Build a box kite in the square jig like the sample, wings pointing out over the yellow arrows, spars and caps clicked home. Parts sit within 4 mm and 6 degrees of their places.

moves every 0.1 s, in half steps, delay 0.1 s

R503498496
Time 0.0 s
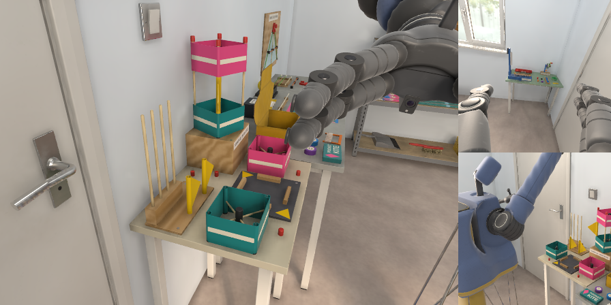C528 R531520295461524411408490538152t500408677i515590678m485590678e570412440

B498504497
B495513490
B490525480
B485536471
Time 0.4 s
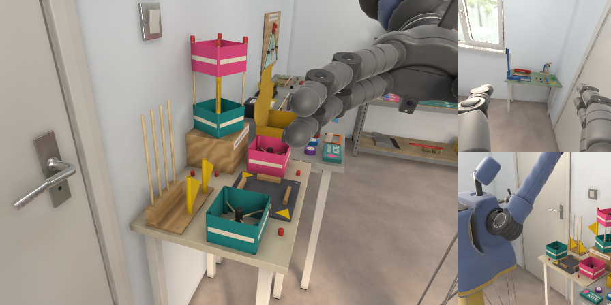C528 R530520294458523412409490541152t500408677i515590678m485590678e574412437

R504500491 B481546464
B479552459
B478556456
B478557456
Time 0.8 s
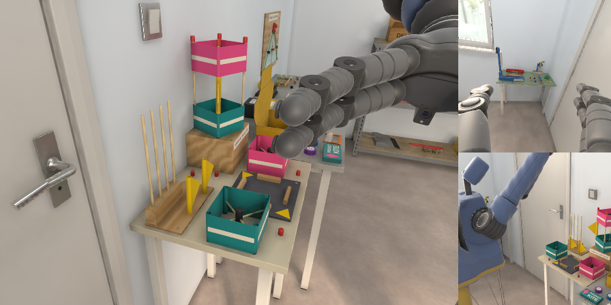C528 R526520287448524418415490551152t500408677i515590678m485590678e586412425

B478555457
B480548462
B483540468
B488529477
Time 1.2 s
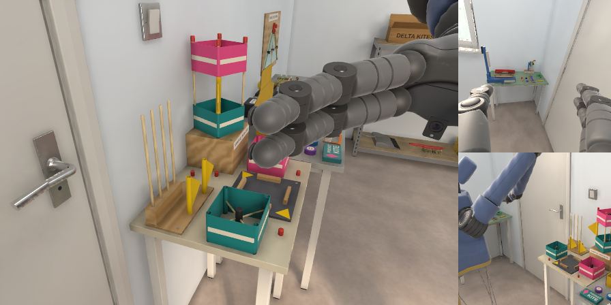C528 R521520282439524425421490561152t500408677i515590678m485590678e597412413

B493518486
hold
hold
hold
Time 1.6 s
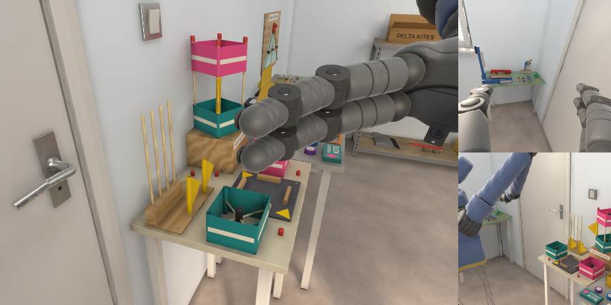C528 R519520282437524426423490563152t500408677i515590678m485590678e599413410

hold
hold
hold
hold
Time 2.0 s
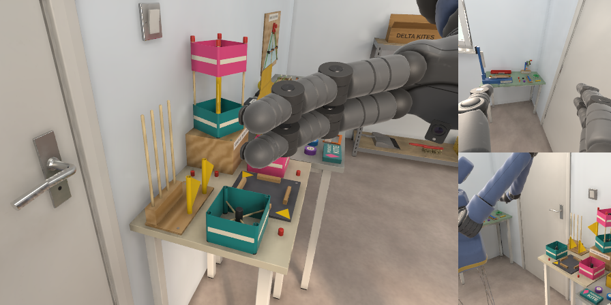C528 R520520281437524426423490563152t500408677i515590678m485590678e599412410

hold
hold
hold
R499514516503506497500
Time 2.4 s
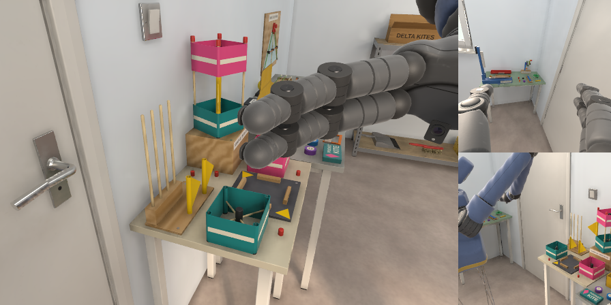C528 R520520282437524426423490563152t500408677i515590678m485590678e599412410

R498530540504514496500
R497544561506520494500e506500508
R493554574507524490500e506500508
R495556575507526490500e499522541
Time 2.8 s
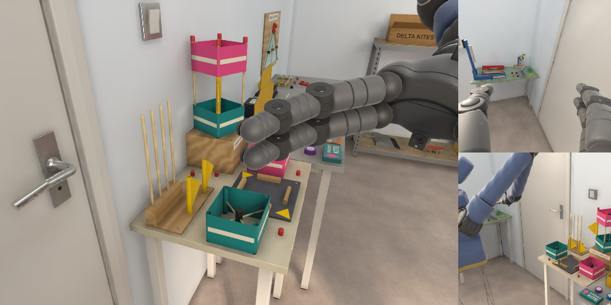C528 R519529295429529436432491572152t500408677i515590678m485590678e600412412

R493556577507526490500e496542568
R492558581507526490500e497540558
R493558579507526487500e498536548
R493558574507528487500e495540548
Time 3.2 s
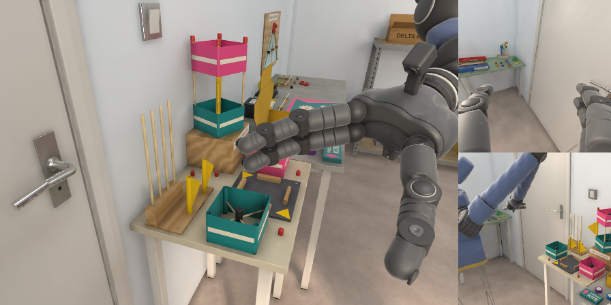C528 R517543313421537452446493584152t500408677i515590678m485590678e599422426

R493558577505528489500e494548552
R495558578505526489500e495554554
R492556578504526487500e495546543
R492556578504526487500e494544535
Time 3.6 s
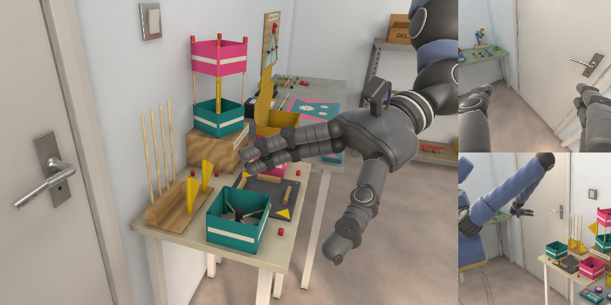C528 R515556332417546469463495593152t500408677i515590678m485590678e598433437

R493556577504526487500e492542528
R492558578504528487500e489534517
R489558578501528487500e491546524
R489556578501528487500e491542521
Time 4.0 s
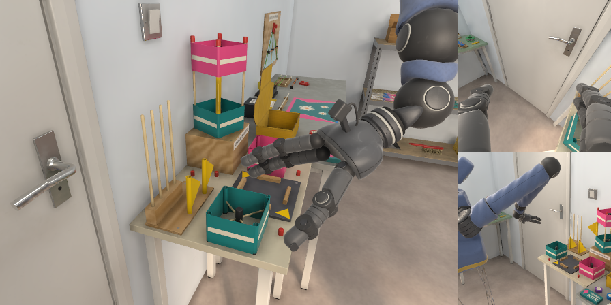C528 R513569350417553486481496598152t500408677i515590678m485590678e597443444

R492558581501526487500e489532512
R492556578501526487500e492550526
R490556577501526487500e494556530
R492556578498526487500
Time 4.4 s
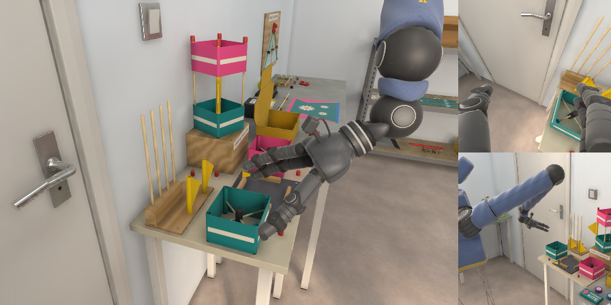C528 R512582368421561501499498600152t500408677i515590678m485590678e596454451

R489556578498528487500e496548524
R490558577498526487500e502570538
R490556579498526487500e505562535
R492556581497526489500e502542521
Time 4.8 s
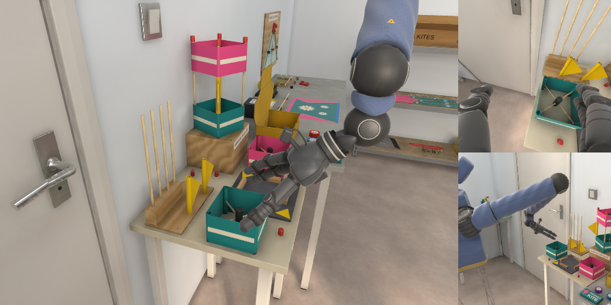C528 R510594384427567512516499599152t500408677i515590678m485590678e596462456

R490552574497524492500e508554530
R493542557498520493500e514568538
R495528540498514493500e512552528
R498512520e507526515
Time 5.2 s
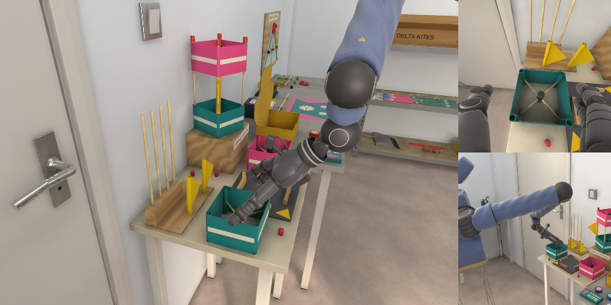C528 R508606401435573522533500595152t500408677i515590678m485590678e599476464

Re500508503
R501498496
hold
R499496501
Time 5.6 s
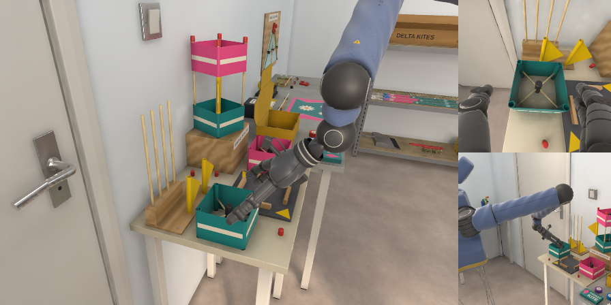C528 R508606401436573523533500594152t500408677i515590678m485590678e599477464

R483496512
R469500520503502500500
R465512522
R469526518
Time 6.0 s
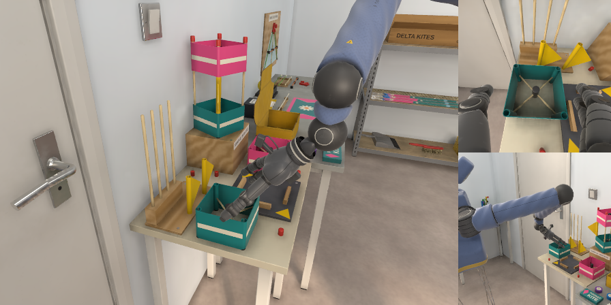C528 R503608405436573524534499594152t500408677i515590678m485590678e599478464

R478542512
R485548505e489542500
R489538500e489532497
R494528497e494524500
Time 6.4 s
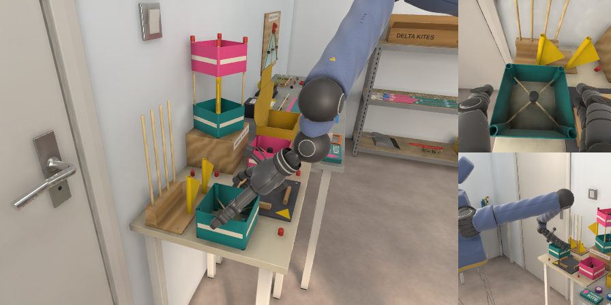C528 R499617408436573524534499594152t500408677i515590678m485590678e596485464

hold
hold
R503496497
Rt500504500i500496500m500496500
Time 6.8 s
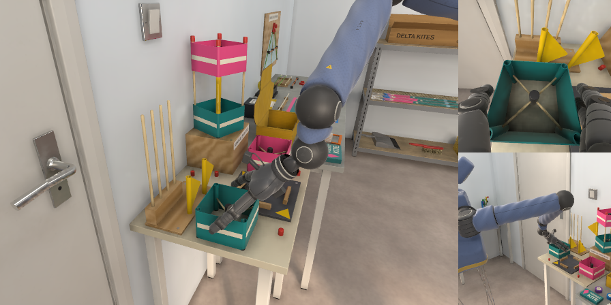C528 R498619408436573524534499594152t500408677i515590678m485590678e596487464

Rt500512500i500488500m500488500
hold
Rt500510499i500490499m500489499
R501498499t500508499i500496499m500496499
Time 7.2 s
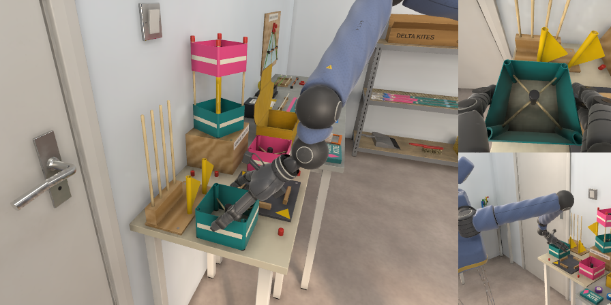C528 R498619408436573524534499594134t500421677i515577678m485577678e596487464

Rt500505500i500496500m500496500
Rt500497501i500498501m500498501
Rt500499502i500495502m500495502
Rt500504503i500493502m500493502
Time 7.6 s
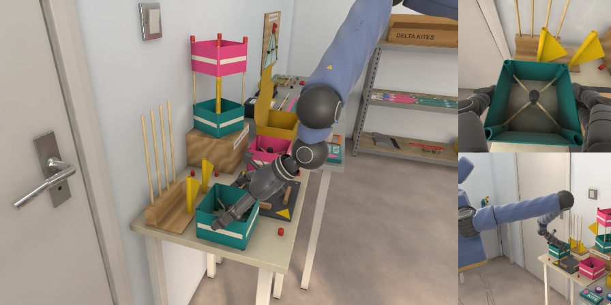C528 R499619408436573524534499594134t500419677i515575679m485575678e596487464

Rt500507502i500495501m500495501
R500498497t500510502i500494501m500493501
Rt500509501
Ri500493501
Rt500506501i500492501m500492501
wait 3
R501496496
hold
R501496496
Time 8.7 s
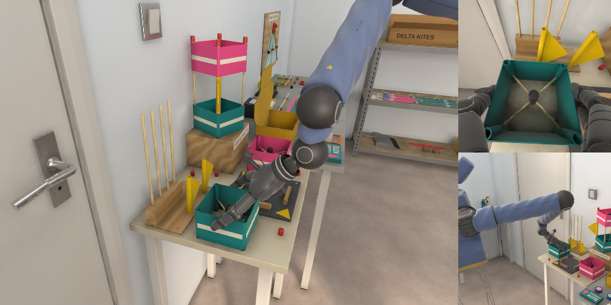C528 R499619407436573524534499594131t500421677i515575678m485575678e596487464

R500496497
R500496497
hold
R501486499
R504468501
R514454517
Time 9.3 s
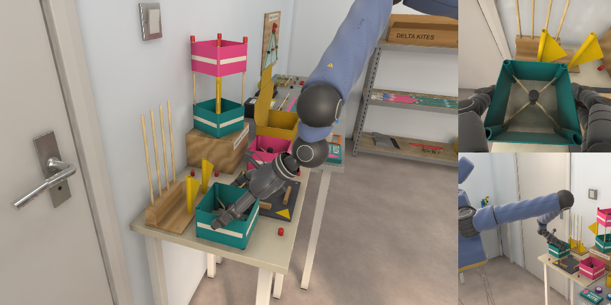C528 R499617408436573524534499594131t500421677i515575678m485575678e596486464

R529448539
R545456560
R554468574e588478559
R558484578e596488562
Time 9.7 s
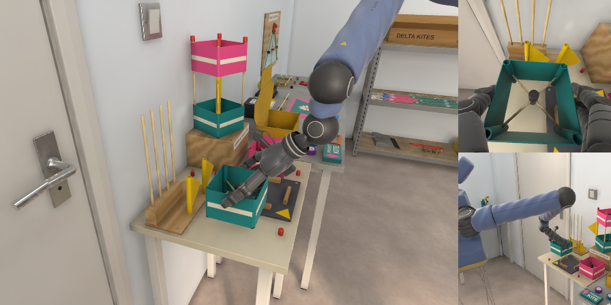C528 R508607420436573524534499594131t500421677i515575678m485575678e612478474

R557496579e600506563
R560508582e605514561
R558510581e604518556
R551508571e603528552
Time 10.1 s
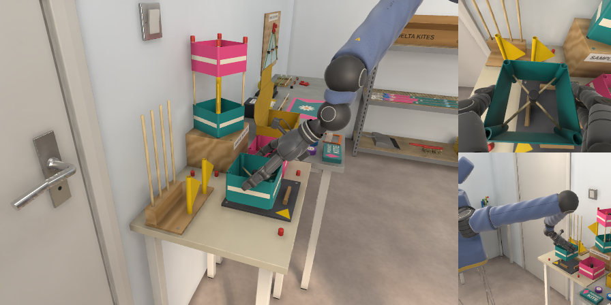C528 R519608436436573524534499594131t500421677i515575678m485575678e628478484

R539504552e590546545
R526502531e564542531
R510500510
R500498500
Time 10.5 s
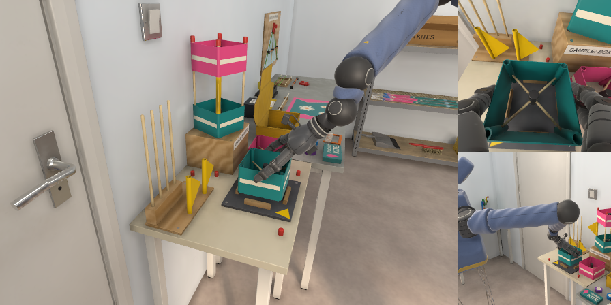C528 R527610447436573524534499594131t500421677i515575678m485575678e647485493

hold
hold
R501508501e510524507
R500520503503498500500e514542511
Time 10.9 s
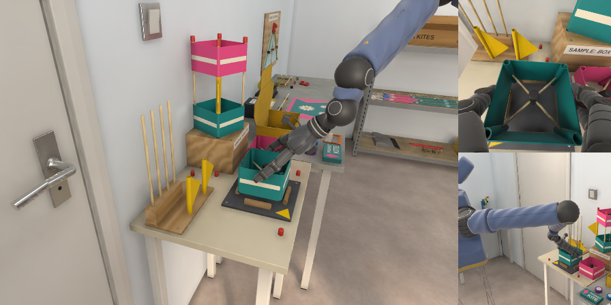C528 R526611447436573524534499594131t500421677i515575678m485575678e648487494

R499526501e510546510
R500524500e511540508
R500518497e517540508
R501510496e517538508
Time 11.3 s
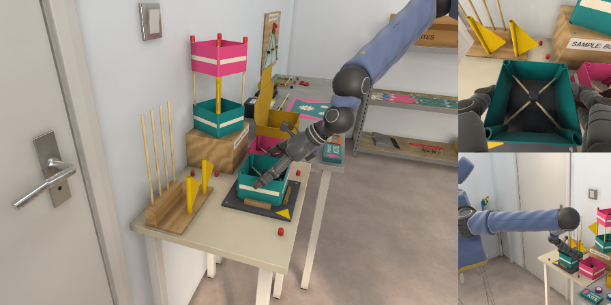C528 R526616447436573524533498594131t500421677i515575678m485575678e649495495

Re511524505
R501500499t500505502i500495501m500495501
Rt500502500i500498500m500498500
R500498497500500500500t500499500i500501500m500501500
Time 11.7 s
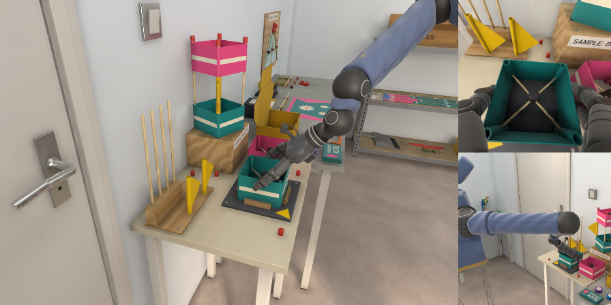C528 R526617447436573524533498594133t500420677i515575678m485575678e650498496

Rt500498500i500502500m500502500
Rt500497500i500503500m500503500
Rt500496500i500504500m500504500
Rt500493500i500509500m500509500
Rt500495500
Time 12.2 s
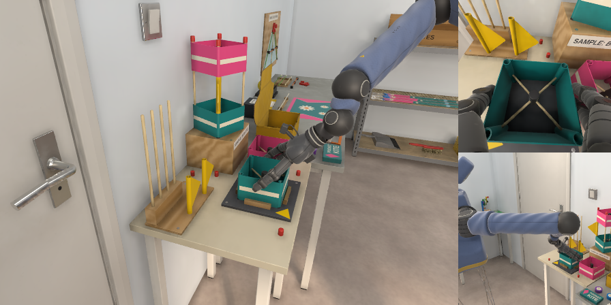C528 R526617447436573524533498594145t500414676i515582678m485582678e650498496

Rt500498500
hold
hold
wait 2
R510472496
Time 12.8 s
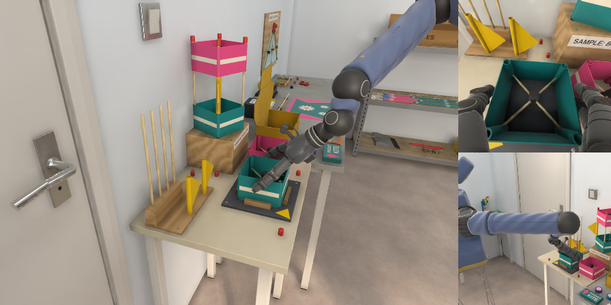C528 R526617447436573524533498594152t500412676i515587678m485586678e650498496

R517448491
R515432490500502500500e514460500
R507430487499506499500t500505500i500496500m500496500e496452493
R486434486498514496500t500513500i500488500m500488500e460448481
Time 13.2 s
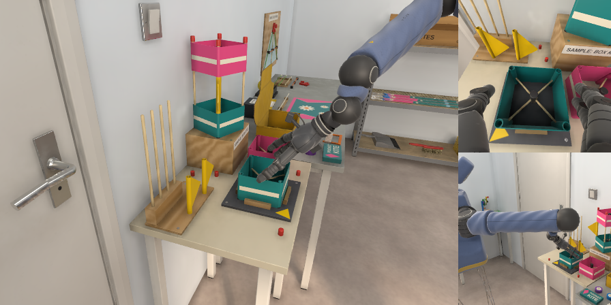C528 R529604446436573525535499594150t500413676i515585678m485585678e652490496

R464442482497520494500t500512500i500488500m500488500e431448470
R450448477496522496500t500509500i500489500m500489500e413454461
R448456470493524496500t500505500i500489500m500489500e413460458
R448464461490522499500t500505500i500489500m500488500e413472455
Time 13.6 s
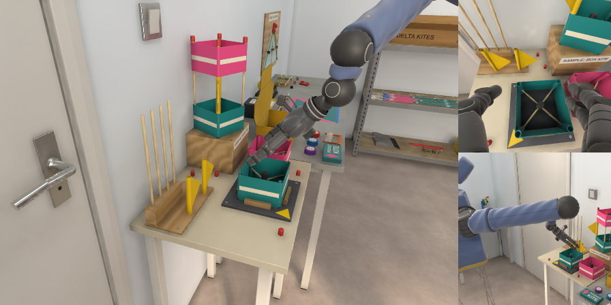C528 R520594442442576530549502587121t500426677i515570678m485570678e636479488

R450476454490520502500t500506500i500489500m500489500e421482458
R449482449489520503500t500507500i500489500m500488500
R449484446489520503500t500508500i500489500m500488500
R452486446489518503500t500509500i500488500m500488500
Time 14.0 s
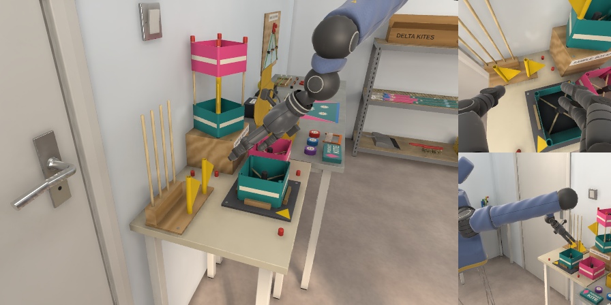C528 R509590432446578532561511578099t500434677i515557678m485555678e619476478

R451486447489518506500t500509500i500488500m500488500
R451486447489518506500t500509500i500488500m500488500
R449484449489518506500t500509500i500488500m500488500e442498456
R448484453492518506500t500509500i500488500m500488500
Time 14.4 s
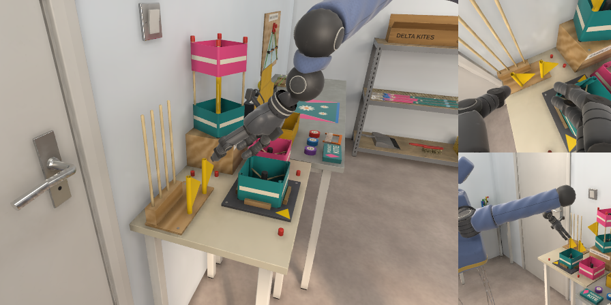C528 R498587421447578532571520568074t500445677i515542678m485541678e605475469

R445482453493520507500t500511500i500488500m500488500
R443482456493520507500t500512500i500487500m500488500
R443482462493520507500t500512500i500487500m500488500
R441482466496522507500t500512500i500488500m500489500
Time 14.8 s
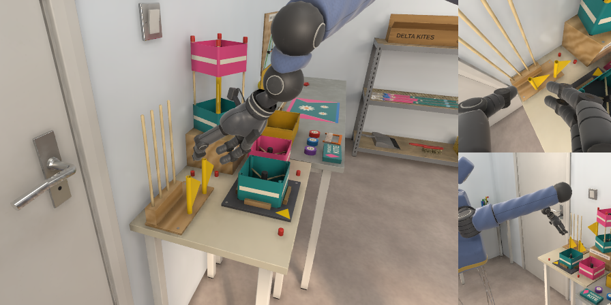C528 R485584412449578536579527555045t500459677i515527678m485527678e593475458

R438480466497522509500t500512500i500494500m500494500e439482428
R437480470499522507500t500512500i500496500m500496500e440464415
R437478476499524507500t500513500e443474415
R437480479502524507500t500502499i500497499m500497499e444476408
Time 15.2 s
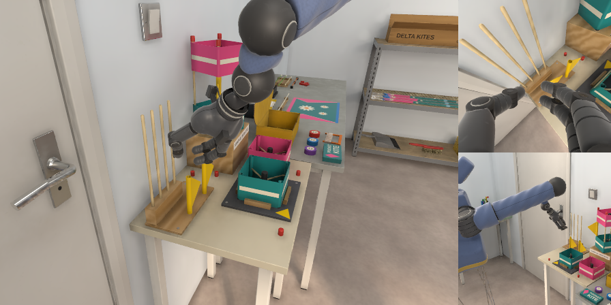C528 R471580407452576543586532539024t500474677i515520678m485520678e580470440

R436478483503524506500t500503500i500499500m500499500e447482408
R436476486503524506500t500503500e449490406
R439478489504522504500e453486399
R445480488504520504500e457498409
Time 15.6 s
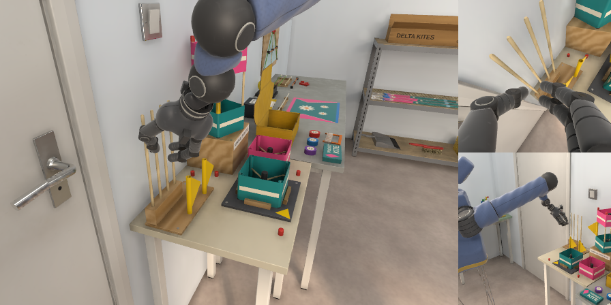C528 R457576405458574553591535524019t500478677i515519678m485519678e569465419

R457482490504516504500e466516434
R477490495e481518468
R494496497501502501500e491510486
hold
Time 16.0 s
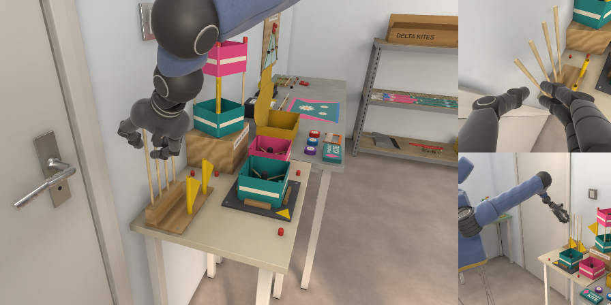C528 R451574404461572557592536517018t500479677i515519678m485519678e565466410

hold
R496508510
R489518517
R488522521
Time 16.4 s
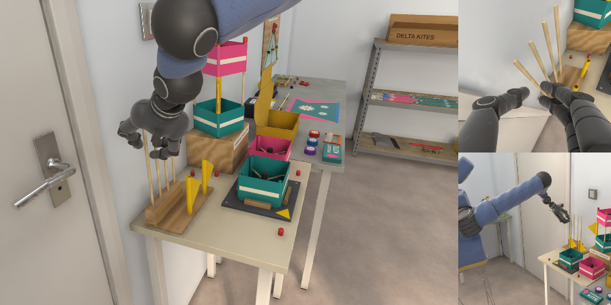C528 R449576406461572557592536518018t500479677i515519678m485519678e564468410

R488518519
R493514513
R497508506
hold
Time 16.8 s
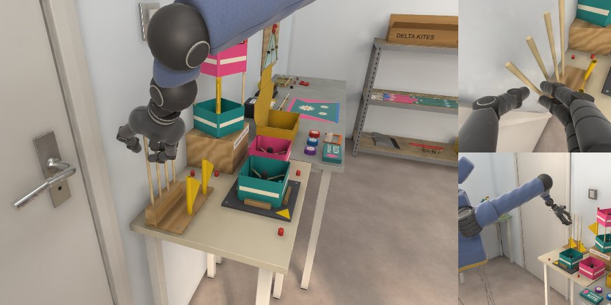C528 R447580409461572557592536518018t500479677i515519678m485519678e564470411

hold
Rt500504500i500495500m500495500
Rt500505500i500494500m500494500
Rt500505500i500494500m500494500
Rt500505500i500494500m500494500
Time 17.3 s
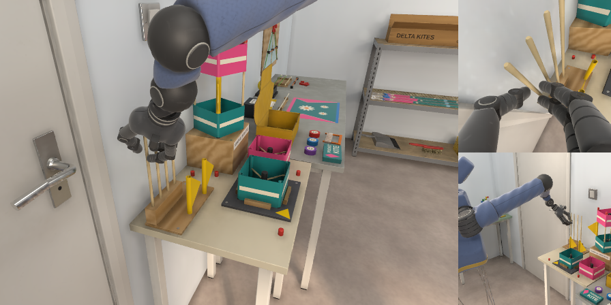C528 R447580409460572557591536518011t500482677i515516679m485516678e564471411

Rt500505500i500494500m500494500
Rt500505500i500494500m500494500
Rt500502500i500498499
Rt500502499i500497498m500498499
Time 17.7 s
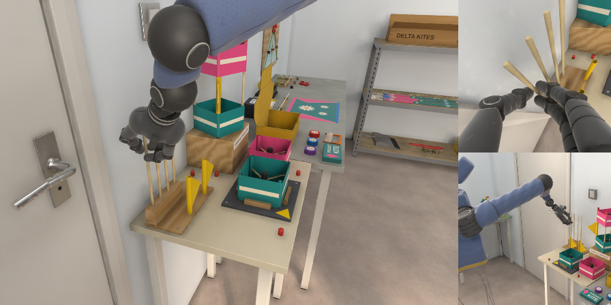C528 R447580409460572557591536518000t500487677i515510679m485508679e564471411

Rt500505497i500495497m500497498
Rt500507496i500493496m500496497
Rt500506497i500493497
R500494497i500492497
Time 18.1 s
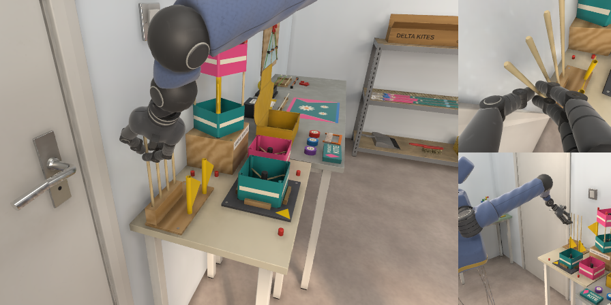C528 R447580409460572557591536518000t500490675i515510678m485505676e564471411

R500472497
R501450499
R503436497
R503432497
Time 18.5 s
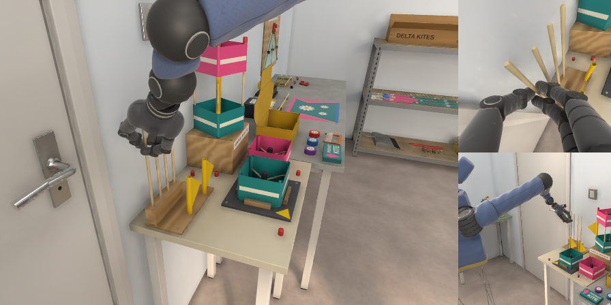C528 R447575409460572557591536518000t500490675i515510678m485504676e565468412

R503442497
R508458497
R523466500500498500500e514474511
R538468501e523456511
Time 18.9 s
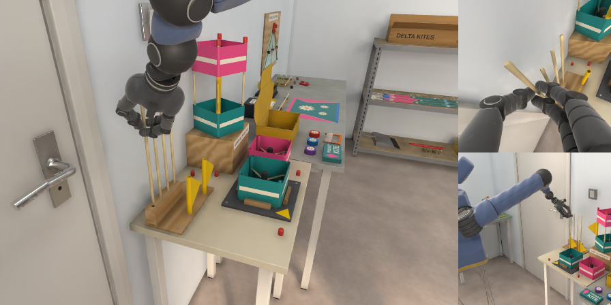C528 R449562409460572557591537518000t500490675i515510678m485504676e569459413

R561460503500498500500e536434515
R581452500500498500500e546434530
R591446501500498500500e555436538
R589446502499496499500e560422521
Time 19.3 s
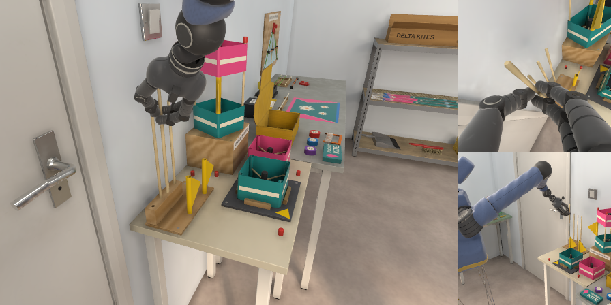C528 R463553410458571556591537520000t500490675i515510678m485504676e579443419

R591446507e564420523
R589450511499496499500e566440538
R585460527499494499500
R580468541499492499500e574484582
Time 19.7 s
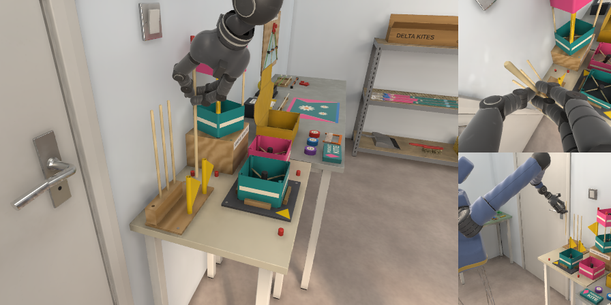C528 R482543412456571554590538523000t500490675i515510678m485504676e595428427

R572480558499488499500e578502600
R565492576500484500500e587508606
R556502587500484500500
R549508591500484500500
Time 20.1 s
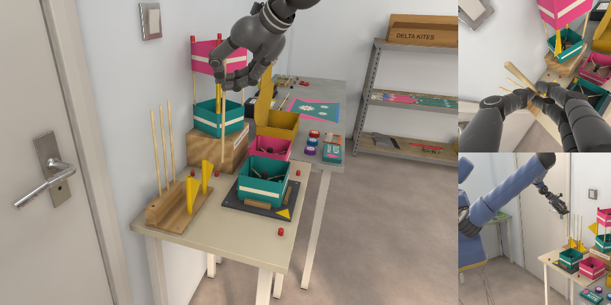C528 R498540427450572549587538532000t500490675i515510678m485504676e614428449

R544514590500484500500t500504499i500491497
R544516590501486501500e595538591
R547520587501490501500e591536579
R550524581500494500500
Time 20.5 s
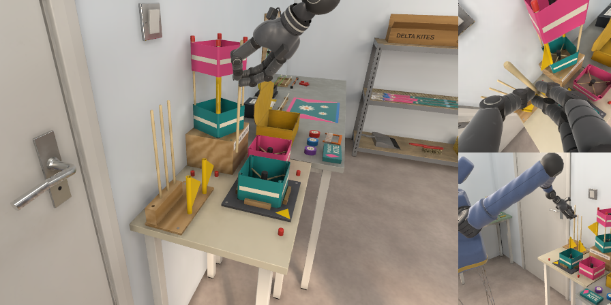C528 R507544447445571544582538541000t500489676i515510678m485504676e635435468

R548528574e576566573
R542528566e567576569
R529532545e539560546
R516532518
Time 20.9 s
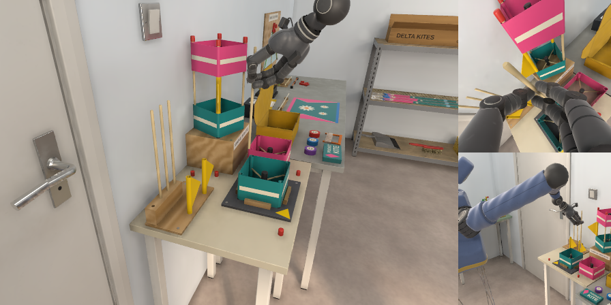C528 R516550461444572542582538543000t500489676i515510678m485504676e647445479

R504520501
hold
hold
hold
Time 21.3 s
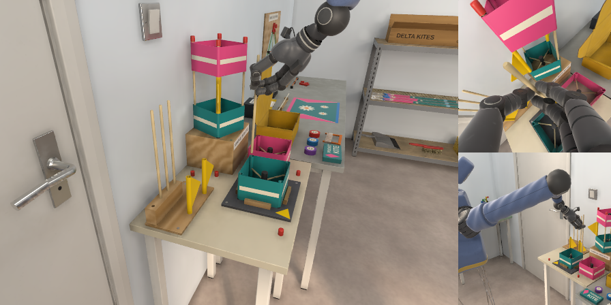C528 R518555464444572542582538543000t500489676i515510678m485504676e649449482

R500506497501500499500
R497516494
R498520493
R501518496
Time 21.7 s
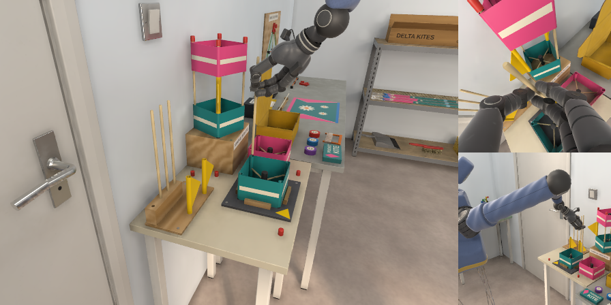C528 R518557464445572543582537543000t500489676i515510678m485504676e647450482

R503524497
R501534496
R500550497
R500560497e483552514
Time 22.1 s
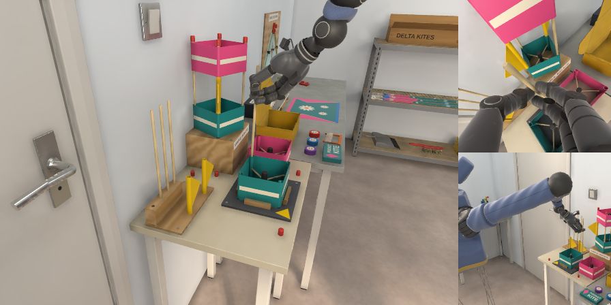C528 R518564464445572543582538543000t500489676i515510678m485504676e644455484

R500558497e489570523
R501548496e490562519
R503534497
R501518496501500501500
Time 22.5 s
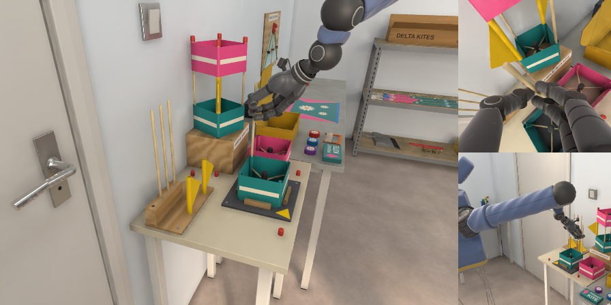C528 R518577464445572543582537543000t500489676i515510678m485504676e642466487

hold
R500498497
R501498499
hold
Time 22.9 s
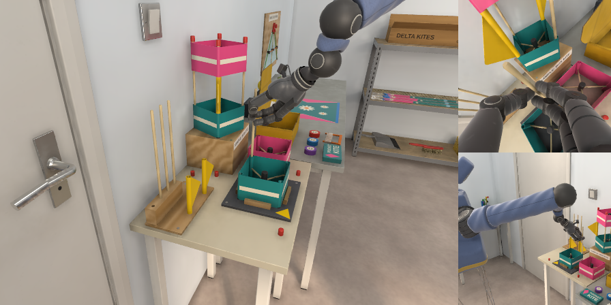C528 R518579464445571543582537543000t500489676i515510678m485504676e642466487

Rt500504499i500493497m500499500
Rt500501500i500498499
Rt500499500i500501500m500501500
Rt500498500i500502500m500503500
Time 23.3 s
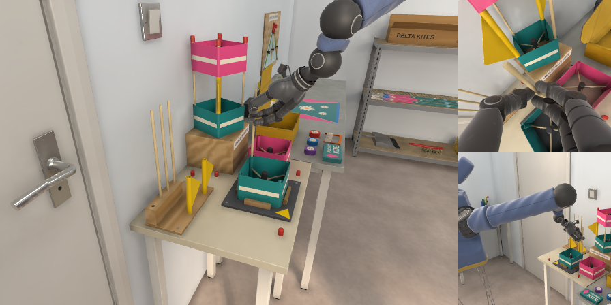C528 R518579464445571543582537543000t500488676i515510679m485504676e642466487

Rt500497500i500503500m500504500
Rt500496500i500504500m500505500
Rt500491499i500510499m500512501
Rt500493500i500508500m500512502
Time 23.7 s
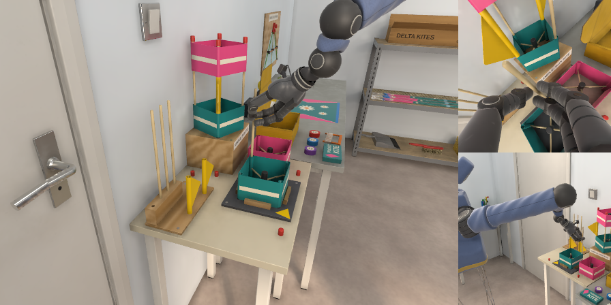C528 R518579464445571543582537543004t500484676i515514679m485509676e642467487

hold
Ri500502500m500505501
hold
hold
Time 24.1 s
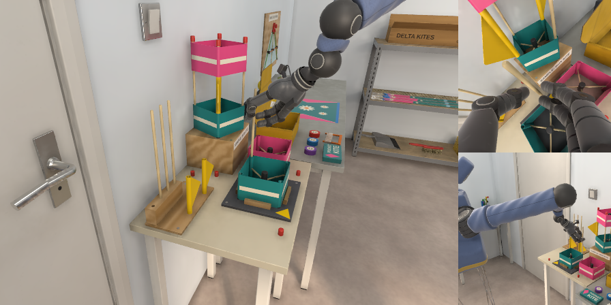C528 R518579464445571543582537543019t500479676i515521678m485520678e642467487

R511480486
R521464476t500501500i500499500
R516458460500504500500m500499500
R503464445500508500500
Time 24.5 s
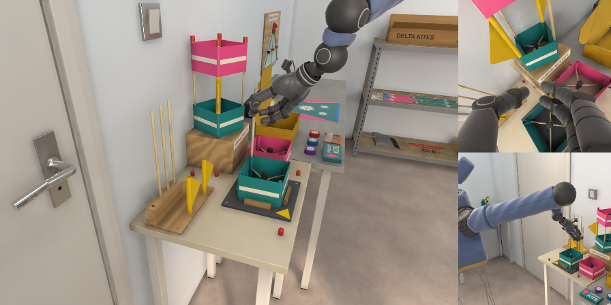C528 R521573460445571544582538542018t500479676i515520678m485520678e641463485

R484470424501512501500e417460448
R468472406501516501500e385454423
R455476396501516501500e372462408
R448486401503514500500e378478408
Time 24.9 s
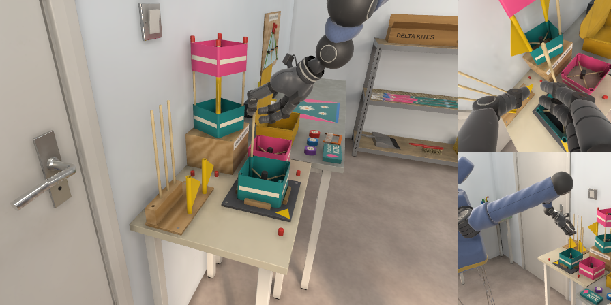C528 R515567441448570549585539534017t500479676i515520678m485519678e619453470

R440498412503510500500e388494412
R429508418501508499500e396508417
R422516422e405520423
R419516428503502500500e413518420
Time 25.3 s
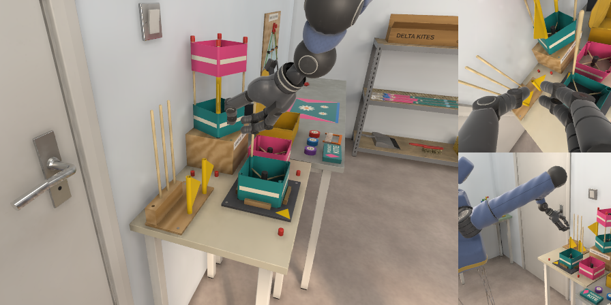C528 R500569424452570553588538529017t500479676i515520678m485519678e597453451

R412516435501502499500e420498404
R407514447500504500500e429504410
R402506461500506500500e438524429
R396508475499508499500e441540438
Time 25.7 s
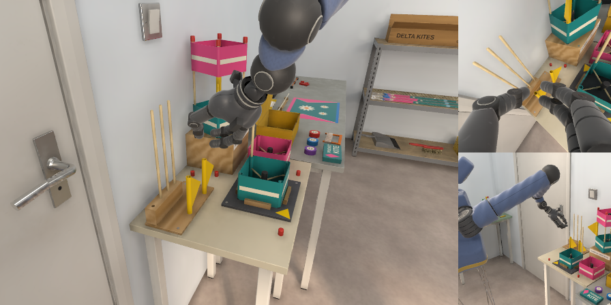C528 R479573413455570555589537526017t500479676i515520678m485519678e580455431

R392504491497510500500e448544445
R398500499497510500500e454544447
R417496503499506501500
R442496503499504501500
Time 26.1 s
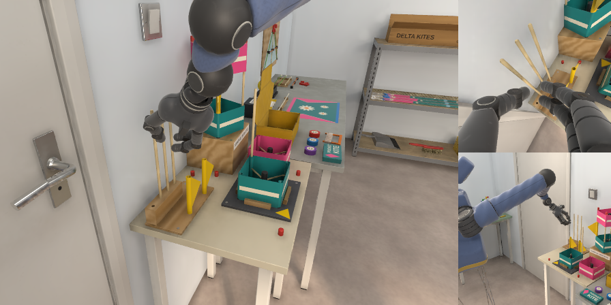C528 R459574412460572557591536519017t500479676i515520678m485519678e571461421

R470496502
hold
hold
hold
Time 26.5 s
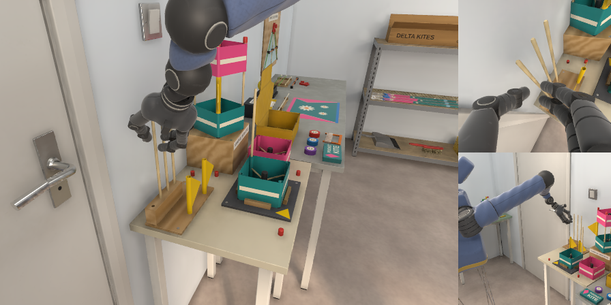C528 R454574412460572557591536518017t500479676i515520678m485519678e568464417

hold
hold
R496508507
R490518516500502500500
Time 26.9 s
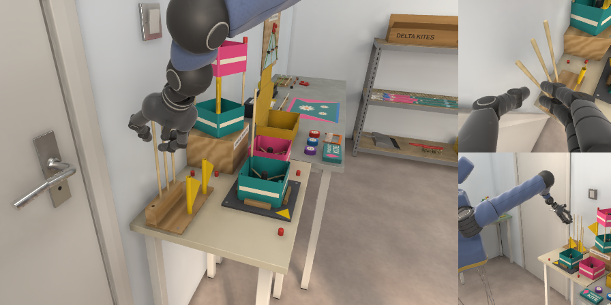C528 R453574413460572557591537518017t500479676i515520678m485519678e568465417

R489522520
R489520517
R492512511501500501500
R496506504
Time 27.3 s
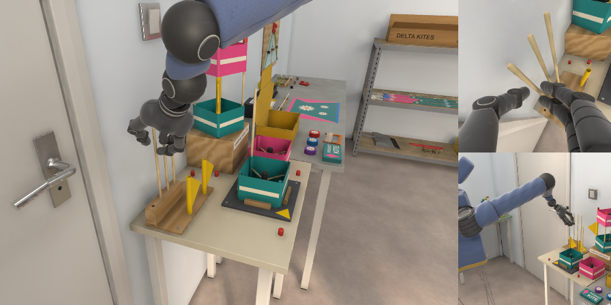C528 R451579417461572557592537517017t500479676i515520678m485519678e567469418

R500502500
hold
hold
Rt500504500i500496500m500496500
Ri500495500
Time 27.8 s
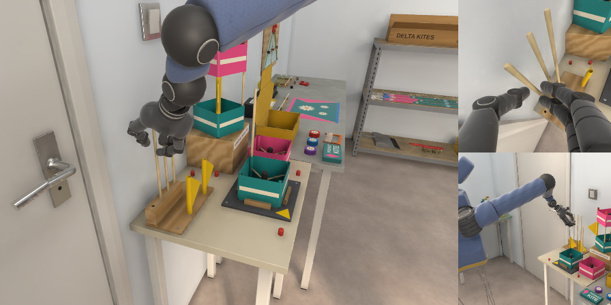C528 R451580418460572557591537517017t500480676i515520678m485519678e567469418

Rt500505500i500495500m500496500
Rt500505500i500495500m500496500
Rt500504500i500495500m500496500
Rt500504500i500495500m500495500
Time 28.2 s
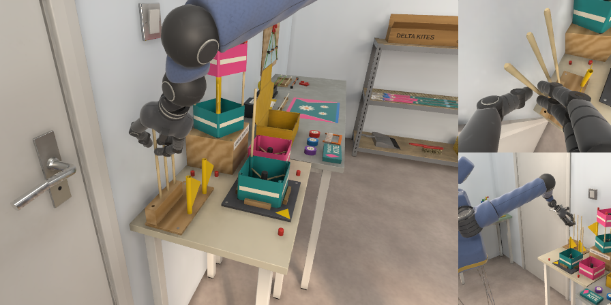C528 R451580418460572557591537517004t500486676i515513678m485513678e567469418

Rt500504500i500495500m500495500
Rt500499500i500498500m500495500
Rt500501500i500498499m500500499
Rt500504498i500496498m500499499
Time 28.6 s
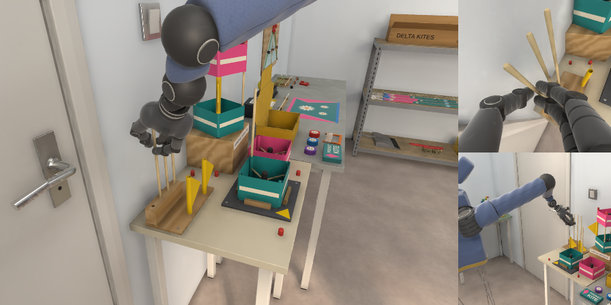C528 R451580418460572557591537517000t500487677i515511679m485509678e567469418

Rt500508497i500494497m500498498
Rt500508496i500494497m500496498
Rt500507497i500493497
Rt500505498
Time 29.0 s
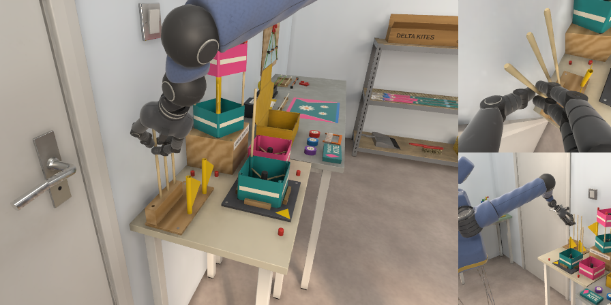C528 R451580418460572557591537517000t500490675i515511678m485506676e567469418

Ri500492497m500499500
hold
hold
R500470497
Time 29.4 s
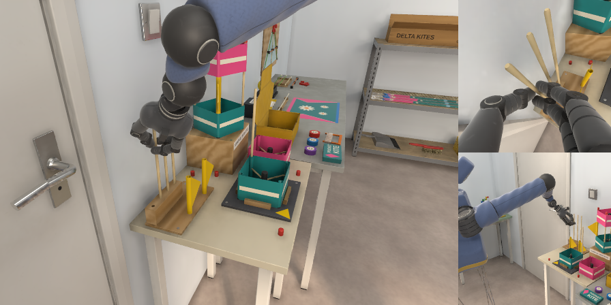C528 R451580418460572557591537517000t500490676i515511678m485506676e567469418

R500444497
R501426499
R503426497
R511434497501498499500
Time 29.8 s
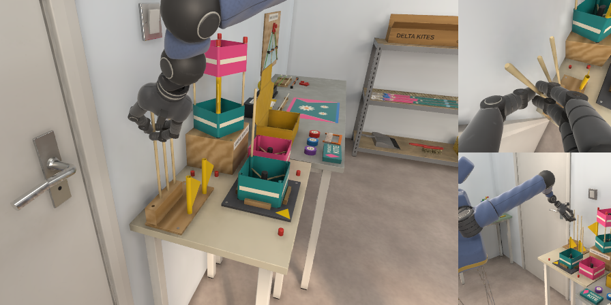C528 R451566418460572557591537517000t500490676i515511678m485506676e570461419

R521440498e520460505
R541432498503494500500
R562420502503492500500e552434536
R581426511503492500500e566412530
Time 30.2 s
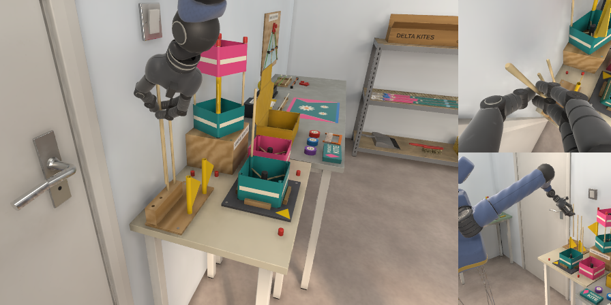C528 R459552418458571557590537522000t500490676i515511678m485506676e579448423

R591440521503494500500e570418534
R595462528e569448552
R598484539500498500500e568468562
R601494545
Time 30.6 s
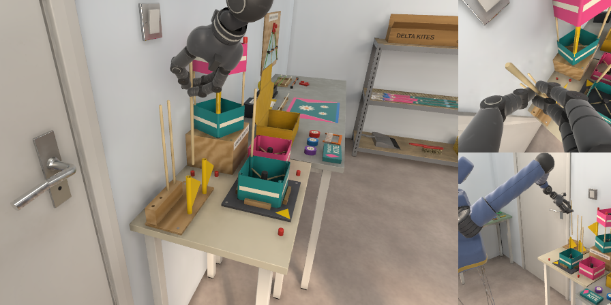C528 R480543425455569556589537526000t500490676i515511678m485506676e595434433

R603494543
R603494543
R601494542501502499500
R603496543e575486555
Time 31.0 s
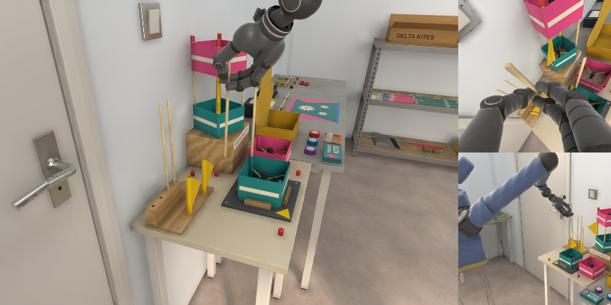C528 R499542433454569556589538526000t500490676i515511678m485506676e607430444

R601496542e579488554
R598496539500500500500e580494555
R593496539e581512566
R591506541499494499500e594532581
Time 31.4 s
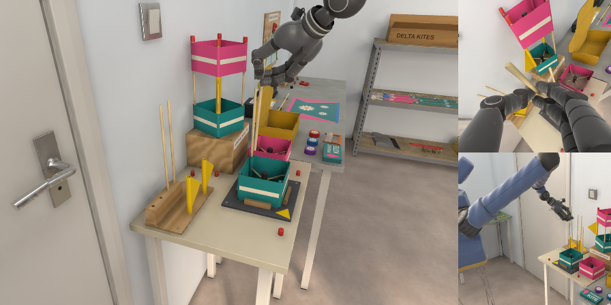C528 R521541443453569556588538527000t500490676i515511678m485506676e625427456

R590516542497488497500
R584526539497482497500
R571534532496478496500
R557538524496480496500e609558568
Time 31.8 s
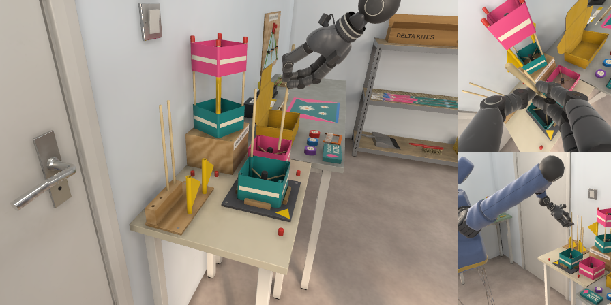C528 R542548452448571548585537537000t500490676i515511678m485506676e655438478

R533536512496488499500e565550545
R513530501499494499500
Rt500504499i500491497
R500502497
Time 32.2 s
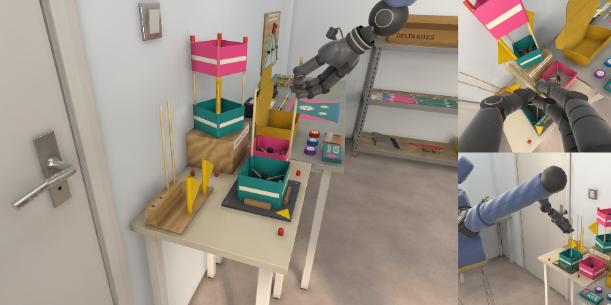C528 R546554454446572543583537542000t500490676i515511678m485506676e662444483

hold
hold
hold
R497508494
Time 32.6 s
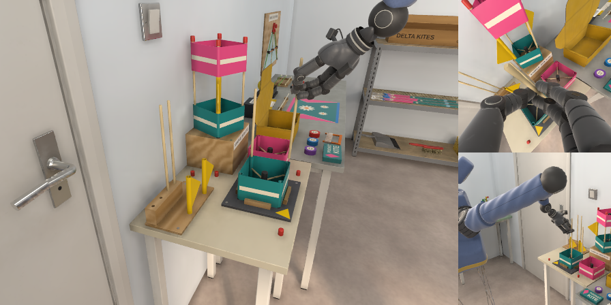C528 R546554455446572543583537542000t500490676i515510679m485506676e662444484

R497518492
R498520493
R501518496499500501500
R503524497
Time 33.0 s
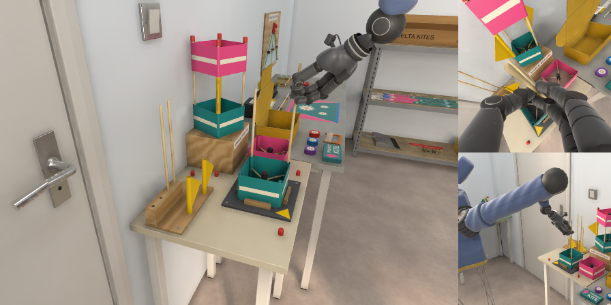C528 R545559454446572543583537541000t500490676i515510679m485506676e660447484

R501534499e496548521
R500550497e491570527
R500560497e488568524
R500558497
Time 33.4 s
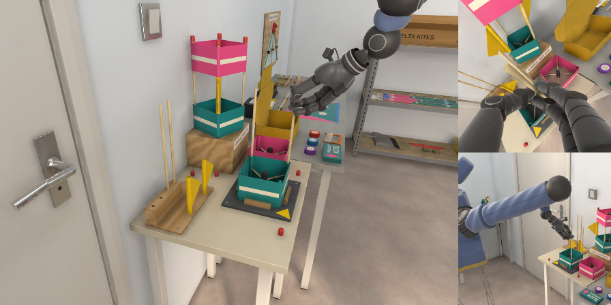C528 R545570454446572543583538541000t500490676i515510679m485506676e656458488

R501548496
R503534494
R501520496
hold
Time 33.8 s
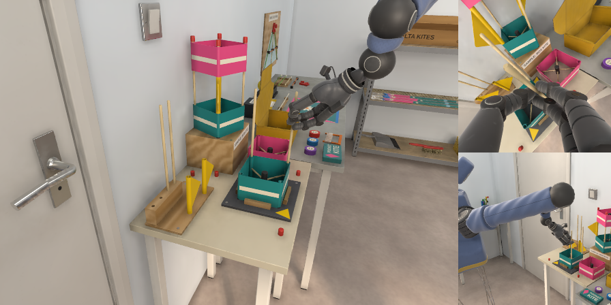C528 R546578454446572543583538541000t500490676i515510679m485506676e654463490

hold
R501498496
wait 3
Rt500503499i500495498
Rt500500501i500499500
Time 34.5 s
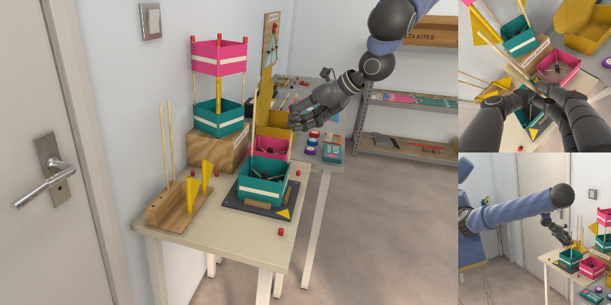C528 R546579454446572543583538541000t500490676i515510679m485506676e654464490

Rt500498500i500502500m500502500
Rt500497500i500503500m500503500
Rt500496499i500504499m500505500
Rt500492500i500508500m500509501
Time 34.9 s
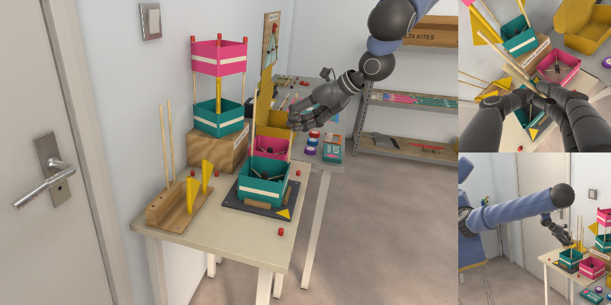C528 R546579454446572543583538541002t500486677i515513678m485508676e654464490

Rt500492500i500508500m500510502
Rm500509502
hold
Rm500503501
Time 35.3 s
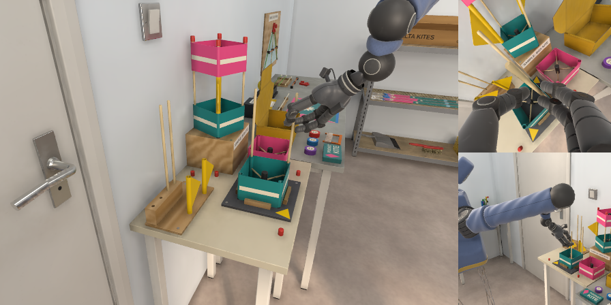C528 R546579454446572543583538541019t500479677i515521678m485519678e654464490

Rm500502500
hold
Rm500501500
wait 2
R511480488
R521466478
R518464467500502500500e491468486
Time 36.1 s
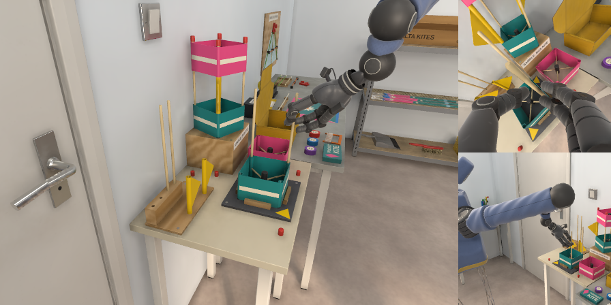C528 R547576453446572543583538541020t500478677i515521678m485520678e655461489

R506476459500504500500i500499499e460472475
R488488444503506500500m500499500e422484466
R472496434503510500500i500499500
R456500427503510500500
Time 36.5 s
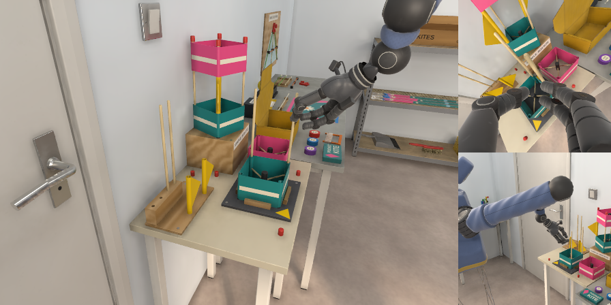C528 R547572443447572545584538539019t500478677i515520678m485520678e638455480

R438500426503508500500
R421500430e384472413
R407500444503502500500e402448403
R400498457e422462417
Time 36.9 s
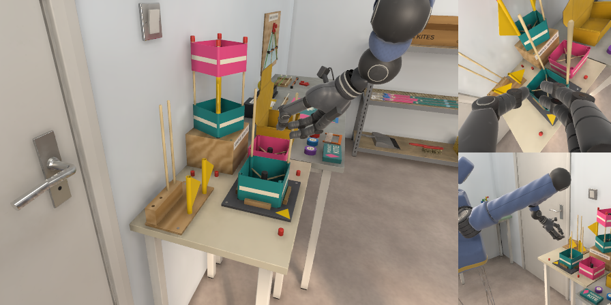C528 R531573429449571549586538535019t500478677i515520678m485519678e611446460

R395496465e438498443
R393496475500504500500
R394498487500506500500
R391500492499508501500
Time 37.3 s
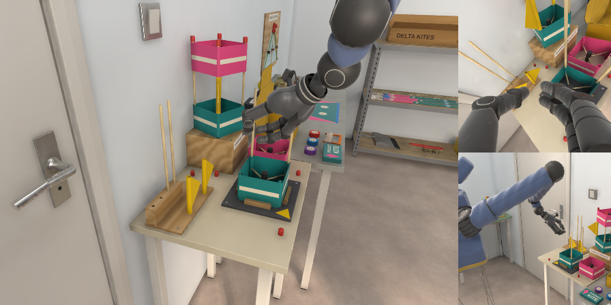C528 R508573422451571551587537533019t500478677i515520678m485519678e597447448

R390498494499510501500e447530460
R390496497500510500500e444532454
R391496498500510500500e445534453
R390498499499510501500
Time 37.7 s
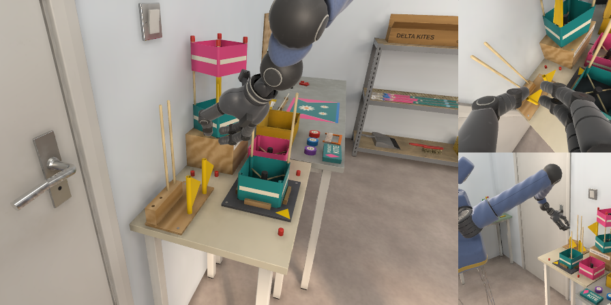C528 R487573422455571554589536527019t500478677i515520678m485519678e587452440

R391498498499510501500
R402496501500508500500
R425498500501506501500
R452496501500504503500
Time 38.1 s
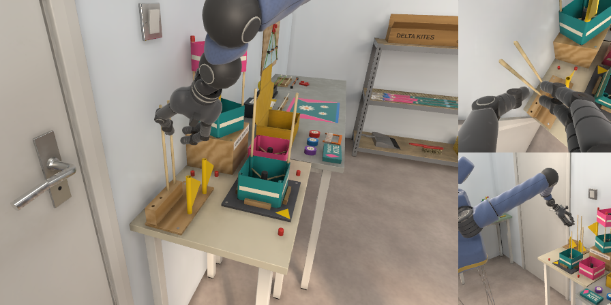C528 R461573422461572557592535518018t500478677i515520678m485519678e574461425

R480496500
hold
hold
R501498499
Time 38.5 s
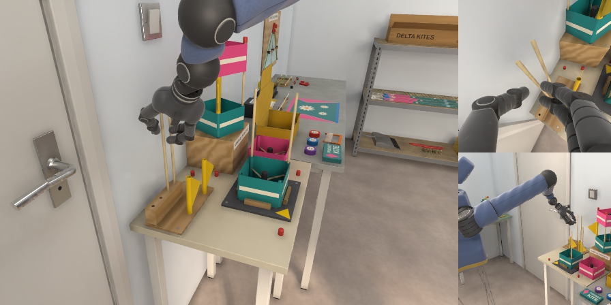C528 R457573422461572557592536517018t500478677i515520678m485519678e573462424

R500500500
R496508507
R492518514
R490522519503500500500
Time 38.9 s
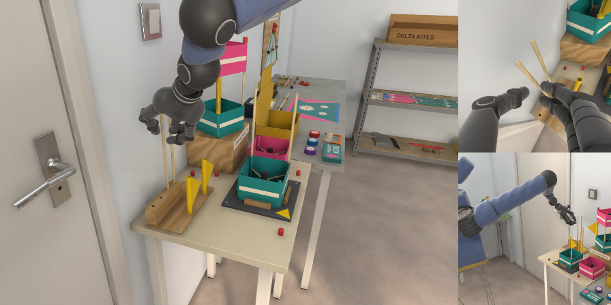C528 R456575424460572557591537517018t500478677i515520678m485519678e572464425

R490522519
R492516511
R494508506
hold
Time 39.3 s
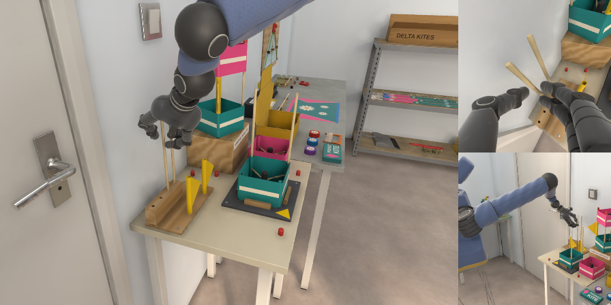C528 R454580428461572558592536518018t500478677i515520678m485519678e571467425

R501498499
Rt500503500i500496500m500497500
Rt500505500i500495500m500496500
Rt500505500i500495500m500496500
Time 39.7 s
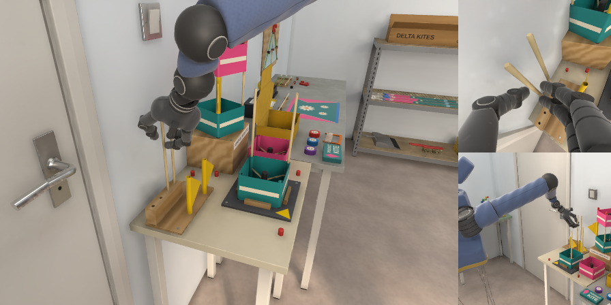C528 R454580428460572558591536518014t500481677i515517678m485517678e571468425

Rt500505500i500494500m500495500
Rt500505500i500495500m500495500
Rt500505500i500494500m500495500
Rt500505500i500494500m500495500
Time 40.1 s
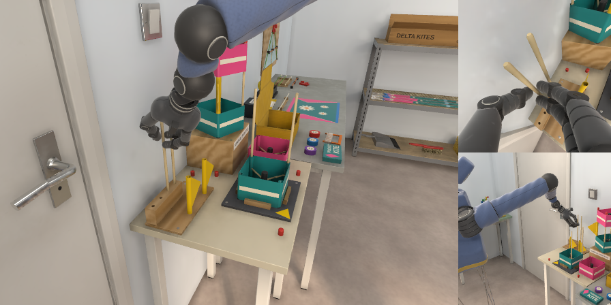C528 R454580428460572558591536518002t500487677i515511679m485512678e571468425

Rt500501500i500499500m500495500
Rt500502499i500498499m500499500
Rt500504498i500495498m500499499
Rt500507497i500493497m500498498
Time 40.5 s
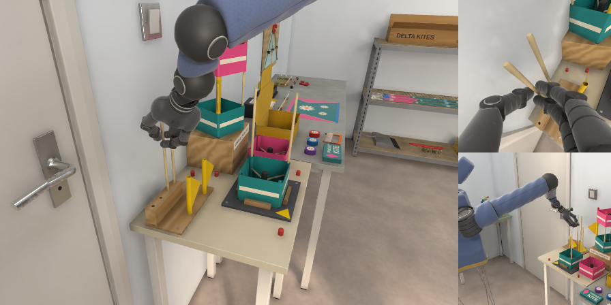C528 R454580428460572558591536518000t500488677i515511679m485509678e571468425

Rt500504498i500495498m500499499
Rt500502499m500501500
hold
hold
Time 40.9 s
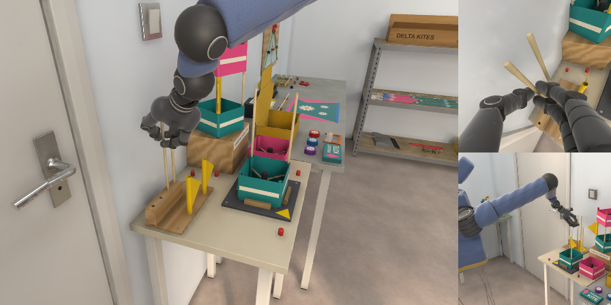C528 R454580428460572558591536518000t500489676i515510679m485508677e571468425

R501472496e501488496
R501446496e506474494
R500428497e511466497
R503430497e513468498
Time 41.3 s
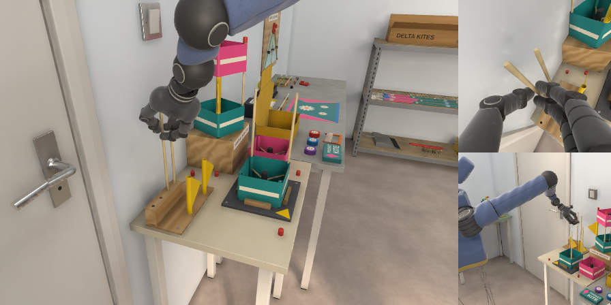C528 R454571428460571558591536518000t500489676i515510679m485509677e573461425

R508436497
R520448497500498500500
R542442493501492501500
R566436492503488500500
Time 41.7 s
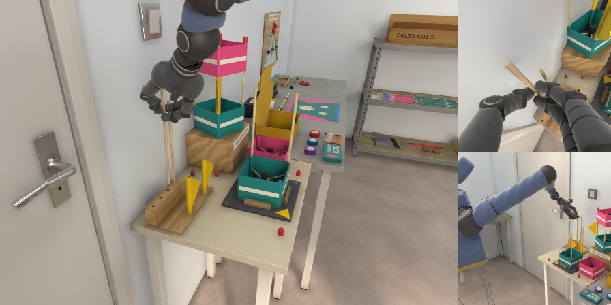C528 R459558427458571557591537521000t500489676i515510679m485509677e579452428

R585436498503490500500t500503499m500499500
R595448508500492500500t500504499i500494498
R598466519i500494497m500498499e571460557
R601482528497498497500t500505498i500493497
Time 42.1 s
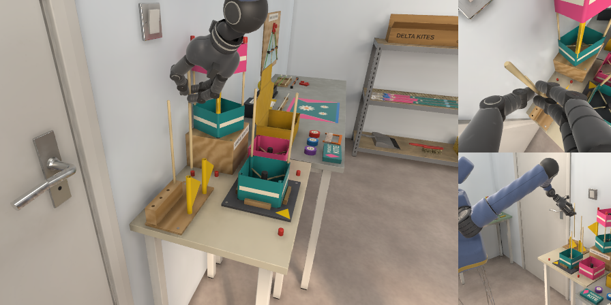C528 R478547429454570554589537527000t500489676i515510679m485508677e595440440

R602496526497492497500t500506497i500492496m500498499
R602506526499484499500
R598516522499478499500m500498500
R587522517499478499500i500491497e591514582
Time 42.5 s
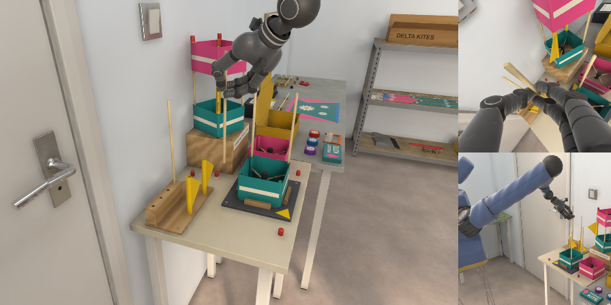C528 R500548435449571548585537536000t500490676i515510678m485506676e615438457

R555528509499484499500e556520554
R524530501499492499500e520524531
R504522496
Rt500503499i500493497m500501500
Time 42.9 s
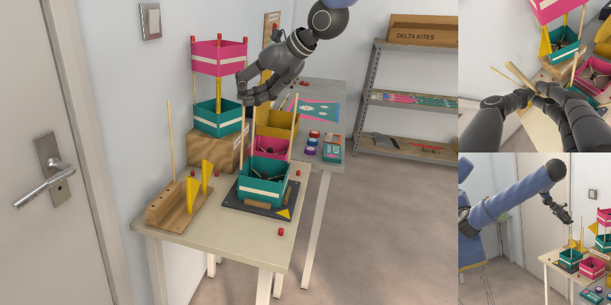C528 R508555436445572543583537542000t500490676i515510679m485505676e622440464

Rt500501500i500494498m500503501
hold
hold
hold
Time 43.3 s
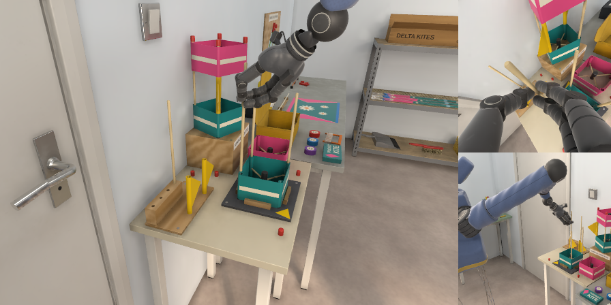C528 R508555436446572543583537542000t500489676i515510679m485508677e622440465

R500506497503500500500
R501516496506500500500
R503518494
R501518496
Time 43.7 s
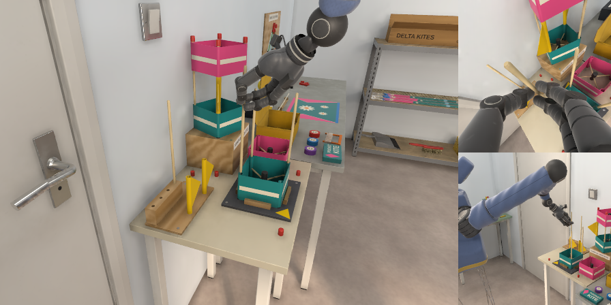C528 R508558436446571545583536543000t500489676i515510679m485508677e620442464

R501526499
R501536499
R501550496e480534506
R501560496e477538506
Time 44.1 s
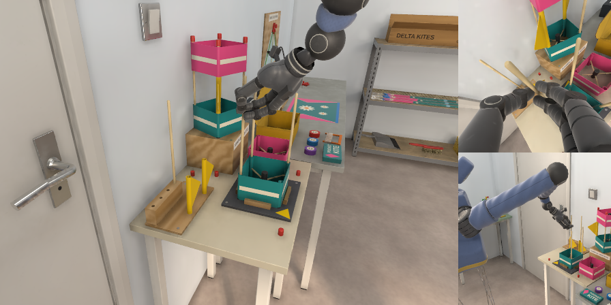C528 R508564436446571545583536543000t500489676i515510679m485508677e618445464

R501558496e479540508
R500546497e483538509
R501534496e489530509
R501520496e494520506
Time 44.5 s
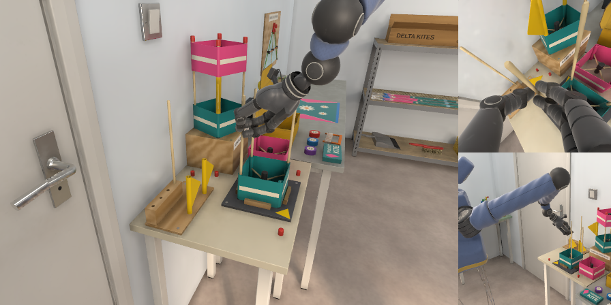C528 R508577436446571545583536543000t500489676i515510679m485508677e612453465

hold
hold
hold
hold
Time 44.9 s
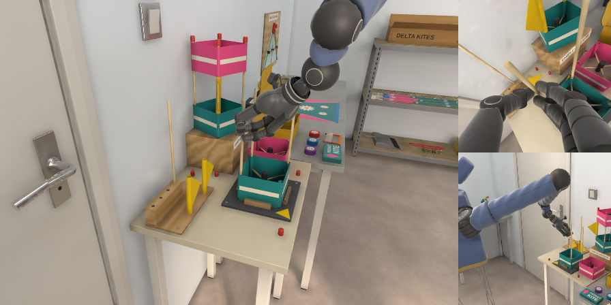C528 R508578436446571545583536543000t500489676i515510679m485508677e611454465

Rt500501500i500497499
Rt500500499i500499500
Rt500499500i500502500m500502500
Rt500497500i500503500m500503500
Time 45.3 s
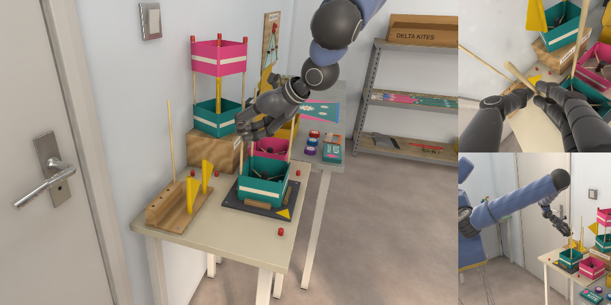C528 R508578436446571545583536543000t500487676i515511679m485508677e612454465

Rt500496500i500504500m500505500
Rt500492500i500509499m500509500
Rt500493500i500509499m500509501
Ri500506499m500507501
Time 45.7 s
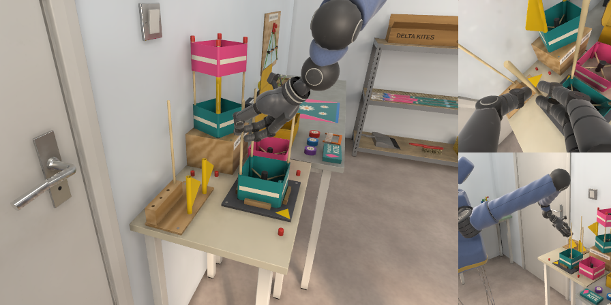C528 R508578436446571545583536543014t500480677i515518678m485516677e612454465

hold
Rt500499500
Rm500501500
hold
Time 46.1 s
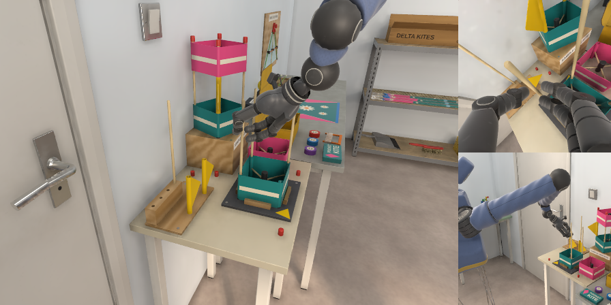C528 R508578436446571545583536543019t500478677i515521678m485520678e612454465

hold
R512482487
R524462475t500501500
R525442466i500499500m500499500
R518428461497500500500e518454487
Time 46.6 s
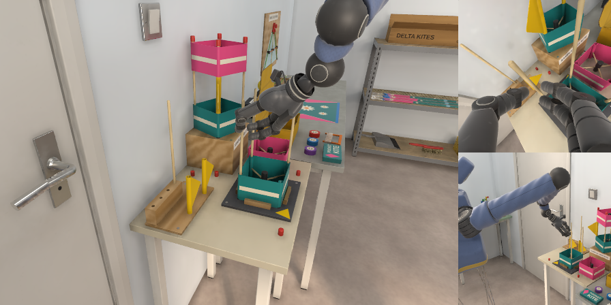C528 R511573433445571545583537543019t500479677i515521678m485520678e613449463

R506418462e519448483
R489414462499498499500e514452480
R458428474e497470477
R429446487e481490476
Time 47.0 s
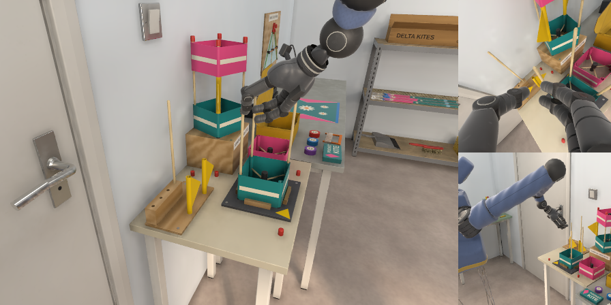C528 R510556425445571543582537543018t500479677i515520678m485519678e615438458

R409474499e466510478
R405496506501500501500
R411520512
R420542514
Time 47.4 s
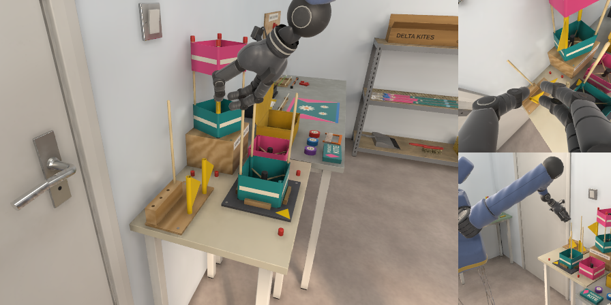C528 R491552426446572544583536543018t500479677i515520678m485519678e606442453

R423552517500500503500e449556490
R424556519e450556488
R427558516
R432554516501500501500
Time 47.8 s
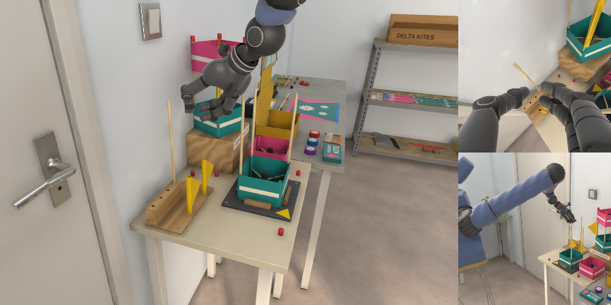C528 R473564430446572544583536542018t500479677i515520678m485519678e595453449

R447542512
R463530509500500503500
R482514502
R496502499
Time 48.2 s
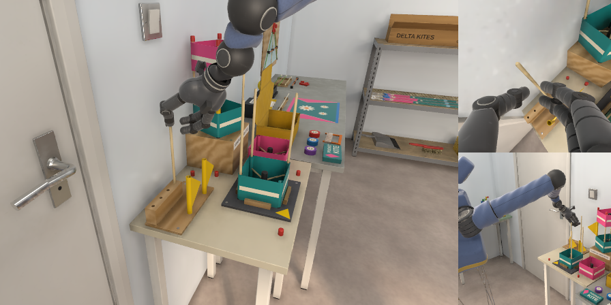C528 R463573433446572544583537542018t500479677i515520678m485519678e590460447

hold
hold
R494510506
R486522512
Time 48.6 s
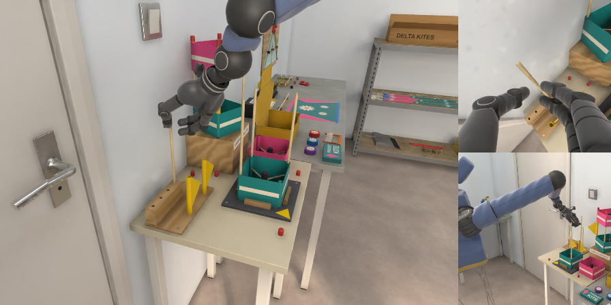C528 R462573433445571544583537542018t500479677i515520678m485519678e589461448

R485526513501502499500
R486524512
R487514507500500500500
R494506503
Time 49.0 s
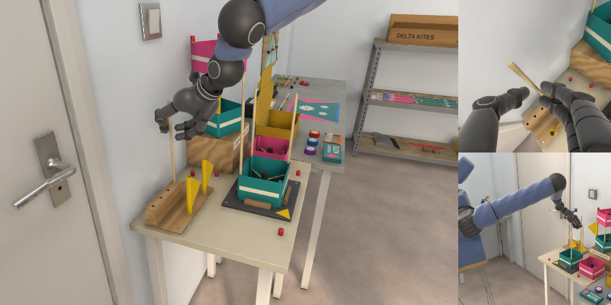C528 R459579437447572545583536542018t500479677i515520678m485519678e587465447

R500502500
hold
hold
R500496497t500504500i500496500m500496500
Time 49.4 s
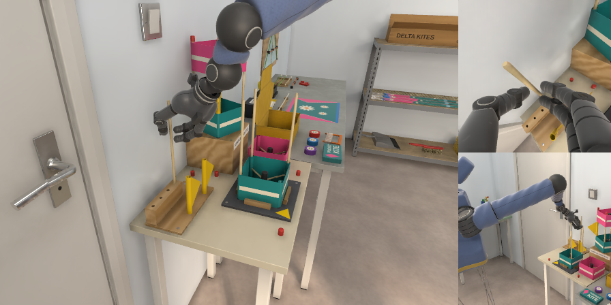C528 R458580438446572544583537542018t500479677i515520678m485519678e587466447

Rt500505500
Rt500505500i500495500m500495500
Rt500505500i500495500m500495500
Rt500505500i500495500m500495500
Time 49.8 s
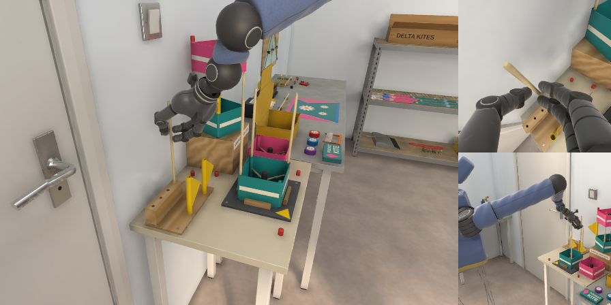C528 R458580438446572544583537542007t500485677i515515678m485514678e587466447

Rt500505500i500495500m500495500
Rt500505500i500495500m500495500
Rt500501500i500499500m500499500
Rt500503498i500498498m500499499
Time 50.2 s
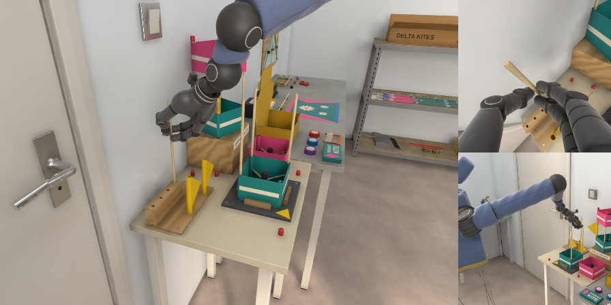C528 R458580438446572544583537542000t500489677i515512679m485509678e587466447

Rt500506497i500495497m500498498
Rt500507496i500494497m500496498
hold
Rt500505498i500493498
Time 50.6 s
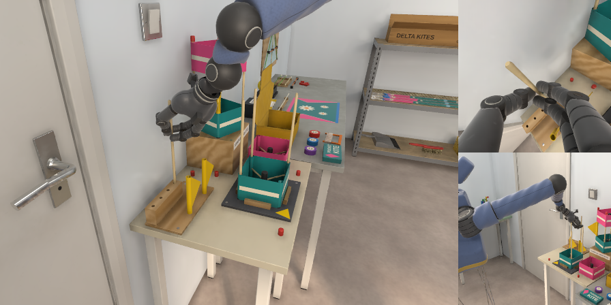C528 R458580438446572544583537542000t500491675i515512678m485506676e587466447

hold
hold
R500472497e503484494
R500446497e508472494
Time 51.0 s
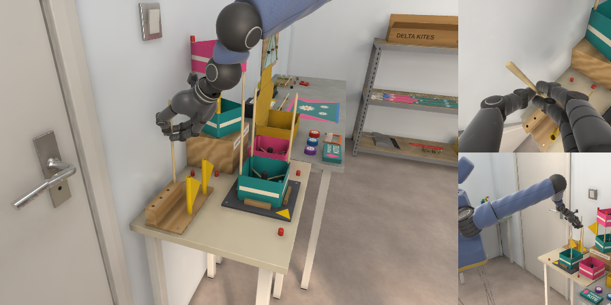C528 R458579438446572544583537542000t500491676i515512678m485506676e587464447

R501428496
R503430497
R508442497
R518456495
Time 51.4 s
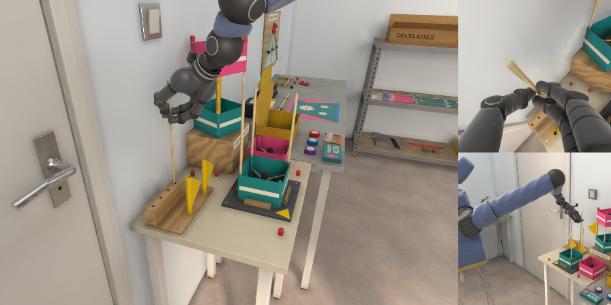C528 R458565437446572544583537542000t500491676i515512678m485506676e590458447

R545462488i500492497
R572458480
R591458477e549458524
R597456477e553454523
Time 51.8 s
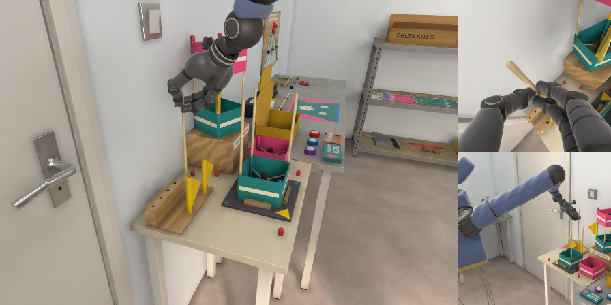C528 R473556434446571544583537542000t500491676i515511678m485506676e600448451

R599458478e553460523
R600464477e554464521
R603468477e554466522
R606474477e554468522
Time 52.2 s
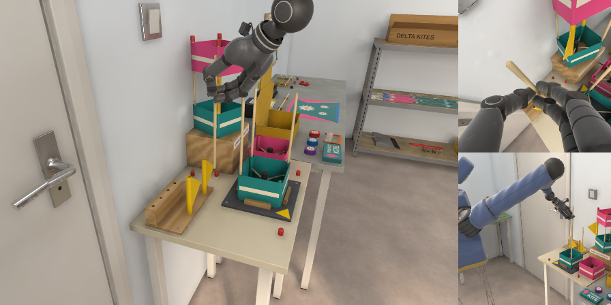C528 R494548430445571544583537542000t500491676i515511678m485506676e613438456

R607480478e553472520
R608488479e553476520
R606500485e549484522
R604512489e544492526
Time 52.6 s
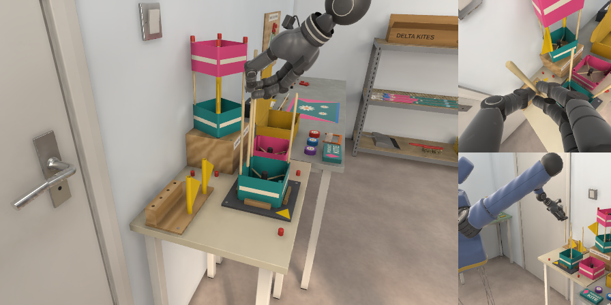C528 R518546426445571544582538542000t500491676i515511678m485506676e625432460

R597520494e539500526
R585528498e530508526
R554534499e512516520
R525534497500500500500e496520513
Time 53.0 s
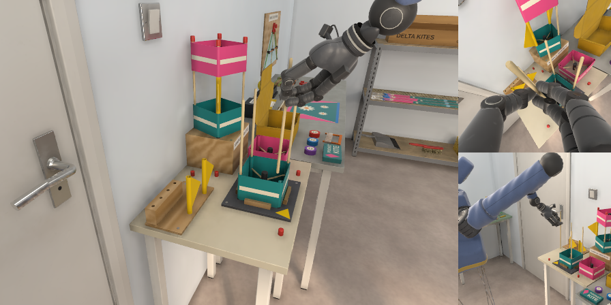C528 R535552426445571544582538542000t500491676i515511678m485506676e630432464

R508522497
R503506497
hold
hold
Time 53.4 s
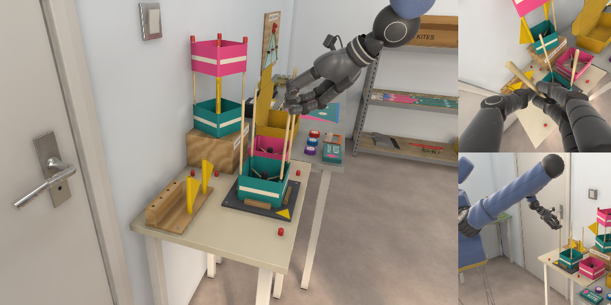C528 R536555426445571544582538542000t500491676i515511678m485506676e629434464

hold
hold
R497506494501500499500t500504499i500491496m500499500
R494514494503500497500
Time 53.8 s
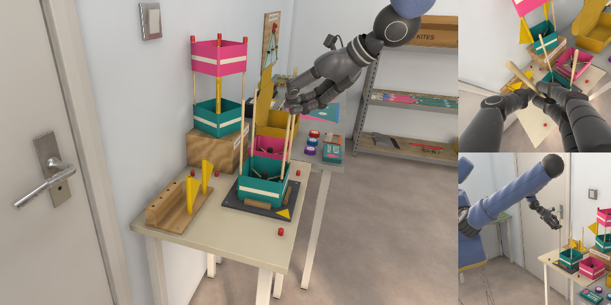C528 R536556426445571544583537542000t500490676i515511678m485506676e628434464

R496518496
R500518497
R503526497
R501540499t500506498i500494498m500499500
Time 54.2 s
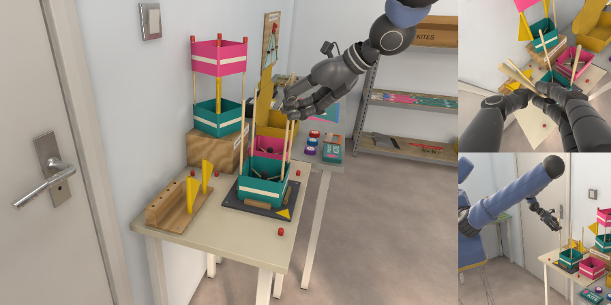C528 R535560425446572544583536543000t500490676i515508676m485505676e624437463

R500554500t500507497i500497499e470536502
R501564499i500498500m500500501e465542502
R501560496t500506497i500498500
R501552496
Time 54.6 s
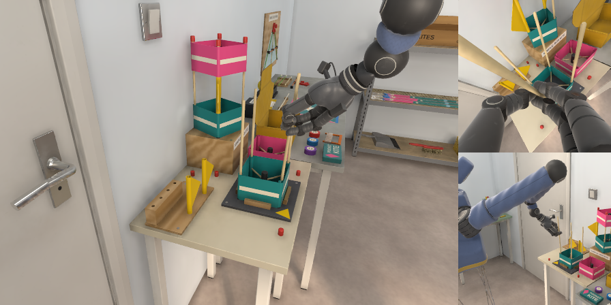C528 R535573426446572545583536543000t500492676i515506676m485504676e617444464

R501536499m500499500
R503522497i500497499
R501510496
hold
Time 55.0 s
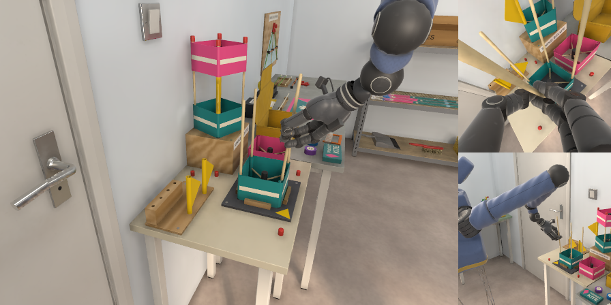C528 R536578426446572544583536543000t500492676i515506676m485504676e614449464

hold
hold
R499490499
R499482499499500499500
R497482500497500497500
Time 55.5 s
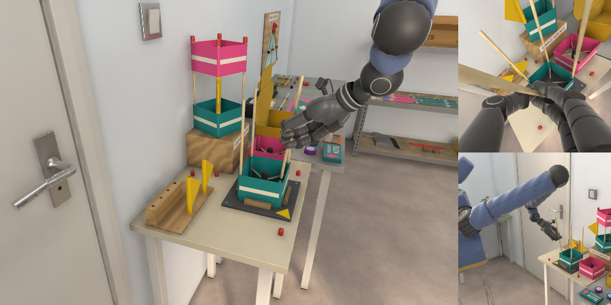C528 R535578426446572544583536543000t500493675i515505676m485505676e616448465

R496488502494500497500t500506498
R496494502493500496500
R494496500493500499500
R494496500493500499500m500497499
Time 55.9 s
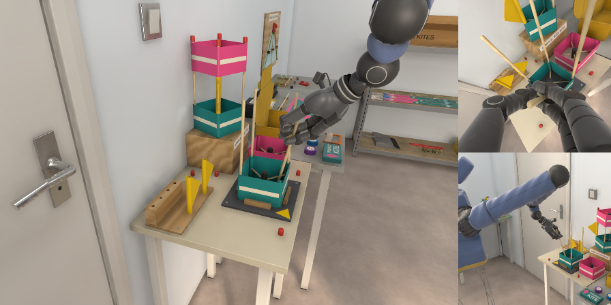C528 R534576426448575541584536541000t500493676i515506676m485505677e620448468

R496494502494500497500i500497499
hold
Rt500501500i500501501m500501501
hold
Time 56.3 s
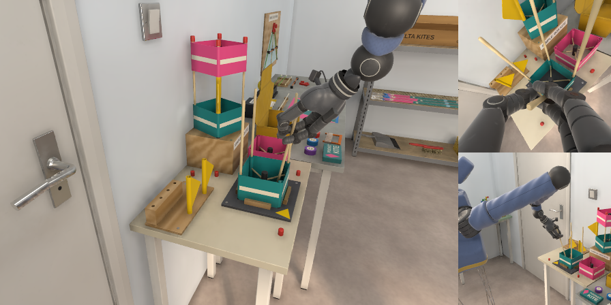C528 R534576427449577539585536539000t500493676i515506677m485506677e623449470

R500498497
hold
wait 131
R503500489503494497500
R502504480507490496500
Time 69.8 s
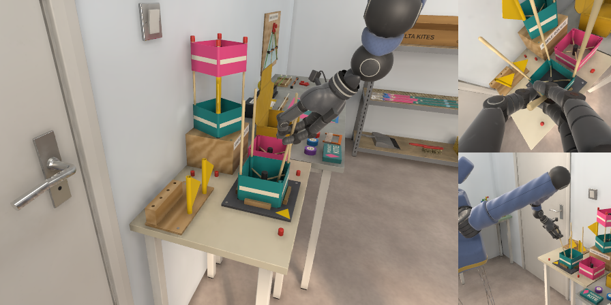C528 R534576427449577538584536540000t500493676i515507678m485506677e623449470

R502506474511486497500e478498485
R502506472513484495500
R504508470513484495500
R502510469514482494500
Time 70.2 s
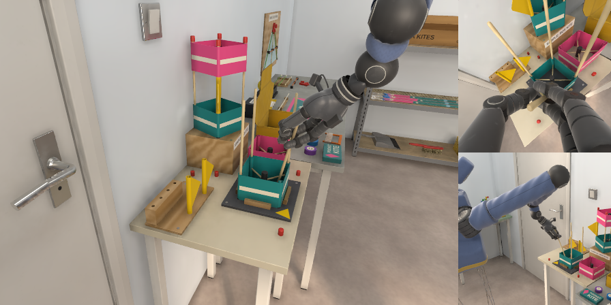C528 R534578422447576539580529552000t500493676i515507678m485506677e616448465

R502512469514482491500
R502514466515480490500
R502516463517478488500
R502516463518480487500
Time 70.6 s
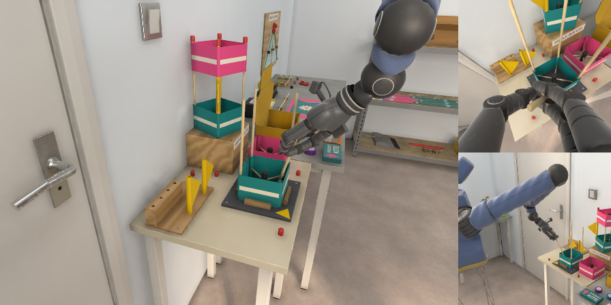C528 R534581415447575539573518566000t500493676i515507678m485506677e608448458

R501518465518480487500
R499520466517480486500
R501520473517480486500e464506468
R504520482518480487500
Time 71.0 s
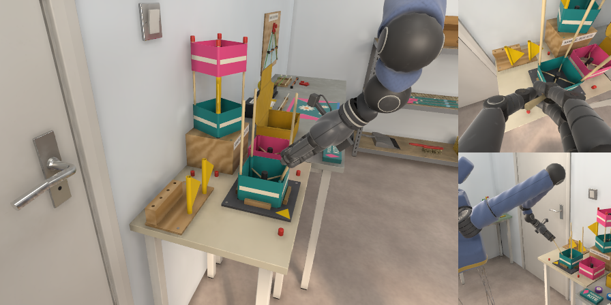C528 R534586408448575541563501578000t500493676i515507678m485506677e597449449

R504520487518480487500
R504522490517480486500t500503498i500498499m500498499
R504524490517482486500t500505498i500497499m500497499
R504522493515484487500i500496499
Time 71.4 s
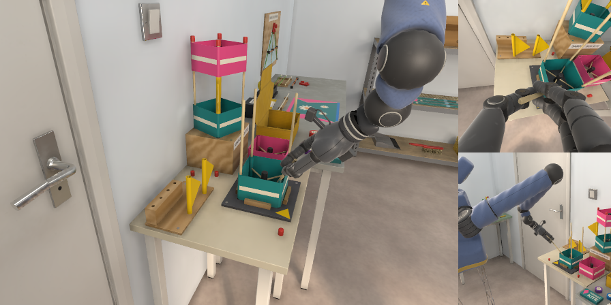C528 R535591406450575543550484585000t500493676i515506677m485506677e591451443

R503520494514484486500t500505498m500496499
R504520498514486486500t500504498i500498499m500497499
R504520498514486488500t500502499m500498499
R504518498511488488500
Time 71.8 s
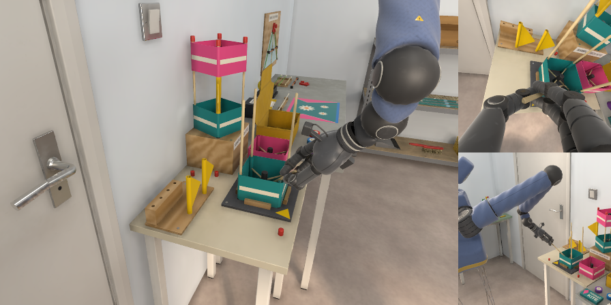C528 R535596406453575546537470588000t500494676i515506677m485505677e586454440

R503514500511490488500t500503498m500498499
R503512503510492490500t500504498i500497499m500497499
hold
Rt500505498m500496499
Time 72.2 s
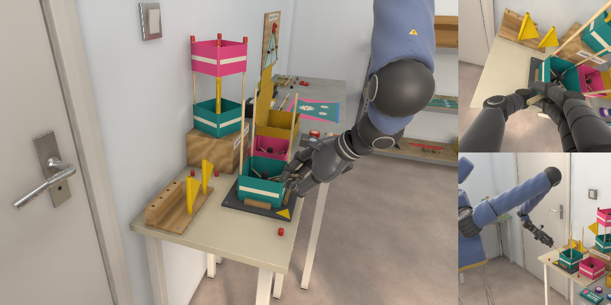C528 R536600407455576548528461588000t500494676i515506677m485505677e584456438

Rm500497499
Rt500504498
R500498497t500501500i500500501m500501500
Rt500501500i500500501m500501500
Rt500501500m500499500
Rt500500499m500499500
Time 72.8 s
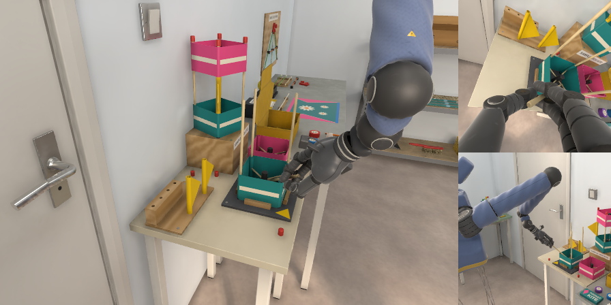C528 R536600407455576548528461588000t500493676i515506678m485506678e584456438

Rt500500499
Rt500500499
Rt500501500i500499499
Rt500502500
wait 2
Rt500501500i500499500
Ri500499500
Ri500500499
Rt500500499i500500499
Rt500498500i500502500m500503500
R503498497t500491500i500509500m500509500
R504498498t500485500i500514500m500515500
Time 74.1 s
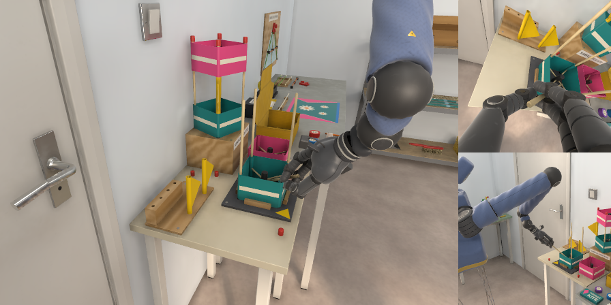C528 R536600407455576548528461588000t500492676i515507677m485506678e584456438

R504498498t500486500i500514500m500514500
R503498500
R503496503e504496501
R503494506e507496507
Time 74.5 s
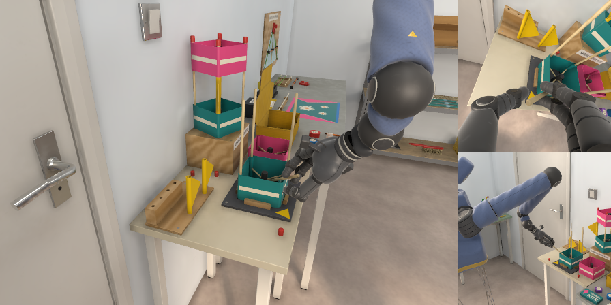C528 R537600407455576548528461588022t500477676i515522678m485521678e584455438

R503492506
R504492507
R503492508
R503496508503496500500
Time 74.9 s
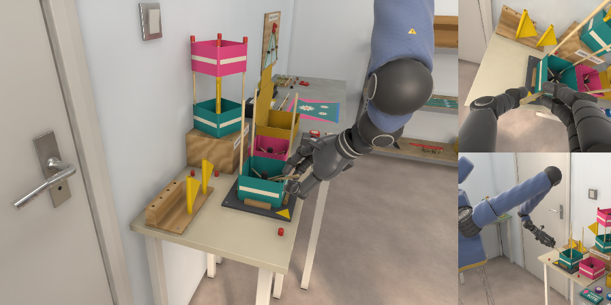C528 R537599409455576548528461588024t500476677i515523678m485522678e586454440

R504500507506490503500
R506502508509482505500
R507506510510476507500
R507508513510472507500
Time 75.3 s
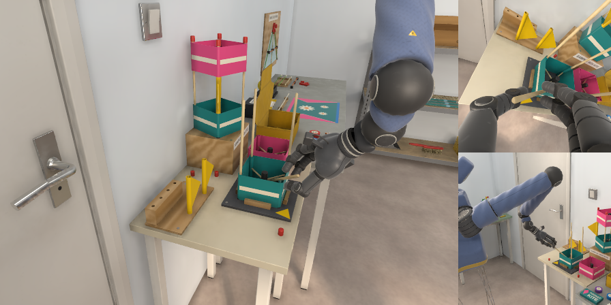C528 R538599412449572547520457588024t500476677i515523678m485522678e588456443

R506508514510470507500
R507508513511470508500e551546580
R506508511511472508500e569568602
R506506508509476505500e584578611
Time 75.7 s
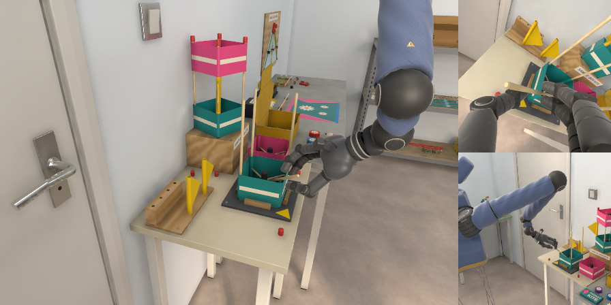C528 R539601415437567540505452588024t500476677i515523678m485522678e594461453

R504504507507480504500e590566600
R504502504506486506500e580560582
R503498500504492504500e568554565
R501498496501494501500
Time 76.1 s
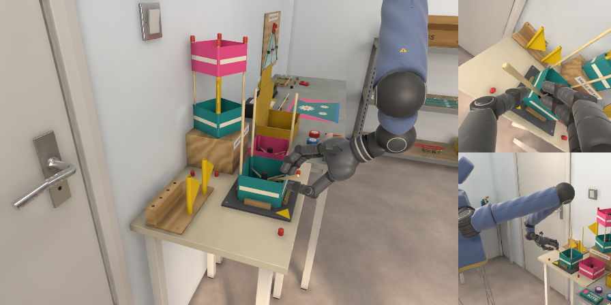C528 R539603417429562534494446584024t500476677i515523678m485522678e611477473

hold
hold
hold
hold
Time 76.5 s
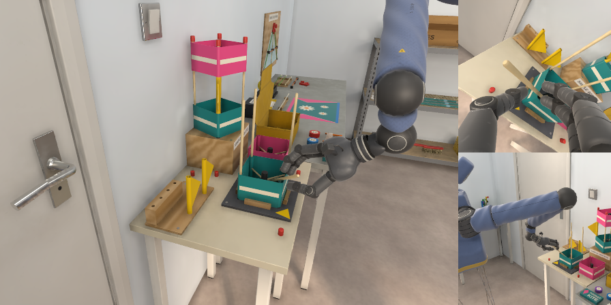C528 R539603417429562533492446584024t500476677i515523678m485522678e614478476

hold
hold
R503496494
hold
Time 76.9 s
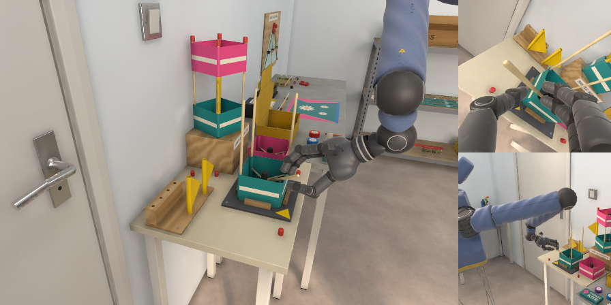C528 R539603417429562533492446584024t500476677i515523678m485522678e614478476

hold
Rt500502500i500499500m500499500
Rt500505500i500496500m500496500
hold
Rt500505500i500496500m500496500
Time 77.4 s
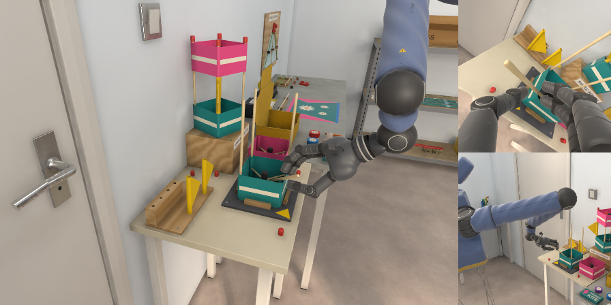C528 R539603417429562533492446584019t500479677i515521678m485520678e614478476

Rt500505500i500496500m500496500
Rt500505500i500496500m500496500
Rt500505500i500496500m500496500
Rt500505500i500496500m500496500
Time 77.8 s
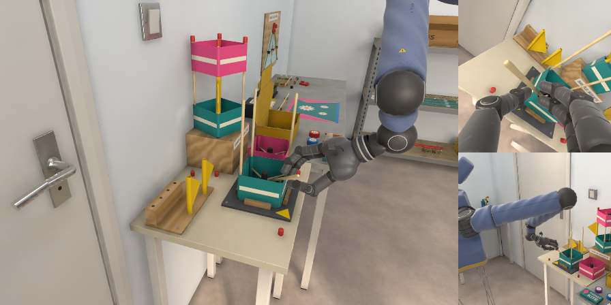C528 R539603417429562533492446584008t500485676i515516678m485516678e614478476

Rt500505500i500496500m500496500
Rt500505500i500496500m500495500
Ri500496500m500495500
Rt500500499i500501500m500495500
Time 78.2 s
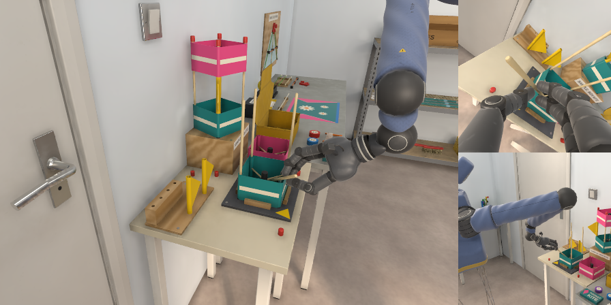C528 R539603417429562533492446584000t500490677i515512678m485511678e614478476

Rt500502499i500499499m500500499
Rt500505498i500496498m500499499
Rt500507497i500494498m500497498
Rm500497499
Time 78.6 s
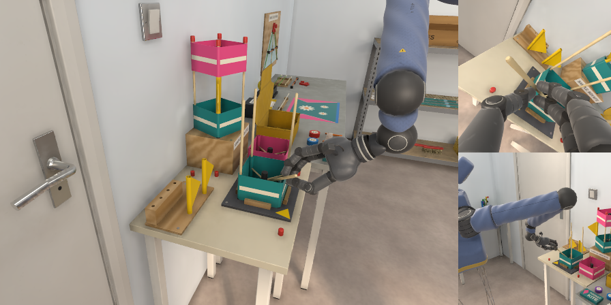C528 R539603417429562533492446584000t500492676i515512678m485508677e614478476

Rt500501499i500498499m500499499
Rt500498501i500501500m500501501
Rt500496501i500504500m500503500
Rt500495501i500505501m500504501
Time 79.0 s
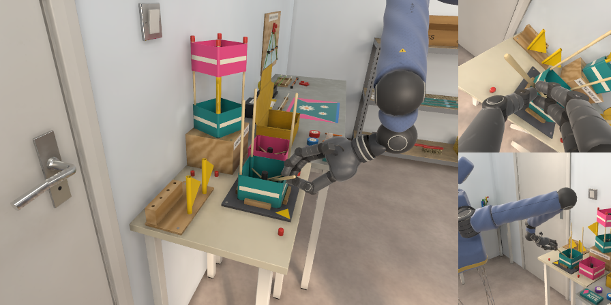C528 R539603417429562533492446584000t500492676i515511677m485508677e614478476

Rt500490501i500507501m500508501
Ri500503501m500507501
Rt500494500i500502500
Rt500497500m500503500
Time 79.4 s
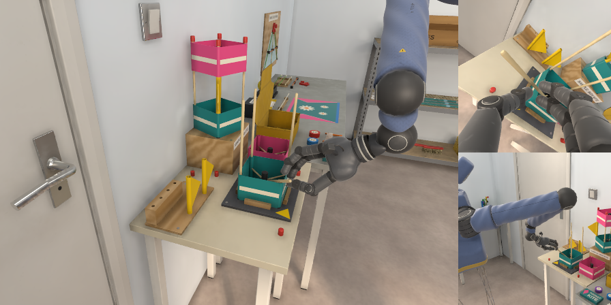C528 R539603417429562533492446584011t500483677i515517678m485515678e614478476

hold
hold
hold
hold
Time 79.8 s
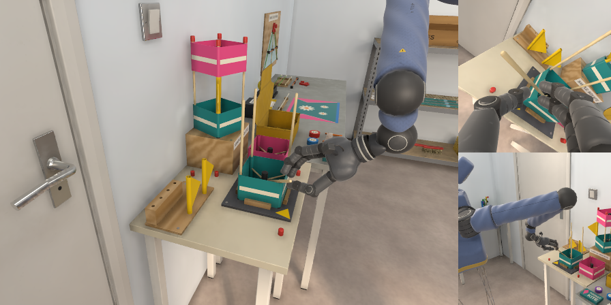C528 R539603417429562533492446584014t500481677i515517678m485517678e614478476

R500498494e507516510
R498498493e513526515
R498500493e516532518
Re520530519
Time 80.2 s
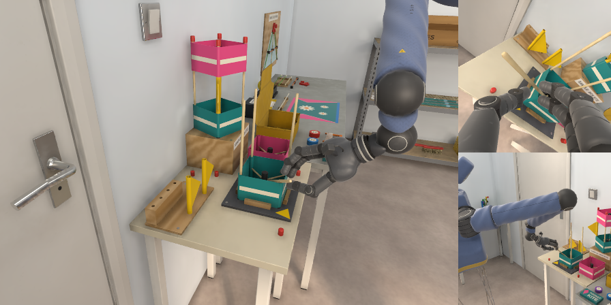C528 R539603417429562533492446584014t500481677i515517678m485517678e614482477

Re517524517
hold
hold
R496500493501502499500t500498500i500502500m500502500
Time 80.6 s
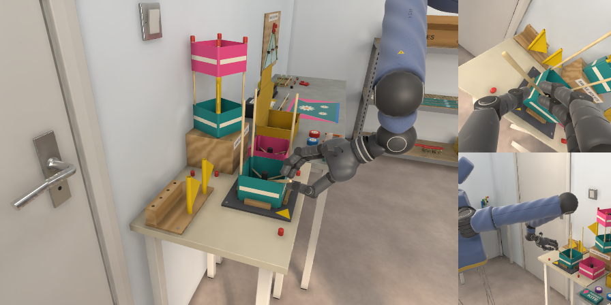C528 R539603417429562533492446584014t500481677i515517678m485517678e615484478

R491502492503504497500
R490502490504504496500t500499500i500501500
R490502490504504496500
R490502493504504496500
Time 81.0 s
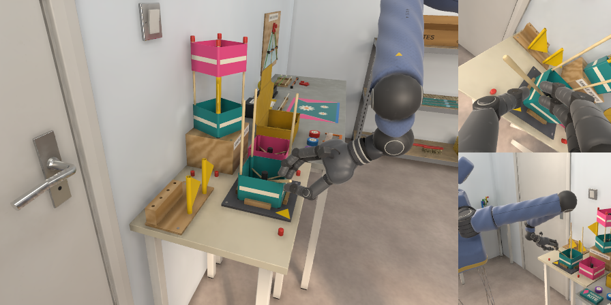C528 R537604416431563536493445583017t500479677i515519678m485519678e606483472

R491502495504504496500
hold
hold
R501496496501500499500
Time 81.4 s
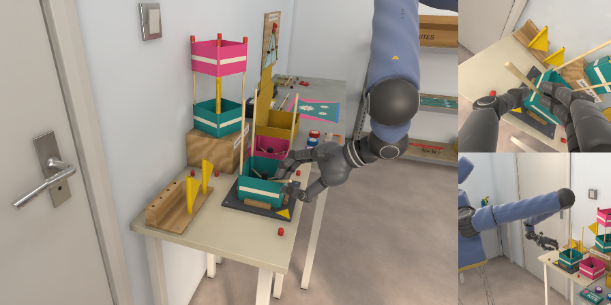C528 R535605415433564538493443582017t500480677i515519678m485519678e602482468

hold
hold
R501498496t500504500i500496500m500496500
Rt500505500i500495500m500495500
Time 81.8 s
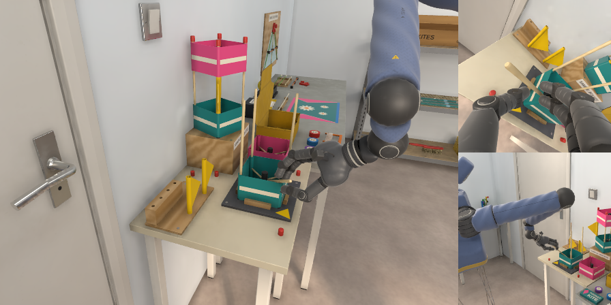C528 R535605415433564538493443582017t500480677i515519678m485519678e602481467

Rt500505500i500495500m500495500
Rt500505500i500495500m500495500
Rt500505500i500495500m500495500
Rt500505500i500495500m500495500
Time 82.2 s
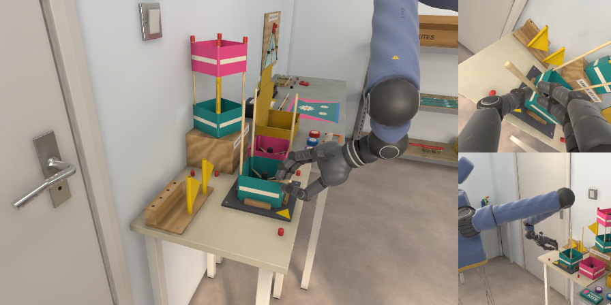C528 R535605415433564538493443582004t500486677i515513678m485513678e602481467

Rt500505500i500499500m500495500
Rt500501499i500498499m500499499
Rt500503498i500495498m500498499
Rt500506497i500492497m500497498
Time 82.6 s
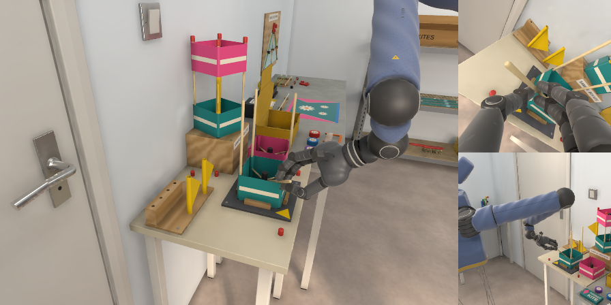C528 R535605415433564538493443582000t500489677i515512679m485509678e602481467

Rt500507497
Rm500497498
Ri500492497m500498499
hold
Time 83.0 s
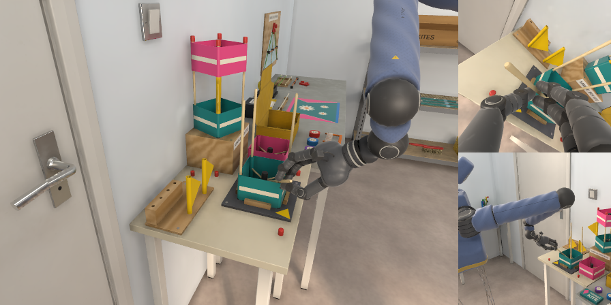C528 R535605415433564538493443582000t500491676i515511678m485506676e602481467

hold
hold
hold
hold
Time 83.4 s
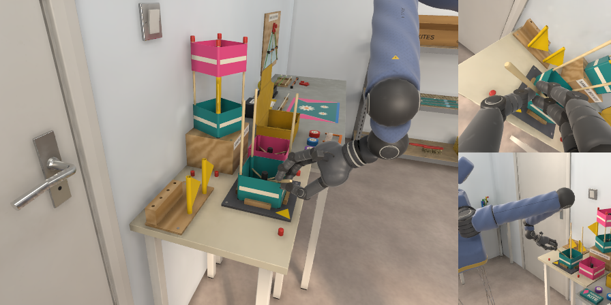C528 R535605415433564538493443582000t500491676i515511678m485506676e602481467

hold
hold
hold
hold
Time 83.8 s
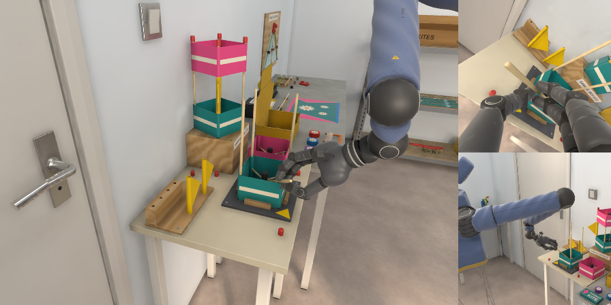C528 R535605415433564538493443582000t500491676i515511678m485506676e602481467

R503488489499500499500
R502478477497500500500
R504470465e472460465
R503468456e451432433
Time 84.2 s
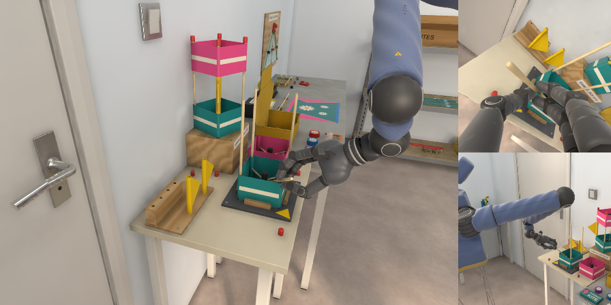C528 R536602412433564537493445583000t500491676i515511678m485506676e598476463

R502464449e446424420
R505464449499502499500e456418419
R505452460493504502500e491426455
R507438473486506503500e534440505
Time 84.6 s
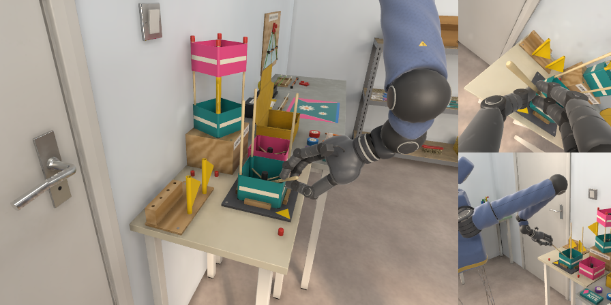C528 R536595402433565537493446584000t500491676i515511678m485506676e589459446

R508422486476510508500e576448553
R508410494471512511500e604454577
R506418503471514511500e606472583
R502430510471518511500e601500586
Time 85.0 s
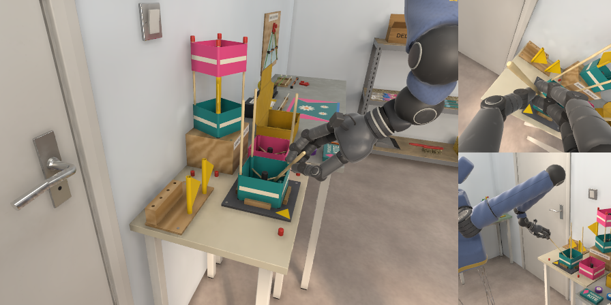C528 R538580400432566531502459591000t500491676i515511678m485506676e601449453

R499442516471520511500
R499448521472522512500i500491496
R500450523473522513500
R502450521473522513500
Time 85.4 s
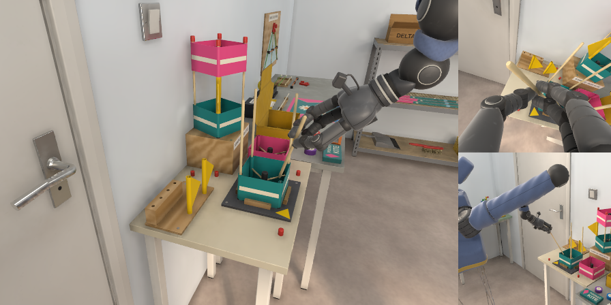C528 R538566404430567526521484596000t500491676i515511678m485506676e623447469

R502454521476522513500
R500458520476524513500
R499466521476526510500
R498476526477528506500e534496516
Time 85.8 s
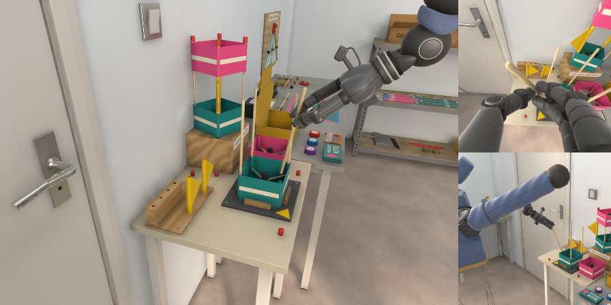C528 R538556410429565526539505592000t500491676i515511678m485506676e634445474

R498484528479528505500e527494509
R496486527479528505500
R496486527479528505500
R498488528480528506500
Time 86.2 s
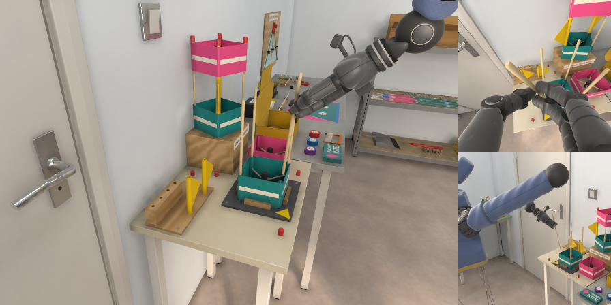C528 R537554416432567530555520581000t500491676i515511678m485506676e638443475

R499490527483528506500
R499492521485522505500
R497498514489516503500t500504499i500491496
R499506513493510502500
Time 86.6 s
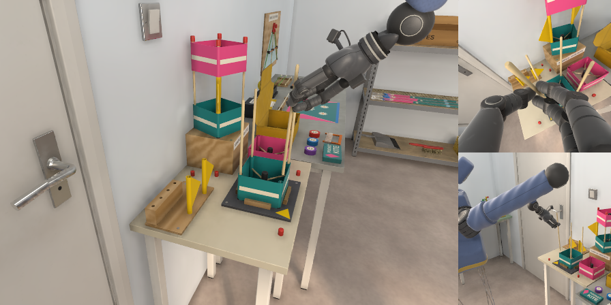C528 R537552423435569533569534564000t500491676i515511678m485506676e641444476

R499512510493508502500e512516514
R499512510493508502500
R500506506
R501500499
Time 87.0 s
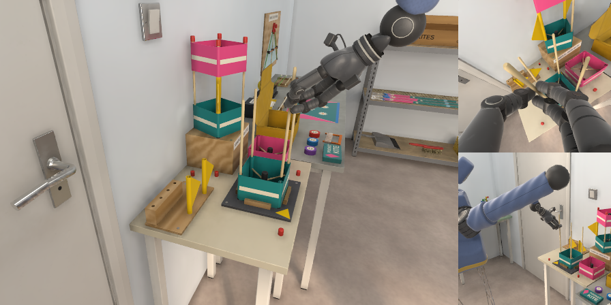C528 R536555426437570533572538558000t500490676i515511678m485506676e642446478

hold
hold
R500498494496500499500
R497500494
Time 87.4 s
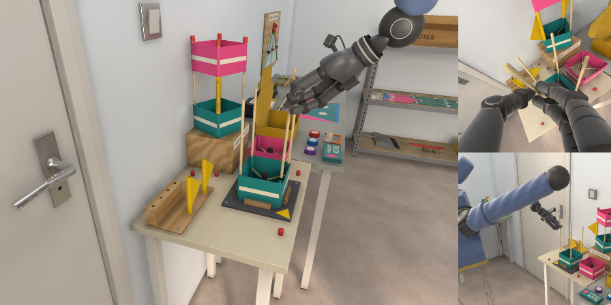C528 R536555426437570533572538558000t500490676i515511678m485506676e643446478

R498502496496500499500
R500504494
R501502496
hold
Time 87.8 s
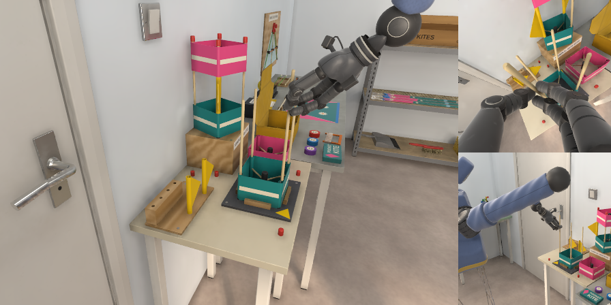C528 R536556425437571531573539557000t500490676i515511678m485506676e643447479

hold
R498500496
R497502497
R497504497
R500508497499500501500
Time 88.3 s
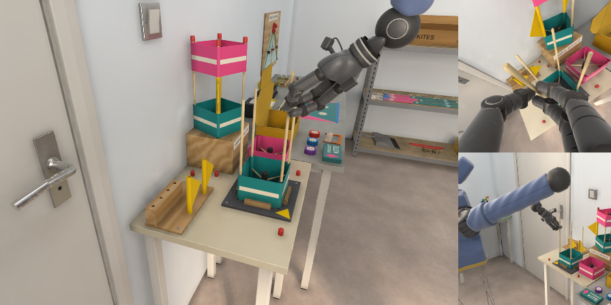C528 R535557425437571531573539557000t500490676i515511678m485506676e642448479

R501510496
R501510496
R500504497
hold
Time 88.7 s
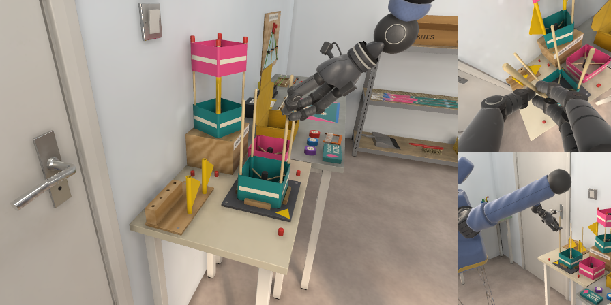C528 R535560425437571531572540556000t500490676i515511678m485506676e642450480

hold
hold
hold
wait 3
R501518499
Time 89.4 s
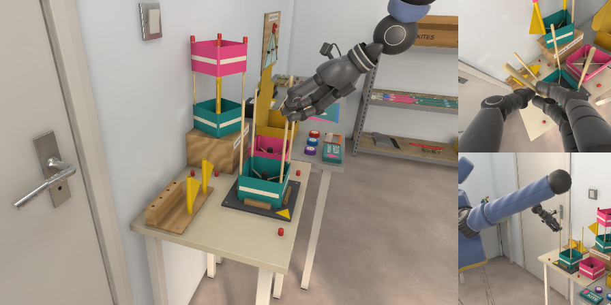C528 R535560425437571531572540556000t500490676i515511678m485506676e642450480

R501540499
R501554499e488538513
R503556497
R504550496
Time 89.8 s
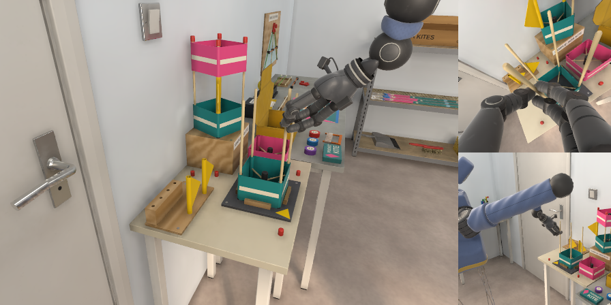C528 R536571426437571531572540556000t500490676i515511678m485506676e638457481

R504544496
R503532497
R500518497
R501508496
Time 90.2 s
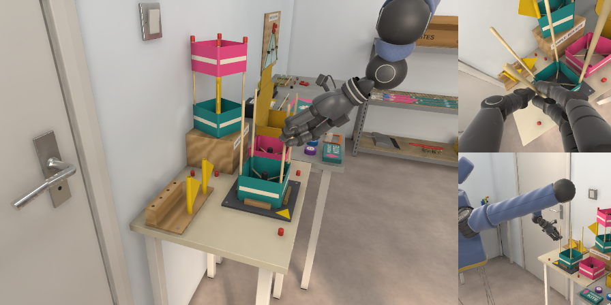C528 R536578426437571531572540556000t500490676i515511678m485506676e635463483

hold
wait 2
Rt500504498i500493497
Rt500501499i500498499
Rt500499500i500501500m500501500
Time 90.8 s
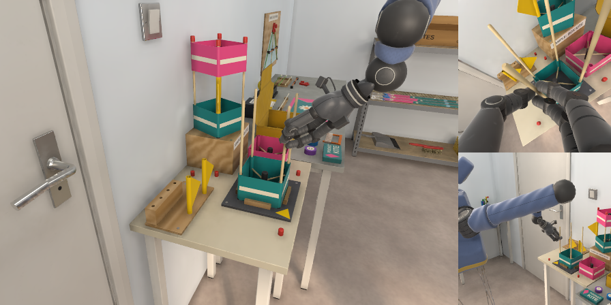C528 R536579426437571531572540556000t500490676i515511678m485506676e635463483

Rt500498500i500502500m500503500
Rt500497500i500503500m500504500
Rt500496500i500504500m500505500
Rt500490500i500510500m500510501
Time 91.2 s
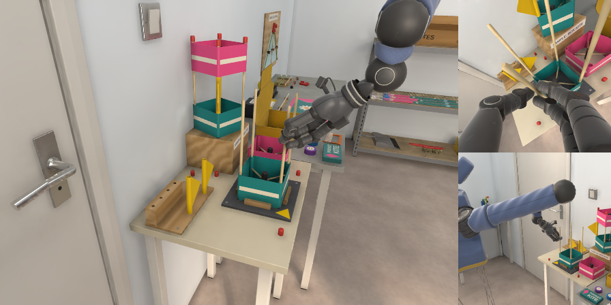C528 R536579426437571531572540556001t500487676i515513678m485508676e635463483

Ri500507500m500510502
Rt500494500i500504500m500508502
Rm500505501
hold
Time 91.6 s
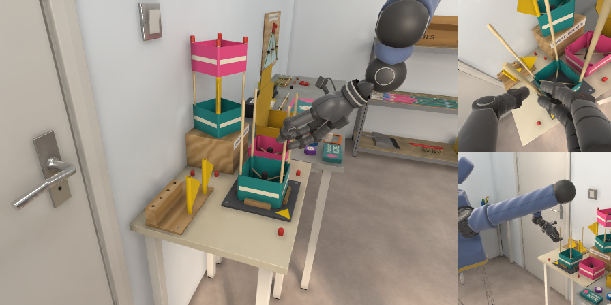C528 R536579426437571531572540556019t500478676i515520678m485518677e635463483

hold
hold
hold
R513480490
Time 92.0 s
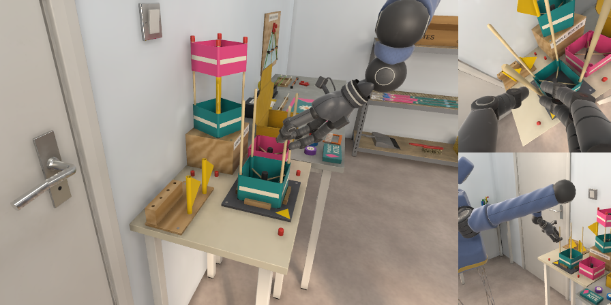C528 R536579426437571531572540556020t500478676i515520678m485520678e635463483

R525464482e513472495
R523458473503502497500e491454478
R512458464504506493500t500498500i500503500m500503500e461446457
R496458455507510487500e429446438
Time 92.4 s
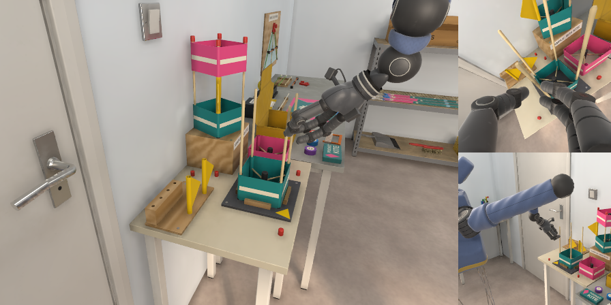C528 R540571421439572532574538556021t500478676i515521678m485521678e631453477

R486454448508514483500t500498500i500502500
R480454445510516481500
R466446446509518476500
R451444456508516469500e436436400
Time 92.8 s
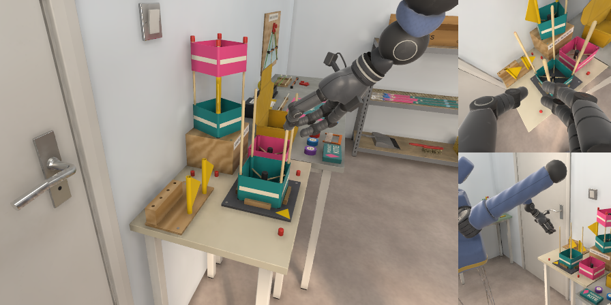C528 R536561411453578543584524549025t500476676i515523678m485523678e613438456

R426454482502508466500e464428407
R407466510496502466500e481426413
R399474533494498469500e482460441
R400482543492494473500e471504472
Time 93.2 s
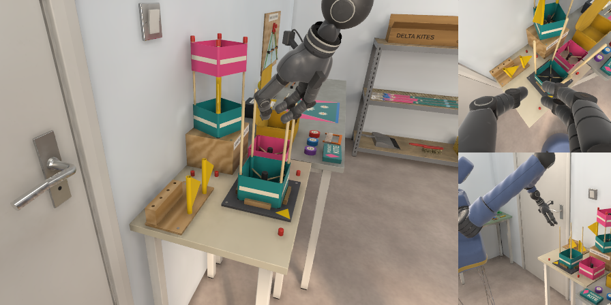C528 R518554412476587543589502546025t500476676i515523678m485523678e606425437

R401488549494494475500e456528480
R402494550494496475500e441538472
R405506547492496476500e430548460
R410520547495498479500
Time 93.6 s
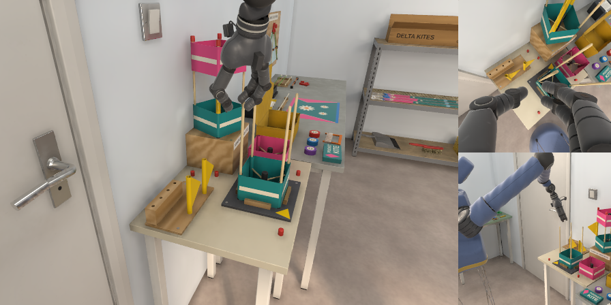C528 R496553423493593537586487549025t500476676i515523678m485523678e594431430

R422540550497500483500
R433558549497502486500
R450576549497502492500
R466586545498502496500
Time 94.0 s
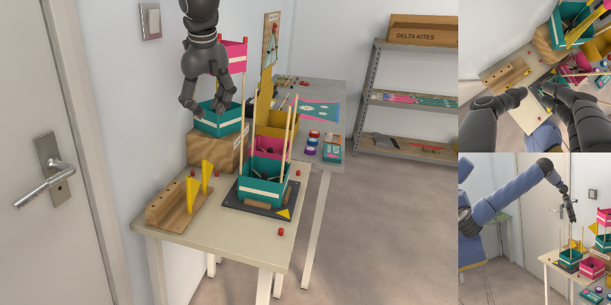C528 R481565434505594533585478549025t500476676i515523678m485523678e579447423

R481594540500504500500
R491600536500504503500
R495600531500504506500
R499594530500504506500
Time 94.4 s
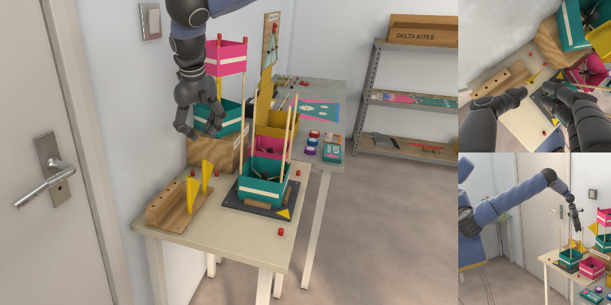C528 R478586443506595531586479546025t500476676i515523678m485523678e574463426

R500574523499504504500
R500548514
R502522504
hold
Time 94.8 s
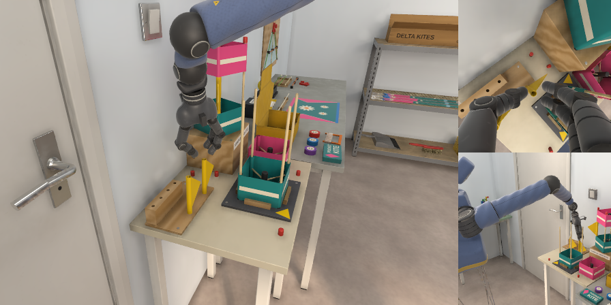C528 R477599447505595530587481545025t500476676i515523678m485523678e573471430

hold
hold
R501516499
R503532500503502500500
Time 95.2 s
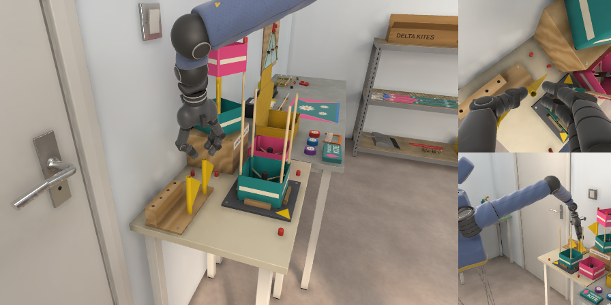C528 R478600447505595531587481545025t500476676i515523678m485523678e573472430

R503530497
R501518496
R503508497
hold
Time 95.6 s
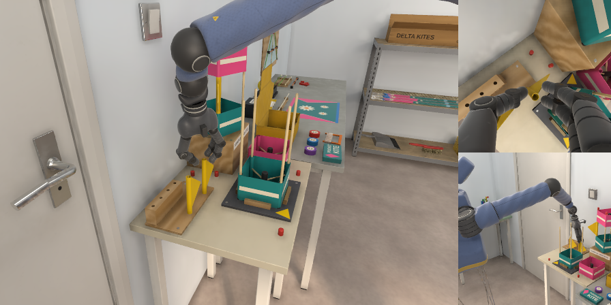C528 R478605447505595532588480544025t500476676i515523678m485523678e572475430

hold
Rt500504500i500496500m500497500
Ri500495500m500496500
Rt500505500i500495500
Rt500505500i500495500m500496500
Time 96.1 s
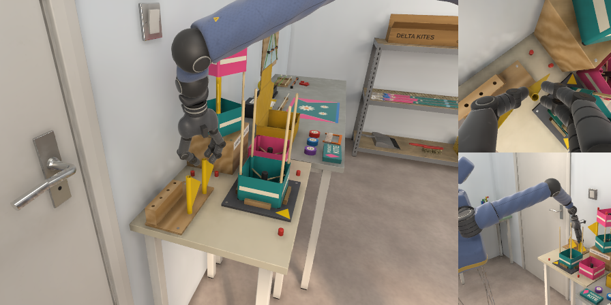C528 R478605447505595532588480544020t500478676i515520678m485521678e572475430

Rt500504500i500495500m500496500
Rt500504500i500495500m500496500
Rt500504500i500495500m500496500
Rt500504500i500495500m500496500
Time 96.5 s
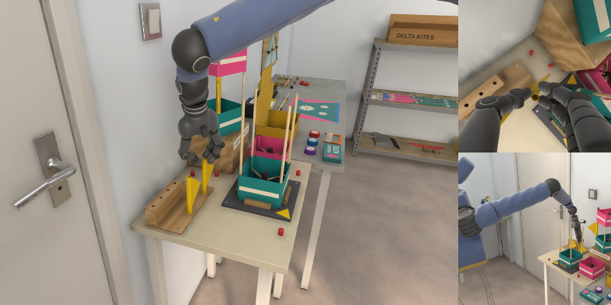C528 R478605447505595532588480544008t500484676i515514678m485516678e572475430

Rt500499500i500495500m500501500
Rt500499500i500495500m500501500
Rt500503499i500499499m500497499
Rt500507497i500498498m500495498
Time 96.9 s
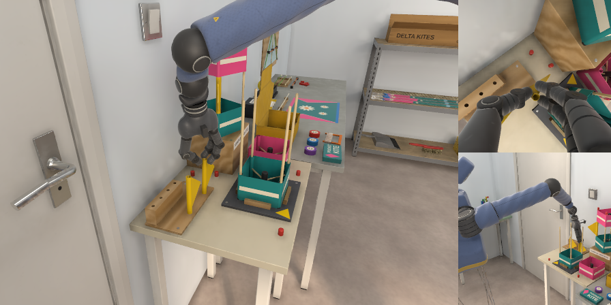C528 R478605447505595532588480544005t500484677i515508678m485517678e572475430

Rt500509497i500497498m500493498
hold
Rt500506498m500493498
hold
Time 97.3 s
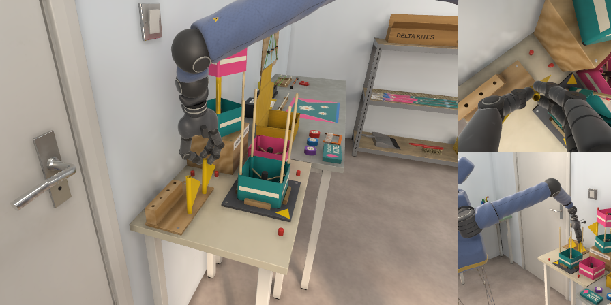C528 R478605447505595532588480544000t500488676i515505676m485516678e572475430

Rt500506498m500492498
R501492499
R501472499
R500448497
R500430497
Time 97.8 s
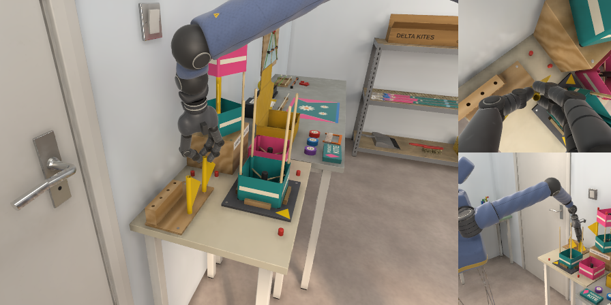C528 R478600447505595532588480544000t500488676i515505676m485516679e573472430

R504422498500502500500
R510414501496516502500i500499500m500491497
R514406505492532503500
R519400510490542504500
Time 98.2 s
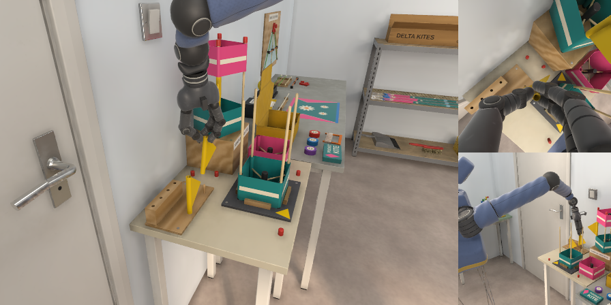C528 R480582448507596528593483534000t500488676i515505676m485516679e577462431

R520396511490546504500e517460500
R523392511490548504500e520448491
R526392508492548506500e522440488
R531396505493550507500e529436489
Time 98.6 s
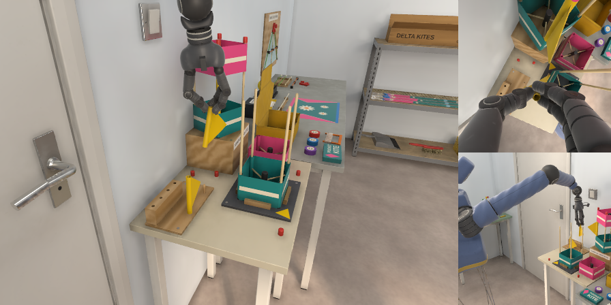C528 R484560450510598518599490501000t500488676i515504676m485516679e584449432

R538396503493552507500e535438498
R551404499494556506500e541442503
R562410496496558502500e545442505
R573424487497558500500e550438500
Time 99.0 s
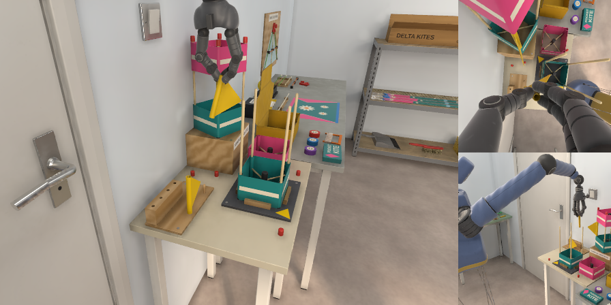C528 R495539450511599510592494461000t500488676i515504676m485516679e595433434

R582434481499562499500e557434499
R590448475497562494500e555450509
R594456474497560492500e555458514
R589466471497560492500e553462512
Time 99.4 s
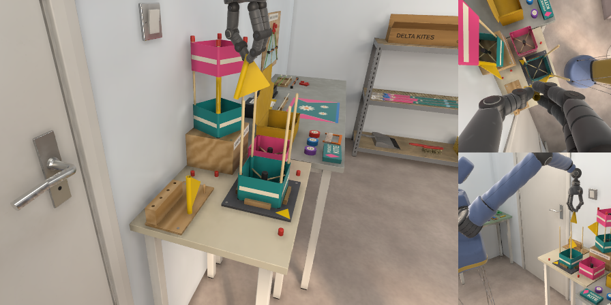C528 R514527445515599503564492424000t500488676i515504676m485516679e611419437

R581472467496560490500e547472515
R570476465494562489500e540482516
R557482463491562489500e534492522
R544486459490560490500e532508536
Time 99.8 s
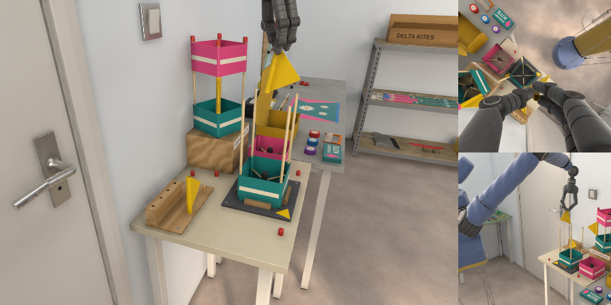C528 R529522438520598491522486404000t500488676i515504676m485516679e623413441

R536490457490560490500e532514539
R529494461490558490500e535524550
R525498463489554492500e537538566
R518512473490538496500
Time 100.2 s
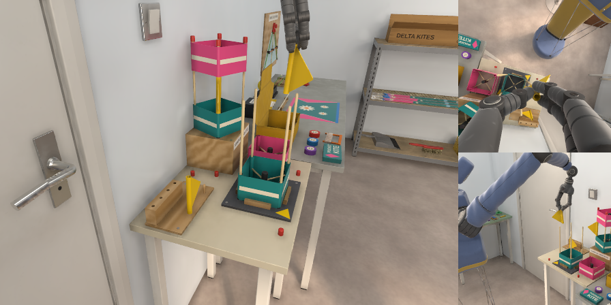C528 R536520430518595475479479405000t500488676i515504676m485516679e633417452

R508524486494518497500m500490496
R503518491
R498504493499502499500
hold
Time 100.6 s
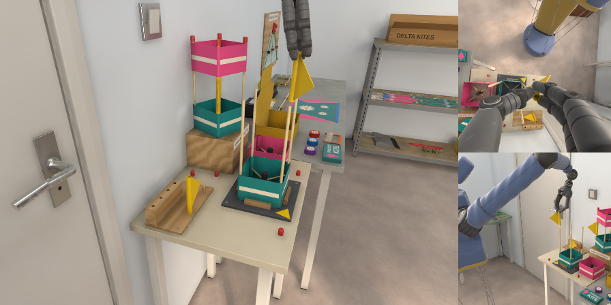C528 R537524428517594472470477407000t500488676i515504676m485515678e634422457

hold
R503498497
hold
hold
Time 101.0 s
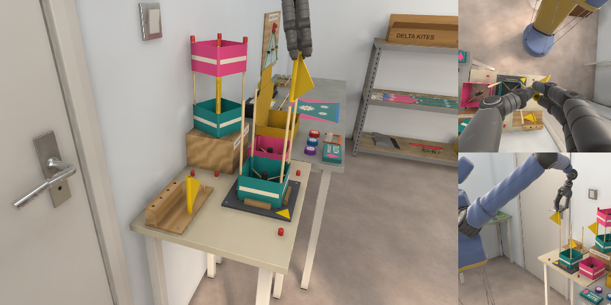C528 R537524428517594471470477407000t500488676i515504676m485515678e634422458

R501500496
R501500496501500501500
hold
hold
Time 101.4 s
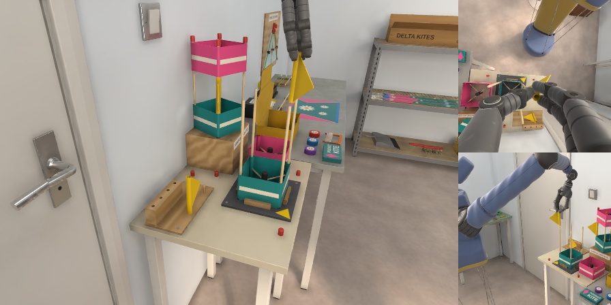C528 R537524428517594472470477407000t500488676i515504676m485515678e635422458

R500506497497498503500
R500514497496498504500
R500520497
R499520499
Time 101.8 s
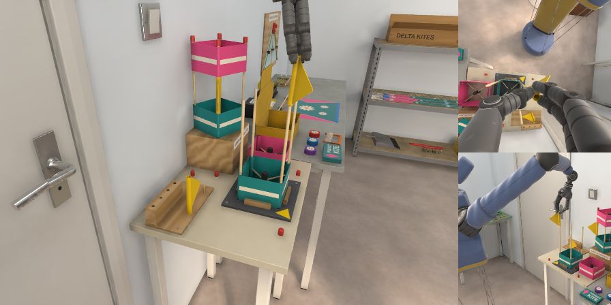C528 R537527428515594470471475407000t500488676i515504676m485515678e636425461

R497526500
R497534500
R499556499e486534517
R500576497e485544524
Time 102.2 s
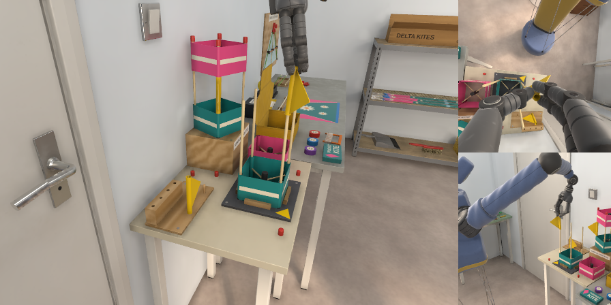C528 R536536429515594470471475407000t500488676i515504676m485515678e634430464

R501588499e484552529
R500590497e484556529
R500594497e481558526
R501590496e481556523
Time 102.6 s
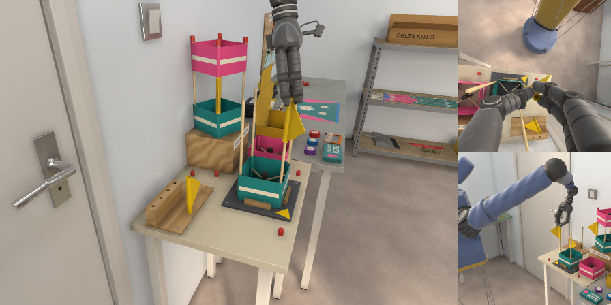C528 R536557429516594470471475407000t500488676i515504676m485515678e630441469

R501592496e481558523
R500588497e481556520
R500578497e482550516
R501562499e486544514
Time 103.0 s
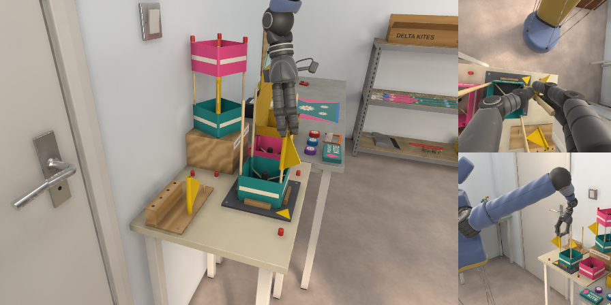C528 R536577429516594470471475407000t500488676i515504676m485515678e625452473

R501540496e490538513
R501522496e495532511
R501510496499500501500
hold
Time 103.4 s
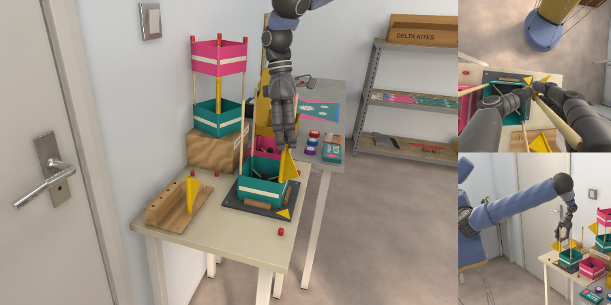C528 R536583429516594471471476407001t500486677i515505676m485513678e624457475

hold
R498500496499498501500
R498500496499496501500
hold
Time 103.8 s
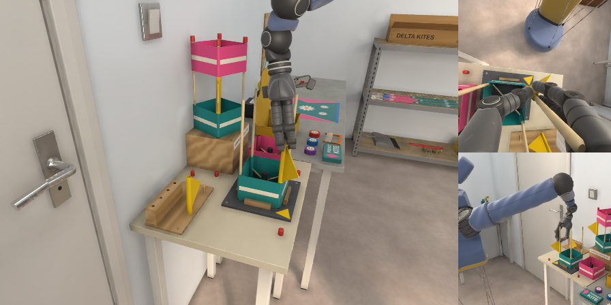C528 R536583429516594471473477407001t500486677i515504676m485513678e623457474

R500500494496498502500t500506498m500495498
Rt500502499m500498499
Rt500499500i500501500m500501500
Rt500498500i500503500m500502500
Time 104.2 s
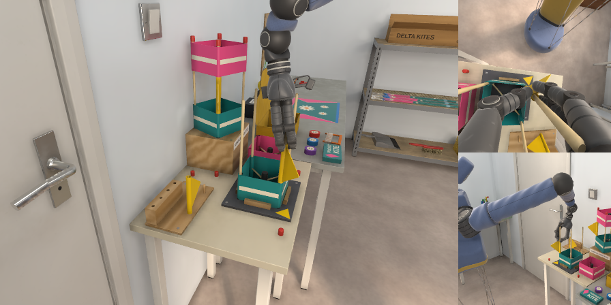C528 R536583428516594471473476407002t500484677i515505676m485514678e623457474

Rt500497500i500504500m500504500
Rt500497499i500505500m500505500
R501496499t500492499i500516501m500509500
Rt500492499i500519501m500506500
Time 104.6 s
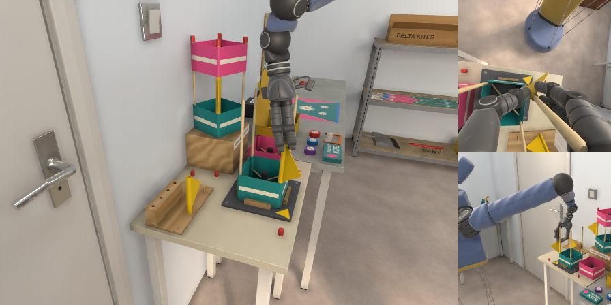C528 R536583428516594470474475407011t500480677i515509676m485518678e623458474

Rt500495500i500517502
Rt500499500i500505501
Rt500501500i500499501
hold
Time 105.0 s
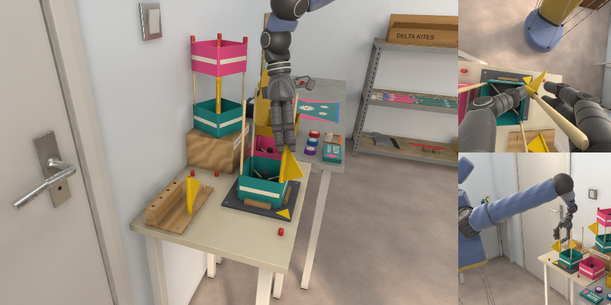C528 R536583428516594470474475407027t500474676i515525678m485523678e623458475

Rt500501500i500498500
hold
hold
hold
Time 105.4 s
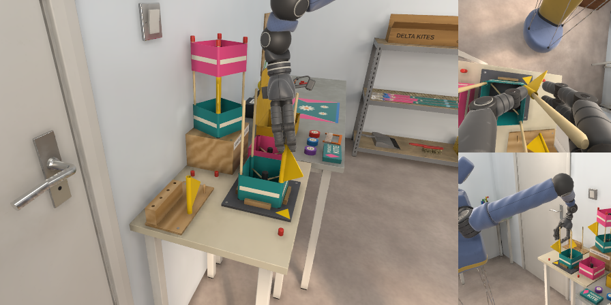C528 R536583428516594470474475407025t500475676i515524678m485523678e623458475

hold
R500496497
hold
hold
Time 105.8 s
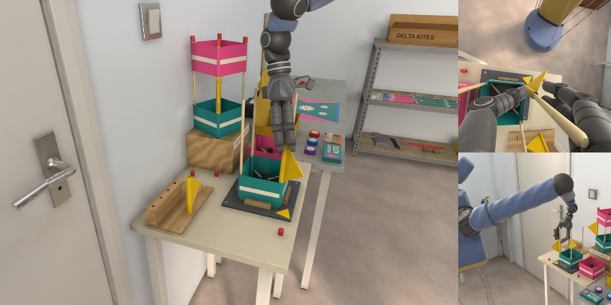C528 R536583428516594470474475407025t500475676i515524678m485523678e623458475

hold
hold
hold
hold
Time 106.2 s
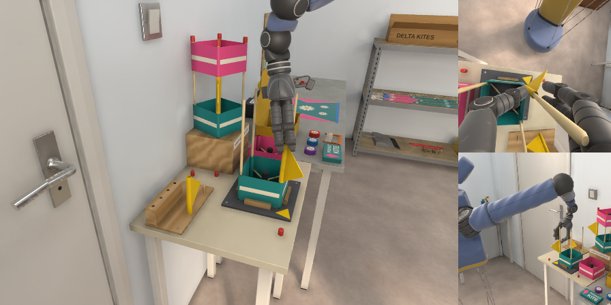C528 R536583428516594470474475407025t500475676i515524678m485523678e623458475

hold
hold
hold
hold
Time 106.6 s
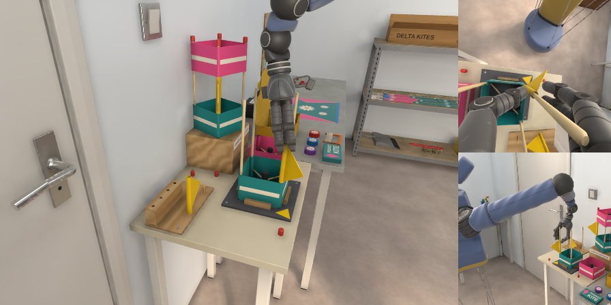C528 R536583428516594470474475407025t500475676i515524678m485523678e623458475

hold
hold
R503496497501498499500
R503496497504496496500
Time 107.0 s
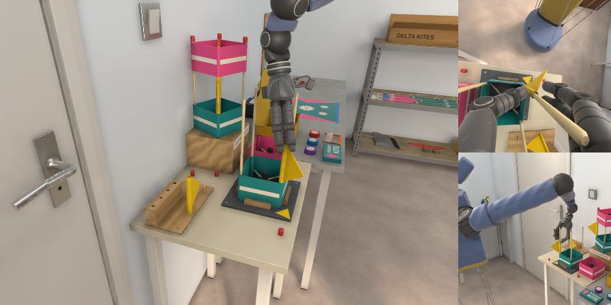C528 R536583428516594470474475407025t500475676i515523678m485523678e623457474

R503496497506496497500
R504498496506496497500
R506498497504496496500
R504498498504496496500
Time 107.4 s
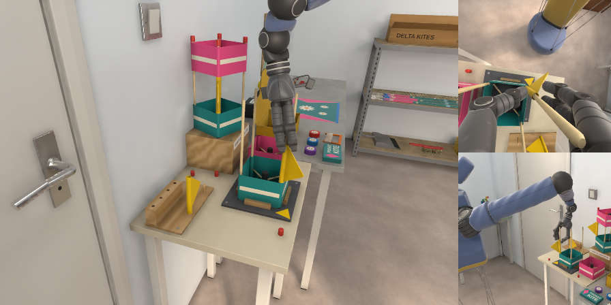C528 R537583429520594474476479405025t500475676i515523678m485523678e620455471

R503496497503496497500
hold
hold
Rt500504500i500496500m500497500
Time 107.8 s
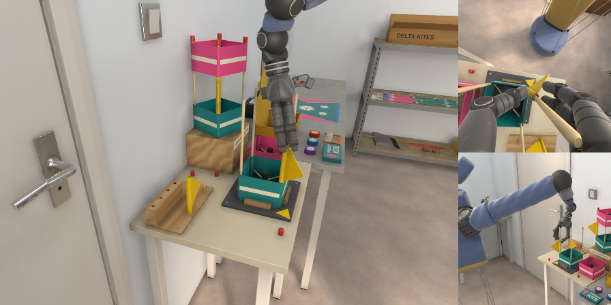C528 R537583429522594475478480405025t500475676i515523678m485523678e619454470

Ri500495500m500496500
Rt500505500i500495500m500496500
Rt500505500i500495500m500496500
Rt500504500i500495500m500496500
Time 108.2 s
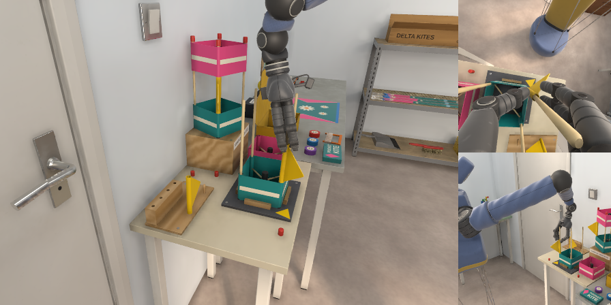C528 R537583429522594475478480405015t500481676i515518678m485519678e618454470

Rt500505500i500495500m500496500
Rt500504500i500495500m500496500
Rt500504500i500495500m500496500
Rt500499500i500495500m500501500
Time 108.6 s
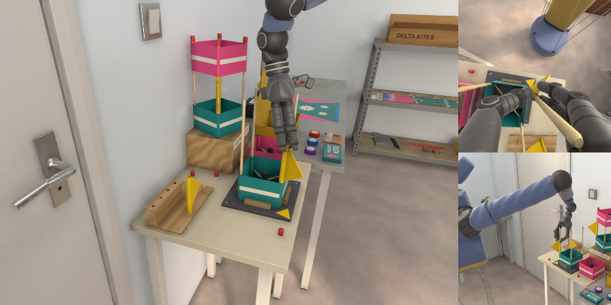C528 R537583429522594475478480405006t500485677i515512678m485515678e618454470

Rt500499500i500495500m500501500
Rt500503499i500499499m500498499
Rt500506498i500498499m500495499
Rt500509497i500497498m500492498
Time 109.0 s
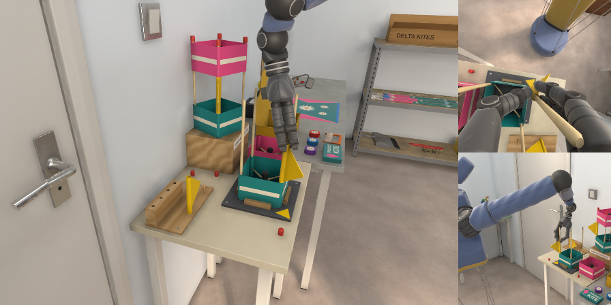C528 R537583429522594475478480405003t500486676i515508677m485516678e618454470

hold
Rm500492497
Ri500498499
Rm500491497
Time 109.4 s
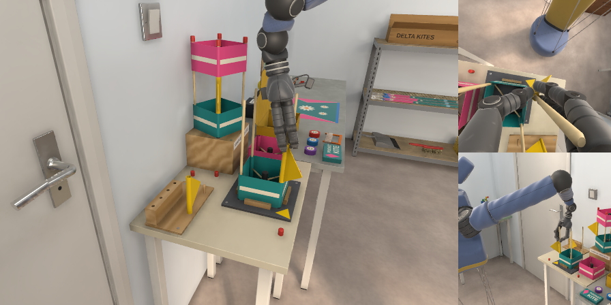C528 R537583429522594475478480405001t500487676i515506676m485515678e618454470

Rm500492497
hold
hold
R500498497500504500500
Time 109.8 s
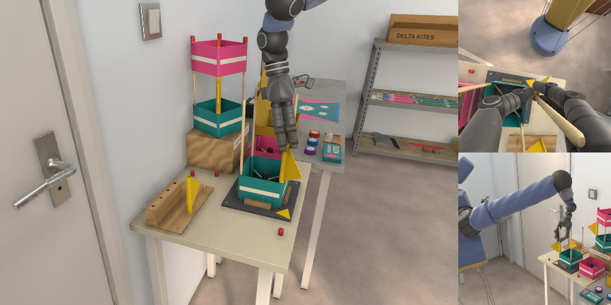C528 R537583429522594475478480405000t500487676i515505676m485515678e618454470

R500498497500506500500
R500498497500506500500
R500498497500506500500
R500498497500506500500
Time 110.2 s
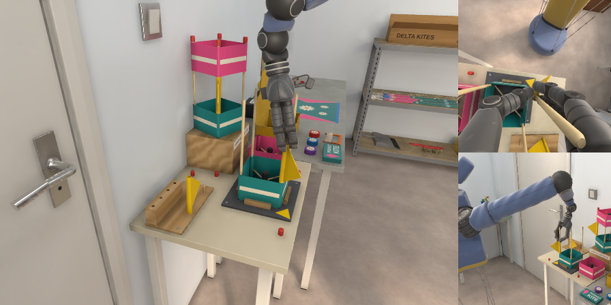C528 R537583429521594474473480406000t500487676i515505676m485515678e619456471

R501496496500506500500
R501496496500506500500
R500498497500506500500
R501498499500506500500
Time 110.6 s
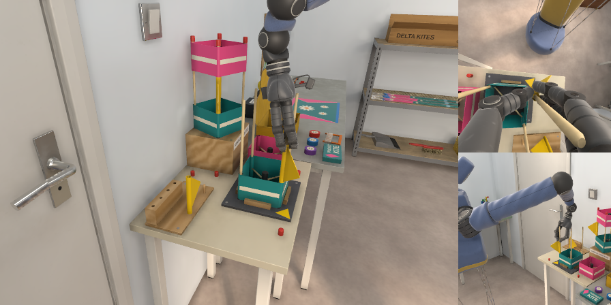C528 R537583428520594473469480407000t500487676i515505676m485515678e621457472

R501498499500506500500
hold
R500496497501502501500t500505498m500494498
Rt500502499m500498499
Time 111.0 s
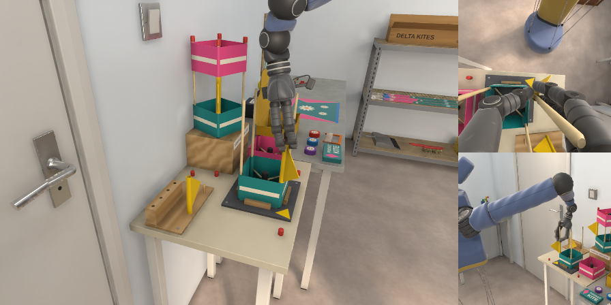C528 R537583429518594473466480408000t500487676i515505676m485515678e622457473

R500498497500500500500t500499500i500501500m500501500
Rt500498500i500503500m500502500
Rt500497500i500504500m500503500
Rt500496500i500505500m500504500
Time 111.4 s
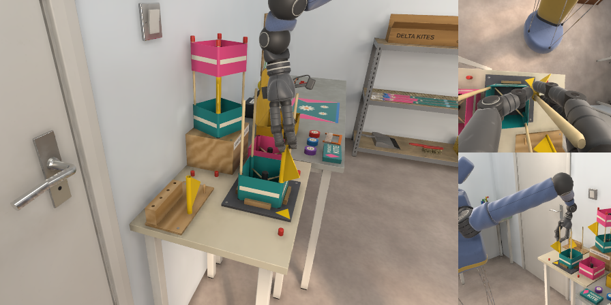C528 R536583429518594473466480408005t500485676i515507676m485518678e621457473

Rt500490500i500513502m500508500
Rt500492500i500513502m500504500
Ri500511502
hold
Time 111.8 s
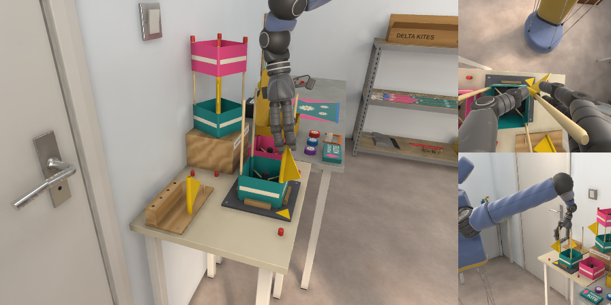C528 R537583429518594473466480408023t500476676i515520678m485523678e621457473

hold
hold
R510480487i500501500
R519464477
R523456470e517474497
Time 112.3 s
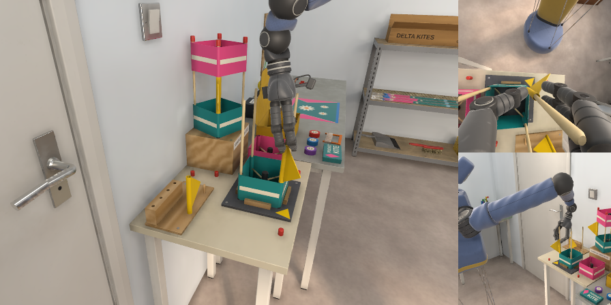C528 R538581427518594473466480408024t500476676i515522678m485523678e624455474

R526452467503494500500e511468491
R532442461506478500500e501452476
R539434454510460501500e492430456
R543428447513448501500e487416441
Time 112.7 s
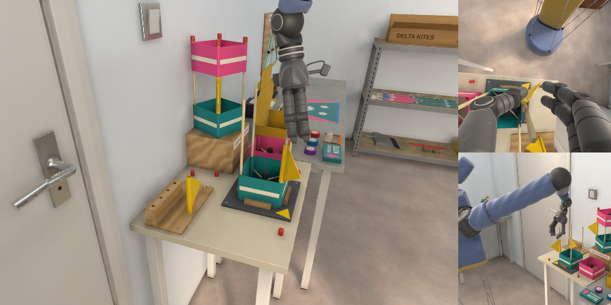C528 R544569420520595478477483404024t500476676i515523678m485523678e626443468

R540428447513442501500e489414434
R523440453511438503500e480424428
R496458463510438501500e466438426
R463482475506440500500e442460422
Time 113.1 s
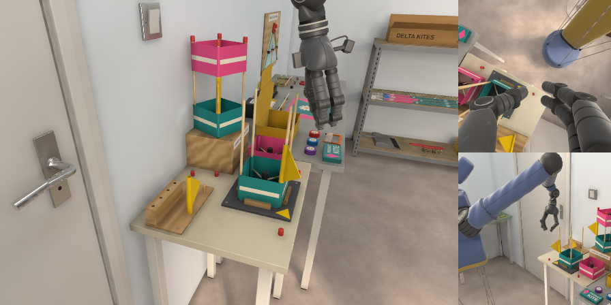C528 R551556410523597497521492403024t500476676i515523678m485523678e622426453

R433502486503440497500e423480418
R414520495501442496500e412498416
R404530499501446496500e408510414
R404534502503448494500
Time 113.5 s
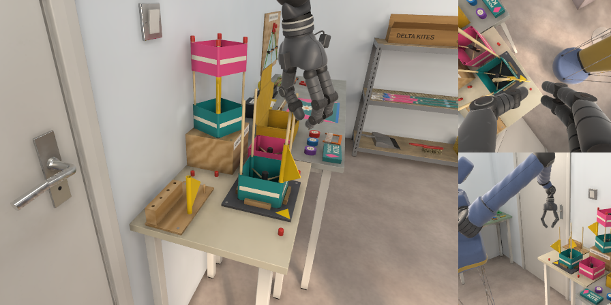C528 R535558409524597509561492421024t500476676i515523678m485523678e604424435

R405536503504450496500
R405538506504450496500
R405540509504450496500e419556437
R407544508506448494500e424564438
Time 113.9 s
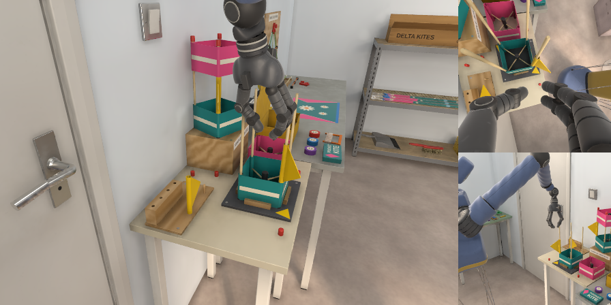C528 R514566411524595520585489449024t500476676i515523678m485523678e586431417

R410550510507448493500e423564427
R411552512508448491500e428572434
R413556513510448493500e432586449
R418562516513446493500e437594456
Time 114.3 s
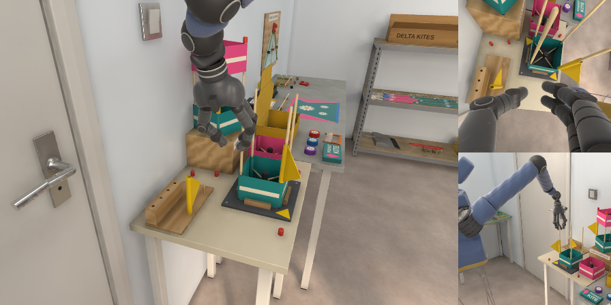C528 R494577414521592532597483485024t500476676i515523678m485523678e570446403

R421566519514446491500e443600459
R427566519517448491500e450602466
R432566518518448493500e459600480
R448556517515458495500e470586494
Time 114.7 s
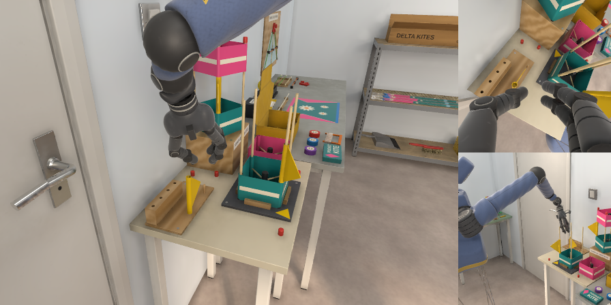C528 R476591419513587548594474522024t500476676i515523678m485523678e560467396

R465540513513470498500e482564499
R483520509507484501500e490540504
hold
R503498500
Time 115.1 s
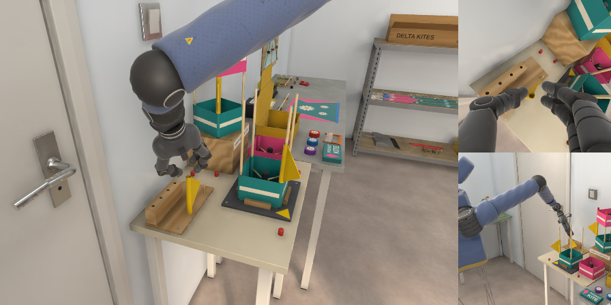C528 R469599421505583555588470537024t500476676i515523678m485523678e558474396

R503498500501500501500
R503502500
R503516500
R503530500503498500500
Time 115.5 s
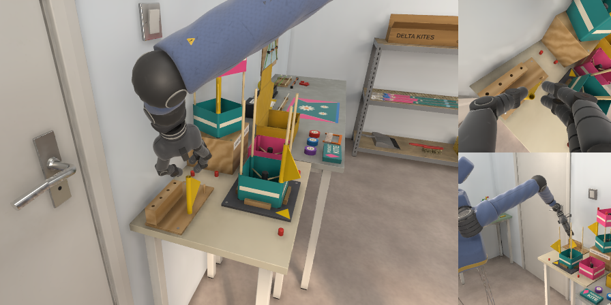C528 R469599421505583556588470537024t500476676i515523678m485523678e558475396

R503530500
R503520497
R503508497
hold
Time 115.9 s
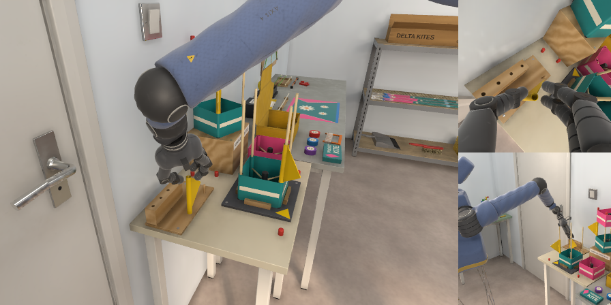C528 R469605422504582557588470537024t500476676i515523678m485523678e557479396

hold
Rt500504500i500495500m500494499
hold
Rt500504500m500494500
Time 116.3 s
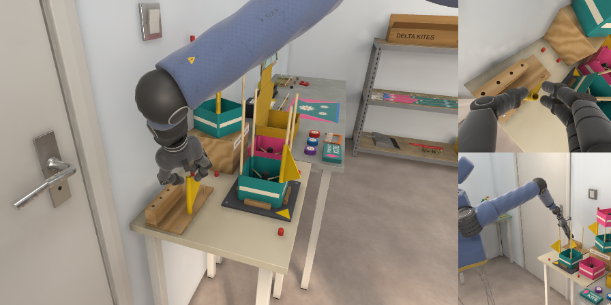C528 R469605422504582557588470538018t500479676i515520678m485519678e557479396

Rt500504500i500495500m500495500
Rt500504500i500495500m500496500
Rt500504500i500495500m500495500
Rt500504500i500495500m500495500
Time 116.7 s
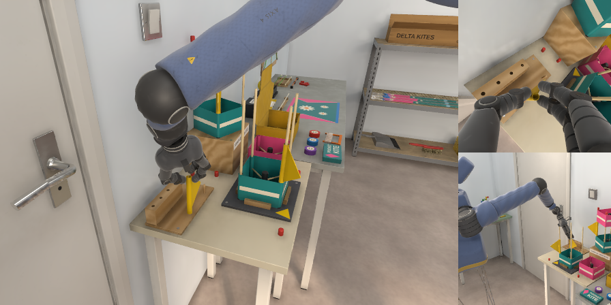C528 R469605422504582557588470538009t500483676i515514678m485514678e557479396

Rt500499500i500495500m500501500
Rt500499500i500495500m500501500
Ri500495500
Rt500504499i500499499m500496499
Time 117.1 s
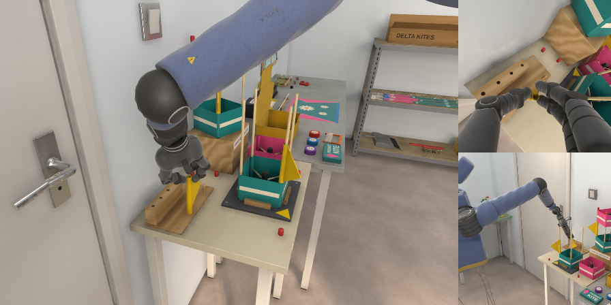C528 R469605422504582557588470538007t500482677i515509678m485515678e557479396

Rt500507498i500498498m500493498
Rt500509497i500497498m500492497
hold
Rm500492497
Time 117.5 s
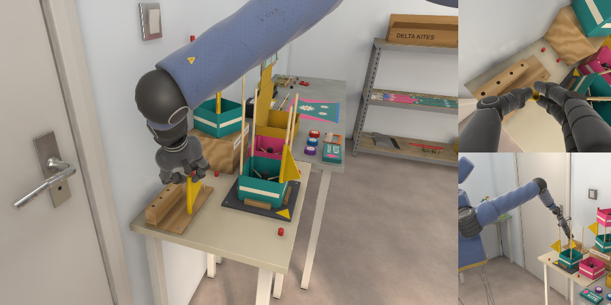C528 R469605422504582557588470538001t500486676i515505676m485514678e557479396

hold
Rm500491497
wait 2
R501472499
R501446499
R503428500
R506424503500498500500
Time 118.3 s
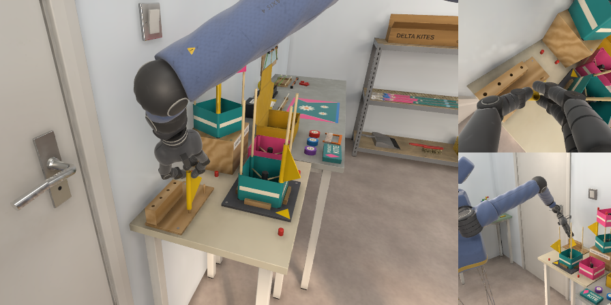C528 R470598422504582557588470538001t500486676i515505676m485514678e559472396

R519420515501492499500
R533416529501486499500
R543412542500480500500e553408554
R549410544499478499500
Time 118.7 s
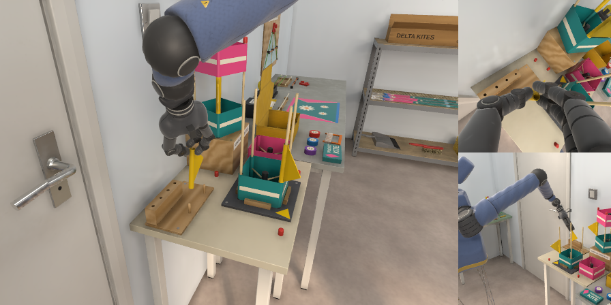C528 R474581426500582558584469544001t500486676i515505676m485514678e568453405

R550410543500478497500
R549412544500478497500
R548414546500478497500
R550414546500478497500
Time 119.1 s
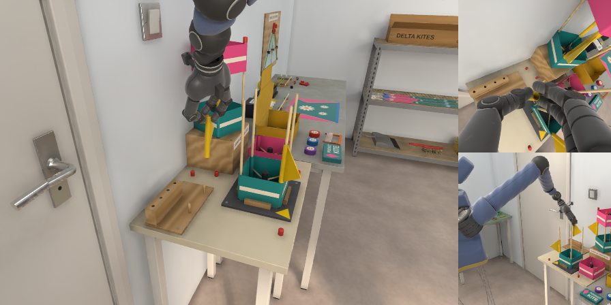C528 R485562437490582557575468558001t500486676i515505676m485514678e584434418

R552412547501476499500
R553414548501476499500e592436552
R555418550499476499500e596440553
R555422550499476499500
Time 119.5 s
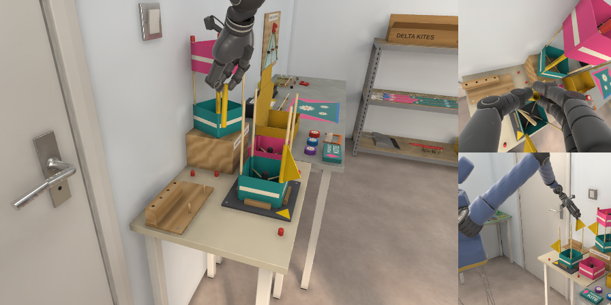C528 R496544448481582555562467571001t500486676i515505676m485514678e606418430

R556422554501474499500
R558426555501472499500
R559432554501472499500
R555442550501476499500
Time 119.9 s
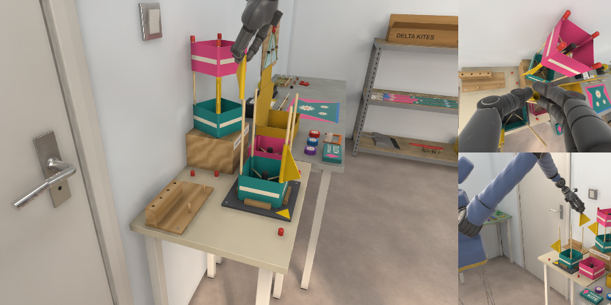C528 R507530458472582550548467581001t500486676i515505676m485514678e625410439

R536472532501484499500
R519502515499490499500e529518536
Re509522528
R501502499500500500500
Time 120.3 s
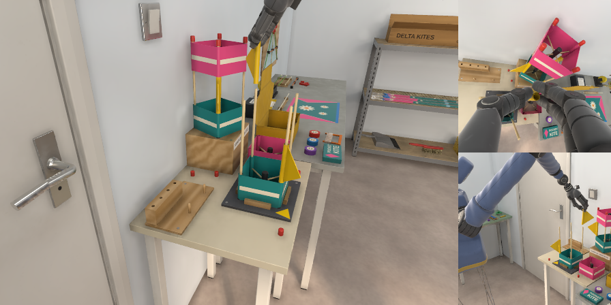C528 R515524467466582546536467587001t500486676i515505676m485514678e641410450

hold
hold
hold
hold
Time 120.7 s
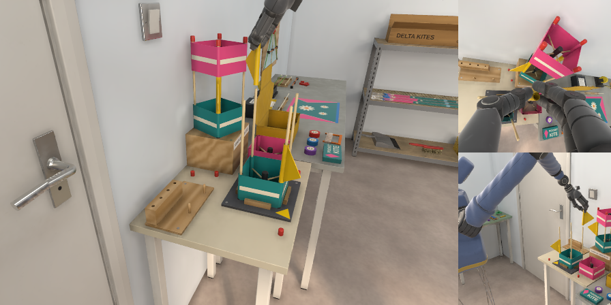C528 R516524466466582546536466587001t500486676i515505676m485514678e642410450

R499506499503500497500e485514507
R497514497506498494500e476522510
R498518496e479528516
R500520494503500500500e486532526
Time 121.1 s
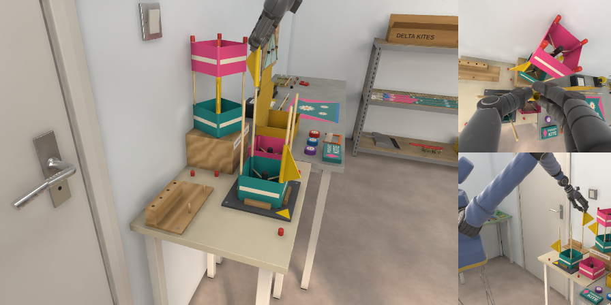C528 R515526467467582547535464586001t500486676i515505676m485514678e639413451

R504524493e489540537
R507534493e490554545
R506554494e483574556
R503572494e474576550
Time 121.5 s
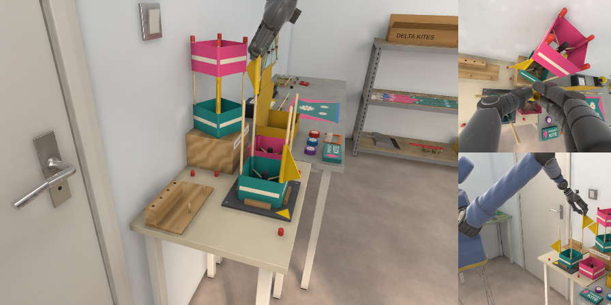C528 R516533466467581548535463586001t500486676i515505676m485514678e636424460

R500588497e470570540
R501592496e471582544
R501592496e473584540
R503594497e471570527
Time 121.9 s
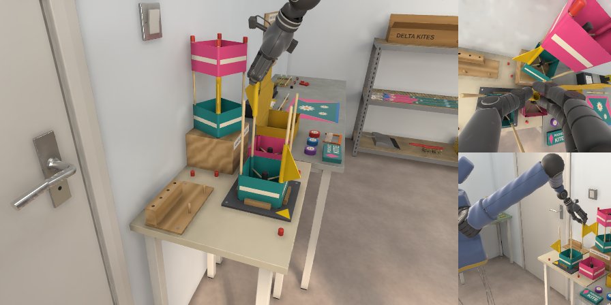C528 R516553466468581548535463586001t500486676i515505676m485514678e630440469

R501594496e469558518
R500592494e469560518
R501580496e482578530
R503564497e491578533
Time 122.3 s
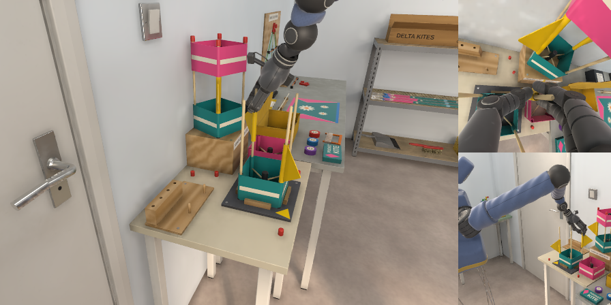C528 R516574466468581548535463586001t500486676i515505676m485514678e624453472

R504544498
R503522497
R501506496
hold
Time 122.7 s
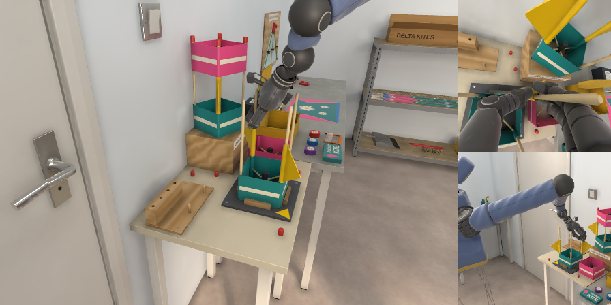C528 R516583466467581548535463586001t500486676i515505676m485514678e622459475

R500498497
hold
Rt500504499m500492497
Rt500501500m500497499
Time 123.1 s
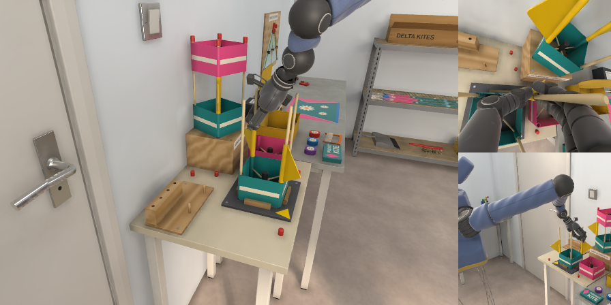C528 R516583466467581548535463586001t500486676i515505676m485514678e622459475

Rt500499500i500501500m500501500
Rt500498500i500503500m500502500
Rt500497500i500504500m500503500
Rt500496500i500505501m500504500
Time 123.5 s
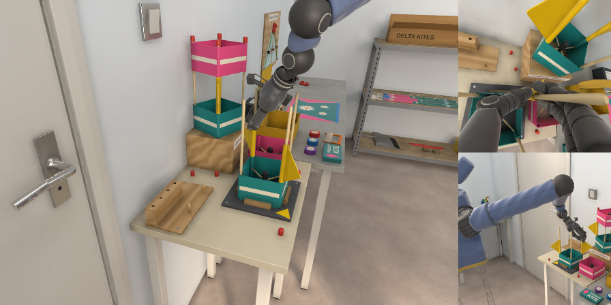C528 R516583466467581548535463586005t500484676i515506676m485516679e622459475

Rt500491500i500513502m500508500
Rt500494500i500513502
Rt500496500i500511501m500504499
hold
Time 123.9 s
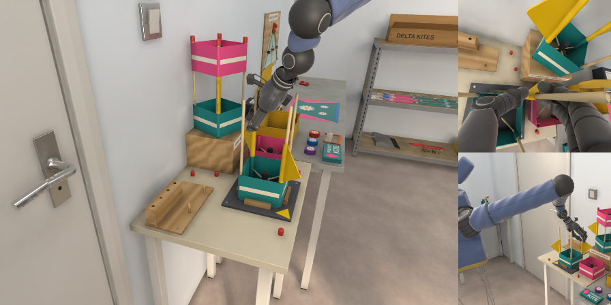C528 R516583466467581548535463586022t500476676i515519678m485523679e622459475

hold
hold
Ri500501500
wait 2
R514480494
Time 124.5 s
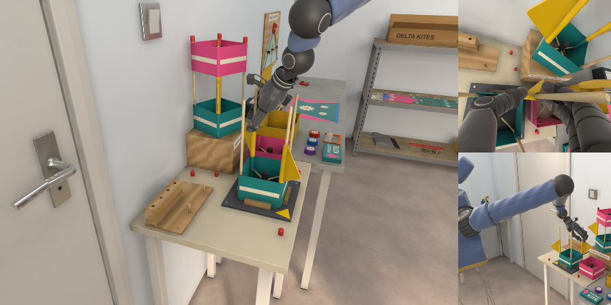C528 R516583466467581548535463586024t500476676i515523678m485523678e622459475

R528462491
R537452488
R537452488
R535456492499500499500
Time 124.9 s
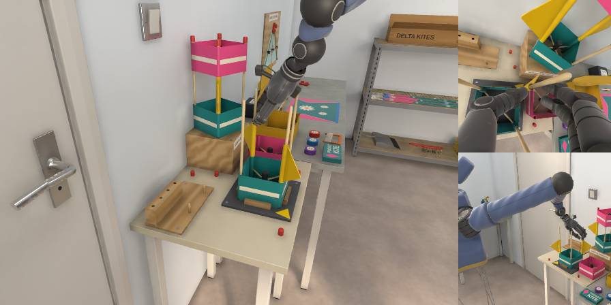C528 R523575464467581548535463586025t500476676i515523678m485523678e629454476

R533460501497498500500t500495500i500504500m500504500
R526472514492496503500t500487500i500513500m500513500
R519482526487496505500t500479500i500521500m500521500e573512537
R515490534489496506500t500475500i500525500m500525500
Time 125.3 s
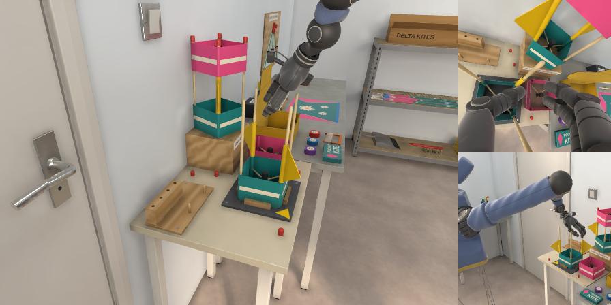C528 R529569467464583543533469589048t500464677i515534678m485534678e642453482

R512494534487496507500t500474500i500527500m500527500
R511498535487498510500t500473500i500527500m500527500
R509502537489500512500t500475500i500528500m500527500
R508508535492502511500t500472499i500522500m500525500
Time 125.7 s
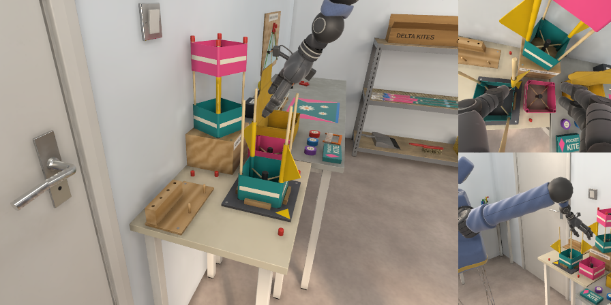C528 R531569475458584535534479592114t500431677i515568679m485568679e657459489

R506512534493502513500t500481501i500517501m500519501
R505518530492502511500t500488501i500512500m500512500
R508526527493500510500t500495500i500510499m500507499
R510532521496500507500t500496499m500504499e539536518
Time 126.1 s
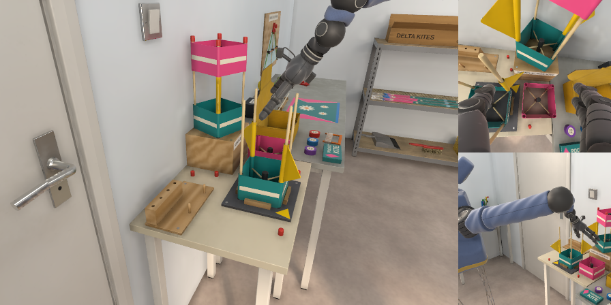C528 R532574482452582531537487592152t500410678i515588679m485588679e668467494

R510534515496500504500t500498499e529532514
R510536510494498503500e524534512
R510538510e521534512
R510538510497498503500e517534511
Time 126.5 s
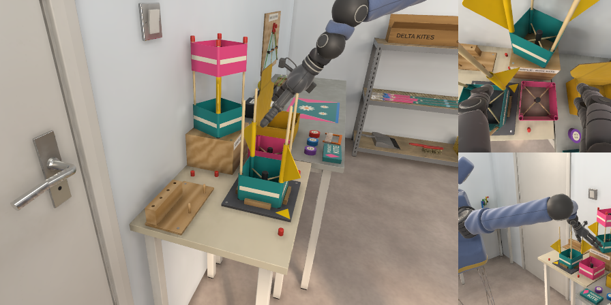C528 R534583486450582528536491593152t500408677i515591678m485591678e672473496

R509538508496498504500e520532511
R510538510
R512536511496498502500
R510538510496498502500
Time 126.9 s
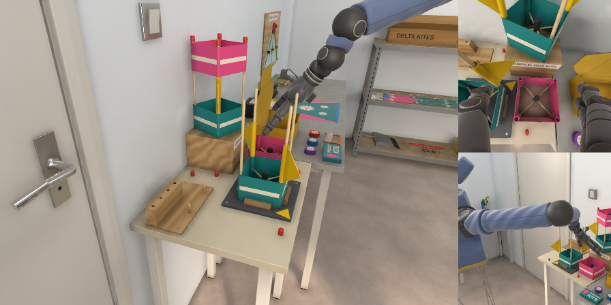C528 R536592489449582524535494593152t500408677i515591678m485591678e676479498

R510538510496498502500
R510538510497498503500
R510538510496500504500
R510534510
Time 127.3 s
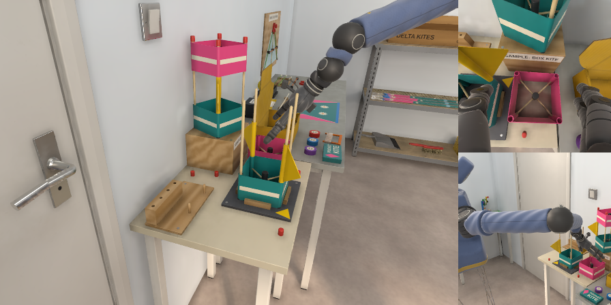C528 R538601491447582522534498594152t500408677i515591678m485591678e679485500

R509530508496498502500
R506516503
hold
hold
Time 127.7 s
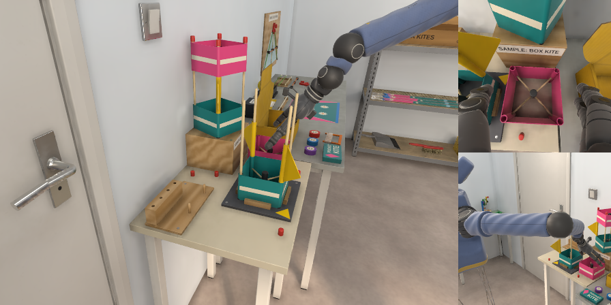C528 R539606493446582519534500594152t500408677i515591678m485591678e681488500

hold
R494516497e484504499
R490536499
R486548500
R489548500
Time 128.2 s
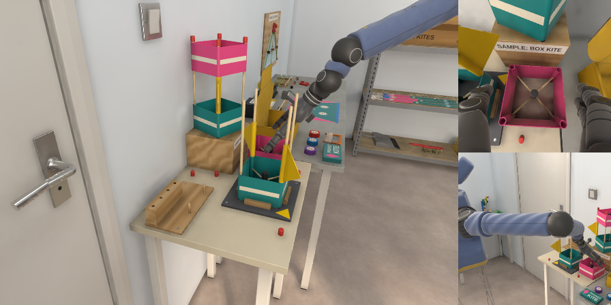C528 R538611493447582519534500594152t500408677i515591678m485591678e677490500

R493538499503500500500
R497522497
R500510494
hold
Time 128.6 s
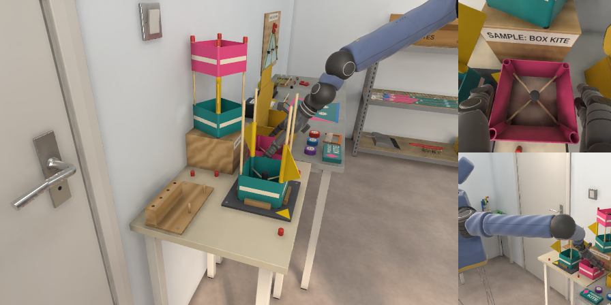C528 R536619493447582520534498594152t500408677i515591678m485591678e674494500

R501496499
Rt500504500i500495500m500495500
Rt500512500i500488500m500488500
Ri500488500m500488500
Rt500510500i500489500m500489500
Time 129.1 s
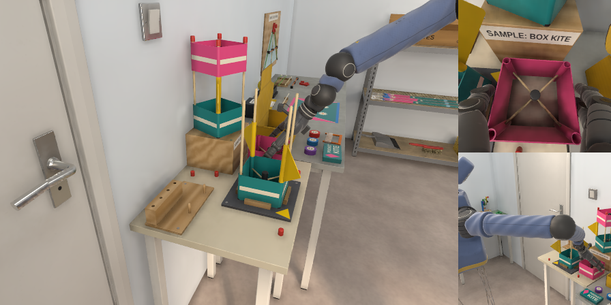C528 R536619493447582520534499594143t500417677i515582678m485582678e674494500

Rt500507500i500496500m500496500
Ri500496500m500496500
Rt500497500i500499500m500499500
Rt500499501i500496501m500495501
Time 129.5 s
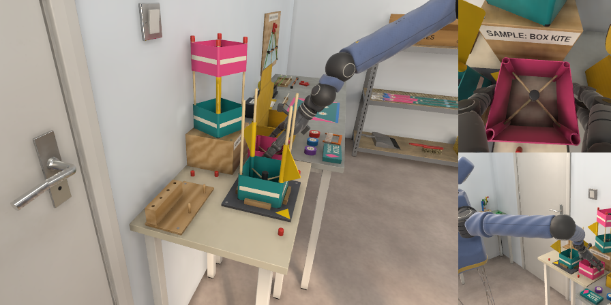C528 R536619493447582520534499594132t500422677i515577678m485576678e674494500

Rt500504503i500494502m500494502
Ri500495501m500495501
Rt500510502i500493501m500493501
Rt500509501
hold
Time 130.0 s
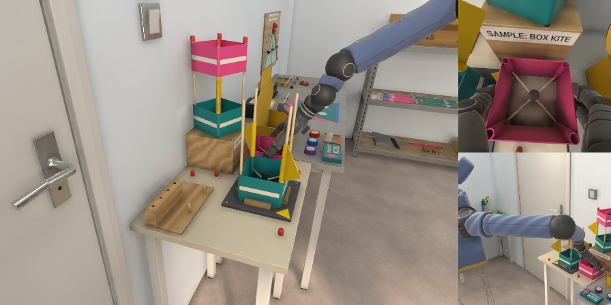C528 R536619493447582520534499594131t500421677i515575678m485575678e674494500

Rt500507501i500492501m500492501
hold
R500492497
R500472497e514510503
R501446496e527508504
R503420494
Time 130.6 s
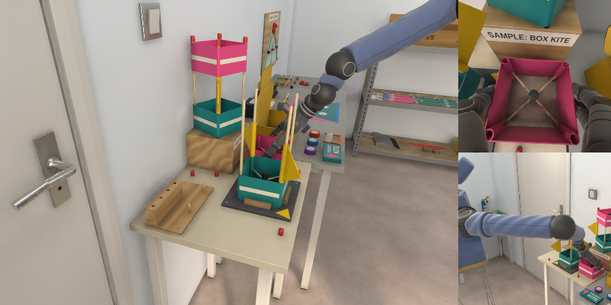C528 R536616493447582520534498594131t500421677i515575678m485575678e677494501

R503404489
R503396486
R503394486500500500500e521458495
R503392486e520456494
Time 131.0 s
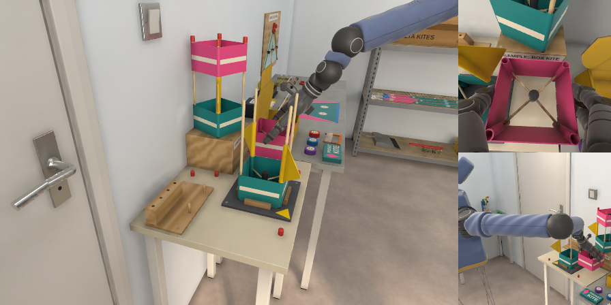C528 R537595491446582520534499594131t500421677i515575678m485575678e682486500

R504394487500500500500e515456493
R504394487
R504392484
R503394486501500501500
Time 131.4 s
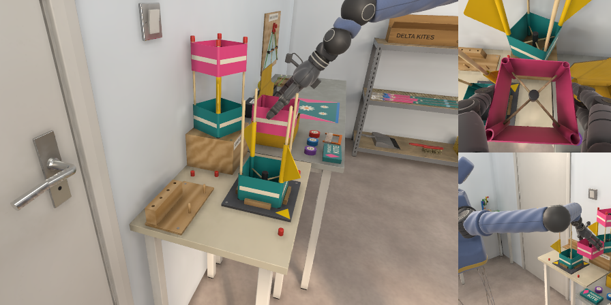C528 R538573489445581520534499594131t500421677i515575678m485575678e686477498

R503392486e513460490
R504394484e507454487
R502394480
R496402466501500499500
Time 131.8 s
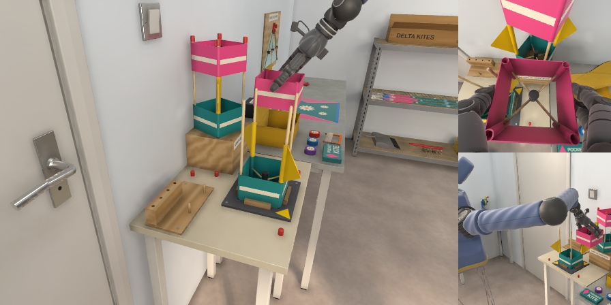C528 R538550486445581521534499594131t500421677i515575678m485575678e689467496

R489412448
R480438425e457452481
R474464409500500497500e444454480
R471482400500500497500e433464480
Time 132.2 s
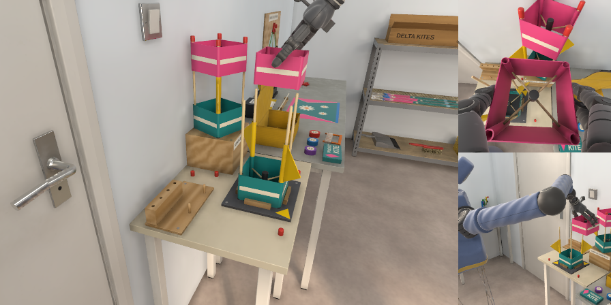C528 R535534474445581521534498594131t500421677i515575678m485575678e680456492

R470490402500500497500e427468477
R470494404499500499500e433470477
R471496411
R480508440499500499500
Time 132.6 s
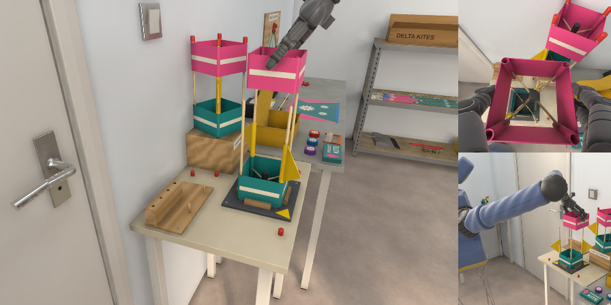C528 R528533453446582521534498594131t500421677i515575678m485575678e665449486

R491518466
R497514486
hold
R501496496499500501500
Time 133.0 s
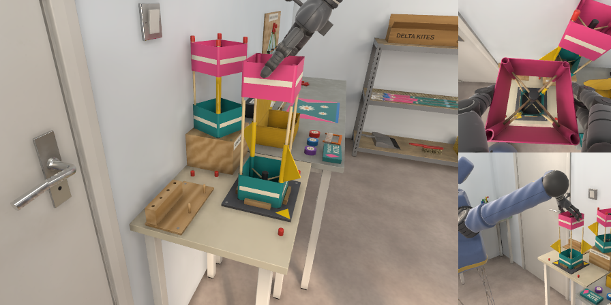C528 R526536447447582521534498594131t500421677i515575678m485575678e661449485

R501496496
hold
R503498494504498501500
R507502493507500504500
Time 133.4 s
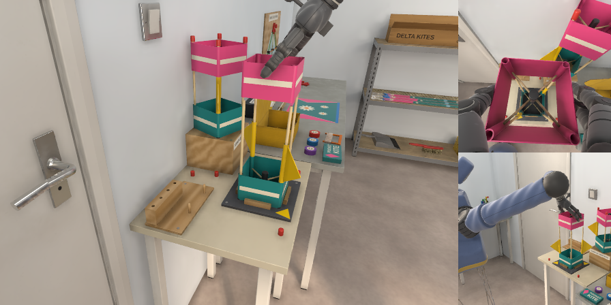C528 R526536447446582521534499594131t500421677i515575678m485575678e661449486

R507504493507500504500
R506504494
R503506497
R500506500
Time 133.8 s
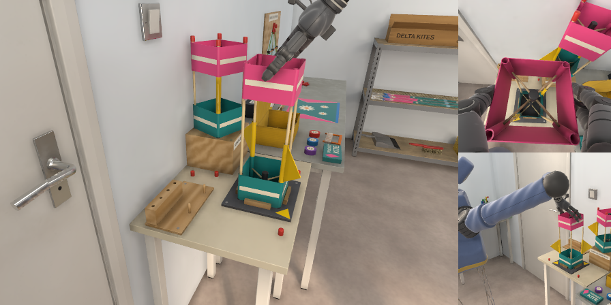C528 R527537446445580523534496594131t500421677i515575678m485575678e661449486

R499506501
R499506501
R499506499
R499508499497500500500
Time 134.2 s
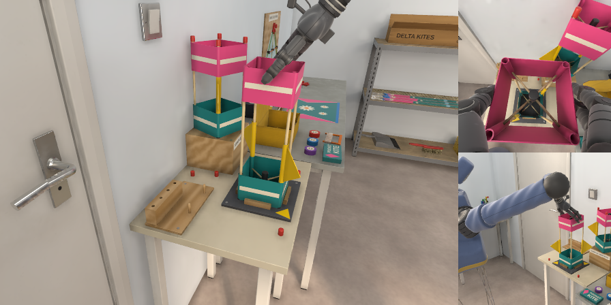C528 R527539447445580523534496594131t500421677i515575678m485575678e661451486

R499510499496500499500
R501514499494500497500
R501528499e500514506
R500542497e495522509
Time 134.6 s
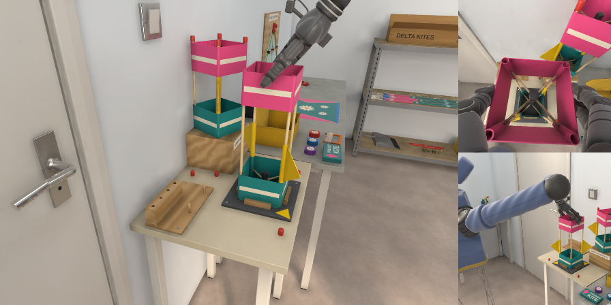C528 R527543447446581521534499594131t500421677i515575678m485575678e660453487

R500554494500500500500e490534513
R500564497e490538513
R501562499
R501556496
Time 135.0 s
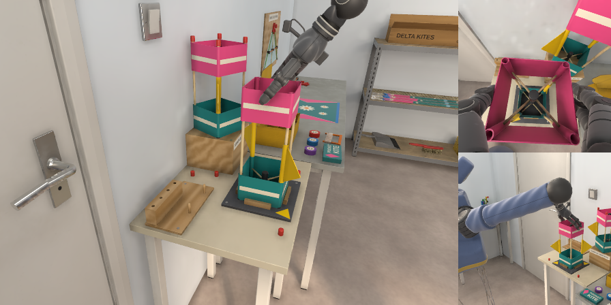C528 R526556447446582521534499594131t500421677i515575678m485575678e657459489

R501538496
R503522497
R503506497
R501500496
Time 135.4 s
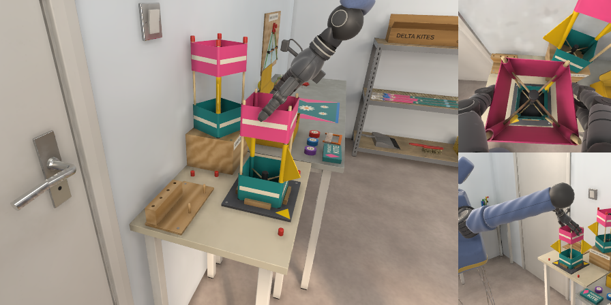C528 R526564447446582521534499594131t500421677i515575678m485575678e656463490

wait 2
Rt500505502i500495501m500495501
Rt500502500i500498500m500498500
Rt500499500i500501500m500501500
Rt500498500i500502500m500502500
Rt500497500i500503500m500503500
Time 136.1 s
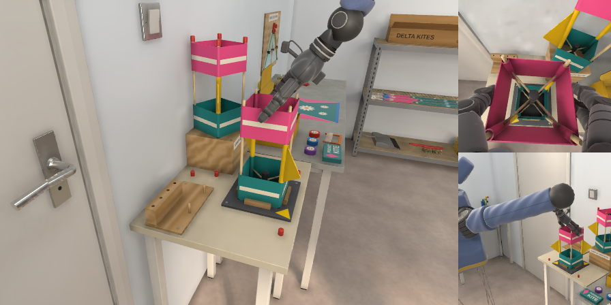C528 R526564447446582521534499594134t500419677i515576678m485576678e656463490

Rt500496500i500504500m500504500
Rt500493500i500509500m500509500
Rt500495500
Rt500498500
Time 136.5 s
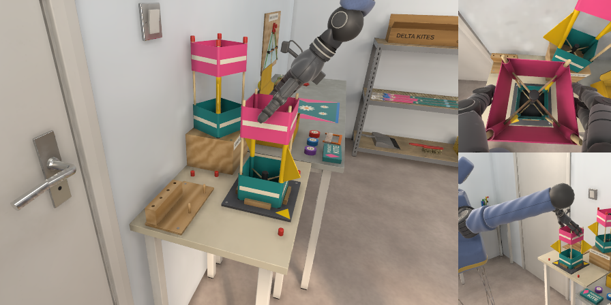C528 R526564447446582521534499594149t500412677i515584678m485584678e656463490

hold
hold
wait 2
R504468496
R505438491
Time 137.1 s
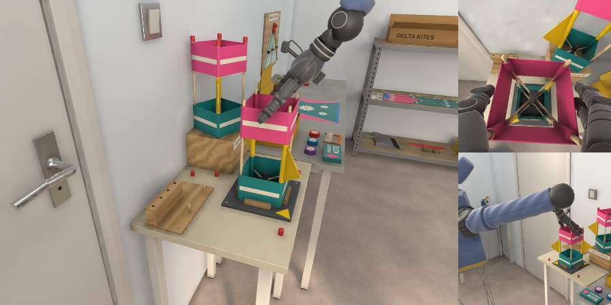C528 R527564447446582521534499594152t500412677i515587678m485586678e657462490

R509416479497502500500e517458488
R512412462496504499500t500505500i500496500m500496500e511450483
R514416439491506497500t500512500i500488500m500488500e498450479
R518434418490506496500t500512500i500488500m500488500e485454475
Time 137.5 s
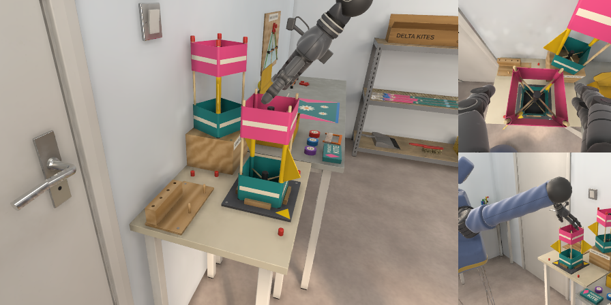C528 R529546442446582519536501593146t500415677i515584678m485584678e658451486

R518460403494506497500t500509500i500489500m500489500e465456470
R516488394t500506500i500489500m500489500e444462463
R512520395506502500500t500505500i500489500m500488500
R509550401511500500500t500505500i500489500m500489500
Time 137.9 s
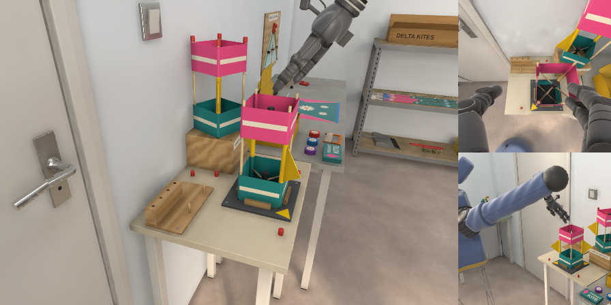C528 R532540421448583519539504592118t500427677i515568678m485568678e646441477

R508566405514498500500t500507500i500489500m500488500
R507564409514498500500t500508500i500488500m500488500e384488430
R508562411514498500500t500509500i500488500m500488500e381490419
R509560412514496500500t500509500i500488500m500488500e379496409
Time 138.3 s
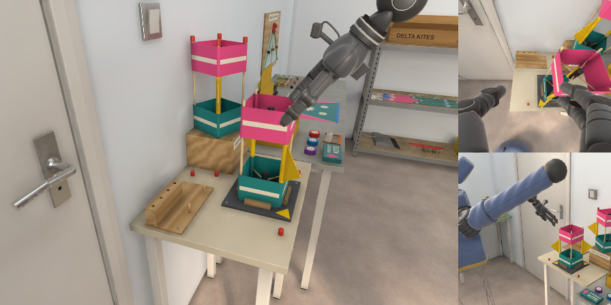C528 R534554401447581527538495592096t500436677i515554678m485554678e619438461

R508562419513496501500t500509500i500488500m500488500e383506408
R507566423513496501500t500509500i500488500m500488500
R506574431514494500500t500509500i500488500m500488500
R506584439514494500500t500511500i500488500m500488500
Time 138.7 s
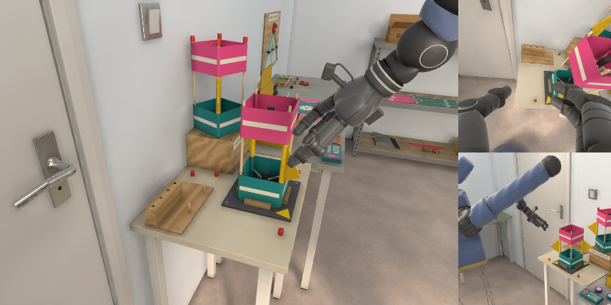C528 R535568385446577533535486592070t500447677i515540678m485539678e593440438

R505596452514492500500t500511500i500487500m500488500e402540392
R504602473514488500500t500512500i500487500m500488500e420534398
R503602494511486500500t500512500i500494500m500494500e439544431
R502602518508486500500t500513500i500495500m500495500e459566485
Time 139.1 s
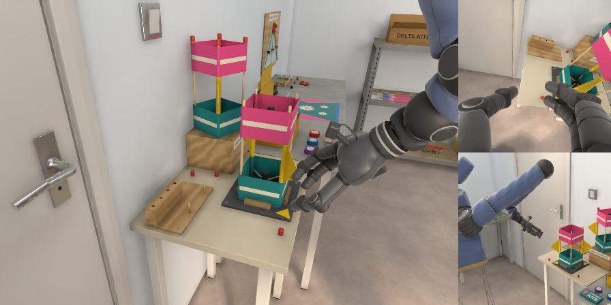C528 R535587377444574537530477593046t500458677i515527678m485527678e578447420

R499598541507484498500t500513500e481582540
R497592558506484497500t500502499i500497499m500497499e506586583
R497586567503486497500t500504499i500495499m500495499e528584610
R497580569503486497500i500499500m500499500e548578626
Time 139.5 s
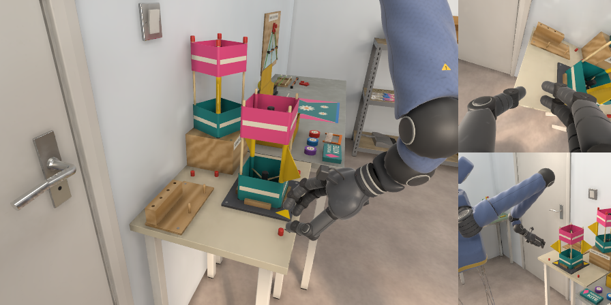C528 R534612387440573534517470594028t500471677i515522678m485522678e573467428

R496566562503488497500t500506499i500498499m500498499e562576632
R497550550501490499500t500507498i500497499m500497499e571580629
R499528530500494500500t500499500i500501500m500501500e561560598
R499508513t500501500i500499500m500500501e536530552
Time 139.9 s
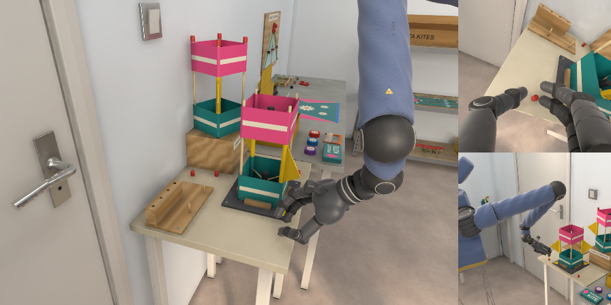C528 R534626399439573531509468594018t500477675i515519677m485518677e584482450

R500498500500498500500t500500501i500503501m500503501e517508522
Rt500501500i500501500m500501500e510502513
Rt500500501i500502501m500502500
R500506500e515522522
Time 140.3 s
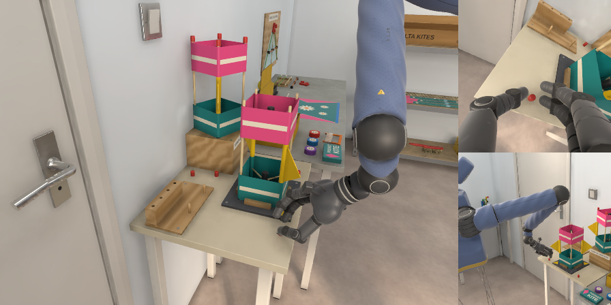C528 R533626400439573530508468594021t500477676i515520678m485520678e586482452

R497520503e528554543
R497526503e529570547
R499520501e525558538
R500510497501498501500e518538525
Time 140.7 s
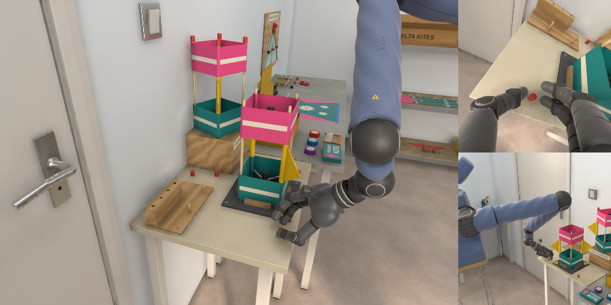C528 R533631401439573530509468595022t500477677i515521678m485521678e590494459

hold
hold
hold
Rt500504501i500494500m500496501
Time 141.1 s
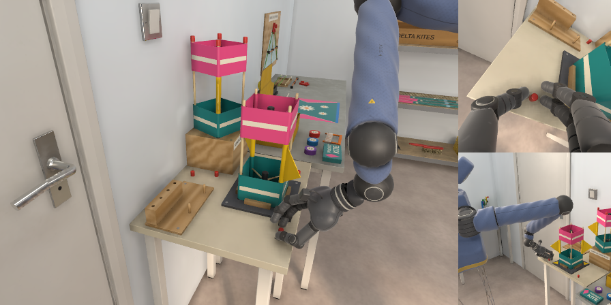C528 R533632401438573530508468594020t500478676i515521678m485521678e591496461

Rm500496501
Rt500504500i500494500m500495500
Rt500505500i500494500m500493500
Rt500505500i500494500m500494500
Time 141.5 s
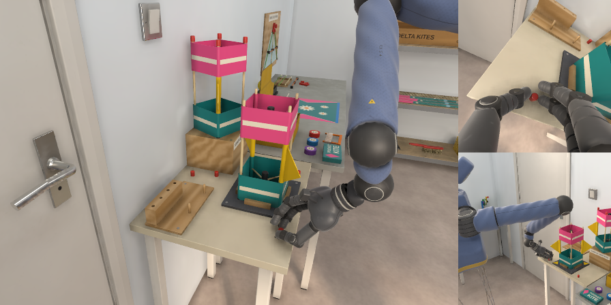C528 R533632401439573530508468594009t500483676i515515678m485516679e591496461

Rt500505500i500494499m500494499
Rt500499500i500494500m500499499
Rt500503498i500498499m500495498
Rt500506497i500498498m500493497
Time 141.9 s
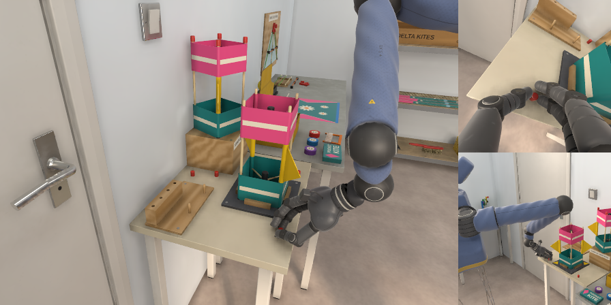C528 R533632401439573530508468594005t500484677i515508678m485515679e591496460

Rt500509497i500497498m500491497
Rt500508497
hold
Rm500490496
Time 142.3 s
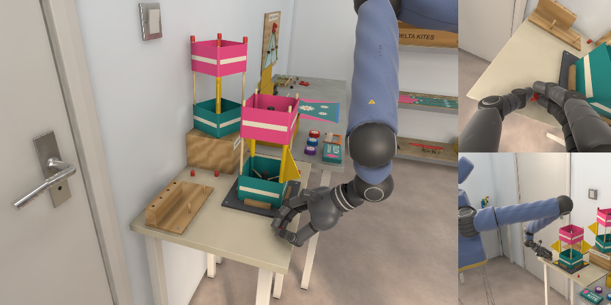C528 R533632401439573530508468594001t500487676i515506676m485516679e591496460

hold
hold
R500474494e510500513
R497450489500502497500e507480504
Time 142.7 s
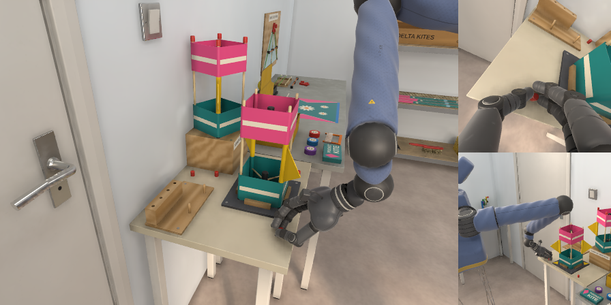C528 R533630401439573530508468594001t500487676i515505676m485515679e591495461

R492428473501508493500
R488414458503512489500
R485406452501512487500
R485402458501514487500e475410443
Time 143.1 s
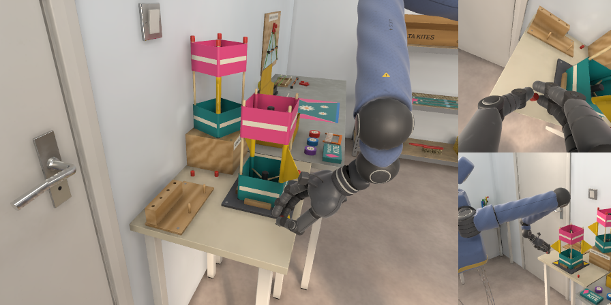C528 R531616395444576533511467594001t500487676i515505676m485515679e586486453

R490396473503512491500e488406447
R494394489506510497500e505414469
R499392507506508500500e525422491
R502394518506506503500e537422502
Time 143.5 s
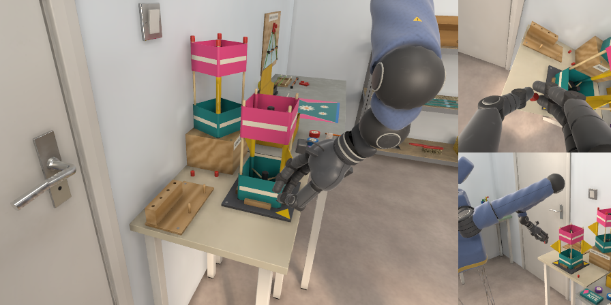C528 R529590392451578539518465592001t500487676i515505676m485515679e585461443

R503396525507504504500e543424505
R503396525509504505500
R503396525509504505500
R503398528506502506500e561432511
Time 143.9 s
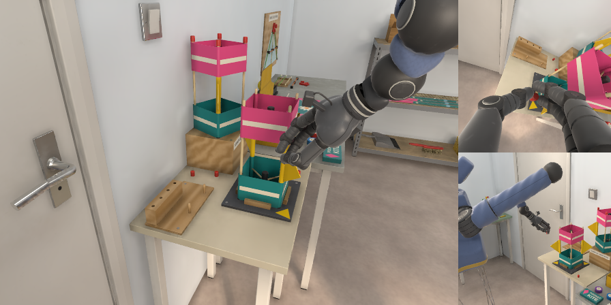C528 R530568398449574544521461590001t500487676i515505676m485515679e595444444

R505410541504500504500e575432525
R508422555503498503500e590450545
R511438572500494503500e613454561
R515454586497492503500e636444561
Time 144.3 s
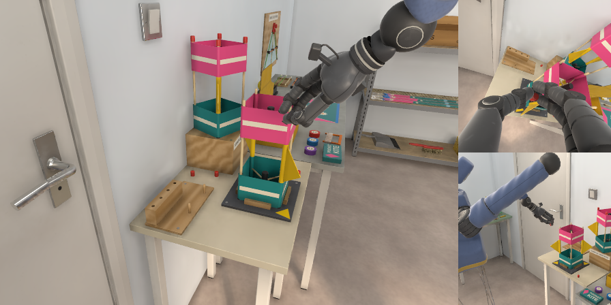C528 R531551410446572544521460589001t500487676i515505676m485515679e616431452

R516466585496490502500e629470565
R514476569496490499500e611512575
R508496544497494500500e566538567
R502516518e522548549
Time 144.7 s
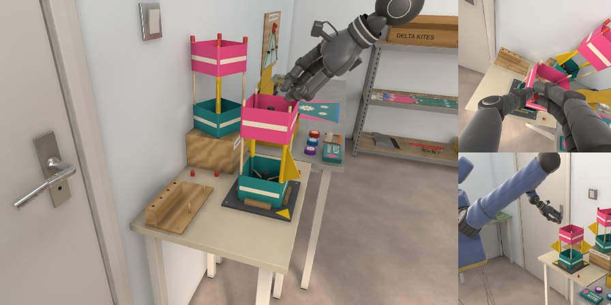C528 R534547426443573539515463592001t500487676i515505676m485515679e638429465

R499514501
R500504497
hold
R503496497500500500500
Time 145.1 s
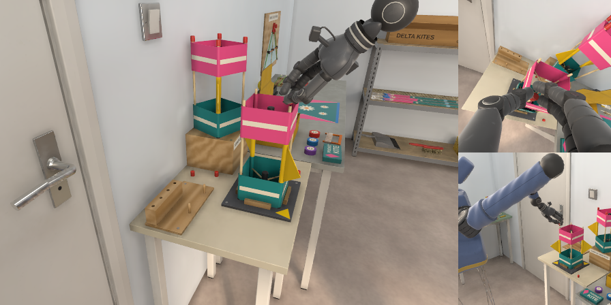C528 R534549426443573539515463592001t500487676i515505676m485515679e637432468

hold
hold
R501500496501500499500
R501500496503502497500
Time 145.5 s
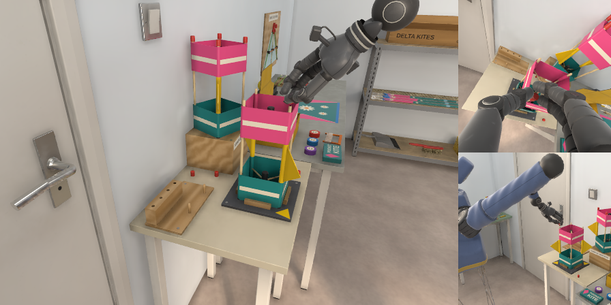C528 R534549427444573539515463592001t500487676i515505676m485515679e637432468

R501500496504502496500
R501502496506502494500
R501502496506502494500
R500502497504502496500t500505498m500489496
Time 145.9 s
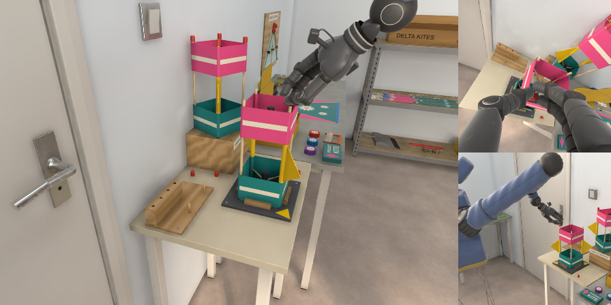C528 R534550426446573542515460590001t500487676i515505676m485515679e634431465

R500508497503502497500
R501514496
R501514496
R501510496m500491497
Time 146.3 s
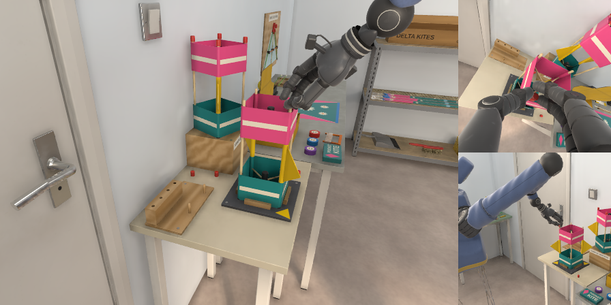C528 R534553427448574543515458589001t500487676i515505676m485515679e630432463

R501504496t500502499m500496499
Rt500499500m500501500
Rt500498500i500502500m500502500
Rt500497500i500504500m500503500
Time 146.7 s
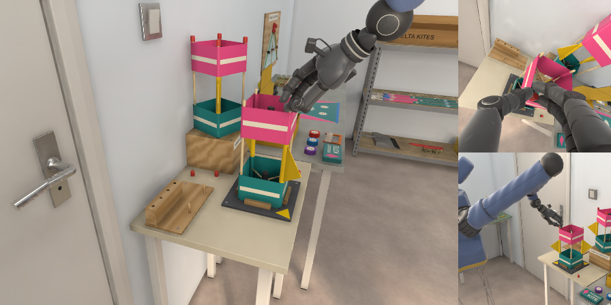C528 R534554426448574543515458589004t500485676i515506676m485517679e629432463

Rt500496500i500505500m500504499
Rt500491500i500513501m500507499
Rt500493500i500513501m500505499
Ri500511501m500502499
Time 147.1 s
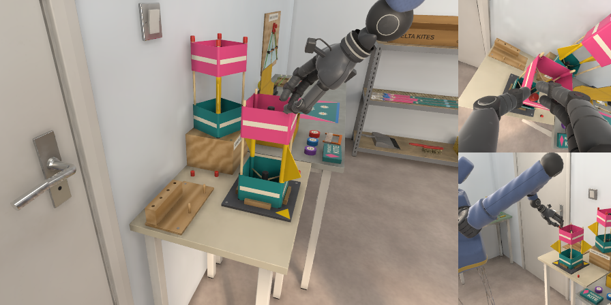C528 R534554426448574543515458589020t500477676i515517677m485523678e629432463

Ri500506501
hold
hold
R503476500499500501500t500492500i500508500m500507500
R504460504496500502500t500484500i500516500m500516500
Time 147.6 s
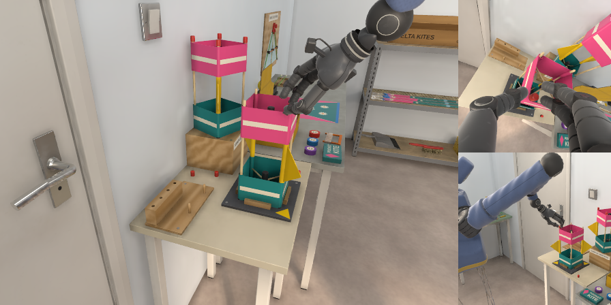C528 R535554426448574543515458590024t500476676i515522678m485523678e631432464

R509468514486498506500t500483500i500517500m500517500
R510488524476498510500t500489500
R513500529473498513500e612564585
R512500528472498515500
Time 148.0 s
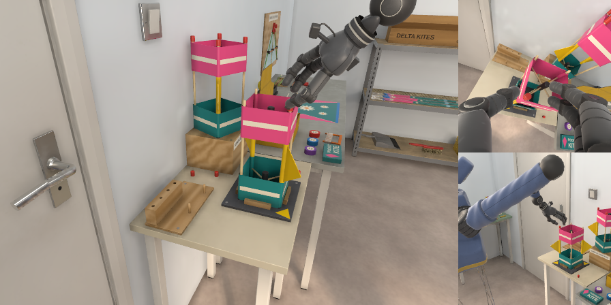C528 R536549430444576534517470594058t500459676i515539678m485539678e650439477

R510498524471498513500
R510498524472500512500
R512498525473500513500
R512500522476500513500
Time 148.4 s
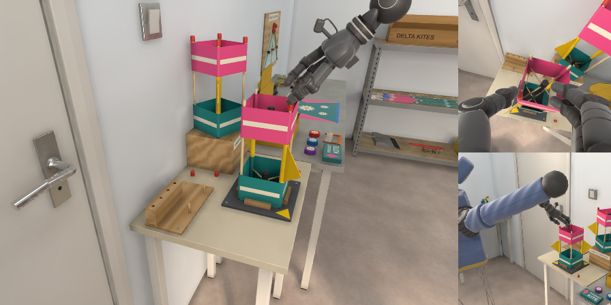C528 R538549436437575518518492598060t500458676i515540678m485540678e672454490

R509508514483500509500
R503514506492500506500
R499516499
R500518497e510516507
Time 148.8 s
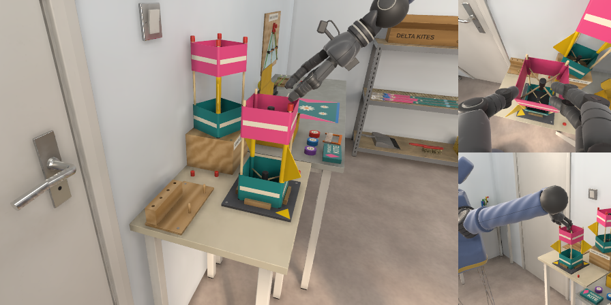C528 R540552439432573510519504598060t500458676i515540678m485541678e681462494

R503522497
R501528499
R501528499t500500501
R500524500
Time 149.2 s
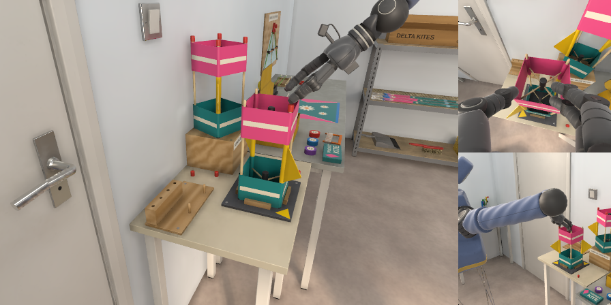C528 R540553439431572508518507598060t500457676i515540678m485541678e683464495

R500510500
R501494499
R500482497t500501501
R500472494t500501501
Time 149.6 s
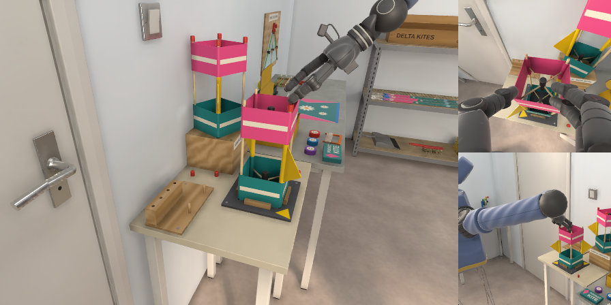C528 R540552440432573508519506598060t500458677i515540678m485541678e682463494

R503476494
hold
Rt500500499
R500498497
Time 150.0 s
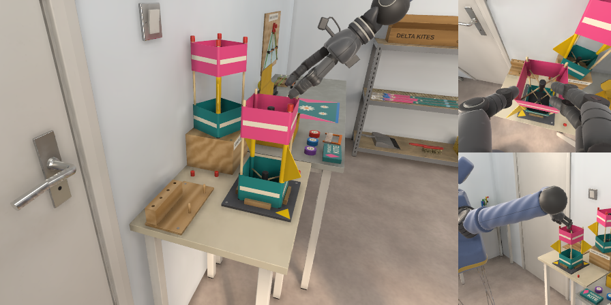C528 R540549439432573510518504598059t500458677i515540678m485541678e682461494

R501496499
R513486504503500497500
R526482514506500494500t500504500i500496500m500496500e528486497
R546496533513498493500t500512500i500488500m500489500
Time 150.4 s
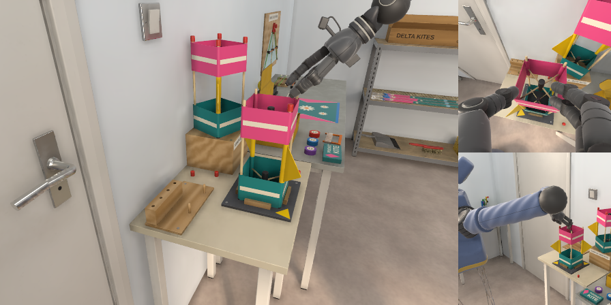C528 R542548441433574511518502598059t500458676i515540678m485540678e684459493

R562518551518496493500m500489500
R565542562517492494500t500512500i500489500m500489500
R559556562514490500500t500506500e595578519
R551566560513490501500t500507498i500495499m500495499e595582516
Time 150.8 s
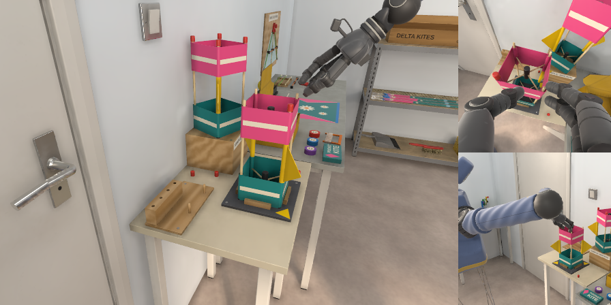C528 R554554452436575516513490599033t500472676i515528678m485528678e701469496

R544572553511492500500t500502500i500498500m500498500e581578511
R529582545508496497500t500503501i500496501m500496501e545564508
R515590534506500494500i500497501m500497501e514550508
R503598525504504493500t500502500i500498500m500498500e483536509
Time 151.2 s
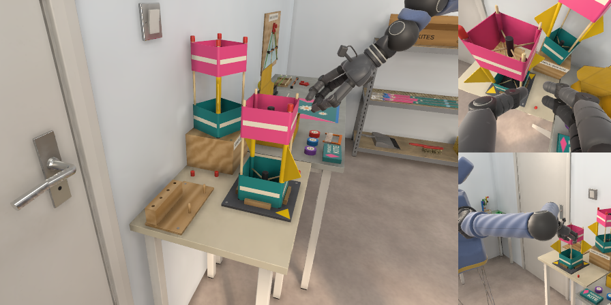C528 R562571464436574518508483598025t500476677i515524678m485524678e710482498

R498598523504506493500t500514495i500489497m500489497e469528509
R496598518503508491500t500500499i500499500m500498500e461526509
R496598518503508491500t500497501e455530509
R496598518503508491500m500504501e451530508
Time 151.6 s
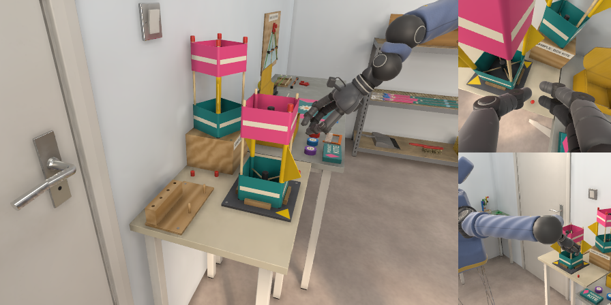C528 R562594470442578523512481597014t500482675i515518677m485518677e700487500

R496598518503508491500e446530507
R496600518503508491500e445532505
R496592518504506493500e449534504
R496574513503506494500e463542504
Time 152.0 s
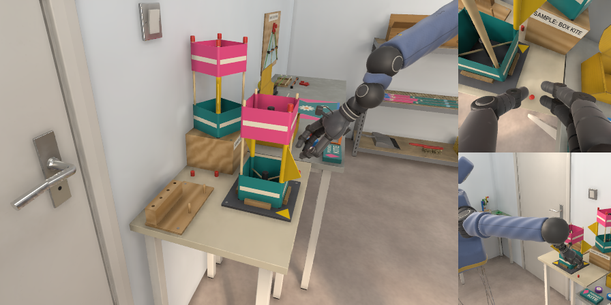C528 R561617475448581527516478596021t500477677i515521678m485521678e687493501

R499550507501504496500e485550505
R500524503
hold
hold
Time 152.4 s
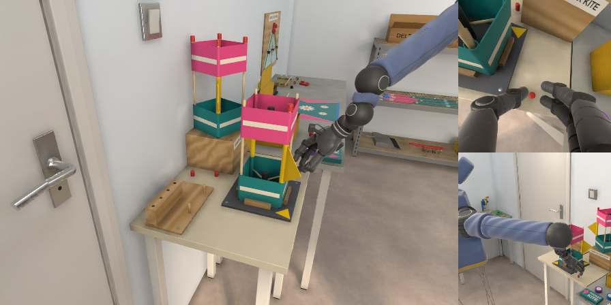C528 R561627477451582529517476596021t500477677i515521678m485522678e685499502

hold
R497514497500502500500
R494530497
R496528499
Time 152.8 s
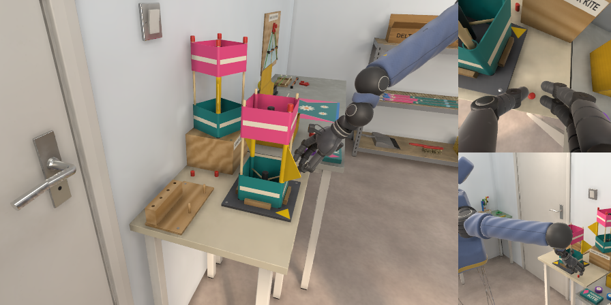C528 R560629477451582529518477596022t500477677i515521678m485522678e683501502

R499514499
R501504499
hold
hold
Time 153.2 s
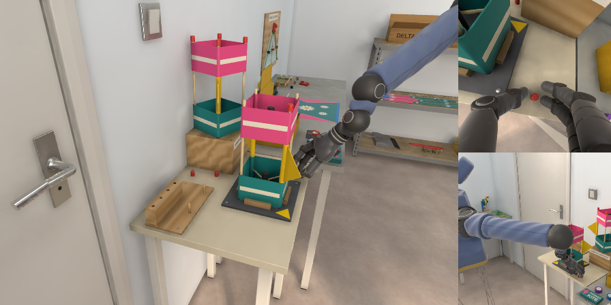C528 R560632477451582529518477596021t500478676i515521678m485522678e682502502

Rt500503500i500496500m500496500
Rt500504500i500495500
R501500499i500495500m500495500
Rt500504501i500495500m500495500
Rt500503501i500495500m500495500
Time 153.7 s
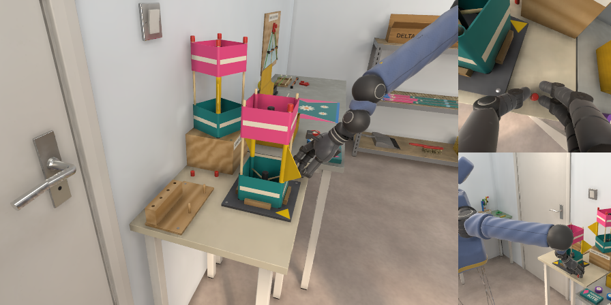C528 R560632477451582529518477596012t500482676i515517678m485517678e682503502

Rt500504501i500495500m500495500
Rt500499500i500495500m500500499
Ri500494500
Rt500502499i500499499m500498499
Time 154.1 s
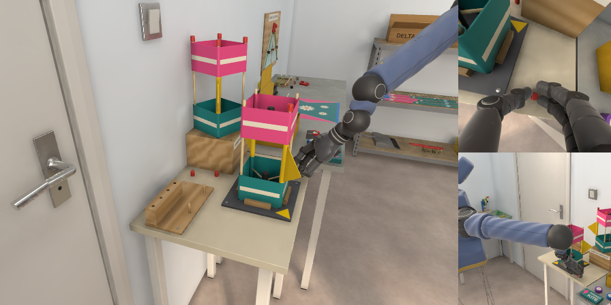C528 R560632477451582529518477596007t500484677i515511678m485516678e682503502

Rt500505499i500499499m500495500
Rt500508498i500498498m500493499
Rt500508497i500496498m500492498
hold
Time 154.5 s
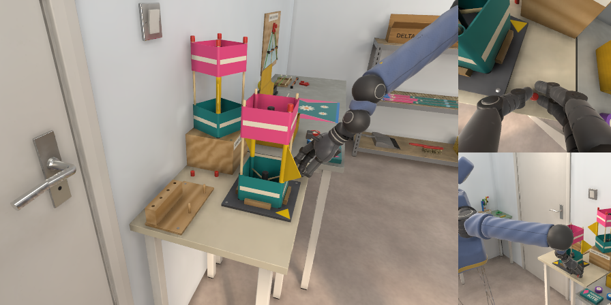C528 R560632477451582530518476595003t500486676i515508677m485515678e682502502

hold
R500476497
R498448496t500506498
R497420492t500505498e513460498
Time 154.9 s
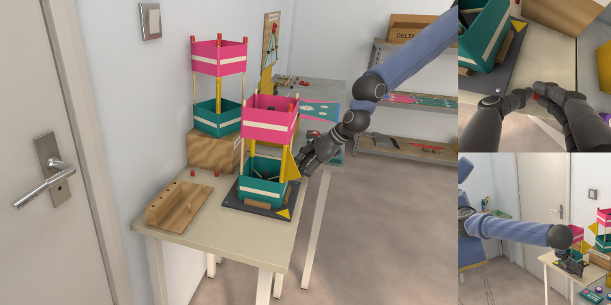C528 R560629477451582530518476595001t500487676i515506676m485516679e684500502

R494402489503500500500t500504499i500501501
R491394486t500505498
R491394486t500506498i500499500m500491497
R491392486503500497500i500499499e497442492
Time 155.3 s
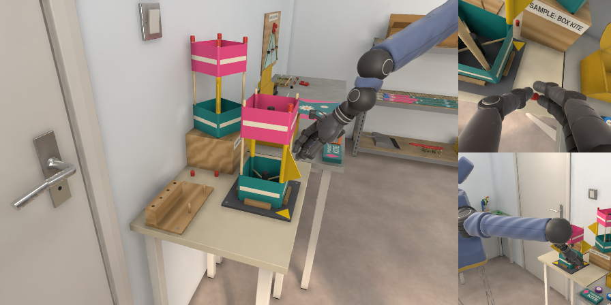C528 R558609475451582530518476595002t500487676i515507677m485515679e686490501

R491392486
R490390485
R491390486e498444487
R491390486503500497500
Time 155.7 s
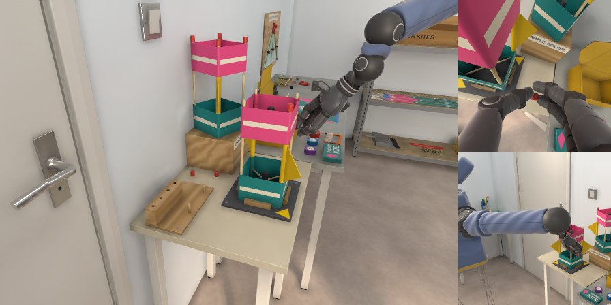C528 R557589473451582531518475595001t500487676i515505675m485516679e686480499

R493392485
R488392480503500497500
R484396473503500497500e478438479
R474400461504500496500m500490496
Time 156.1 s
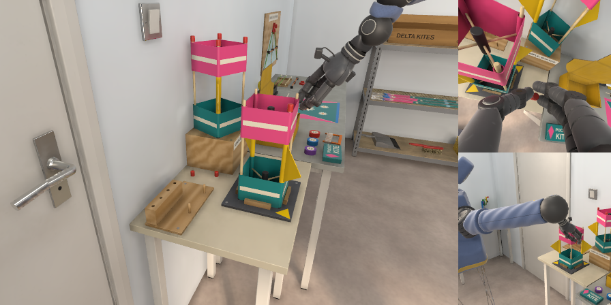C528 R554563469452582532517473595001t500487676i515505675m485516679e683464495

R465412447508500494500
R459442439508500494500
R459470439508500494500e414450465
R474500458t500505499i500501501m500491497e437474476
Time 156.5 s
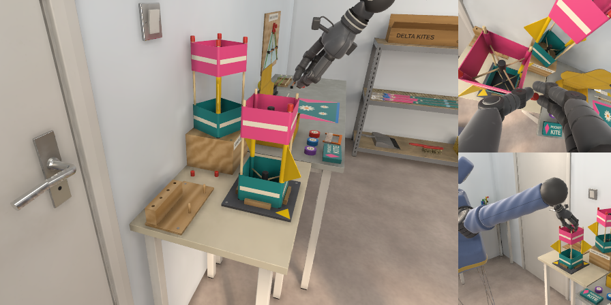C528 R547547459455582536516468593001t500487676i515505675m485515679e666450487

R490516479t500502499i500502501m500493497
R500514494t500502499i500503501
Ri500502501m500494498
hold
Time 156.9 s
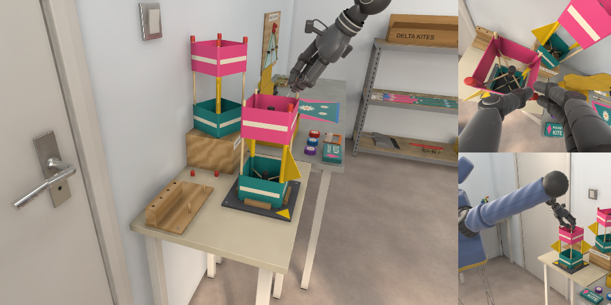C528 R544550455456582537516466593003t500485677i515507676m485515678e662449486

R500496494503500500500
hold
hold
R503498500496500502500
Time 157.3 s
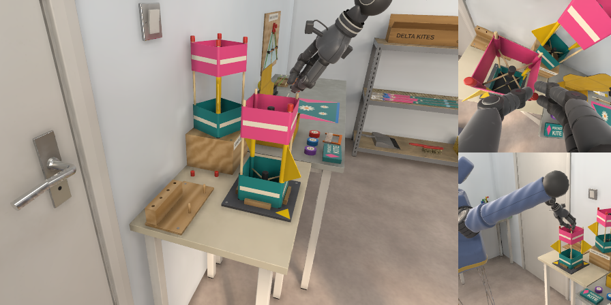C528 R544550455456581538516465592004t500485677i515508677m485515678e661449486

R504500501494500503500
R506500500494500506500
R503500497494498506500
R501506496
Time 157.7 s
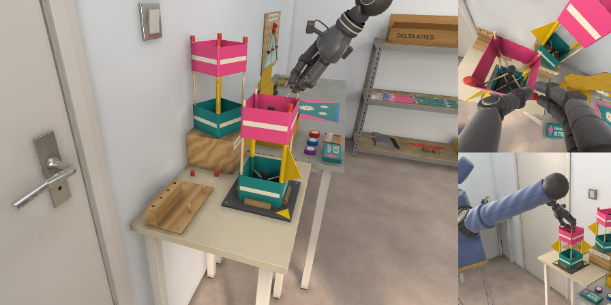C528 R545550455454581535516469594004t500485677i515508677m485515678e666452488

R500512497
R498512496
R500510497499500501500t500503499m500496499
Rt500501500m500499500
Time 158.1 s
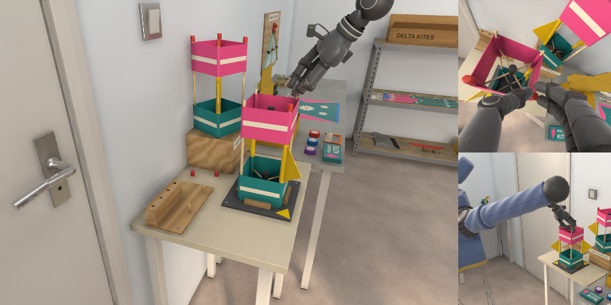C528 R544553455453581534516470594004t500485677i515508677m485515678e666454489

R503500497500500500500t500499500i500501500m500501500
Rt500498500i500503500m500502500
Rt500496500i500504500m500503500
Rt500495500i500505500m500504500
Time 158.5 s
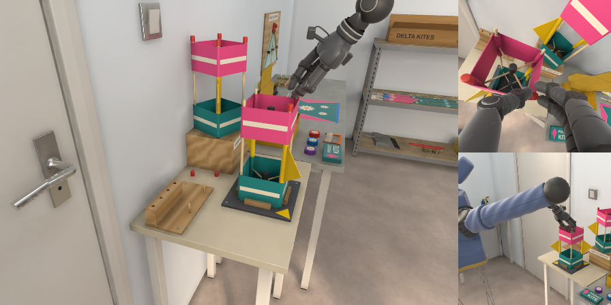C528 R545554455453582533516471594007t500484677i515510677m485517679e666454489

Rt500493500i500511501m500506500
Ri500510501
hold
Ri500504500m500501499
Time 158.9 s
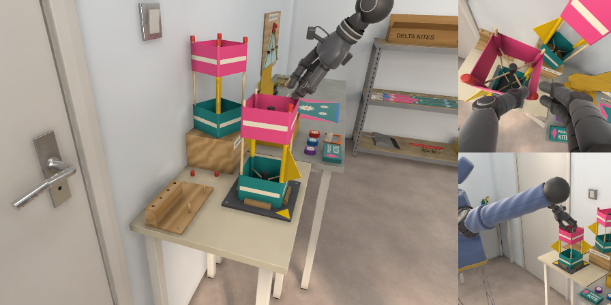C528 R545554455453582533516471594022t500477677i515520678m485522679e666454489

Rm500500499
hold
hold
R503476500499500501500t500496499i500504500m500504500
R504460504496498502500t500488499i500512500m500512500
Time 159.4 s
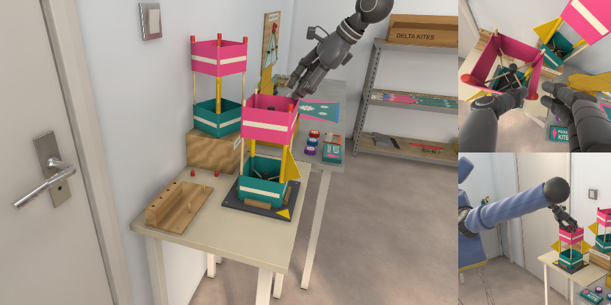C528 R545552456452582533516471594025t500475677i515523678m485523678e668454489

R509470514490496507500t500483500i500517500m500517500
R509488522485494513500i500514500
R511498529479492516500e608568532
R511500529478492517500t500497500
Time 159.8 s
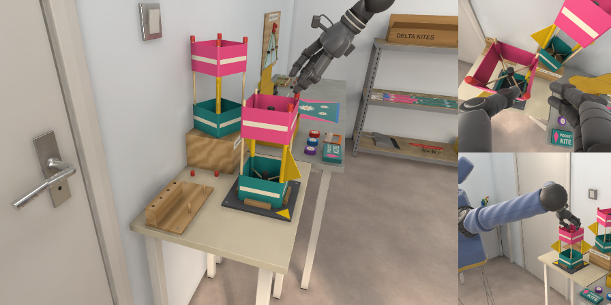C528 R546549460445581522514483598057t500459677i515539678m485539678e685462494

R510500527479492519500
R510502524481492517500
R510500524482494516500
R509502520485496513500
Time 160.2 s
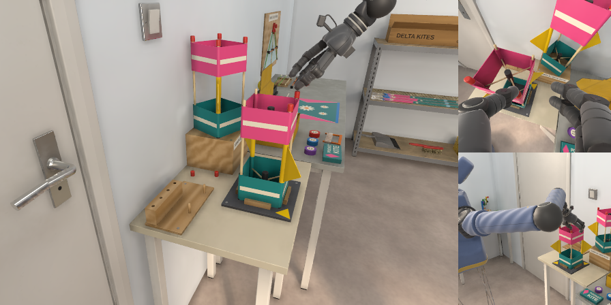C528 R548550466435576508510499599060t500458677i515540678m485540678e704476498

R504508510492498509500
R501516501
R500518497499500501500
R501516496
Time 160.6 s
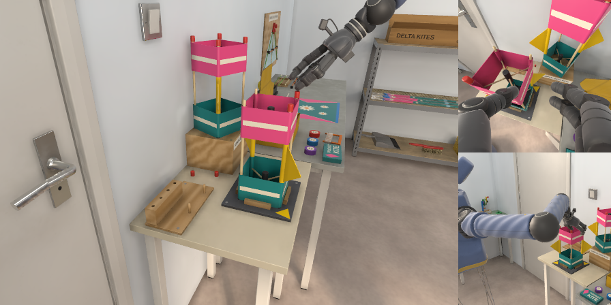C528 R548552468432573504509503599060t500458677i515540678m485540678e708481498

R501524496
R500528497
R501528499
R501524499
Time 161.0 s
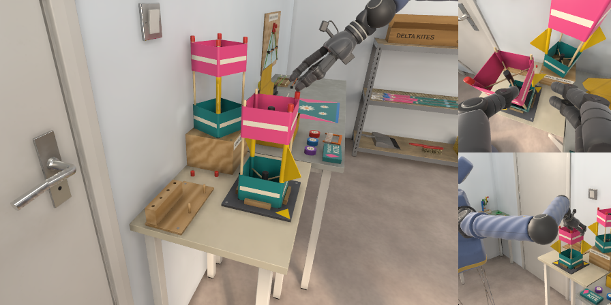C528 R549553467430572502510507599059t500458676i515540678m485540678e711483498

R500510497
R500494497e489484497
R497482497t500500501
R500472494
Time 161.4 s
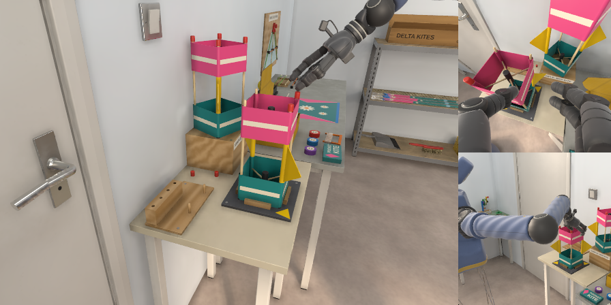C528 R548552468432573502510506599060t500458677i515540678m485540678e710481498

R503474494
hold
R501496496
hold
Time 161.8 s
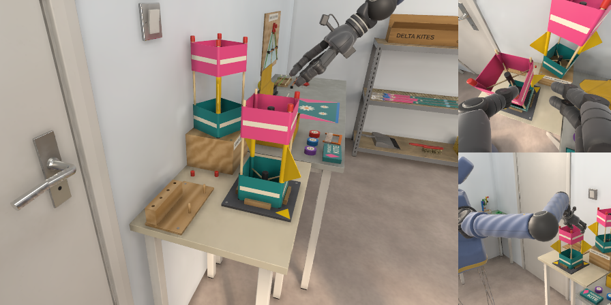C528 R549549468432573504510504599060t500458677i515540678m485540678e709480498

R498494496
R491476492500502497500
R478456482497506494500t500505500i500496500m500496500
R454442467497512492500t500513500i500488500m500488500
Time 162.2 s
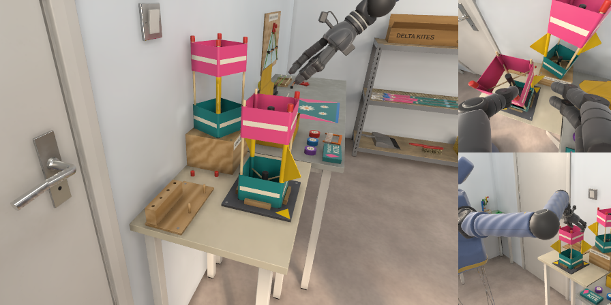C528 R546545466433574504512505599059t500459677i515540678m485540678e705476497

R433442455497516489500m500488500
R421460449500520489500t500513500i500488500m500488500
R420476451504522490500t500504499i500498500m500498500
R425496453508522494500t500502500i500499500m500499500
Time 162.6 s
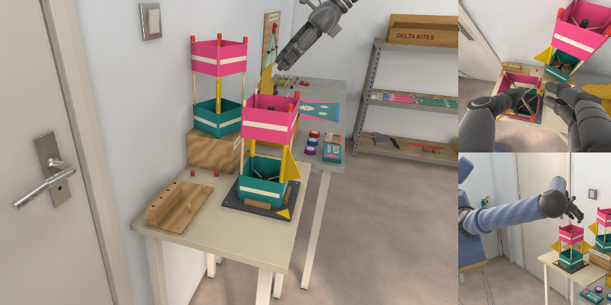C528 R530536457441579513526504597031t500473677i515527678m485527678e677460493

R430512455513522495500t500504500i500495500m500495500
R431520456514522494500i500495500m500495500
R430522455514520494500i500495500m500495500e360460441
R431522456515520495500t500508497i500494498m500494498
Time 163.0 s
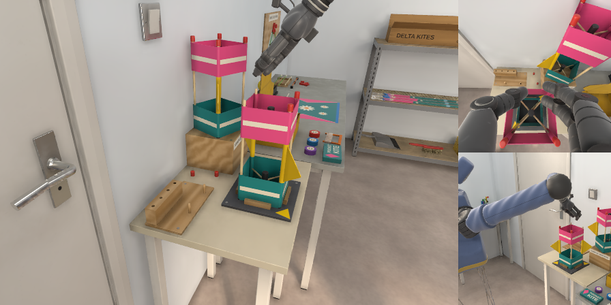C528 R515540449447580529541494591024t500477677i515523678m485523678e647450482

R433524458515522495500t500501500i500499500m500499500
R433528460514522494500t500499500
R430532463513522493500i500501501m500501501
R427542469513522493500
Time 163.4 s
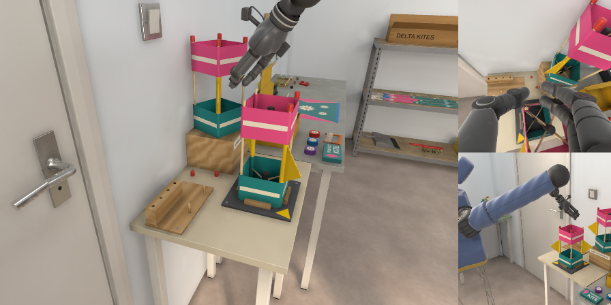C528 R499547441457579544554483582021t500478676i515522678m485521678e617447465

R426552473513524493500
R429566487511524494500e379540412
R434576500510524496500e392552419
R447584515508522497500e409538418
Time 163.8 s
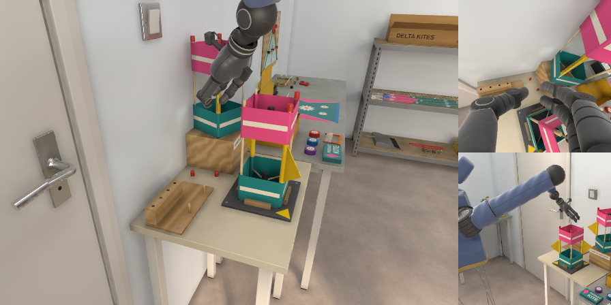C528 R483561439471577557567474570022t500477676i515522678m485521678e591454445

R460588528507518498500e428530425
R468586539504516501500e445550456
R476588546501514501500e457574484
R480588550501512501500
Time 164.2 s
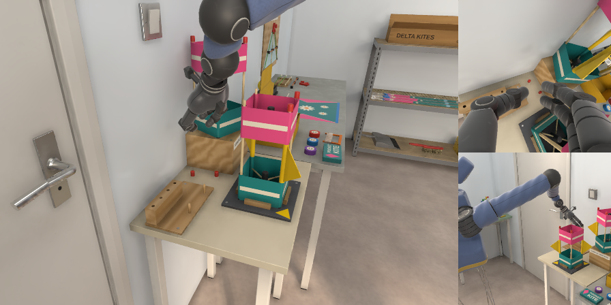C528 R476580447479575562575472559022t500477676i515522678m485521678e578463434

R480592550501512501500
R481590548501512501500
R481588548501512501500
R481588548503512503500e477598495
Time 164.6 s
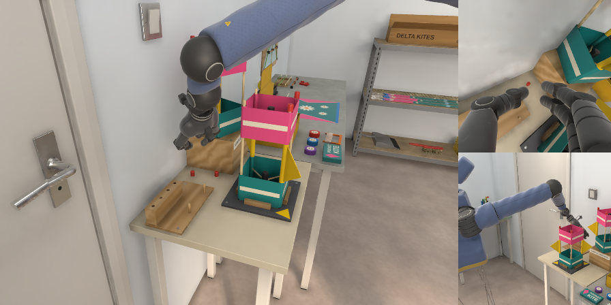C528 R471600458486575565581471551022t500477676i515522678m485521678e571481432

R483588550503512503500e477606492
R483590550501510501500e474602481
R483586547501510501500
R485568538503508503500
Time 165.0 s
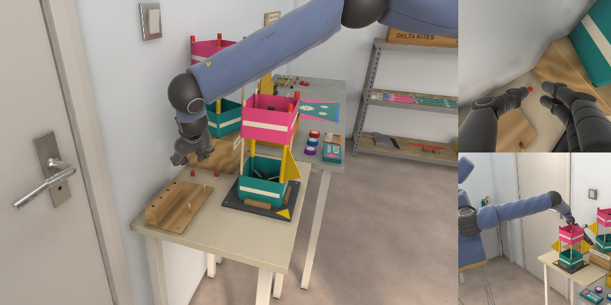C528 R467620468491574567586471543022t500477676i515522678m485521678e566501428

R491548527501506501500
R498524517
hold
hold
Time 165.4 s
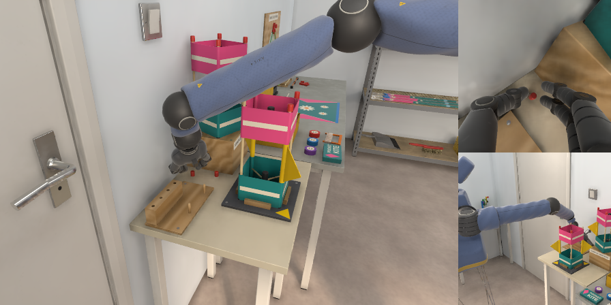C528 R465627473493574567587472540022t500477676i515522678m485521678e565509425

hold
R502514504501500501500e503534503
R504530510503500503500e506552508
R506530508
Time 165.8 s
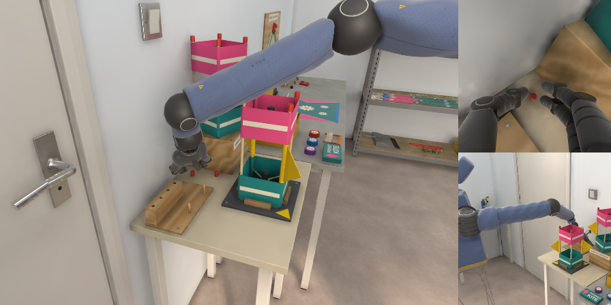C528 R466631474492573568587472540022t500477676i515522678m485521678e566513427

R502512504
R503506497
Rt500497501
Rt500502501i500495500m500495500
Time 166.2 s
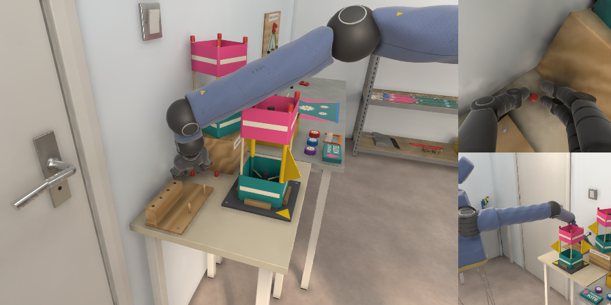C528 R465632474491573568587473540020t500479675i515522678m485521678e566515427

hold
Rt500502501i500495500m500495500
Rt500503501i500495500m500495500
Rt500503501i500495500m500495500
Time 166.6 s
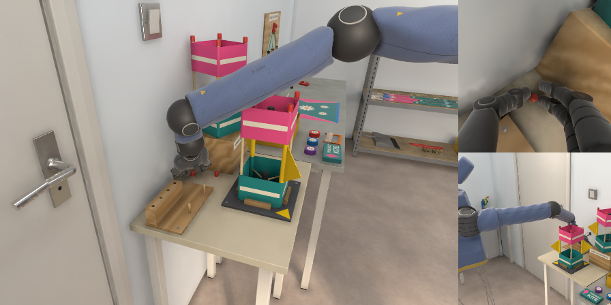C528 R466632474491573568587473540011t500482676i515516678m485517678e566515428

Rt500503501i500495500m500495500
Rt500499500i500495500m500499500
Rt500499500i500495500
Rt500501500i500498500m500499500
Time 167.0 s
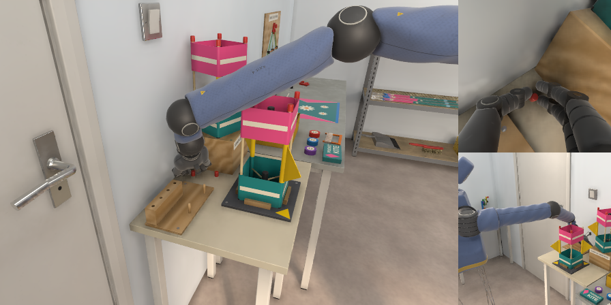C528 R466632474492573568587472540007t500484676i515510678m485516678e566515427

Rt500504499i500499499m500496499
Rt500507498i500498498m500494498
Rt500508497i500496498m500492498
hold
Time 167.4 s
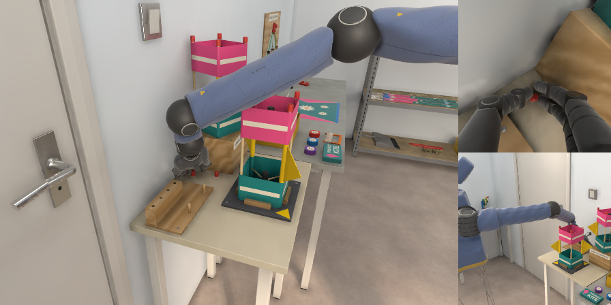C528 R466632474492573568587472540003t500486676i515507677m485516678e566515427

hold
R503482494t500505498
R505456491
R510426481503498503500t500504499m500491497
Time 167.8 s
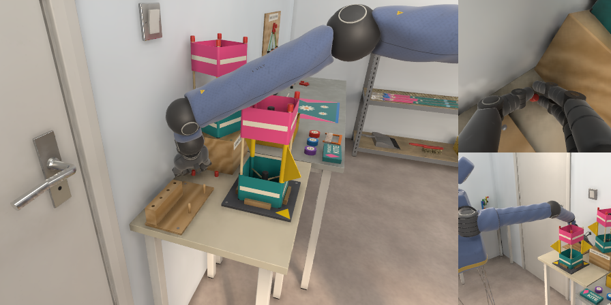C528 R466628474492573568587472540001t500487676i515505676m485516679e566511428

R516410466503496503500t500502500i500502501m500493498
R522404460503494503500t500501500
R522402457503494503500t500503499
R520402459504494501500t500505498m500493497
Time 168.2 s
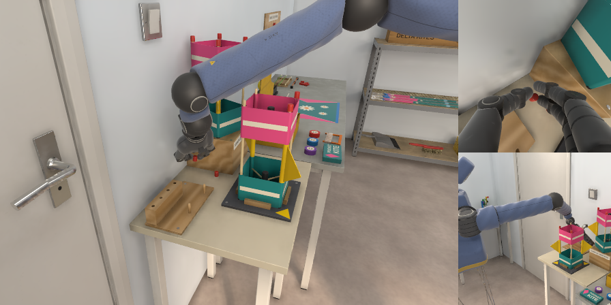C528 R470608466486571569586474544003t500485677i515507677m485515679e571494435

R520404459504494501500i500499499e513426501
R525404457504494501500t500506497m500492497e511410488
R530404460503494500500t500507497i500498499e515406487
R536404462501494499500e521396481
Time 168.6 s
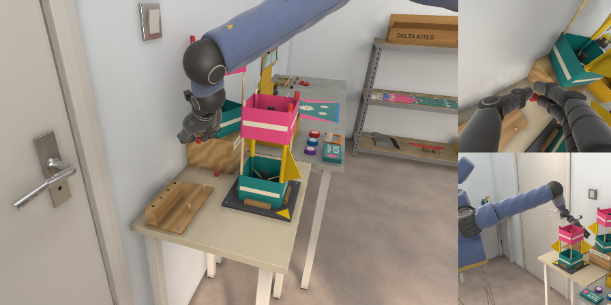C528 R474590458482568571584474547002t500486676i515506676m485515679e574479435

R542406465500492497500t500506498m500491497e528400488
R547408465498492496500e538418506
R552412466497492497500e546428516
R553412468497490494500
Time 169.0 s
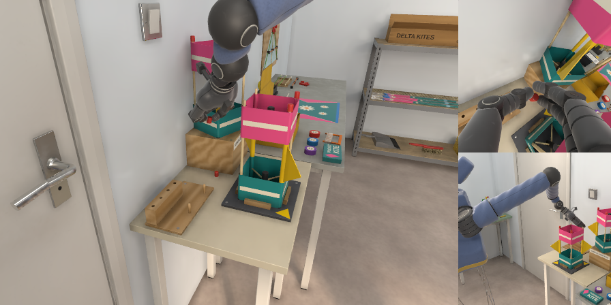C528 R485568450477569569580473554001t500487676i515505676m485515679e584452435

R557412469496490493500
R559416468496490493500
R559418468497492494500e554438513
R560442461498496493500e538432481
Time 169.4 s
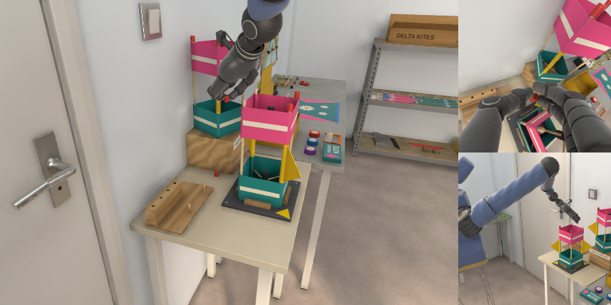C528 R497550444474571565575472561001t500487676i515505676m485515679e597437440

R557472455498498490500e520428453
R539502465e502450449
R519518483e491484472
R506518494t500504498i500501500
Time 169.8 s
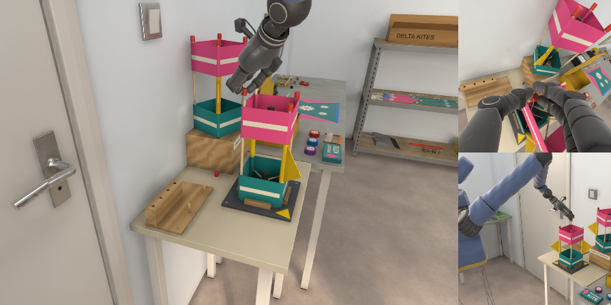C528 R506549437475572565573470562001t500487676i515505676m485515679e600425431

Rt500501499i500503501m500493497
Rt500501500
Rm500494497
Rm500495498
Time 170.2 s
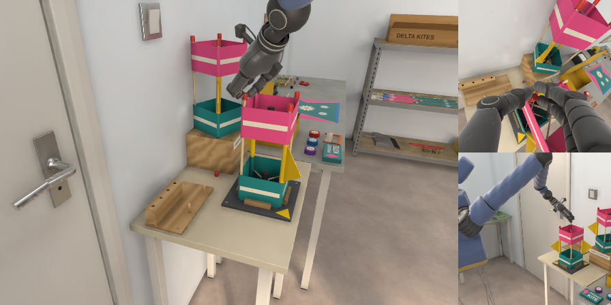C528 R506550437476573564573470562004t500484677i515507676m485514678e599426431

Rm500496499
R501498496
hold
hold
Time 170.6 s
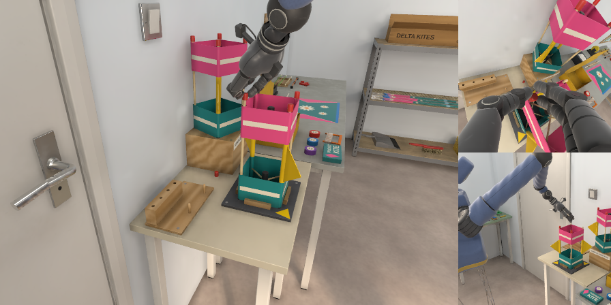C528 R506550437476573564573470562004t500485677i515508677m485515678e599426431

hold
R499498499503500497500
R497502500504500496500
R497508500
R501512499
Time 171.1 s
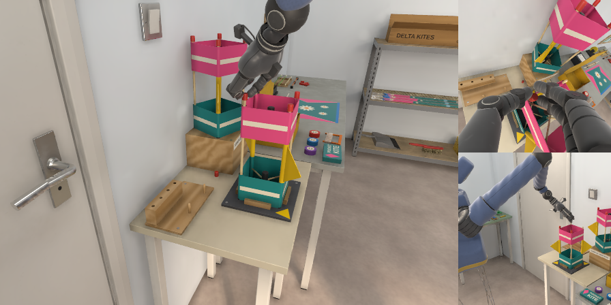C528 R506551437478572565572467561004t500485677i515508677m485515678e598427429

R503512497
R501508496m500496499
R501504496t500501500m500499500
Rt500499500i500501500m500501500
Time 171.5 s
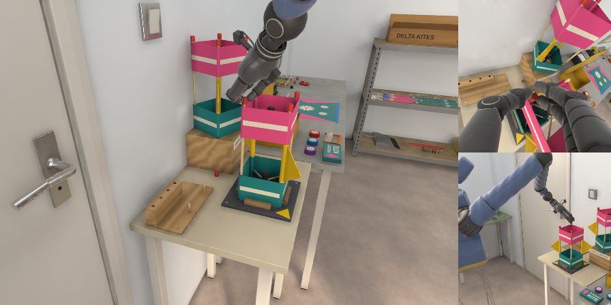C528 R506554438478572565572467561004t500485677i515508677m485515679e597428430

Rt500498500i500503500m500502500
Rt500496500i500504500m500503500
Rt500495500i500505500m500504500
R500496497t500493500i500511501m500506500
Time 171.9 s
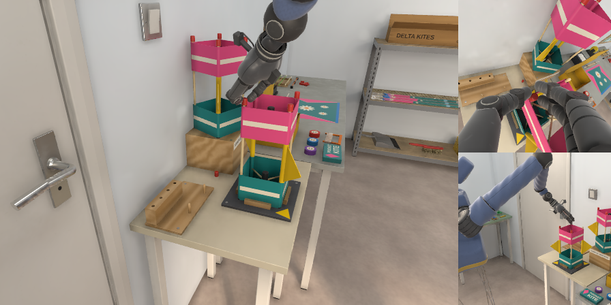C528 R506554438478572565572467561010t500482677i515511677m485517679e597428430

Ri500510501m500505499
Rt500497499i500508501m500503499
hold
hold
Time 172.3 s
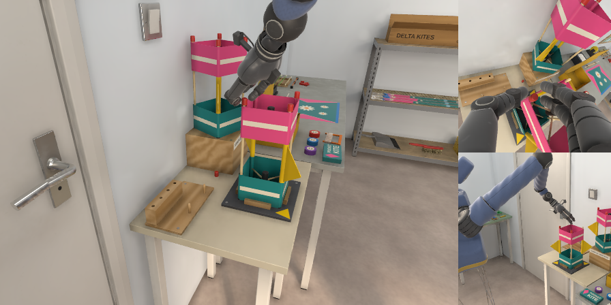C528 R506554438478572565572467561023t500476677i515521678m485523678e597428430

Ri500501500
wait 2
R504476498t500491500i500510500m500509500
R510458501499500504500t500483500i500518500m500517500
R521468507492502514500t500484500i500517500m500516500
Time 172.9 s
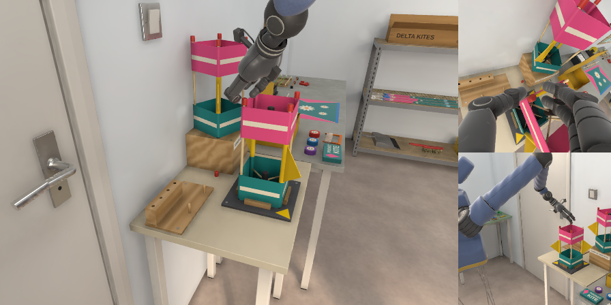C528 R507549438477572565573468561040t500468676i515530678m485530678e600425431

R530490512485504522500
R533500515485504524500
R533502515484504526500e564506567
R531502511484506526500
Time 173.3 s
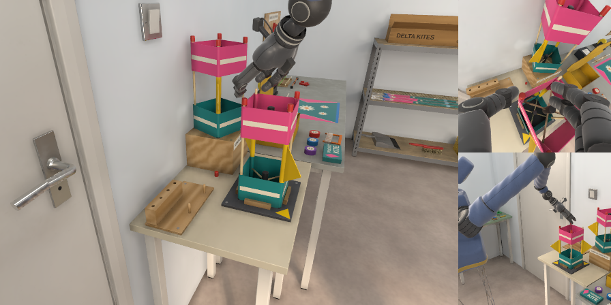C528 R513549441465574558578489561059t500458676i515540678m485540678e613424445

R528500508486504523500
R520506505490502516500
R511514503495502509500
R503518500
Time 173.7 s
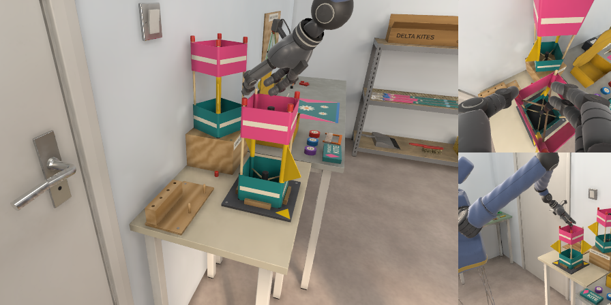C528 R518551443457573553580504559060t500458676i515541678m485540678e622427454

R500518497
R503524497
R501528499t500500501
R501528501
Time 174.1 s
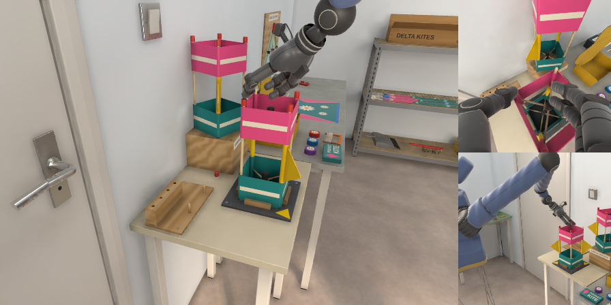C528 R517552442455572553580507559061t500457676i515541678m485540678e622429456

R501524501
R500510503t500502501
R500494503t500503501
R501482501
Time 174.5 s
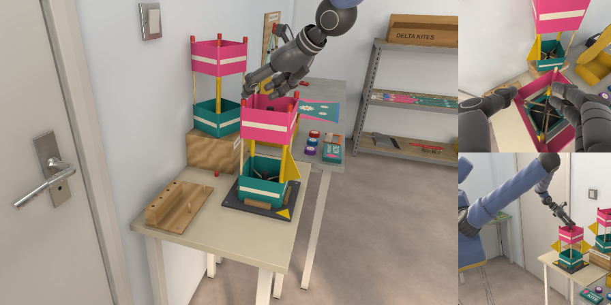C528 R517552443455573552580507559060t500457677i515541678m485540678e623429456

R503472497t500502501
R503476494t500501500e498484487
R503488494t500499499e496492493
Rt500499499
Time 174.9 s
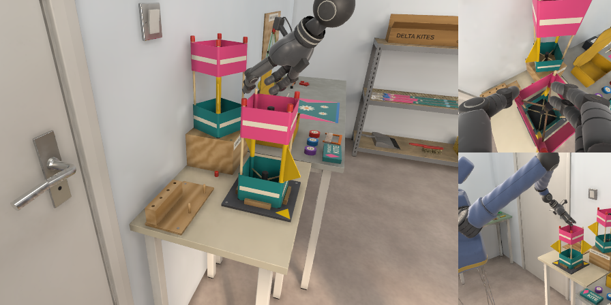C528 R518549443457573553580504559059t500459677i515541678m485540678e623425454

hold
hold
hold
R510476504504496498500
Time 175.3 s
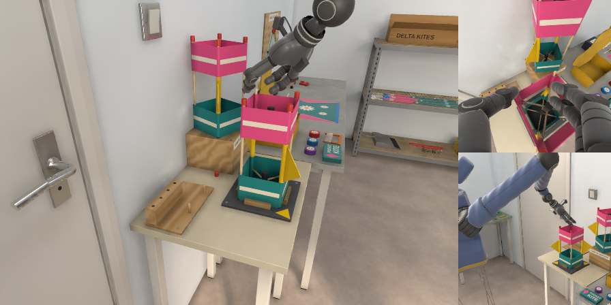C528 R517549443457573553580504559060t500458676i515541678m485540678e623425454

R520458514508490497500t500504500i500496500m500496500
R535450528514482497500t500512500i500488500m500488500
R538454536518476495500m500488500
R506468528520484494500t500512500i500488500m500488500
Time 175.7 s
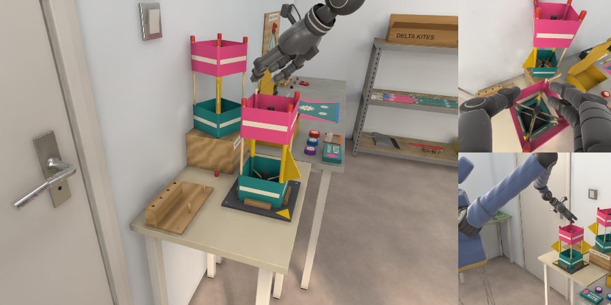C528 R524539449453569554572495569042t500467676i515532678m485531678e635421458

R466486512520496494500t500511500i500489500m500488500e458494468
R431508491514510494500t500503499i500498499m500497499e403502437
R412520479510520496500t500501500i500499500m500499500e374518420
R406528474507524496500t500501500i500499500m500499500e364532414
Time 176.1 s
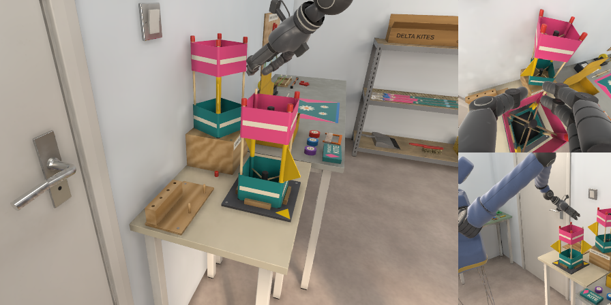C528 R511540450458565563575485565027t500475676i515525677m485524678e618422446

R406530474507526496500t500514496i500489497m500489497
R409534476508526497500t500500501i500499500m500499500
R409546479508526497500t500500501i500500501m500500501
R418560488508524497500t500508498i500494499m500494499
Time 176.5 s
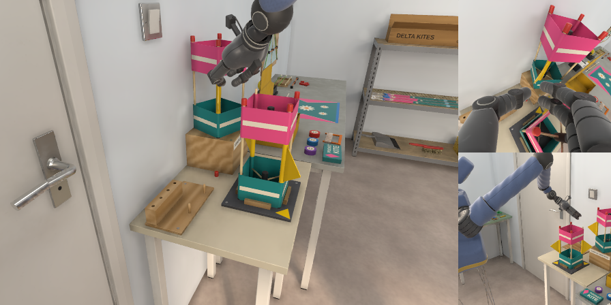C528 R491548446474563573585479548019t500479676i515521677m485520677e590433426

R426572496510520496500t500499501i500501501m500501501
R446584507510516496500t500507497i500494498m500494498e410584417
R468592516508512497500t500495502i500502501m500503501e428576428
R488594524508506497500i500501501e447582466
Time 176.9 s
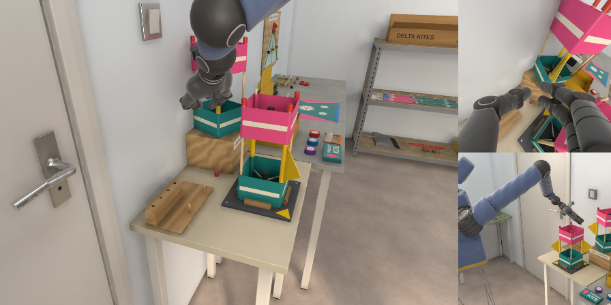C528 R479566448487559579590473535010t500484675i515517677m485516677e571450410

R501596531507502498500e462592505
R511596535507500498500e474590522
R516596538507500498500
R519596535507498498500
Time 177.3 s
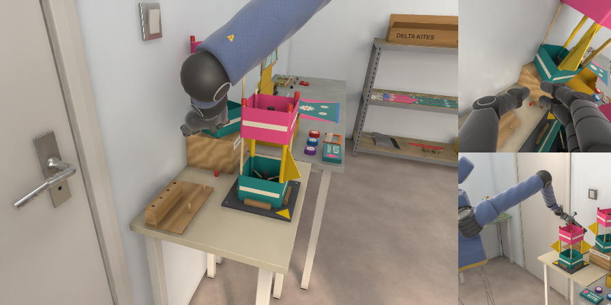C528 R480588456490555583590469532017t500480677i515519678m485519678e565468412

R516592532507498498500
R518592534508498497500
R516592535508498497500
R516594535506498497500e493596521
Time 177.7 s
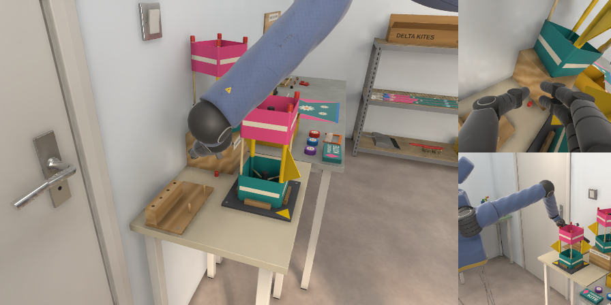C528 R483609465490551585589465531017t500479677i515519678m485519678e561485414

R516588532506498497500e498600526
R515572528e499586521
R512552520504498498500e503562514
R506524508
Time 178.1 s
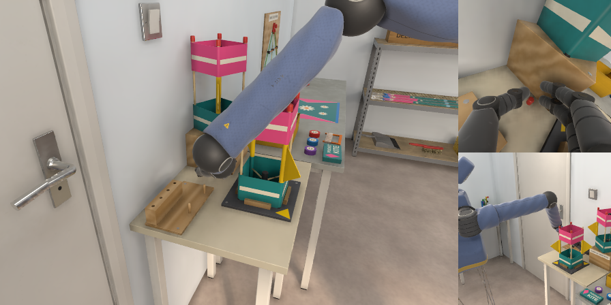C528 R486626471490549587588463531017t500479677i515519678m485519678e561502418

R503506500501500501500
hold
hold
hold
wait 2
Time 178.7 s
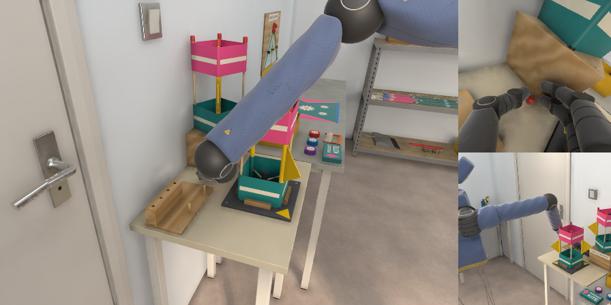C528 R486627472490548587588463530017t500479677i515519678m485519678e561503418

R501496499
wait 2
R500512503
R500524508
R502524507500498500500
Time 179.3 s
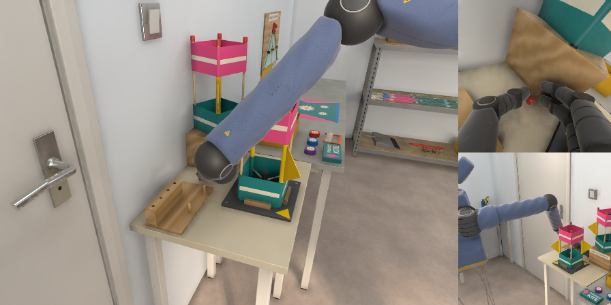C528 R486630473490548587588463530016t500479677i515517677m485519678e561506418

R502514504
R501506501i500504502
Ri500505502e507526515
Rt500504500i500500502m500496500
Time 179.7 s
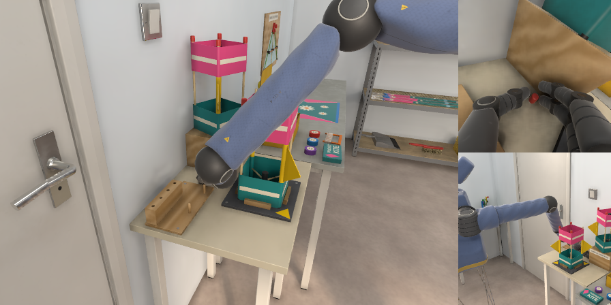C528 R486632473489548587587463531015t500480676i515516677m485519678e561508419

Rt500505500i500498501e507518518
Ri500497501m500495500
R503498503t500505500i500496500m500495500
Rt500499500i500496501m500501500
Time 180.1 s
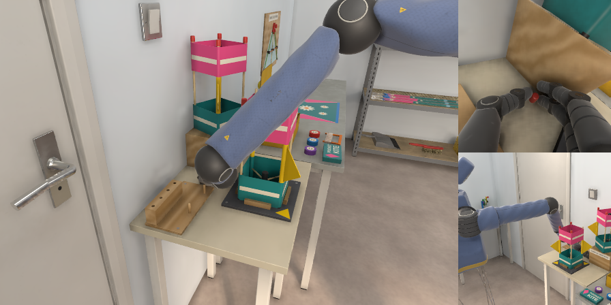C528 R486632474489548587587463531007t500484677i515512677m485516678e563509421

Ri500497501m500501500
Ri500496501
Rt500503499i500500499m500496499
Rt500506498i500499498m500495498
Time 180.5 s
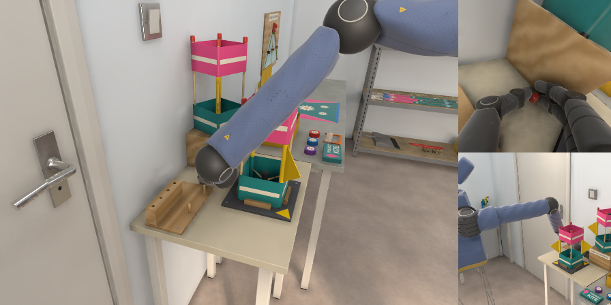C528 R486632474489548587587463531006t500484676i515508678m485517678e563509421

Rt500505499i500500499
Rm500496499
Rt500502500
Rm500495499
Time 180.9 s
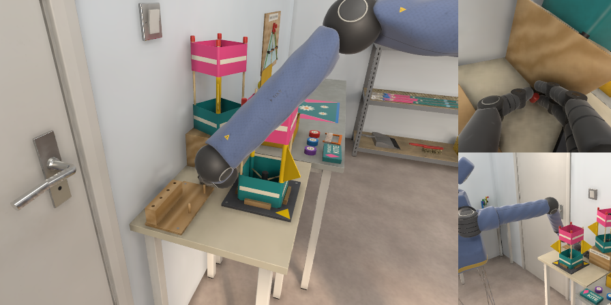C528 R486632474489548587587463531004t500486676i515508677m485516678e563509421

Rt500503499
hold
R500492497t500504498i500499499m500494498
R500474494
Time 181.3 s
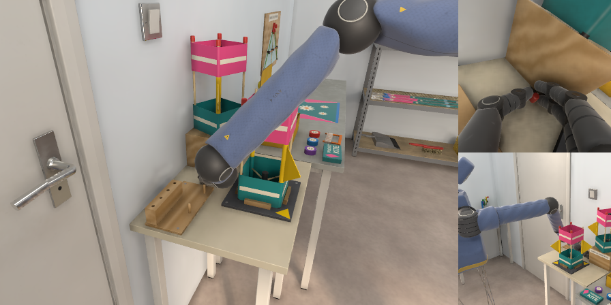C528 R486632474489548587587463531003t500486676i515508677m485516679e563509421

R500454492
R494438483499496499500t500504499
R487426471499492499500
R482412461497490497500i500499500
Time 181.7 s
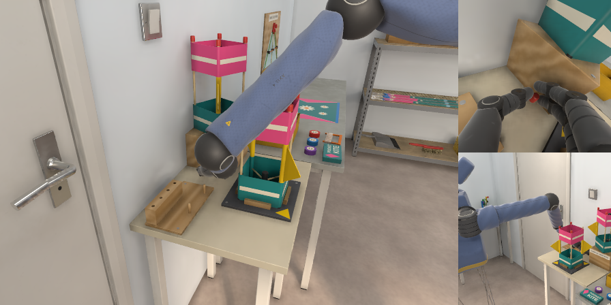C528 R485620470486549586586463535003t500486676i515507676m485516679e564498422

R479404455498490496500
R476396455498490496500t500505498m500493497e507420487
R476398452497488497500t500506498i500499500m500492497
R476396452497488497500t500506497i500498499
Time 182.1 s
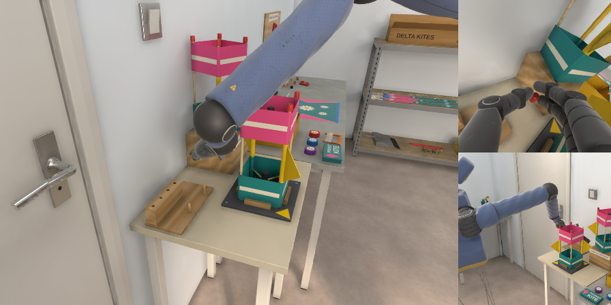C528 R479599460480551584582461543002t500487676i515506676m485516678e566479421

R479400452497490497500
R479398455498488496500m500491497
R482396458498486496500
R492390468500482497500
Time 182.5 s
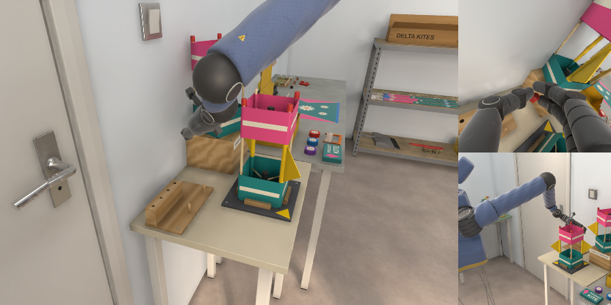C528 R475577451474553581576460551001t500487676i515505675m485516679e570462419

R505388480500478497500e551410522
R523392497499474499500e572406544
R537396513500468500500e595406569
R550410531503466500500
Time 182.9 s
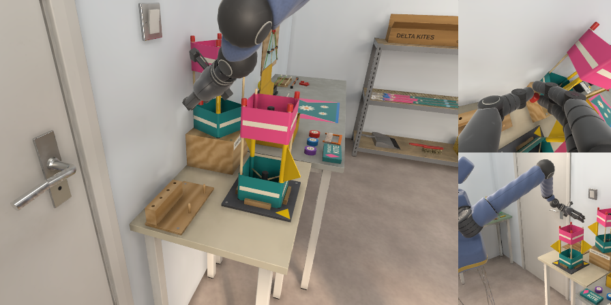C528 R478554450459553574564459565001t500487676i515505675m485516679e587440428

R559424543501466501500
R562434548501466501500
R559444548503468503500e635452585
R559448548503470503500e637460579
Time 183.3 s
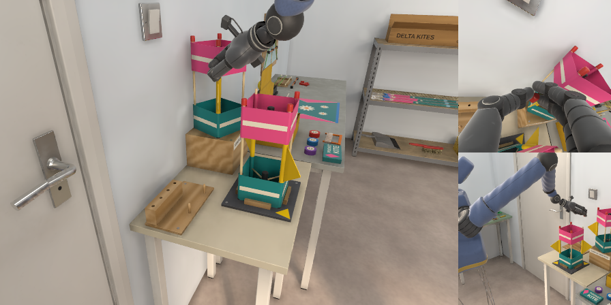C528 R491539459441551563547458578001t500487676i515505675m485516679e615426447

R560454541501472501500e643482588
R559460540500472503500e648504595
R564486528500470503500e645526595
R574522513500470503500e635548593
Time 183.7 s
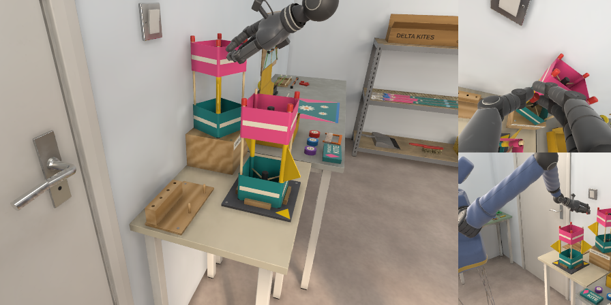C528 R504532467428549549530458586001t500487676i515505675m485516679e645424465

R573550496502472504500
R562564482502478504500
R542564479500486500500
R521552487500492500500e529576550
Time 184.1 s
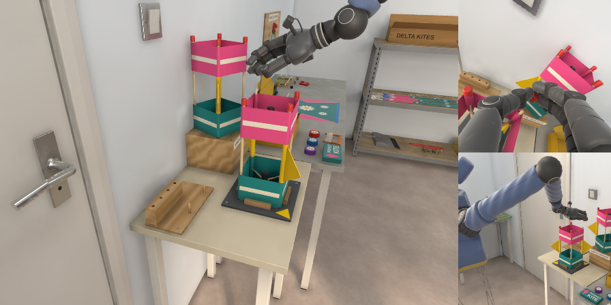C528 R517545465421548538517457589001t500487676i515505675m485516679e662436479

R507532493e524570545
R506514497e515540525
R503500497
hold
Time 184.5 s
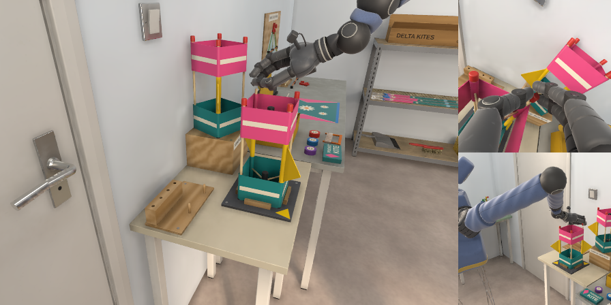C528 R518549464420547537515457589001t500487676i515505675m485516679e665444484

hold
hold
R500502497501500499500e499514507
R498506496503500497500e496522510
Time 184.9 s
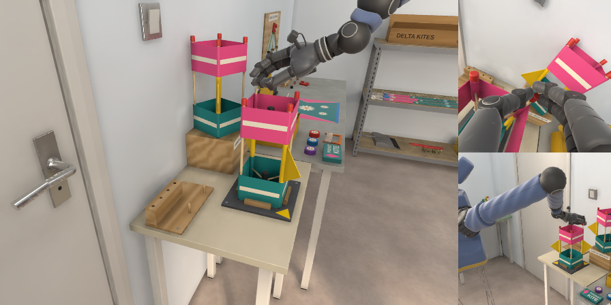C528 R518550464420548537515457589001t500487676i515505675m485516679e665445484

R498508496506500497500e493526510
R498510496506500497500e493530513
R500512494e499534516
R501514496e500540517
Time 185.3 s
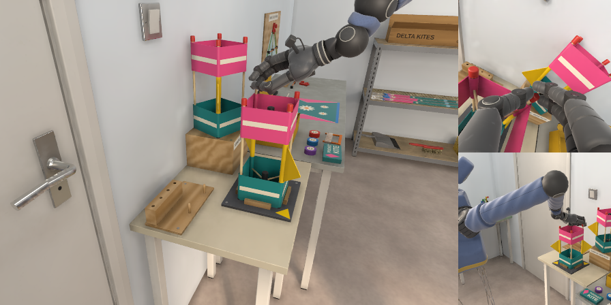C528 R517552464421548538514454588001t500487676i515505675m485516679e663448486

R501512499e507540518
R500506497t500504499m500492497e506538517
Rt500501500m500497499e506524511
R501498496500500500500t500499500i500501500m500501500
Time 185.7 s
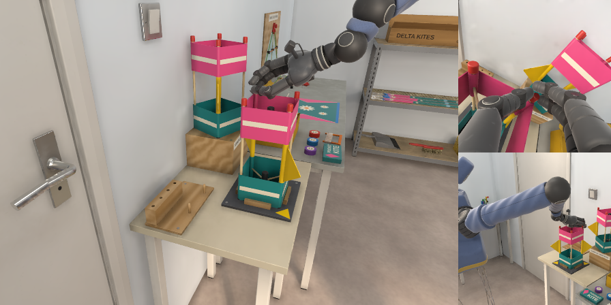C528 R517555464421548538514454588001t500487676i515505675m485516679e664455489

Rt500498499i500503500m500502500
Rt500497499i500504500m500503500
Rt500496500i500505501m500504500
Rt500493501i500512502m500507500
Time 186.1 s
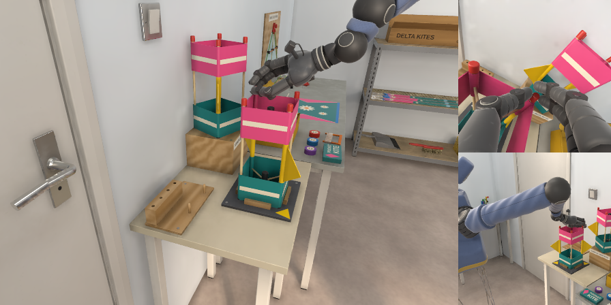C528 R517555464421548538514454588008t500483675i515508676m485520679e664455489

Rt500493501i500512502m500503499
R500496497i500510502
Ri500506501
Rt500498500
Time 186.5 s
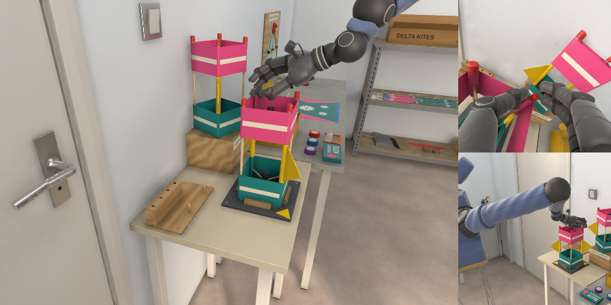C528 R517555464421548538514454588021t500477676i515520678m485522678e664455489

hold
Rt500498501i500501500
Rt500498501
hold
R500494497t500493501i500505500m500504500
R501478499499502499500t500483500i500513500m500513500e516516510
R503460503496502499500t500475499i500517500m500517500e526524514
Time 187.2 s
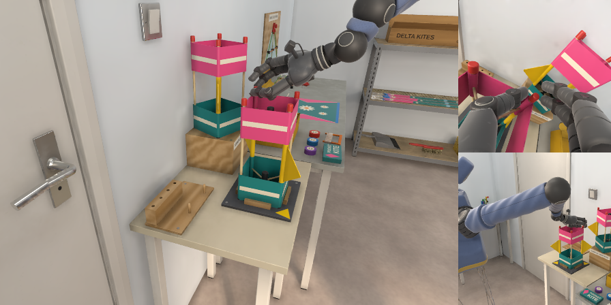C528 R517554464421549538514454588028t500473677i515525678m485524678e665456490

R506468511487502496500t500485499m500514500e534518513
R505484515479502493500t500496500i500508500
R503494520473504493500
R505496521472504492500
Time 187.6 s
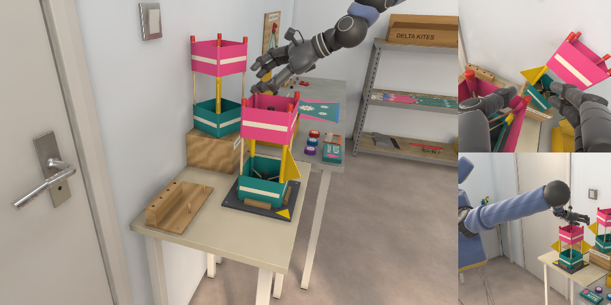C528 R518550467424555533515465592061t500456676i515540678m485540678e672458492

R506496523470502491500
R506494520470500491500t500501500
R506494520473500491500
R506496523473500491500
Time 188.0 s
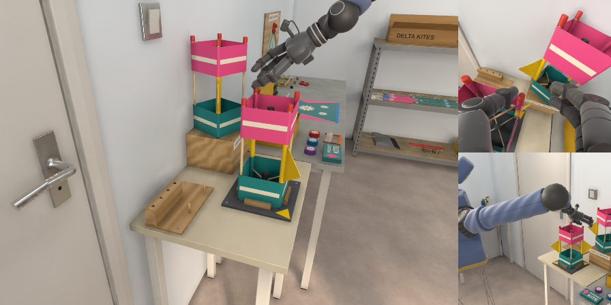C528 R519550472428565522515483597060t500457677i515540678m485540678e677460493

R505498521474500492500
R503498517479500493500
R503504508486500495500
R503514503
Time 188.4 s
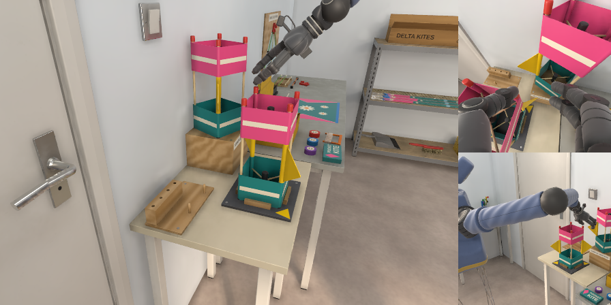C528 R520550477432573508515502599060t500458677i515540678m485540678e681463494

R501518499499500499500
R500518497e497508503
R501526499e497510503
R501530499e494512503
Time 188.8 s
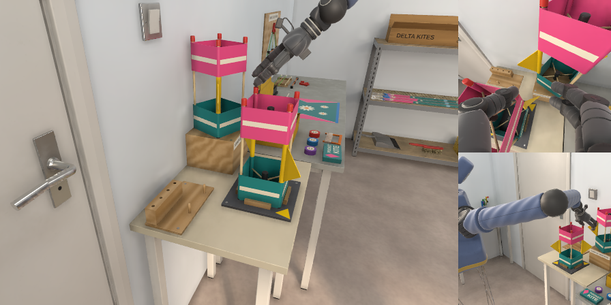C528 R520552477432573506514505599059t500458676i515540678m485540678e682464495

R501530501e492510503
R501528501e489504500
R501514499e489496497
R501498499t500500502e493490496
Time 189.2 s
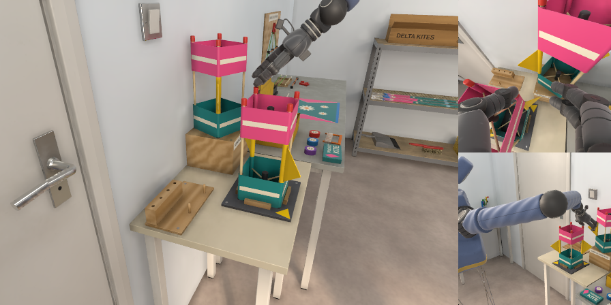C528 R521553477431573504515508599060t500458676i515540678m485540678e682465495

R500486497e496486496
R501476496e497484494
R500478494e500488497
R503486494t500501499e500496500
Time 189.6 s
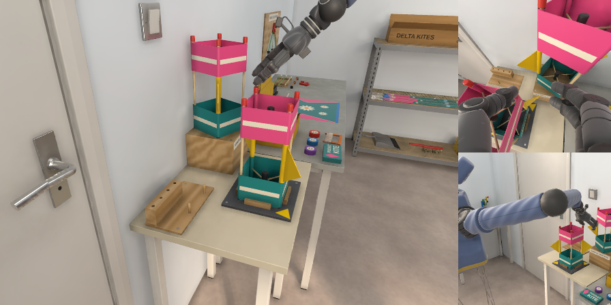C528 R520550477433574506515505599060t500458678i515540678m485540678e682462494

R501494496e499502501
Rt500500499e499504501
hold
hold
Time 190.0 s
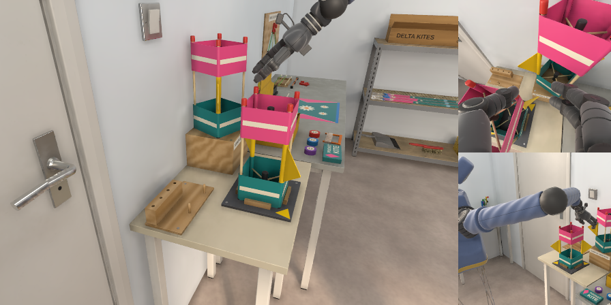C528 R521549477433574507515504599060t500458677i515540678m485540678e682462494

hold
R503500497500500503500
R501508499
R501516499
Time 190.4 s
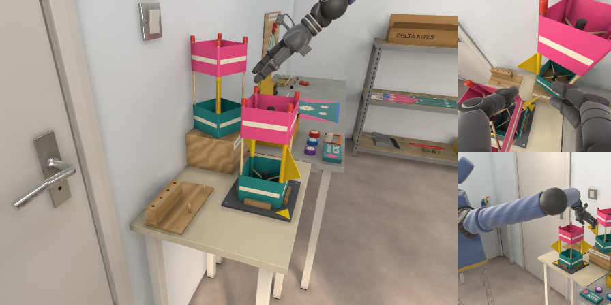C528 R521550477432573507515504599060t500458676i515540678m485540678e682463494

R500518497
R500516497
R503520497
R501526499
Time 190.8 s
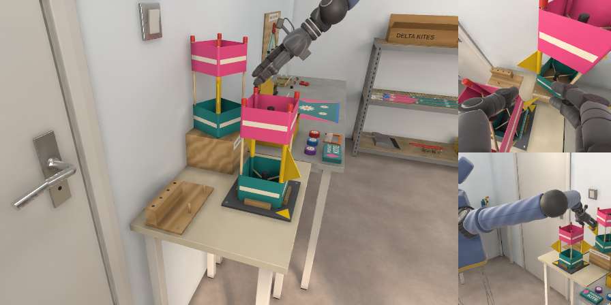C528 R521552477431572506514505599059t500458676i515540678m485540678e682465495

R503532500
R503536500t500499501
R503536500t500499502
R501530501
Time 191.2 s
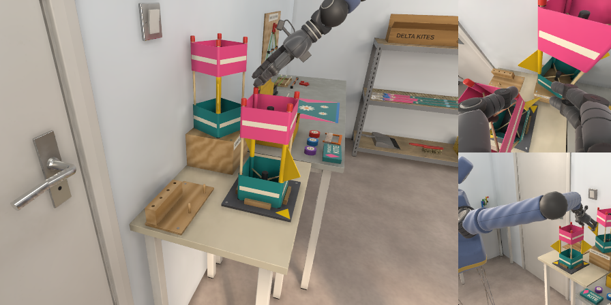C528 R521554477431572505515508599061t500457676i515540678m485540678e683467496

R500506500t500501502e489486495
R501490499t500502502
R501478496
R501468496
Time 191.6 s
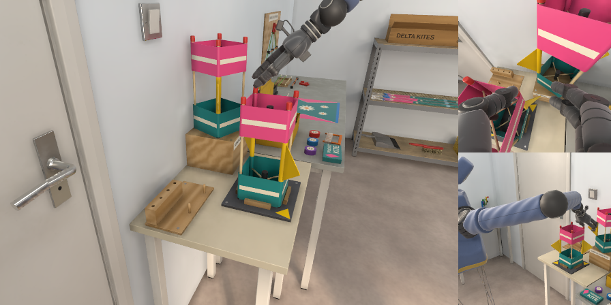C528 R521553477432573506514506599060t500457678i515540678m485540678e683464495

R501472496t500501499
hold
hold
hold
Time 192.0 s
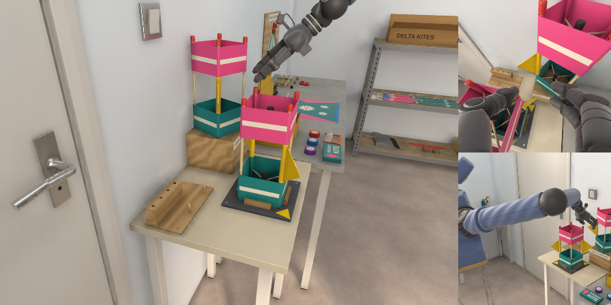C528 R521549477432573507515504599059t500459677i515540678m485540678e683463494

R513478498501504499500
R531460499503508500500t500496500i500504500m500504500
R557458502503514500500t500487500i500512500m500512500
R577470507503520500500t500480500i500520500m500520500e561524509
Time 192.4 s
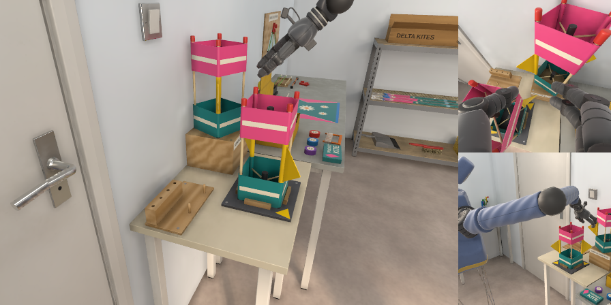C528 R527544478433573512521503598068t500454677i515545678m485544678e689461494

R586478508503522497500t500479500i500521500m500521500e564528509
R589486508501522496500e561518503
R586486505501520496500e559508499
R586484505501520496500e561508497
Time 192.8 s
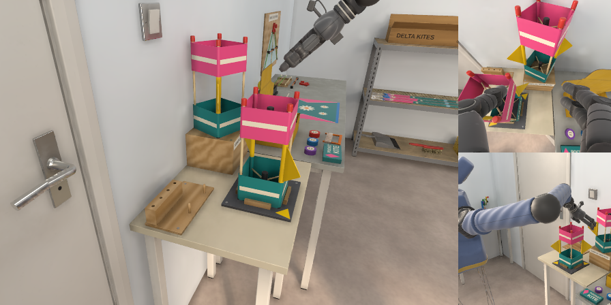C528 R547540481436573523536501593108t500434677i515565678m485565678e703465495

R588482504501520496500e559510496
R586482502503518494500e555508495
R572484500501514496500
R549488498501510496500
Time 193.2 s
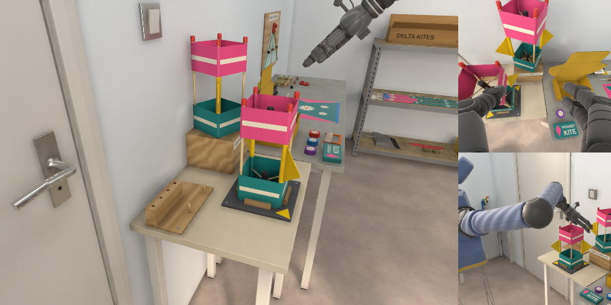C528 R565537482441574532547500588109t500433677i515565678m485565678e715467493

R524494498
R507496498
hold
hold
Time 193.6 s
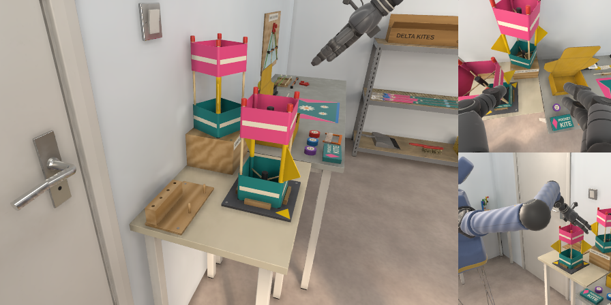C528 R568536482443575533549499587109t500433677i515565678m485565678e716467493

R501496496
hold
R500496494
hold
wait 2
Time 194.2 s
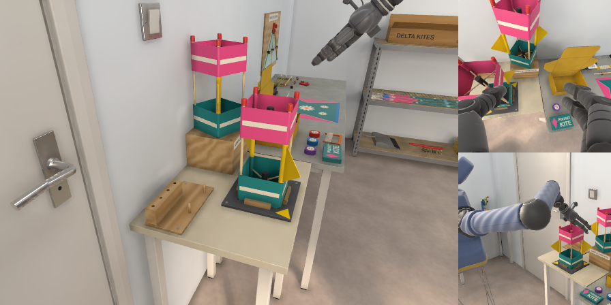C528 R568536482443575533549499587109t500433677i515565678m485565678e716466493

hold
hold
hold
hold
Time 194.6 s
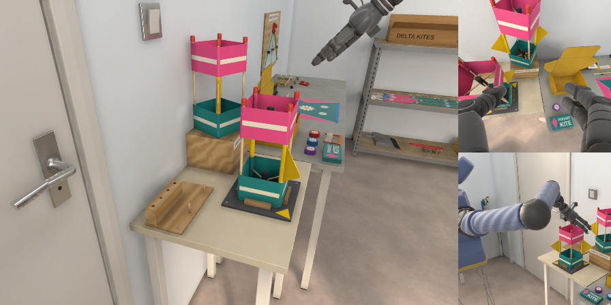C528 R568536482443575533549499587109t500433677i515565678m485565678e716466493

hold
hold
hold
hold
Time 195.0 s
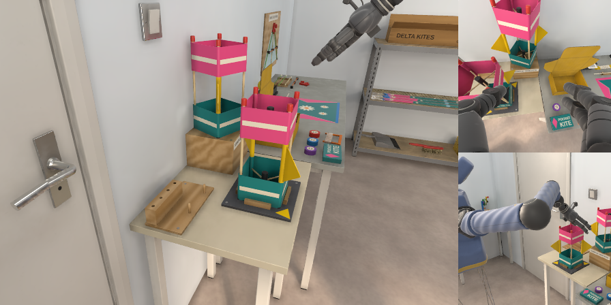C528 R568536482443575533549499587109t500433677i515565678m485565678e716466493

done
